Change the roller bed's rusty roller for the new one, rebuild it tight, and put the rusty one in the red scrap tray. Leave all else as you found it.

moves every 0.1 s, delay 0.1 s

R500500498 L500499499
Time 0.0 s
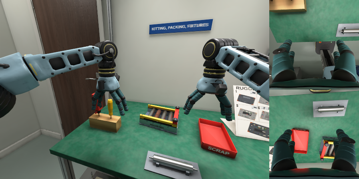C516 R567547337500600500406500533112t519434631i519566631m481566631r481434631e567528269 L474548347500600500594500467112t519566631i519434631m481434631r481566631e424516294 E519517

R500499498e499500501 L500498499
R500495498e500495501 L500494499e502495501
R501488497e502489500 L501488498e501489501
R501481497e500483500 L501481498e501482501
R501475497e496478502 L501474498e502476501
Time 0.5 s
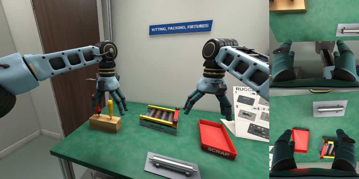C516 R567547337500600500406500533112t519434631i519566631m481566631r481434631e567528269 L474548347500600500594500467112t519566631i519434631m481434631r481566631e424516294 E519517

R500470498e489477504 L500469499e503473501
R500466498e489474503 L500465499e504471501
R500466498e492473502 L500466499e503470501
R500467498e497471501 L500467498e503470501
R500469498e499471500 L501469498e502470501
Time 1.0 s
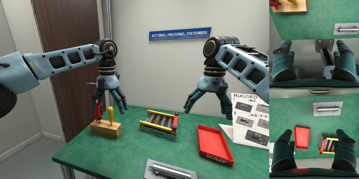C516 R567546337500600500406500533112t519434631i519566631m481566631r481434631e564529270 L474547348500600500594500467112t519566631i519434631m481434631r481566631e424517294 E519517

R500471498e501472500 L501470498e502471501
R501470498e500471500 L501469499e502471501
R501470498e501472500 L500469499e502471501
R501470498e500472500 L500470499e502471501
R500470498e500471500 L500469498e502470501
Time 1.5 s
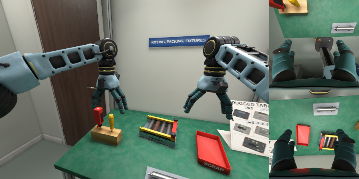C516 R567546337500600501406500533112t519434631i519566631m481566631r481434631e564529270 L474547347500600500594500467112t519566631i519434631m481434631r481566631e424517294 E519517

R500471498e501472500 L500470498e501471501
R500469498e500471500 L500469498e502470501
R500470498e501471500 L501470498e502471501
R501470498e501472500 L501470499e502471501
R501470498e501472500 L501470498e502471501
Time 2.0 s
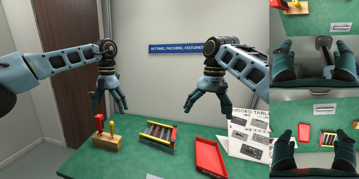C516 R567546337500600501406500533112t519434631i519566631m481566631r481434631e564529270 L474547347500600500594500467112t519566631i519434631m481434631r481566631e424517294 E519517

R501472498e501472501 L500471499e501471501
R500475497e509471499 L500475498e500472501
R500481497e512475498 L500481498e500477501
R501488497e509484498 L501488498e500485501
Re503493500
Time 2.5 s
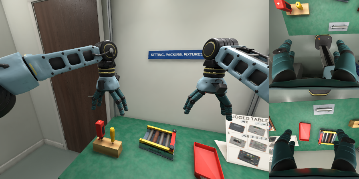C516 R567547337500600500406500533112t519434631i519566631m481566631r481434631e566529269 L474548347500600500594500467112t519566631i519434631m481434631r481566631e424516294 E519517

hold
L500498499
hold
hold
R500500497
B501501499
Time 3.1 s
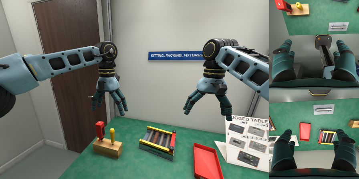C516 R567548337500600500406500533112t519434631i519566631m481566631r481434631e567528269 L474548347500600500594500467112t519566631i519434631m481434631r481566631e424516294 E519517

B506506491
B515515476
B526525459
B535533446
B541538437
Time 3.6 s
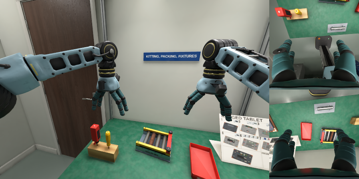C516 R567548338500600501406500533112t519434631i519566631m481566631r481434631e566528272 L474548348500600500594500467112t519566631i519434631m481434631r481566631e424516297 E519517

B544540433
B542539435
B537535443
B529528455
B519518470
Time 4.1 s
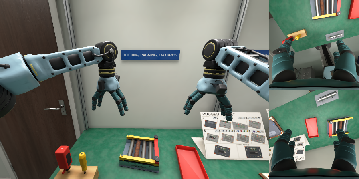C516 R568548337500600500406500533112t519434631i519566631m481566631r481434631e568528269 L475549347500600499594500467112t519566631i519434631m481434631r481566631e425515297 E519517

B508508487
hold
hold
hold
hold
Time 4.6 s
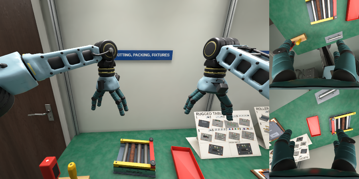C516 R567547337500600500406500533112t519434631i519566631m481566631r481434631e567527269 L474548347500600500594500467112t519566631i519434631m481434631r481566631e423515294 E519517

hold
hold
hold
hold
hold
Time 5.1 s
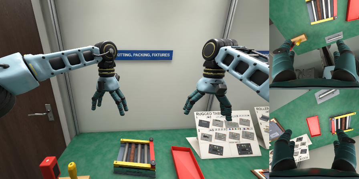C516 R567548337500600500406500533112t519434631i519566631m481566631r481434631e567528269 L474548347500600500594500467112t519566631i519434631m481434631r481566631e424516294 E519517

hold
hold
hold
E499502
E490519
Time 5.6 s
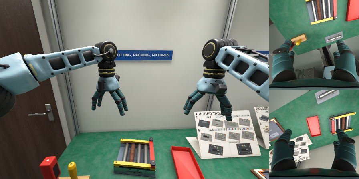C516 R567548337500600500406500533112t519434631i519566631m481566631r481434631e567528269 L474548347500600500594500467112t519566631i519434631m481434631r481566631e424516294 E519517

E474548
E456582
E443605
E441610
E449594
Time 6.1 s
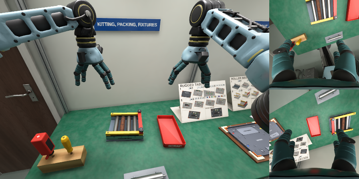C532 R550541348500600500402500518112t519434631i519566631m481566631r481434631e560521280 L457542343500600500598500482112t519566631i519434631m481434631r481566631e415509283 E510533

E467562
hold
hold
hold
hold
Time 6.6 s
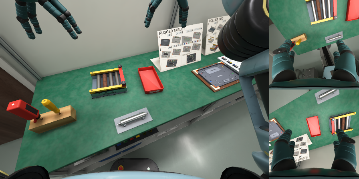C551 R528535358500600500400500500112t519434631i519566631m481566631r481434631e550515294 L437535337500600500600500500112t519566631i519434631m481434631r481566631e406503271 E500552

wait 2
L504511503500499500500t500495500i500505500m500505500r500495500
L506524508500498500500t500488500i500512500m500512500r500488500
L510541514500497500500t500488500i500512500m500512500r500488500
L512552518500496500500t500489500i500511500m500511500r500489500e497519520
L514559520500495500500t500489500i500511500m500511500r500489500e498522523
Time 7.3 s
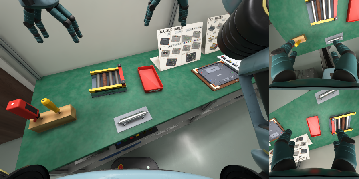C552 R528534358500600500400500500112t519434631i519566631m481566631r481434631e550515294 L438542340500600500600500502096t519555631i519444631m481444631r481556631e406504273 E500552

L514562521501495500500t500496501i500506501m500506501r500494501e498527526
L514564522501495500500t500483500i500527499m500527499r500473499e502527526
L515564522501495500500t500497499i500503499m500503499r500497499
L515564522501495500500t500500499i500501499m500501499r500499499
L515564522501495499500i500492499m500492499r500508499e509531527
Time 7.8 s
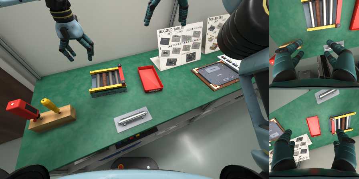C552 R528534358500600500400500500112t519434631i519566631m481566631r481434631e550515294 L443567349500600499600501508059t519539632i519464632m481464632r481536632e406514282 E500552

L514564522501495499500
L514564522501494500500
L514564522501494500500
L515564522502495500500
L514562521502495500500
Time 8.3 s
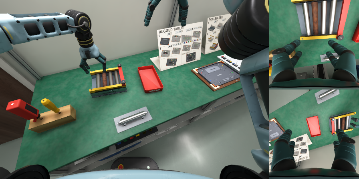C552 R528535358500600500400500500112t519434631i519566631m481566631r481434631e550514293 L449594359500600498599501516071t519544631i519456631m481456631r481544631e412526293 E500552

L513557519502495500500
L510546515
L508533511501497500500
L505520506
L503510503
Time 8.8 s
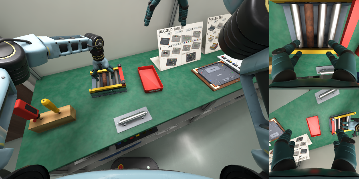C552 R528535358500600500400500500112t519434631i519566631m481566631r481434631e550514293 L454616366500600499598500522072t519544631i519456631m481456631r481544631e421539300 E500552

hold
L500501500
L500500499
hold
hold
hold
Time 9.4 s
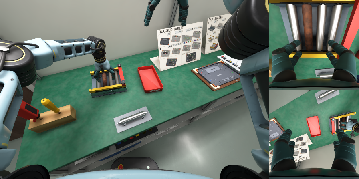C552 R528535358500600500400500500112t519434631i519566631m481566631r481434631e550514293 L454619368500600500597500523072t519544631i519456631m481456631r481544631e422541301 E500552

hold
hold
hold
L501498497
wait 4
L500512497
L501524496
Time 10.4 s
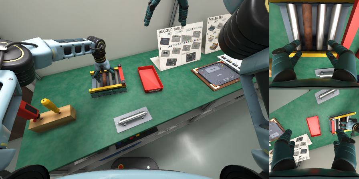C552 R528535358500600500400500500112t519434631i519566631m481566631r481434631e550514293 L454618367500600500597500523072t519544631i519456631m481456631r481544631e422541301 E500552

L501533494
L502533492
L502523489
L503511487
L503500487e491501497
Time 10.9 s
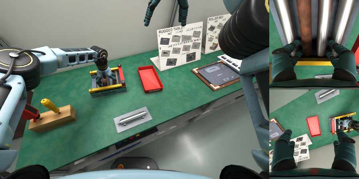C552 R528535358500600500400500500112t519434631i519566631m481566631r481434631e550514293 L455630365500600499597500523072t519544631i519456631m481456631r481544631e422546302 E500552

L503494488e491497496
L503493488
L504493485
L505493481
L507494476m500499500
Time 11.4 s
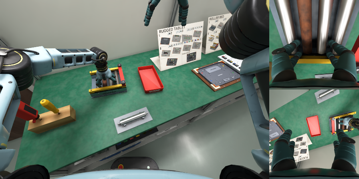C552 R528535358500600499400500500112t519434631i519566631m481566631r481434631e551514291 L456629361500600501597500523072t519544631i519456631m481457631r481544631e419544298 E500552

L508494472
L508494471
L508495471
L509495471
L508495471
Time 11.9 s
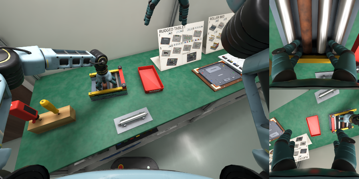C552 R528534358500600500400500500112t519434631i519566631m481566631r481434631e551514291 L457629354500600501597500523072t519544631i519456631m481456631r481544631e415541296 E500552

L508495470m500498500
L508495470
L509495470
L509495470m500499499e492502496
L509495470e491505496
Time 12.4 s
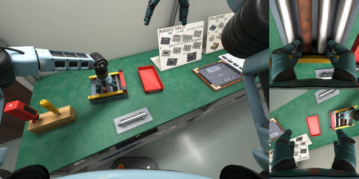C552 R528534357500600499400500500112t519434631i519566631m481566631r481434631e551513290 L459629347499600501597500523072t519544631i519456631m481456632r481544631e412539294 E500552

L508495471m500499499
L508495471
L509495471
L509495471
L508495472
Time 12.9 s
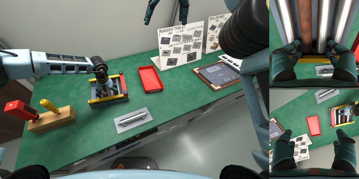C552 R528534358500600499400500500112t519434631i519566631m481566631r481434631e550514291 L460629340500600501597500523072t519544631i519456631m481456631r481543631e409539293 E500552

L508495471
L508495471
L508495470r500501499
L508496471
L508496471
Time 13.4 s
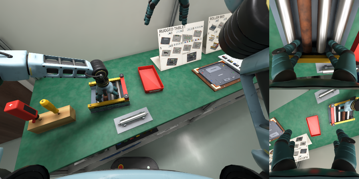C552 R528534358500600499400500500112t519434631i519566631m481566631r481434631e550514291 L462628333500600501597500523072t519544631i519456631m481456631r481543631e407537292 E500552

L508495471r500502499
L508495471m500500499
L507495476
L505496483
L503498492r500502500
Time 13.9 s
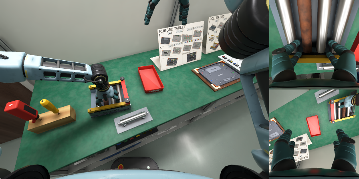C552 R528534358500600500400500500112t519434631i519566631m481566631r481434631e550514291 L464628327500600501597500523072t519544631i519456631m481456631r481544631e406537291 E500552

L502501499
L500500505
L499497510
L498487511
L498477510m500500501r500501500e500491498
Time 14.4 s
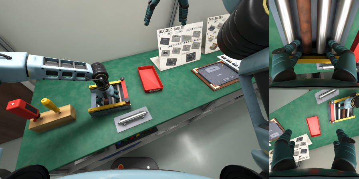C552 R528534358500600500400500500112t519434631i519566631m481566631r481434631e549515294 L463629330500600500597500523072t519544631i519456631m481456630r481544631e406538294 E500552

L499472506r500499500e499487496
L500474503
L501483500
hold
L500497499
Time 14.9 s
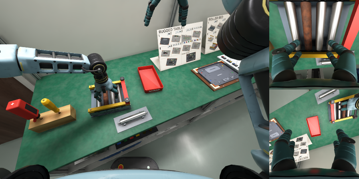C552 R528534358500600500400500500112t519434631i519566631m481566631r481434631e550515294 L462620333500600500597500523072t519544631i519456631m481456631r481544631e405534292 E500552

hold
hold
hold
R496510493500509500500t500512500i500488500m500488500r500512500 L504497506501511500500t500488500i500512500m500512500r500488500
R490522488500519500500 L508495513501524500500
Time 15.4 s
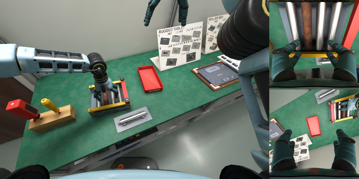C552 R527535358500600500400500501112t519435631i519565631m481565631r481435631e549515294 L462619333500600500597500522071t519544631i519456631m481456631r481544631e405534292 E500552

R483537482500531500500t500511500i500489500m500489500r500511500 L513492523500540500500t500488500i500512500m500512500r500488500
R479548477500539501500t500510499i500490499m500490499r500510499e542498498 L516491529500551500500t500490500i500511500m500512500r500488500
R474554474500545501500t500511500i500490500m500490500r500510500 L517490533500558500500t500490498i500515497m500515497r500485497
R472557472500548501500t500511500i500489500m500489500r500511500 L517490534501561500500t500496500i500504500m500504500r500496500
R471557472500549501500t500512500i500489500m500489500r500511500 L517489535501562500500t500490497i500514496m500515496r500486496
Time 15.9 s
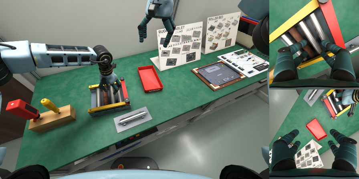C552 R519552352501600501412501547076t519455631i519547631m481547631r481453631e565513293 L467616344500600499592500461032t519525630i519476630m481476630r481524630e411536296 E500552

R471558472500549501500t500511500i500489500m500489500r500511500e505504502 L518489535501562499500t500501501i500498501m500498501r500502501e532509514
R471558473500549502500t500512500i500489500m500489500r500511500e498503502 L519489535501562499500m500497501
R471558473500550502500t500511500i500488500m500488500r500512500e492503503 L519489535501562500500r500506502
R471558473500550501500t500505500i500489500m500489500r500511500e487504504 L518489533501560500500
R471558473500550501500t500504500i500495500m500495500r500505500e482505505 L516490531501556500500
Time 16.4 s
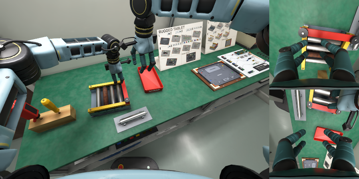C552 R508573342501600501456500590046t519471631i519533632m481533632r481467632e567514293 L474612357500600499536499407032t519525631i519476631m481476631r481524631e424540302 E500552

R471558473500549501500i500498499m500498499r500502499e478506505 L513492525501546500500
R471558473500549501500t500507499i500492498m500492498r500508498e474507505 L510494519501535500500
R472556474500547501500t500501500i500498500m500498500r500502500e471508505 L506496511501521500500
R474552476500544501500r500501500e470509504 L503498504501511500500
R479542480501536501500e477512505
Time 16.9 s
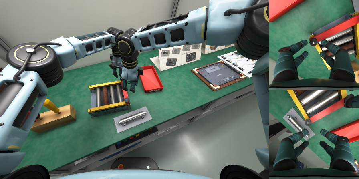C552 R495599331501600500531500595031t519477631i519524631m481524631r481476631e558516295 L480609368500600499474499403034t519525631i519475631m481475631r481525631e437544304 E500552

R485531485501528501500e485514506 L500499499
R491518490500517501500
hold
R499503498
hold
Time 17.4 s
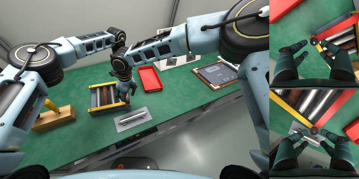C552 R490609326500600500559500581034t519475631i519525631m481525631r481475631e552519296 L480609368500600500472500404034t519525631i519475631m481475631r481525631e437544304 E500552

R500500499
hold
hold
hold
R501499498
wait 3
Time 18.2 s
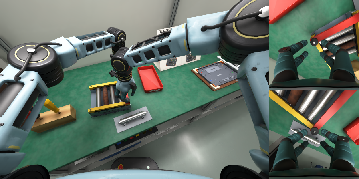C552 R490610326500600500559500581034t519475631i519525631m481525631r481475631e552520297 L480609368500600500472500404034t519525631i519475631m481475631r481525631e437544304 E500552

R501510499501498500500 L500504498500508500500
R501520499501497500500 L500509498500517500500
R501527499 L501516498500525500500e501519501
R501525499500498500500e495511504 L500516499500523500500e499531501
R501518499e495511504 Le498529500
L499505499501506500500
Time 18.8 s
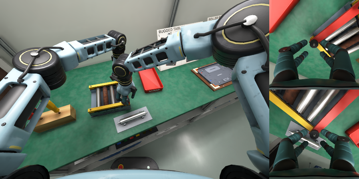C552 R490617326500600500556500583034t519475631i519525631m481525631r481475631e550523298 L480613368500600500451500413034t519525631i519475631m481475631r481525631e437549305 E500552

hold
L500500498
hold
R500499499
R499500500500501500500 L500500498500495500500
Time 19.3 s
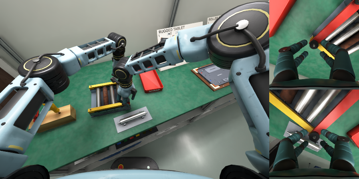C552 R490619326500600500556500583034t519475631i519525631m481525631r481475631e550524299 L480615368500600501447501415034t519525631i519475631m481475631r481525631e436553305 E500552

R499501500500503500500 L500501498499486500500
R499502500500504500500 L500506498499481500500
R499504500 L500514499500482500500
L500518499500488500500
R500503499 L500516499
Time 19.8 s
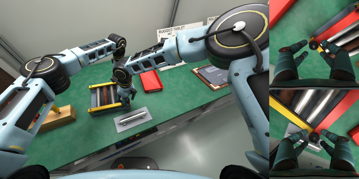C552 R490620327500600500559500581034t519475631i519525631m481525631r481475631e549525299 L480617368500600500462500408034t519525631i519475631m481475631r481525631e437554305 E500552

L500511499
hold
hold
hold
R501499500t500506500i500495500m500494500r500505500 L500500499t500495500i500504500m500505500r500495500
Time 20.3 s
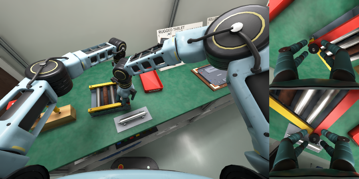C552 R489621327500600501559500581034t519475631i519526631m481525631r481475631e549525299 L480621368500600499466499406033t519525631i519475631m481475631r481525631e438556305 E500552

R500498500 L500498498
R500498499t500506500i500495500m500494500 Li500504500m500505500r500495500
Rt500506500i500495500m500494500r500504500 Lt500495500i500504500m500505500r500495500
R501498498500499500500t500506500i500495500m500494500r500504500 Lt500495500i500504500m500505500r500495500
Rt500506500i500495500m500494500r500504500 L501498498501499500500t500495500i500504500m500505500r500495500
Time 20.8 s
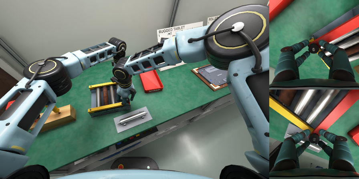C552 R489620327500600500559500581019t519484631i519520631m481518631r481481631e549525299 L480621368500600499466500406022t519518631i519480631m481481631r481519631e437556304 E500552

R501499499500498500500t500506500i500495500m500494500r500504500 L501499499500497500500t500495500i500504500m500505500r500495500
R500500499500495500500t500504500i500495500m500495500r500504500 L500499499500494500500t500495500i500504500m500505500r500495500
R500500499500488500500i500495500r500504500 L500500499500488500500t500495500i500504500m500505500r500495500
R500500499500480500500i500495500r500504500 L500499498500480501500i500504500m500504500r500496500
R500499499500469500500r500504500 L500499498500469501500i500504500
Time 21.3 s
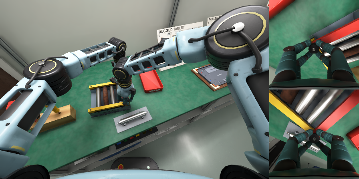C552 R489620327500600500552500586006t519490631i519512631m481511632r481487631e549525299 L480621368500600500475500403009t519511631i519486631m481488631r481511631e437556304 E500552

R500499499500459500500t500505498i500494498m500492497r500506498e505509504 L500499498500459500500i500502500m500501500r500499500
R500499499500446500500t500508497i500489495m500487495r500510496 L500499499500447500500t500492496i500510496m500513494r500489495
R500500499500437500500i500491496m500489496r500508497e506512505 L500499499500437500500t500485493i500518491m500523488r500479489
R500499499500430500500i500493497m500492497r500505498 L500499498500431500500t500485492i500520489m500523487r500479488
R500499499500428500500t499504499i500495498m500495498r500503499e507513505 L500498498501428500500t500490496i500514493m500516492r500485492
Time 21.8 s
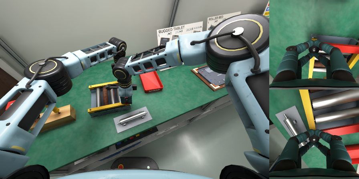C552 R489620327500600500486500599000t519494630i519508630m481506630r481491630e552529300 L480621368500600499542499409000t519505629i519493629m481495629r481505629e437556304 E500552

R500499498500427500500t499503499i500496498m500496498r500502499 L500498498501427500500t499493497i500511495m500512494r500488494
R500499498500427500500t499502499i500498499m500497498r500501499e506512504 L500497498500426501500t499495498i500509496m500510495r500490495
R500499498500427500500t500501499i500499499m500498499r500500499 L500498498500426500500t499497498i500507497m500508496r500492496
R500499498500426500500m500499499r500499500e505512503 L500498498500426500500t499498499i500505498m500506497r500494497
R500499498500426500500t500501500i500499500 L500498498500427500500t499499500i500503499m500505498r500496498
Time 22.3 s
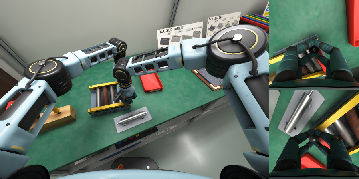C552 R489620326500600500412500547000t519494630i519509630m481507630r481490630e555534302 L480621368500600499598500480000t519505629i519493629m481495629r481505629e437556304 E500552

R500499498500426500500m500499500r500499501e505510502 L500498498500427500500m500504498
R500499498500427500500t499500500i500500501 L500498498500427501500i500503499
R500499499500427500500 L500498498500426501500i500502499m500504499r500496499
R500499499500427499500m500500499e502510502 L499498498500426501500t500499500i500501499m500503499r500497499
R500499499500427499500 L499499498500426500500r500498499
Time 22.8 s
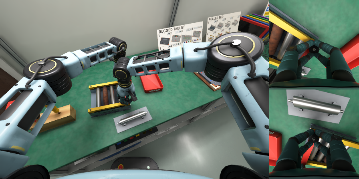C552 R489620326500600500422500438001t519493631i519510631m481507631r481489631e558538303 L480620368500600500558500582000t519507630i519492629m481494630r481506630e437555304 E500552

R500499499500427500500e501506501 L499499498500427500500t499500500i500499500m500501499r500499499
R500499499500426500500r500499500 L499499498500427500500m500501500
R500499499500426500500i500500499m500499500 L500499498500427500500t499501500i500499501m500500501r500500501
R500499498500426500500e502507501 L500499498500426500500i500499501
R500499499500427500500 L500499498500426500500m500501499r500499500
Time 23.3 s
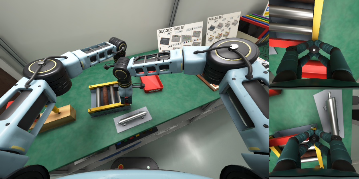C552 R489620327500600500515500401001t519493631i519510631m481508631r481488631e559541304 L480620368500600500458500591000t519508630i519492630m481493631r481507630e437555304 E500552

R500499498500431500500m500499500 L499499498500430500500r500500499
R500499499500450500500 L499499498500450500500i500498500m500500499
R500499499500472500500 L499499498500472500500r500501500
Lt500499500i500500499m500502500r500498500
Lt500497499i500503499m500505498r500496499
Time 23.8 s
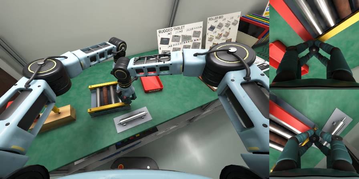C552 R489620327500600500578500438001t519493631i519510630m481508631r481488631e559544304 L480620368500600500407500538001t519508630i519491630m481492630r481507630e437555304 E500552

Lt500496498i500506498m500508497r500494497
L500499497t500497499i500504499m500506498r500495498
Lt500499499i500502499m500504498r500497498
Lt499500500i500501500m500503499r500499499
R500499498 Li500499500m500502499r500499500
R500499498500503500500t499500500i500501500m500500499e497498500 L500499498500503500500t499500500m500501499r500499500
R500499498500507500500t500497500i500502500m500503500r500499500e497498500 L500499498500508500500t500503501i500497501m500497501r500503501
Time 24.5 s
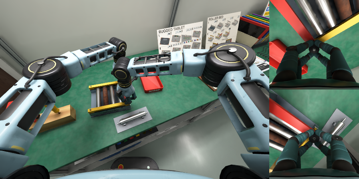C552 R489620327500600500579500438001t519493631i519510630m481508631r481488631e559544304 L480620368500600500407500536000t519507630i519492630m481493630r481507630e437555304 E500552

R500499498500522500500t500493500i500504500m500506500r500497500 L500498498500522500500t500506501i500495501m500494501r500507501
R500497498501544500500t500493500i500504500m500506500e499494499 L500497498500542500500t500507501i500494501m500492501r500508501
R500497499501562500500t500494500m500505500 L500497498500559500500t500506501i500494501m500492501r500508501
R500497499501573500500e497493499 L500497498500569500500t500504500i500497500m500494500
R500499499500577500500 L500498498500573500500t500501500i500499500m500498500r500502500
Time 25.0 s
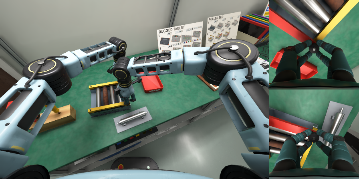C552 R490619326500600500556500417011t519486631i519514631m481513631r481486631e559542304 L480620368500600500422500562011t519513631i519487631m481487631r481513631e437555304 E500552

R500499499500578500500e495493499 L500499498500573500500
R501499500500578500500t500501500 L500500499500573500500m500501500r500499500
R501499499500578500500e496490498 L500500498500573500500
R501500499500579500500 L500499498501574500500
R500499499500579500500 L501499498501574500500
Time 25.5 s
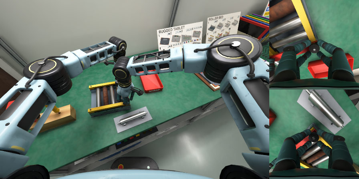C552 R489619327500600500452500412014t519485631i519515631m481515631r481485631e558539303 L480620368500600499513501599014t519515631i519485631m481484631r481515631e437555305 E500552

R500499499501579500500e495492498 L500499499500574500500
R500499499501578500500 L500499499500573500500
R501499499500578500500e493488497 L500499499500573500500
R501500499500578500500 L500499498500573499500
R501499499500578500500 L500499498500573499500
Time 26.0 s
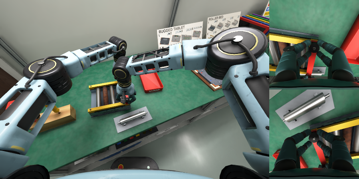C552 R489619327500600500401500516013t519485631i519515631m481515631r481485631e556535302 L480619368500600500596501528014t519515631i519485631m481485631r481515631e437555305 E500552

R500499499501578500500e493488496 L500500499500574500500
R500499499501579500500 L500499499500574500500
R500499499501579500500e490487495 L500499499500574500500
R501500499501579500500 L500499498500573500500
R501499499501578500500e489487494 L500499498500573499500
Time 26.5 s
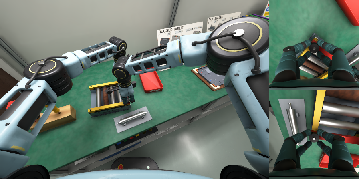C552 R489619327501600500472500596013t519485631i519515631m481515631r481485631e553530301 L480620368500600500572500430014t519515631i519485631m481485631r481515631e437555305 E500552

R501500499501578500500 L500500498500573499500
R500501499501578501500 L500501499500573500500
R500502499501565501500e495497498 L500502499500561500500
R500501499500541500500 L501501499500539500500
R501500499500519500500
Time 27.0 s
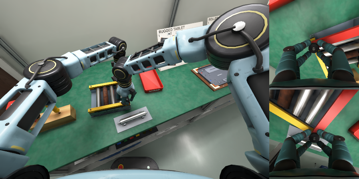C552 R490620327500600500572500569013t519485631i519515631m481515631r481485631e549525299 L480620368500600500478500402014t519515631i519485631m481485631r481515631e437556305 E500552

hold
hold
L500499498
Rt500504500i500496500m500495500r500504500 Lt500495500i500504501m500505500r500495500
R500500499500499500500 L500499498500499500500
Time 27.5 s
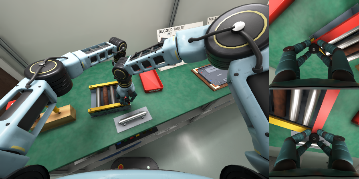C552 R490620327500600500583500556013t519485631i519515631m481515631r481485631e549525299 L480620368500600500463500407014t519515631i519485631m481485631r481515631e437556305 E500552

R500500499500498500500t500504500r500504500 L500499499500497500500i500505500m500505500
R500500498500494500500i500497499m500496499r500504499 L500499499501494500500t500497499i500506498m500505498r500494498
R500499498500488500500t500509495i500484492m500484492r500516492 L500499498501488500500t500491496i500514494m500513494r500486494
R501499499500468500500t500516491i500473484m500473484r500527484 L500499498500468500500t500494498i500510496m500510496r500489496
R500499499500447500500t500512494i500479489m500480489r500520489e509512506 L500498498500447500500
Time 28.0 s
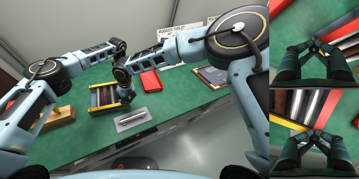C552 R490620327500600500577500563000t519493629i519507629m481507629r481494629e549525299 L480620368500600500472500404000t519507630i519492630m481492630r481507630e437556304 E500552

R500498498500431501500t499512494i500479488m500479487r500520488 L500498498500431500500i500506497m500507498r500493497
R500498498500424501500t499512494i500479488m500479487r500520488e510514506 L500498498500425500500
R500498498500422500500 L500498498500422500500i500505498m500506498r500494497
R500498498500422500500t499510495i500480488m500480488r500519489e507514505 L500498498500422500500t499498499i500504499m500504498r500495498
R500498498500422500500t499509496i500482490m500482490r500517491 L500498498501421500500t499499500i500502499m500503499r500497499
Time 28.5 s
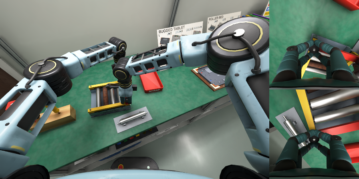C552 R490620326500600500490500600000t520497627i519505628m481504628r481496627e553530301 L480620368500600499564500423000t519507630i519492630m481492630r481507630e437556304 E500552

R500498498499422500500t499508497i500483491m500484491r500516492e506513504 L500499498501421500500i500502499m500502499r500498499
R500498498500421500500t499507497i500485492m500485492r500515492 L500499498500421500500t500499500i500501499m500502499
R500498498500421500500t499506497i500487493m500487493r500513493e504512503 L500499498500422500500i500501500m500501500
R500498498500421500500t499504498i500490495m500490495r500510495 L500499498500422500500t500499500r500499500
R500498498500422500500t499503499i500492497m500492497r500507497e504510502 L500498498500422501500t500501500
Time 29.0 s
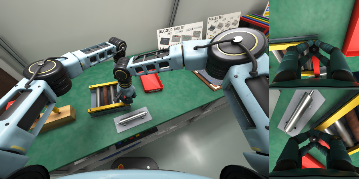C552 R490620327500600500406500534000t520496628i519505629m481504629r481496628e557535302 L480620368500600500597500524000t519508631i519491631m481491631r481508631e437556304 E500552

R500499498500422499500t499502500i500494498m500494498r500505498 L500499498500421500500i500501500r500500499
R500499498500422499500t499501500i500495498m500495498r500504498e501510502 L500499498500421500500
R500499498500421500500t499500500i500496499m500497499r500503499 L500499498500421500500t500499500m500501500r500498500
R500499498500421500500t499500500i500498499m500499499r500502499e502510502 L500499498500421500500r500498500
R501499499500421500500t499499501i500499500m500500499r500501500 L500499498500422500500
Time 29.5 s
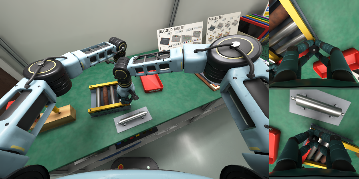C552 R489620327500600500428500430000t519494630i519506630m481505630r481494630e558539303 L480620368500600500520500598001t519509631i519492631m481491631r481508631e437556304 E500552

R500500499500422500500m500501500e501507501 L500499498500422500500
R500500499500422500500t499499500i500500501r500500501 L500499498500422500500
R500500499500422500500m500501500e500507501 L500499498500421500500
R500500499500421500500t499498500r500499500 L500499498500421500500
R500500499500425500500t499498501i500501500m500501501r500499500e502505500 L500499498500425500500
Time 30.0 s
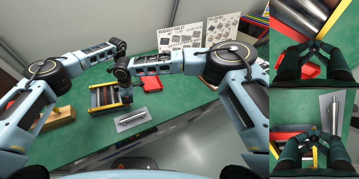C552 R489620327500600500531500405000t519494630i519507631m481506630r481493630e559543304 L480620368500600500420500561001t519509631i519492631m481491631r481508631e437556304 E500552

R500500498500446500500m500501501 L500499498500446500500
hold
R500500499500489500500 Lt499500500r500500499
hold
hold
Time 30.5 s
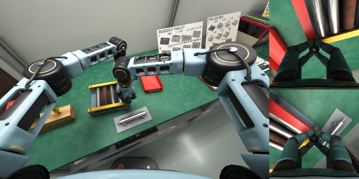C552 R490619327500600500578500438000t519493630i519508630m481507630r481493630e560544304 L480620368499600500400499507001t519509631i519492631m481491631r481508631e437556304 E500552

hold
R500500498500505500500t500498500i500501500m500502500r500499500 L500499498500505500500t500501500i500499500m500500499
R500500498501513500500t500496501i500503501m500504501r500496501 L500499498500513500500t500503500i500497500m500497500r500502500
R500499499501533500500t500494501i500506501m500507501r500494501 L500498498500533500500t500505500i500495500m500495500r500505500
R500498499500554500500t500494501i500507501m500507501r500493501e500496499 L500497498500554500500t500505500i500494500m500494500r500506500
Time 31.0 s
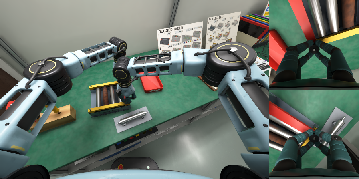C552 R489619327500600500573500432002t519490631i519508630m481508631r481491630e560544304 L480620368500600500401500515004t519510631i519490631m481490631r481510631e437556304 E500552

R500498498500569501500i500507500m500507500 L500497498500569500500t500504500m500495500
R500498498500576500500i500506500m500503500r500496500e497493499 L499498498500575500500m500496500
R501499499500578500500i500502500r500499500 L499499499500577500500m500498500
R500500500500578500500e496493499 L500500499500578500500m500500501
R500500500500578500500i500499500 L500500499500579500500m500501500
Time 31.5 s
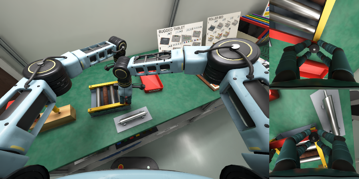C552 R490619327500600500484500401015t519485631i519516631m481515631r481484631e559541304 L480619368500600500457500590014t519515631i519485631m481484631r481515631e437556305 E500552

R501499499500578500500e495492499 L501499498500579500500
R501499499500579500500 L500499498500578500500
R501499499500579500500 L500499498500578500500
R500499499500578500500e496491498 L500499498500578500500
R500499499500578500500 L500499499501579500500
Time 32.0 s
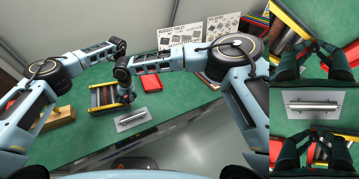C552 R490619327500600500408500461014t519485631i519515631m481515631r481485631e558538303 L480619368500600499554500584014t519515631i519485631m481485631r481515631e437556305 E500552

R500500499500578500500e492490498 L500499499501579500500
R500499499500579500500 L500500499500578500500
R501500499500578500500e494490497 L500500498500578500500
R501499499500578500500 L500499498500578500500
R501500499500578500500e493488496 L500499498500579500500
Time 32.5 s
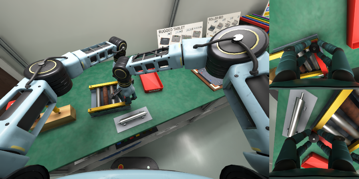C552 R489619327500600500425500566014t519485631i519515631m481515631r481485631e556534302 L480620368500600500599500488014t519515631i519485631m481485631r481515631e437556305 E500552

R500499499501578500500 L500499499500578500500
R500499499501579500500 L500499499500578500500
R501499499501579500500e491488495 L500499499500578500500
R501500498500578500500 L500500498500579500500
R501501499500574500500e488488494 L500501498500574500500
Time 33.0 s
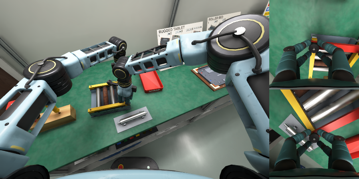C552 R490619327500600500538500593014t519485631i519515631m481515631r481485631e553529301 L480619368500600500521500402014t519515631i519485631m481485631r481515631e437556304 E500552

R501501499500553500500 L500501498500554500500
R500500499500530500500
hold
hold
hold
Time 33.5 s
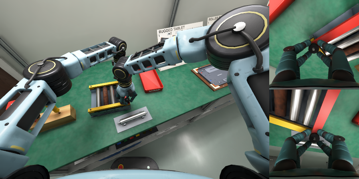C552 R490619327500600500583500556014t519485631i519515631m481515631r481485631e550525299 L480620368500600500464500407014t519515631i519485631m481485631r481515631e437556304 E500552

L500499499500500500500
hold
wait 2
R501500499501499500500t500505500i500495500m500495500r500505500 L501499498500499500500t500495500i500505500m500504500r500496500
R501500499501497500500 L501499498500498500500
R501499499500494500500m500495500r500505500 L501499499500494500500t500495500i500505500m500504500r500496500
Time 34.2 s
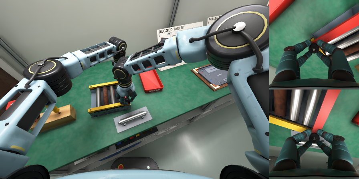C552 R490620327500600500582500557010t519487631i519513631m481513631r481487631e550525299 L480620368500600500464500407010t519513631i519487631m481487631r481514631e437556304 E500552

R500499499500488500500t500503498i500496498m500496498r500504498 L500499499500488500500t500497498i500505498m500506498r500495498
R500499499500468500500t500508497i500489496m500489496r500511496 L500499498500468500500t500489495i500516492m500517492r500484493
R500499499500447500500m500490496e507511505 L500499498500447500500t500488494i500517491m500519491r500483492
R500499499500431500500t500507497i500489495m500489495r500511495 L500499498500431500500t500489495i500517491m500517491r500484492
R500499499500424500500i500490496e509514506 L500498498500425500500t500491496i500516492m500517492r500485492
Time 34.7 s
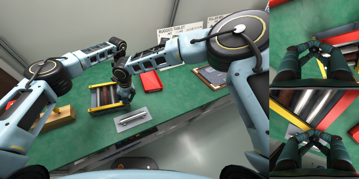C552 R490620327500600500553500585000t519494630i519508630m481507630r481492630e551527300 L480620368500600500504500400000t519506628i519495629m481494629r481506629e437556304 E500552

R500499499500422500500t499503499i500492497m500493497r500508497 L500498498500422500500t500491496i500516491m500517491r500484491
R500498498500422500500i500494498m500494498r500506498e508514505 L500498498500422500500t499491496i500516491
R500498498500422500500t499501499i500496498m500496498r500505498 L501498498501421500500r500484492
R500499498500422500500t499500500i500498499m500497499r500503499e506514504 L501498498501422500500t499493497i500513493m500514493r500487493
R500499498499422500500i500498499m500498499r500502499 L501498498500421500500t499495498i500511495m500511495r500489495
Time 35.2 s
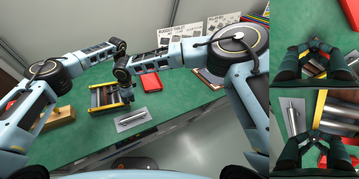C552 R490620326500600500448500585000t519494630i519507630m481507630r481492630e555533302 L480620368500600500591500459000t519504628i519496628m481495629r481505629e437556304 E500552

R500499498499421500500t500499501i500499500m500499500e504512503 L500498498500421500500t499496499i500509496m500509496r500491496
R501499498500421500500r500501499 L500498498500421500500t499497499i500508497m500508496r500493497
R500499498500421500500i500500501r500501500e503509502 L500498498500422501500t499498499i500506497m500507497r500494497
R500499498500422500500m500500499r500501500 L500498498500422500500t499499499i500504498m500505498r500496498
R501499499500422500500t499499500e502510502 L501498498500422500500t499500500i500502499m500503499r500498499
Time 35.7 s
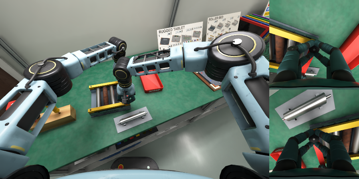C552 R490620327500600500401500490000t519493631i519508631m481507630r481491630e558537303 L480620368500600500577500564000t519506629i519495629m481494630r481507629e437556304 E500552

R501499499500422500500m500501500 L501499498500421500500i500501500m500502500r500499500
R501499499500421500500r500501500e502507501 L501499498500421500500m500502499
R501499499500421500500 L500499498500421500500i500502499m500503499
R500500499500421500500i500500499 L500499498500422500500t499500500i500501499m500502499e503497501
R500500499500422500500 L500499499500422500500m500501500r500499500
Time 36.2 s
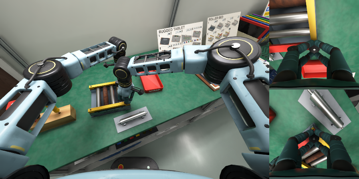C552 R490619327500600500456500410000t519492630i519508631m481508630r481491631e559541304 L480620368500600500486500599000t519507630i519494630m481493630r481508630e437556304 E500552

R500499499501422500500e501507501 L500499499500421500500t500501501i500499500
R500499499500422500500 L500499499499421500500i500501500
R500499499500425500500e502505500 L500499498499425500500
R500499499500446500500 L500499498500446500500i500501500m500501499
Li500499500r500501500
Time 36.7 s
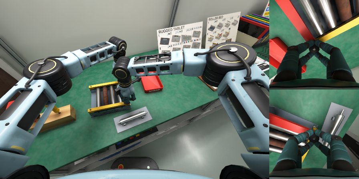C552 R490619327500600500568500427000t519492630i519509630m481508630r481491631e560544304 L480619368500600500402500522000t519508631i519493630m481492631r481508630e437555305 E500552

R500499498501489500500 L500499498500489500500
Lm500500501
hold
R500500499500500500500
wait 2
L500500498
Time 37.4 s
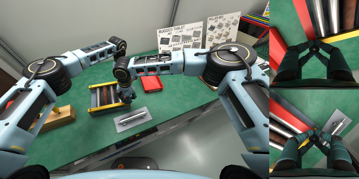C552 R490619327500600500579500439001t519492630i519509630m481508630r481492631e560544304 L480619368500600500400500506000t519508631i519492630m481492631r481508630e437555304 E500552

R500499499500503500500t500498500i500501500m500501500r500499500 L500500498500503500500t499501500i500499500m500499499r500501500
R500499499500507500500t500496500i500503500m500503500r500497500 L500500498500507500500t499504500i500496501m500496500r500503501
R500499499500522500500t500494501i500505501m500506501r500494501 L500499498500522500500t500506500i500494501m500493500r500506501
R501499499500544500500t500494501i500505501m500506501e498497500 L500499498500544500500t500506501i500493501m500493501r500506501
R501499498500563500500i500505501m500506501r500495500 L500499498500563500500t500505501i500494501m500494501r500506501
R501499498501573500500m500503500e498492499 L500499498500573500500t500502500i500497500m500496500r500503500
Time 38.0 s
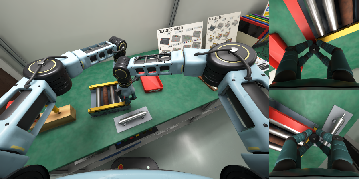C552 R490619327500600500564500423010t519487631i519512631m481513631r481487631e560544304 L480619368500600500404500527009t519513631i519488631m481487631r481513631e437555304 E500552

R500499499501577500500i500502500m500501500r500499500 L500499499500577500500m500499500
R500499499500578500500e496493499 L500499499500578500500
R500499499500578500500i500499500 L500499499501578500500
R501500499500578500500i500499500e496493499 L500499498501578500500
R501499499500578500500 L500499498501578500500
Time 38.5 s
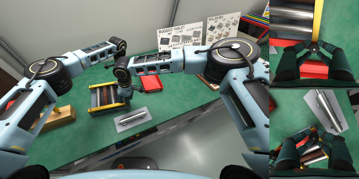C552 R490619327500600500463500407015t519485631i519516631m481515631r481485631e559541304 L480619368500600499479501598014t519515631i519485631m481485631r481515631e437555305 E500552

R500499499500578500500e495494499 L500499498500579500500
R500499499500578500500 L500499499500579500500
R501499500500578500500e495491498 L500499499500579500500
R501500499500579500500 L501499499500578500500
R501500499501579500500e493490498 L501499498500578500500
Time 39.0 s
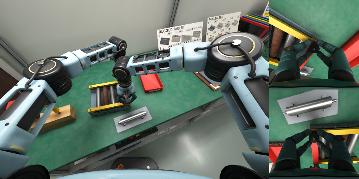C552 R490619327500600500400500493014t519485631i519515631m481515631r481485631e557538303 L480619368500600500579500561014t519515631i519485631m481485631r481516631e437555305 E500552

R500499498501578500500 L500499498500578500500
R500499499501578500500e494489497 L500499498500578500500
R500499499500578501500 L500499499500578500500
R501500499500578501500e493490497 L500499499500579500500
R501499499500578500500 L500499499500579499500
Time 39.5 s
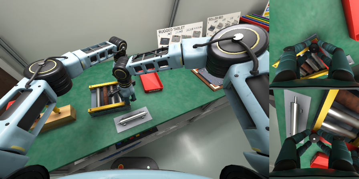C552 R490619327501600500441500581014t519485631i519515631m481515631r481485631e555533302 L480619368500600500594500466014t519515631i519485631m481485631r481516631e437556305 E500552

R501499499500578500500e490487495 L500499498500579499500
R500499499501579500500 L500499498500578500500
R500500499501579500500 L500500498500578500500
R500500499501565500500e490490495 L500500499500565500500
R501500499500541500500 L500500499500541500500
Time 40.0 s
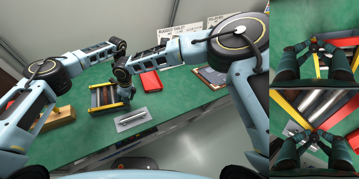C552 R490619327500600500557500582014t519485631i519515631m481515631r481485631e552528300 L480619368500600500499500400014t519515631i519485631m481485631r481516631e437556305 E500552

hold
R501499499500506500500
hold
hold
R500500499500499500500t500505500i500495500m500495500r500505500 L501499498500499500500t500495500i500505500m500505500r500495500
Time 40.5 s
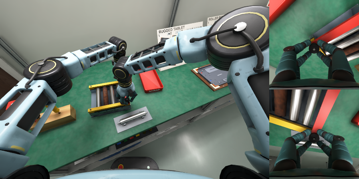C552 R490619327500600500582500557014t519485631i519515631m481515631r481485631e550526299 L480619368500600500464500407014t519515631i519485631m481485631r481516631e437556305 E500552

R500500499500497500500 L501499498500498500500
R500500498500494500500t500504499i500494498m500494498r500506498 L501499498500495500500t500495500i500505500m500505500r500495500
R500499498500488500500t500511494i500481491m500482491r500519490 L500500498500488500500t500497498i500506497m500507497r500494497
R500499498500468500500t500513493i500478488m500480489r500522488e504506503 L500500498500468500500t500492495i500514493m500516492r500486493
R500499499500447500500t500508496i500485492m500487493r500513493 L500499498500447500500t500490495i500517491m500520490r500482491
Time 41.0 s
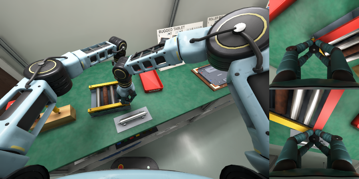C552 R490619327500600500579500562002t519491630i519510630m481508630r481492630e550526299 L480619368500600500469500405004t519510631i519490631m481488632r481511631e437556304 E500552

R500498499500431500500t499510495i500481489m500482490r500518490e509512505 L500498498500431500500t500489495i500518491m500520489r500481490
R500498498500425500500t499512494i500479488m500479488r500521488 L501498498500424500500t500487494i500521488m500522487r500478487
R500498498500422501500e509514505 L501497498500422500500t499487493i500521487m500523486r500477486
R500498498500422501500r500519489 L501497497501422500500t499488494r500478487
R500497498500421500500t499510496i500482490m500483491r500517491e507513504 L501497497501422500500t499490495i500517490m500519489r500481489
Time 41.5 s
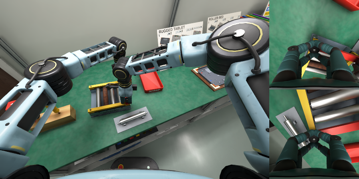C552 R490620326500600500489500599000t519495628i519505628m481504628r481496628e554531301 L480620368500600499565499424000t519504627i519497628m481495628r481505628e437556304 E500552

R500497498500422500500t499509496i500484491m500485492r500515492 L501497498501422500500t499492497i500514492m500517491r500484491
R500498498500421500500t499508496i500485492m500486492r500514492e505511503 L501497498500421500500t499494497i500513493m500515492r500486492
R500498498500422500500t499506497i500487494m500488494r500512494 L501497498500421500500t499495498i500511495m500513494r500488494
R500498498500421500500t499505498i500490495m500491495r500510495 L501497498500421500500t499496499i500508496m500511495r500491496
R500498498500422500500t499503499i500491496m500493497r500508497e504513503 L501498498500421500500t499497499i500507497m500509496r500493497
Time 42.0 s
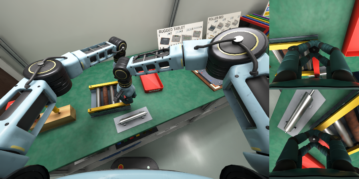C552 R490619326500600500406500534000t519495629i519505629m481505629r481496629e557535302 L480620368500600500597500525000t519504628i519496629m481494629r481505629e437556304 E500552

R500498498500422500500t499503499i500493497m500494497r500506497 L501498498500422500500t499498500i500505498m500507497r500494498
R501498498500422500500t499502499i500495498m500496498r500505498e502509502 L501498498500422500500t499500500i500503499m500504498r500496498
R501499498500421500500t499501500i500497499m500498499r500503499 L501498498500422500500t499501500i500501499m500503499r500498499
R501499498500421500500t499500500i500498499m500499500r500502499e501506501 L501498498500421500500t499501501i500501500m500502500r500499500
R501499498500421499500i500499500m500500501r500501500 L501499498500421500500t499501501i500499500m500501500r500499500
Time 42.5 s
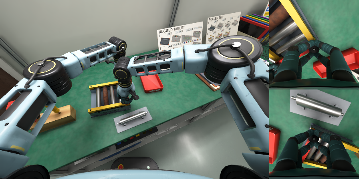C552 R490619327500600500429500430000t519493630i519506630m481505629r481494630e559540303 L480620368500600500520500598000t519506629i519495629m481493630r481506630e437556304 E500552

R501499499500422500500t499500500m500501500r500500501 L501499498500421500500r500499500
R501499499500422500500t500499500i500499500m500501500e501508501 L501499499500421500500t500501501i500498501m500500499r500500499
R501499499500422500500t500499501i500500499r500499500 L500499499500421500500m500499500r500501500
R500499499500421500500i500500499m500501501 L500499499500422500500t499502500
R500499499500425500500i500500499e499507501 L500499498500426500500
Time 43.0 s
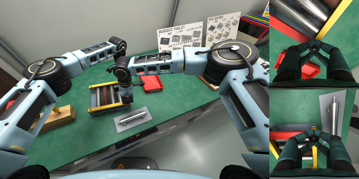C552 R490619327500600500532500405000t519492630i519508630m481506630r481493630e560542304 L480619368500600500420500560000t519507631i519494630m481493630r481508630e437556304 E500552

R500500499500446500500i500499500m500502501 L500499498500446500500
Rt499499500i500499500 Li500497501
R501500499501489500500 Lt500501501
Ri500499500 Li500498500
Lt500499500i500499500r500499500
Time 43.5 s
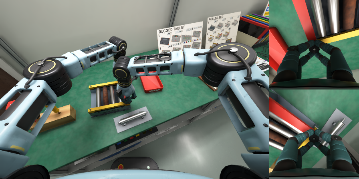C552 R490619327500600500579500439000t519492630i519509631m481507630r481492630e560544304 L480619368500600500400500506000t519508630i519494630m481493630r481508630e437556304 E500552

R500499499500500500500 Lt500499500
Li500499501
Lt499500500r500501500
R501500499500503500500t500499500i500500499m500502500r500499500 L501499498500502500500t500501500i500498501m500499500
R501500499500507500500t500496501i500502500m500504501r500497501 L500499498500507500500t500503500i500495500m500497500r500504500
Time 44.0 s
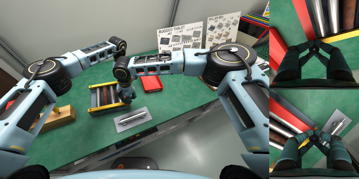C552 R490619327500600500579500439001t519492630i519509631m481507630r481492630e560544304 L480619368500600500400500506000t519508631i519494630m481492630r481508630e437556304 E500552

R501500499500522500500t500494501i500505500m500507501r500494501 L500499498500522500500t500506500i500492501m500494501r500506501
R500500499500544500500t500494501i500506501m500507501r500493501e497498500 L500499498500544500500t500506500i500492501m500493501r500507501
R500499498501563500500i500506500m500507500r500494500 L500499498500563500500i500494501m500493501r500506501
R500499498501573500500i500505500m500503500r500496500e498493499 L500499498500573500500m500494500
R500499498500577500500i500502500r500499500 L500499499500577500500i500499500m500498500r500501500
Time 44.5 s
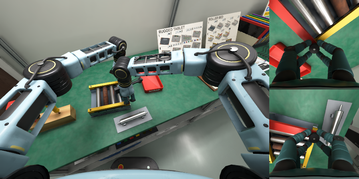C552 R489619327500600500539500408013t519485631i519515631m481515631r481485631e560543304 L480619368500600500416500554013t519515631i519485631m481485631r481515631e437556304 E500552

R501499499500578500500e497493499 L500499499500578500500
R501499500500578500500i500499500 L501499499500578500500m500501500
R500500499500578500500e496493499 L501499498500578500500
R500500499500578500500 L500499498501579500500
R500499499500579500500e495493499 L500500498501579500500
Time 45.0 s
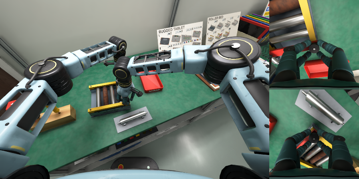C552 R490619327500600500444500417014t519485631i519516631m481515631r481485631e559541304 L480619368500600499500501600014t519515631i519485631m481484631r481515631e437556304 E500552

R500499499500579500500 L500500498501579500500
R501499499500579500500e495490498 L500500499500578500500
R501499499500578500500 L500499499500578500500
R501500499501578500500 L500499499500578500500
R500499499501578500500e494489497 L500499498500578500500
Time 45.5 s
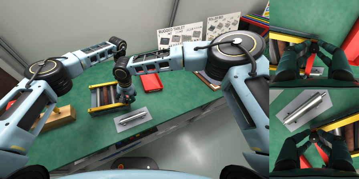C552 R490619327500600500403500526014t519485631i519515631m481515631r481485631e557537303 L480619368500600500595500532014t519515631i519485631m481485631r481515631e437556304 E500552

R500500499501578500500 L500499498500579500500
R500499499500578501500 L500499498500579500500
R501499499500579501500e493489497 L500499499500579500500
R501499499500579500500 L500499499500578500500
R501499499500579500500 L500499499500578500500
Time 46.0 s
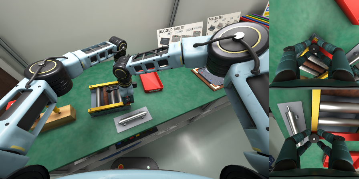C552 R490619327500600500482500598014t519485631i519515631m481515631r481485631e555533302 L480619368500600500570500429014t519515631i519485631m481485631r481515631e437556304 E500552

R500499499500578500500e490488495 L500499498500578499500
R500499499501578500500 L500499498500578499500
R501499499501565500500 L500499498500565500500
R501499499501541500500 L500499499500541500500
R501500499500519500500
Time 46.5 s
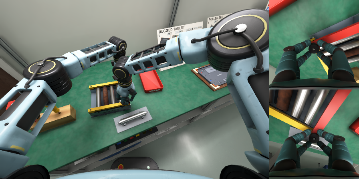C552 R490619327500600500576500565014t519485631i519515631m481515631r481485631e551527300 L480619368500600500473500404014t519515631i519485631m481485631r481515631e437556305 E500552

R500500499 L501500499500506500500
hold
hold
R501499498500499500500t500505500i500496500m500495500r500505500 L500499498500499500500t500496500i500505500m500504500r500495500
R501499499500497500500 L500499498500498500500
R501499499500494500500i500496500m500495500r500505500 L500499498500494500500t500496500i500505500m500504500r500495500
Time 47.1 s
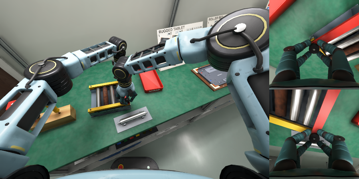C552 R490619327500600500582500557012t519486631i519515631m481515631r481485631e551526300 L480619368500600500464500407012t519514631i519486631m481485631r481514631e437556304 E500552

R500499499500488500500t500503499i500497499m500497499r500503499e500501500 L500499498500488500500t500498499i500505498m500504498r500495498
R500499499500468500500t500506497i500491496m500492496r500509496 L500499498500468500500t500491496i500514493m500515493r500485493
R500499499500447500500t500508496i500488495m500489495r500512494 L500499498500447500500t500489494i500518490m500520490r500481489
R501499499500431500500t500508497i500488495m500489495r500512495e509514506 L500498498500431500500t500489495i500518490m500520490r500481490
R501499499500424500500t499506497i500490495m500490495r500511495 L500497498500424500500t500489495i500519489m500519490r500481489
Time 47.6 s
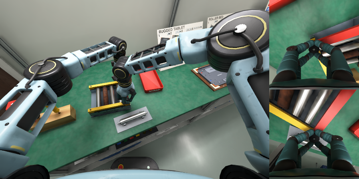C552 R490619327500600500561500579000t519493629i519508629m481507629r481492630e552528300 L480620368500600500494500400000t519507628i519494629m481493628r481506629e437556304 E500552

R500498498500422500500t499507497i500489495m500490495r500512495e508514505 L500497498501422500500t499489495i500519489m500520489r500480488
R500498498500422500500t499505498i500490496m500491496r500510496e507513504 L500497498501422500500t499489495i500521488m500521488r500478487
R500498498500422500500i500492497m500492497r500509496 L501497498500422500500t499490495i500519489m500519489r500480488
R500498498500422500500t499503499i500493498m500493498r500507497e506511503 L501497498500422500500t499492496i500516491m500516491r500482490
R500499498500422500500t499502499i500495498m500495498r500506498 L501497498500421500500t499494497i500513493m500514493r500485492
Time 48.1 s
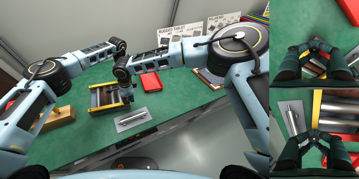C552 R490619326500600500457500590000t519495629i519507629m481506629r481494629e556533302 L480620368500600500586500449000t519504628i519497628m481495628r481504629e437556304 E500552

R500499498499421500500t499501500i500497499m500497499r500504499e504512503 L501497498500421500500t499495498i500511494m500511495r500488494
R500499498499421500500t499500500i500498499m500498499r500503499 L500497498500421500500t499497499i500509496m500509496r500490495
R500499498500421500500t500499500i500499500m500499500r500502499e504510502 L500497498500421500500t499497499i500507496m500508496r500491496
R501499498500422500500m500500499r500501500 L500498498500422501500t499498499i500506497m500506497r500493497
R501499498500422500500i500500501m500501500e502509502 L501498498500422501500t499499500i500504498m500504498r500495498e505496500
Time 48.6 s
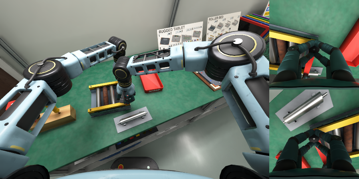C552 R490619326500600500400500500000t519493630i519508630m481506630r481493630e558538303 L480619368500600500583500556000t519505629i519496629m481494629r481505629e437556304 E500552

R501499498500422500500t499499500r500501500 L501498498500422500500t499500500i500502499m500503499r500497498
R501499499500421500500e502507501 L501498498500421500500t499501501i500501500m500502500r500498499
R500500498500421500500i500501500r500500499 L500498498500421500500i500501500m500501500r500499500
R500500499500421500500 L500498498500421500500i500500499
R501500499500422500500r500501500e501507501 L500499498500421500500t500501501i500499500m500501500r500499500
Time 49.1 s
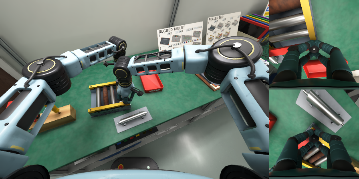C552 R490619327500600500456500410000t519492630i519508631m481507630r481492631e560541304 L480619368500600500486500599000t519506630i519495630m481493630r481507630e437555304 E500552

R500499499500422500500t500502500i500497499m500498499r500504499 L500499498500422500500m500500501r500500499
R500499499501422500500t500503499i500494498m500495498r500507498 L500499498500422500500i500499501
R500499499501425500500i500494497e500507501 L500499498500426500500i500498501r500501500
R500499499500446500500i500496498m500497499r500504498 L500499498500446500500t499501500m500499500
R500499499500470500500t499500500i500498499m500498499r500503499 L500499498500470500500
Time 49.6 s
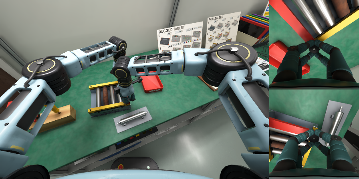C552 R490619327500600500561500421000t519493630i519508630m481507630r481493630e560544304 L480619368500600500405500532000t519507630i519494630m481493630r481508630e437555304 E500552

Ri500499499m500499499r500502499
Ri500499500m500499500r500501500
Rt500499501i500499500m500499500
Rm500500501
R501500498500503500500t500497500i500501500m500502500r500499500 L500499498500503500500t500503501i500496501m500497501r500502501
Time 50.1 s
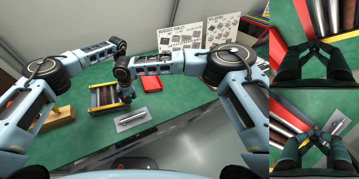C552 R489619327500600500580500440000t519493630i519509631m481508630r481492631e560544304 L480619368500600500400500506000t519507630i519494630m481493630r481508630e437555304 E500552

R501500498500507500500t499491501i500508501m500508501r500492501 L500499498500507500500t500510501i500490501m500491501r500509501
R501500499500521500500t499484501i500515501m500516501r500484501 L500499498500521500500t500516501i500483501m500483501r500516501
R500500499500540500500t500484500i500516500m500517500r500483500e497498500 L500499498500540500500t500516500i500483500m500483500r500517500
R501499499501557500500t500489500m500512500 L500499499500556500500i500488500m500488500r500512500
R502499499501566500500e500493499 L501499500500565500500
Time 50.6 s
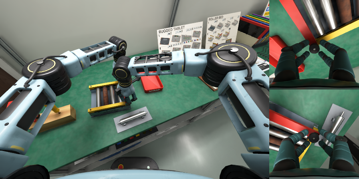C552 R490619327500600500559500419030t519476631i519523631m481523631r481478631e560544304 L480619368500600500406500534030t519524631i519478631m481477631r481523631e437555305 E500552

R503499498500569500500r500497500 L502499500500569500500
R504499498500570500500i500501500e500493499 L504499499500570500500
R504500496500570500500e500493499 L504499498500571500500
R502500495500570500500e499493499 L504500496500570500500
R501499494500570500500e498493499 L503500495501570500500
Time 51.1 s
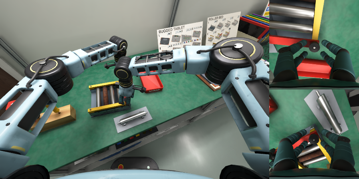C552 R491619326500600501465500406037t519473631i519526631m481526631r481474631e560541304 L481619368500600500476500597037t519527631i519474631m481474631r481527631e438555305 E500552

R500499494500570500500e497494499 L502499494501570500500
R498499494500570500500e496494499 L501499494501570500500
R496499493500570500500e493494499 L500499493500570500500
R495500494500570500500e491494499 L498499492500570500500
R493500495500570500500e490493498 L496499492500570500500
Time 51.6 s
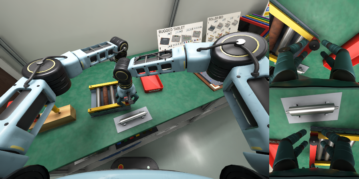C552 R490619324500600500402500479037t519473631i519526631m481526631r481474631e559538303 L482619366500600500569500572037t519527631i519474631m481473631r481527631e436555305 E500552

R492499497500570501500e489492498 L495499493500570500500
R491499499500570501500 L493499494500570500500
R490499501500570500500 L492499496500570500500
R491499504500570500500e485496498 L491500497500570500500
R493500504500558500500e487496498 L492500499500558500500
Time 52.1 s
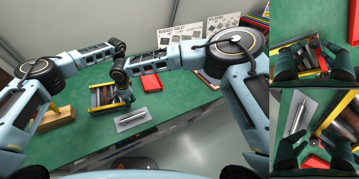C552 R486619324500600500430500571037t519473631i519526631m481526631r481474631e555535303 L479619364500600500598500480037t519527631i519474631m481473631r481527631e432555304 E500552

R496499503501537500500 L495499499500537500500
L498499499
hold
hold
hold
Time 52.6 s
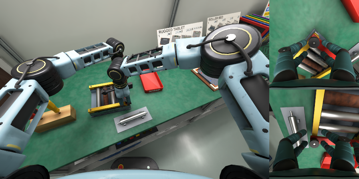C552 R485619325500600500465500594037t519473631i519526631m481526631r481474631e551533302 L477619364500600500581500442037t519527631i519474631m481473631r481527631e430555304 E500552

R500500499500499501500t500505500i500495500m500495500r500505500 L500499499500499500500t500495500i500505500m500505500r500495500
R500500499500498501500 L501499498500498500500
R501500498500494500500t500506500m500495500r500505500 L501499498500494500500i500505500m500505500r500495500
R502499497500488500500t500505500i500495500m500495500r500505500 L502500498500488500500t500496500i500505500m500505500r500495500
R504499495500471500500t500504499i500495499m500495499r500505499 L504500497500471500500i500505499m500505499r500495499
R506499492500452500500t500511496i500482494m500481493r500518493e509505502 L507499496500452500500t500487495i500521491m500521491r500479491
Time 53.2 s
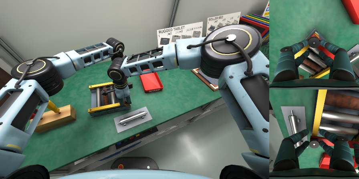C552 R485619325500600500460500592025t519480631i519521631m481521631r481479631e552534302 L477619364500600500585500447026t519521631i519479631m481479631r481521631e430555304 E500552

R508500491500438500500t500518492i500473487m500470486r500529486e511506502 L510499497500438500500t500476489i500535481m500534481r500466481
R510500492500432500500t500514493i500478489m500472487r500528487e513506502 L511499498500432500500t500475487i500536478m500531480r500468480
R511499494500431500500t500491504i500512505m500499500r500501501e514506502 L511498500500430500500t500476490i500534482m500519489r500480489
R512499496500430500500e515507502 L510498502500430500500t500480492i500531485m500515492r500484492
R512499498500430500500e514508502 L509498504500430500500t500481493i500529486m500513494r500486493
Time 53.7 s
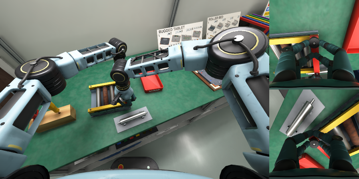C552 R488619322500600500406499534000t519491627i519505625m481519631r481481631e557535303 L481619364500600500597500525021t519519630i519481630m481495625r481505625e433555304 E500552

R512500501500430500500t500497501m500496500r500503500e513509502 L508498506500430500500t500483494i500527488m500512495r500489494
R511500503500430499500r500504499e510510502 L506499507501430501500t500485495i500524490m500509496r500491496
R510500505500430499500r500505499e510509501 L504499508501430501500t500486496i500522492m500507497r500493497
R508500507500430500500m500495499e508509501 L502499509501430501500t500488496i500519493m500505498r500496498
R507500508500430500500m500495499r500505499e507509501 L500499509500430500500t500490497i500516494m500502499r500498499
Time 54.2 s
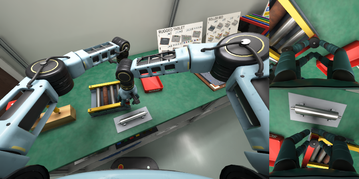C552 R492619323500600500421500439019t519482631i519518631m481520632r481479632e562538303 L484619367500600500532500595022t519519630i519481631m481494627r481506627e439555305 E500552

R505500510501429500500m500494498r500506498e505508501 L498499508500430500500t500492497i500513495m500499500r500501500
R503500510501429500500e502508501 L496499508500430500500t500493498i500511496m500498501r500502501
R500500511501430500500r500507498e499508501 L494499507501430500500t500494498i500510497m500497501r500503501
R498499511500430500500m500493498e497509501 L492499505501430500500i500511497m500499501r500501501
R495499510501430500500r500508498e493510502 L491499504501430500500t500493498i500512496
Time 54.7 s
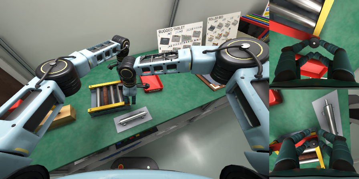C552 R494619327499600500509500400020t519482631i519518631m481520632r481480632e564541304 L483619371500600499437500578023t519520631i519481631m481492628r481508628e445556305 E500552

R494499508501433500500e492510502 L490498502500433500500t500492497i500513495m500502499r500498499
R495498505501452500500m500492498r500508497e494506501 L493497500500452500500t500492498
R497497502 L496496499500473500500i500513496m500501499r500499499
R499496500500490500500r500509497 L499496498
Rm500491497
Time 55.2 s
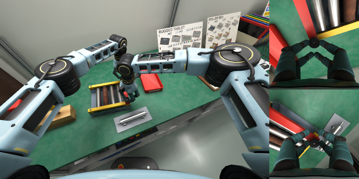C552 R493618330500600500578500438020t519482631i519518631m481520632r481480631e562544304 L480619372500600500400500508023t519520631i519481631m481492627r481507627e444555304 E500552

Rr500509497
Rm500490497
Rr500510497
Rm500490497 Li500512496m500499500
Rm500489496 Lt500493498m500499501r500501501
Rr500511497
L499499497
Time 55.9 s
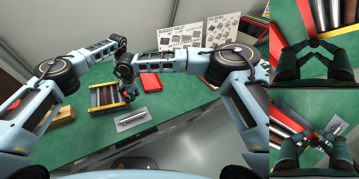C552 R493618331500600500580500440020t519482631i519518631m481520632r481480631e562544304 L480618372500600500400500506023t519520631i519481631m481492627r481508627e444555305 E500552

Rm500489496
Rm500489496r500512496 Li499511497m500499500
Rm500488496 Lt500494498i499510497r500501500
Rr500513496 Li499510497
Li499510497m500499500r500502500
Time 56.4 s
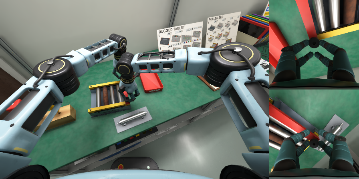C552 R493618331500600500580500440020t519482631i519518631m481519631r481480632e562544304 L480618372500600500400500506023t519520631i519480631m481491628r481509628e443555305 E500552

Li499511496r500500499
R500494499r500514495 L500493498t500492498i499513496m500502499r500498499
R501482499m500487496 L500482498t500491498i499515495m500504499r500496499
R509478496501502500500 L492476495t500490497i499516494m500505498r500495498
R523484491501505500500r500515495 L477479489t500491497i499515495m500503499r500497499
R539497487500507500500e538492494 L460488483t500493498i499513496m500499500r500501500
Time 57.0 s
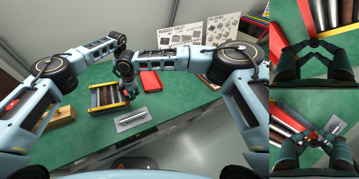C552 R493614330500600500579500439020t519482631i519518631m481519631r481480631e563542304 L480614372500600500400500506022t519519631i519481631m481493627r481507627e442553305 E500552

R551509483499510500500m500486496e547497491 L447497479t500494498i499511497m500498501r500503501
R558517482499511500500r500515495e552500487 L440504477t500495498i499509497m500497501
R561521480499512500500 L437507475i499509497m500497501r500503501
R562522480499512500500m500485495r500516495 L436508475i499510497
R562522479499512499500 L436508475t500492498i499513495m500502499r500498499
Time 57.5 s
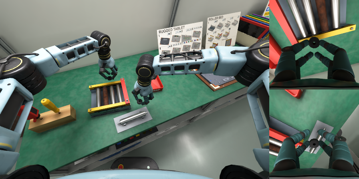C552 R513617325499600501571501429020t519482631i519518631m481520632r481481631e583540299 L460612365500600501400500506023t519520631i519480631m481490628r481509628e417551300 E500552

R560526480500511499500m500484495e547507474 L436509475t500489497i499517494m500507498r500493498
R556531481500510499500r500516494 L436509475i499519493m500508497r500492497
R543537485499508499500m500484494 L436509475i499518494
R526541490 L436509476t500491497i499515494m500502499r500498499
R511539495m500483494 L436510476t500492498i499512496m500499501r500501501
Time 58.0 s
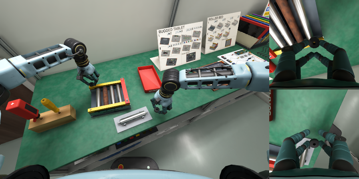C552 R536628318499600501559501419020t519482631i519518631m481520632r481481631e602544289 L433616355500600501400500506022t519519631i519481631m481493627r481506627e396552288 E500552

R503532498500501500500 L436511476t500494498i499510496m500497501r500503501
R501521499r500517494 L443519478i499509497m500496501r500504501e478502472
Rm500482493 L456533483t500495499i499508498m500496501r500504501
L473544488i499509498m500498501r500502501
Rr500517493 L487549494t500493498i499513496m500502499r500498499
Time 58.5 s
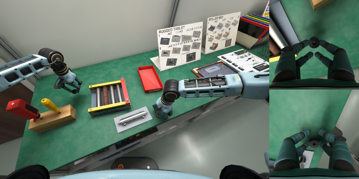C552 R539640317500600500557500418020t519482631i519518631m481520632r481481631e602550290 L411621347501600500400501506023t519520631i519480631m481490628r481509628e385554275 E500552

L495543497t500492498i499514496m500504499r500496499
Rm500482493r500518493 L499533499i499512496m500502499r500498499
L501521499t500493498i499511496
Lt500494498i499509497m500497501r500503501
R500501499r500519493 Lt500495499i499508498m500496502r500504502
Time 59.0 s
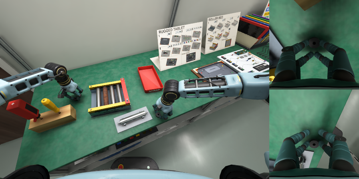C552 R539640317499600500557500418020t519482631i519518631m481519631r481481631e602550290 L405640345500600500400500506023t519520631i519481631m481492628r481508627e386559276 E500552

Lt500496499i499507498
Rm500481493 Lt500495499i499508498
Li499508498m500499500
Rt500494500i500506500m500487494r500513494 Lt500496499i499506498
Rt500482500i500518500m500501497r500500497 Lt500499500i500502500
R500498499m500504497r500497497 L501497499t500501500i500499500m500499500r500501500
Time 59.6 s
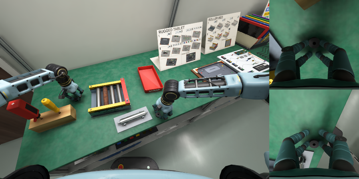C552 R539640317499600500557500418026t519479631i519521631m481519631r481480631e602550290 L405640346500600500400500506023t519520631i519480631m481488629r481512629e386559276 E500552

R500487499t500486500i500514500m500506498r500494498 L501487499t500503500i500497500m500497500r500503500
R499473500500501500500t500492500i500508500m500508500r500492500 L500474499t500505500i500495500m500495500r500505500
R492460503500509500500t500498500i500503500m500511502r500489502 L498458498t500514499i500486499m500482501r500518501
R482454507500520500500t500501500m500510502r500490502e490481506 L494447497t500511500i500488500m500482502r500518502
R467459513500535500500i500499500m500508502r500492502e475481516 L489443496t500506500i500492500r500515501
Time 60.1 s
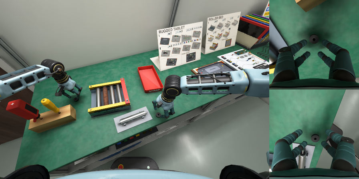C552 R538632317499600500553500415058t519462631i519537631m481530630r481470630e603547289 L405632345500600500400500506043t519531631i519471631m481478630r481522630e384557274 E500552

R455467519500548500500 L484446495m500493501
R447474522500556500500t500501500 L484456495m500496500
R444477523500559500500 L487467495499501500500m500498500
R443478523500560500500e446492522 L493480496
R443478523500560500500
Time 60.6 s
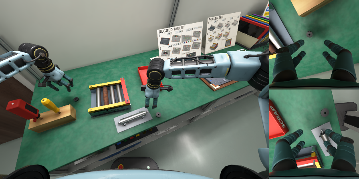C552 R519619326500600500485500401056t519464631i519536631m481536631r481464631e589541297 L399613344500600500400500506051t519533631i519467631m481467631r481533631e381552269 E500552

R443477523501560501500
R444478523501560501500
R446479522501558501500e443496506 L501499499
R451482520501554501500e445498503
R463492515501541500500e456501500
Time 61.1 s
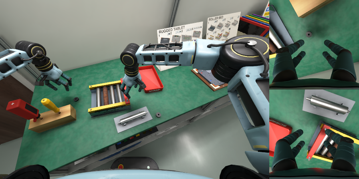C552 R497611335500600499420500440056t519464631i519536631m481536631r481464631e565539303 L399611343500600500400500506051t519533631i519467631m481467631r481533631e381551269 E500552

R476503510501527501500
R489508505501514501500
hold
hold
R501500499501500500500
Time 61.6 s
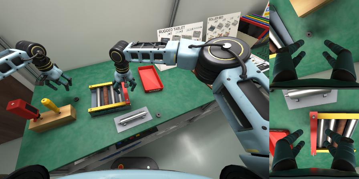C552 R487611339500600499403500475056t519464631i519536631m481536631r481464631e553540304 L399611343500600500400500506051t519533631i519467631m481467631r481533631e381551269 E500552

hold
hold
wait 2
L502499500
R502500499
hold
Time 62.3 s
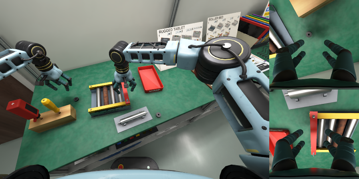C552 R487611339500600500403500475056t519464631i519536631m481536631r481464631e553540304 L399611343500600500400500506051t519533631i519467631m481467631r481533631e381551269 E500552

hold
hold
R502508499t500505500i500495500m500495500r500505500
R503517499
R503525499t500505500i500495500m500495500r500505500
R502527499t500505500i500495500m500495500r500505500
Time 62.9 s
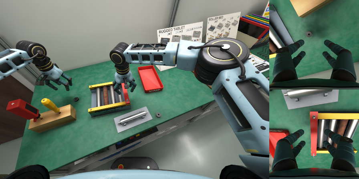C552 R487613339500600500403500475050t519467631i519533631m481533631r481467631e553542304 L399611344500600500400500506051t519533631i519467631m481467631r481533631e381551269 E500552

R501525499t500505500i500495500m500495500r500505500
R501520498t500505500i500495500m500495500r500506500
R501513498t500505500i500495500m500494500r500506500
Rt500505500i500495500m500494500r500506500
Rt500505500i500495500m500494500r500506500
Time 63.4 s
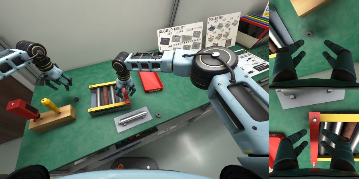C552 R487623339500600500403500475036t519475631i519527631m481526631r481475631e553547304 L399611344500600500400500506051t519533631i519467631m481467631r481533631e381551269 E500552

Rt500505500i500495500m500494500r500506500
Rt500505500i500495500m500494500r500506500
Rt500506500i500495500m500494500r500506500
Rt500505500i500495500m500499500r500501500
Rt500507497i500489496m500488495r500512495
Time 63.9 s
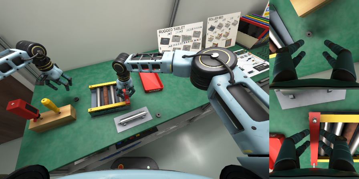C552 R487623339500600500403500475021t519482632i519520632m481519632r481482632e553547304 L399611344500600500400500506051t519533631i519467631m481467631r481533631e381551269 E500552

Rt500521489i500468483m500466482r500533482
Rt500532479i500454465m500453464r500547464
R501499499t500534477i500451459m500450458r500549458
R501497499
R501491499m500451457r500547459e499493499
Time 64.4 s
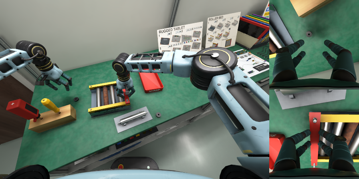C552 R487623339500600500403500475016t519485630i519518631m481517631r481485631e553547304 L399611344500600500400500506051t519533631i519467631m481467631r481533631e381551269 E500552

R501483499t500532479
R501476499
R501473499
R504472499
R510473500
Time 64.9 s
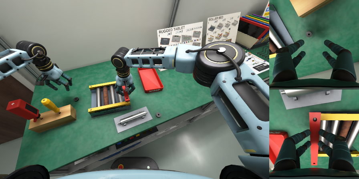C552 R487616339500600500403500475016t519485630i519518631m481517631r481485631e553543304 L399612344500600500400500506051t519533631i519467631m481467631r481533631e381551269 E500552

R528484503500499500500
R546497506500498500500e537493499
R561507509500497500500
R568512509500497500500
R570514509500497500500
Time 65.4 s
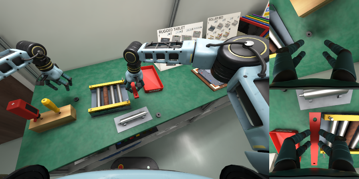C552 R502612342500600501404500473016t519485630i519518631m481517631r481485631e565539303 L399612344500600500400500506051t519533631i519467631m481467631r481533631e381551269 E500552

R570514509499497500500e549506489
R570514510499497500500e543505488
R570514510500497499500e542506485
R571514509500496499500e539506484
R571514509e536507483
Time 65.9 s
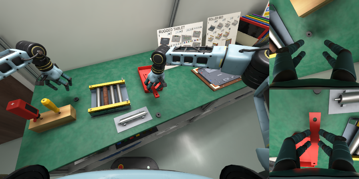C552 R531618346499600500405500469016t519485630i519518631m481517631r481485631e586541299 L399611344500600500400500506051t519533631i519467631m481467631r481533631e381551269 E500552

R571514509500497500500e534509482
R570515510500497500500e530509482 L501499499
R568518509500496499500
R563523509
R544533506500498499500
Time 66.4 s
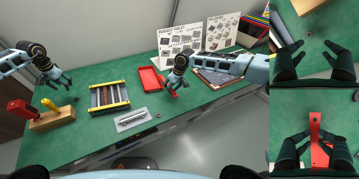C552 R559625351499600500407499464016t519485630i519518631m481517631r481485631e600545291 L399611344500600500400500506051t519533631i519467631m481467631r481533631e381551269 E500552

R525540502
R509538500
R502529499
R500517499
R500508498501500500500
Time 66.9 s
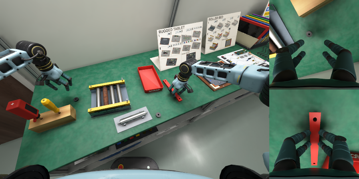C552 R568639352500600499407500463016t519485630i519518631m481517631r481485631e601552290 L399611344500600500400500506051t519533631i519467631m481467631r481533631e381551269 E500552

R500502499
hold
hold
Rt500525487i500459472m500458472r500540473 L507500498500511500500
R500497499t500509497i500484494m500484494r500515494 L515500496500523500500
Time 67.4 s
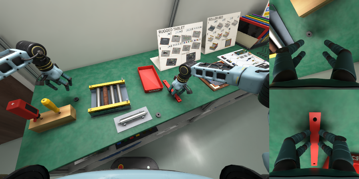C552 R568640352500600500407500463016t519485630i519518631m481517631r481485631e601553290 L399611344500600500400500507051t519533631i519467631m481467631r481533631e381551269 E500552

R500487499t500499500i500501500m500501500r500499500e500492501 L524500493500538500500e501498503
R500475499t500497500i500503500m500503500r500497500e502486498 L530500491500548500500e502498504
R499459500t500496500i500505500m500505500r500496500e504480496 L535500490500555500500e503497505
R497448501t500482500i500516499m500516499r500482499e503478497 L537500490500558500500
R493444502t500479501i500518500m500518500r500480500 L537501490500559500500
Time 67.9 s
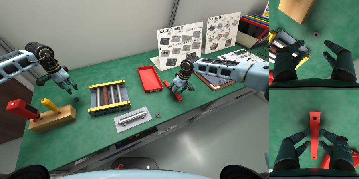C552 R568632352500600500407500463026t519480630i519523631m481522631r481480631e602549290 L410612341500600500421500562051t519533631i519467631m481467631r481533631e381551270 E500552

R490446504t500485501i500513500m500514500 L537501490500559500500
R490456504t500494500m500506500r500493500 L537502490500559499500
R492466504 L537501490500560499500
R495480502r500499500 L537501490500560499500
L537501489500560500500
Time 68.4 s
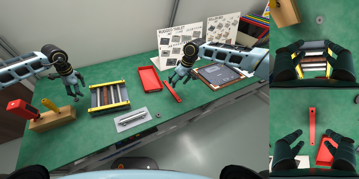C552 R564613354500600500407500463060t519462631i519538631m481538631r481463631e602542289 L425613337500600500495500600051t519533631i519467631m481467631r481533631e383551273 E500552

L538501489500560500500
L537501489500560500500e510499516
L537501490500560500500e512498516
L537501490500559500500e513498516
L537501490500559500500e514500517
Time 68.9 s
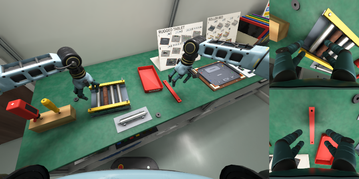C552 R564612354500600500407500463060t519462631i519538631m481538631r481462631e602541289 L440613333499600500573500569051t519533631i519467631m481467631r481533631e386551278 E500552

L537501489499560499500e515501518
L537501489499560499500e516501517
L537501490500560499500e517500518
L537501490500560499500
L537501490500560500500
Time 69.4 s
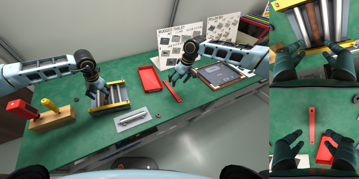C552 R564612354500600500407500463060t519462631i519538631m481538631r481462631e602541289 L454614330500600500600500498051t519533631i519467631m481467631r481533631e393551285 E500552

L536501489500559500500
L536501490500559500500
L535501490500557499500
R500499498 L532501491500553499500
L526500492500543499500
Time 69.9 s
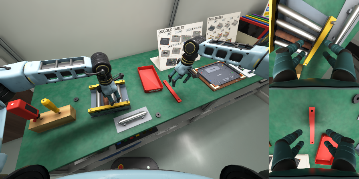C552 R564612354500600500407500463060t519462631i519538631m481538631r481462631e602541289 L470615326499600500558500419051t519533631i519467631m481467631r481533631e401551292 E500552

L520500494500532500500
L512500496500520500500
hold
hold
hold
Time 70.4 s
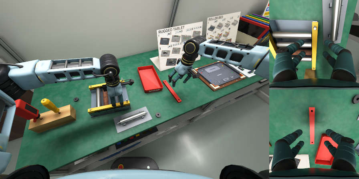C552 R564612354500600500407500463060t519462631i519538631m481538631r481462631e602541289 L477615324499600500525500403051t519533631i519467631m481467631r481533631e406552296 E500552

hold
hold
hold
R499499499 L498500499
R498499499
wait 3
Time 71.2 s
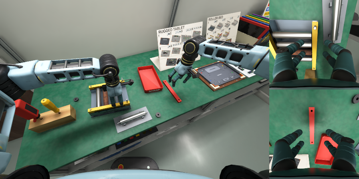C552 R564612354500600500407500463060t519462631i519538631m481538631r481462631e602541289 L477615324500600500524500403051t519533631i519467631m481467631r481533631e406552296 E500552

hold
L498508498t500495500i500505500m500505500r500495500
L497517497
L496525497t500495500i500505500m500505500r500495500e499509499
L497527498t500495500i500505500m500505500r500495500e501510500
L498525499t500495500i500506500m500505500r500495500e501509500
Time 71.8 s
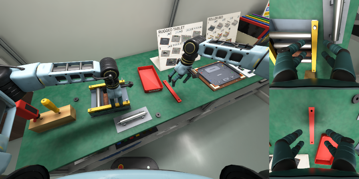C552 R563612354500600500407500463060t519462631i519538631m481538631r481462631e602541289 L476620324499600500524500403042t519529631i519471631m481471631r481529631e406554295 E500552

L500520499t500495500i500506500m500505500r500495500e503509501
L500513499t500495500i500506500m500505500r500495500e500505500
Lt500495500i500506500m500505500r500496500e500503500
Lt500495500i500506500m500505500r500496500
Lt500495500i500506500m500505500r500496500
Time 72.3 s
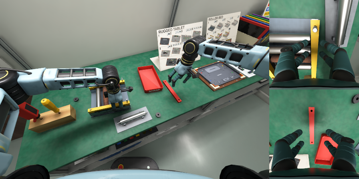C552 R563612354500600500407500463060t519462631i519538631m481538631r481462631e602541289 L476627324499600500524500403028t519522631i519478631m481477631r481523631e407556295 E500552

Lt500495500i500506500m500505500r500496500
Lt500495500i500506500m500505500r500496500
Lt500499500i500503500m500505500r500496500
Li500501499m500505499r500496500
Lt500500499m500500499r500498500
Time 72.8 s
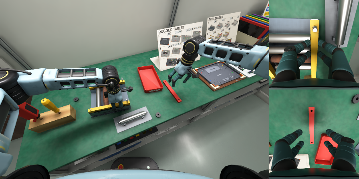C552 R563612354500600500407500463060t519462631i519538631m481538631r481462631e602541289 L476627324500600500524500403015t519516632i519485632m481484631r481517631e406556295 E500552

Lt500484493i500523489m500521490r500480491
Lt500471484i500541473m500539474r500462475
L499498499t500463475i500549456m500548458r500453459
L499491499
L500483499t500465476r500455460
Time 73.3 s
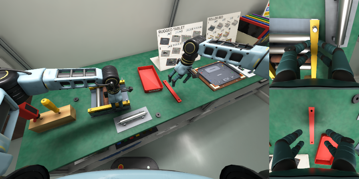C552 R563612354500600500407500463060t519462631i519538631m481538631r481462631e602541289 L476627324500600500524500403010t519514630i519487631m481487630r481514630e406556295 E500552

L500477499
L500474499
L499474499
L500473499
L499472499500499500500
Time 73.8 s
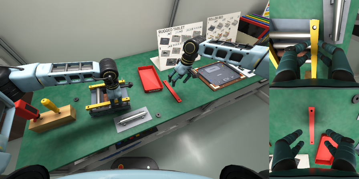C552 R563612354500600500407500463060t519462631i519538631m481538631r481462631e602541289 L476618324500600500524500403010t519513630i519487631m481487630r481514630e406553295 E500552

L497471500500496500500
L487478507500482500500
L475486513499467500500
L464494520500452500500e483496488
L458499524500444500500e482498487
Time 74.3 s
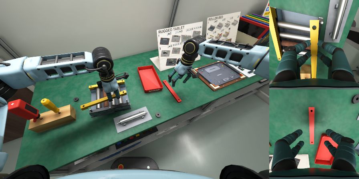C552 R563612354500600500407500463060t519462631i519538631m481538631r481462631e601541289 L472609326500600500540500408010t519513630i519487631m481487630r481514630e403549294 E500552

L456501525500441500500t500466478m500547458e482499486
L455501526500440500500e484500487
L455502525500439501500
L455501526500439501500
L455502525500439501500
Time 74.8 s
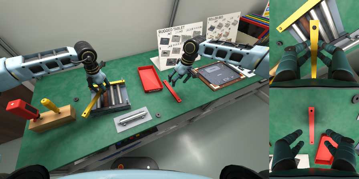C552 R563612354500600500407500463060t519462631i519538631m481538631r481462631e602541289 L453609337501600500597499476010t519513630i519487631m481487631r481514630e395549288 E500552

L455502526500439501500
L455502525500439501500
L455501525501439501500
L455501525501439501500
Re498501502 L455501526501439501500e502499502
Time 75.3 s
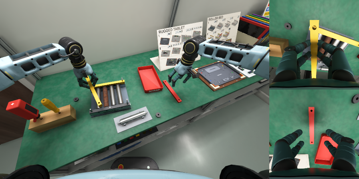C552 R563612354500600500407500463060t519462631i519538631m481538631r481462631e602541289 L435611348500600499580500560010t519513630i519487631m481487631r481514630e392550285 E500552

L456501526500439501500e505498504
L456502526500439501500
L457510525501441501500
L460521523501445501500
L470538517501459501500
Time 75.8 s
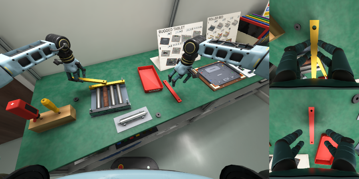C552 R563611354500600500407500463060t519462631i519538631m481538631r481462631e602541289 L418612358500600499514501599010t519513630i519487631m481487631r481514630e394550286 E500552

L482552510501475500500
L493558504
L498555501501496501500
L501543499501499501500
L501530498
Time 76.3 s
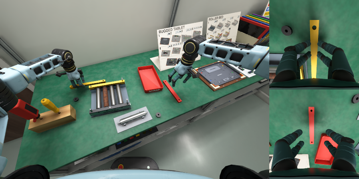C552 R564611354500600500407500463060t519462631i519538631m481538631r481462631e602541289 L410633363500600499475501597010t519513630i519487631m481487631r481514630e399558289 E500552

L502517498
hold
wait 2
Lt500473485i500541470m500540471r500462472
L501497499t500490496i500516493m500516493r500485493
L501487499t500501500i500499500m500499500r500501500
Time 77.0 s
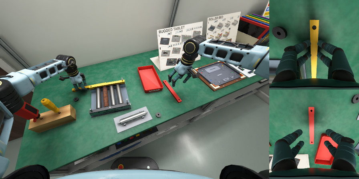C552 R564611354500600500407500463060t519462631i519538631m481538631r481462631e602541289 L410639363500600500476500597011t519513630i519487631m481487631r481514630e400562290 E500552

L500474499t500503500i500497500m500497500r500503500
L500459498t500505500i500496500m500496500r500504500
L500448497t500518500i500482499m500482499r500517500
L499441494t500518501i500481500m500482500r500518501
L499437492t500512501i500486500r500513501
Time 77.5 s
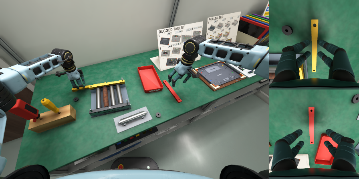C552 R563611354500600500407500463060t519462631i519538631m481538631r481462631e602541289 L410628363500600500476500597027t519522630i519479631m481479631r481521631e397557288 E500552

L499435490i500494500m500494500r500506500
L498434488e492473492
L498433488
L499433488
L498433488
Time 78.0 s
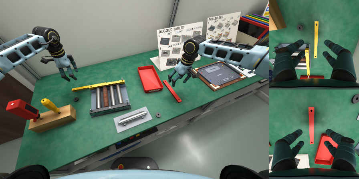C552 R564612354500600500407500463060t519462631i519538631m481538631r481462631e602541289 L409602360500600501476499597052t519534631i519466631m481466631r481534631e392547284 E500552

L499434488
L499436488
L499441489
L499452491
L500464493
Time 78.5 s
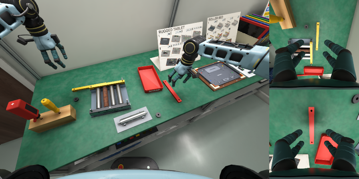C552 R564612354500600500407500463060t519462631i519538631m481538631r481462631e602541289 L408578356500600501476499597052t519534631i519466631m481466631r481534631e391538282 E500552

L500479495
hold
hold
hold
hold
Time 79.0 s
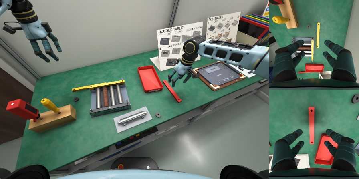C552 R564612354500600500407500463060t519462631i519538631m481538631r481462631e602541289 L408567354500600500476500597052t519534631i519466631m481466631r481534631e393535282 E500552

hold
hold
L501499499
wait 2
L501499498 B498504504
B492514515
B485528529
B478539540
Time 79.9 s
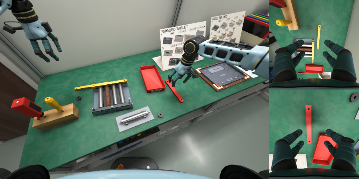C552 R563612353499600500407499463060t519462631i519538631m481538631r481462631e602541287 L408566353499600499476500597052t519534631i519466631m481466631r481534631e392535283 E500552

B474546547
B474545547
B479539540
B485527528
B493513514
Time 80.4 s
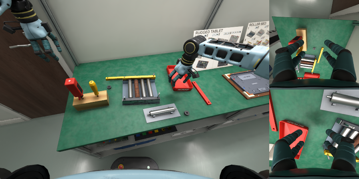C551 R565611354501600500407501463060t519462631i519538631m481538631r481462631e607541289 L409567354501600500476500597052t519534631i519466631m481466631r481534631e397535285 E500552

B499510510
B502519518
B501534531
B501546541
B500551545
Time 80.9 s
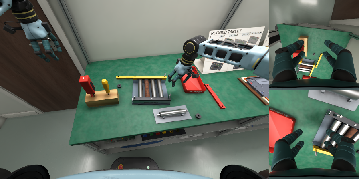C552 R562612354499600500407499463060t519462631i519538631m481538631r481462631e602541287 L407566354499600500476500597052t519534631i519466631m481466631r481534631e393535283 E500552

B500549544
B501541537
B501528525
B500513512
hold
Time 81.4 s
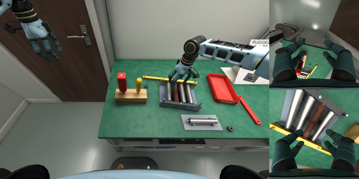C552 R565611354500600500407500463060t519462631i519538631m481538631r481462631e605541288 L409567354500600500476500597052t519534631i519466631m481466631r481534631e396535283 E500552

hold
hold
hold
hold
hold
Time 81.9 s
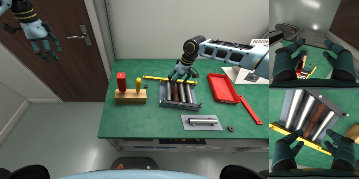C552 R563612354500600500407500463060t519462631i519538631m481538631r481462631e602541289 L408567354500600500476500597052t519534631i519466631m481466631r481534631e393535282 E500552

hold
hold
R498487498500501500500
R492474498500503500500
R476464496500510500500
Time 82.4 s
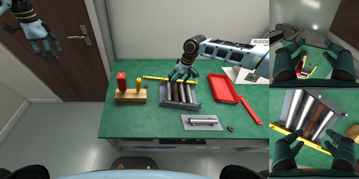C552 R563610354500600500407500463060t519462631i519538631m481538631r481462631e602541289 L408567354500600500476500597052t519534631i519466631m481466631r481534631e392535282 E500552

R460463493500517500500
R445467490500523500500e474482514
R438471489500526500500e468481516
R434474489500528500500e464482516
R433475489500529500500e460484516
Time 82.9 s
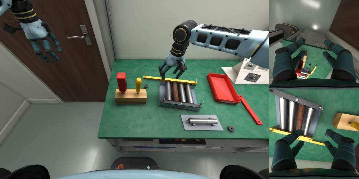C552 R545596351500600500401500490060t519462631i519538631m481538631r481462631e595534292 L408567354500600500476500597052t519534631i519466631m481466631r481534631e393535282 E500552

R433476489500529501500e457485515
R433476488500529501500e454486513
R433476488500529501500e451487511
R433476488500528501500e448488509
R434476489500528501500e445489506
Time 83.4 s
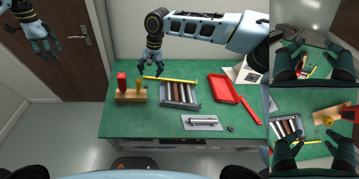C552 R517586347501600500405501531060t519462631i519538631m481538631r481462631e578527298 L408567354500600500476500597052t519534631i519466631m481466631r481534631e393535282 E500552

R434476489501528501500
R436477489501528501500
R441480489501526501500
R455491491501520501500
R471503494501513501500
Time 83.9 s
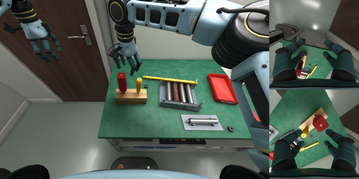C552 R490577343500600500424500565060t519462631i519538631m481538631r481462631e555524299 L409567354500600500476500597052t519534631i519466631m481466631r481534631e393535282 E500552

R486507496
hold
hold
R501500499500500500500
hold
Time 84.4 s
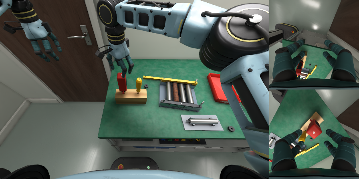C552 R484579342500600500430500571060t519462631i519538631m481538631r481462631e548525298 L409567354500600500476500597052t519534631i519466631m481466631r481534631e393535282 E500552

hold
hold
R502510499t500505500i500495500m500495500r500505500
R503521499e502506502
R503531499t500505500i500495500m500495500r500505500
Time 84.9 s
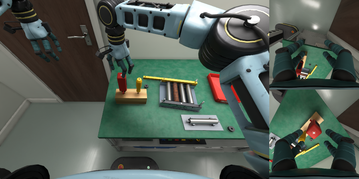C552 R484580342500600500430500571056t519465631i519536631m481536631r481464631e548525299 L409567354500600500476500597052t519534631i519466631m481466631r481534631e393535282 E500552

R503536499t500505500i500495500m500495500r500505500
R502539498t500505500i500495500m500495500r500505500
R501539498t500505500i500495500m500494500r500505500
R501534498t500505500i500495500m500494500r500505500
R501526499t500505500i500495500m500494500r500505500
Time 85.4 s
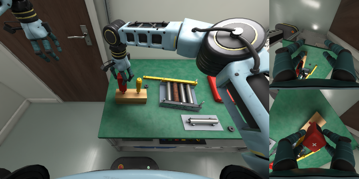C552 R485596342500600500430500571041t519472631i519529631m481528632r481471631e549531301 L409567354500600500476500597052t519534631i519466631m481466631r481534631e393535282 E500552

R501516498t500505500i500495500m500494500r500505500
Rt500505500i500495500m500494500r500505500
Rt500505500i500495500m500494500r500505500
Rt500505500i500495500m500494500r500505500
Rt500499500i500499500m500499500r500505500
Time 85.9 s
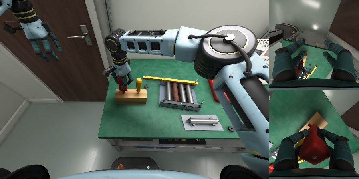C552 R485601342500600500430500571028t519479631i519523631m481521632r481478631e549534302 L409567354500600500476500597052t519534631i519466631m481466631r481534631e393535282 E500552

Rt500499500m500500499r500505500
Rt500501500i500498500m500497499r500501500
Rt500516494i500476491m500475490r500521491 L502498499
Rt500529486i500459476m500458475r500538477 L509492498500501499500
R501498499t500533481i500454467m500454466r500544467 L518487496499503498500
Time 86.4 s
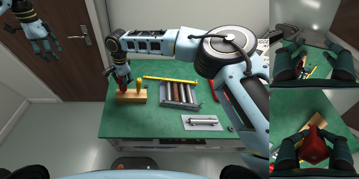C552 R485601342500600500430500571023t519480631i519520631m481517631r481482631e549534302 L409567354500600500476500597052t519534631i519466631m481466631r481534631e393535282 E500552

R502486499r500544467e498493498 L535490494498506495500
R502473499t499532482i500455467m500455465r500544466e498487496 L550497492497508493500
R502460498t499534479i500452461m500453460r500547461e498484495 L561503491496510491500
R501452498e497484494 L565506490496511490500
R503450495e499481493 L567507490496511490500
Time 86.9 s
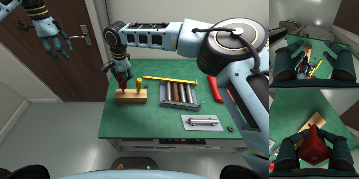C552 R485593342500600500430500571020t520482629i519519630m481516631r481484630e549530301 L426565352508600496486505599052t519534631i519466631m481466631r481534631e396534285 E500552

R507453489t498533480r500546461e505479493 L568507490497511489500
R516466473e524477493 L568508490497511489500
R527481457500502500500e542477492 L569508490498511489500
R539491449499510500500e555477489 L569508490498511489500
R549493450499521500500e559479485 L569508490498511488500
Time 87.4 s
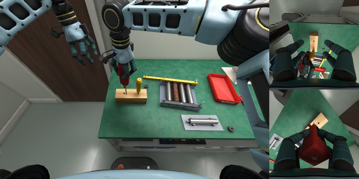C552 R490579334500600501430499572020t520482629i519519630m481516631r481484630e556521298 L453568348520597489502510599052t519534631i519466631m481466631r481534631e403536291 E500552

R556492463499536500500e557480480 L569508490498511488500
R559490476499548500500e554483477 L568508490498510488500
R559489486499557500500e549485474 L568508491499510488500
R559488491499561500500e546488472 L568508491499510488500
R559488493499562500500e542490470 L568508491500510487500
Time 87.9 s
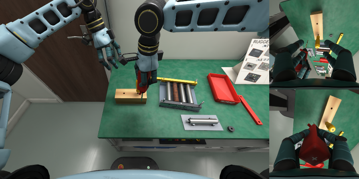C552 R512575322499600501481499598020t520483629i519519630m481516631r481484630e579512289 L481571345533593483519511597052t519534631i519466631m481466631r481534631e413539298 E500552

R559488495499562500500e540493469 L567508490500510487500
R558488495499562500500e538495468 L567508490500510487500
R558488495499562500500e535498468 L567508490501509487500
R555489495499560499500e535506472 L567508490501509487500
R552489495499556499500e533512475 L566510491501509487500
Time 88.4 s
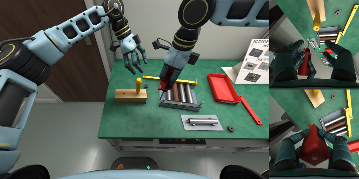C552 R536571320499600501564500577020t520483629i519519630m481516631r481484630e597509276 L509575341545586476535507593052t519534631i519466631m481466631r481534631e427543303 E500552

R542491495499546499500e528515482 L559517491501508488500
R532493497500534499500e521515488 L550524493501506490500
R518496498500521499500 L533527495502504493500
L517526497
L505518498501500497500
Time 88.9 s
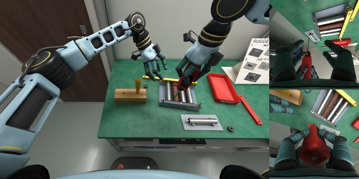C552 R550568319499600500594501533020t520483629i519519630m481516631r481484630e607514268 L529582339554580472545501589052t519534631i519466631m481466631r481534631e441549305 E500552

hold
hold
L500501498
L500500498
hold
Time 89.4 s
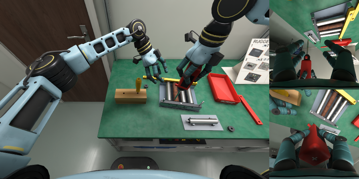C552 R551568319500600500595500532020t520483629i519519630m481516631r481484630e608515268 L531586338555579473544500590052t519534631i519466631m481466631r481534631e441552305 E500552

hold
L498499499
R498498498 L497499499
R498498498 L496499499
hold
hold
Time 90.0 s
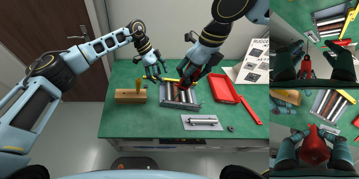C552 R551568319500600500595500532020t520483629i519519630m481516631r481484630e608515268 L530586339555579473544500590052t519534631i519466631m481466631r481534631e441552305 E500552

hold
hold
Rt498533481i501452460m501453459r501546461 L509499495500501500500
L519498491500502500500
L527497487500503500500
L528497487
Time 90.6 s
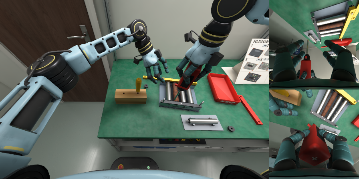C552 R551568319500600500595500532020t519482629i519519630m481516631r481484630e608515268 L532586338555579472545500589052t519534631i519466631m481466631r481534631e443552305 E500552

L523498488
Ri501452460m501453459r501546460 L517499490
Ri501452460m501453459r501546460 L513499491
Ri501452460m501453459r501546460 L511499492
Ri501452460m501453459r501546461 L507499494
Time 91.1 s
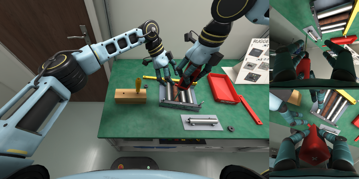C552 R551568319500600500595500532020t519482629i519519630m481516631r481484630e608515268 L541586334554579471547500588052t519534631i519466631m481466631r481534631e450551304 E500552

Ri501452460m501453459r501546461 L502500497500500500500
Ri501452460m501453459r501546461 L489499504
Ri501452460m501453459r501546460 L478499509
Ri501452460m501453459r501546460 L471498513
Ri501452460m501453459r501546460 L472499513
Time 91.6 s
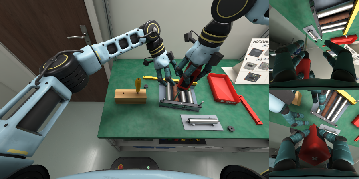C552 R551568319500600500595500532020t519482629i519519630m481516631r481484630e607515268 L541585334554579471547500588052t519534631i519466631m481466631r481534631e450551304 E500552

Ri501452460m501453459r501546460 L480499508
Ri501452460m501453459r501546460
Ri501452460m501453459r501546460
Ri501452460m501453459r501546460
Ri501452460m501453459r501546461
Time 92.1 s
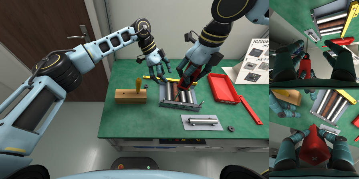C552 R551568319500600500595500532020t519482629i519519630m481516631r481484630e608515268 L535585338554579471547500588052t519534631i519466631m481466631r481534631e446551305 E500552

Ri502452460m501453459r502546461
R502502501t498532482i502452460m502453459r502546461
R510509503i502452460m502453459r502546461
R520519507i502452460m502453459r502546461 L499499499
R529528510i502452460m502453459r502546461e516526500
R534532513i502452460m502453459r502546461
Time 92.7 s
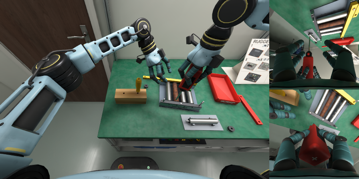C552 R554571320500600500595500532020t519482629i519518630m481516631r481484630e610517267 L534585338554579471547500588052t519534631i519466631m481466631r481534631e446551305 E500552

R535533513i502452460m502453459r502546461
R530529511i502452460m502453459r502546460e513525498
R523522507i502452460m502453459r502546460e510521499
R515514504i502452460m502453459r502546460
R508507502i502452460m502453459r502546460
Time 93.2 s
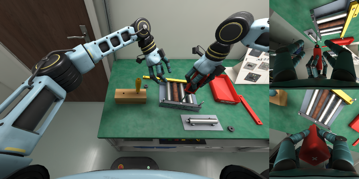C552 R567585326499600500595501532020t519482629i519518630m481516631r481484630e616528266 L534585338554579471547500588052t519534631i519466631m481466631r481534631e446551305 E500552

Ri502452460m502453459r502546460
Ri502452460m502453459r502546460
Ri502452460m502453459r502546460
Ri502452460m502453459r502546460
Ri502452460m502453459r502546460
Ri502452460m502453459r502546460
R499498499i502452460m502453459r502546460
Ri502452460m502453459r502546460
Ri502452460m502453459r502546460
Ri502452459m502453459r502546460
Ri502452459m502453459r502546460
Ri502452460m502453459r502546460
R499499499i502452460m502453459r502546460
R498504499500500499500i502452460m502453459r502546460
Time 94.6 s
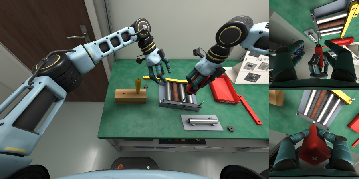C552 R569587327500600500595500532020t519482629i519518630m481516631r481484630e617530266 L534586338554579471547500588052t519534631i519466631m481466631r481534631e446551305 E500552

R497509499500500498500i502452460m502453459r502546460
R496511499i502452460m502453459r502546460
R497510499i502452459m502453459r502546460
R498509499i502452459m502453459r502546460
R499507499i502452459m502453459r502546460
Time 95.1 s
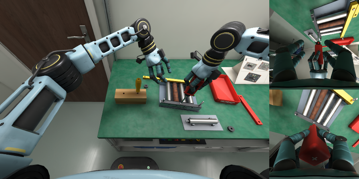C552 R568591327501600500595499532020t519482629i519518630m481516631r481484630e616530267 L534586338554579471547500588052t519534631i519466631m481466631r481534631e446551305 E500552

R499506499i502452460m502453459r502546460
Ri502452460m502453459r502546460
Ri502452460m502453459r502546460
Ri502452460m502453459r502546460
Ri502452460m502453459r502546460
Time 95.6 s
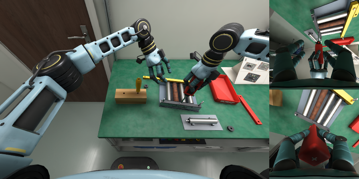C551 R568591327502600500595498532020t519482629i519518630m481516630r481484630e616531269 L535586338554579471547500588052t519534631i519466631m481466631r481534631e446552305 E500552

Rt499534479i500452461r500546461
hold
hold
hold
hold
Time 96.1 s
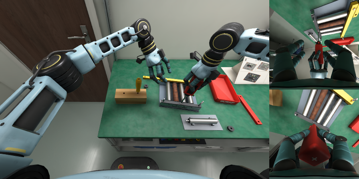C551 R568591328502600500595498532020t519483629i519518630m481516630r481484630e616531269 L534586338554579471547500588052t519534631i519466631m481466631r481534631e447552305 E500552

hold
hold
hold
hold
hold
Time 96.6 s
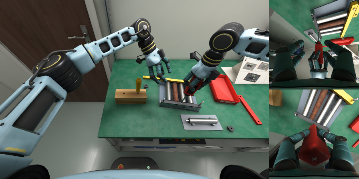C551 R568591328502600500595498532020t519483629i519518630m481516630r481484630e616531269 L534586338554579471547500588052t519534631i519466631m481466631r481534631e447551305 E500552

hold
R500506499
hold
R500506499
hold
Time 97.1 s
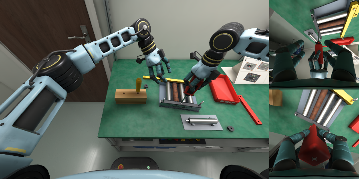C551 R568591328502600500595498532020t519483629i519518630m481516630r481484630e616531269 L534586338554579471547500588052t519534631i519466631m481466631r481534631e447552305 E500552

R500506499
hold
R500506499
hold
R500506499
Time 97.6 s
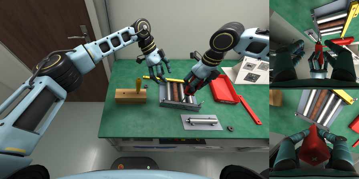C551 R568590328502600500595498532020t519483629i519518630m481516630r481484630e616531269 L534585338554579471547500588052t519534631i519466631m481466631r481534631e447552305 E500552

hold
R500506499
hold
hold
R500506499
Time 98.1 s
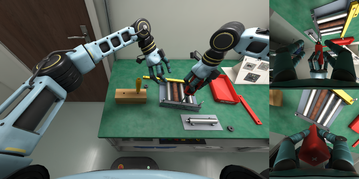C551 R568590328502600500595498532020t519483629i519518630m481516630r481484630e616531269 L534585338554579471547500588052t519534631i519466631m481466631r481534631e447551305 E500552

hold
hold
hold
R500505499
hold
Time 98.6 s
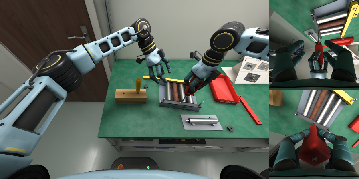C551 R568590327502600500595498532020t519483629i519518630m481516630r481484630e616531269 L534585338554579471547500588052t519534631i519466631m481466631r481534631e447551305 E500552

hold
hold
hold
hold
hold
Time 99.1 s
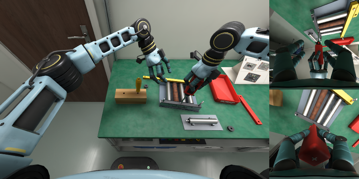C552 R568590327502600500595498532020t519483629i519518630m481516630r481484630e616531268 L534585338554579471547500588052t519534631i519466631m481466631r481534631e446551305 E500552

hold
hold
R500493499
R501482499499498500500
R502474497499487500500
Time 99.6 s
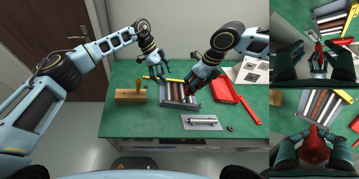C552 R568590327502600500595498532020t519483629i519518630m481516630r481484630e616530268 L534586338554579471547500588052t519534631i519466631m481466631r481534631e446551305 E500552

R503474493500474500500
R505483490500458500500e505502492
R508493489500448501500e507506490
R510500489499441501500e507508490
R511503489499439500500e508511490
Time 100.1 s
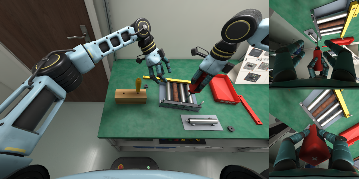C552 R571582324501600500569499572020t519483629i519518630m481516630r481484630e618531265 L534585338554579471547500588052t519534631i519466631m481466631r481534631e446551305 E500552

R510504488499438500500e508510489
R509503488499438500500e508510489
R509503487499438500500e507510489
R510503488499438500500e507511489
R510504488499438500500e507511488
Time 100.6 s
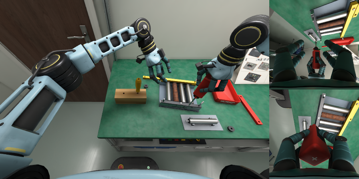C552 R575584320501600500497500600020t519483629i519518630m481516630r481484630e621535260 L534585338554579471547500588052t519534631i519466631m481466631r481534631e446551305 E500552

R510504488499438500500e506509488
R510504488500438500500
R509503488500438500500
R509503488500440500500
R508503489499444500500
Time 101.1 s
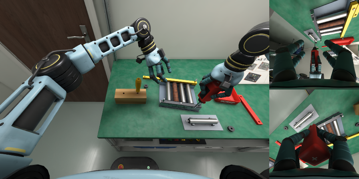C552 R580587315500600500415500553020t519483629i519518630m481516630r481484630e624540254 L534585338554579471547500588052t519534631i519466631m481466631r481534631e446551305 E500552

R507502491500454500500
R505501493500465500500
R502500495500479500500
hold
hold
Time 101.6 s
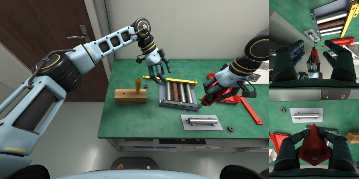C552 R583588313500600500400500501020t519483629i519518630m481516630r481484630e625544250 L534585338554579471547500588052t519534631i519466631m481466631r481534631e446551305 E500552

hold
R499498499
hold
B500497497
B501487489
B503473478
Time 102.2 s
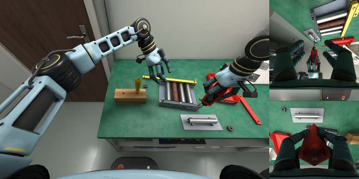C552 R583588313500600500400500499020t519483629i519518630m481516630r481484630e626544250 L534585338554579471547500588052t519534631i519466631m481466631r481534631e446551305 E500552

B504460468
B504452461
B504450458
B504453460
B503460466
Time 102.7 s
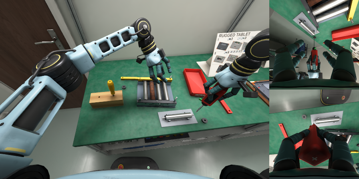C552 R583588312499600500400499500020t519483629i519518630m481516630r481484630e621544251 L534586338554579471547501588052t519534631i519466631m481466631r481534631e441551303 E500552

B502471476
B502485488
B502491492
B505485486
B508472475
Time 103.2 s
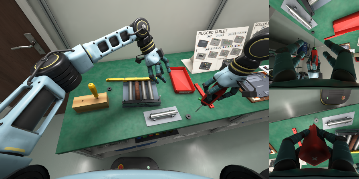C552 R582587313500600500400500499020t519483629i519518630m481516630r481484630e625543251 L534585338554579471547500588052t519534631i519466631m481466631r481534631e444551305 E500552

B511460466
B513453459
B514451457
B513454460
B511462468
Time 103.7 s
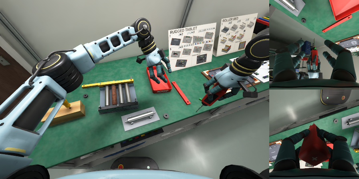C552 R583588313499600500400499500020t519483629i519518630m481516630r481484630e621544250 L534586338554579471547501588052t519534631i519466631m481466631r481534631e441551303 E500552

B507475478
B503489490
hold
hold
hold
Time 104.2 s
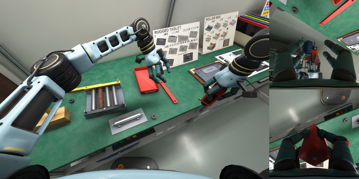C552 R582588313500600500400500499020t519483629i519518630m481516630r481484630e625544250 L533585338554579471547500588052t519534631i519466631m481466631r481534631e444551305 E500552

hold
hold
hold
hold
hold
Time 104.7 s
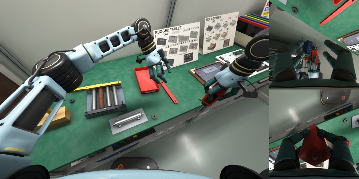C552 R583588313500600500400500500020t519483629i519518630m481516630r481484630e625544250 L534585338554579471547500588052t519534631i519466631m481466631r481534631e445551305 E500552

hold
hold
hold
hold
L489503496507508499500t500495500i500505500m500505500r500495500
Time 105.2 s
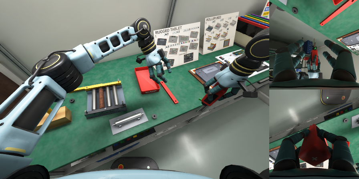C552 R583588313500600500400500500020t519483629i519518630m481516630r481484630e625544250 L534585338554579471547500588052t519534631i519466631m481466631r481534631e446551305 E500552

L479508493514517498500t500488500i500512500m500512500r500488500
L467514490522529497500i500512500m500512500
L459518488527538497500t500490497i500516496m500515496r500485496
L454520487529544498500t500497500i500504500m500504500r500496500
L451522486530547498500t500489497i500515495m500515496r500485496
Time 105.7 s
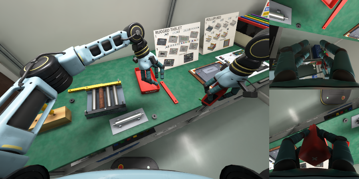C552 R583588313500600500400500500020t519483629i519518630m481516630r481484630e625544250 L524590335548584475573479565024t519521630i519481630m481480630r481520630e437553305 E500552

L450522485529549499500t500501501i500498501m500498501r500502501
L450522485528551500500i500496502m500496502r500504502
L450522485526552501500i500493502m500493502r500507502
L450523486524553502500i500496501
L450523486522553503500
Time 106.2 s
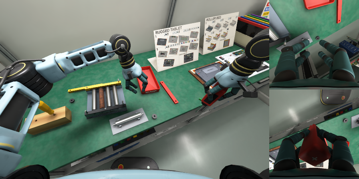C552 R583588313500600500400500500020t519483629i519518630m481516630r481484630e626544250 L506599330535592482593464499024t519521631i519480631m481480631r481520631e420556302 E500552

L449523486521554504500
L449522485519554505500
L450522485517555506500
L450522485515555507500
L451523486513555508500
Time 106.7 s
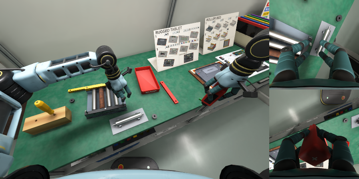C552 R583588313500600500400500500020t519483629i519518630m481516630r481484630e626544250 L483609325518598491559482421026t519521631i519479631m481479631r481521631e406558295 E500552

L452522486511554509500e475498482
L455521487509550509500e477497482
L464516490506540508500
L474511492504529506500
L484507495502518504500
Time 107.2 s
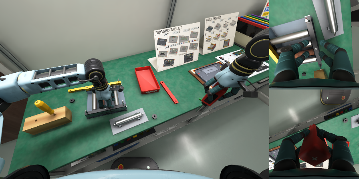C552 R583588313500600500400500500020t519483629i519518630m481516630r481484630e626544250 L465618320503600499494499400026t519521631i519479631m481479631r481521631e395558288 E500552

L491504497501510502500
hold
hold
hold
hold
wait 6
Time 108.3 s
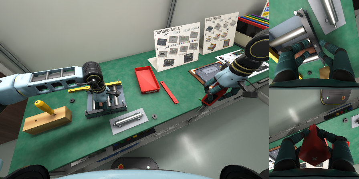C552 R583588313500600500400500500020t519483629i519518630m481516630r481484630e626544250 L462620320500600500482500402026t519521631i519479631m481479631r481521631e393558286 E500552

L500500499
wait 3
Lt500492500i500491500m500507500r500510500
Li500490500
Lt500494500m500506500
hold
hold
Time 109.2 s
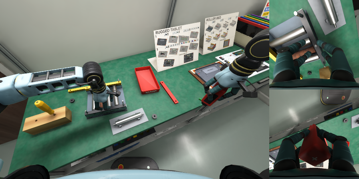C552 R583588313500600500400500500020t519483629i519518630m481516630r481484630e626544250 L462620320500600500482500402028t519514631i519470631m481485631r481531631e394558286 E500552

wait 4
L500509498
L500520498
L500528498500501501500
L499529499
L499524499
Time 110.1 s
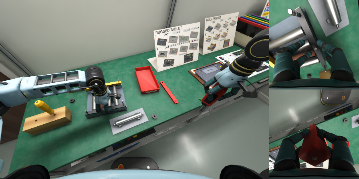C552 R583588313500600500400500500020t519483629i519518630m481516630r481484630e626544250 L462626319500600500482500402029t519514631i519469631m481486631r481531631e394560286 E500552

L499518499
L499510498
hold
Lm500499501
Lm500498502
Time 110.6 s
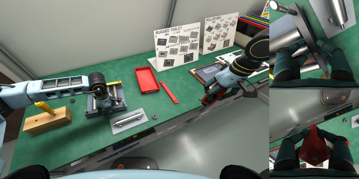C552 R583588313500600500400500500020t519483629i519518630m481516630r481484630e626544250 L462632319499600500482500402029t519514631i519469631m481487630r481531631e395563286 E500552

Lm500497502
Lm500495502
Lt500495500i500505500m500505500r500495500
hold
Lt500495500i500505500m500506500r500495500
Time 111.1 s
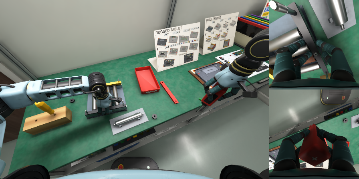C552 R583588313500600500400500500020t519483629i519518630m481516630r481484630e626544250 L462632319499600500482500402025t519511631i519470631m481489631r481529631e395563286 E500552

Lt500495500i500505500m500503500r500495500
Lt500499500i500505500m500500499r500495500
Li500505500m500500499r500500501
Li500506500r500501500
hold
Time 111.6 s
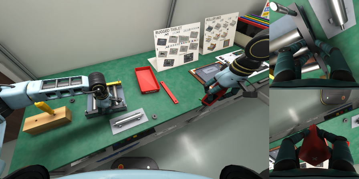C552 R583588313500600500400500500020t519483629i519518630m481516630r481484630e626544250 L462632319499600500481500402020t519509632i519473632m481491631r481525631e395563286 E500552

Lt500498499i500502499r500497499
Lt500490495i500515495m500513494r500484495
Lt500482491i500529489m500525486r500471489
Lt500478487i500537483m500532478r500465484
Lm500532478
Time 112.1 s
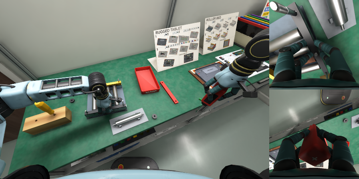C552 R583588313500600500400500500020t519483629i519518630m481516630r481484630e626544250 L462632319500600500482500402015t519506630i519475631m481492631r481523630e395563286 E500552

Lt499480488
Li500535483
Lm500532478
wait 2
L499496499
L499492499
L499488499
L500486499
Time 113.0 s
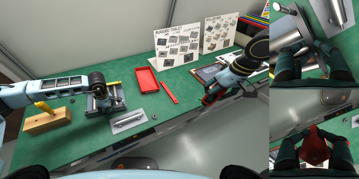C552 R583588313500600500400500500020t519483629i519518630m481516630r481484630e626544250 L462631319499600500482500402014t519506630i519476631m481492631r481522630e395562286 E500552

L500485499
L500484499
L500484499
L500484499
L500484499
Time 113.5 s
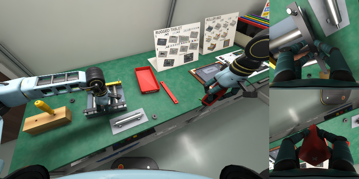C552 R583588313500600500400500500020t519483629i519518630m481516630r481484630e626544250 L462625319500600500482500402014t519506630i519476631m481492631r481522630e394560286 E500552

L500484498
L500485498
L500485498
L499485498t499481489r500468485
L499484498
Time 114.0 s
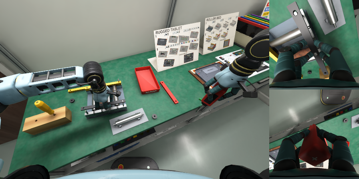C552 R583588313500600500400500500020t519483629i519518630m481516630r481484630e626544250 L463619319499600500482500402013t519506630i519476631m481492631r481522630e394558286 E500552

L498482500500498499500
L495481502500494499500i500533484r500469485
L491486505500487500500
L488492507500482500500
L486498508500478500500
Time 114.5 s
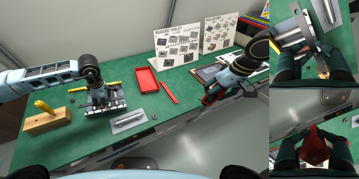C552 R583588313500600500400500500020t519483629i519518630m481516630r481484630e626544250 L461612320500600500490500400013t519507630i519477631m481492631r481521630e393556285 E500552

L484500509500476500500
L484501509500476500500
L484501509501476500500
L484501509501476500500e495497495
L484501509500476500500
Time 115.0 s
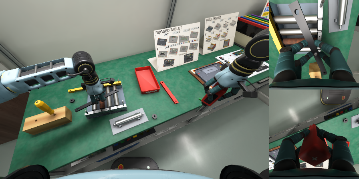C552 R583588313500600500400500500020t519483629i519518630m481516630r481484630e626544250 L455612324500600500524500403013t519507630i519477631m481492631r481521630e391556283 E500552

L484500509500476500500
L485500509500476500500
L484501509500476500500
L484501509500476500500
L484501509500476501500
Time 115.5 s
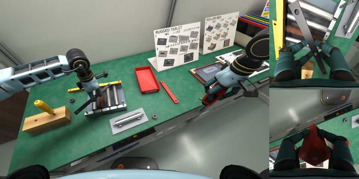C552 R583587313500600500400500500020t519483629i519518630m481516630r481484630e626544250 L449612328500600500553500415013t519507630i519477631m481492631r481521630e389554281 E500552

L485501509500476501500
L485501509501476501500
L485501509501477500500
L489500506501483500500
hold
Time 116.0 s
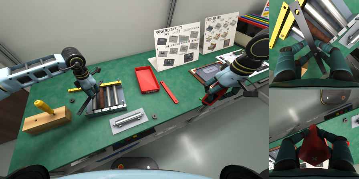C552 R583587313500600500400500500020t519483629i519518630m481516630r481484630e626544250 L443613333500600500580500440013t519507630i519477631m481492631r481521630e388555280 E500552

hold
hold
Lt499480489i501532485m500533477
hold
L497500501500496500500
L492500504500489500500
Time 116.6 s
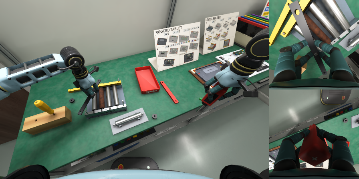C552 R583587313500600500400500500020t519483629i519518630m481516630r481484630e626544250 L442613333500600500583500445013t519507630i519477631m481492631r481521630e387555279 E500552

L488500507500482500500
L485500508500477500500
L485501509500476500500
L484501509500476500500
L485501509500476500500
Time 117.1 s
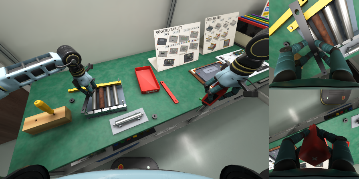C552 R583587313500600500400500500020t519483629i519518630m481516630r481484630e626544250 L437613337500600500595500469013t519507630i519478631m481492631r481521630e387555279 E500552

L484501509501476500500
L485501509501476500500
L484501509501476500500e500498500
L484500509500476500500e500497500
L484500509500476500500
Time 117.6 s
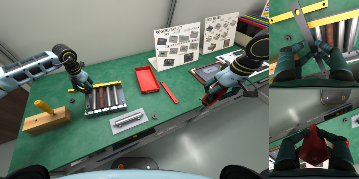C552 R583588313500600500400500500020t519483629i519518630m481516630r481484630e626544250 L431614341500600500600500503013t519507630i519478631m481492631r481521630e387556278 E500552

L485501509500476500500
L485501509500476500500
L485501509500476500500
L485500509501476500500
L485500509501476501500i501532485m501533476r501469485
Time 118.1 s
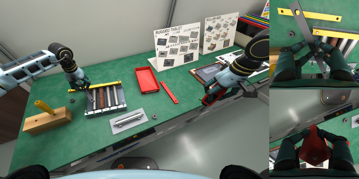C552 R583588313500600500400500500020t519483629i519518630m481516630r481484630e626544250 L424615345500600499593500537013t519507630i519478631m481492631r481521630e387555278 E500552

L485501509501476501500
L485501509500476500500
L485501509500476500500
L485500509500476500500
L484500509500476500500
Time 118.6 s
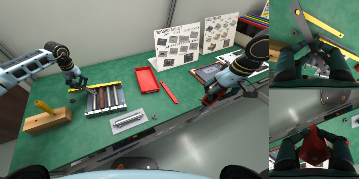C552 R583588313500600500400500500020t519483629i519518630m481516630r481484630e626544250 L418615350500600500574500567013t519507630i519478631m481492631r481521630e387556279 E500552

L484500509501476500500
L484501509501476500500
L485501509501476501500
L485501509500476501500
L485502509500476501500
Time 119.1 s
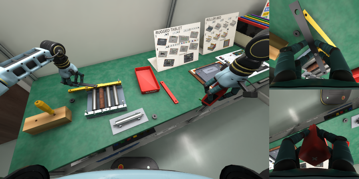C552 R583588313500600500400500500020t519483629i519518630m481516630r481484630e626544250 L412616354500600500547500588013t519507630i519478631m481492631r481521630e388556280 E500552

L485504509500476500500
L486514508500478500500
L488530507501481500500
L491539504501486500500
L495538502
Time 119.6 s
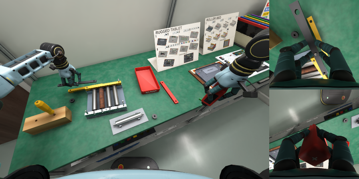C552 R583588313500600500400500500020t519483629i519518630m481516630r481484630e626544250 L406622358500600500517500598013t519507630i519478631m481492631r481521630e391558283 E500552

L498528500
L499516499
Lt499481490i501532485m501534475r501469485
hold
hold
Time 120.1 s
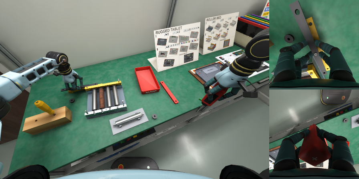C552 R583588313500600500400500500020t519483629i519518630m481516630r481484630e626544250 L405632358500600500513500599013t519507630i519478631m481492631r481521630e392562284 E500552

L500499499500499500500
hold
hold
L490501498
L480504498
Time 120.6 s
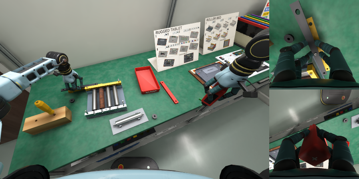C552 R583588313500600500400500500020t519483629i519518630m481516630r481484630e626544250 L405632358500600500512500599013t519507631i519478631m481492631r481521630e392562284 E500552

L469506498500499500500
L465507498
L467506498501498500500
L474506498
L483505498
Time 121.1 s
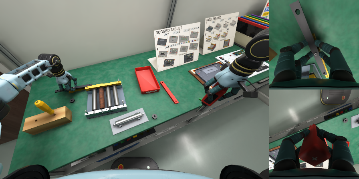C552 R583588313500600500400500500020t519483629i519518630m481516630r481484630e626544250 L393634358501600500510500599013t519507631i519478631m481492631r481521630e392563283 E500552

L492505498
L497505498
L500505499i501531485r501469485
L500505499
L500504499
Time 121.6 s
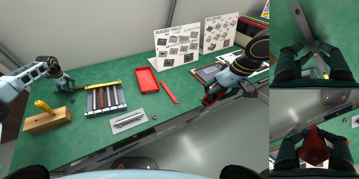C552 R583588313500600500400500500020t519483629i519518630m481516630r481484630e626544250 L390637358500600501510499599013t519507631i519478631m481492631r481521630e392564283 E500552

hold
hold
hold
Lt499490495i501516494m501519489r501483494
Lt500499500i500499500m500499500r500500501
L500499499t500502500i500498500m500498500r500502500
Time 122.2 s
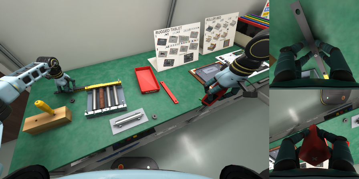C552 R583588313500600500400500500020t519483629i519518630m481516630r481484630e626544250 L390637358500600501510499599014t519508631i519478631m481492631r481522630e392564283 E500552

L500498499t500504500i500496500m500496500r500504500
L500493499t500516500i500491500m500486500r500510500
L500488498t500526499i500481500m500474499r500519500
L500486498t500520500i500487500m500480500r500513500
L500487498t500509500i500496500m500489500r500505500
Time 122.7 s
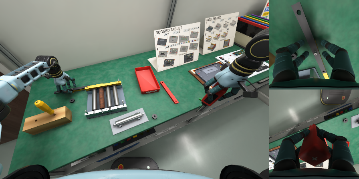C552 R583588313500600500400500500020t519483629i519518630m481516630r481484630e626544250 L390635358500600501510499600049t519529631i519464631m481473631r481535631e392564282 E500552

L500492499i500504500r500496500
Li500506500r500495500
hold
L500499499
hold
Lr500499500
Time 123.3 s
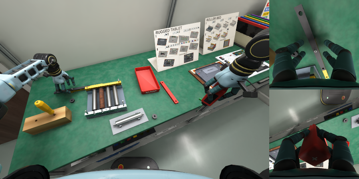C552 R583588313500600500400500500020t519483629i519518630m481516630r481484630e626544250 L390633358500600501510499599050t519533631i519467631m481467631r481534631e391563282 E500552

hold
L502498497500502500500t500495500i500505500m500505500r500495500
L510495491500510500500r500495500e494494495
L521491483500520500500t500495500i500505500m500505500r500495500
L533486472500532500500t500496500i500505500m500505500r500495500
L544482464500542500500t500495499i500507499m500507499r500493499
L550479459499548500500t500487496i500520494m500520494r500480494
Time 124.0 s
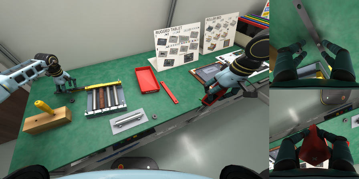C552 R583588313500600500400500500020t519483629i519518630m481516630r481484630e626544250 L396631354500600501528499596039t519527631i519472631m481472631r481528631e387560278 E500552

L554478457499551500500t500495499i500507498m500508498r500492498
L556478458499551500500t500503501i500496501m500496501r500504501
L558479461499550499500
L561481471498544499500
L565485482498536499500
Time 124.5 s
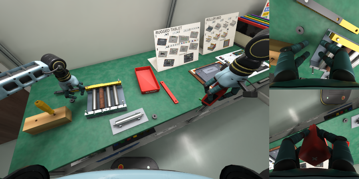C552 R583588313500600500400500500020t519483629i519518630m481516630r481484630e626544250 L415623339499600501579500561026t519522630i519480630m481480630r481520630e381557270 E500552

L566490496499524500500
L562494506499514500500e528500538
L551497511
L537498511
L522499506
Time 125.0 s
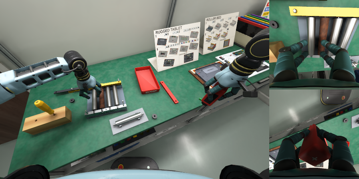C552 R583588313500600500400500500020t519483629i519518630m481516630r481484630e626544250 L441618335499600500597501524033t519525631i519475631m481476631r481525631e389557282 E500552

hold
L503499500
hold
hold
hold
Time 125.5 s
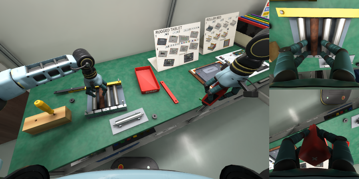C552 R583587313500600500400500500020t519483629i519518630m481516630r481484630e626544250 L449617338500600500597501523033t519525631i519475631m481476631r481525631e393557286 E500552

L498512499t500497499i500504499m500504499r500495499
L498525499t500489497i500517495m500517495r500482495
L498534499t500496499i500507498m500507498r500493498
L499535499t500488496i500519493m500519493r500482493
L499529499t500504502i500493503m500493503r500508503
L499524499501500499500
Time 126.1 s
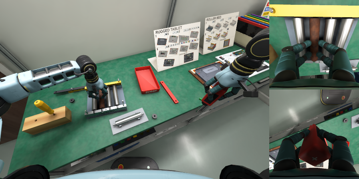C552 R583587313500600500400500500020t519483629i519518630m481516630r481484630e626544250 L449627338499600499597501523013t519516629i519487627m481488628r481513628e394560286 E500552

L499519499t500508503
L499518498i500493502m500492502r500507502
L499513499i500496501r500503501
Lm500496501r500504501
Li500496501
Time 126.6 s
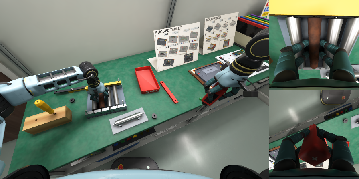C551 R583588313500600500400500500020t519483629i519518630m481516630r481484630e625544251 L448633339500600501597499524025t519521631i519479631m481479630r481521631e394563286 E500552

Lt500503501m500495501
Li500495501r500506501
Lm500495502r500506502
Lt500491498i500515496m500514496r500486496
Lt500479491i500531485m500531485r500469485
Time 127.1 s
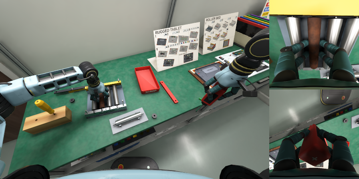C551 R583588313500600500400500500020t519483629i519518630m481516630r481484630e625544251 L448633339501600501597499524025t519520630i519479630m481479630r481520630e394563287 E500552

Lt500471485i500543473m500542473r500458473
Li500542473
hold
Lr500460474
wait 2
L499504499
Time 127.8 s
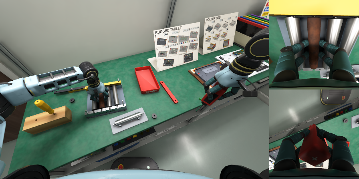C551 R583588313500600500400500500020t519483629i519518630m481516630r481484630e625544251 L448633339500600501597499523022t519518629i519480630m481480630r481518629e394563287 E500552

L499499499498500500500
L499495500495500499500
L499492500491500498500
L499490501490500497500
L499490500490500497500
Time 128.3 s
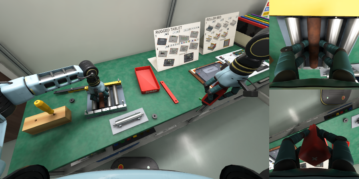C552 R583587313500600500400500500020t519483629i519518630m481516630r481484630e626544250 L449632338501600496597500523022t519518629i519480630m481480630r481518630e395563286 E500552

L500492498491500498500
L501493494493500499500
L502494488495500499500
L503492483
L503484483
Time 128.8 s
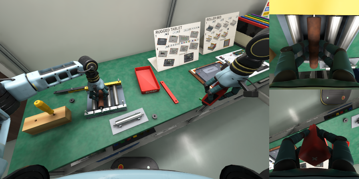C552 R583587313500600500400500500020t519483629i519518630m481516630r481484630e626544250 L449629337504599485597500523022t519518629i519480630m481480630r481518630e397562288 E500552

L502474486
L501462492
L503455496499499500500
L516454498500495501500
L532460499501489502500
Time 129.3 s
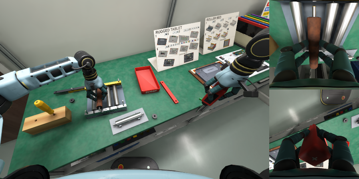C552 R583587313500600500400500500020t519483629i519518630m481516630r481484630e626544250 L450618332504599484597500524022t519518629i519480630m481480630r481518630e394559286 E500552

L549475499502483503500
L561491500502478504500e538495528
L567503500502476504500
L570507500503475504500
L570508500504475503500
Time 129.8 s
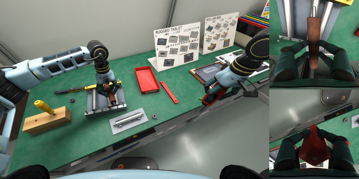C552 R583588313500600500400500500020t519483629i519518630m481516630r481484630e626544250 L469610332503599487589504546022t519518629i519480630m481480630r481518630e405556295 E500552

L570508499504475503500
L570508499504475502500
L570508499505475502500
L570509500505475502500
L570509500505474502500
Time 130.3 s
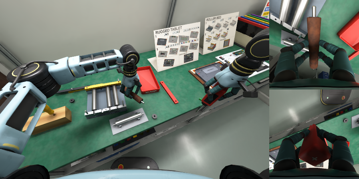C552 R583588313500600500400500500020t519483629i519518630m481516630r481484630e626544250 L498613333501600492567505574022t519518629i519480630m481480630r481518630e429557304 E500552

L570509500505474501500
L568511500505475501500
L558523499505479500500
L545537499504484500500
L527547499503490500500
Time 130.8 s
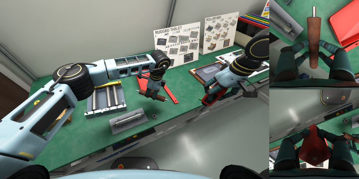C552 R583588313500600500400500500020t519483629i519518630m481516630r481484630e625544250 L527619334500600498537502593022t519518629i519480630m481480630r481518630e457559302 E500552

L512549500
L503541500
L499530499
L498517499
hold
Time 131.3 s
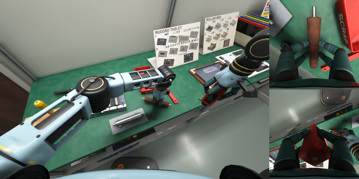C552 R582588313500600500400500499020t519483629i519518630m481516630r481484630e625544250 L534636334499600499528501596022t519518629i519480630m481480630r481518630e468567297 E500552

hold
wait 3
Lt500486494i500524490m500524490r500477490
L498497499t500501500i500501500m500501500r500501500
L498487499t500502500i500498500m500498500r500502500
L498476499500501499500t500504500i500496500m500496500r500504500
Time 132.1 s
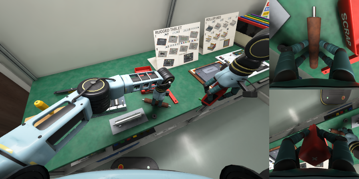C552 R583588313500600500400500500020t519483629i519518630m481516630r481484630e625544250 L534638334500600500528500596024t519519630i519479631m481479630r481519630e468568297 E500552

L496466497500505500500t500510500i500489500m500489500r500510500
L491464494501512500500t500517501i500483500m500483500r500517501
L483472487501527501500t500515501r500515501
L474483482502541502500i500491500m500491500r500510501
L467493478502552503500r500505500
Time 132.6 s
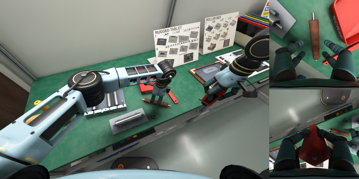C552 R583588313500600500400500500020t519483629i519518630m481516630r481484630e625544250 L532627332500600501540499592054t519535631i519465631m481465631r481534631e462562301 E500552

L465497477502556503500
L464499476502557504500
L464499476501558505500r500501500
L464499476501558506500t500501500
L464499476501558506500
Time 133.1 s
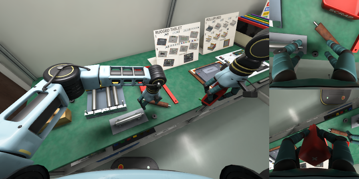C552 R583588313500600500400500500020t519483629i519518630m481516630r481484630e625544250 L518625324498600506592499538061t519539631i519461631m481461631r481539631e445559304 E500552

L464499476501557506500
L464499476500557507500
L465499476500557508500
L465499476500557508500
L467500477500555508500
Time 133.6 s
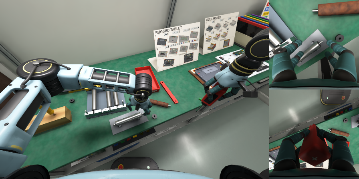C552 R583588313500600500400500500020t519483629i519518630m481516630r481484630e626544250 L504624315497599511591508459062t519540631i519461631m481461631r481539631e431555304 E500552

L469500479500551508500
L474500483500541507500
L480499487500531506500
L488500492499518504500
hold
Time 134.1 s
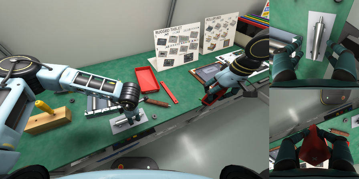C552 R583588313500600500400500500020t519483629i519518630m481516630r481484630e626544250 L493624307495599515544515412062t519540631i519461631m481461631r481539631e421551302 E500552

L497500498
hold
hold
hold
L500510498t500495500i500505500m500505500r500495500
L500520497
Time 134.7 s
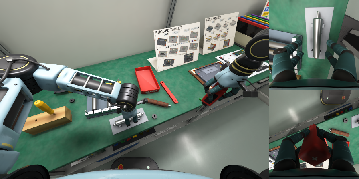C552 R583588313500600500400500500020t519483629i519518630m481516630r481484630e626544250 L491624306494599514537515409062t519539631i519461631m481461631r481539631e421550302 E500552

L500529497t500495500i500505500m500505500r500495500
L500532498t500495500i500505500m500505500r500495500
L499530498t500495500i500505500m500505500r500495500
L499524498t500495500i500505500m500505500r500495500
L499515499t500495500i500505500m500505500r500495500
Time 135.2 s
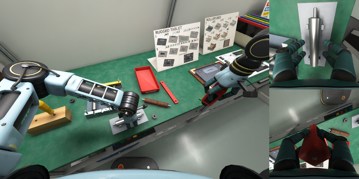C552 R583588313500600500400500500020t519483629i519518630m481516630r481484630e626544250 L492636306494599514537515409046t519531631i519469631m481469631r481532631e423556303 E500552

Lt500495500i500505500m500504500r500495500
Lt500496500i500505500m500504500r500495500
L498502500501500500500t500496500i500505500m500504500
L498502500t500496500i500505500m500504500r500496500
Lt500496500i500505500m500504500r500496500
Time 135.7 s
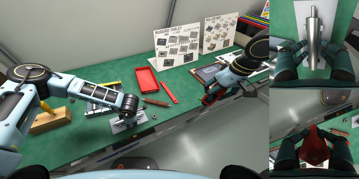C552 R583588313500600500400500500020t519483629i519518630m481516630r481484630e625544250 L492638306494599514537515408033t519524631i519475631m481474631r481526631e423558303 E500552

Lt500496500i500499500m500504500
Lt500496500i500499500m500499500r500496500
Lt500496500r500502501
Lt500496499i500508498m500508498r500494499
Lt500485494i500527489m500528489r500477491
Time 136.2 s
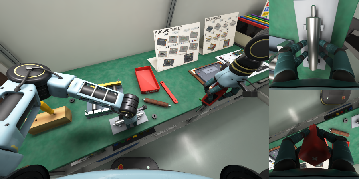C552 R583588313500600500400500500020t519483629i519518630m481516630r481484630e625544250 L492638306494599514537515409028t519519631i519475631m481475631r481523630e423558303 E500552

L499499500t500475487i500541478m500542477r500462480
L499488499t500472485i500543474m500543473r500462477
L499473499r500463477
L499457499i500541474m500542474
L499446499500499500500
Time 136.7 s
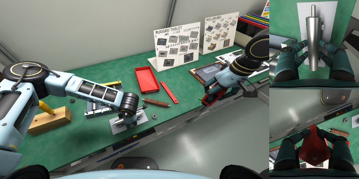C552 R583588313500600500400500500020t519483629i519518630m481516630r481484630e626544250 L492634305494599515537516409022t519518630i519479630m481479630r481518629e423556302 E500552

L497438500500495499500
L495435502499488498500
L490447505498472496500e484475493
L485464507497457494500
L481482509496446493500
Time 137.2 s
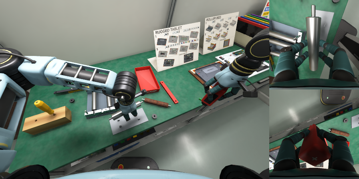C552 R583588313500600500400500500020t519483629i519518630m481516630r481484630e626544250 L490611307495599513554513417022t519518630i519479630m481480630r481518629e418545301 E500552

L480492511496441493500
L480497511495440494500
L480499511495440495500
L480499511495440497500
L480500510495440498500
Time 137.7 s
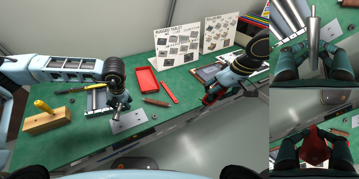C552 R583587313500600500400500500020t519483629i519518630m481516630r481484630e626544250 L482608311498600503599503485022t519518630i519479630m481480630r481518629e409545297 E500552

L480500511494439499500e486500492
L479500510494439500500
L479499511494440501500
L480500510493440503500
L480500511493440504500
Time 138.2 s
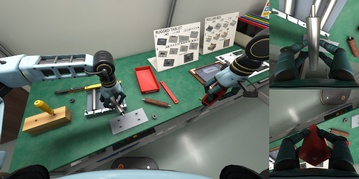C552 R583588313500600500400500500020t519483629i519518630m481516630r481484630e626544250 L475608315500600494581503559022t519518630i519479630m481480630r481518629e403546294 E500552

L480500511493440505500
L480499511492441506500
L480499511492441507500
L480499511492441509500e496498497
L480500510491441510500e498496498
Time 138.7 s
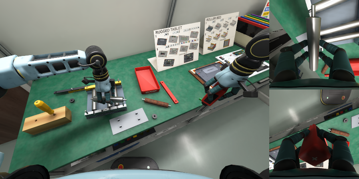C552 R583588313500600500400500500020t519483629i519518630m481516630r481484630e626544250 L467608321503598483499517599022t519518630i519479630m481480630r481518629e399547291 E500552

L480500511491441511500
L480500511491441512500
L480499511491442513500
L480499510490442514500
L480500510490443515500
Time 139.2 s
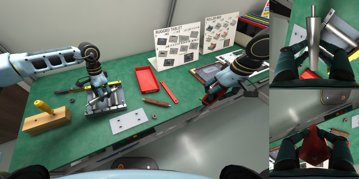C552 R583587313500600500400500500020t519483629i519518630m481516630r481484630e626544250 L459608325506596473423521561022t519518630i519479630m481480630r481518629e398546290 E500552

L480501510490443516500
L481508510490447516500
L483515509491452515500
L488521506493467511500e506504505
L493522503496481507500
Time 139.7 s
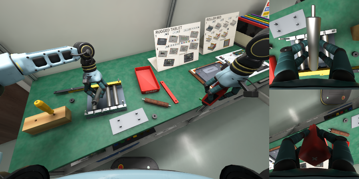C552 R583587313500600500400500500020t519483629i519518630m481516630r481484630e626544250 L451612330509593465401504488022t519518630i519479630m481480630r481518629e399546290 E500552

L497517500
L499510499
hold
L499501499
hold
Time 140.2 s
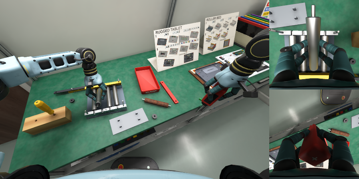C552 R583588313500600500400500500020t519483629i519518630m481516630r481484630e626544250 L450618330508593463403500477022t519518630i519479630m481480630r481518629e400548291 E500552

hold
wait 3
L498506502498499499500
L497514506496499498500
L496517510495499498500
L496515512495500499500
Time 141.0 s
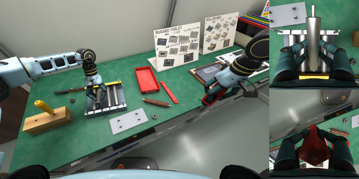C552 R583588313500600500400500500020t519483629i519518630m481516630r481484630e626544250 L450620331509592462403500476022t519518630i519479630m481480630r481518629e401549292 E500552

L496509512
L497504510500500500500
L498501506504500501500
L498501502507500501500
L498503499509500502500
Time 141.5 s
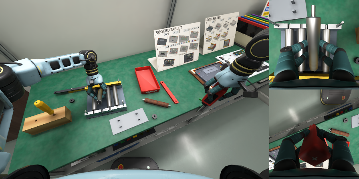C552 R583588313500600500400500500020t519483629i519518630m481516630r481484630e626544250 L449624336510590458403500476022t519518630i519479630m481480630r481518629e405552295 E500552

L499505499510500502500
L499504500508500502500
hold
hold
hold
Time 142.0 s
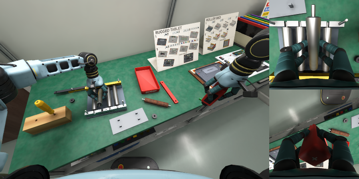C551 R583588313500600500400500500020t519483629i519518630m481516630r481484630e626544250 L449626336508594468403500477022t519518630i519479630m481479630r481518629e402551294 E500552

hold
L499496499498500499500
L500493497495500498500
L501492494493500498500
L501492493493500498500
L501494493
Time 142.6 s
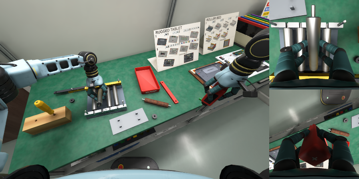C552 R583588313500600500400500500020t519483629i519518630m481516630r481484630e626544250 L449625335509593464403500477022t519518630i519479630m481479630r481518629e403551293 E500552

L500496495497500499500
hold
hold
hold
hold
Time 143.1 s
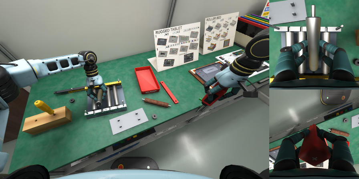C552 R583588313500600500400500500020t519483629i519518630m481516630r481484630e626544250 L449623333510591459403500477022t519518630i519479630m481479630r481518629e403552294 E500552

hold
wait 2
L499499502499500500500
L498500505
L498500507
L497499507
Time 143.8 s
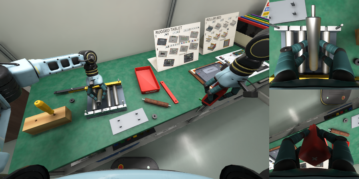C552 R583588313500600500400500500020t519483629i519518630m481516630r481484630e626544250 L449623334510590458403500477022t519518630i519479630m481479630r481518629e404552294 E500552

L498500505503500501500
L498501502506500502500
L499504499509500502500
L499505499510499502500t499474487i501541475m501542473r501462476
hold
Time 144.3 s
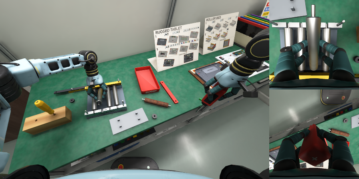C552 R583588313500600500400500500020t519483629i519518630m481516630r481484630e626544250 L449625336508593464403500477022t519518630i519479630m481479630r481518629e404552295 E500552

hold
hold
L499499502502500500500
hold
hold
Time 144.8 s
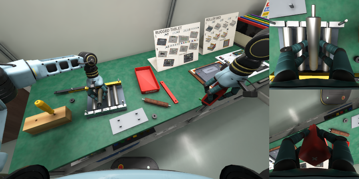C551 R583588313500600500400500500020t519483629i519518630m481516630r481484630e626544251 L449625336508594468403500476022t519518630i519479630m481479630r481518629e402551294 E500552

hold
L499496499498500499500
L500494497495500499500
L501493494493500498500
L501493493493500498500
L501495493
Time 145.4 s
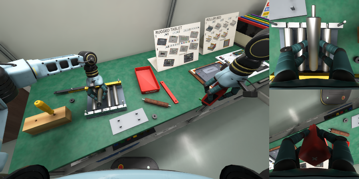C552 R583588313500600500400500500020t519483629i519518630m481516630r481484630e626544250 L449624335509593464403500476022t519518630i519479630m481479630r481518629e403551293 E500552

L500496495497500499500
hold
hold
hold
hold
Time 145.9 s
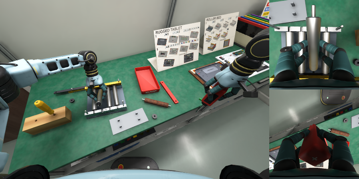C552 R583588313500600500400500500020t519483629i519518630m481516630r481484630e626544250 L449623333510591459403500476022t519518630i519479630m481479630r481518629e403552294 E500552

hold
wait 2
L498501502499500500500
L498503505
L497502507
L497501507
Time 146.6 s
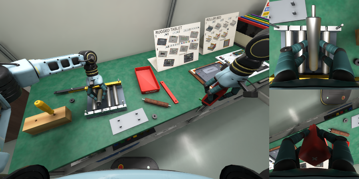C552 R583588313500600500400500500020t519483629i519518630m481516630r481484630e626544250 L449624334510590459403500476022t519518630i519479630m481479630r481518629e404552294 E500552

L498500504503500501500
L499502501506500502500
L499504499509500502500
L499505499510499502500
hold
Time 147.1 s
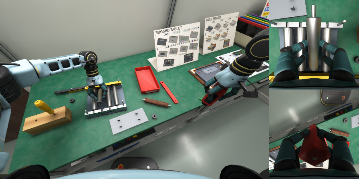C552 R583588313500600500400500500020t519483629i519518630m481516630r481484630e626544250 L449625336508593464403500476022t519518630i519479630m481479630r481518629e404552295 E500552

L499501501505500501500
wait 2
L498499502
hold
L499497501499500500500
L500494498496500499500
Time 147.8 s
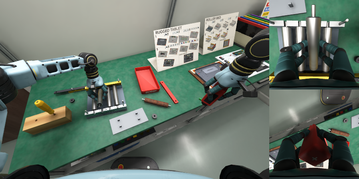C551 R583588313500600500400500500020t519483629i519518630m481516630r481484630e626544250 L449626336508594468403500476022t519518630i519479630m481479630r481518629e402552294 E500552

L500492495494500498500
L501491493493500498500
L501493492494500498500
L501495494
L500497496
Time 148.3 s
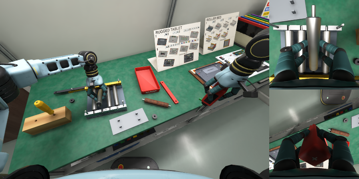C552 R583588313500600500400500500020t519483629i519518630m481516630r481484630e626544250 L449624333510591460403500476022t519518630i519479630m481479630r481518629e403552294 E500552

hold
hold
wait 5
L509493493503508497500
L520488486507518494500
L534480477512531491500
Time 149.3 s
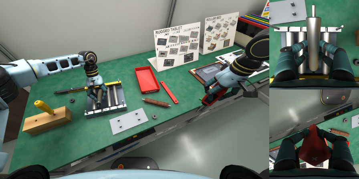C552 R583588313500600500400500500020t519483629i519518630m481516630r481484630e626544250 L450623333510591460402501478022t519518630i519479630m481479630r481518629e403552294 E500552

L544475471516540489500
L551472466517546489500e501483500
L553471465518549490500e508481504
L554471464517551492500
L554473464516552494500
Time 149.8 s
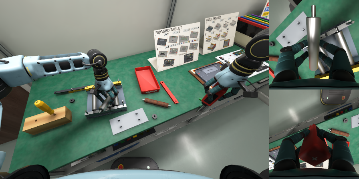C552 R583588313500600500400500500020t519483629i519518630m481516630r481484630e626544250 L468614322505597476407513533022t519518630i519479630m481479630r481518629e402546293 E500552

L553482464515552496500
L550496466515549498500
L539520473511539499500
L525542482507526500500
L512558490
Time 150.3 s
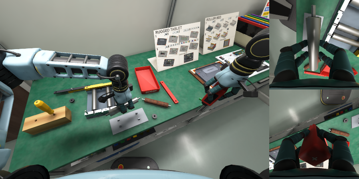C552 R583588313500600500400500500020t519483629i519518630m481516630r481484630e625544250 L489609309500600497452503588022t519518630i519479630m481479630r481518629e414541299 E500552

L503562495
L499556498501501499500
L498547499e506522502
L498534499e505516501
L498523499e505509501
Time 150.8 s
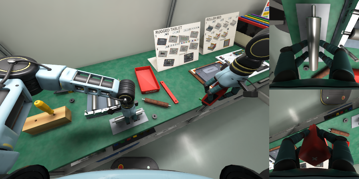C552 R583588313500600500400500500020t519483629i519518630m481516630r481484630e626544250 L492632307500600500463500593022t519518630i519479630m481479630r481518629e420552302 E500552

L498513499
hold
hold
hold
hold
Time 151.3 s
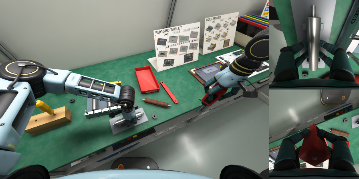C552 R583588313500600500400500500020t519483629i519518630m481516630r481484630e626544250 L492639307500600500463500593022t519518630i519479630m481479630r481518629e421555302 E500552

Lt500486495i500523491m500524490r500479491
Lt500499500i500499500m500501500r500501500
Lt500502500i500498500m500498500r500502500
Lt500504500i500496500m500496500r500504500
hold
L499500499
Lt500502500r500502500
Lt500503500r500503501
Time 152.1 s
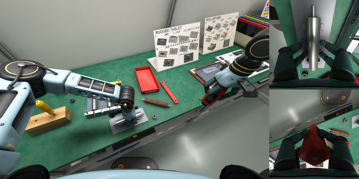C552 R583588313500600500400500500020t519483629i519518630m481516630r481484630e626544250 L492639307500600500463500593032t519522630i519474631m481475631r481523630e421555302 E500552

Lt500503501m500499500
Lr500503501
L499499499i500499500
Lt500501500
L499498499
L498496498
L498495497
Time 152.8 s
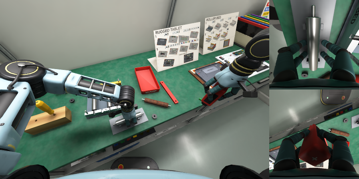C552 R583588313500600500400500500020t519483629i519518630m481516630r481484630e626544250 L492638307500600500463500593037t519526631i519474631m481474631r481526631e421555302 E500552

hold
hold
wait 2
Lt500495500i500504500m500504500r500496500
hold
Lt500495500i500504500m500504500r500496500
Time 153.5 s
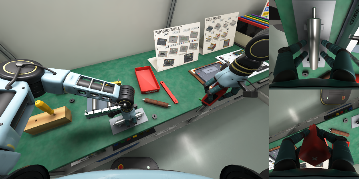C552 R583588313500600500400500500020t519483629i519518630m481516630r481484630e626544250 L492637307500600500463500593035t519525631i519474631m481474631r481526631e420554302 E500552

L499499499t500495500i500504500m500504500r500496500
Lt500498500i500504500m500504500r500496500
Lt500501500i500499500m500499500r500496500
Lt500493498i500509498m500509498r500492498
Lt500481492i500526489m500527489r500475489
Lt500472486i500541477m500541476r500462477
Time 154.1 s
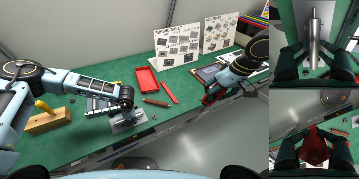C552 R583588313500600500400500500020t519483629i519518630m481516630r481484630e626544250 L492637307500600500463500593027t519521631i519478631m481478631r481520631e420554302 E500552

Lt500471484i500543472m500543472r500459473
Lt500472485r500460474
hold
Li500543472
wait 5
L499492499
L499479499
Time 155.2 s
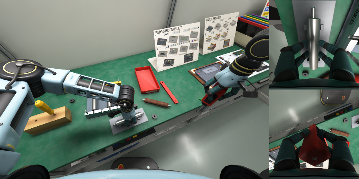C552 R583588313500600500400500500020t519483629i519518630m481516630r481484630e626544250 L492637307500600500463500593023t519518630i519479631m481479631r481518630e420554302 E500552

L499463499
L499450499
L496441501499497500500
L491436504498491500500
L479444511494480500500
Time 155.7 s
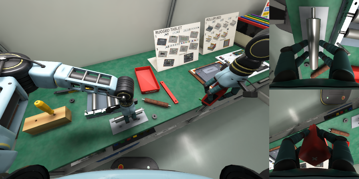C552 R583588313500600500400500500020t519483629i519518630m481516630r481484630e626544250 L491623307500600500462500592023t519518630i519479631m481479631r481518630e418547301 E500552

L464463520490465500500
L451484527486453501500
L444499531484447502500t500473486m500543471e466503481
L441507532484445505500e473507484
L441509533483445507500e481506488
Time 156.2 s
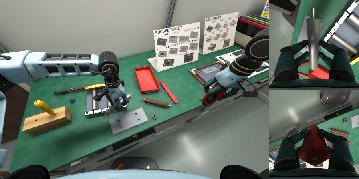C552 R583588313500600500400500500020t519483629i519518630m481516630r481484630e626544250 L477609315503599487423511563023t519518630i519479631m481479631r481518630e405543295 E500552

L442510532483446510500
L444510531483448512500
L453512525486457511500
L468515517490471508500
L482515508495484505500
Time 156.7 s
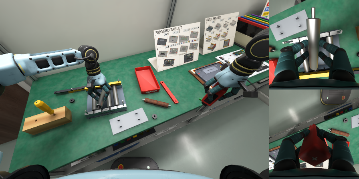C552 R583588313500600500400500500020t519483629i519518630m481516630r481484630e626544250 L455613328508594467401506491023t519518630i519479631m481479631r481518630e399546291 E500552

L492511503498493503500
L496506500
L498502499500499501500
L499500499
hold
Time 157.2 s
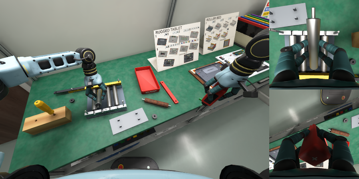C552 R583588313500600500400500500020t519483629i519518630m481516630r481484630e626544250 L450618330509593463403500476023t519518630i519479631m481479631r481518630e400548291 E500552

hold
Lt500474487i500543471r500461475
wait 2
L498506503499500499500
L496514508497501499500
L495517513496501499500
L495516514497501499500
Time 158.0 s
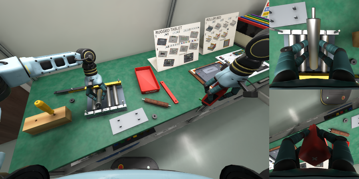C552 R583588313500600500400500500020t519483629i519518630m481516630r481484630e626544250 L450620332509592462403500476023t519518630i519479631m481479631r481518630e401549292 E500552

L496509514
L496504511
L498501506504500501500
L498501502506500501500
L499503499509500502500
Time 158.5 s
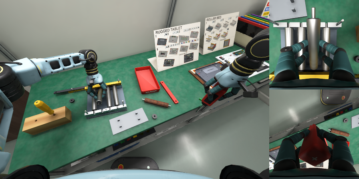C552 R583588313500600500400500500020t519483629i519518630m481516630r481484630e626544250 L449624337510591460403500477023t519518630i519479631m481479631r481518630e406552295 E500552

L499504498510500502500
hold
hold
L500499500
hold
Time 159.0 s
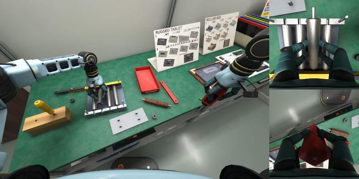C552 R583588313500600500400500500020t519483629i519518630m481516630r481484630e626544250 L448626337507595469403500477022t519518630i519479631m481479631r481518630e402551293 E500552

hold
hold
L499502500505500501500
L499504500508500502500
L499507501511500503500
L498507502511500502500
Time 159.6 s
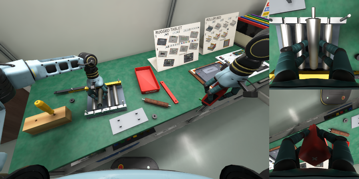C552 R583588313500600500400500500020t519483629i519518630m481516630r481484630e626544250 L449627337507596472403500477022t519518630i519479631m481480631r481518630e402551293 E500552

L498507503510500502500
L498506504510500502500
L498507503511500503500t499474488m500543470
L498509501512500503500
L499509499512500503500
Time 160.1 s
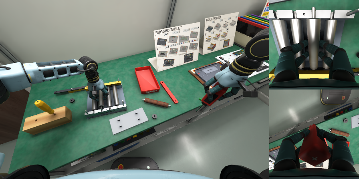C552 R583588313500600500400500500020t519483629i519518630m481516630r481484630e626544250 L448631338502599488403500477023t519518630i519479631m481480631r481518630e399550291 E500552

L499508499511500502500
L499505500508500501500
L499503500
hold
hold
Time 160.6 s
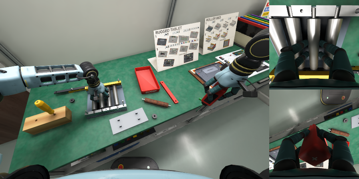C552 R583588313500600500400500500020t519483629i519518630m481516630r481484630e626544250 L448633338500600500403500477023t518518630i519479631m481480631r481519630e396550289 E500552

hold
Lt500486495i500525489m500525489r500478490
L498500502t500499500i500499500m500499500r500499500
L498500503t500502500i500498500m500498500r500502500
L498498504t500504500i500496500m500496500r500504500
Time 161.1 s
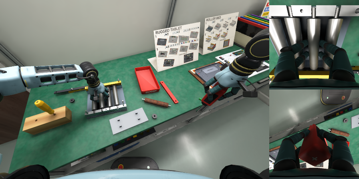C551 R583588313500600500400500500020t519483629i519518630m481516630r481484630e626544251 L448633338500600500403500477025t518519630i519478631m481478631r481519630e396550289 E500552

L497489506t500512500i500490500m500490500r500511500
L496477507t500520500i500482500m500482500r500519500
L492463504500504500500t500521500i500480500m500480500r500521500
L483457503500510500500t500518500i500482499m500482499r500517500e490482490
L467466505500521500500t500505500i500497500m500496500r500504500
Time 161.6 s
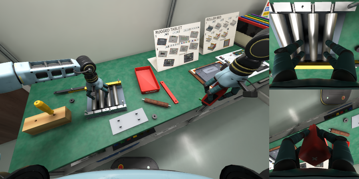C552 R583588313500600500400500500020t519483629i519518630m481516630r481484630e626544250 L447625340500600500402500479062t519540630i519461631m481462631r481538630e396548288 E500552

L450482508500531500500t500496501i500503501m500503501r500497501
L438495512500538500500t500494501i500506501
L433500513500541501500m500504500
L432501513500542501500t500498500m500502500
L432501512500543501500
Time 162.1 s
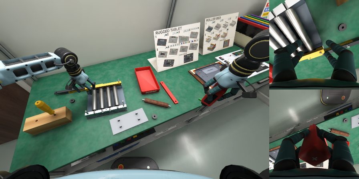C552 R583589313500600500400500500020t519483629i519518630m481516630r481484630e626544250 L426620345501600500403501526059t519538631i519462631m481462631r481538631e389546281 E500552

L432501512500543501500
L432502512501543501500
L432502513501543501500
L433502513501543501500
L436502512501541501500
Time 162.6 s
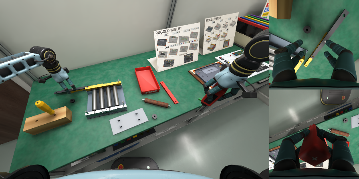C552 R583588313500600500400500500020t519483629i519518630m481516630r481484630e626544250 L398620351501600500436501577058t519537631i519463631m481463631r481537631e385549276 E500552

L441503511501537501500
L457509508501527501500
L472513505501517501500
L487513502
L495507500500504502500
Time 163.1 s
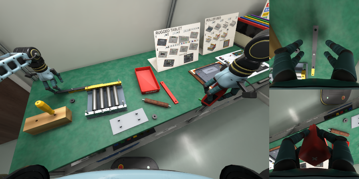C552 R583588313500600500400500500020t519483629i519518630m481516630r481484630e626544250 L379624355501600500473501596058t519537631i519463631m481463631r481537631e388552280 E500552

hold
hold
L501499499501500500500
hold
hold
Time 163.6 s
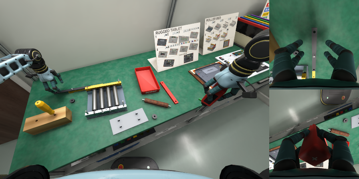C552 R583588313500600500400500500020t519483629i519518630m481516630r481484630e626544250 L378625355500600500475500597058t519537631i519463631m481463631r481537631e388553280 E500552

hold
L501508499t500495500i500505500m500505500r500495500
L501517499
L502525499t500495500i500505500m500505500r500495500
L501528499t500495500i500505500m500505500r500495500
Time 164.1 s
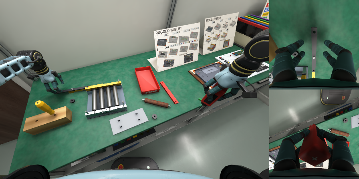C552 R583588313500600500400500500020t519483629i519518630m481516630r481484630e626544250 L378627355500600500475500597052t519534631i519466631m481466631r481534631e388554281 E500552

L500525499500499500500t500495500i500505500m500505500r500495500
L500520499t500495500i500505500m500505500r500495500
L500513498t500495500i500506500m500505500r500495500
L500506498t500495500i500506500m500505500r500495500
Lt500495500i500506500m500505500r500494500
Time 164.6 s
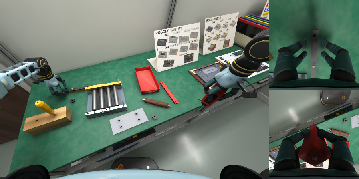C552 R583588313500600500400500500020t519483629i519518630m481516630r481484630e626544250 L378637355500600500474500597036t519526631i519474631m481473631r481527631e391558283 E500552

Lt500495500i500506500m500505500r500494500
Lt500495500i500506500m500505500r500494500
Lt500495500i500506500m500505500r500494500
Lt500495500i500506500m500505500r500494500
Lt500495500i500506500m500505500r500494500
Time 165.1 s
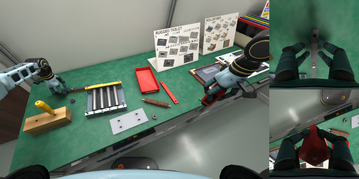C552 R583588313500600500400500500020t519483629i519518630m481516630r481484630e626544250 L378638355500600500474500597019t519518631i519482631m481480631r481519631e391559283 E500552

Lt500495500i500506500m500505500r500494500
Lt500501500i500501500m500505500r500494500
Lt500496499i500508497m500507498r500493498
Lt500487494i500522489m500519491r500481490
Lt500478489i500532482m500530483r500469482
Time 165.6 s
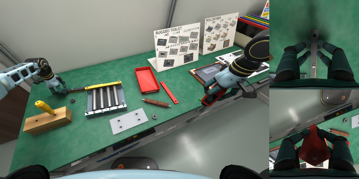C552 R583588313500600500400500500020t519483629i519518630m481516630r481484630e626544250 L378637355500600500474500597014t519515631i519485632m481484632r481514632e391559283 E500552

L500497499t500477488i500534479m500533480r500467479
L500486499
L501471499i500534479e495485496
L501454498500501500500e492477493
L504444497500504500500
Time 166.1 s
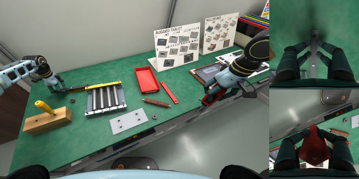C552 R583588313500600500400500500020t519483629i519518630m481516630r481484630e626544250 L378632355500600500474500597011t519513630i519486631m481485631r481513631e390556282 E500552

L511451494500510500500
L518466491500517500500
L523482489499522500500
L526491488499524500500
L527495488499524500500
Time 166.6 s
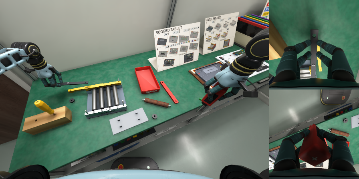C552 R583588313500600500400500500020t519483629i519518630m481516630r481484630e626544250 L384616353499600501493499600011t519513630i519486631m481485631r481513631e385548277 E500552

L527497488500524499500
L527497488500525499500
L527498488500525499500
L526498489500525500500
L527498489499525500500
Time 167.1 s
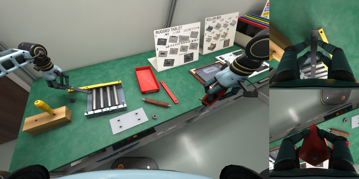C552 R583588313500600500400500500020t519483629i519518630m481516630r481484630e626544250 L395615348500600501528500596011t519513630i519486631m481485631r481513631e383547273 E500552

L527497489499524499500
L526497488500524499500
L526498488500524499500
L526498488500525500500
L527498488500525500500
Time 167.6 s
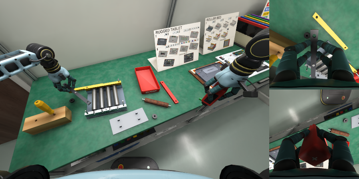C552 R583588313500600500400500500020t519483629i519518630m481516630r481484630e626544250 L406614344500600500560500580011t519513630i519486631m481485631r481513631e382547272 E500552

L525498489500523500500e502496503
L518498492500517499500
hold
hold
hold
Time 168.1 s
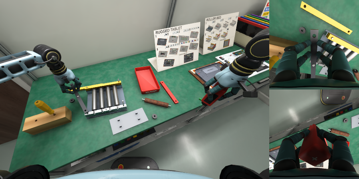C552 R583588313500600500400500500020t519483629i519518630m481516630r481484630e626544250 L414614341500600501578500562011t519513630i519486631m481485631r481513631e382546272 E500552

Lt500479490
hold
L505499497499504500500
L513499493499511500500
L521498491500519500500
L524498489500523500500
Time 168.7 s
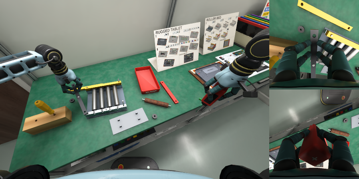C552 R583588313500600500400500500020t519483629i519518630m481516630r481484630e626544250 L417614340500600500582500557011t519513630i519486631m481485631r481513631e382546272 E500552

L526498488500524500500
L526498488500524500500
L526498488500524500500
L526498489500525500500
L527497489500525499500
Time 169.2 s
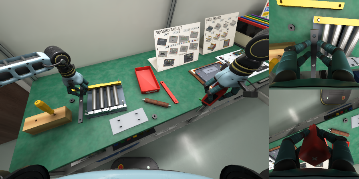C552 R583588313500600500400500500020t519483629i519518630m481516630r481484630e626544250 L426613336500600500596500529011t519513630i519486631m481485631r481513631e383546274 E500552

L527497488500525499500
L527497488500524499500
L526498488500524500500e507494509
L526498488500524500500e509494511
L526498489499525500500e509495511
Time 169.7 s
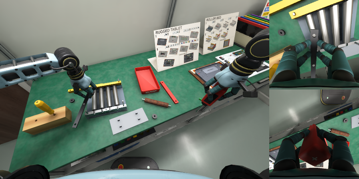C552 R583588313500600500400500500020t519483629i519518630m481516630r481484630e626544250 L439612331500600501599500490011t519513630i519486631m481485631r481513631e385545277 E500552

L526498489499525500500
L526498489500525499500
L526497488500524499500
L526498488500524499500
L526498488500524500500
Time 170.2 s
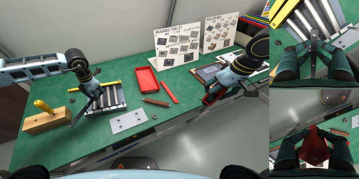C552 R583587313500600500400500500020t519483629i519518630m481516630r481484630e626544250 L450611327500600500590500456011t519513630i519486631m481485631r481513631e389543281 E500552

L526498489500525500500
L526498489500525500500
L526498488500525500500
L526498488500524499500
L526498488500524499500
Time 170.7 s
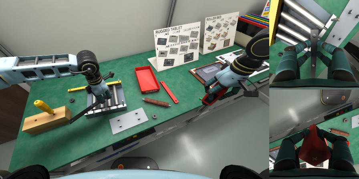C552 R583587313500600500400500500020t519483629i519518630m481516630r481484630e626544250 L461610323499600500568501427011t519513630i519486631m481485631r481513631e394543286 E500552

L526498488500524499500
L526498488500525500500
L525498489500524500500t500480491m500533480
L524498489500523500500e519495513
L520501491500519500500
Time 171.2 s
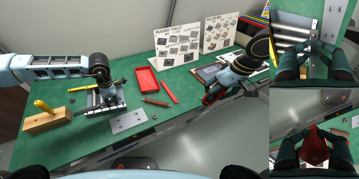C552 R583587313500600500400500500020t519483629i519518630m481516630r481484630e626544250 L472610318500600500539500408011t519514630i519486631m481485631r481513631e400542291 E500552

L514508493500514499500
L507512495500508499500
L503510497
L500506498
L500502498500501500500
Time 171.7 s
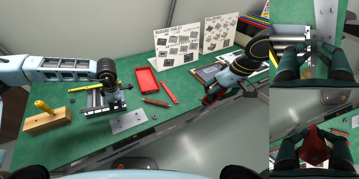C552 R583588313500600500400500500020t519483629i519518630m481516630r481484630e626544250 L477614316500600500524500403011t519514630i519486631m481485631r481513631e405543294 E500552

hold
hold
hold
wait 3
L495502508500499500500
L492505517500498500500
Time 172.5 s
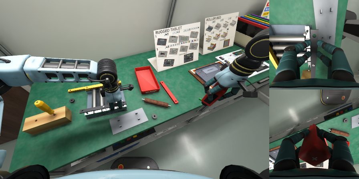C552 R583588313500600500400500500020t519483629i519518630m481516630r481484630e626544250 L477614316500600500523500403011t519514630i519486631m481485631r481513631e405543295 E500552

L491508518
L493509514
L496509507500499500500
L498508502
hold
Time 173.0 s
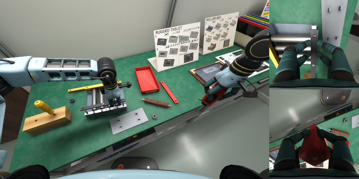C552 R583588313500600500400500500020t519483629i519518630m481516630r481484630e626544250 L475617322500600500525500403011t519514630i519486631m481485631r481513631e405545295 E500552

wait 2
L499500499
hold
Lm500533479
L499502499
L499506499
L499509499
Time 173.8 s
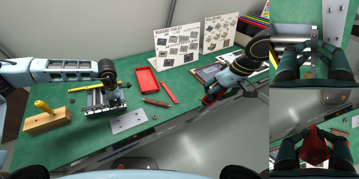C552 R583588313500600500400500500020t519483629i519518630m481516630r481484630e626544250 L474619322500600500526500403011t519514630i519486631m481485631r481513631e405546295 E500552

L499511498
L499509498
hold
L499502499
hold
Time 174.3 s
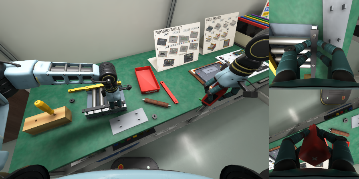C552 R583588313500600500400500500020t519483629i519518630m481516630r481484630e626544250 L474623322500600500526500403011t519514630i519486631m481485631r481513631e405548295 E500552

L499501499
L499503499
L499504499
L499505499
L499505499
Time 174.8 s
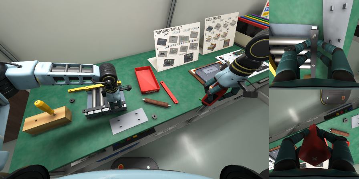C552 R583588313500600500400500500020t519483629i519518630m481516630r481484630e626544250 L474624322500600500526500403011t519514630i519486631m481485631r481513631e406548295 E500552

hold
hold
L499500499501500499500
hold
hold
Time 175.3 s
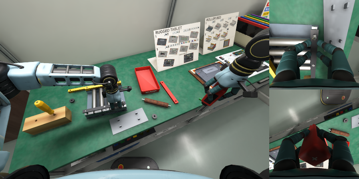C552 R583588313500600500400500500020t519483629i519518630m481516630r481484630e626544250 L474625322500600500526500403011t519514630i519486631m481486631r481513631e406549295 E500552

hold
L499505499
L499511498
L499514498
L499513498
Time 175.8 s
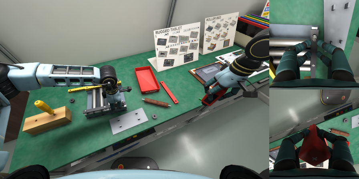C552 R583588313500600500400500500020t519483629i519518630m481516630r481484630e626544250 L475626322500600500526500403011t519514630i519486631m481486631r481513631e406550296 E500552

L499511499500500500500
L499510498
L499507498
hold
L498504498
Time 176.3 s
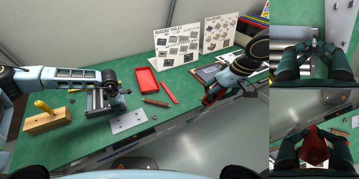C552 R583588313500600500400500500020t519483629i519518630m481516630r481484630e625544250 L475631322501600501526500403011t518514630i519487631m481486631r481513631e406552296 E500552

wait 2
Lt500489496i500518492m500518492r500482492
L498503498t500499500i500499500m500499500r500499500
Lt500502500i500498500m500498500r500502500
L498500498t500504500i500496500m500496500r500504500
L498489498t500510499i500489500m500490500r500511499
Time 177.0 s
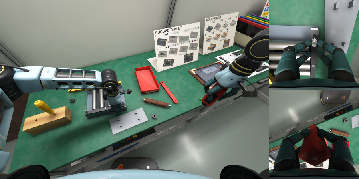C552 R583588313500600500400500500020t519483629i519518630m481516630r481484630e625544250 L475631323501600501525501403014t518516631i519485631m481484631r481515631e406552296 E500552

L498475498499498500500t500520499i500477500m500478500r500520499
L498462499500490498500t500515500i500476500m500482500r500516500
L498458499499478495500i500488500m500490500
L498465499498464492500i500498500m500498500e484488489
L497477499496453490500i500503500r500501500e482492487
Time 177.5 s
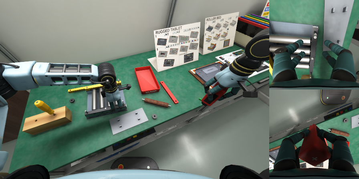C552 R583588313500600500400500500020t519483629i519518630m481516630r481484630e626544250 L475621322503600500535500406055t518534631i519463631m481465631r481533631e404548294 E500552

L497486499494447488500
L496490500493444487500
L497490500491444487500
L497491499489444487500
L497491499486445487500
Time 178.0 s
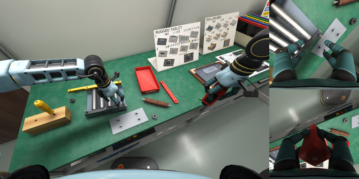C552 R583587313500600500400500500020t519483629i519518630m481516630r481484630e626544250 L474613322519598501587483454053t518534631i519466631m481465631r481534631e396546288 E500552

L497491499484445487500e485502485
L496491500482446487500e486501485
L496491500481446487500
L497492499479447486500
L497491499477448486500
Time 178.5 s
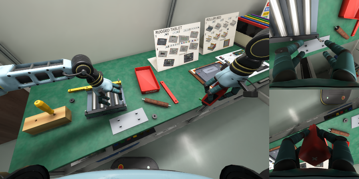C552 R583588313500600500400500500020t519483629i519518630m481516630r481484630e626544250 L473610323536593501588465533052t518534631i519466631m481465631r481534631e389548282 E500552

L497491499474449486500
L497491499472451486500
L497492499472453487500
L497493500472457488500e492499487
L498493500477465490500
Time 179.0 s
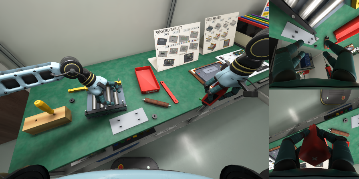C552 R583587313500600500400500500020t519483629i519518630m481516630r481484630e626544250 L473606323553585501533477592052t518534631i519466631m481465631r481534631e384550275 E500552

L499495500482474492500
L499497499489485495500
hold
hold
hold
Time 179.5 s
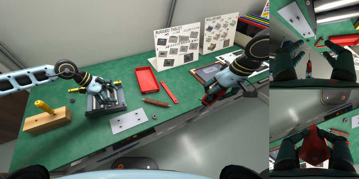C552 R583588313500600500400500500020t519483629i519518630m481516630r481484630e626544250 L473604323561579502497500600052t518534631i519466631m481465631r481534631e382550272 E500552

L500499499500500500500
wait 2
L499500498 B499504505
B494516517
L497500498 B489529531
B486537539
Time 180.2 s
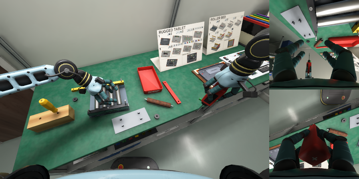C552 R582589313499600500400499500020t519483629i519518630m481516630r481484630e623544249 L472604322561579502497500600052t518534631i519466631m481465631r481534631e379550271 E500552

B486535538
B490524526
hold
hold
hold
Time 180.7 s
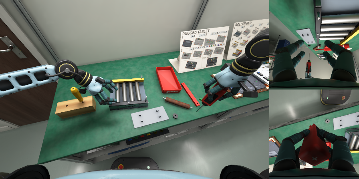C551 R584587313500600500400500500020t519483629i519518630m481516630r481484630e628544251 L474604323562578502497500600052t518534631i519466631m481465631r481534631e384550273 E500552

hold
hold
hold
hold
hold
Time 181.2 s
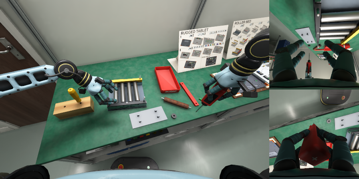C552 R583588313500600500400500499020t519483629i519518630m481516630r481484630e627544250 L473604323562579502497500600052t518534631i519466631m481465631r481534631e383550272 E500552

R490499500500497500500
R475497500500493500500
R456494500500488500500
R444493500500485500500
R437494501500483501500
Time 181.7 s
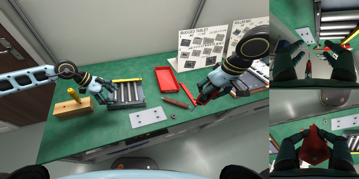C552 R574587313500600500400500491020t519483629i519518630m481516630r481484630e624541254 L473604323561579502497500600052t518534631i519466631m481465631r481534631e382550272 E500552

R435494501500482501500e474471543
R434494501500481501500e469471544
R433493501500481501500e464472544
R432493501500481501500e460476543
R432493501500481502500e455480542
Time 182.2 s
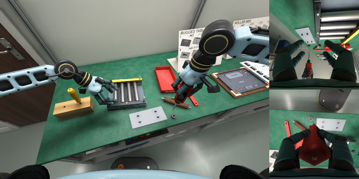C552 R548585314500600500406500466020t519483629i519518630m481516630r481484630e614530272 L473604323561579502497500600052t518534631i519466631m481465631r481534631e382550272 E500552

R432493501500481502500e453483539
R433494501500481502500e450486536
R433494501501481502500e447489533
R433494501501482501500e445493530
R436494500501482501500e445495525
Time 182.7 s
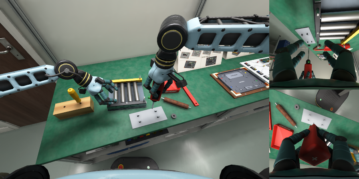C552 R520583315499600499419499442020t519483629i519518630m481516630r481484630e594522288 L473604323561579502497500600052t518534631i519466631m481465631r481534631e382550271 E500552

R441494500500484502500e448498520
R452495500500486502500e458500514
R465495500500490502500e468501510
R480497500501494501500
hold
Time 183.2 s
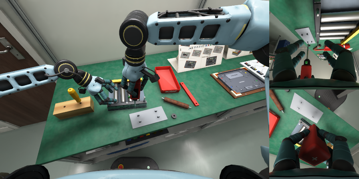C552 R500581316499600499431498427020t519483629i519518630m481516630r481484630e575521296 L473604323561579502497500600052t518534631i519466631m481465631r481534631e382550271 E500552

hold
R500498499
hold
hold
L510494500
L519489502
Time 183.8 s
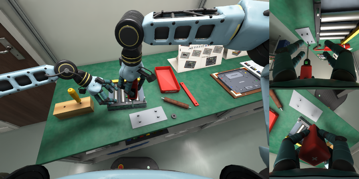C552 R497581316499600499433499426020t519483629i519518630m481516630r481484630e572521297 L473604323561579502497500600052t518534631i519466631m481465631r481534631e382550271 E500552

L526485503
L527485503
L524489502
L520493500
L516497499
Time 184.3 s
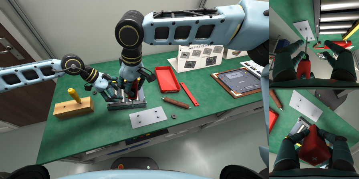C552 R497581316498600499433499426020t519483629i519518630m481516630r481484630e572521297 L481600324561579502497500600052t518534631i519466631m481465631r481534631e386548278 E500552

L514498499
L510499499
L504499499
L491499499
L478499498
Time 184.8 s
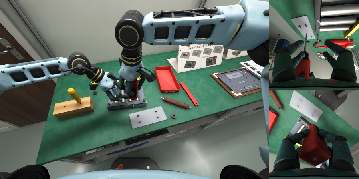C552 R498581316499600499433499426020t520483629i519518630m481516630r481484630e572521296 L486599324561579502497500600052t518534631i519466631m481466631r481534631e389547281 E500552

L470500498
L470500498
L479500498
hold
hold
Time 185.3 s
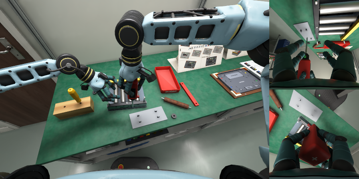C552 R498581316499600499433499426020t520483629i519518630m481516630r481484630e573521297 L476599324562579502497500600052t518534631i519466631m481466631r481534631e384549274 E500552

hold
hold
hold
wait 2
L502499499
hold
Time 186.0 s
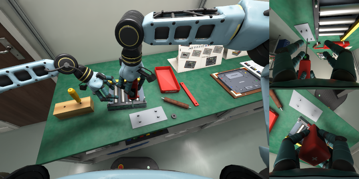C552 R497581316498600499433499426020t519483629i519518630m481516630r481484630e572521297 L475599324561579502497500600052t518534631i519466631m481466631r481534631e384549273 E500552

L502499498
hold
hold
L501499499
hold
R498500503
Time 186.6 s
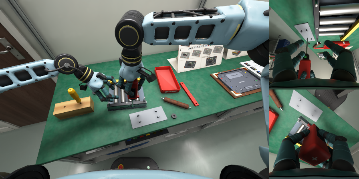C552 R497581316498600499433499426020t519483629i519518630m481516630r481484630e572521297 L476599324561579502497500600052t518534631i519466631m481466631r481534631e384549273 E500552

R493504510
R487507518
R481510524
R481510525
R484508521
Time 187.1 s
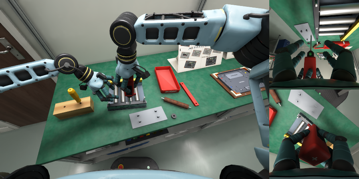C552 R493584322499600499433498426020t520483629i519518630m481516630r481484630e567523298 L476599324561579502497500600052t518534631i519466631m481466631r481534631e384549274 E500552

R490505514
R495502507
R498500503
hold
hold
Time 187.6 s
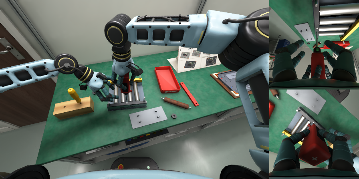C552 R489586328499600499433498426020t520483629i519518630m481516630r481484630e561526300 L476599324561579502497500600052t518534631i519466631m481466631r481534631e384548274 E500552

hold
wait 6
R503499498
R504499498
hold
hold
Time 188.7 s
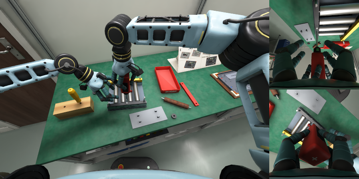C552 R489586328498600499433499426020t520483629i519518630m481516630r481484630e562526300 L476599324561579502497500600052t518534631i519466631m481466631r481534631e384548273 E500552

hold
R500503500e497500500
R500507501e496502501
R500509500e497503501
R500508499e498505502
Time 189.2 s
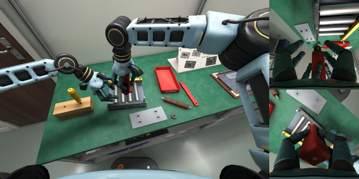C552 R489588328499600499433499426020t520483629i519518630m481516630r481484630e561526300 L476599324561579502497500600052t518534631i519466631m481466631r481534631e384548274 E500552

R501507499e499505502
R501506499e499505502
R502506499e499503501
Re498502501
Rt499533480m500453458r500546462
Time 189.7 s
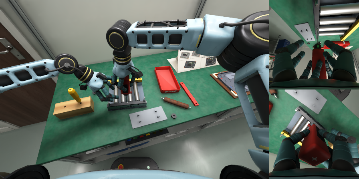C551 R489590329498600500433498426020t519483629i519518630m481516630r481484630e561528301 L476599324561579502497500600052t518534631i519466631m481466631r481534631e384549274 E500552

hold
hold
hold
hold
hold
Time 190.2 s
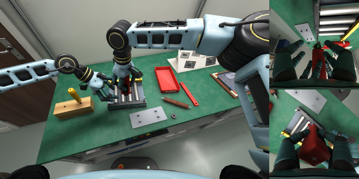C552 R489590329498600500433498426020t520483629i519518630m481515630r481484630e561527301 L476599324561579502497500600052t518534631i519466631m481466631r481534631e384549274 E500552

hold
R501505499
hold
R501505499
hold
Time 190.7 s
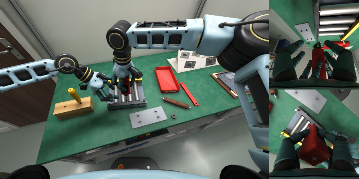C552 R489590329498600500433498426020t520483629i519518630m481515630r481484630e561528301 L476599324561579502497500600052t518534631i519466631m481466631r481534631e384549274 E500552

hold
R502505499
hold
hold
R501505500
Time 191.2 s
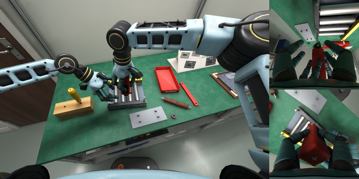C552 R489590328498600500433498426020t520483629i519518630m481515630r481484630e561528301 L476599324561579502497500600052t518534631i519466631m481466631r481534631e384549274 E500552

hold
hold
R502505499
hold
R502505499
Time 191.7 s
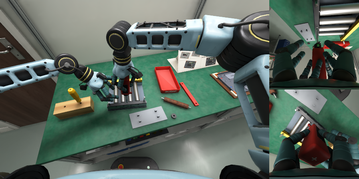C552 R489590329498600499433498426020t520483629i519518630m481515630r481484630e561528301 L476599324561579502497500600052t518534631i519466631m481466631r481534631e384549274 E500552

hold
hold
R501505499
hold
hold
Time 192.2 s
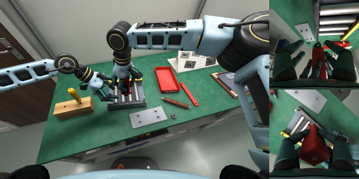C552 R489591328498600500433498426020t520483629i519518630m481515630r481484630e561528301 L476599324561579502497500600052t518534631i519466631m481466631r481534631e384549274 E500552

hold
R501504500
hold
R502505499
hold
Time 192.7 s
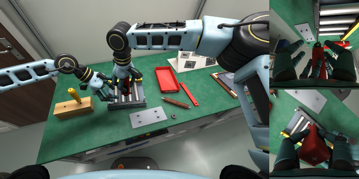C552 R489591329498600500433498426020t520483629i519518630m481516630r481484630e561528301 L476599324561579502497500600052t518534631i519466631m481466631r481534631e384549274 E500552

hold
hold
hold
hold
hold
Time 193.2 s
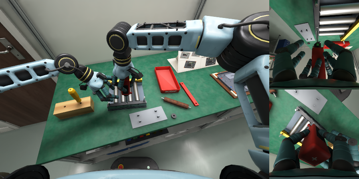C551 R489591328498600500434499425020t520482629i519518630m481516630r481484630e561528301 L476599324561579502497500600052t518534631i519466631m481466631r481534631e384549274 E500552

hold
R501502500
R501499500
hold
R502499500500501500500
R502499500500497500500
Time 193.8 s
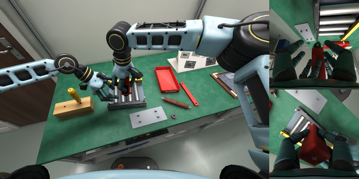C552 R489591328498600499434498425020t520482629i519518630m481516630r481484630e561528301 L476599324561579502497500600052t518534631i519466631m481466631r481534631e384549274 E500552

R501498499500492500500
R501494499500493500500
R501490499
R501490498
hold
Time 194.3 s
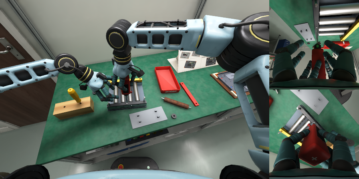C552 R489589328498600499440498420020t520483629i519518630m481516630r481484630e561528301 L476599324561579502497500600052t518534631i519466631m481466631r481534631e384548273 E500552

R501497498
hold
hold
R501488499 L495497487
R501477499e498490496 L489493474
R501462498e497484494 L483487457500500503500
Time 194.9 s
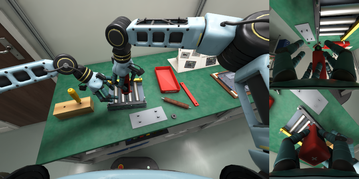C552 R489587328498600499440498420020t520483629i519518630m481516630r481484630e561527300 L475599322561579502497500600052t518534631i519466631m481466631r481534631e383548272 E500552

R501453498e496482492 L482482445500501507500
R501449498e494482492 L491476440499501515500
R502452499e493483492 L503472442499501523500
R502460499 L515471452498501529500
R502470500 L523473461498500532500e538455555
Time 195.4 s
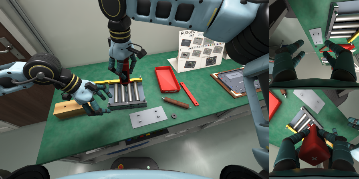C552 R489568328498600499440498420020t520483629i519518630m481516630r481484630e561520298 L471590301547588502497500600052t518534631i519466631m481466631r481534631e378546262 E500552

R501482500 L526475468499500532500e553446560
R501491499 L526476471499500531500
L522480475500500526500
L518485480499500519500
L511491487500500511500
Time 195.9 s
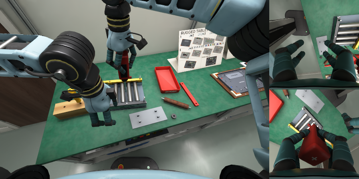C552 R489563328498600499440498420020t520483629i519518630m481516630r481484630e559518296 L479581289507600501497500600052t518534631i519466631m481466631r481534631e397526283 E500552

hold
hold
L501499499
hold
Rt498533480i501452461m501453459r501546462
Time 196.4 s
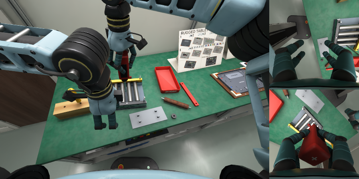C552 R489563328498600499440498420020t520483629i519518630m481516630r481484630e559518296 L481579287500600501497499600052t518534631i519466631m481466631r481534631e405521286 E500552

B499504503
B496515512
L498500498 B493530524
B490541533
L491500497500500499500 B489545536
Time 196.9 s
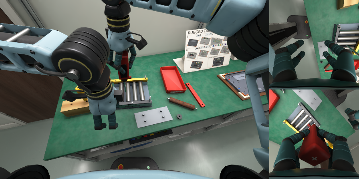C552 R488563328497600499440498420020t520482629i519518630m481516630r481484630e559517295 L480579286499600500497500600052t518534631i519466631m481466631r481534631e405521287 E500552

B490541533
B492530524
B496515512
B499510509
B499519516
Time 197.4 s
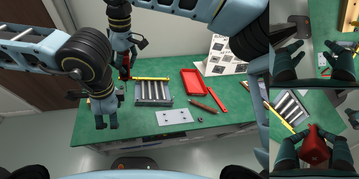C551 R490563328499600499440499420020t520482629i519518630m481516630r481484630e562518297 L482579287500600500497500600052t518534631i519466631m481466631r481534631e408521288 E500552

B496534527
B495544534
B495546536
B496540532
B497528522
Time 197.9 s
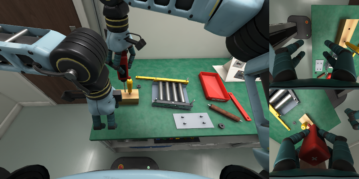C552 R489563328499600499440499420020t520483629i519518630m481516630r481484630e564517295 L481579286501600500497500600052t518534631i519466631m481466631r481534631e410521287 E500552

B499512510
hold
hold
hold
hold
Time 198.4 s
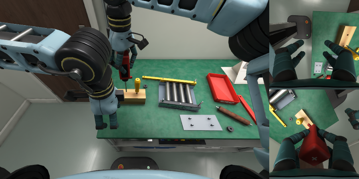C552 R489563328498600499440498420020t520482629i519518630m481516630r481484630e558518296 L481579287500600500497500600052t518534631i519466631m481466631r481534631e404521287 E500552

hold
hold
hold
hold
hold
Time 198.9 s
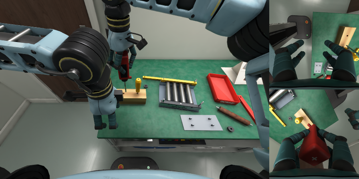C552 R489563328498600499440498420020t520482629i519518630m481516630r481484630e559518296 L481579287500600500497500600052t518534631i519466631m481466631r481534631e404521286 E500552

hold
hold
R499503502500511500500
R499507506500524500500
R497513510500539500500
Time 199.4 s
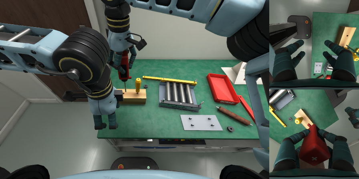C552 R489564329498600499436498423020t520482629i519518630m481516630r481484630e559518296 L481579287500600500497500600052t518534631i519466631m481466631r481534631e405521287 E500552

R496517513500550500500e489502501 L500498500
R494519515500557499500e486501499 L499492504
R494520516501560499500e484502500 L497483508
R494520516501561500500e484504501 L495475513
R494520516501561500500e484506501 L494471516
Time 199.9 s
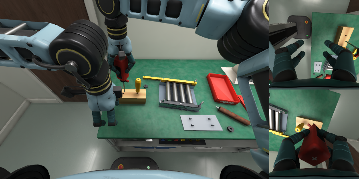C552 R486571335499600500401499487020t520483629i519518630m481516630r481484630e554519296 L480576288500600500497500600052t518534631i519466631m481466631r481534631e404521286 E500552

R495519516501559501500e484506501 L495473515
R495518515501555501500e484507501 L496478512
R496514512501544501500e487506501 L498486506
R498510508501532501500e490505501
R499505504501520500500
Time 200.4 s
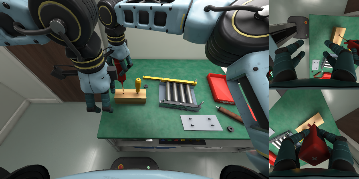C552 R484579341499600501420499559020t520483629i519518630m481516630r481484630e548521297 L478567294500600500497500600052t518534631i519466631m481466631r481534631e403520284 E500552

R500502501501511500500 L501499499
hold
hold
hold
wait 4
R501505498500499500500
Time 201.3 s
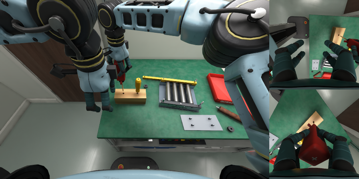C552 R483581342499600502428498570020t520483629i519518630m481516630r481484630e546521297 L478566294500600500497500600052t518534631i519466631m481466631r481534631e403519284 E500552

R501512498499497500500
R501515498
R501513498
R501510498
R501508498
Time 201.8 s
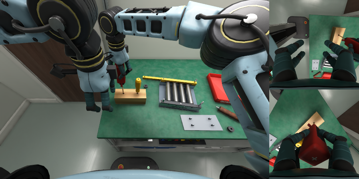C552 R483586342500600501427499568020t520483629i519518630m481516630r481484630e546523298 L478566294500600500497500600052t518534631i519466631m481466631r481534631e403519284 E500552

R501505499
hold
R501500499
hold
hold
R501504498
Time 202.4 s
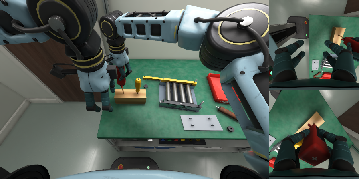C552 R483588342500600501427499568020t520483629i519518630m481516630r481484630e547525298 L478566294500600500497500600052t518534631i519466631m481466631r481534631e403519284 E500552

R501510498
R501516498
R501520498e499507503
R501523498e499508503
R501525498e499510503
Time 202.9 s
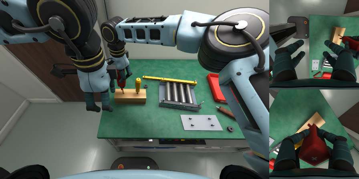C552 R483592342500600501427499568020t520483629i519518630m481516630r481484630e547527299 L478566294500600500497500600052t518534631i519466631m481466631r481534631e403519284 E500552

R501521499e499511503
R501516499e499509502
Re499505501
R501503498
hold
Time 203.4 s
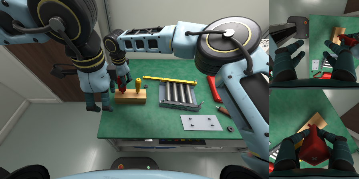C552 R483601342500600501427499568020t520483629i519518630m481516630r481484630e546530300 L478567294500600500497500600052t518534631i519466631m481466631r481534631e403519284 E500552

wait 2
Rt499526486i501460474m501460473r501538474
R501497499t499510497i500484494m500485494r500515494
R501488499t500499500i500501500m500501500r500499500
R501475499t500497500i500503500m500503500r500497500
R501463499t500496500i500504500m500504500r500496500
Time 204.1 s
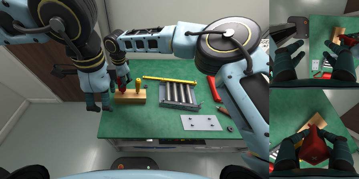C552 R483601342500600501427499568022t520482630i519520631m481517631r481483630e546530300 L478567294500600500497500600052t518534631i519466631m481466631r481534631e403519284 E500552

R501456498t499482501i500517500m500520500r500481500
R502453498t499478501i500520500m500524499r500477500e498482492
R504452499500500500500t499486500i500514499m500516499r500484500
R513454503t499497500i500505500m500506500r500494500
R526458507
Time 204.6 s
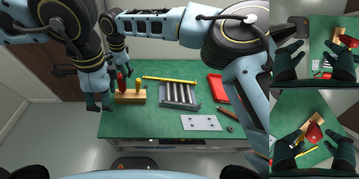C552 R483586342499600501427499568059t519462631i519537631m481536631r481464631e547523298 L478567294500600500497500600052t518534631i519466631m481466631r481534631e403519284 E500552

R543468511i500499500m500499500r500501500
R555477514i500499500m500499500e536489498
R562484516e540492498
R564487517499500499500e538495497
R561489516e535498497
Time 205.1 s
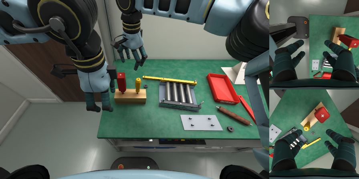C552 R500571347499600501426498568060t518462631i519538631m481539631r481462631e558517296 L478567294500600500497500600052t518534631i519466631m481466631r481534631e403519284 E500552

R557490514e530500498
R546492511e523501498
R535494508e516501498
R521496504
hold
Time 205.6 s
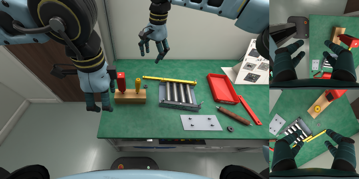C552 R521567353499600500426499568060t518462631i519538631m481538631r481462631e571517294 L478567294500600500497500600052t518534631i519466631m481466631r481534631e402519284 E500552

hold
hold
hold
hold
B500496497
B501485487
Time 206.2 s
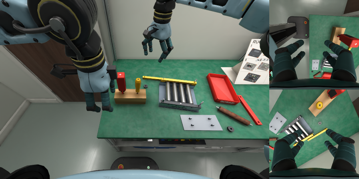C552 R524567354500600500426500568060t518462631i519538631m481538631r481462631e572516294 L478567294500600500497500600052t518534631i519466631m481466631r481534631e403519284 E500552

B502469474
B503456463
R510501500 B503448457
B503446456
B503451460
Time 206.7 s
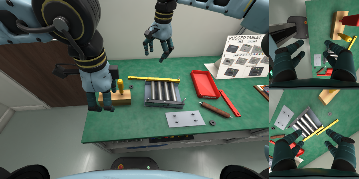C552 R525567354500600500426500568060t518462631i519538631m481538631r481462631e574516294 L479567294500600500497500600052t518534631i519466631m481466631r481534631e404519284 E500552

B503462468
B502477480
B501489490
B503488489
B507475478
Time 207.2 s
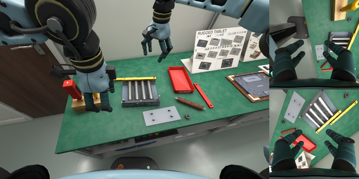C552 R523567354499600500426499568060t518462631i519538631m481538631r481462631e570516294 L477566294499600500497500600052t518534631i519466631m481466631r481534631e400520284 E500552

B511460465
B513450457
B514447455
B513452458
B510463467
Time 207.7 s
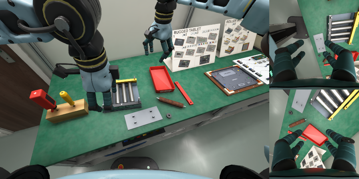C552 R525567354500600500426500568060t518462631i519538631m481538631r481462631e577517293 L479567294500600500497500600052t518534631i519466631m481466631r481534631e408519286 E500552

R490496495500500499500 B506477480
hold
hold
hold
hold
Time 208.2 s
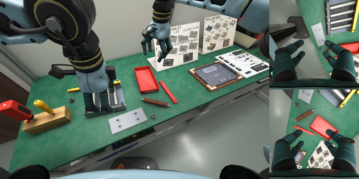C552 R523566354500600500426500568060t518462631i519538631m481538631r481462631e571516294 L477567294500600500497500600052t518534631i519466631m481466631r481534631e401520283 E500552

R505501500
hold
hold
hold
L490507506500499500500r500499500
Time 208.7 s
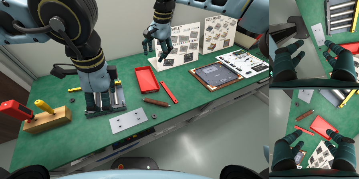C552 R524567354500600500427500568060t518462631i519538631m481538631r481462631e572517294 L478567294500600500497500600052t518534631i519466631m481466631r481534631e402519284 E500552

L482514515t500499500m500501500
L471524526500498500500
L463530533500497500500
L457534537500496500500
L454536539501496500500
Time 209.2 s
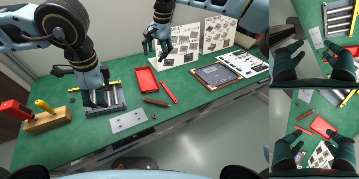C552 R524567354500600500427500568060t518462631i519538631m481538631r481462631e572517294 L470573301500600499495501600052t518534631i519466631m481466631r481533631e396525282 E500552

L453536540501496501500
L453536541501496501500
L454536541501496501500
L454537541501496501500
L454537540502496501500e493513494
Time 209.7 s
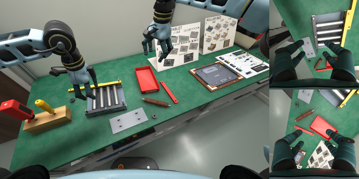C552 R524567354500600500427500568060t518462631i519538631m481538631r481462631e572517294 L451588318501600499490501599051t518533631i519466631m481466631r481533631e387537276 E500552

L454537540502496501500
L454536540502496501500
L453536541501495501500
L453536541501495501500
L453537541501496501500
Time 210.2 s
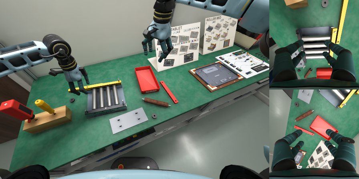C552 R524567354500600500427500568060t518462631i519538631m481538631r481462631e572517294 L432604336501600499484501599051t518533631i519466631m481466631r481533631e385542275 E500552

L454537541502496501500
L454536541502496501500
L456534540502496501500
L459532537502496501500
L466526530
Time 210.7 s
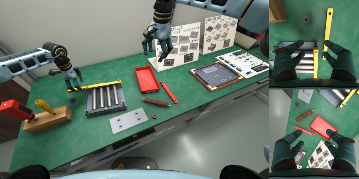C552 R524567354500600500427500568060t518462631i519538631m481538631r481462631e573517294 L413619353501600498478502598051t518533631i519466631m481466631r481533631e390548282 E500552

L475519522502498501500
L486511513
L494504506502499501500
hold
hold
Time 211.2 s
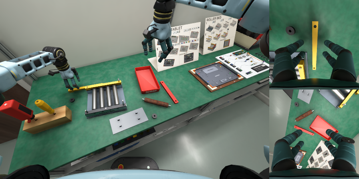C552 R524567354500600500427500568060t518462631i519538631m481538631r481462631e573516294 L403627361501600499475501597051t518533631i519466631m481466631r481533631e396553287 E500552

hold
hold
L501499500
hold
L502498500
hold
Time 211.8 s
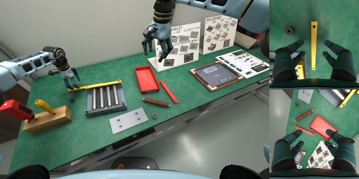C552 R524567354500600500427500568060t518462631i519538631m481538631r481462631e572517294 L403627362500600500475500597051t518533631i519466631m481466631r481533631e396553287 E500552

hold
L501499499
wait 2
L502508498t500495500i500505500m500505500r500495500
L503516497500501500500
L503524497t500495500i500505500m500505500r500495500
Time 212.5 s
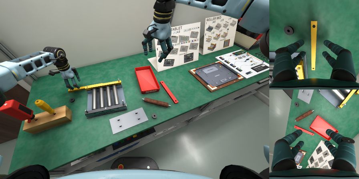C552 R524567354500600500427500568060t518462631i519538631m481538631r481462631e572517294 L403628362500600500475500597047t518531631i519468631m481468631r481531631e396553288 E500552

L502527497t500495500i500505500m500505500r500495500
L501525498t500496500i500505500m500505500r500495500
L501520498t500496500i500505500m500505500r500495500
L501512498t500496500i500505500m500505500r500495500
Lt500496500i500505500m500504500r500495500
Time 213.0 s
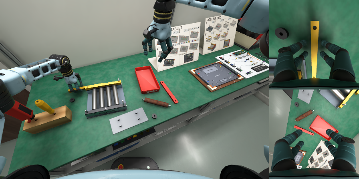C552 R524567354500600500427500568060t518462631i519538631m481538631r481462631e572516294 L403638362500600500476500597033t518524631i519475631m481475631r481524631e398558289 E500552

Lt500496500i500505500m500504500r500495500
Lt500496500i500505500m500504500r500495500
L501499499t500496500i500505500m500504500r500495500
Lt500496500i500505500m500504500r500495500
Lt500496500i500505500m500504500r500499500
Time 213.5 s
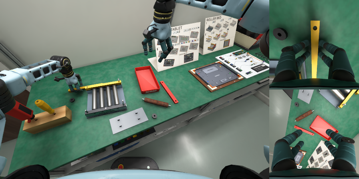C552 R524567354500600500427500568060t518462631i519538631m481538631r481462631e573516294 L403639362500600500476500597020t518518631i519482631m481481631r481517631e398559289 E500552

Lt500496500i500505500m500504500
Lt500501500i500499500m500504500
Lt500499500i500501500m500501500r500498500
Lt500485494i500522490m500521491r500477490
L501497499t500472484i500540473m500538474r500459473
L501485499t500465475i500548457m500547458r500452457
L501471499t500467477r500454459
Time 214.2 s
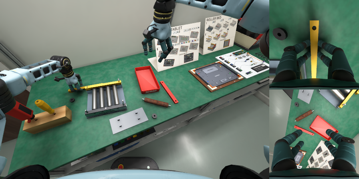C552 R524567354500600500427500568060t518462631i519538631m481538631r481462631e572517294 L404639362500600500476500597011t518514630i519486631m481486631r481514631e398559289 E500552

L501453498
L502441497500502500500t501468479e491474495
L510437492500512500500e490471491
L520440486500525500500
L532457478499541500500
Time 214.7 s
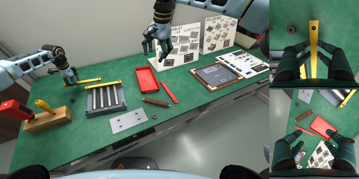C552 R524567354500600500426500568060t518462631i519538631m481538631r481462631e573517294 L404622361500600501479499598010t519513629i519486631m481486631r481513630e394551286 E500552

L541474472499553500500
L546487468499560500500
L548493467499563500500
L550495466499563500500
L550496466499564499500e499496498
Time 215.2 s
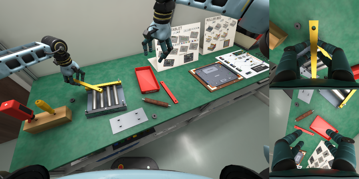C552 R524567354500600500427500568060t518462631i519538631m481538631r481462631e573517294 L420611351499600501548500588010t519513629i519486631m481486631r481513630e389546281 E500552

L550497466499564499500
L549497466499564499500
L549496466499564500500
L550496466499564500500
L550497466499564500500
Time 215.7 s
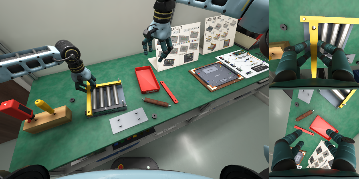C552 R524567354500600500427500568060t518462631i519538631m481538631r481462631e572517294 L439609338499600501599500517010t519513629i519486631m481486631r481513630e389544280 E500552

L550497466499563499500e512497513
L549497466499563499500e515496515
L549497467499563499500e518495517
L547497468499562500500
L544498470499557500500
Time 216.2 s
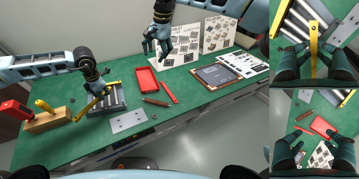C552 R524567354500600500427500568060t518462631i519538631m481538631r481462631e572517294 L459608324500600501574501433010t519513629i519486631m481486631r481513630e394543286 E500552

L533504476499543500500
L521511484499528499500
L511511491500514499500t499469479m500546457r500455460
L505508496500507499500
hold
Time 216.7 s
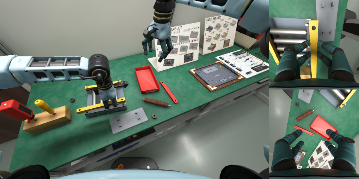C552 R524567354500600500427500568060t518462631i519538631m481538631r481462631e572517294 L471610316500600500527500404010t519513629i519486631m481486631r481513630e400544291 E500552

hold
L501500499
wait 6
L499500498
Lt501469480i500547456
hold
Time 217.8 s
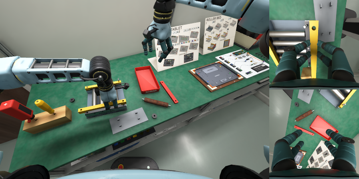C552 R524567354500600500427500568060t518462631i519538631m481538631r481462631e572517294 L472611316500600500523500403010t518513629i519486631m481486631r481513630e401544291 E500552

hold
hold
L498502508
L495504517
L495508519
L496509514
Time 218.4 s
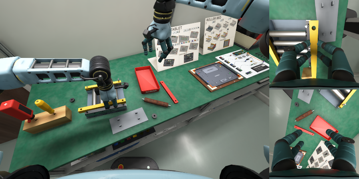C552 R524567354500600500427500568060t518462631i519538631m481538631r481462631e572517294 L471612318500600500523500403010t519513629i519486631m481486630r481513630e400545291 E500552

L498509507
L499507502
L500505500
hold
hold
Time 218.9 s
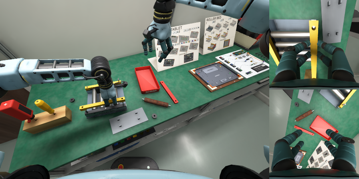C552 R524567354500600500427500568060t518462631i519538631m481538631r481462631e572517294 L470616322500600500523500403010t519513629i519486631m481486630r481513630e401546292 E500552

hold
hold
L500503498
L500507498
L500510499
L500511499t500470481m500546456
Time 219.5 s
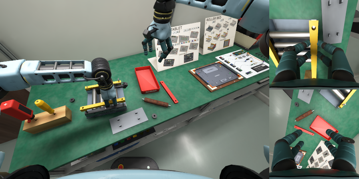C552 R524567354500600500427500568060t518462631i519538631m481538631r481462631e572517294 L470618322500600500523500403010t519513629i519486631m481486630r481513630e401547292 E500552

hold
hold
L500501499
hold
L500502499
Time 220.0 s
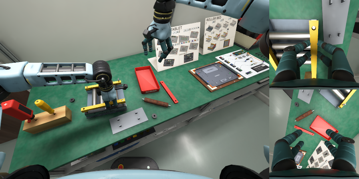C552 R524567354500600500427500568060t518462631i519538631m481538631r481462631e572517294 L470620322501600500523500403010t519513629i519486631m481486630r481513630e401548292 E500552

L500504499
L500506499
L500508499
hold
L500508499
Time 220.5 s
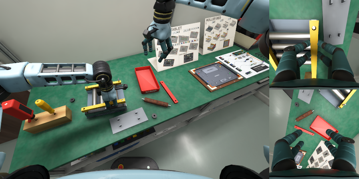C551 R524567354500600500427500568060t518462631i519538631m481538631r481462631e572517295 L470620322501600501523501403010t519513629i519487630m481487630r481513630e401549293 E500552

Lt500468478i500546459m500545460r500454459
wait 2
L500503499
L500499499
L500498500
L500498501e502497501
Le501497501
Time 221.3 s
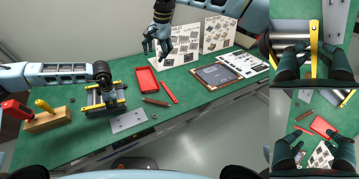C552 R524567354500600500426500568060t518462631i519538631m481538631r481462631e572517294 L470620322501600500523500403010t518513629i519486630m481487630r481513630e401548292 E500552

L500498499
L501499497
L501500495
hold
hold
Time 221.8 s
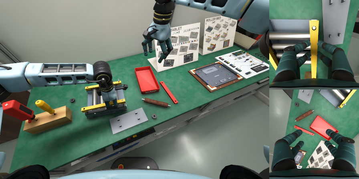C552 R524567354500600500427500568060t518462631i519538631m481538631r481462631e572517294 L470621322500600500523500403010t518513629i519486630m481487630r481513630e401549292 E500552

L502500498500501500500
L502500499
L502500500
hold
L500500499
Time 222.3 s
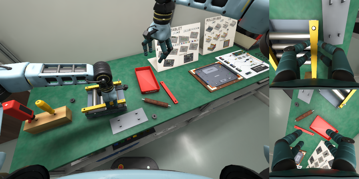C552 R524567354500600500427500568060t518462631i519538631m481538631r481462631e573517294 L471621322501600500523500403010t519513629i519486630m481487630r481513630e402549292 E500552

L498500498
L497500498
L498500498
L500500498
hold
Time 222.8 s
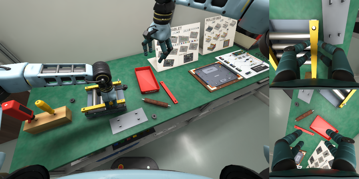C552 R524568354500600500427500568060t518462631i519538631m481538631r481462631e572517294 L470621322501600500523500403010t519513629i519486630m481487630r481513630e401549292 E500552

L501500499
hold
L501502498
L500504498
L500506498
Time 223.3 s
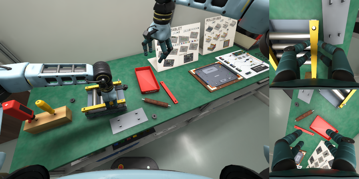C552 R524567354500600500427500568060t518462631i519538631m481538631r481462631e572517294 L470621322501600500523500403010t519513629i519486630m481487630r481513630e401549292 E500552

L500507498
L500506498
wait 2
L501501498
L501497498
L501497497
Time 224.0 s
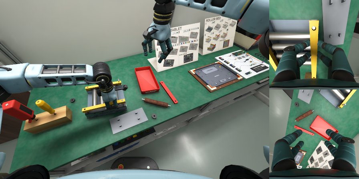C552 R524568354500600500427500568060t518462631i519538631m481538631r481462631e572517295 L470622322501600501522501403010t519513629i519486630m481486630r481513630e401549292 E500552

L501497496
L501498495
L501498496
L500498499
L500499501
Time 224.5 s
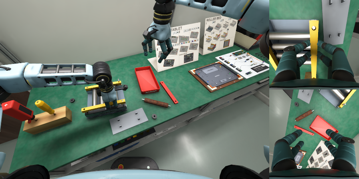C552 R524568354500600500426500568060t518462631i519538631m481538631r481462631e573517294 L470621321501600501523500403010t519513629i519486630m481486630r481513630e401549291 E500552

L500499502
hold
L499500499
L498500497
L498500496
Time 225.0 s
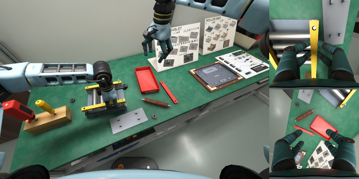C552 R524567354500600500427500568060t518462631i519538631m481538631r481462631e572517294 L470621322501600500522500403010t518513629i519486630m481486630r481513630e401549292 E500552

hold
L501500498
L503500499
L504500499
hold
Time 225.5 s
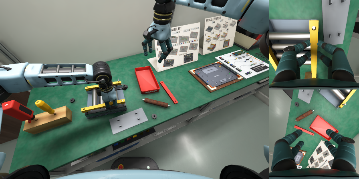C552 R524567354500600500427500568060t518462631i519538631m481538631r481462631e572517294 L470621322501600500523500403010t519513629i519486630m481486630r481513630e401549292 E500552

L501500499
L500500498
hold
hold
L500502498
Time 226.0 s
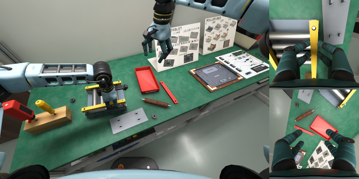C552 R524567354500600500427500568060t518462631i519538631m481538631r481462631e572517294 L470621322501600500523500403010t518513629i519486630m481486630r481513630e401549292 E500552

L500504499
L500506499
L500506499
L501506498
hold
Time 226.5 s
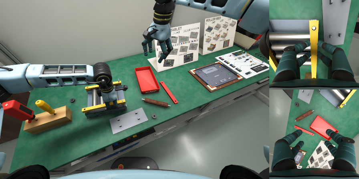C552 R524567354500600500427500568060t518462631i519538631m481538631r481462631e572517294 L470622322501600500522500403010t518513629i519486630m481486630r481513630e401550292 E500552

hold
L500499498
hold
hold
L500505498
L500510498
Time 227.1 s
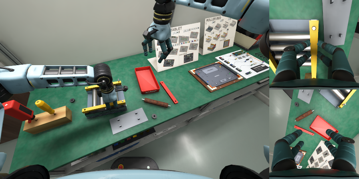C552 R524567354500600500427500568060t518462631i519538631m481538631r481462631e572517294 L470623322501600500522500403010t518513629i519486630m481486630r481513630e401550292 E500552

L500514498
L500514498
hold
L500505498
hold
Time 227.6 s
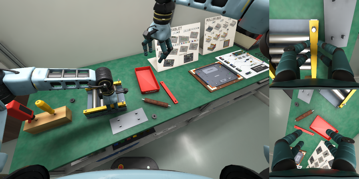C552 R524568354500600500427500568060t518462631i519538631m481538631r481462631e572517294 L470628322500600500522500403010t518513629i519486630m481486630r481513630e402552292 E500552

hold
hold
R506509498500495500500t500503500i500495500m500496500r500505500 L500500498t500482492i500529484m500528484r500472484
R513520497500489500500t500509499i500486499m500486499r500514499 L500497498t500499500i500499500m500499500r500499500
R522534496500482500500t500504500i500494500m500493500r500507500e512509503 L500487498t500502500i500498500m500498500r500502500e499492499
R528543496500477500500t500499500i500502500m500502500r500497500e527519500 L499476499500497500500t500504500i500497500m500497500r500504500e497487498
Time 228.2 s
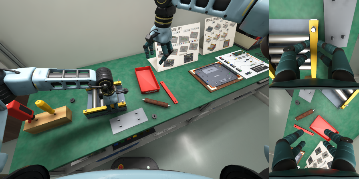C552 R526571354500600500422500562047t518467631i519531631m481531631r481469631e574518294 L470628321500600500522500403014t518514630i519484631m481484631r481514631e402552293 E500552

R532549495500474500500e531523500 L492471502500485500500t500511501i500490500m500490500r500512500e492486493
R534552495500472500500i500505500e533526500 L483474504500470500500t500523501i500478499m500477499r500523500e487489489
R535554495500471500500e529525498 L475483507499456500500t500518501i500482500m500481500r500519500e483494488
R534554495500471500500e527525497 L470490509499447500500m500489500r500512500e482497485
R534554495500471500500e525526497 L467495509499443500500i500496500e482499484
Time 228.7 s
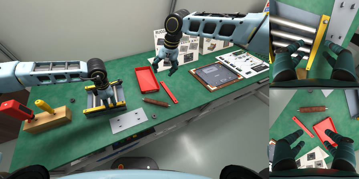C552 R539592352500600500404500529055t518465631i519535631m481536631r481464631e586525294 L464618323501600500554500416054t518535631i519465631m481465631r481534631e398547290 E500552

R534554495500471500500e522526497 L466496509500441500500
R535554495500471500500e520526496 L466497509500440500500
R534554495500471500500e517525496 L466496509500440501500t500501500
R532551495500473500500 L466497509500440501500
R530547496501475500500 L466497509500441501500
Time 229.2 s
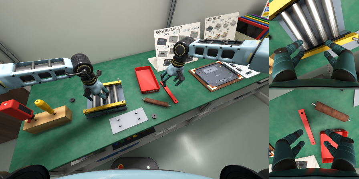C552 R553614351500600500401500487055t518465631i519536631m481536631r481464631e596536292 L451616328501600500599499486057t518537631i519463631m481463631r481537631e391547283 E500552

R524538496501480500500 L466497509500441500500
R518528497501485500500 L467496509500441500500
R511516497500491499500 L467496508500440500500e492499489
L466496509499440501500e493498490
L466497509499440500500e494498491
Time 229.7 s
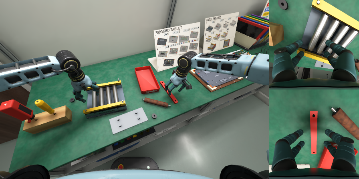C552 R562628350500600500407500464055t518465631i519536631m481536631r481464631e600543290 L437615332501600500576499565058t518537631i519463631m481463631r481537631e385548276 E500552

L466497509500441500500
L466496509500441501500
L467496509500441501500
L466496509500440501500
L467497509500440501500
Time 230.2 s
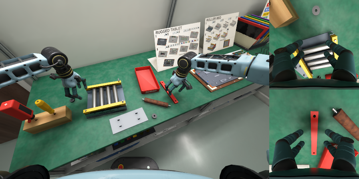C552 R562628350501600500407500463055t518465631i519536631m481536631r481464631e600543291 L423614336501600500500500600058t518537631i519463631m481463631r481537631e382547272 E500552

L467497509500440500500
L467497509500441500500e498499496
L466496508500441500500e499497498
L466496508500441501500
L468496509500443501500
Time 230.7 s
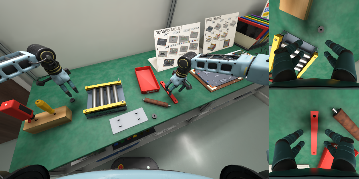C552 R562628350501600500407500463055t518465631i519536631m481536631r481464631e600543291 L410613340501600500430501572058t518537631i519463631m481463631r481537631e381548269 E500552

L471497508500447501500
L476497506500457500500
L482498504500468500500
L490498502500481501500
hold
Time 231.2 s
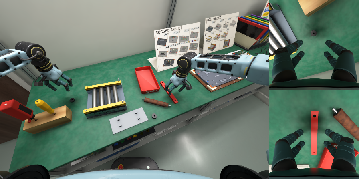C552 R562628350501600500407500463055t518465631i519536631m481536631r481464631e600543290 L398612343501600500400501506058t518537631i519463631m481463631r481537631e381547269 E500552

hold
L500499499501499500500
hold
hold
L501499499500500500500
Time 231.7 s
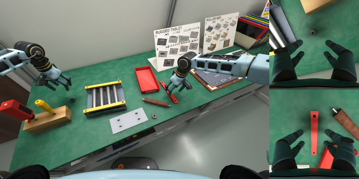C552 R562628350501600500407500463055t518465631i519536631m481536631r481464631e600543291 L397612344500600500400500501058t518537631i519463631m481463631r481537631e381547269 E500552

R500504499t500505500i500495500m500495500r500505500 L501499499
R500513499501502501500
R500521499t500505500i500495500m500495500r500505500
R500527499t500505500i500495500m500495500r500505500
R500527499500501500500t500505500i500495500m500495500r500505500e491510507
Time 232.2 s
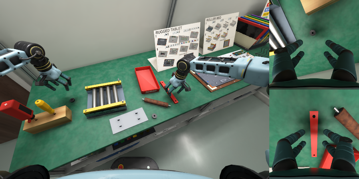C552 R562632350500600500406500465045t518470631i519531631m481531631r481468631e600545291 L397612344500600500400500501058t518537631i519463631m481463631r481537631e381547269 E500552

R501524499t500505500i500495500m500495500r500505500e493510505
R501516499t500505500i500495500m500495500r500505500e494508505
R500509498t500504500i500495500m500495500r500505500e497505502
Rt500504500i500495500m500495500r500505500
Rt500504500i500495500m500495500r500504500
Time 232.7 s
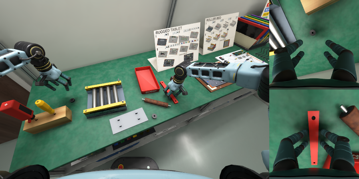C552 R562641350500600500406500465031t518477631i519524631m481524631r481476631e598549293 L397612344500600500400500501058t518537631i519463631m481463631r481537631e381547269 E500552

Rt500504500i500495500m500495500r500504500
Rt500504500i500495500m500495500r500504500
Rt500504500i500495500m500495500r500504500
Rt500499500i500501500m500499500r500504500
Rt500499500i500501500r500502500
Rt500515494i500478491m500478491r500520492
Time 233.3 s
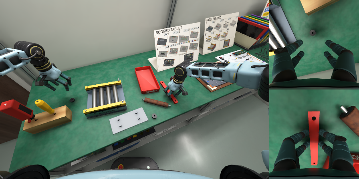C552 R562640350500600500406500465023t518481631i519519631m481519631r481481631e598549293 L397611344500600500400500501058t518537631i519463631m481463631r481537631e381547269 E500552

Rt500529486i500459475m500460475r500539476
Rt500536477i500451459m500451458r500548460
R501493499
R501481499m500452459
R496467499t500533479
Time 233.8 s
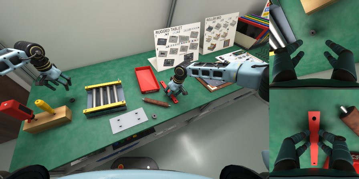C552 R562639350500600500406500465016t518484630i519517631m481517631r481484630e598548293 L397612344500600500400500501058t518537631i519463631m481463631r481537631e381547269 E500552

R488457497
R473457495500501500500e494481502
R456467492500502500500e483483509
R442478490500503500500e472487516
R435484490500503500500e466490518
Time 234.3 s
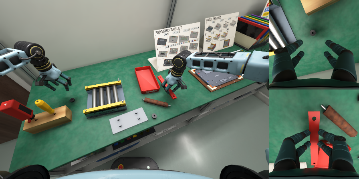C552 R552625349500600500406500467016t518484630i519517631m481517631r481484630e598542292 L397611344500600500400500501058t518537631i519463631m481463631r481537631e381547269 E500552

R433486489500503500500e463493518
R433487489500503501500e461495517
R433487488500503501500e457495516
R433487488500503501500
R433487488500503501500
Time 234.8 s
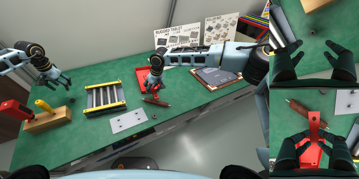C552 R524619345501600500404501471016t518484630i519517631m481517631r481484630e583538299 L397612344500600500400500501058t518537631i519463631m481463631r481537631e381547269 E500552

R433487489500503501500
R434487489500503501500e448500507
R437487489500503501500
R446489490
R459492492501502501500
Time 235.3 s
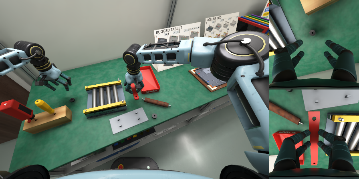C552 R497614341501600499403500475016t518484630i519517631m481517631r481484630e562537303 L397611343500600500400500501058t518537631i519463631m481463631r481537631e381547269 E500552

R474495495
R486496497
R494498498
hold
hold
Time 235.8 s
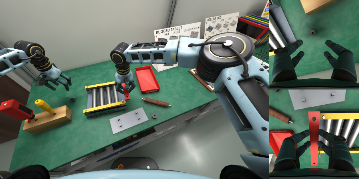C552 R487612339500600500403500476016t518484630i519517631m481517631r481484630e553538303 L398611344500600500400500501058t518537631i519463631m481463631r481537631e381547269 E500552

hold
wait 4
R492501497
R483503496
R481507496500499500500
R486508497
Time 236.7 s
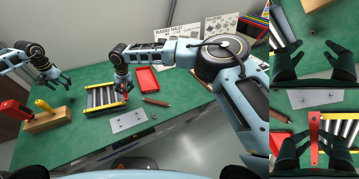C552 R486613339500600500403500476016t518484630i519517631m481517631r481484630e551539303 L397611344500600500400500501058t518537631i519463631m481463631r481537631e381547269 E500552

R493509498
R498508498e494502499
Re495502500
hold
R501500499
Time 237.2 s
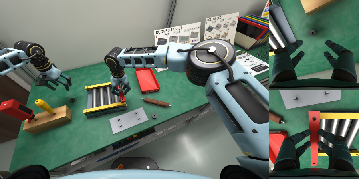C552 R481617338500600500403500476016t518484630i519517631m481517631r481484630e547541303 L398611344500600500400500501058t518537631i519463631m481463631r481537631e381547269 E500552

R501499499500500500500t500533480i500452458m500452458r500546462
hold
hold
R501504499
R501509500
R500511500
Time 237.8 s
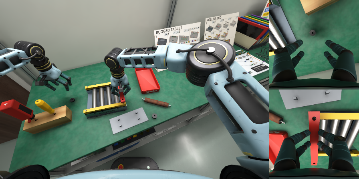C552 R481617338500600500403500476016t518484630i519517631m481517631r481484630e546542303 L398611344500600500400500501058t518537631i519463631m481463631r481537631e381547269 E500552

R500510500
R501507499
R502505497
R502503497
R502504497
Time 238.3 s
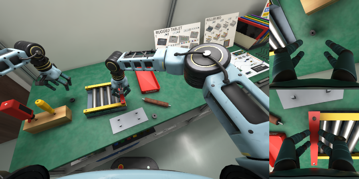C552 R481621338500600500403500476016t518484630i519517631m481517631r481484630e546544303 L397611344500600500400500501058t518537631i519463631m481463631r481537631e381547269 E500552

R501504499
R501504499
R500504500
hold
hold
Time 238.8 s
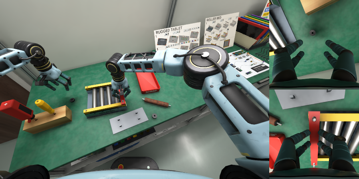C552 R481623338500600500403500476016t518484630i519517631m481516631r481484630e546545303 L397611344500600500400500501058t518537631i519463631m481463631r481537631e381547269 E500552

R501500499
hold
R501500499
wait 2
R501499499t500518492i500470484m500470484r500528485 L502510499
R501496499t500499500i500499500m500499500r500499500 L503522499
R501485499t500498500i500502500m500502500r500498500 L505534499
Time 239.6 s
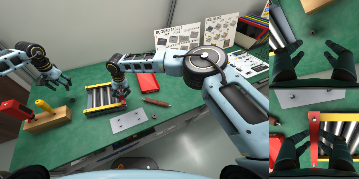C552 R481623338500600500403500476017t518484630i519517631m481517631r481483630e546545303 L398613344500600500400500501058t518537631i519463631m481463631r481537631e381548269 E500552

R503473498500498500500t500497500i500504500m500504500r500497500e503484499 L506539499
R511465494500489500500t500490500i500511499m500511499r500491500 L505536499
R522465489500477500500t500480500i500520499m500519499r500481500 L504529499
R538478483500462500500t500485501i500516500m500516500r500484500 L503517499
R550493477500449500500i500509500m500509500r500490500e553488500
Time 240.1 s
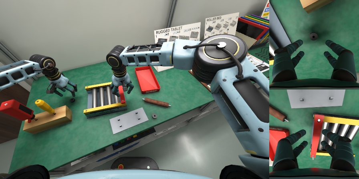C552 R485612336500600500408500461048t518467630i519532631m481531631r481469631e551539303 L399628344500600500400500501058t518537631i519463631m481463631r481537631e383551271 E500552

R558505474499441500500e559494497
R560510472499438499500e558499494 Le500497502
R561512471499437499500e559502490
R561512471499437499500e558504486
R561512472499436499500e556505482
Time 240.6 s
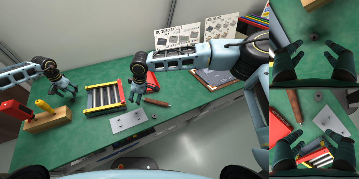C552 R508615326500600501466501406057t518463631i519537631m481536631r481463631e574536301 L399629344500600500400500501058t518537631i519463631m481463631r481537631e383551272 E500552

R560514472499437499500e554506478
R556520474499442499500e549508477
R548526477499449499500
R533529483499465499500
R519528490499480499500
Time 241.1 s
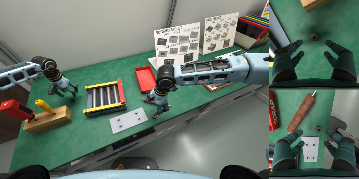C552 R528621317500600501541501409057t518463631i519537631m481537631r481463631e596538293 L399629344500600500400500501058t518537631i519463631m481463631r481537631e382551272 E500552

R508520495
R503511498500497500500
hold
hold
hold
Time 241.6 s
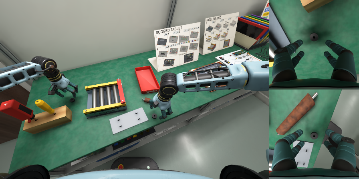C552 R533629315500600500557500418057t518463631i519537631m481537631r481463631e599542291 L399629344500600500400500501058t518537631i519463631m481463631r481537631e383551272 E500552

hold
R501507499t500505500i500495500m500495500r500505500 L501508499t500495500i500505500m500505500r500495500
R501516499 L501516499
R501523499t500505500i500495500m500495500r500505500 L501523498t500495500i500505500m500505500r500495500
R500525499t500505500i500495500m500495500r500505500 L501525498t500495500i500505500m500505500r500495500
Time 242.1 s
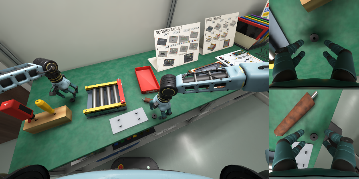C552 R533631315500600500556500417051t518467631i519534631m481534631r481466631e599543292 L399631344500600500400500501051t518534631i519466631m481466631r481534631e383552273 E500552

R500523499t500505500i500495500m500495500r500505500 L500523499t500495500i500505500m500505500r500495500
R501519499t500505500i500495500m500495500r500505500 L500519499t500495500i500505500m500505500r500495500
R501512499t500505500i500495500m500495500r500505500 L501511499t500495500i500505500m500505500r500495500
Rt500505500i500495500m500495500r500505500 L501505499t500495500i500505500m500505500r500495500
Rt500505500i500495500m500495500r500505500 Lt500496500i500505500m500505500r500495500
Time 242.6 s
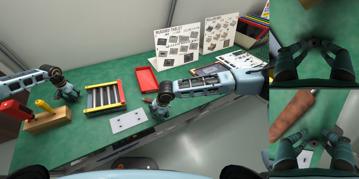C552 R533640315500600500556500417037t518474631i519528631m481527631r481473631e597548293 L399640344500600500400500501038t518526631i519472631m481473631r481527631e384555274 E500552

Rt500505500i500495500m500495500r500505500 Lt500496500i500505500m500505500r500495500
Rt500505500i500496500m500495500r500504500 Lt500496500i500505500m500505500r500495500
Rt500505500i500496500m500495500r500504500 Lt500496500i500505500m500505500r500495500
Rt500505500i500496500m500495500r500505500 Lt500496500i500505500m500505500r500495500
Rt500505500i500496500m500501500r500499500 Lt500501500i500500499m500505500r500495500
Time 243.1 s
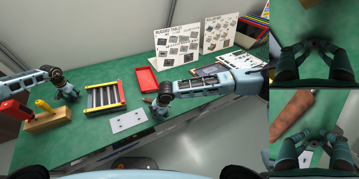C552 R533640315500600500556500417021t518483631i519520631m481520631r481479631e597548294 L399640344500600500400500501025t518520631i519479631m481481631r481519631e384555274 E500552

Rt500505500i500496500m500501500r500499500 Lm500505500r500495500
Rt500505500i500496500 Lm500505500r500495500
Rt500505500i500496500 Lm500505500r500495500
Rt500505500i500496500 Li500499501m500505500r500495500
Rt500505500i500496500 Lm500505500r500495500
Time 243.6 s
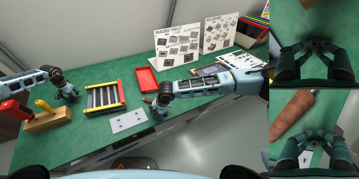C552 R533640315500600500556500417008t518491631i519515631m481521631r481478631e597548294 L399640344500600500400500501027t518522631i519479630m481488631r481512631e384555275 E500552

Rt500505500i500496500 Lm500505500r500495500
Ri500496500 Lm500505500r500495500
Ri500496500 Lt500499499i500503499m500501499r500499499
Ri500496500 Lt500484494i500524490m500521488r500479488
R501498499i500495500 L501497499t500496500i500505500m500503500r500497500
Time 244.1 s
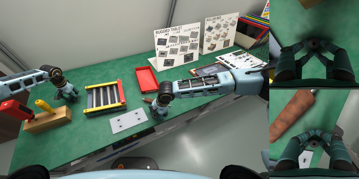C552 R533640315500600500556500417000t518496631i519510631m481521631r481478631e597548294 L399640344500600500400500501027t518521631i519478631m481493631r481507631e384555274 E500552

R501487499i500495500 L501487499t500493498i500512496m500512494r500488494
R499474500t500504498i500495497m500493498r500506498e503485497 L501473499t500479491i500533483m500530479r500469479
R493460502500499500500i500495497e500479498 L502457499t500467481i500548464m500543458r500457458
R484453504500496500500t500501499i500496499m500495500r500504500e492477502 L506447500t500466479i500549461m500543455r500456455
R468457509500492500500i500496500m500497501r500503501e477482511 L520449506i500549460m500544455r500456455
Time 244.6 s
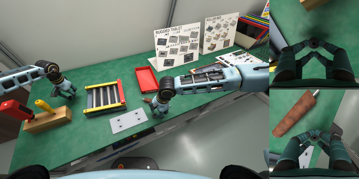C552 R532631315500600500557500418000t518496631i519508631m481516630r481482630e597544293 L399631344500600500400500501020t518517629i519481631m481496630r481504630e383553273 E500552

R453466514500489500500m500497501e462488519 L537459513
R443473518500487500500m500496501r500504501e450494523 L553472519t500468481
R439476519500486500500m500495500r500505500e444496522 L561482522
R437476519500485500500m500495500r500505500e443497518 L565487522
R438476518500485501500m500494500r500505500e443499514 L566488522
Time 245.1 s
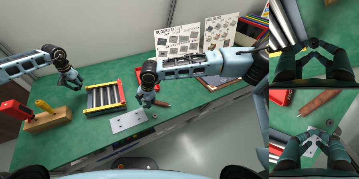C552 R512618322501600500570499428000t518494631i519507632m481511631r481487631e583538299 L417618350500600500400500501020t518517629i519481631m481496630r481504630e387548278 E500552

R440477517500486501500m500495500r500505500e444501510 L566489521
R445480516501487501500m500495500r500505500e447502506 L566489522
R458491512501490501500r500505500 L566489522
R473501507t500505498i500492497m500495498r500505498 L566489522
R488507503501497501500m500494497 L566490522
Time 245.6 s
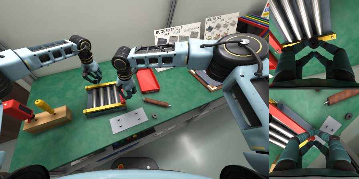C552 R489610329501600499582499442000t518494631i519507632m481506632r481493632e561538303 L443613360500600500400500501020t518517629i519481631m481496630r481504630e403546293 E500552

R496506501 L566490522
L564490521
L558492519
R500500499i500493497m500496498 L543500513
Rt500504498 L527508508
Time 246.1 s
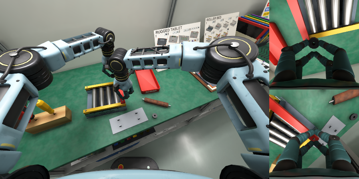C552 R487612329500600500583500443000t518494631i519506632m481505631r481492631e557540304 L467610368500600499400500501020t518517629i519481631m481496630r481504630e427547303 E500552

L513510503
Ri500494497r500504498 L505507501
Li500550459
Rt500503498
hold
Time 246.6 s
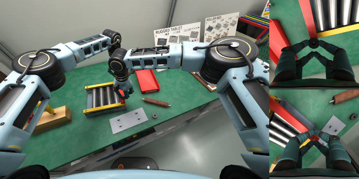C552 R487612329500600500582500443000t518494631i519506632m481505631r481492631e557540304 L474613371500600500400500501020t518517629i519481631m481496630r481504630e435549305 E500552

hold
Ri500495497
Rm500496498
hold
Rt500503499i500495498
hold
Rt500502499
Ri500495498r500503498
hold
R505497498t500499500i500499499m500500499r500500499
R512493495500502500500t500486501i500513501m500513501r500488501
R525496491500506500500t500472501i500528501m500528501r500475501
R540505487500510500500t500471500i500531500m500530500r500472500
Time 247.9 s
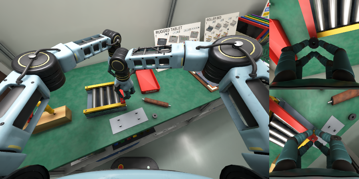C552 R488612329500600500582500443003t518490631i519509631m481508631r481490631e558540303 L474613371500600500400500501020t518517629i519481631m481496630r481504630e435549304 E500552

R552516483500512500500i500522499e547499495
R559523481500513500500t500492499i500511499m500511499r500490499e553499491
R561525480500514500500i500503500e552501488
R561526479499514500500t501500500i500501500r500499500e551504485
R560525479499514499500t500501500
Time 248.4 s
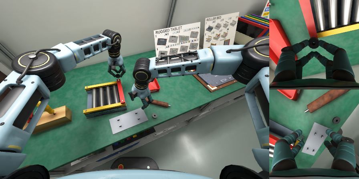C552 R510619322499600501571501429061t518461631i519538631m481537631r481463631e577538301 L474613371500600500400500501020t518517629i519481631m481496630r481504630e435549305 E500552

R557524480499513499500t500501500i500499500
R550521482499512499500
R539517486499509500500t500501500m500499500 Lt500469482i500550458
R526511490500506500500
R514506494500503499500
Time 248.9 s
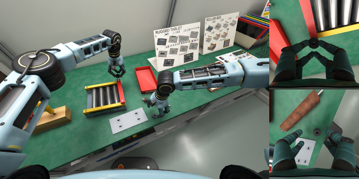C552 R531628316499600500558501418059t518462631i519538632m481537631r481463631e596541293 L474613371500600500400500501020t518517629i519481631m481496630r481504630e435549305 E500552

R505502497
hold
hold
hold
hold
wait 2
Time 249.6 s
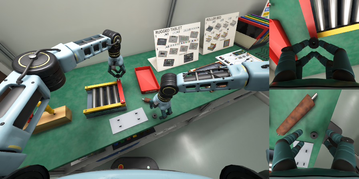C552 R533629315500600500556500417059t518463631i519538632m481537631r481463631e599542291 L474613371500600500400500501020t518517629i519481631m481496630r481504630e435549305 E500552

R499500500
hold
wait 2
R500507500t500505500i500495500m500495500r500505500 L487495495
R501515501 L473491492
R500522501t500505500i500495500m500495500r500505500e495509505 L455485489
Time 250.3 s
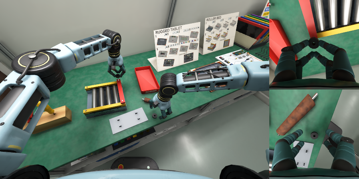C552 R533629315500600500556500417057t518464631i519537632m481536631r481463631e598542292 L473613371500600500400500501020t518517629i519481631m481496630r481504630e434549305 E500552

R499525501t500505500i500495500m500495500r500505500e493510506 L444481486
R499523500t500505500i500495500m500495500r500505500e492510506 L436479484
R500519499t500505500i500494500m500495500r500505500 L433478483
Rt500505500i500494500m500495500r500505500 L432477483
R500505499t500505500i500494499m500495500r500505500 L432477483e458488475
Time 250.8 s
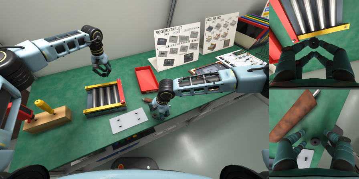C552 R533638316500600500556500417043t518471631i519530632m481529631r481470631e596546294 L454606366500600501400500501020t518517629i519481631m481496630r481504630e413544299 E500552

Rt500505500i500494499m500495500r500505500 L432477483
Rt500505500i500494500m500495500r500505500 L432477483
Rt500506500i500495500m500495500r500505500 L432477483
Rt500506500i500495500m500495500r500505500 L432477483
Rt500506500i500495500m500495500r500505500 L434478483i500550457
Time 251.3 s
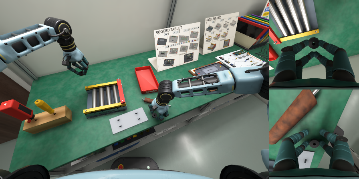C552 R533640316500600500556500417026t518479631i519521631m481522631r481477631e596547294 L426597360500600501400500501020t518517629i519481631m481496630r481504630e396540287 E500552

Rt500506500i500495500m500499500r500499500 L439479484
Rt500506500i500495500r500499500 L451483487
R501500499t500506500i500495500 L464488491
Rt500506500i500495500 L478492494
Rt500506500i500495500 L488495496
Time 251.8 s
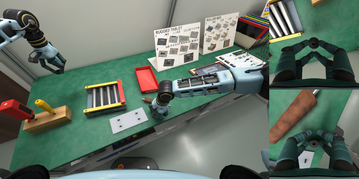C552 R533640316500600500556500417008t518489631i519514631m481521632r481478631e596547294 L401589354501600501400501501020t518517629i519481631m481496630r481504630e388540278 E500552

Rt500505500i500495500
Ri500495500
Ri500495500
Rt500505497i500493496m500491497r500508497
Rt500504498i500495497m500493498r500507498
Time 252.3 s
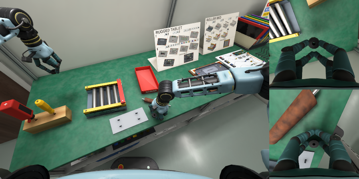C552 R533640316500600500556500417000t518495632i519508632m481520631r481478631e596547294 L397588353500600500400500501020t518517629i519481631m481496630r481504630e387540277 E500552

Rt500505498
Ri500495498
R501497499
R501487499
R499474500
R492460501500498501500t500503499i500495498
R483453504500496500500
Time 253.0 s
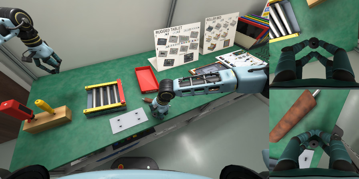C552 R533637316500600500556500417000t518496631i519509631m481519631r481479631e597545293 L397588353500600500400500501020t518517629i519481631m481496630r481504630e387540277 E500552

R467457509500492500500e477481511
R453465514500489500500t500503498e461486519
R442472516499487500500i500496498e449491523
R438475517500486500500e446494521
R436476517500485501500t500502499e443497518
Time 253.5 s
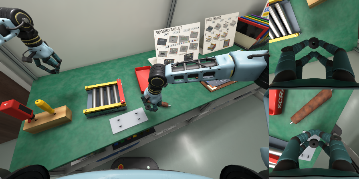C552 R519621320500600500565500424000t518496631i519509631m481519631r481479631e587539298 L397588354500600500400500501020t518517629i519481631m481496630r481504630e387540277 E500552

R437476517500485501500t500502499
R439477516500486501500
R444480515501487501500 Lt500469483i499550456
R458491511501490501500
R474502507501494501500
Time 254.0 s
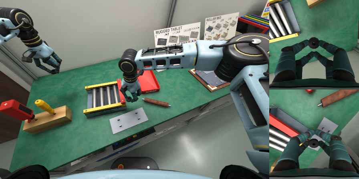C552 R494611328501600499579499439000t518496631i519509631m481519631r481479631e564538303 L397588353500600500400500501020t518517629i519481631m481496630r481504630e387540277 E500552

R488507503501497501500
R495506501
hold
hold
hold
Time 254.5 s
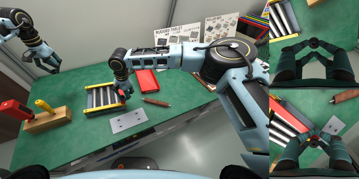C552 R486612330500600500583500444000t518496631i519509631m481519631r481479631e557541304 L398588353500600500400500501020t518517629i519481631m481496630r481504630e387540277 E500552

hold
hold
hold
Rt500502499
Ri500497499
Ri500497499
Ri500497499
Ri500497498
hold
hold
hold
R502499499 L502499499
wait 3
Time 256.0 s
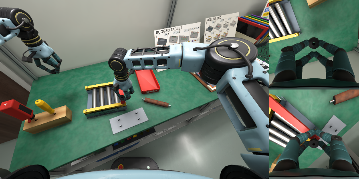C552 R487612330500600500583500444000t518496631i519509630m481519631r481479631e557541304 L398588353500600500400500501020t518517629i519481631m481496630r481504630e388540277 E500552

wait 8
Li499549455
hold
hold
Li499549456
hold
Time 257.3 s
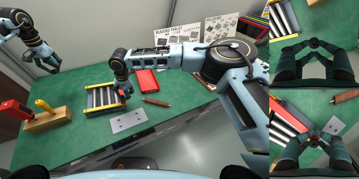C552 R487612330500600500583500444000t518496631i519509630m481519631r481479631e557541304 L398588353500600500400500501020t518518630i519482630m481496630r481504630e388540277 E500552

hold
R501505497500499500500 L510502500500498500500
R501509497500498500500e497502500 L518505502500497500500
R501509497 L525508504500496500500
R502506498 L527508505500496500500
R501505498 L528509505500496500500
R501507498 L528508505500496500500
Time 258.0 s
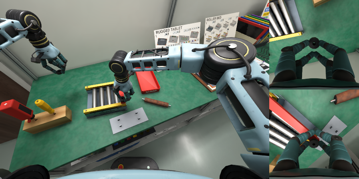C552 R487615329500600500584500445000t518496631i519509630m481519631r481479631e557541304 L403590355500600500400500498020t518518630i519482630m481496630r481504630e389540280 E500552

R501511499 L528509505500496500500
R501512499 L528509505500496500500
R501511499 L528509505500496500500e512499512
L528509505501495500500
L527509506501495500500
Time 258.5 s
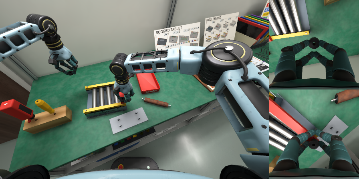C552 R487617329500600500584500445000t518496631i519509630m481518630r481478631e556543305 L415594358500600500400500491020t518518630i519482630m481496630r481504630e393541285 E500552

L527510506500496500500i499549457
L527509506500496499500i499549457
L527509506500496499500i499549457
Ri500496499 L527509506500496500500i499549457
L527509506500496500500i499549457
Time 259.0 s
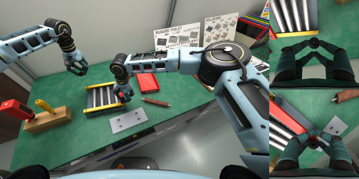C552 R486618330500600499584500445000t518496631i519509630m481518629r481478631e556543305 L426598360500600500401500485020t518518630i519482630m481496630r481504630e398541289 E500552

Rt500502499 L527509506500496500500i499549457
L527510506500495500500i499549457
L527509506501495500500i499549457
L527509506501496500500i499549457
L527509505500496499500i499549457
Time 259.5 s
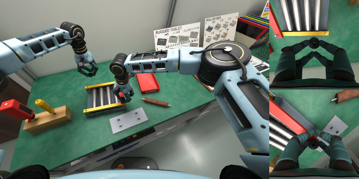C552 R486618330500600499584500445000t518496631i519509631m481518629r481478631e556543305 L437602363499600500402499478020t518518630i519482630m481496630r481504630e404543294 E500552

L527510505500496499500i499549457
L527510506500496500500i499549457
L527510506500496500500i499549457
L527509506500496500500t501468483i499549457
L527509506501495500500i499549457
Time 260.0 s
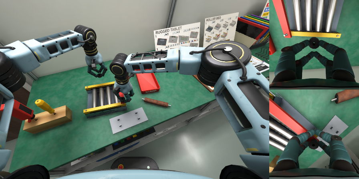C552 R486618329500600499584500445000t518496631i519509631m481518629r481478631e556543305 L448606365500600500404500473020t518518630i519482630m481496630r481504630e412544299 E500552

L527509506501496500500i499548457
L527510505501496500500i499548456
L527510505500496500500t499468482i499548457
L527510505500496500500i499548457
L527509506500495500500i499548458
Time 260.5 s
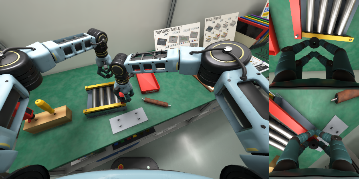C552 R486618329500600499584500445000t518496631i519509631m481518629r481478631e556543305 L458610368500600500405500468020t520519630i519482630m481496630r481504630e421547302 E500552

L527509506501495500500i499548458
L525509505501496500500i499548458
L523508505501497499500i499548458
L515506503500498499500i499548458
Ri500497498 L508504501i499548458
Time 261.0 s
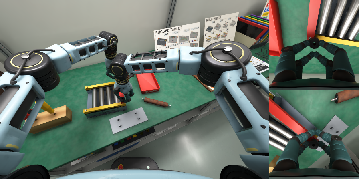C552 R486618329500600499584500445000t518496631i519509631m481518629r481478631e556543305 L470614370500600500408500461020t518519630i519482630m481496630r481504630e432550305 E500552

L503505500i499548458
L500507500i499548458
L500511500
L500512500
L500510499
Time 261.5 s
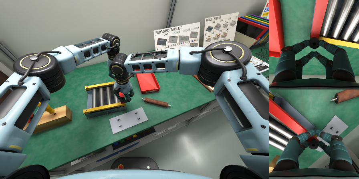C552 R486618329500600499584500445000t518496631i519509630m481518629r481478631e556543305 L472617371500600500408500460020t518519630i519482630m481496630r481504630e434551305 E500552

hold
hold
hold
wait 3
R500501500 Li499548458
R500495500 Li499548458
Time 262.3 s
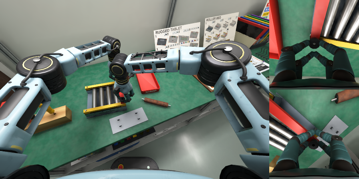C552 R486618329500600499584500445000t518496631i519509630m481518629r481478631e556543304 L472620371500600500408500460020t518519630i519482630m481496630r481504630e435553305 E500552

R500490500 Li499548458
R501487499 Lt500467481i499548458
R501488499501500500500m500494499 Li499548458
Li499548458
Li499548458
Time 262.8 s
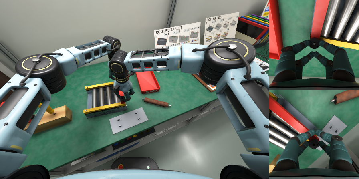C552 R487614329500600500584500445000t518496631i519509630m481519631r481479631e557541304 L472619370500600500408500460020t518519630i519482630m481496630r481504630e434552304 E500552

Li499548458
R500499498 Li499548458
Li499548458
Li499548458
Li499548458
Li499548458
Li499548458
Li499548458
Li499548458
Li499548458
Li499548458
Li499548458
Li499548458
Li499548458
Li499548458
Li499548458
Li499548459
R501503499 Li498548459
R500507499 Li498548459
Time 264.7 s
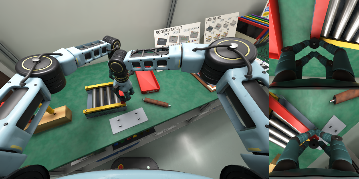C552 R486614329500600500584500445000t518496631i519509630m481519631r481479631e557541304 L472620370500600500408500460020t518519630i519482630m481496630r481504630e434552304 E500552

R500509499 Li498548459
R500509500 Li498548459
R500506499 Li498548459
Li498548459
R500501498 Li498548459
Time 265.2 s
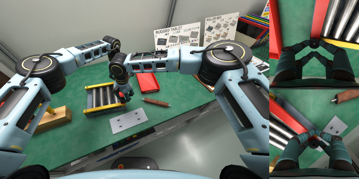C552 R486617329500600500584500445000t518496631i519509630m481519631r481479631e556543304 L472620370500600500408500460020t518519630i519482630m481496630r481504630e434552304 E500552

Li498548459
R501501498 Li498548459
Ri500496499 Li498548459
Li498548459
R501500499 Li498548459
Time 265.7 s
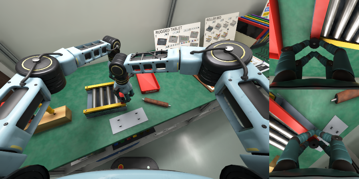C552 R486617329500600500584500445000t518496631i519509630m481519631r481479631e556543304 L472620370500600500408500460020t518519630i519482630m481496630r481504630e434552305 E500552

R501500500 Li498548459
Li498548459
R500501500 Li498548459
Li498548459
Li498548459
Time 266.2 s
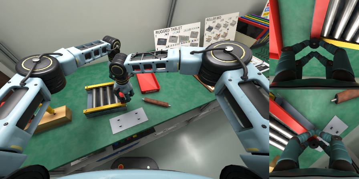C552 R486617329500600500584500445000t518496631i519509630m481519631r481479631e557543304 L472620370500600500408500460020t518518630i519482630m481496630r481504630e434552305 E500552

R499501499 Li498548459
R499503499 Li498548459
R500505499 Li498548459
R501508499 Li498548459
R501510499 Li498548459
R500511499e497502500 Li498548459
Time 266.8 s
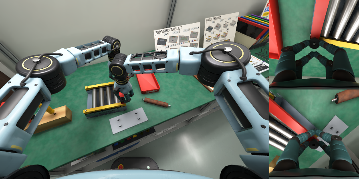C552 R486618329500600500584500445000t518496631i519509630m481518630r481479631e556543304 L472620371500600500408500460020t518518630i519482630m481496630r481504630e434552305 E500552

R500510499e497502500 Li498548459
Li498548459
L500500499500500500500i498548459
Ri500497499 Li498548459
Rt500501499 Li498548459
Li498548459
Li498548459
Rt500502499 Li498548459
R500503499 Li498548459
R500496499 Li498548459
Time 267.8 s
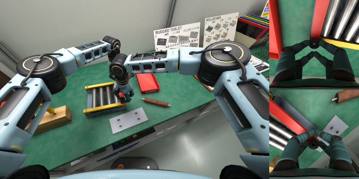C552 R486618329499600499584500445000t518495630i519509630m481518629r481479631e556543305 L472620371500600500408500460020t518518630i519482630m481496630r481504630e435553305 E500552

R500491499 Li498548459
R500487499 Li498548460
R500487499i500496499 Li498548460
R500491499 Lt501467480i498548459
Li498548459
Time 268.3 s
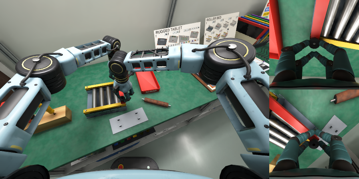C552 R486614329500600500584500445000t518495630i519509630m481519631r481479631e557541304 L472620370500600500408500460020t518518630i519482630m481496630r481504630e435552305 E500552

R501498499 Li498548460
Lt499467481i498548460
R501499499 Li498548460
Li498548460
Lt500467481i498548460
Li498548460
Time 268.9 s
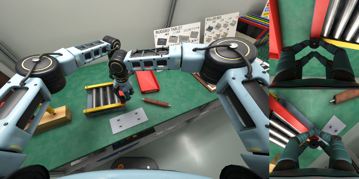C552 R486613329500600500584500445000t518495630i519508631m481519631r481479631e557541304 L472620370500600500408500460020t518518630i519482630m481496630r481504630e434552305 E500552

Li498548460
Li498548460
Li498548460
Li498548460
Ri500497498 Li498548460
Li498548460
Li498548460
Ri500497499 Li498548460
Li498548460
Li498548460
R500500499 Li498548460
R500504499 Li498548460
R500508499 Li498548460
R500510499 Li498548460
R500508500 Li498548460
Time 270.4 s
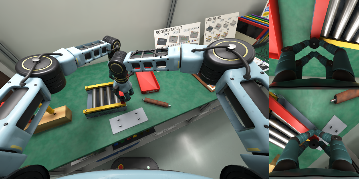C552 R486615329500600500584500445000t518495630i519509630m481519631r481479631e556542304 L472620370500600500408500460020t519518630i519482630m481496630r481504630e434552305 E500552

R499505499 Li498548460
Li498548460
R500500497 Li498548460
R501500497 Li498548460
R502500497 Li498548460
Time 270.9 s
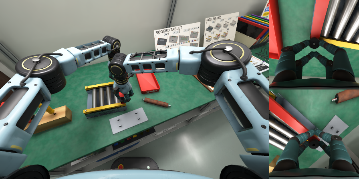C552 R486617329500600500584500445000t518495630i519509630m481519631r481479631e556543304 L472620370500600500408500460020t519518630i519482630m481496630r481504630e434552305 E500552

R502501498 Li498548460
R503501499 Lt500467480i498548460
R502501500 Li498548460
R502501501 Li498548460
R500500501 Li499548460
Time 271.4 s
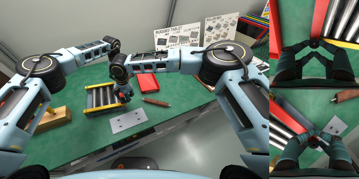C552 R487617329500600500584500445000t518495630i519509630m481519631r481479631e557543304 L472620370500600500408500460020t519518630i519482630m481496630r481504630e435552305 E500552

R499500501i500496499 Li499548460
Li499548460
R499500499 Li499548460
R499501498 Li499548460
R500503498 Li499548460
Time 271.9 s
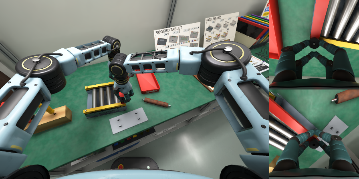C552 R486617329500600500584500445000t518495630i519508631m481519631r481479631e556543304 L472620371500600500408500460020t519518630i519482630m481496630r481504630e434552305 E500552

R500506498 Li499548460
R501508498e499502500 Li499548460
R500510499e497502500 Li499548460
R500509499 Li499548460
Li499548460
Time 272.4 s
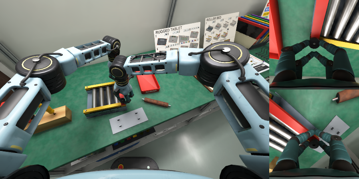C552 R486619329500600500584500445000t518495630i519508631m481519631r481479631e556544304 L472620371500600500408500460020t519518630i519482630m481496630r481504630e434552305 E500552

Li499548460
Li499548460
hold
hold
hold
hold
Ri500497498
hold
hold
Ri500497499
hold
hold
hold
hold
hold
hold
hold
hold
hold
hold
hold
hold
hold
hold
Ri500496499
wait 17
Ri500497498
hold
hold
Ri500497499
hold
hold
hold
hold
hold
hold
hold
hold
hold
hold
hold
hold
Ri500496499
hold
hold
hold
Li500548461
hold
hold
hold
hold
hold
hold
hold
hold
hold
hold
hold
hold
hold
hold
Ri500497498
hold
hold
Ri500497499
hold
R501500499500502500500 L500499499500502500500
R502500500500506500500 L501499499500507500500
R504499499500520500500 L503499500500520500500
R506499496501542500500 L507499500501542500500
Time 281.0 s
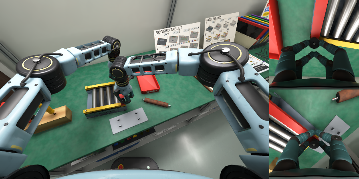C552 R486620329500600500583500443000t518496630i519509630m481519631r481479631e556544304 L472620371500600500407500462020t519518630i519482630m481496630r481504630e435552305 E500552

R507500492501561500500e506492499 L510499499501561500500
R506500489501573500500e503490499 L511499498501572500500
R504500488500577500500e502488498 L511499495500576501500
R502500487500579500500e500489498 L510499493500578501500
R499500487500579500500e497490498 L509499491500579500500
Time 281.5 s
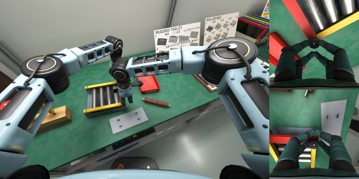C552 R488620326500600501517501401000t518496630i519509630m481519631r481479631e558540304 L476620371500600500408500540020t519518630i519482630m481496630r481504630e437553305 E500552

R496500487499579500500e493490498 L507499489500579500500
R493500489499579500500e489491498 L504499488500578500500
R491500490499578500500e486493498 L502499487500578500500
R490500493500578500500i500496499e485492497 L499499487500578500500
R488500495500578500500e483494497 L497499488500579500500
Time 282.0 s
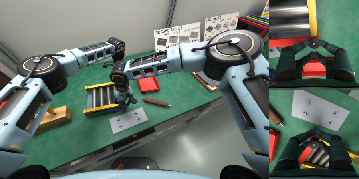C552 R486620321500600500418500442000t518496630i519509630m481520631r481479631e555536303 L478620367500600500496500600020t519518630i519482630m481496630r481504630e434553305 E500552

R488500498500579500500e482493496 L494499489500579500500
R488500501500579500500e481494496 L492499491500578500500
R489500504500579500500e482496496 L491499493500578500500i501548461
R490500506500579500500e483495495 L490499495500578500500
R492500508500578500500e484495495 L489499498500579500500
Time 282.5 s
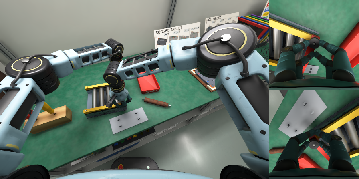C552 R481620321500600500412500548000t518495630i519508631m481519631r481479631e548533301 L476620363500600500588500547020t519518630i519482630m481496630r481504630e428553304 E500552

R494500510501578500500e488500497 L489499500500579500500i501548461
R497500511501578500500e493503499 L489499503500579500500t499466479i501548461
R500500512501579501500e499508502 L490499505500578500500i501548461
R503500512501579501500 L492499507500578500500t500466480i501548462
R505500511501579501500 L494499509500578500500i501548462
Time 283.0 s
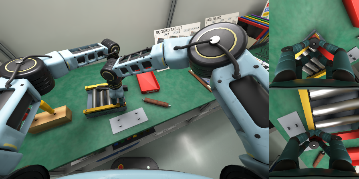C552 R479620326501600500505500600000t518495630i519508631m481519631r481479631e543532300 L471620363500600500580500440020t518518630i519482630m481496630r481504630e425553303 E500552

R506500509501567500500e503504502 L496499508500567500500i501548462
R504500505500543500500e504505502 L498499505500544500500i501548461
R502500502500521500500e504506502 Li501548461
L500499500i501548461
Li501548461
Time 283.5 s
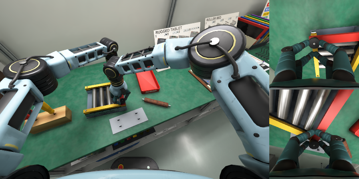C552 R480620329500600500576500565000t518495630i519508631m481519631r481479631e544534301 L469620366500600499513500401020t519518630i519482630m481496630r481504630e427554303 E500552

Ri500497498 Li501548461
Li501548461
Li501548461
Ri500497499 Lt500472485i501542472m500538467r500461466
R499498499501495500500t500497500i500501500m500496499r500504499 L501499498500496500500t500488496i501518493m500517490r500482490
R498496498500488500500t500486501i500511501m500501499r500499500 L501498497500489500500t500501500i500499500m500499500r500501500
R497496495500468501500t500479501i500517501m500505500r500496500 L502498494500469500500t500503500i500497500m500497500r500503500
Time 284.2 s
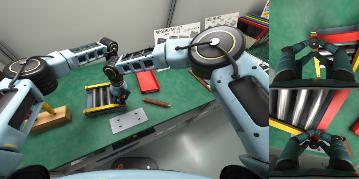C552 R480620329501600500577500564000t518494630i519509630m481520631r481479631e544534301 L470620366500600500512500401022t519519630i519481630m481495630r481505630e427554303 E500552

R495497491500447501500i500516501m500505500e503505502 L504499492501448500500t500504500i500496500m500496500r500505500
R497498488500432500500i500509500m500504500r500497500e504506502 L506499491501432500500t500508500i500492500m500484500r500517500
R499499486500425500500m500502500e505508503 L508499491500425500500t500509500m500484500
R503499487500423500500e509509504 L510499494500422500500t500504500i500497500m500487500r500513500
R505499488500422500500e511508504 L511499496500421500500t500498501i500502500m500493500
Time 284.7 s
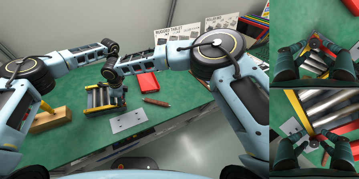C552 R479619325500600500507500600036t518474631i519526631m481525631r481475631e546535301 L472619363500600500580500439040t519529630i519473631m481480631r481521631e425553303 E500552

R508500490500421500500e512508504 L511499499500421500500t500495501
R509500492499421500500t500501500i500499500e512506503 L510499501500421500500
R509500494499422500500 L508499503500422500500
R510499497500422500500 L506500504500422500500e514498503
R509500499500422500500 L504500505501422500500
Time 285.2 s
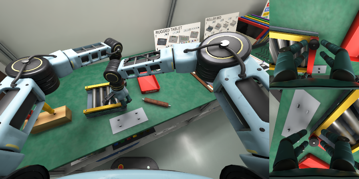C552 R482619322500600500413500549034t518475631i519525631m481525631r481475631e551538303 L475619364500600499589500546033t519525631i519475631m481475631r481525631e429553304 E500552

R508499501500422500500 L503499505501422500500
R507500502500422499500e506511502 L501499505500422500500
R506500503500422499500e505509501 L499499505500422500500
R504500505500421500500e502508501 L498499504500421500500
R502499505500421500500e502508501 L497499502500421500500
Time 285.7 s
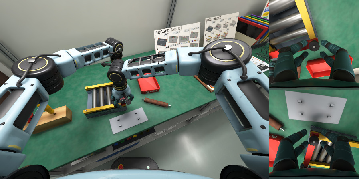C552 R485620323500600500412500453034t518475631i519525631m481525631r481475631e555542304 L476620366500600500509500600033t519525631i519475631m481475631r481525631e432553304 E500552

R500499504500422500500e499508501 L497499500500421500500
R499499503500422500500e498509501 L496499499500422500500
R498500502501422500500 L496499499500422500500
R498500501500421500500e499507500 L497499498500422500500
R497499499500421500500 L499499497500422500500e501495501
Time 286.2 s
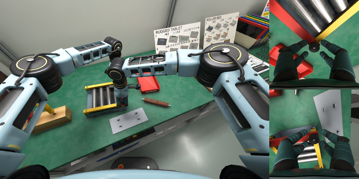C552 R485619325500600500505500400034t518475631i519525631m481525631r481475631e556544304 L475619367500600500414500551033t519525631i519475631m481475631r481525631e432552304 E500552

R498498499500424500500 L500499496500424500500
R499498498501444500500 L500498496500444500500
L500498497499468500500
L500499498
R500500499500497500500
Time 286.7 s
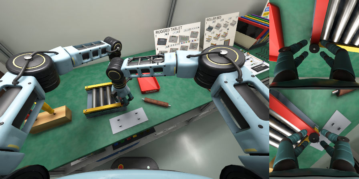C552 R484619325500600500583500444034t518475631i519525631m481525631r481475631e555546304 L474619367500600500408500461033t519525631i519475631m481475631r481525631e431550304 E500552

hold
hold
hold
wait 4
Rt500505500i500495500m500495500r500505500 L499500498501500500500t500495500i500504500m500504500r500496500
R501500499500500501500
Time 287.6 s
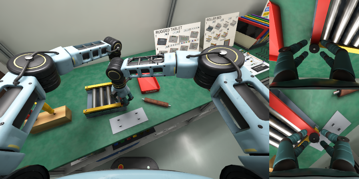C552 R484619325500600500584500445034t518475631i519525631m481525631r481475631e555546304 L474619366500600499408500460033t519524631i519475631m481475631r481525631e431550304 E500552

Rt500505500i500495500m500495500r500505500 Lt500495500i500504500r500496500
Rt500505500i500495500m500495500r500505500 L500500499500501500500t500495500i500504500m500504500r500496500
R501500499500501500500t500505500i500495500m500495500r500505500 L501500499t500495500i500504500m500504500r500496500
Rt500505500i500495500m500495500r500505500 L501500499500501500500t500495500i500504500r500496500
R500499499500502500500t500505500i500495500m500495500r500505500 L501499498500502500500t500495500i500504500m500504500r500496500
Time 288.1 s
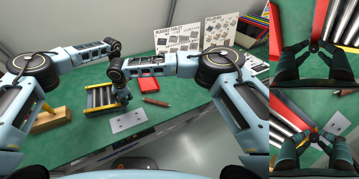C552 R484619325500600500584500445019t518483631i519518631m481518631r481482631e556546304 L474619367500600500408500460019t519517631i519481631m481481631r481519631e431550304 E500552

R500499499500503500500t500505500i500495500m500495500r500505500 L500499498500503500500t500495500i500504500m500504500r500496500
R500499499500506500500t500505500i500495500m500495500r500505500 L500499498500506500500i500504500r500496500
R501499499500512500500t500504498i500495498m500494498r500505498 L500499499500512500500i500504501m500504501r500496501
R501500499500531500500t500509495i500485493m500485493r500514493e497497500 L501499499500532500500i500504501m500504501r500496501
R501500499500553500500t500510495i500483492m500484492r500516492 L501499499500553500500i500504500m500504500r500496500
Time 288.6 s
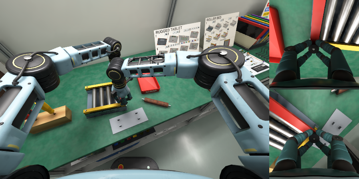C552 R484619325500600500578500437005t518490630i519511631m481510631r481489630e555546304 L474619366500600500405500470007t519511631i519487631m481486631r481513631e431550304 E500552

R500499499500569500500t500510495i500483492m500484492r500516492 L500499499501568500500t500495498i500507497m500507497r500493497
R500498499500575500500t500512494i500482490m500481489r500518490e499494499 L500500499501575500500t500487493i500518490m500517490r500482490
R500498499500577500500t500514493i500481489m500479488r500520489 L500500499501577500500t500484492i500524487m500521488r500477487
R501498499500578500500i500480488m500479487r500520488 L500499498500578501500t499489495i500518491m500516492r500483491
R501498499500579500500m500478487r500519489e498493499 L500498498500578501500t499493497i500515492m500513494r500487493
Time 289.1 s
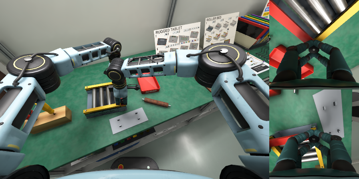C552 R484620325500600500492500400000t519494629i519506629m481506629r481495628e555544304 L474620366500600500421500562000t520503628i519493629m481495628r481504628e430551304 E500552

R501498499500579500500t499512494i500481489m500480488r500519489 L500498498500578501500t499495498i500514493m500511495r500489494
R501498499500578499500t499511495i500482490m500481489 L500498498500579500500t499496498i500511495m500509496r500491496
R501498499500578500500i500483491r500517490e496493499 L500498498501579500500t499498499i500509496m500506497r500493497
R501498499500578500500m500482490r500517491 L499498499501579500500t499499499i500507497m500504498r500494497
R501498499500579500500t499510495i500485492m500483491r500516491 L499499499501578500500t499499500i500506498m500503499r500496498
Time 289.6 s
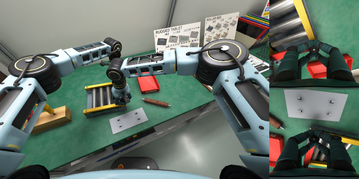C552 R484620325500600500407500464000t519494629i519506629m481506629r481495628e554542303 L474620366500600500522500598000t519504629i519493629m481494628r481506629e431552304 E500552

R500498499500579500500t499509496i500486493m500484492r500515492e497492498 L499499499500578500500t499499500i500505498m500502499
R500499499500578500500t499508497i500487494m500485493r500514493 L499499499500578500500m500503499
R500499499500578500500t499507497i500488494m500486493r500513493e494491498 L500499499500578500500r500496499
R500499499500578500500t499507497i500489495m500487494r500512494 L500499499500578500500t499500500i500503499m500501500r500497499
R500499499500578500500t499506498i501491496m501489495r500510495e494489497 L500499499500578500500r500498499
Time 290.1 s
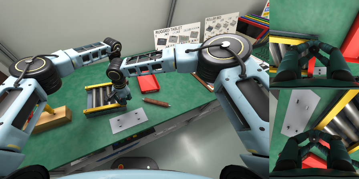C552 R484620325500600500420500560000t519494629i519507629m481507629r481494629e552539303 L474620366500600500594500534000t519505629i519493630m481494629r481507629e430553304 E500552

R500499499500578500500t499505498i501493497m501491496r500509496 L500499499501579500500t499501500i500502499m500499500r500499499
R500499499500579500500t499504498i501494497m501492496r500508496 L500499499501579500500i500501500r500499500
R500499499501579500500t499503499i501496499m501493497r500507497e494488496 L500499499500578500500m500498500r500499500
R500499499501578500500t499502499i501497499m501495498r500506497 L500499499500578500500t500499500i500503499m500501500r500497499
R500499499501574500500i501497499m501495498 L500499499500574500500t500498499i500505498m500503499r500495498
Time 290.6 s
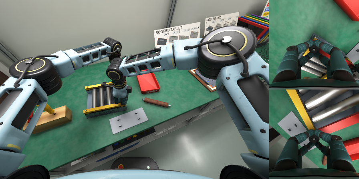C552 R484620325500600500530500595000t519493630i519507630m481507630r481494629e550534302 L474620366500600500563500423000t519506630i519492630m481493629r481508630e430554304 E500552

R500499499500553500500i501498499m501495498r500505497 L500499499500554500500m500504499
R501499499500530500500t500502500m501496499r500504498 Lm500503499r500496498
Ri501498499m501496498 Lt499499500i500504498m500502499
Rt500501500i501500500m501498499r500502499 L500499498500503500500t499500500i500502499m500500499r500498499
Rt499500500m501498499r500501500 Lm500499500
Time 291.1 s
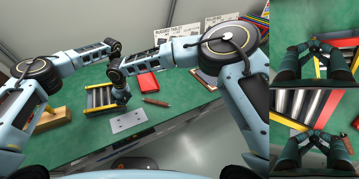C552 R484620325500600500578500563000t519493630i519508630m481508630r481494629e549532301 L474620367500600500510500401000t519506630i519492630m481493629r481508630e430554304 E500552

Rm501498499
Rm501499500r500501500
R500499499500497500500r500501500 L500499499500497500500t499501500i500501499r500499499
R500499499500493500500t500501500m500500499r500500499e498501500 L500499499500493500500t499504501i500498500m500497501r500503501
R501499499500478500500t500498500i500502500m500502500r500498500 L500499499500478500500t499507502i500494501m500494502r500506502
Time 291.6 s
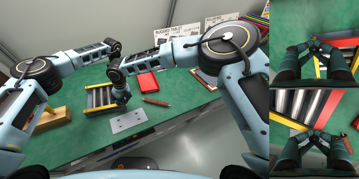C552 R484620325500600500577500564000t519492631i519508630m481508630r481493630e549531301 L474620366500600500512500401000t519507630i519492630m481492629r481508630e430554304 E500552

R501499499500456500500t500495500i500504500m500505500r500496500 L500498499500456500500t500508502i500493502m500493502r500507502
R501499499500437500500i500505500r500496500e506509503 L500498498500437500500t500507501i500493501m500493501r500507501
R500499499500427500500t500496500m500504500 L500499498500427500500m500496500r500506500
R500499499500423500500i500501500m500503500 L500499498500423500500t500501500i500498500m500499500r500503500
R501499499500422500500e505513504 L500499499500422500500i500501500r500501500
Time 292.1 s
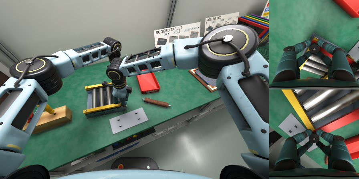C552 R484619325500600500515500599010t519487631i519513630m481513630r481488630e550534302 L474620366500600500574500433016t519516631i519484631m481485631r481516631e430554304 E500552

R501499499500422500500i500499500m500500501 L501499499500422500500i500501500r500499500
R501499499500422500500t500499500e504510503 L501499499500422500500e503496502
R501500499500422500500i500501500m500500501 L501499498500422500500
R500500499500421500500m500501500r500499501e502510502 L501499498500422500500
R500500499500421500500 L500499498500421501500
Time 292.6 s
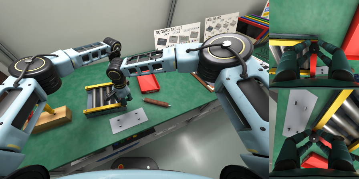C552 R484619325500600500418500557011t519486631i519513630m481513631r481488630e553538303 L474620367501600500593499537014t519516631i519485631m481485631r481515631e430553304 E500552

R500499499500421500500r500499501e503508501 L500499499500421500500
R501499499500422500500i500501501r500499501 L500499499500421500500
R501500499500422500500t500499500e502507501 L500500499500422500500
R501500499500422500500m500501500r500499500 L501499498500422500500
R501500499500422500500 L501499498500422500500
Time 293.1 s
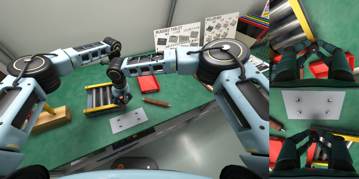C552 R484619325500600500413500451013t519485631i519515631m481514631r481486631e554542304 L474619367500600500506500600014t519516631i519485631m481485631r481515631e430552304 E500552

R500499499500422500500e501508501 L501499498500422500500
R500499499500422500500 L500500499500422500500
R500499499501421500500e499505501 L500500499500422500500
R500500498501421500500 L500499499500422500500
R501500498501422500500 L500499498500421499500
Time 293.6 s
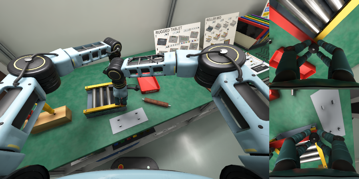C552 R484620325500600500507500400014t519485631i519515631m481515631r481485631e555545304 L474620367500600501413499550014t519516631i519485631m481485631r481515631e431552304 E500552

R501501499500422500500e501505500 L501500498500421499500
R501500499500435500500 L500500498500435499500
R500500500500459500500 L500500499500459500500
R500499499500481500500 L500499499
L501499499500494500500
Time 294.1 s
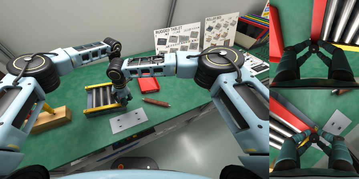C552 R484620325500600500582500443014t519485631i519515631m481515631r481485631e555546304 L474620367500600500407500463014t519516631i519485631m481485631r481515631e430551304 E500552

L501499498
hold
hold
R501500499500501500500t500504500i500495500m500496500r500504500 L500499499500501500500t500494500i500505500m500505500r500495500
R501500499500503500500 L500499499500503500500
R501500499500506500500t500504500m500496500r500504500 L500499499500506500500i500505500r500495500
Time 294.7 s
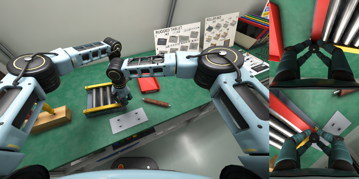C552 R484620325500600500583500445010t519487631i519513631m481514631r481487631e555546304 L474620367500600500408500461010t519513631i519487631m481487631r481513631e431551304 E500552

R501499499500512500500t500502499i500494498m500495498r500505498 L500499498500512500500t500496497i500509496m500507497r500493497
R500499499501532500500t500512495i500480490m500481491r500519491 L500499498500532500500t500493495i500514493m500511494r500489494
R500499499501553500500t500516493i500475486m500476487r500525487e500496499 L500499499500553500500t500496497i500510495m500506496r500494496
R500499499501569500500 L500499499500569500500t500495498i500511495m500509496r500492496e504499501
R500499499500575501500t499512494i500479487m500479488r500521488 L500498499500575500500t499491497i500515493m500514494r500486494
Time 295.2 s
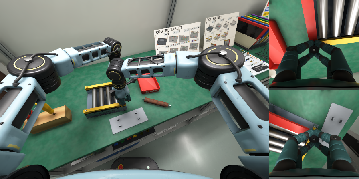C552 R484619325500600500555500416000t519494629i519505629m481506629r481494629e555546304 L474620366500600500400500501000t519508629i519492629m481493629r481507629e430551304 E500552

R501498499500578500500i500481488m500481489r500519489 L500498499501578501500t499486493i500523487m500522488r500478488
R501498499500578500500t499508496i500485491m500484492r500515492e497496500 L500498499501578500500t499485492i500525485m500523486r500477486
R501498499500579500500t499506497i500488494m500488494r500511494 L500498499501578500500
R501498499500579500500t499504499i500491496m500490496r500509496e497492499 L500498498500578500500t499490495i500520489m500517490r500484491
R501499499500579500500t499503499i500492497m500492497r500507497 L500498498501579501500t499493497i500516492m500514493r500487494
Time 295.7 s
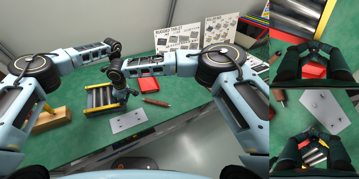C552 R484620325500600500449500414000t519494629i519504629m481506629r481496629e555544304 L474620366500600500456500590000t519504628i519494629m481496628r481503628e431552304 E500552

R501499499500578500500t499503499i500494497m500493497r500506497e495493499 L499498499501579501500t499495498i500513494m500511495r500490495
R501499499500578500500t499502499i500496498m500495498r500504498 L499498499501579500500t499496499i500511495m500509496r500491496
R501499499500578500500t499501500i500498499m500497499r500502499e496494499 L499499499500578500500t499497499i500509496m500506497r500494497
R501499499500579500500t499500500i500499499m500498499r500501499 L499499499500578500500t499499500i500506498m500504498r500496499
R501499499500579500500t500499501i500499500m500499500r500500501e497491498 L499499499500578500500t499500500i500504498m500502499r500498499
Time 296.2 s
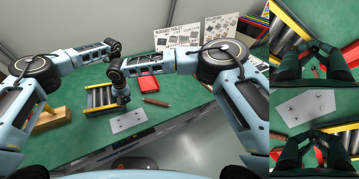C552 R484620325500600500400500508000t519493630i519506630m481507630r481495629e553541304 L474620366500600500562500579000t519505629i519494630m481495629r481505629e430552304 E500552

R501500499500579501500i500499500m500499500r500499501 L500499499501579500500t499500500i500503499m500501500r500499500
R501500499500578500500i500501500e496489497 L500499499501579500500t499501500i500502499m500500501r500499500
R500500499500578500500m500499500r500499500 L500499499500579500500i500501500m500499500r500500501
R500500499500578500500t499499500r500499500 L500500499500578500500m500499500r500501500
R500500499500579500500m500500501e495491497 L500500499500578500500t500501501i500500501m500498500r500501500
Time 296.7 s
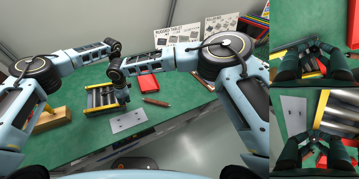C552 R484620325500600500464500593000t519492630i519507630m481508630r481493630e552537303 L474620366500600500598500479000t519507630i519493630m481495630r481507630e430553304 E500552

R501500499500579500500r500499500 L500500499500578500500
R501500498500579500500e493488496 L500500499500579500500m500498501
R500500499501574500500 L500500499500575500500
R501499499501553500500m500500499 L500500499500554500500
R500499499500530500500 L500500499500530500500t499501500i500500499
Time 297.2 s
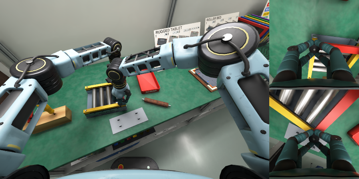C552 R484620325500600500567500575000t519492630i519507630m481508631r481493630e549533301 L474620367500600500526500403000t519507630i519492631m481493630r481508630e430554304 E500552

hold
R500500499500503500500
Rt500501500i500499500m500498499r500501500
Rt500502500i500498500m500497499r500502500
R501499499500497500500t500501500i500499500r500501500 L500500498500497500500t499502500i500499500m500498500r500501500
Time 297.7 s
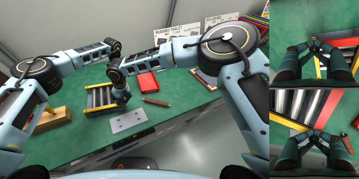C552 R484620325500600500578500562000t519492630i519507630m481508630r481493630e549532301 L474620367500600500509500400000t519508630i519492630m481493630r481508630e430554304 E500552

R501499499500493500500t500497500i500502500m500501500r500497500 L500500498500492500500t499504501i500497501m500495501r500503501
R501499499500478500500t500494501i500506501m500506501r500493501 L500499498500477500500t499506501i500494501m500493501r500506501
R500498499500456500500t500493501i500508501m500507501r500492501e504506502 L500498499501456500500t500506501i500493501m500493501r500506501
R500498499500437500500t499494501i500508501m500507501r500492501 L500497499501438500500t500505501i500494501m500494501r500506501
R500498499500427500500t499496500m500504500r500496500 L500498499500427500500t500503500i500495500m500497500r500503500
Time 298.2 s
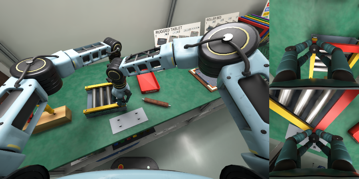C552 R484619325500600500555500584010t519486631i519513631m481513631r481487631e550533301 L474620367500600500540500408011t519514631i519487631m481487631r481513631e430554304 E500552

R501499499500423500500t500499500i500502500m500501500e505513504 L500498498500423500500t500501500i500499500m500499500
R501499499500422501500i500500499 L501499498500422500500
R501500499500422501500t500501500i500499500e505511503 L501499499500422500500
R501500499500422500500 L501499499500422500500
R500500499500422500500e502510502 L500499499500422500500
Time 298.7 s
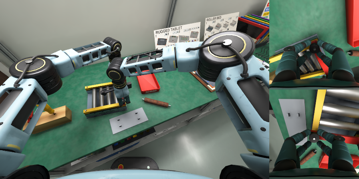C552 R484619325500600500451500587015t519485631i519515631m481515631r481484631e552537303 L474620367500600500600500493014t519515631i519485631m481485631r481515631e430553304 E500552

R500500499500422500500 L500499498500422500500
R500499499500422500500e502507501 L500500498500421500500
R501499499501422500500 L500500498500421500500
R501499499501421500500 L500499498500421500500e504496502
R501500499500421500500 L501499499500422501500
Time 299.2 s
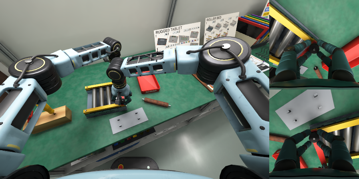C552 R484619325500600500400500505014t518485631i519515631m481515631r481484631e554540303 L474620367500600500559500581014t519515631i519485631m481485631r481515631e430553304 E500552

R501500499500421500500 L501499499500422500500
R501500498500422500500e501509501 L501500499500422500500
R500499499500422500500 L500499499500422500500
R500500499501422500500e501505500 L500499498500422500500
R500499499501422500500 L500498498500422500500
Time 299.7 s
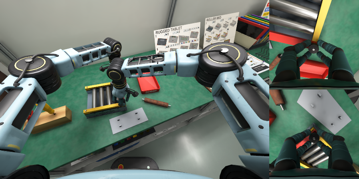C552 R484619325500600500462500407014t518485631i519515631m481515631r481484631e555544304 L474620367500600500443500582014t519515631i519485631m481485631r481515631e430552304 E500552

R500499498500422500500 L501499498500421500500
R501500498500422500500e499507501 L501500499500421500500
R501501499500421500500 L501501499500421500500e505496501
R501501499501435500500 L500501499500435500500
R501501499501459500500 L500500498500459500500
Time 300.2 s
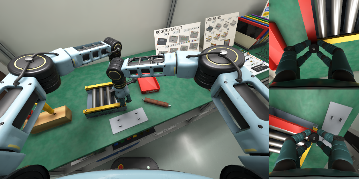C552 R484619325500600500558500419014t518485631i519515631m481515631r481484631e555546304 L474620367500600500400500496014t519515631i519485631m481485631r481515631e431551304 E500552

hold
R500500499500494500500
hold
hold
hold
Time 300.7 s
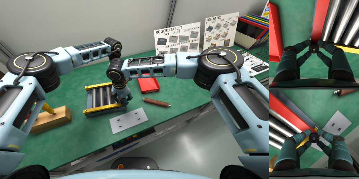C552 R484620325500600500583500445014t518485631i519515631m481515631r481484631e555547304 L474620366500600500408500461014t519515631i519485631m481485631r481515631e431550304 E500552

R501499499500501500500t500505500i500495500m500495500r500504500 L500499499500501500500t500495500i500506500m500505500r500495500
R501499499500502500500 L500499499500502500500
R501499499500506500500t500505500r500504500 L501499499500506500500t500495500m500505500
R501499499500512500500t500504498i500495498m500495498r500504499 L500499498500512500500t500497498i500507497m500505498r500496498
R501499499500532500500t500508496i500488494m500488494r500510495e498497500 L500500498500532500500t500493496i500514493m500511494r500489495
R501499499500553500500t500509495i500487493m500486493r500512494 L500500499500553500500t500495497i500511495m500508496r500492496
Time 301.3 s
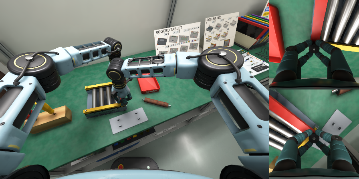C552 R484620325500600500580500440006t518489632i519510631m481511631r481489631e555547304 L474620367500600500406500466007t519511631i519488632m481490631r481511631e431550304 E500552

R500499499501569500500t500509496i500487494m500486494r500512495 L500499499500569500500t500493498i500512495m500510496r500491496
R500498499501576500500t500509496i500487493m500486493r500513494e499495499 L500498499500575500500t500492497i500515493m500513494r500488494
R500498499500578500500t500511495i500484491m500483491r500516492 L500498499500578500500t500490495i500518491m500516492r500485492
R501498499500578500500i500483491m500482490r500517491e498492499 L500498499501578500500t499490495i500518491m500515492r500485493
R501498500500578500500m500483491r500516492 L500498499501579500500r500486493
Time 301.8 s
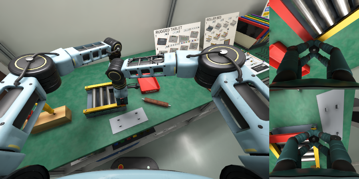C552 R484620325500600500502500400000t519495628i519505628m481506629r481494629e555545304 L474620366500600500415500553000t519506629i519493630m481496629r481505628e431551304 E500552

R501498499500578500500t499507497i500486493m500485493r500513493 L499498499501579500500t499493497i500516492m500512493r500488494
R501498499500579500500t499506498i500489494m500488494r500511495e497493499 L500498499500579500500t499495498i500514494m500510495r500490496
R501498499500579500500t499504499i500491496m500490496r500508496 L500498499500578500500t499496499i500511495m500508496r500492497
R501499499500579500500t499503499i500493497m500492496r500506497 L499498499501578500500t499497499i500510496m500507497r500494497
R501499499500579500500t499501499i500496498m500495497r500504498e496494499 L499499499501578500500t499498499i500507497m500505498r500496498
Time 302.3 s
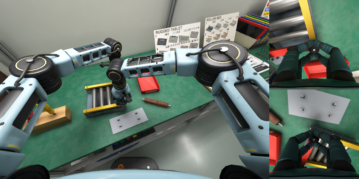C552 R484620325500600500417500444000t519495629i519504629m481505629r481494629e554543304 L474620366500600500500500600000t519505629i519493630m481495629r481505629e431553304 E500552

R501499499500578500500t499500500i500498499m500496499r500503499 L500499499501579500500t500499500i500505498m500503499r500497499
R501499499500578500500i500499500m500498500r500501500e496491498 L500499499500579500500t499500500i500503498m500502499r500499499
R501499499500578501500t500500501i500499500 L500499500500579500500i500502499m500501500r500499500
R501499499500579500500t500499500i500499500m500498499r500501500e496491498 L500499500500578500500t499500500i500502499m500499500r500500501
R501499499500579500500i500500499m500499499r500500501 L500499499501578500500t500501500i500501499
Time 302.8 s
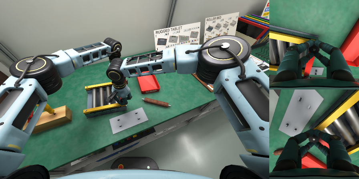C552 R484620325500600500420500560000t519494630i519506630m481507630r481492630e553539303 L474620366500600500594500533000t519507630i519492630m481494630r481507629e431553304 E500552

R501500499500579500500t499499500i500501500e495489497 L500499499501578500500i500501500m500499500r500501500
R501500499500579500500t499499501m500499500r500499500 L500500499501579500500i500501500r500501500
R501499499500578500500 L500500499500579500500
R501499499500578500500m500499500e494491497 L501500499500579500500t499499500i500503499m500501500r500498499
R501500499500574500500t500499500m500500499 L501500499500574500500t499498499i500504498m500502499r500497498
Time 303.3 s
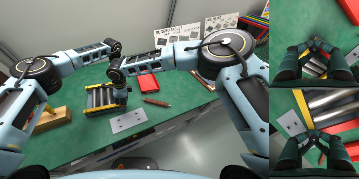C552 R484620325500600500520500598000t519493630i519507630m481508630r481492630e551535302 L474620367500600500571500430000t519508630i519492631m481494630r481508630e430554304 E500552

R501500498501554500500m500501500 L501499499500554500500t499498500r500496499
R501500499501530500500 Lr500497499
L500499499
Rt499501500i500499500m500498500r500501500 Lt500499500i500503499m500501500r500498499
R500499499t499502499i500498499m500497499r500502499 Li500502499r500499500
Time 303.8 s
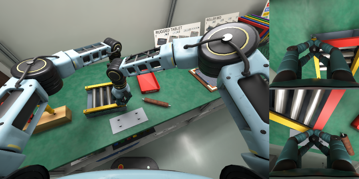C552 R484620325500600500578500563000t519492630i519507630m481508630r481492630e549533301 L474620367500600500510500400000t519507630i519492630m481494630r481508630e431554304 E500552

Rm500497499 Lt499500500m500500501
R500499499500497500500t500501499m500498499 L500499499500498500500t499501500i500501500m500499500r500499500
R501499499500493500500t500498500i500503500m500502500r500498500 L500499498500493500500t499504500i500498500m500496500r500502500
R501499499500478500500t500494501i500507501m500506501r500494501e502503501 L500499498500478500500t499506501i500494501m500492501r500506501
R500497499500456500500t500493501i500508501m500508501r500493501 L500498498500456500500t500507501i500493501m500492501r500507501
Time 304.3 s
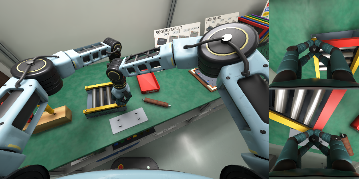C552 R484620325500600500575500566000t519491630i519508630m481508630r481491630e549533301 L474620367500600500514500401002t519509630i519491631m481492630r481509630e431554304 E500552

R500497498500437500500t500494501i500508501m500508501r500494501e505509503 L500497499500437500500t500506501i500493501m500493501r500506501
R501498499500427500500t499496501i500504501m500506501 L500497499500427500500t500503500i500495500m500497500r500505500
R501499499500423500500t500499500m500502500r500499500e505510503 L501498499500423500500i500498500m500499500r500502500
R501500499500422500500 L501499498500422500500t500499500i500500499r500500499
R501499499500422500500t500501500i500499500m500499500 L501499498500422500500i500501500r500499500
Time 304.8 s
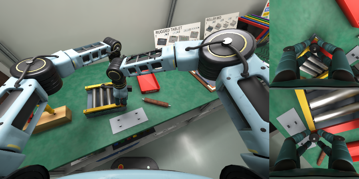C552 R484619325500600500494500600015t519484631i519516631m481516631r481485631e551536302 L474620367500600500587500450016t519516631i519484631m481485631r481516631e430554304 E500552

R500499499500422500500e505510502 L500499498500422500500
R500499499500422500500 L500499498500421500500
R500500499500421500500e501510502 L500500498500421500500
R501500499500421500500 L501500499500421501500
R501500499500422500500e502508501 L501499499500422500500e505496500
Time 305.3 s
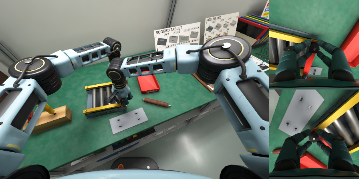C552 R484619325500600500407500538014t519485631i519515631m481515631r481485631e553540303 L474620366501600500582499557014t519515631i519485631m481485631r481515631e430554304 E500552

R501499499500422500500 L501499499500422500500
R501499499500422500500 L500499498500422500500
R501499499500421500500e501507501 L500499498500422500500
R500500499500421500500 L500499498499422500500
R500500499501422500500 L500499499499422500500
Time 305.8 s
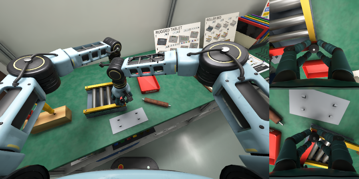C552 R484619325499600500426499433014t519485631i519515631m481515631r481485631e555543304 L474620367500600501485500599014t519515631i519485631m481485631r481515631e430552304 E500552

R500500499501422500500e499507501 L501499499500421500500
R500500499501422500500 L501499499500421500500
R501499499501422500500e501503500 L501499498500421500500
R501500499500422500500 L500500498500422500500
R501501498500421500500e501504500 L500501498500422500500
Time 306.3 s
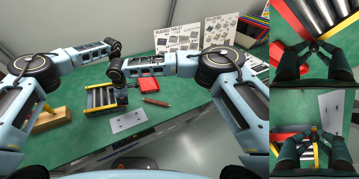C552 R484619325500600500528500404014t519485631i519515631m481515631r481485631e555545304 L474619367500600500404500529014t519515631i519485631m481485631r481515631e431551304 E500552

R501502499500435500500 L500501499500435500500
R500501499500459500500 L500501499500459500500
R500500499500481500500
L500500498500494500500
hold
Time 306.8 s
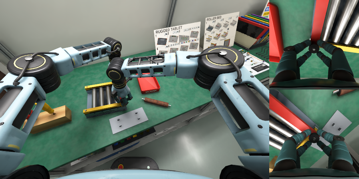C552 R484619325500600500583500444014t519485631i519515631m481515631r481485631e555546304 L474620367500600500408500462014t519515631i519485631m481485631r481515631e431551304 E500552

hold
hold
R501500499501501500500t500505500i500495500m500494500r500505500 L501499499500501500500t500495500i500506500m500505500r500495500
R501500499501503500500 L501499499500503500500
R501500499500506500500r500505500 L501499499500506500500r500495500
R501499499500512500500t500506497i500491496m500491496r500508497 L500499499500512500500t500495497i500508496m500506497r500494497
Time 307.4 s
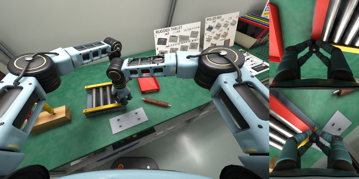C552 R484619325500600500582500443006t519489632i519511631m481512632r481489631e555546304 L474620367500600500407500462007t519511632i519488632m481489631r481512631e431551304 E500552

R501500499500532500500t500512494i500483491m500482491r500516492 L500499499500532500500t500492496i500513494m500510495r500489495
R501499499500553500500i500483491m500481490r500517491e499497500 L500499499500553500500t500494496i500512494r500491495
R500499499500569500500i500486494m500485493r500514493 L500498499501569500500t500492497i500513494m500510496r500489495
R500498499500575500500i500489495m500487494e499494499 L500498499501575500500t500491496i500515493m500512494r500487494
R500498499500578500500t500506498i500490495m500489495r500511495 L500498499501578500500t499489495i500519490m500517491r500483491
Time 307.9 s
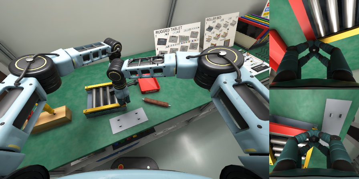C552 R484620325500600500535500406000t519495628i519504629m481505629r481494629e555546304 L474621366500600500403500522000t519506629i519492630m481494629r481506628e431552304 E500552

R501498499500578500500t499505498i500491495r500510495e499493499 L500498499500578500500i500519490
R501498500500579500500i500492496m500491496r500509496 L500498499500579500500t499492496i500516492m500512494r500488494
R501498500500579500500t499503499i500493497m500492497r500508497 L500498499500578500500t499494498i500513494m500509496r500491496
R501499499500579500500t500502500i500495498m500494498r500506498e497496500 L500498499501578500500t499496498i500511495m500507497r500493497
R501499499500578500500t500501500i500496498m500495498r500504498 L500498499501578500500t499497499i500509496m500506498r500494498
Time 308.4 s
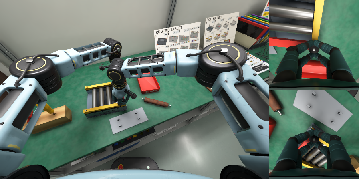C552 R484620325500600500431500428000t519494629i519505629m481506630r481494630e555544304 L474620366500600500477501597000t519505629i519493630m481495629r481505628e431553304 E500552

R501499499500578500500t500501500i500498499m500496498r500503499e496492499 L500498499501579500500t499498499i500507497m500504498r500496498
R501499499500578500500t499500500i500499500m500498499r500502499 L500498499501579500500t499500500i500505498m500502499r500498499
R501499499500579500500t499499501i500499500r500501500 L500499499501579500500t499500500i500504499m500501500r500499500
R501499499500579500500i500501500m500499500e496494499 L500499499501578500500t500501500i500503499m500499500r500501500
R501499499500579500500t500499501m500499500r500500499 L500499499501578500500t500501500i500502499
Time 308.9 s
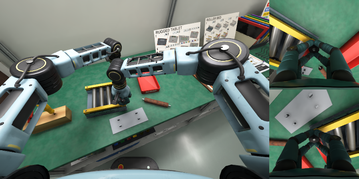C552 R484620325500600500405500531000t519493630i519506630m481508630r481493630e554541304 L474620366501600500578500563000t519507630i519492630m481494630r481506629e431553304 E500552

R501500499500579500500t500499500i500501500m500499500r500501500e495491498 L500499499501578500500m500499500r500501500
R501500499500578500500r500500501 L500499499500579500500
R501499499500578500500t499498500m500500499e494491498 L500499499500579501500t499498499i500505498m500502499r500497499
R501499499500578501500 L500499499500579500500t499497499i500507497m500504498r500495498
R501500499500579500500e495490497 L501499499501579500500t499496499i500508497m500505498r500494498
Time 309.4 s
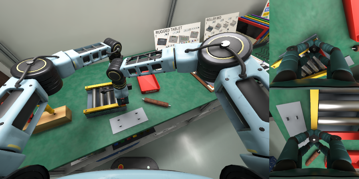C552 R484620325500600500486500599000t519492630i519507630m481508630r481493631e552538303 L474621366500600500590500457000t519507630i519492630m481494629r481507629e431554304 E500552

R501500499500579500500r500499499 L501499499501578500500
R501499499500575500500i500501501m500500501 L501499499501574500500i500507497
R501499499501554500500m500499500e494491497 L501499499500554500500t500498499i500505498m500502499r500497499
Rt500502499i500498499m500496499r500502499 Lt500499500i500503499m500501500r500498500
Rr500503499 Lt499500500i500502499m500499500r500499500
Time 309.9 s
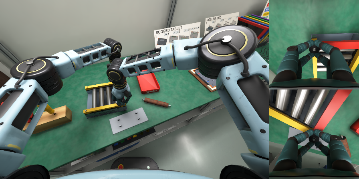C552 R484620325500600500575500566000t519492630i519507630m481508630r481492630e550534302 L474621367500600500514500401000t519507630i519493630m481494629r481507630e430555304 E500552

R501499499500503500500 L501499499500503500500m500499501r500499500
Lt499500500i500501500m500499501r500500499
Rt500502500 Lm500499501r500501500
Lt500501500i500501500m500498501
R501499499500497500500t500501500m500498499r500502499 L500499499500497500500i500500499
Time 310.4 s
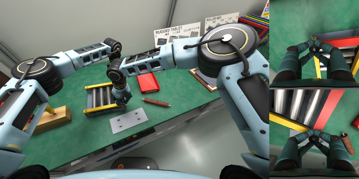C552 R484620325500600500578500562000t519492630i519506630m481507630r481492630e550533301 L474620367500600500509500400000t519508631i519492631m481493630r481508630e431555304 E500552

R501499499500493500500t500498500i500503500m500502500r500498500 L500499498500493500500t500503500i500497500m500495501r500503501
R501499499500479500500t500494501i500507501m500506501r500494501 L501499498500479500500t499506500i500494500m500493501r500506501
R501497499500458500500t499493501i500508501m500507501r500493501 L501497498500458500500t499506501i500493501m500493501r500507501
R500496499500441500500t499494501i500508502m500508501r500494501e506510503 L501496499500441500500t500505501i500494501r500507501
R501497499500431500500t499496500i500504501e505510503 L500497499500431500500
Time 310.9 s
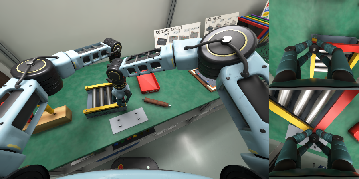C552 R484620325500600500557500582010t519486631i519513631m481513631r481487631e550534302 L474620366500600500538500407011t518514631i519487631m481486631r481513631e430554304 E500552

R501499499500428500500t500499500m500502500r500499500 L500498499500428500500t500501500r500502500
R501499499500427500500e505510502 L500499498500427500500i500500499e504496500
R500500499500426500500m500499500 L500499498500426500500i500501500r500499500
R500499499500426500500e503509502 L501499498500426500500
R500500498500426500500 L500499498500426500500
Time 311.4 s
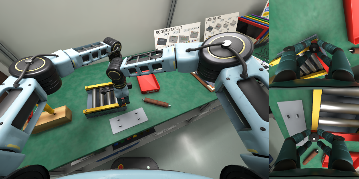C552 R484619325500600500459500591015t518484631i519515631m481516631r481485631e552538303 L474620367500600500599500485014t519515631i519485631m481485632r481516631e430553304 E500552

R501500499500427500500e502509502 L501499499500427500500
R501500499500427500500 L500499499500427500500
R501500499500427500500e502507501 L501499499500427500500
R500499499500426500500 L500499498500426500500
R501499499500426500500 L500499498500426500500i500499500
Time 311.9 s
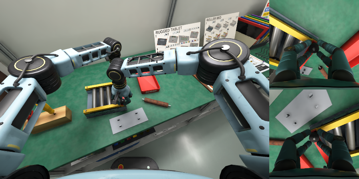C552 R484620325500600500400500509015t518485631i519515631m481515631r481485631e554541304 L474620367500600500563499578014t518515631i519485631m481485632r481515631e430552304 E500552

R501499499500426500500e501506501 L500499498499426500500
R500500499500427500500 L501499499499426500500
R500500499501427500500 L501500499500427500500
R500500499501427500500e499507501 L501500499500427500500
R501499498500426500500 L500499498500427500500
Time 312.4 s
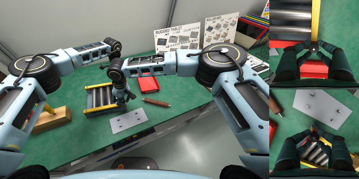C552 R484620325500600500443500418015t518485631i519516631m481515631r481485631e555544304 L474620367500600500463500593015t518516631i519485631m481485632r481515631e431552304 E500552

R501499499500426500500e501503500 L500499498500426500500
R501500499500426500500 L500500498500426500500
R501502499501427500500 L500502499500426500500
R500502499501439500500 L501502499500439500500
R500502499501461500500 L501501499500462499500
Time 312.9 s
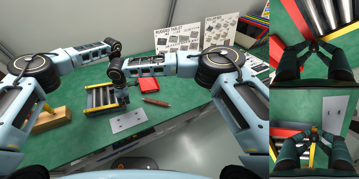C552 R484620325500600500543500410015t518485631i519516631m481515631r481485631e555546304 L474620367500600500401500514015t518516631i519485631m481485632r481515631e431551304 E500552

L501500498500482499500
hold
R501499498500499500500 L500499498500499500500
hold
R501499499t500506500i500494500m500495500r500505500 Lt500495500i500506500m500506500r500495500
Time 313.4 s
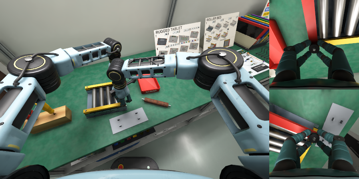C552 R484620325500600500563500422015t518485631i519516631m481515631r481485631e556547304 L474620367500600500401500490015t518516631i519485631m481485632r481515631e431551304 E500552

R501499499500501500500 L500499499500501500500
R500499499500503500500t500504498i500494498m500494498r500506498 L500499499500502500500t500498499i500502499m500503499r500498499
R500499499500506500500t500512495i500482492m500482492r500518492e497498500 L500499499500506500500t500492497i500511495m500512495r500489495
R500499499500512500500 L500499498500512501500t500489496i500516493m500515493r500485494
R501499499500528500500 L500499498500529501500t500491497i500513495m500512495r500488496
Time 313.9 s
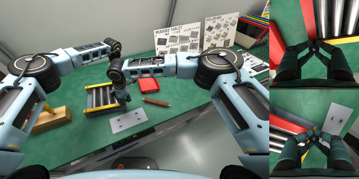C552 R484620325500600500560500420000t519493630i519507630m481506629r481493629e556547304 L474620367500600500400500494003t519510630i519491630m481493630r481508629e431552304 E500552

R501499499500546500500t500506497i500490495m500490495r500511495e498498500 L500499499500546500500t500493497i500513495m500511495r500489496
R501499499500560500500t500504499i500492497m500492497r500508497 L500499499500559500500t500494497i500513494r500489495
R501499499500566500500i500493497m500493497r500507497e497496500 L500499499500565500500i500512495r500490495
R501499499500567500500 L500499499500567500500t499495498i500510495m500508496r500492496
R501499499500567500500t499503499i500495498m500494498r500505498e499494499 L500499499500568500500t499496499i500509496m500507497r500493497
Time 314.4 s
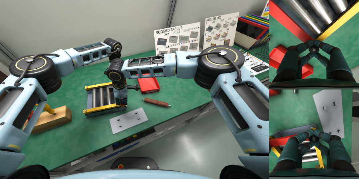C552 R484620325500600500493500400000t519494630i519506630m481506629r481494630e555546304 L474621367500600500420500560000t519506629i519492630m481495629r481505629e431552304 E500552

R501499499500568500500t499501499i500497499m500496499r500503499 L500499499501568500500t499497499i500508496m500506497r500494497
R501499499500568500500i500498499m500498499r500502499 L500499499501568500500t500498499i500506497m500504498r500496498
R501499499500568500500t499500500i500499500m500498500r500501500e498494499 L500499499501568500500t500499500i500505498m500503499r500497499
R501499499500568500500m500499500 L500499499500568500500i500504499m500502499r500499500
R501499499500568500500i500500499r500499500 L500499499500568500500t499500500i500503499m500501499
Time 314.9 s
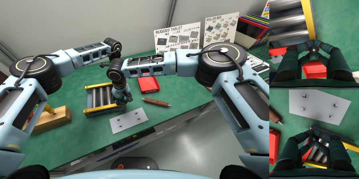C552 R484620325500600500414500449000t519492630i519507630m481508631r481493630e555544304 L474620367500600500505500600000t519507630i519492630m481494630r481506630e431553304 E500552

R501499499500568500500t500501500i500499500r500499500e499495499 L500499499500567500500i500503499m500501500r500499500
R501499499500568500500i500501500m500498499 L500499499501567500500t499501500i500503499m500501500
R501499499500567500500t500501500r500498501e497494499 L499499499501567500500i500502499m500501500r500500499
R501499499500566500500m500498499 L499499499501566500500m500499500r500501500
R501499499500563501500i500503501e497493499 L500499499500563500500t500501501i500502500m500499500
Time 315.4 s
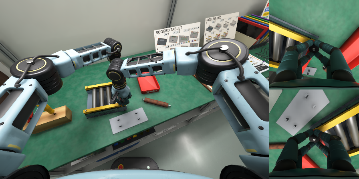C552 R484620325500600500409500541000t519491631i519506630m481510631r481496629e553542304 L474620366500600500585500553000t519507630i519491631m481494630r481508630e431554304 E500552

R500499499500558501500r500496502 L500499499500557500500m500500501r500499500
R501499499500552500500r500495502 L500499499500552500500i500503499m500501500r500497499
R500499499500546500500 L500499499500546500500m500499501
R500498499500540500500 L500499499500539500500i500503499r500497500
R501498499501528500500t500502499i500504501r500495501e498495499 L500499499501527500500r500497499
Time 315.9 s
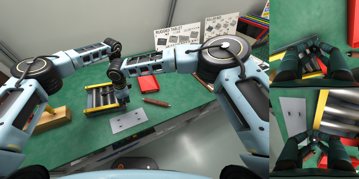C552 R484620325500600500457500590000t519490632i519504629m481512632r481497629e553539303 L474620366500600500599500485000t520506630i519490631m481496630r481510631e431554304 E500552

Li500502499r500497499
Ri500501501r500496502 Lm500496501
R500499498500502500500
Rt500502499i500501500m500498499r500495501
Li500503499
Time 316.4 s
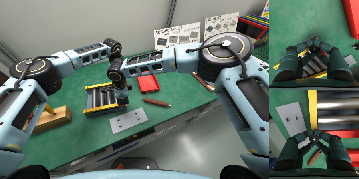C552 R484620325500600500480500598002t519489632i519508631m481510631r481496629e552538303 L474621366500600500593500463000t520506630i519489631m481498629r481511632e430554304 E500552

Rt500499500i500503500m500501500r500495501 Lt499506501i500500499m500492502r500500499
R501499499t499490501i500511501m500510501r500487502 L501498500t499517503i500489501m500481504r500511501
R501498499t499480500i500521501m500519500r500478501 Lt499529502i500477500m500468503r500523500
Rt500480500i500522501m500521500r500478501 L500497500t499528500i500474500m500465502r500526500
R500491500 L500492499m500475499
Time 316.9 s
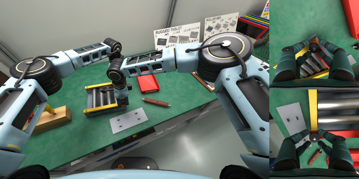C552 R484620325500600500480500598021t518480632i519518631m481518632r481482631e552538303 L474620367500600501593500463026t519522632i519480632m481485632r481521632e430554304 E500552

R500479499i500508499 L500481498m500488499
R505464497 L504469496500497500500r500504499
R513453493 L511462493500492500500
R527451488e531470492 L523469486499483500500
R542457482 L537487479499472500500
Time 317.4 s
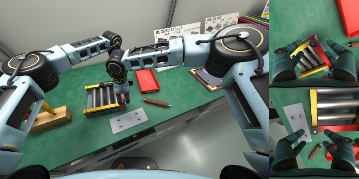C552 R485611325500600501480499598049t519468631i519533631m481533631r481468632e556533302 L475612366500600501594500466062t519539631i519461631m481461631r481539631e430550304 E500552

R554464478 L548504473500463500500e520497503
R560468475 L554514469500459500500
R562469474 L555517468500457500500
R563469473 L555518467500457500500
R562469473e561491467 L555518467500456500500
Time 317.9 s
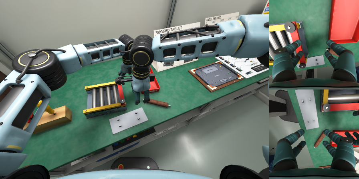C552 R508594315499600501480498598049t519468631i519533631m481533631r481468632e577522296 L495613355500600500598500520062t519539631i519461631m481461631r481539631e436548305 E500552

R562470473e559494462 L555518467500456499500
R562470473e557499457 L555518468500456499500
R561470473 L555518468500456499500
R561470473 L553518469500458500500
R561470473 L550517470500460499500
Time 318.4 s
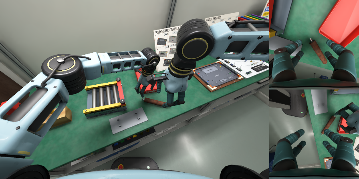C552 R533581305499600501480498598049t519468631i519533631m481533631r481468632e603520279 L518621342499600500568500574062t519539631i519461631m481461631r481539631e451552304 E500552

R560471474 L543514475500465499500
R557472474 L533511480500472499500
R549475477 L521507486500482500500
R539480482 L510503492501490500500
R526486488 L503501496
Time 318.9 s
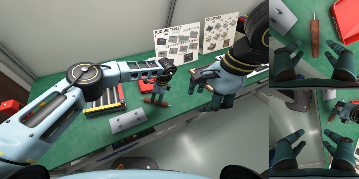C552 R556569295498600501480498598049t519468631i519533631m481533631r481468632e620531259 L533626334499600500532501595062t519539631i519461631m481461631r481539631e465556301 E500552

hold
hold
hold
hold
hold
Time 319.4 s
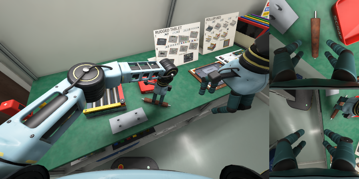C552 R562567293500600500480500598049t519468631i519533631m481533631r481468632e623534253 L534626333500600500529500596062t519539631i519461631m481461631r481539631e466556300 E500552

hold
R498500498
R497499498 L498499499
hold
R498499499
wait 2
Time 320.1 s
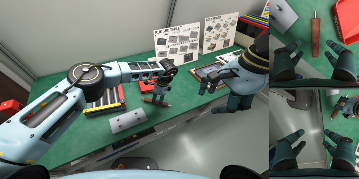C552 R561567293500600500480500598049t519468631i519533631m481533631r481468632e623534254 L533626333500600500530500596062t519539631i519461631m481461631r481539631e466556300 E500552

L498509501t500495500i500505500m500505500r500495500
L497518503
L496527503t500495500m500505500r500495500
L497529502500500499500t500495500i500505500m500505500r500495500
L498527500t500495500i500505500m500505500r500495500
L499522500t500495500i500505500m500505500r500495500
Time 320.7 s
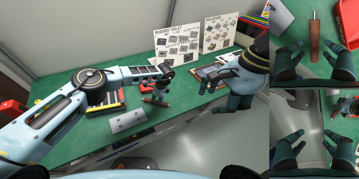C552 R561567293500600500480500598049t519468631i519533631m481533631r481468632e623534254 L533634334500600500530500596051t519533631i519466631m481466631r481534631e467560299 E500552

L499513499t500495500i500506500m500505500r500495500
Lt500495500i500506500m500505500r500495500
Lt500495500i500506500m500506500r500495500
Lt500495500i500506500m500506500r500495500
Lt500495500i500506500m500506500r500495500
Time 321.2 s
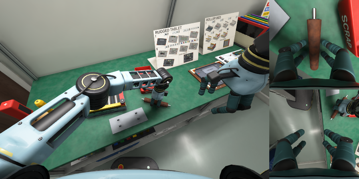C552 R561567293500600500480500598049t519468631i519533631m481533631r481468632e623534254 L533639335500600500530500596035t519525631i519474632m481473631r481527631e468563298 E500552

Lt500495500i500506500m500506500r500495500
Lt500497500i500506500m500506500r500495500
Lt500499500i500502500m500502500r500499500
Lt500488496i500519493m500518493r500482494
Lt500476489i500535481m500534482r500466483
Lt500469483i500544470m500543471r500456472
L499498499
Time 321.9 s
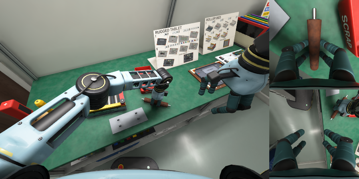C552 R561567293500600500480500598049t519468631i519533631m481533631r481468632e623534254 L533640335500600500530500596024t519520631i519480631m481481631r481521631e468563298 E500552

L499489499r500458473
L499480499t499471485i500544470
L499470499
L498468499
L498479499
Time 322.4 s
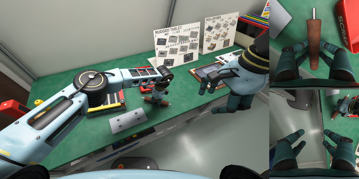C552 R561567293500600500480500598049t519468631i519533631m481533631r481468632e623534254 L533635334500600500530500595022t519519630i519480631m481481631r481520631e467561299 E500552

L499494499
L499503498
hold
hold
L499499499
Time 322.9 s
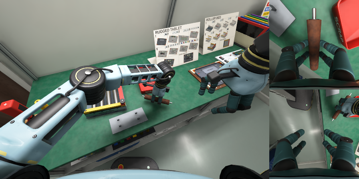C552 R561567293500600500480500598049t519468631i519533631m481533631r481468632e623534254 L533631335500600500530500596022t518519630i519480631m481481631r481520631e466559300 E500552

hold
hold
B501497498
B506488494
B512475488
B517463482
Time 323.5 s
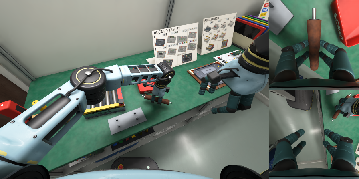C551 R562567293500600500480500598049t519468631i519533631m481533631r481468632e624534254 L533631335501600500530500596022t518519630i519480631m481481631r481520631e468559300 E500552

B521454478
B524449475
B524448474
B522450476
L497497498500500500500 B520456479
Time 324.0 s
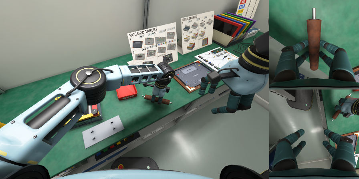C552 R561567293500600500480500598049t519468631i519533631m481533631r481468632e619534253 L533631334500600500530500596022t518519630i519480631m481481631r481520631e462559297 E500552

B516466483
B511478489
L495498498 B505490495
hold
L496498497
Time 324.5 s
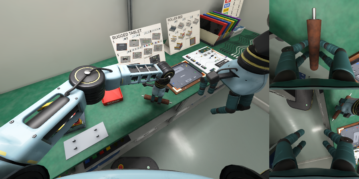C552 R560567293500600500480500598049t519468631i519533631m481533631r481468632e621533254 L531631334500600500530500596022t518519630i519480631m481481631r481520631e464558299 E500552

hold
hold
Lt500472486m500543471
hold
hold
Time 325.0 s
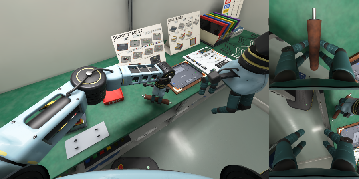C552 R561567293500600500480500598049t519468631i519533631m481533631r481468632e622534254 L532631334500600500530500596023t519519630i519480631m481481631r481520631e466559299 E500552

hold
hold
hold
hold
hold
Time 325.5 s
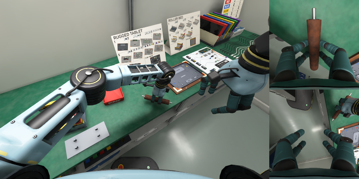C552 R561567293500600500480500598049t519468631i519533631m481533631r481468632e623534254 L533631335500600500530500596023t519519630i519480631m481481631r481520631e466559300 E500552

L486497503500504500500
L473496509500509500500
L456494516500515500500
L444493520500520500500
L437492522500522500500
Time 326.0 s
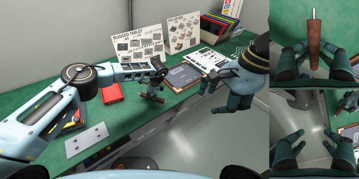C552 R561567293500600500480500598049t519468631i519533631m481533631r481468632e623534254 L524630338500600500540500592022t519519630i519480631m481481631r481520631e460558302 E500552

L434491523500524500500
L433491524500524500500
L432491524500524500500
L432491525500524500500
L432491524500524500500
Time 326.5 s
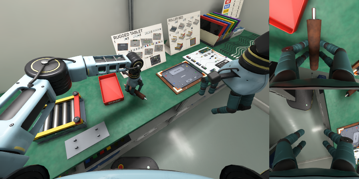C552 R561567293500600500480500598049t519468631i519533631m481533631r481468632e623534254 L497627348500600500568499573022t519519630i519480631m481481631r481520631e438554305 E500552

L433491524500524501500
L433492524500524501500
L436492523500523501500
L440492522500521500500
L451493517500517500500
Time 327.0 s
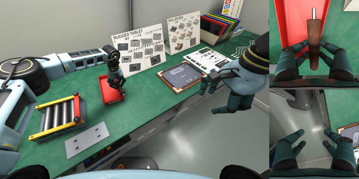C552 R562567293500600500480500598049t519468631i519533631m481533631r481468632e623534253 L470624359500600500589500546022t519519630i519480631m481481631r481520631e422553302 E500552

L462495513500513500500
L478497507500508501500
L489498503
hold
hold
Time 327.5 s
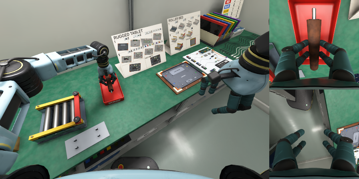C552 R562567293500600500480500598049t519468631i519533631m481533631r481468632e623534253 L458623363500600500595500532022t519519630i519480631m481481631r481520631e416553300 E500552

hold
L500511498501499500500i499544469m499543471r499459473
L501524498501498500500
L501535498
L500537498
L500532498
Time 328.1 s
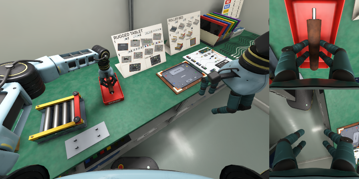C552 R562567293500600500480500598049t519468631i519533631m481533631r481468632e623534254 L458629363500600500594500534022t519519630i519480631m481481631r481520631e417556301 E500552

L500524499
L500514498
hold
hold
hold
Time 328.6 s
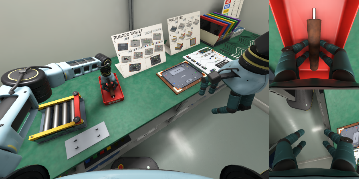C552 R562567293500600500480500598049t519468631i519533631m481533631r481468632e623534253 L458639363500600500594500534022t519519630i519480631m481481631r481520631e419560301 E500552

L499500499t500485495i499526488m499525489r499477490
L499497499t500500501i500499500m500499500r500499500
L499486499t500502500i500498500m500498500r500502500
L499473499t500504500i500496500m500496500r500504500
L500459499t500510499i500489499m500490499r500510499
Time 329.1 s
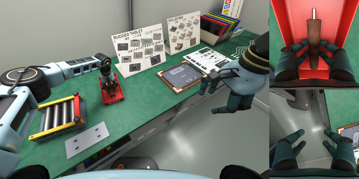C552 R562567293500600500480500598049t519468631i519533631m481533631r481468632e623534253 L458637363500600500594500534028t519522631i519477632m481478631r481522631e419560301 E500552

L500451499t500517500i500482499m500482499r500517500
L499445499i500486500m500485500
L499442499i500492500m500491500e496473499
L500448499e498474498
L499459498
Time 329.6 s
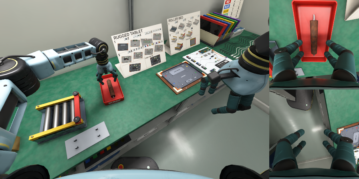C552 R562567293500600500480500598049t519468631i519533631m481533631r481468632e623534254 L458618363500600501594500534060t519538631i519462631m481462631r481538631e415551300 E500552

L499476498499500500500
L499487499
hold
hold
hold
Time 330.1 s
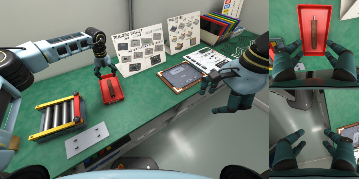C552 R562567293500600500480500598049t519468631i519533631m481533631r481468632e623534254 L458607363500600500594500534061t519539631i519461631m481461631r481539631e415545300 E500552

hold
hold
hold
hold
hold
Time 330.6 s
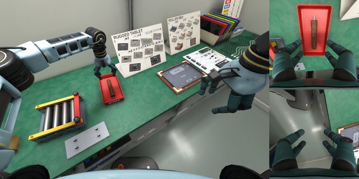C552 R562567293500600500480500598049t519468631i519533631m481533631r481468632e623534254 L458607363500600500594500534061t519539631i519461631m481461631r481539631e415545300 E500552

hold
hold
hold
hold
hold
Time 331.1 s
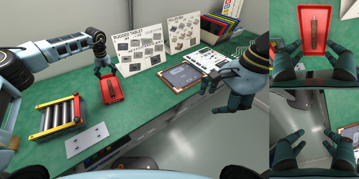C552 R562567293500600500480500598049t519468631i519533631m481533631r481468632e623534254 L458607363500600500594500534061t519539631i519461631m481461631r481539631e415545300 E500552

done
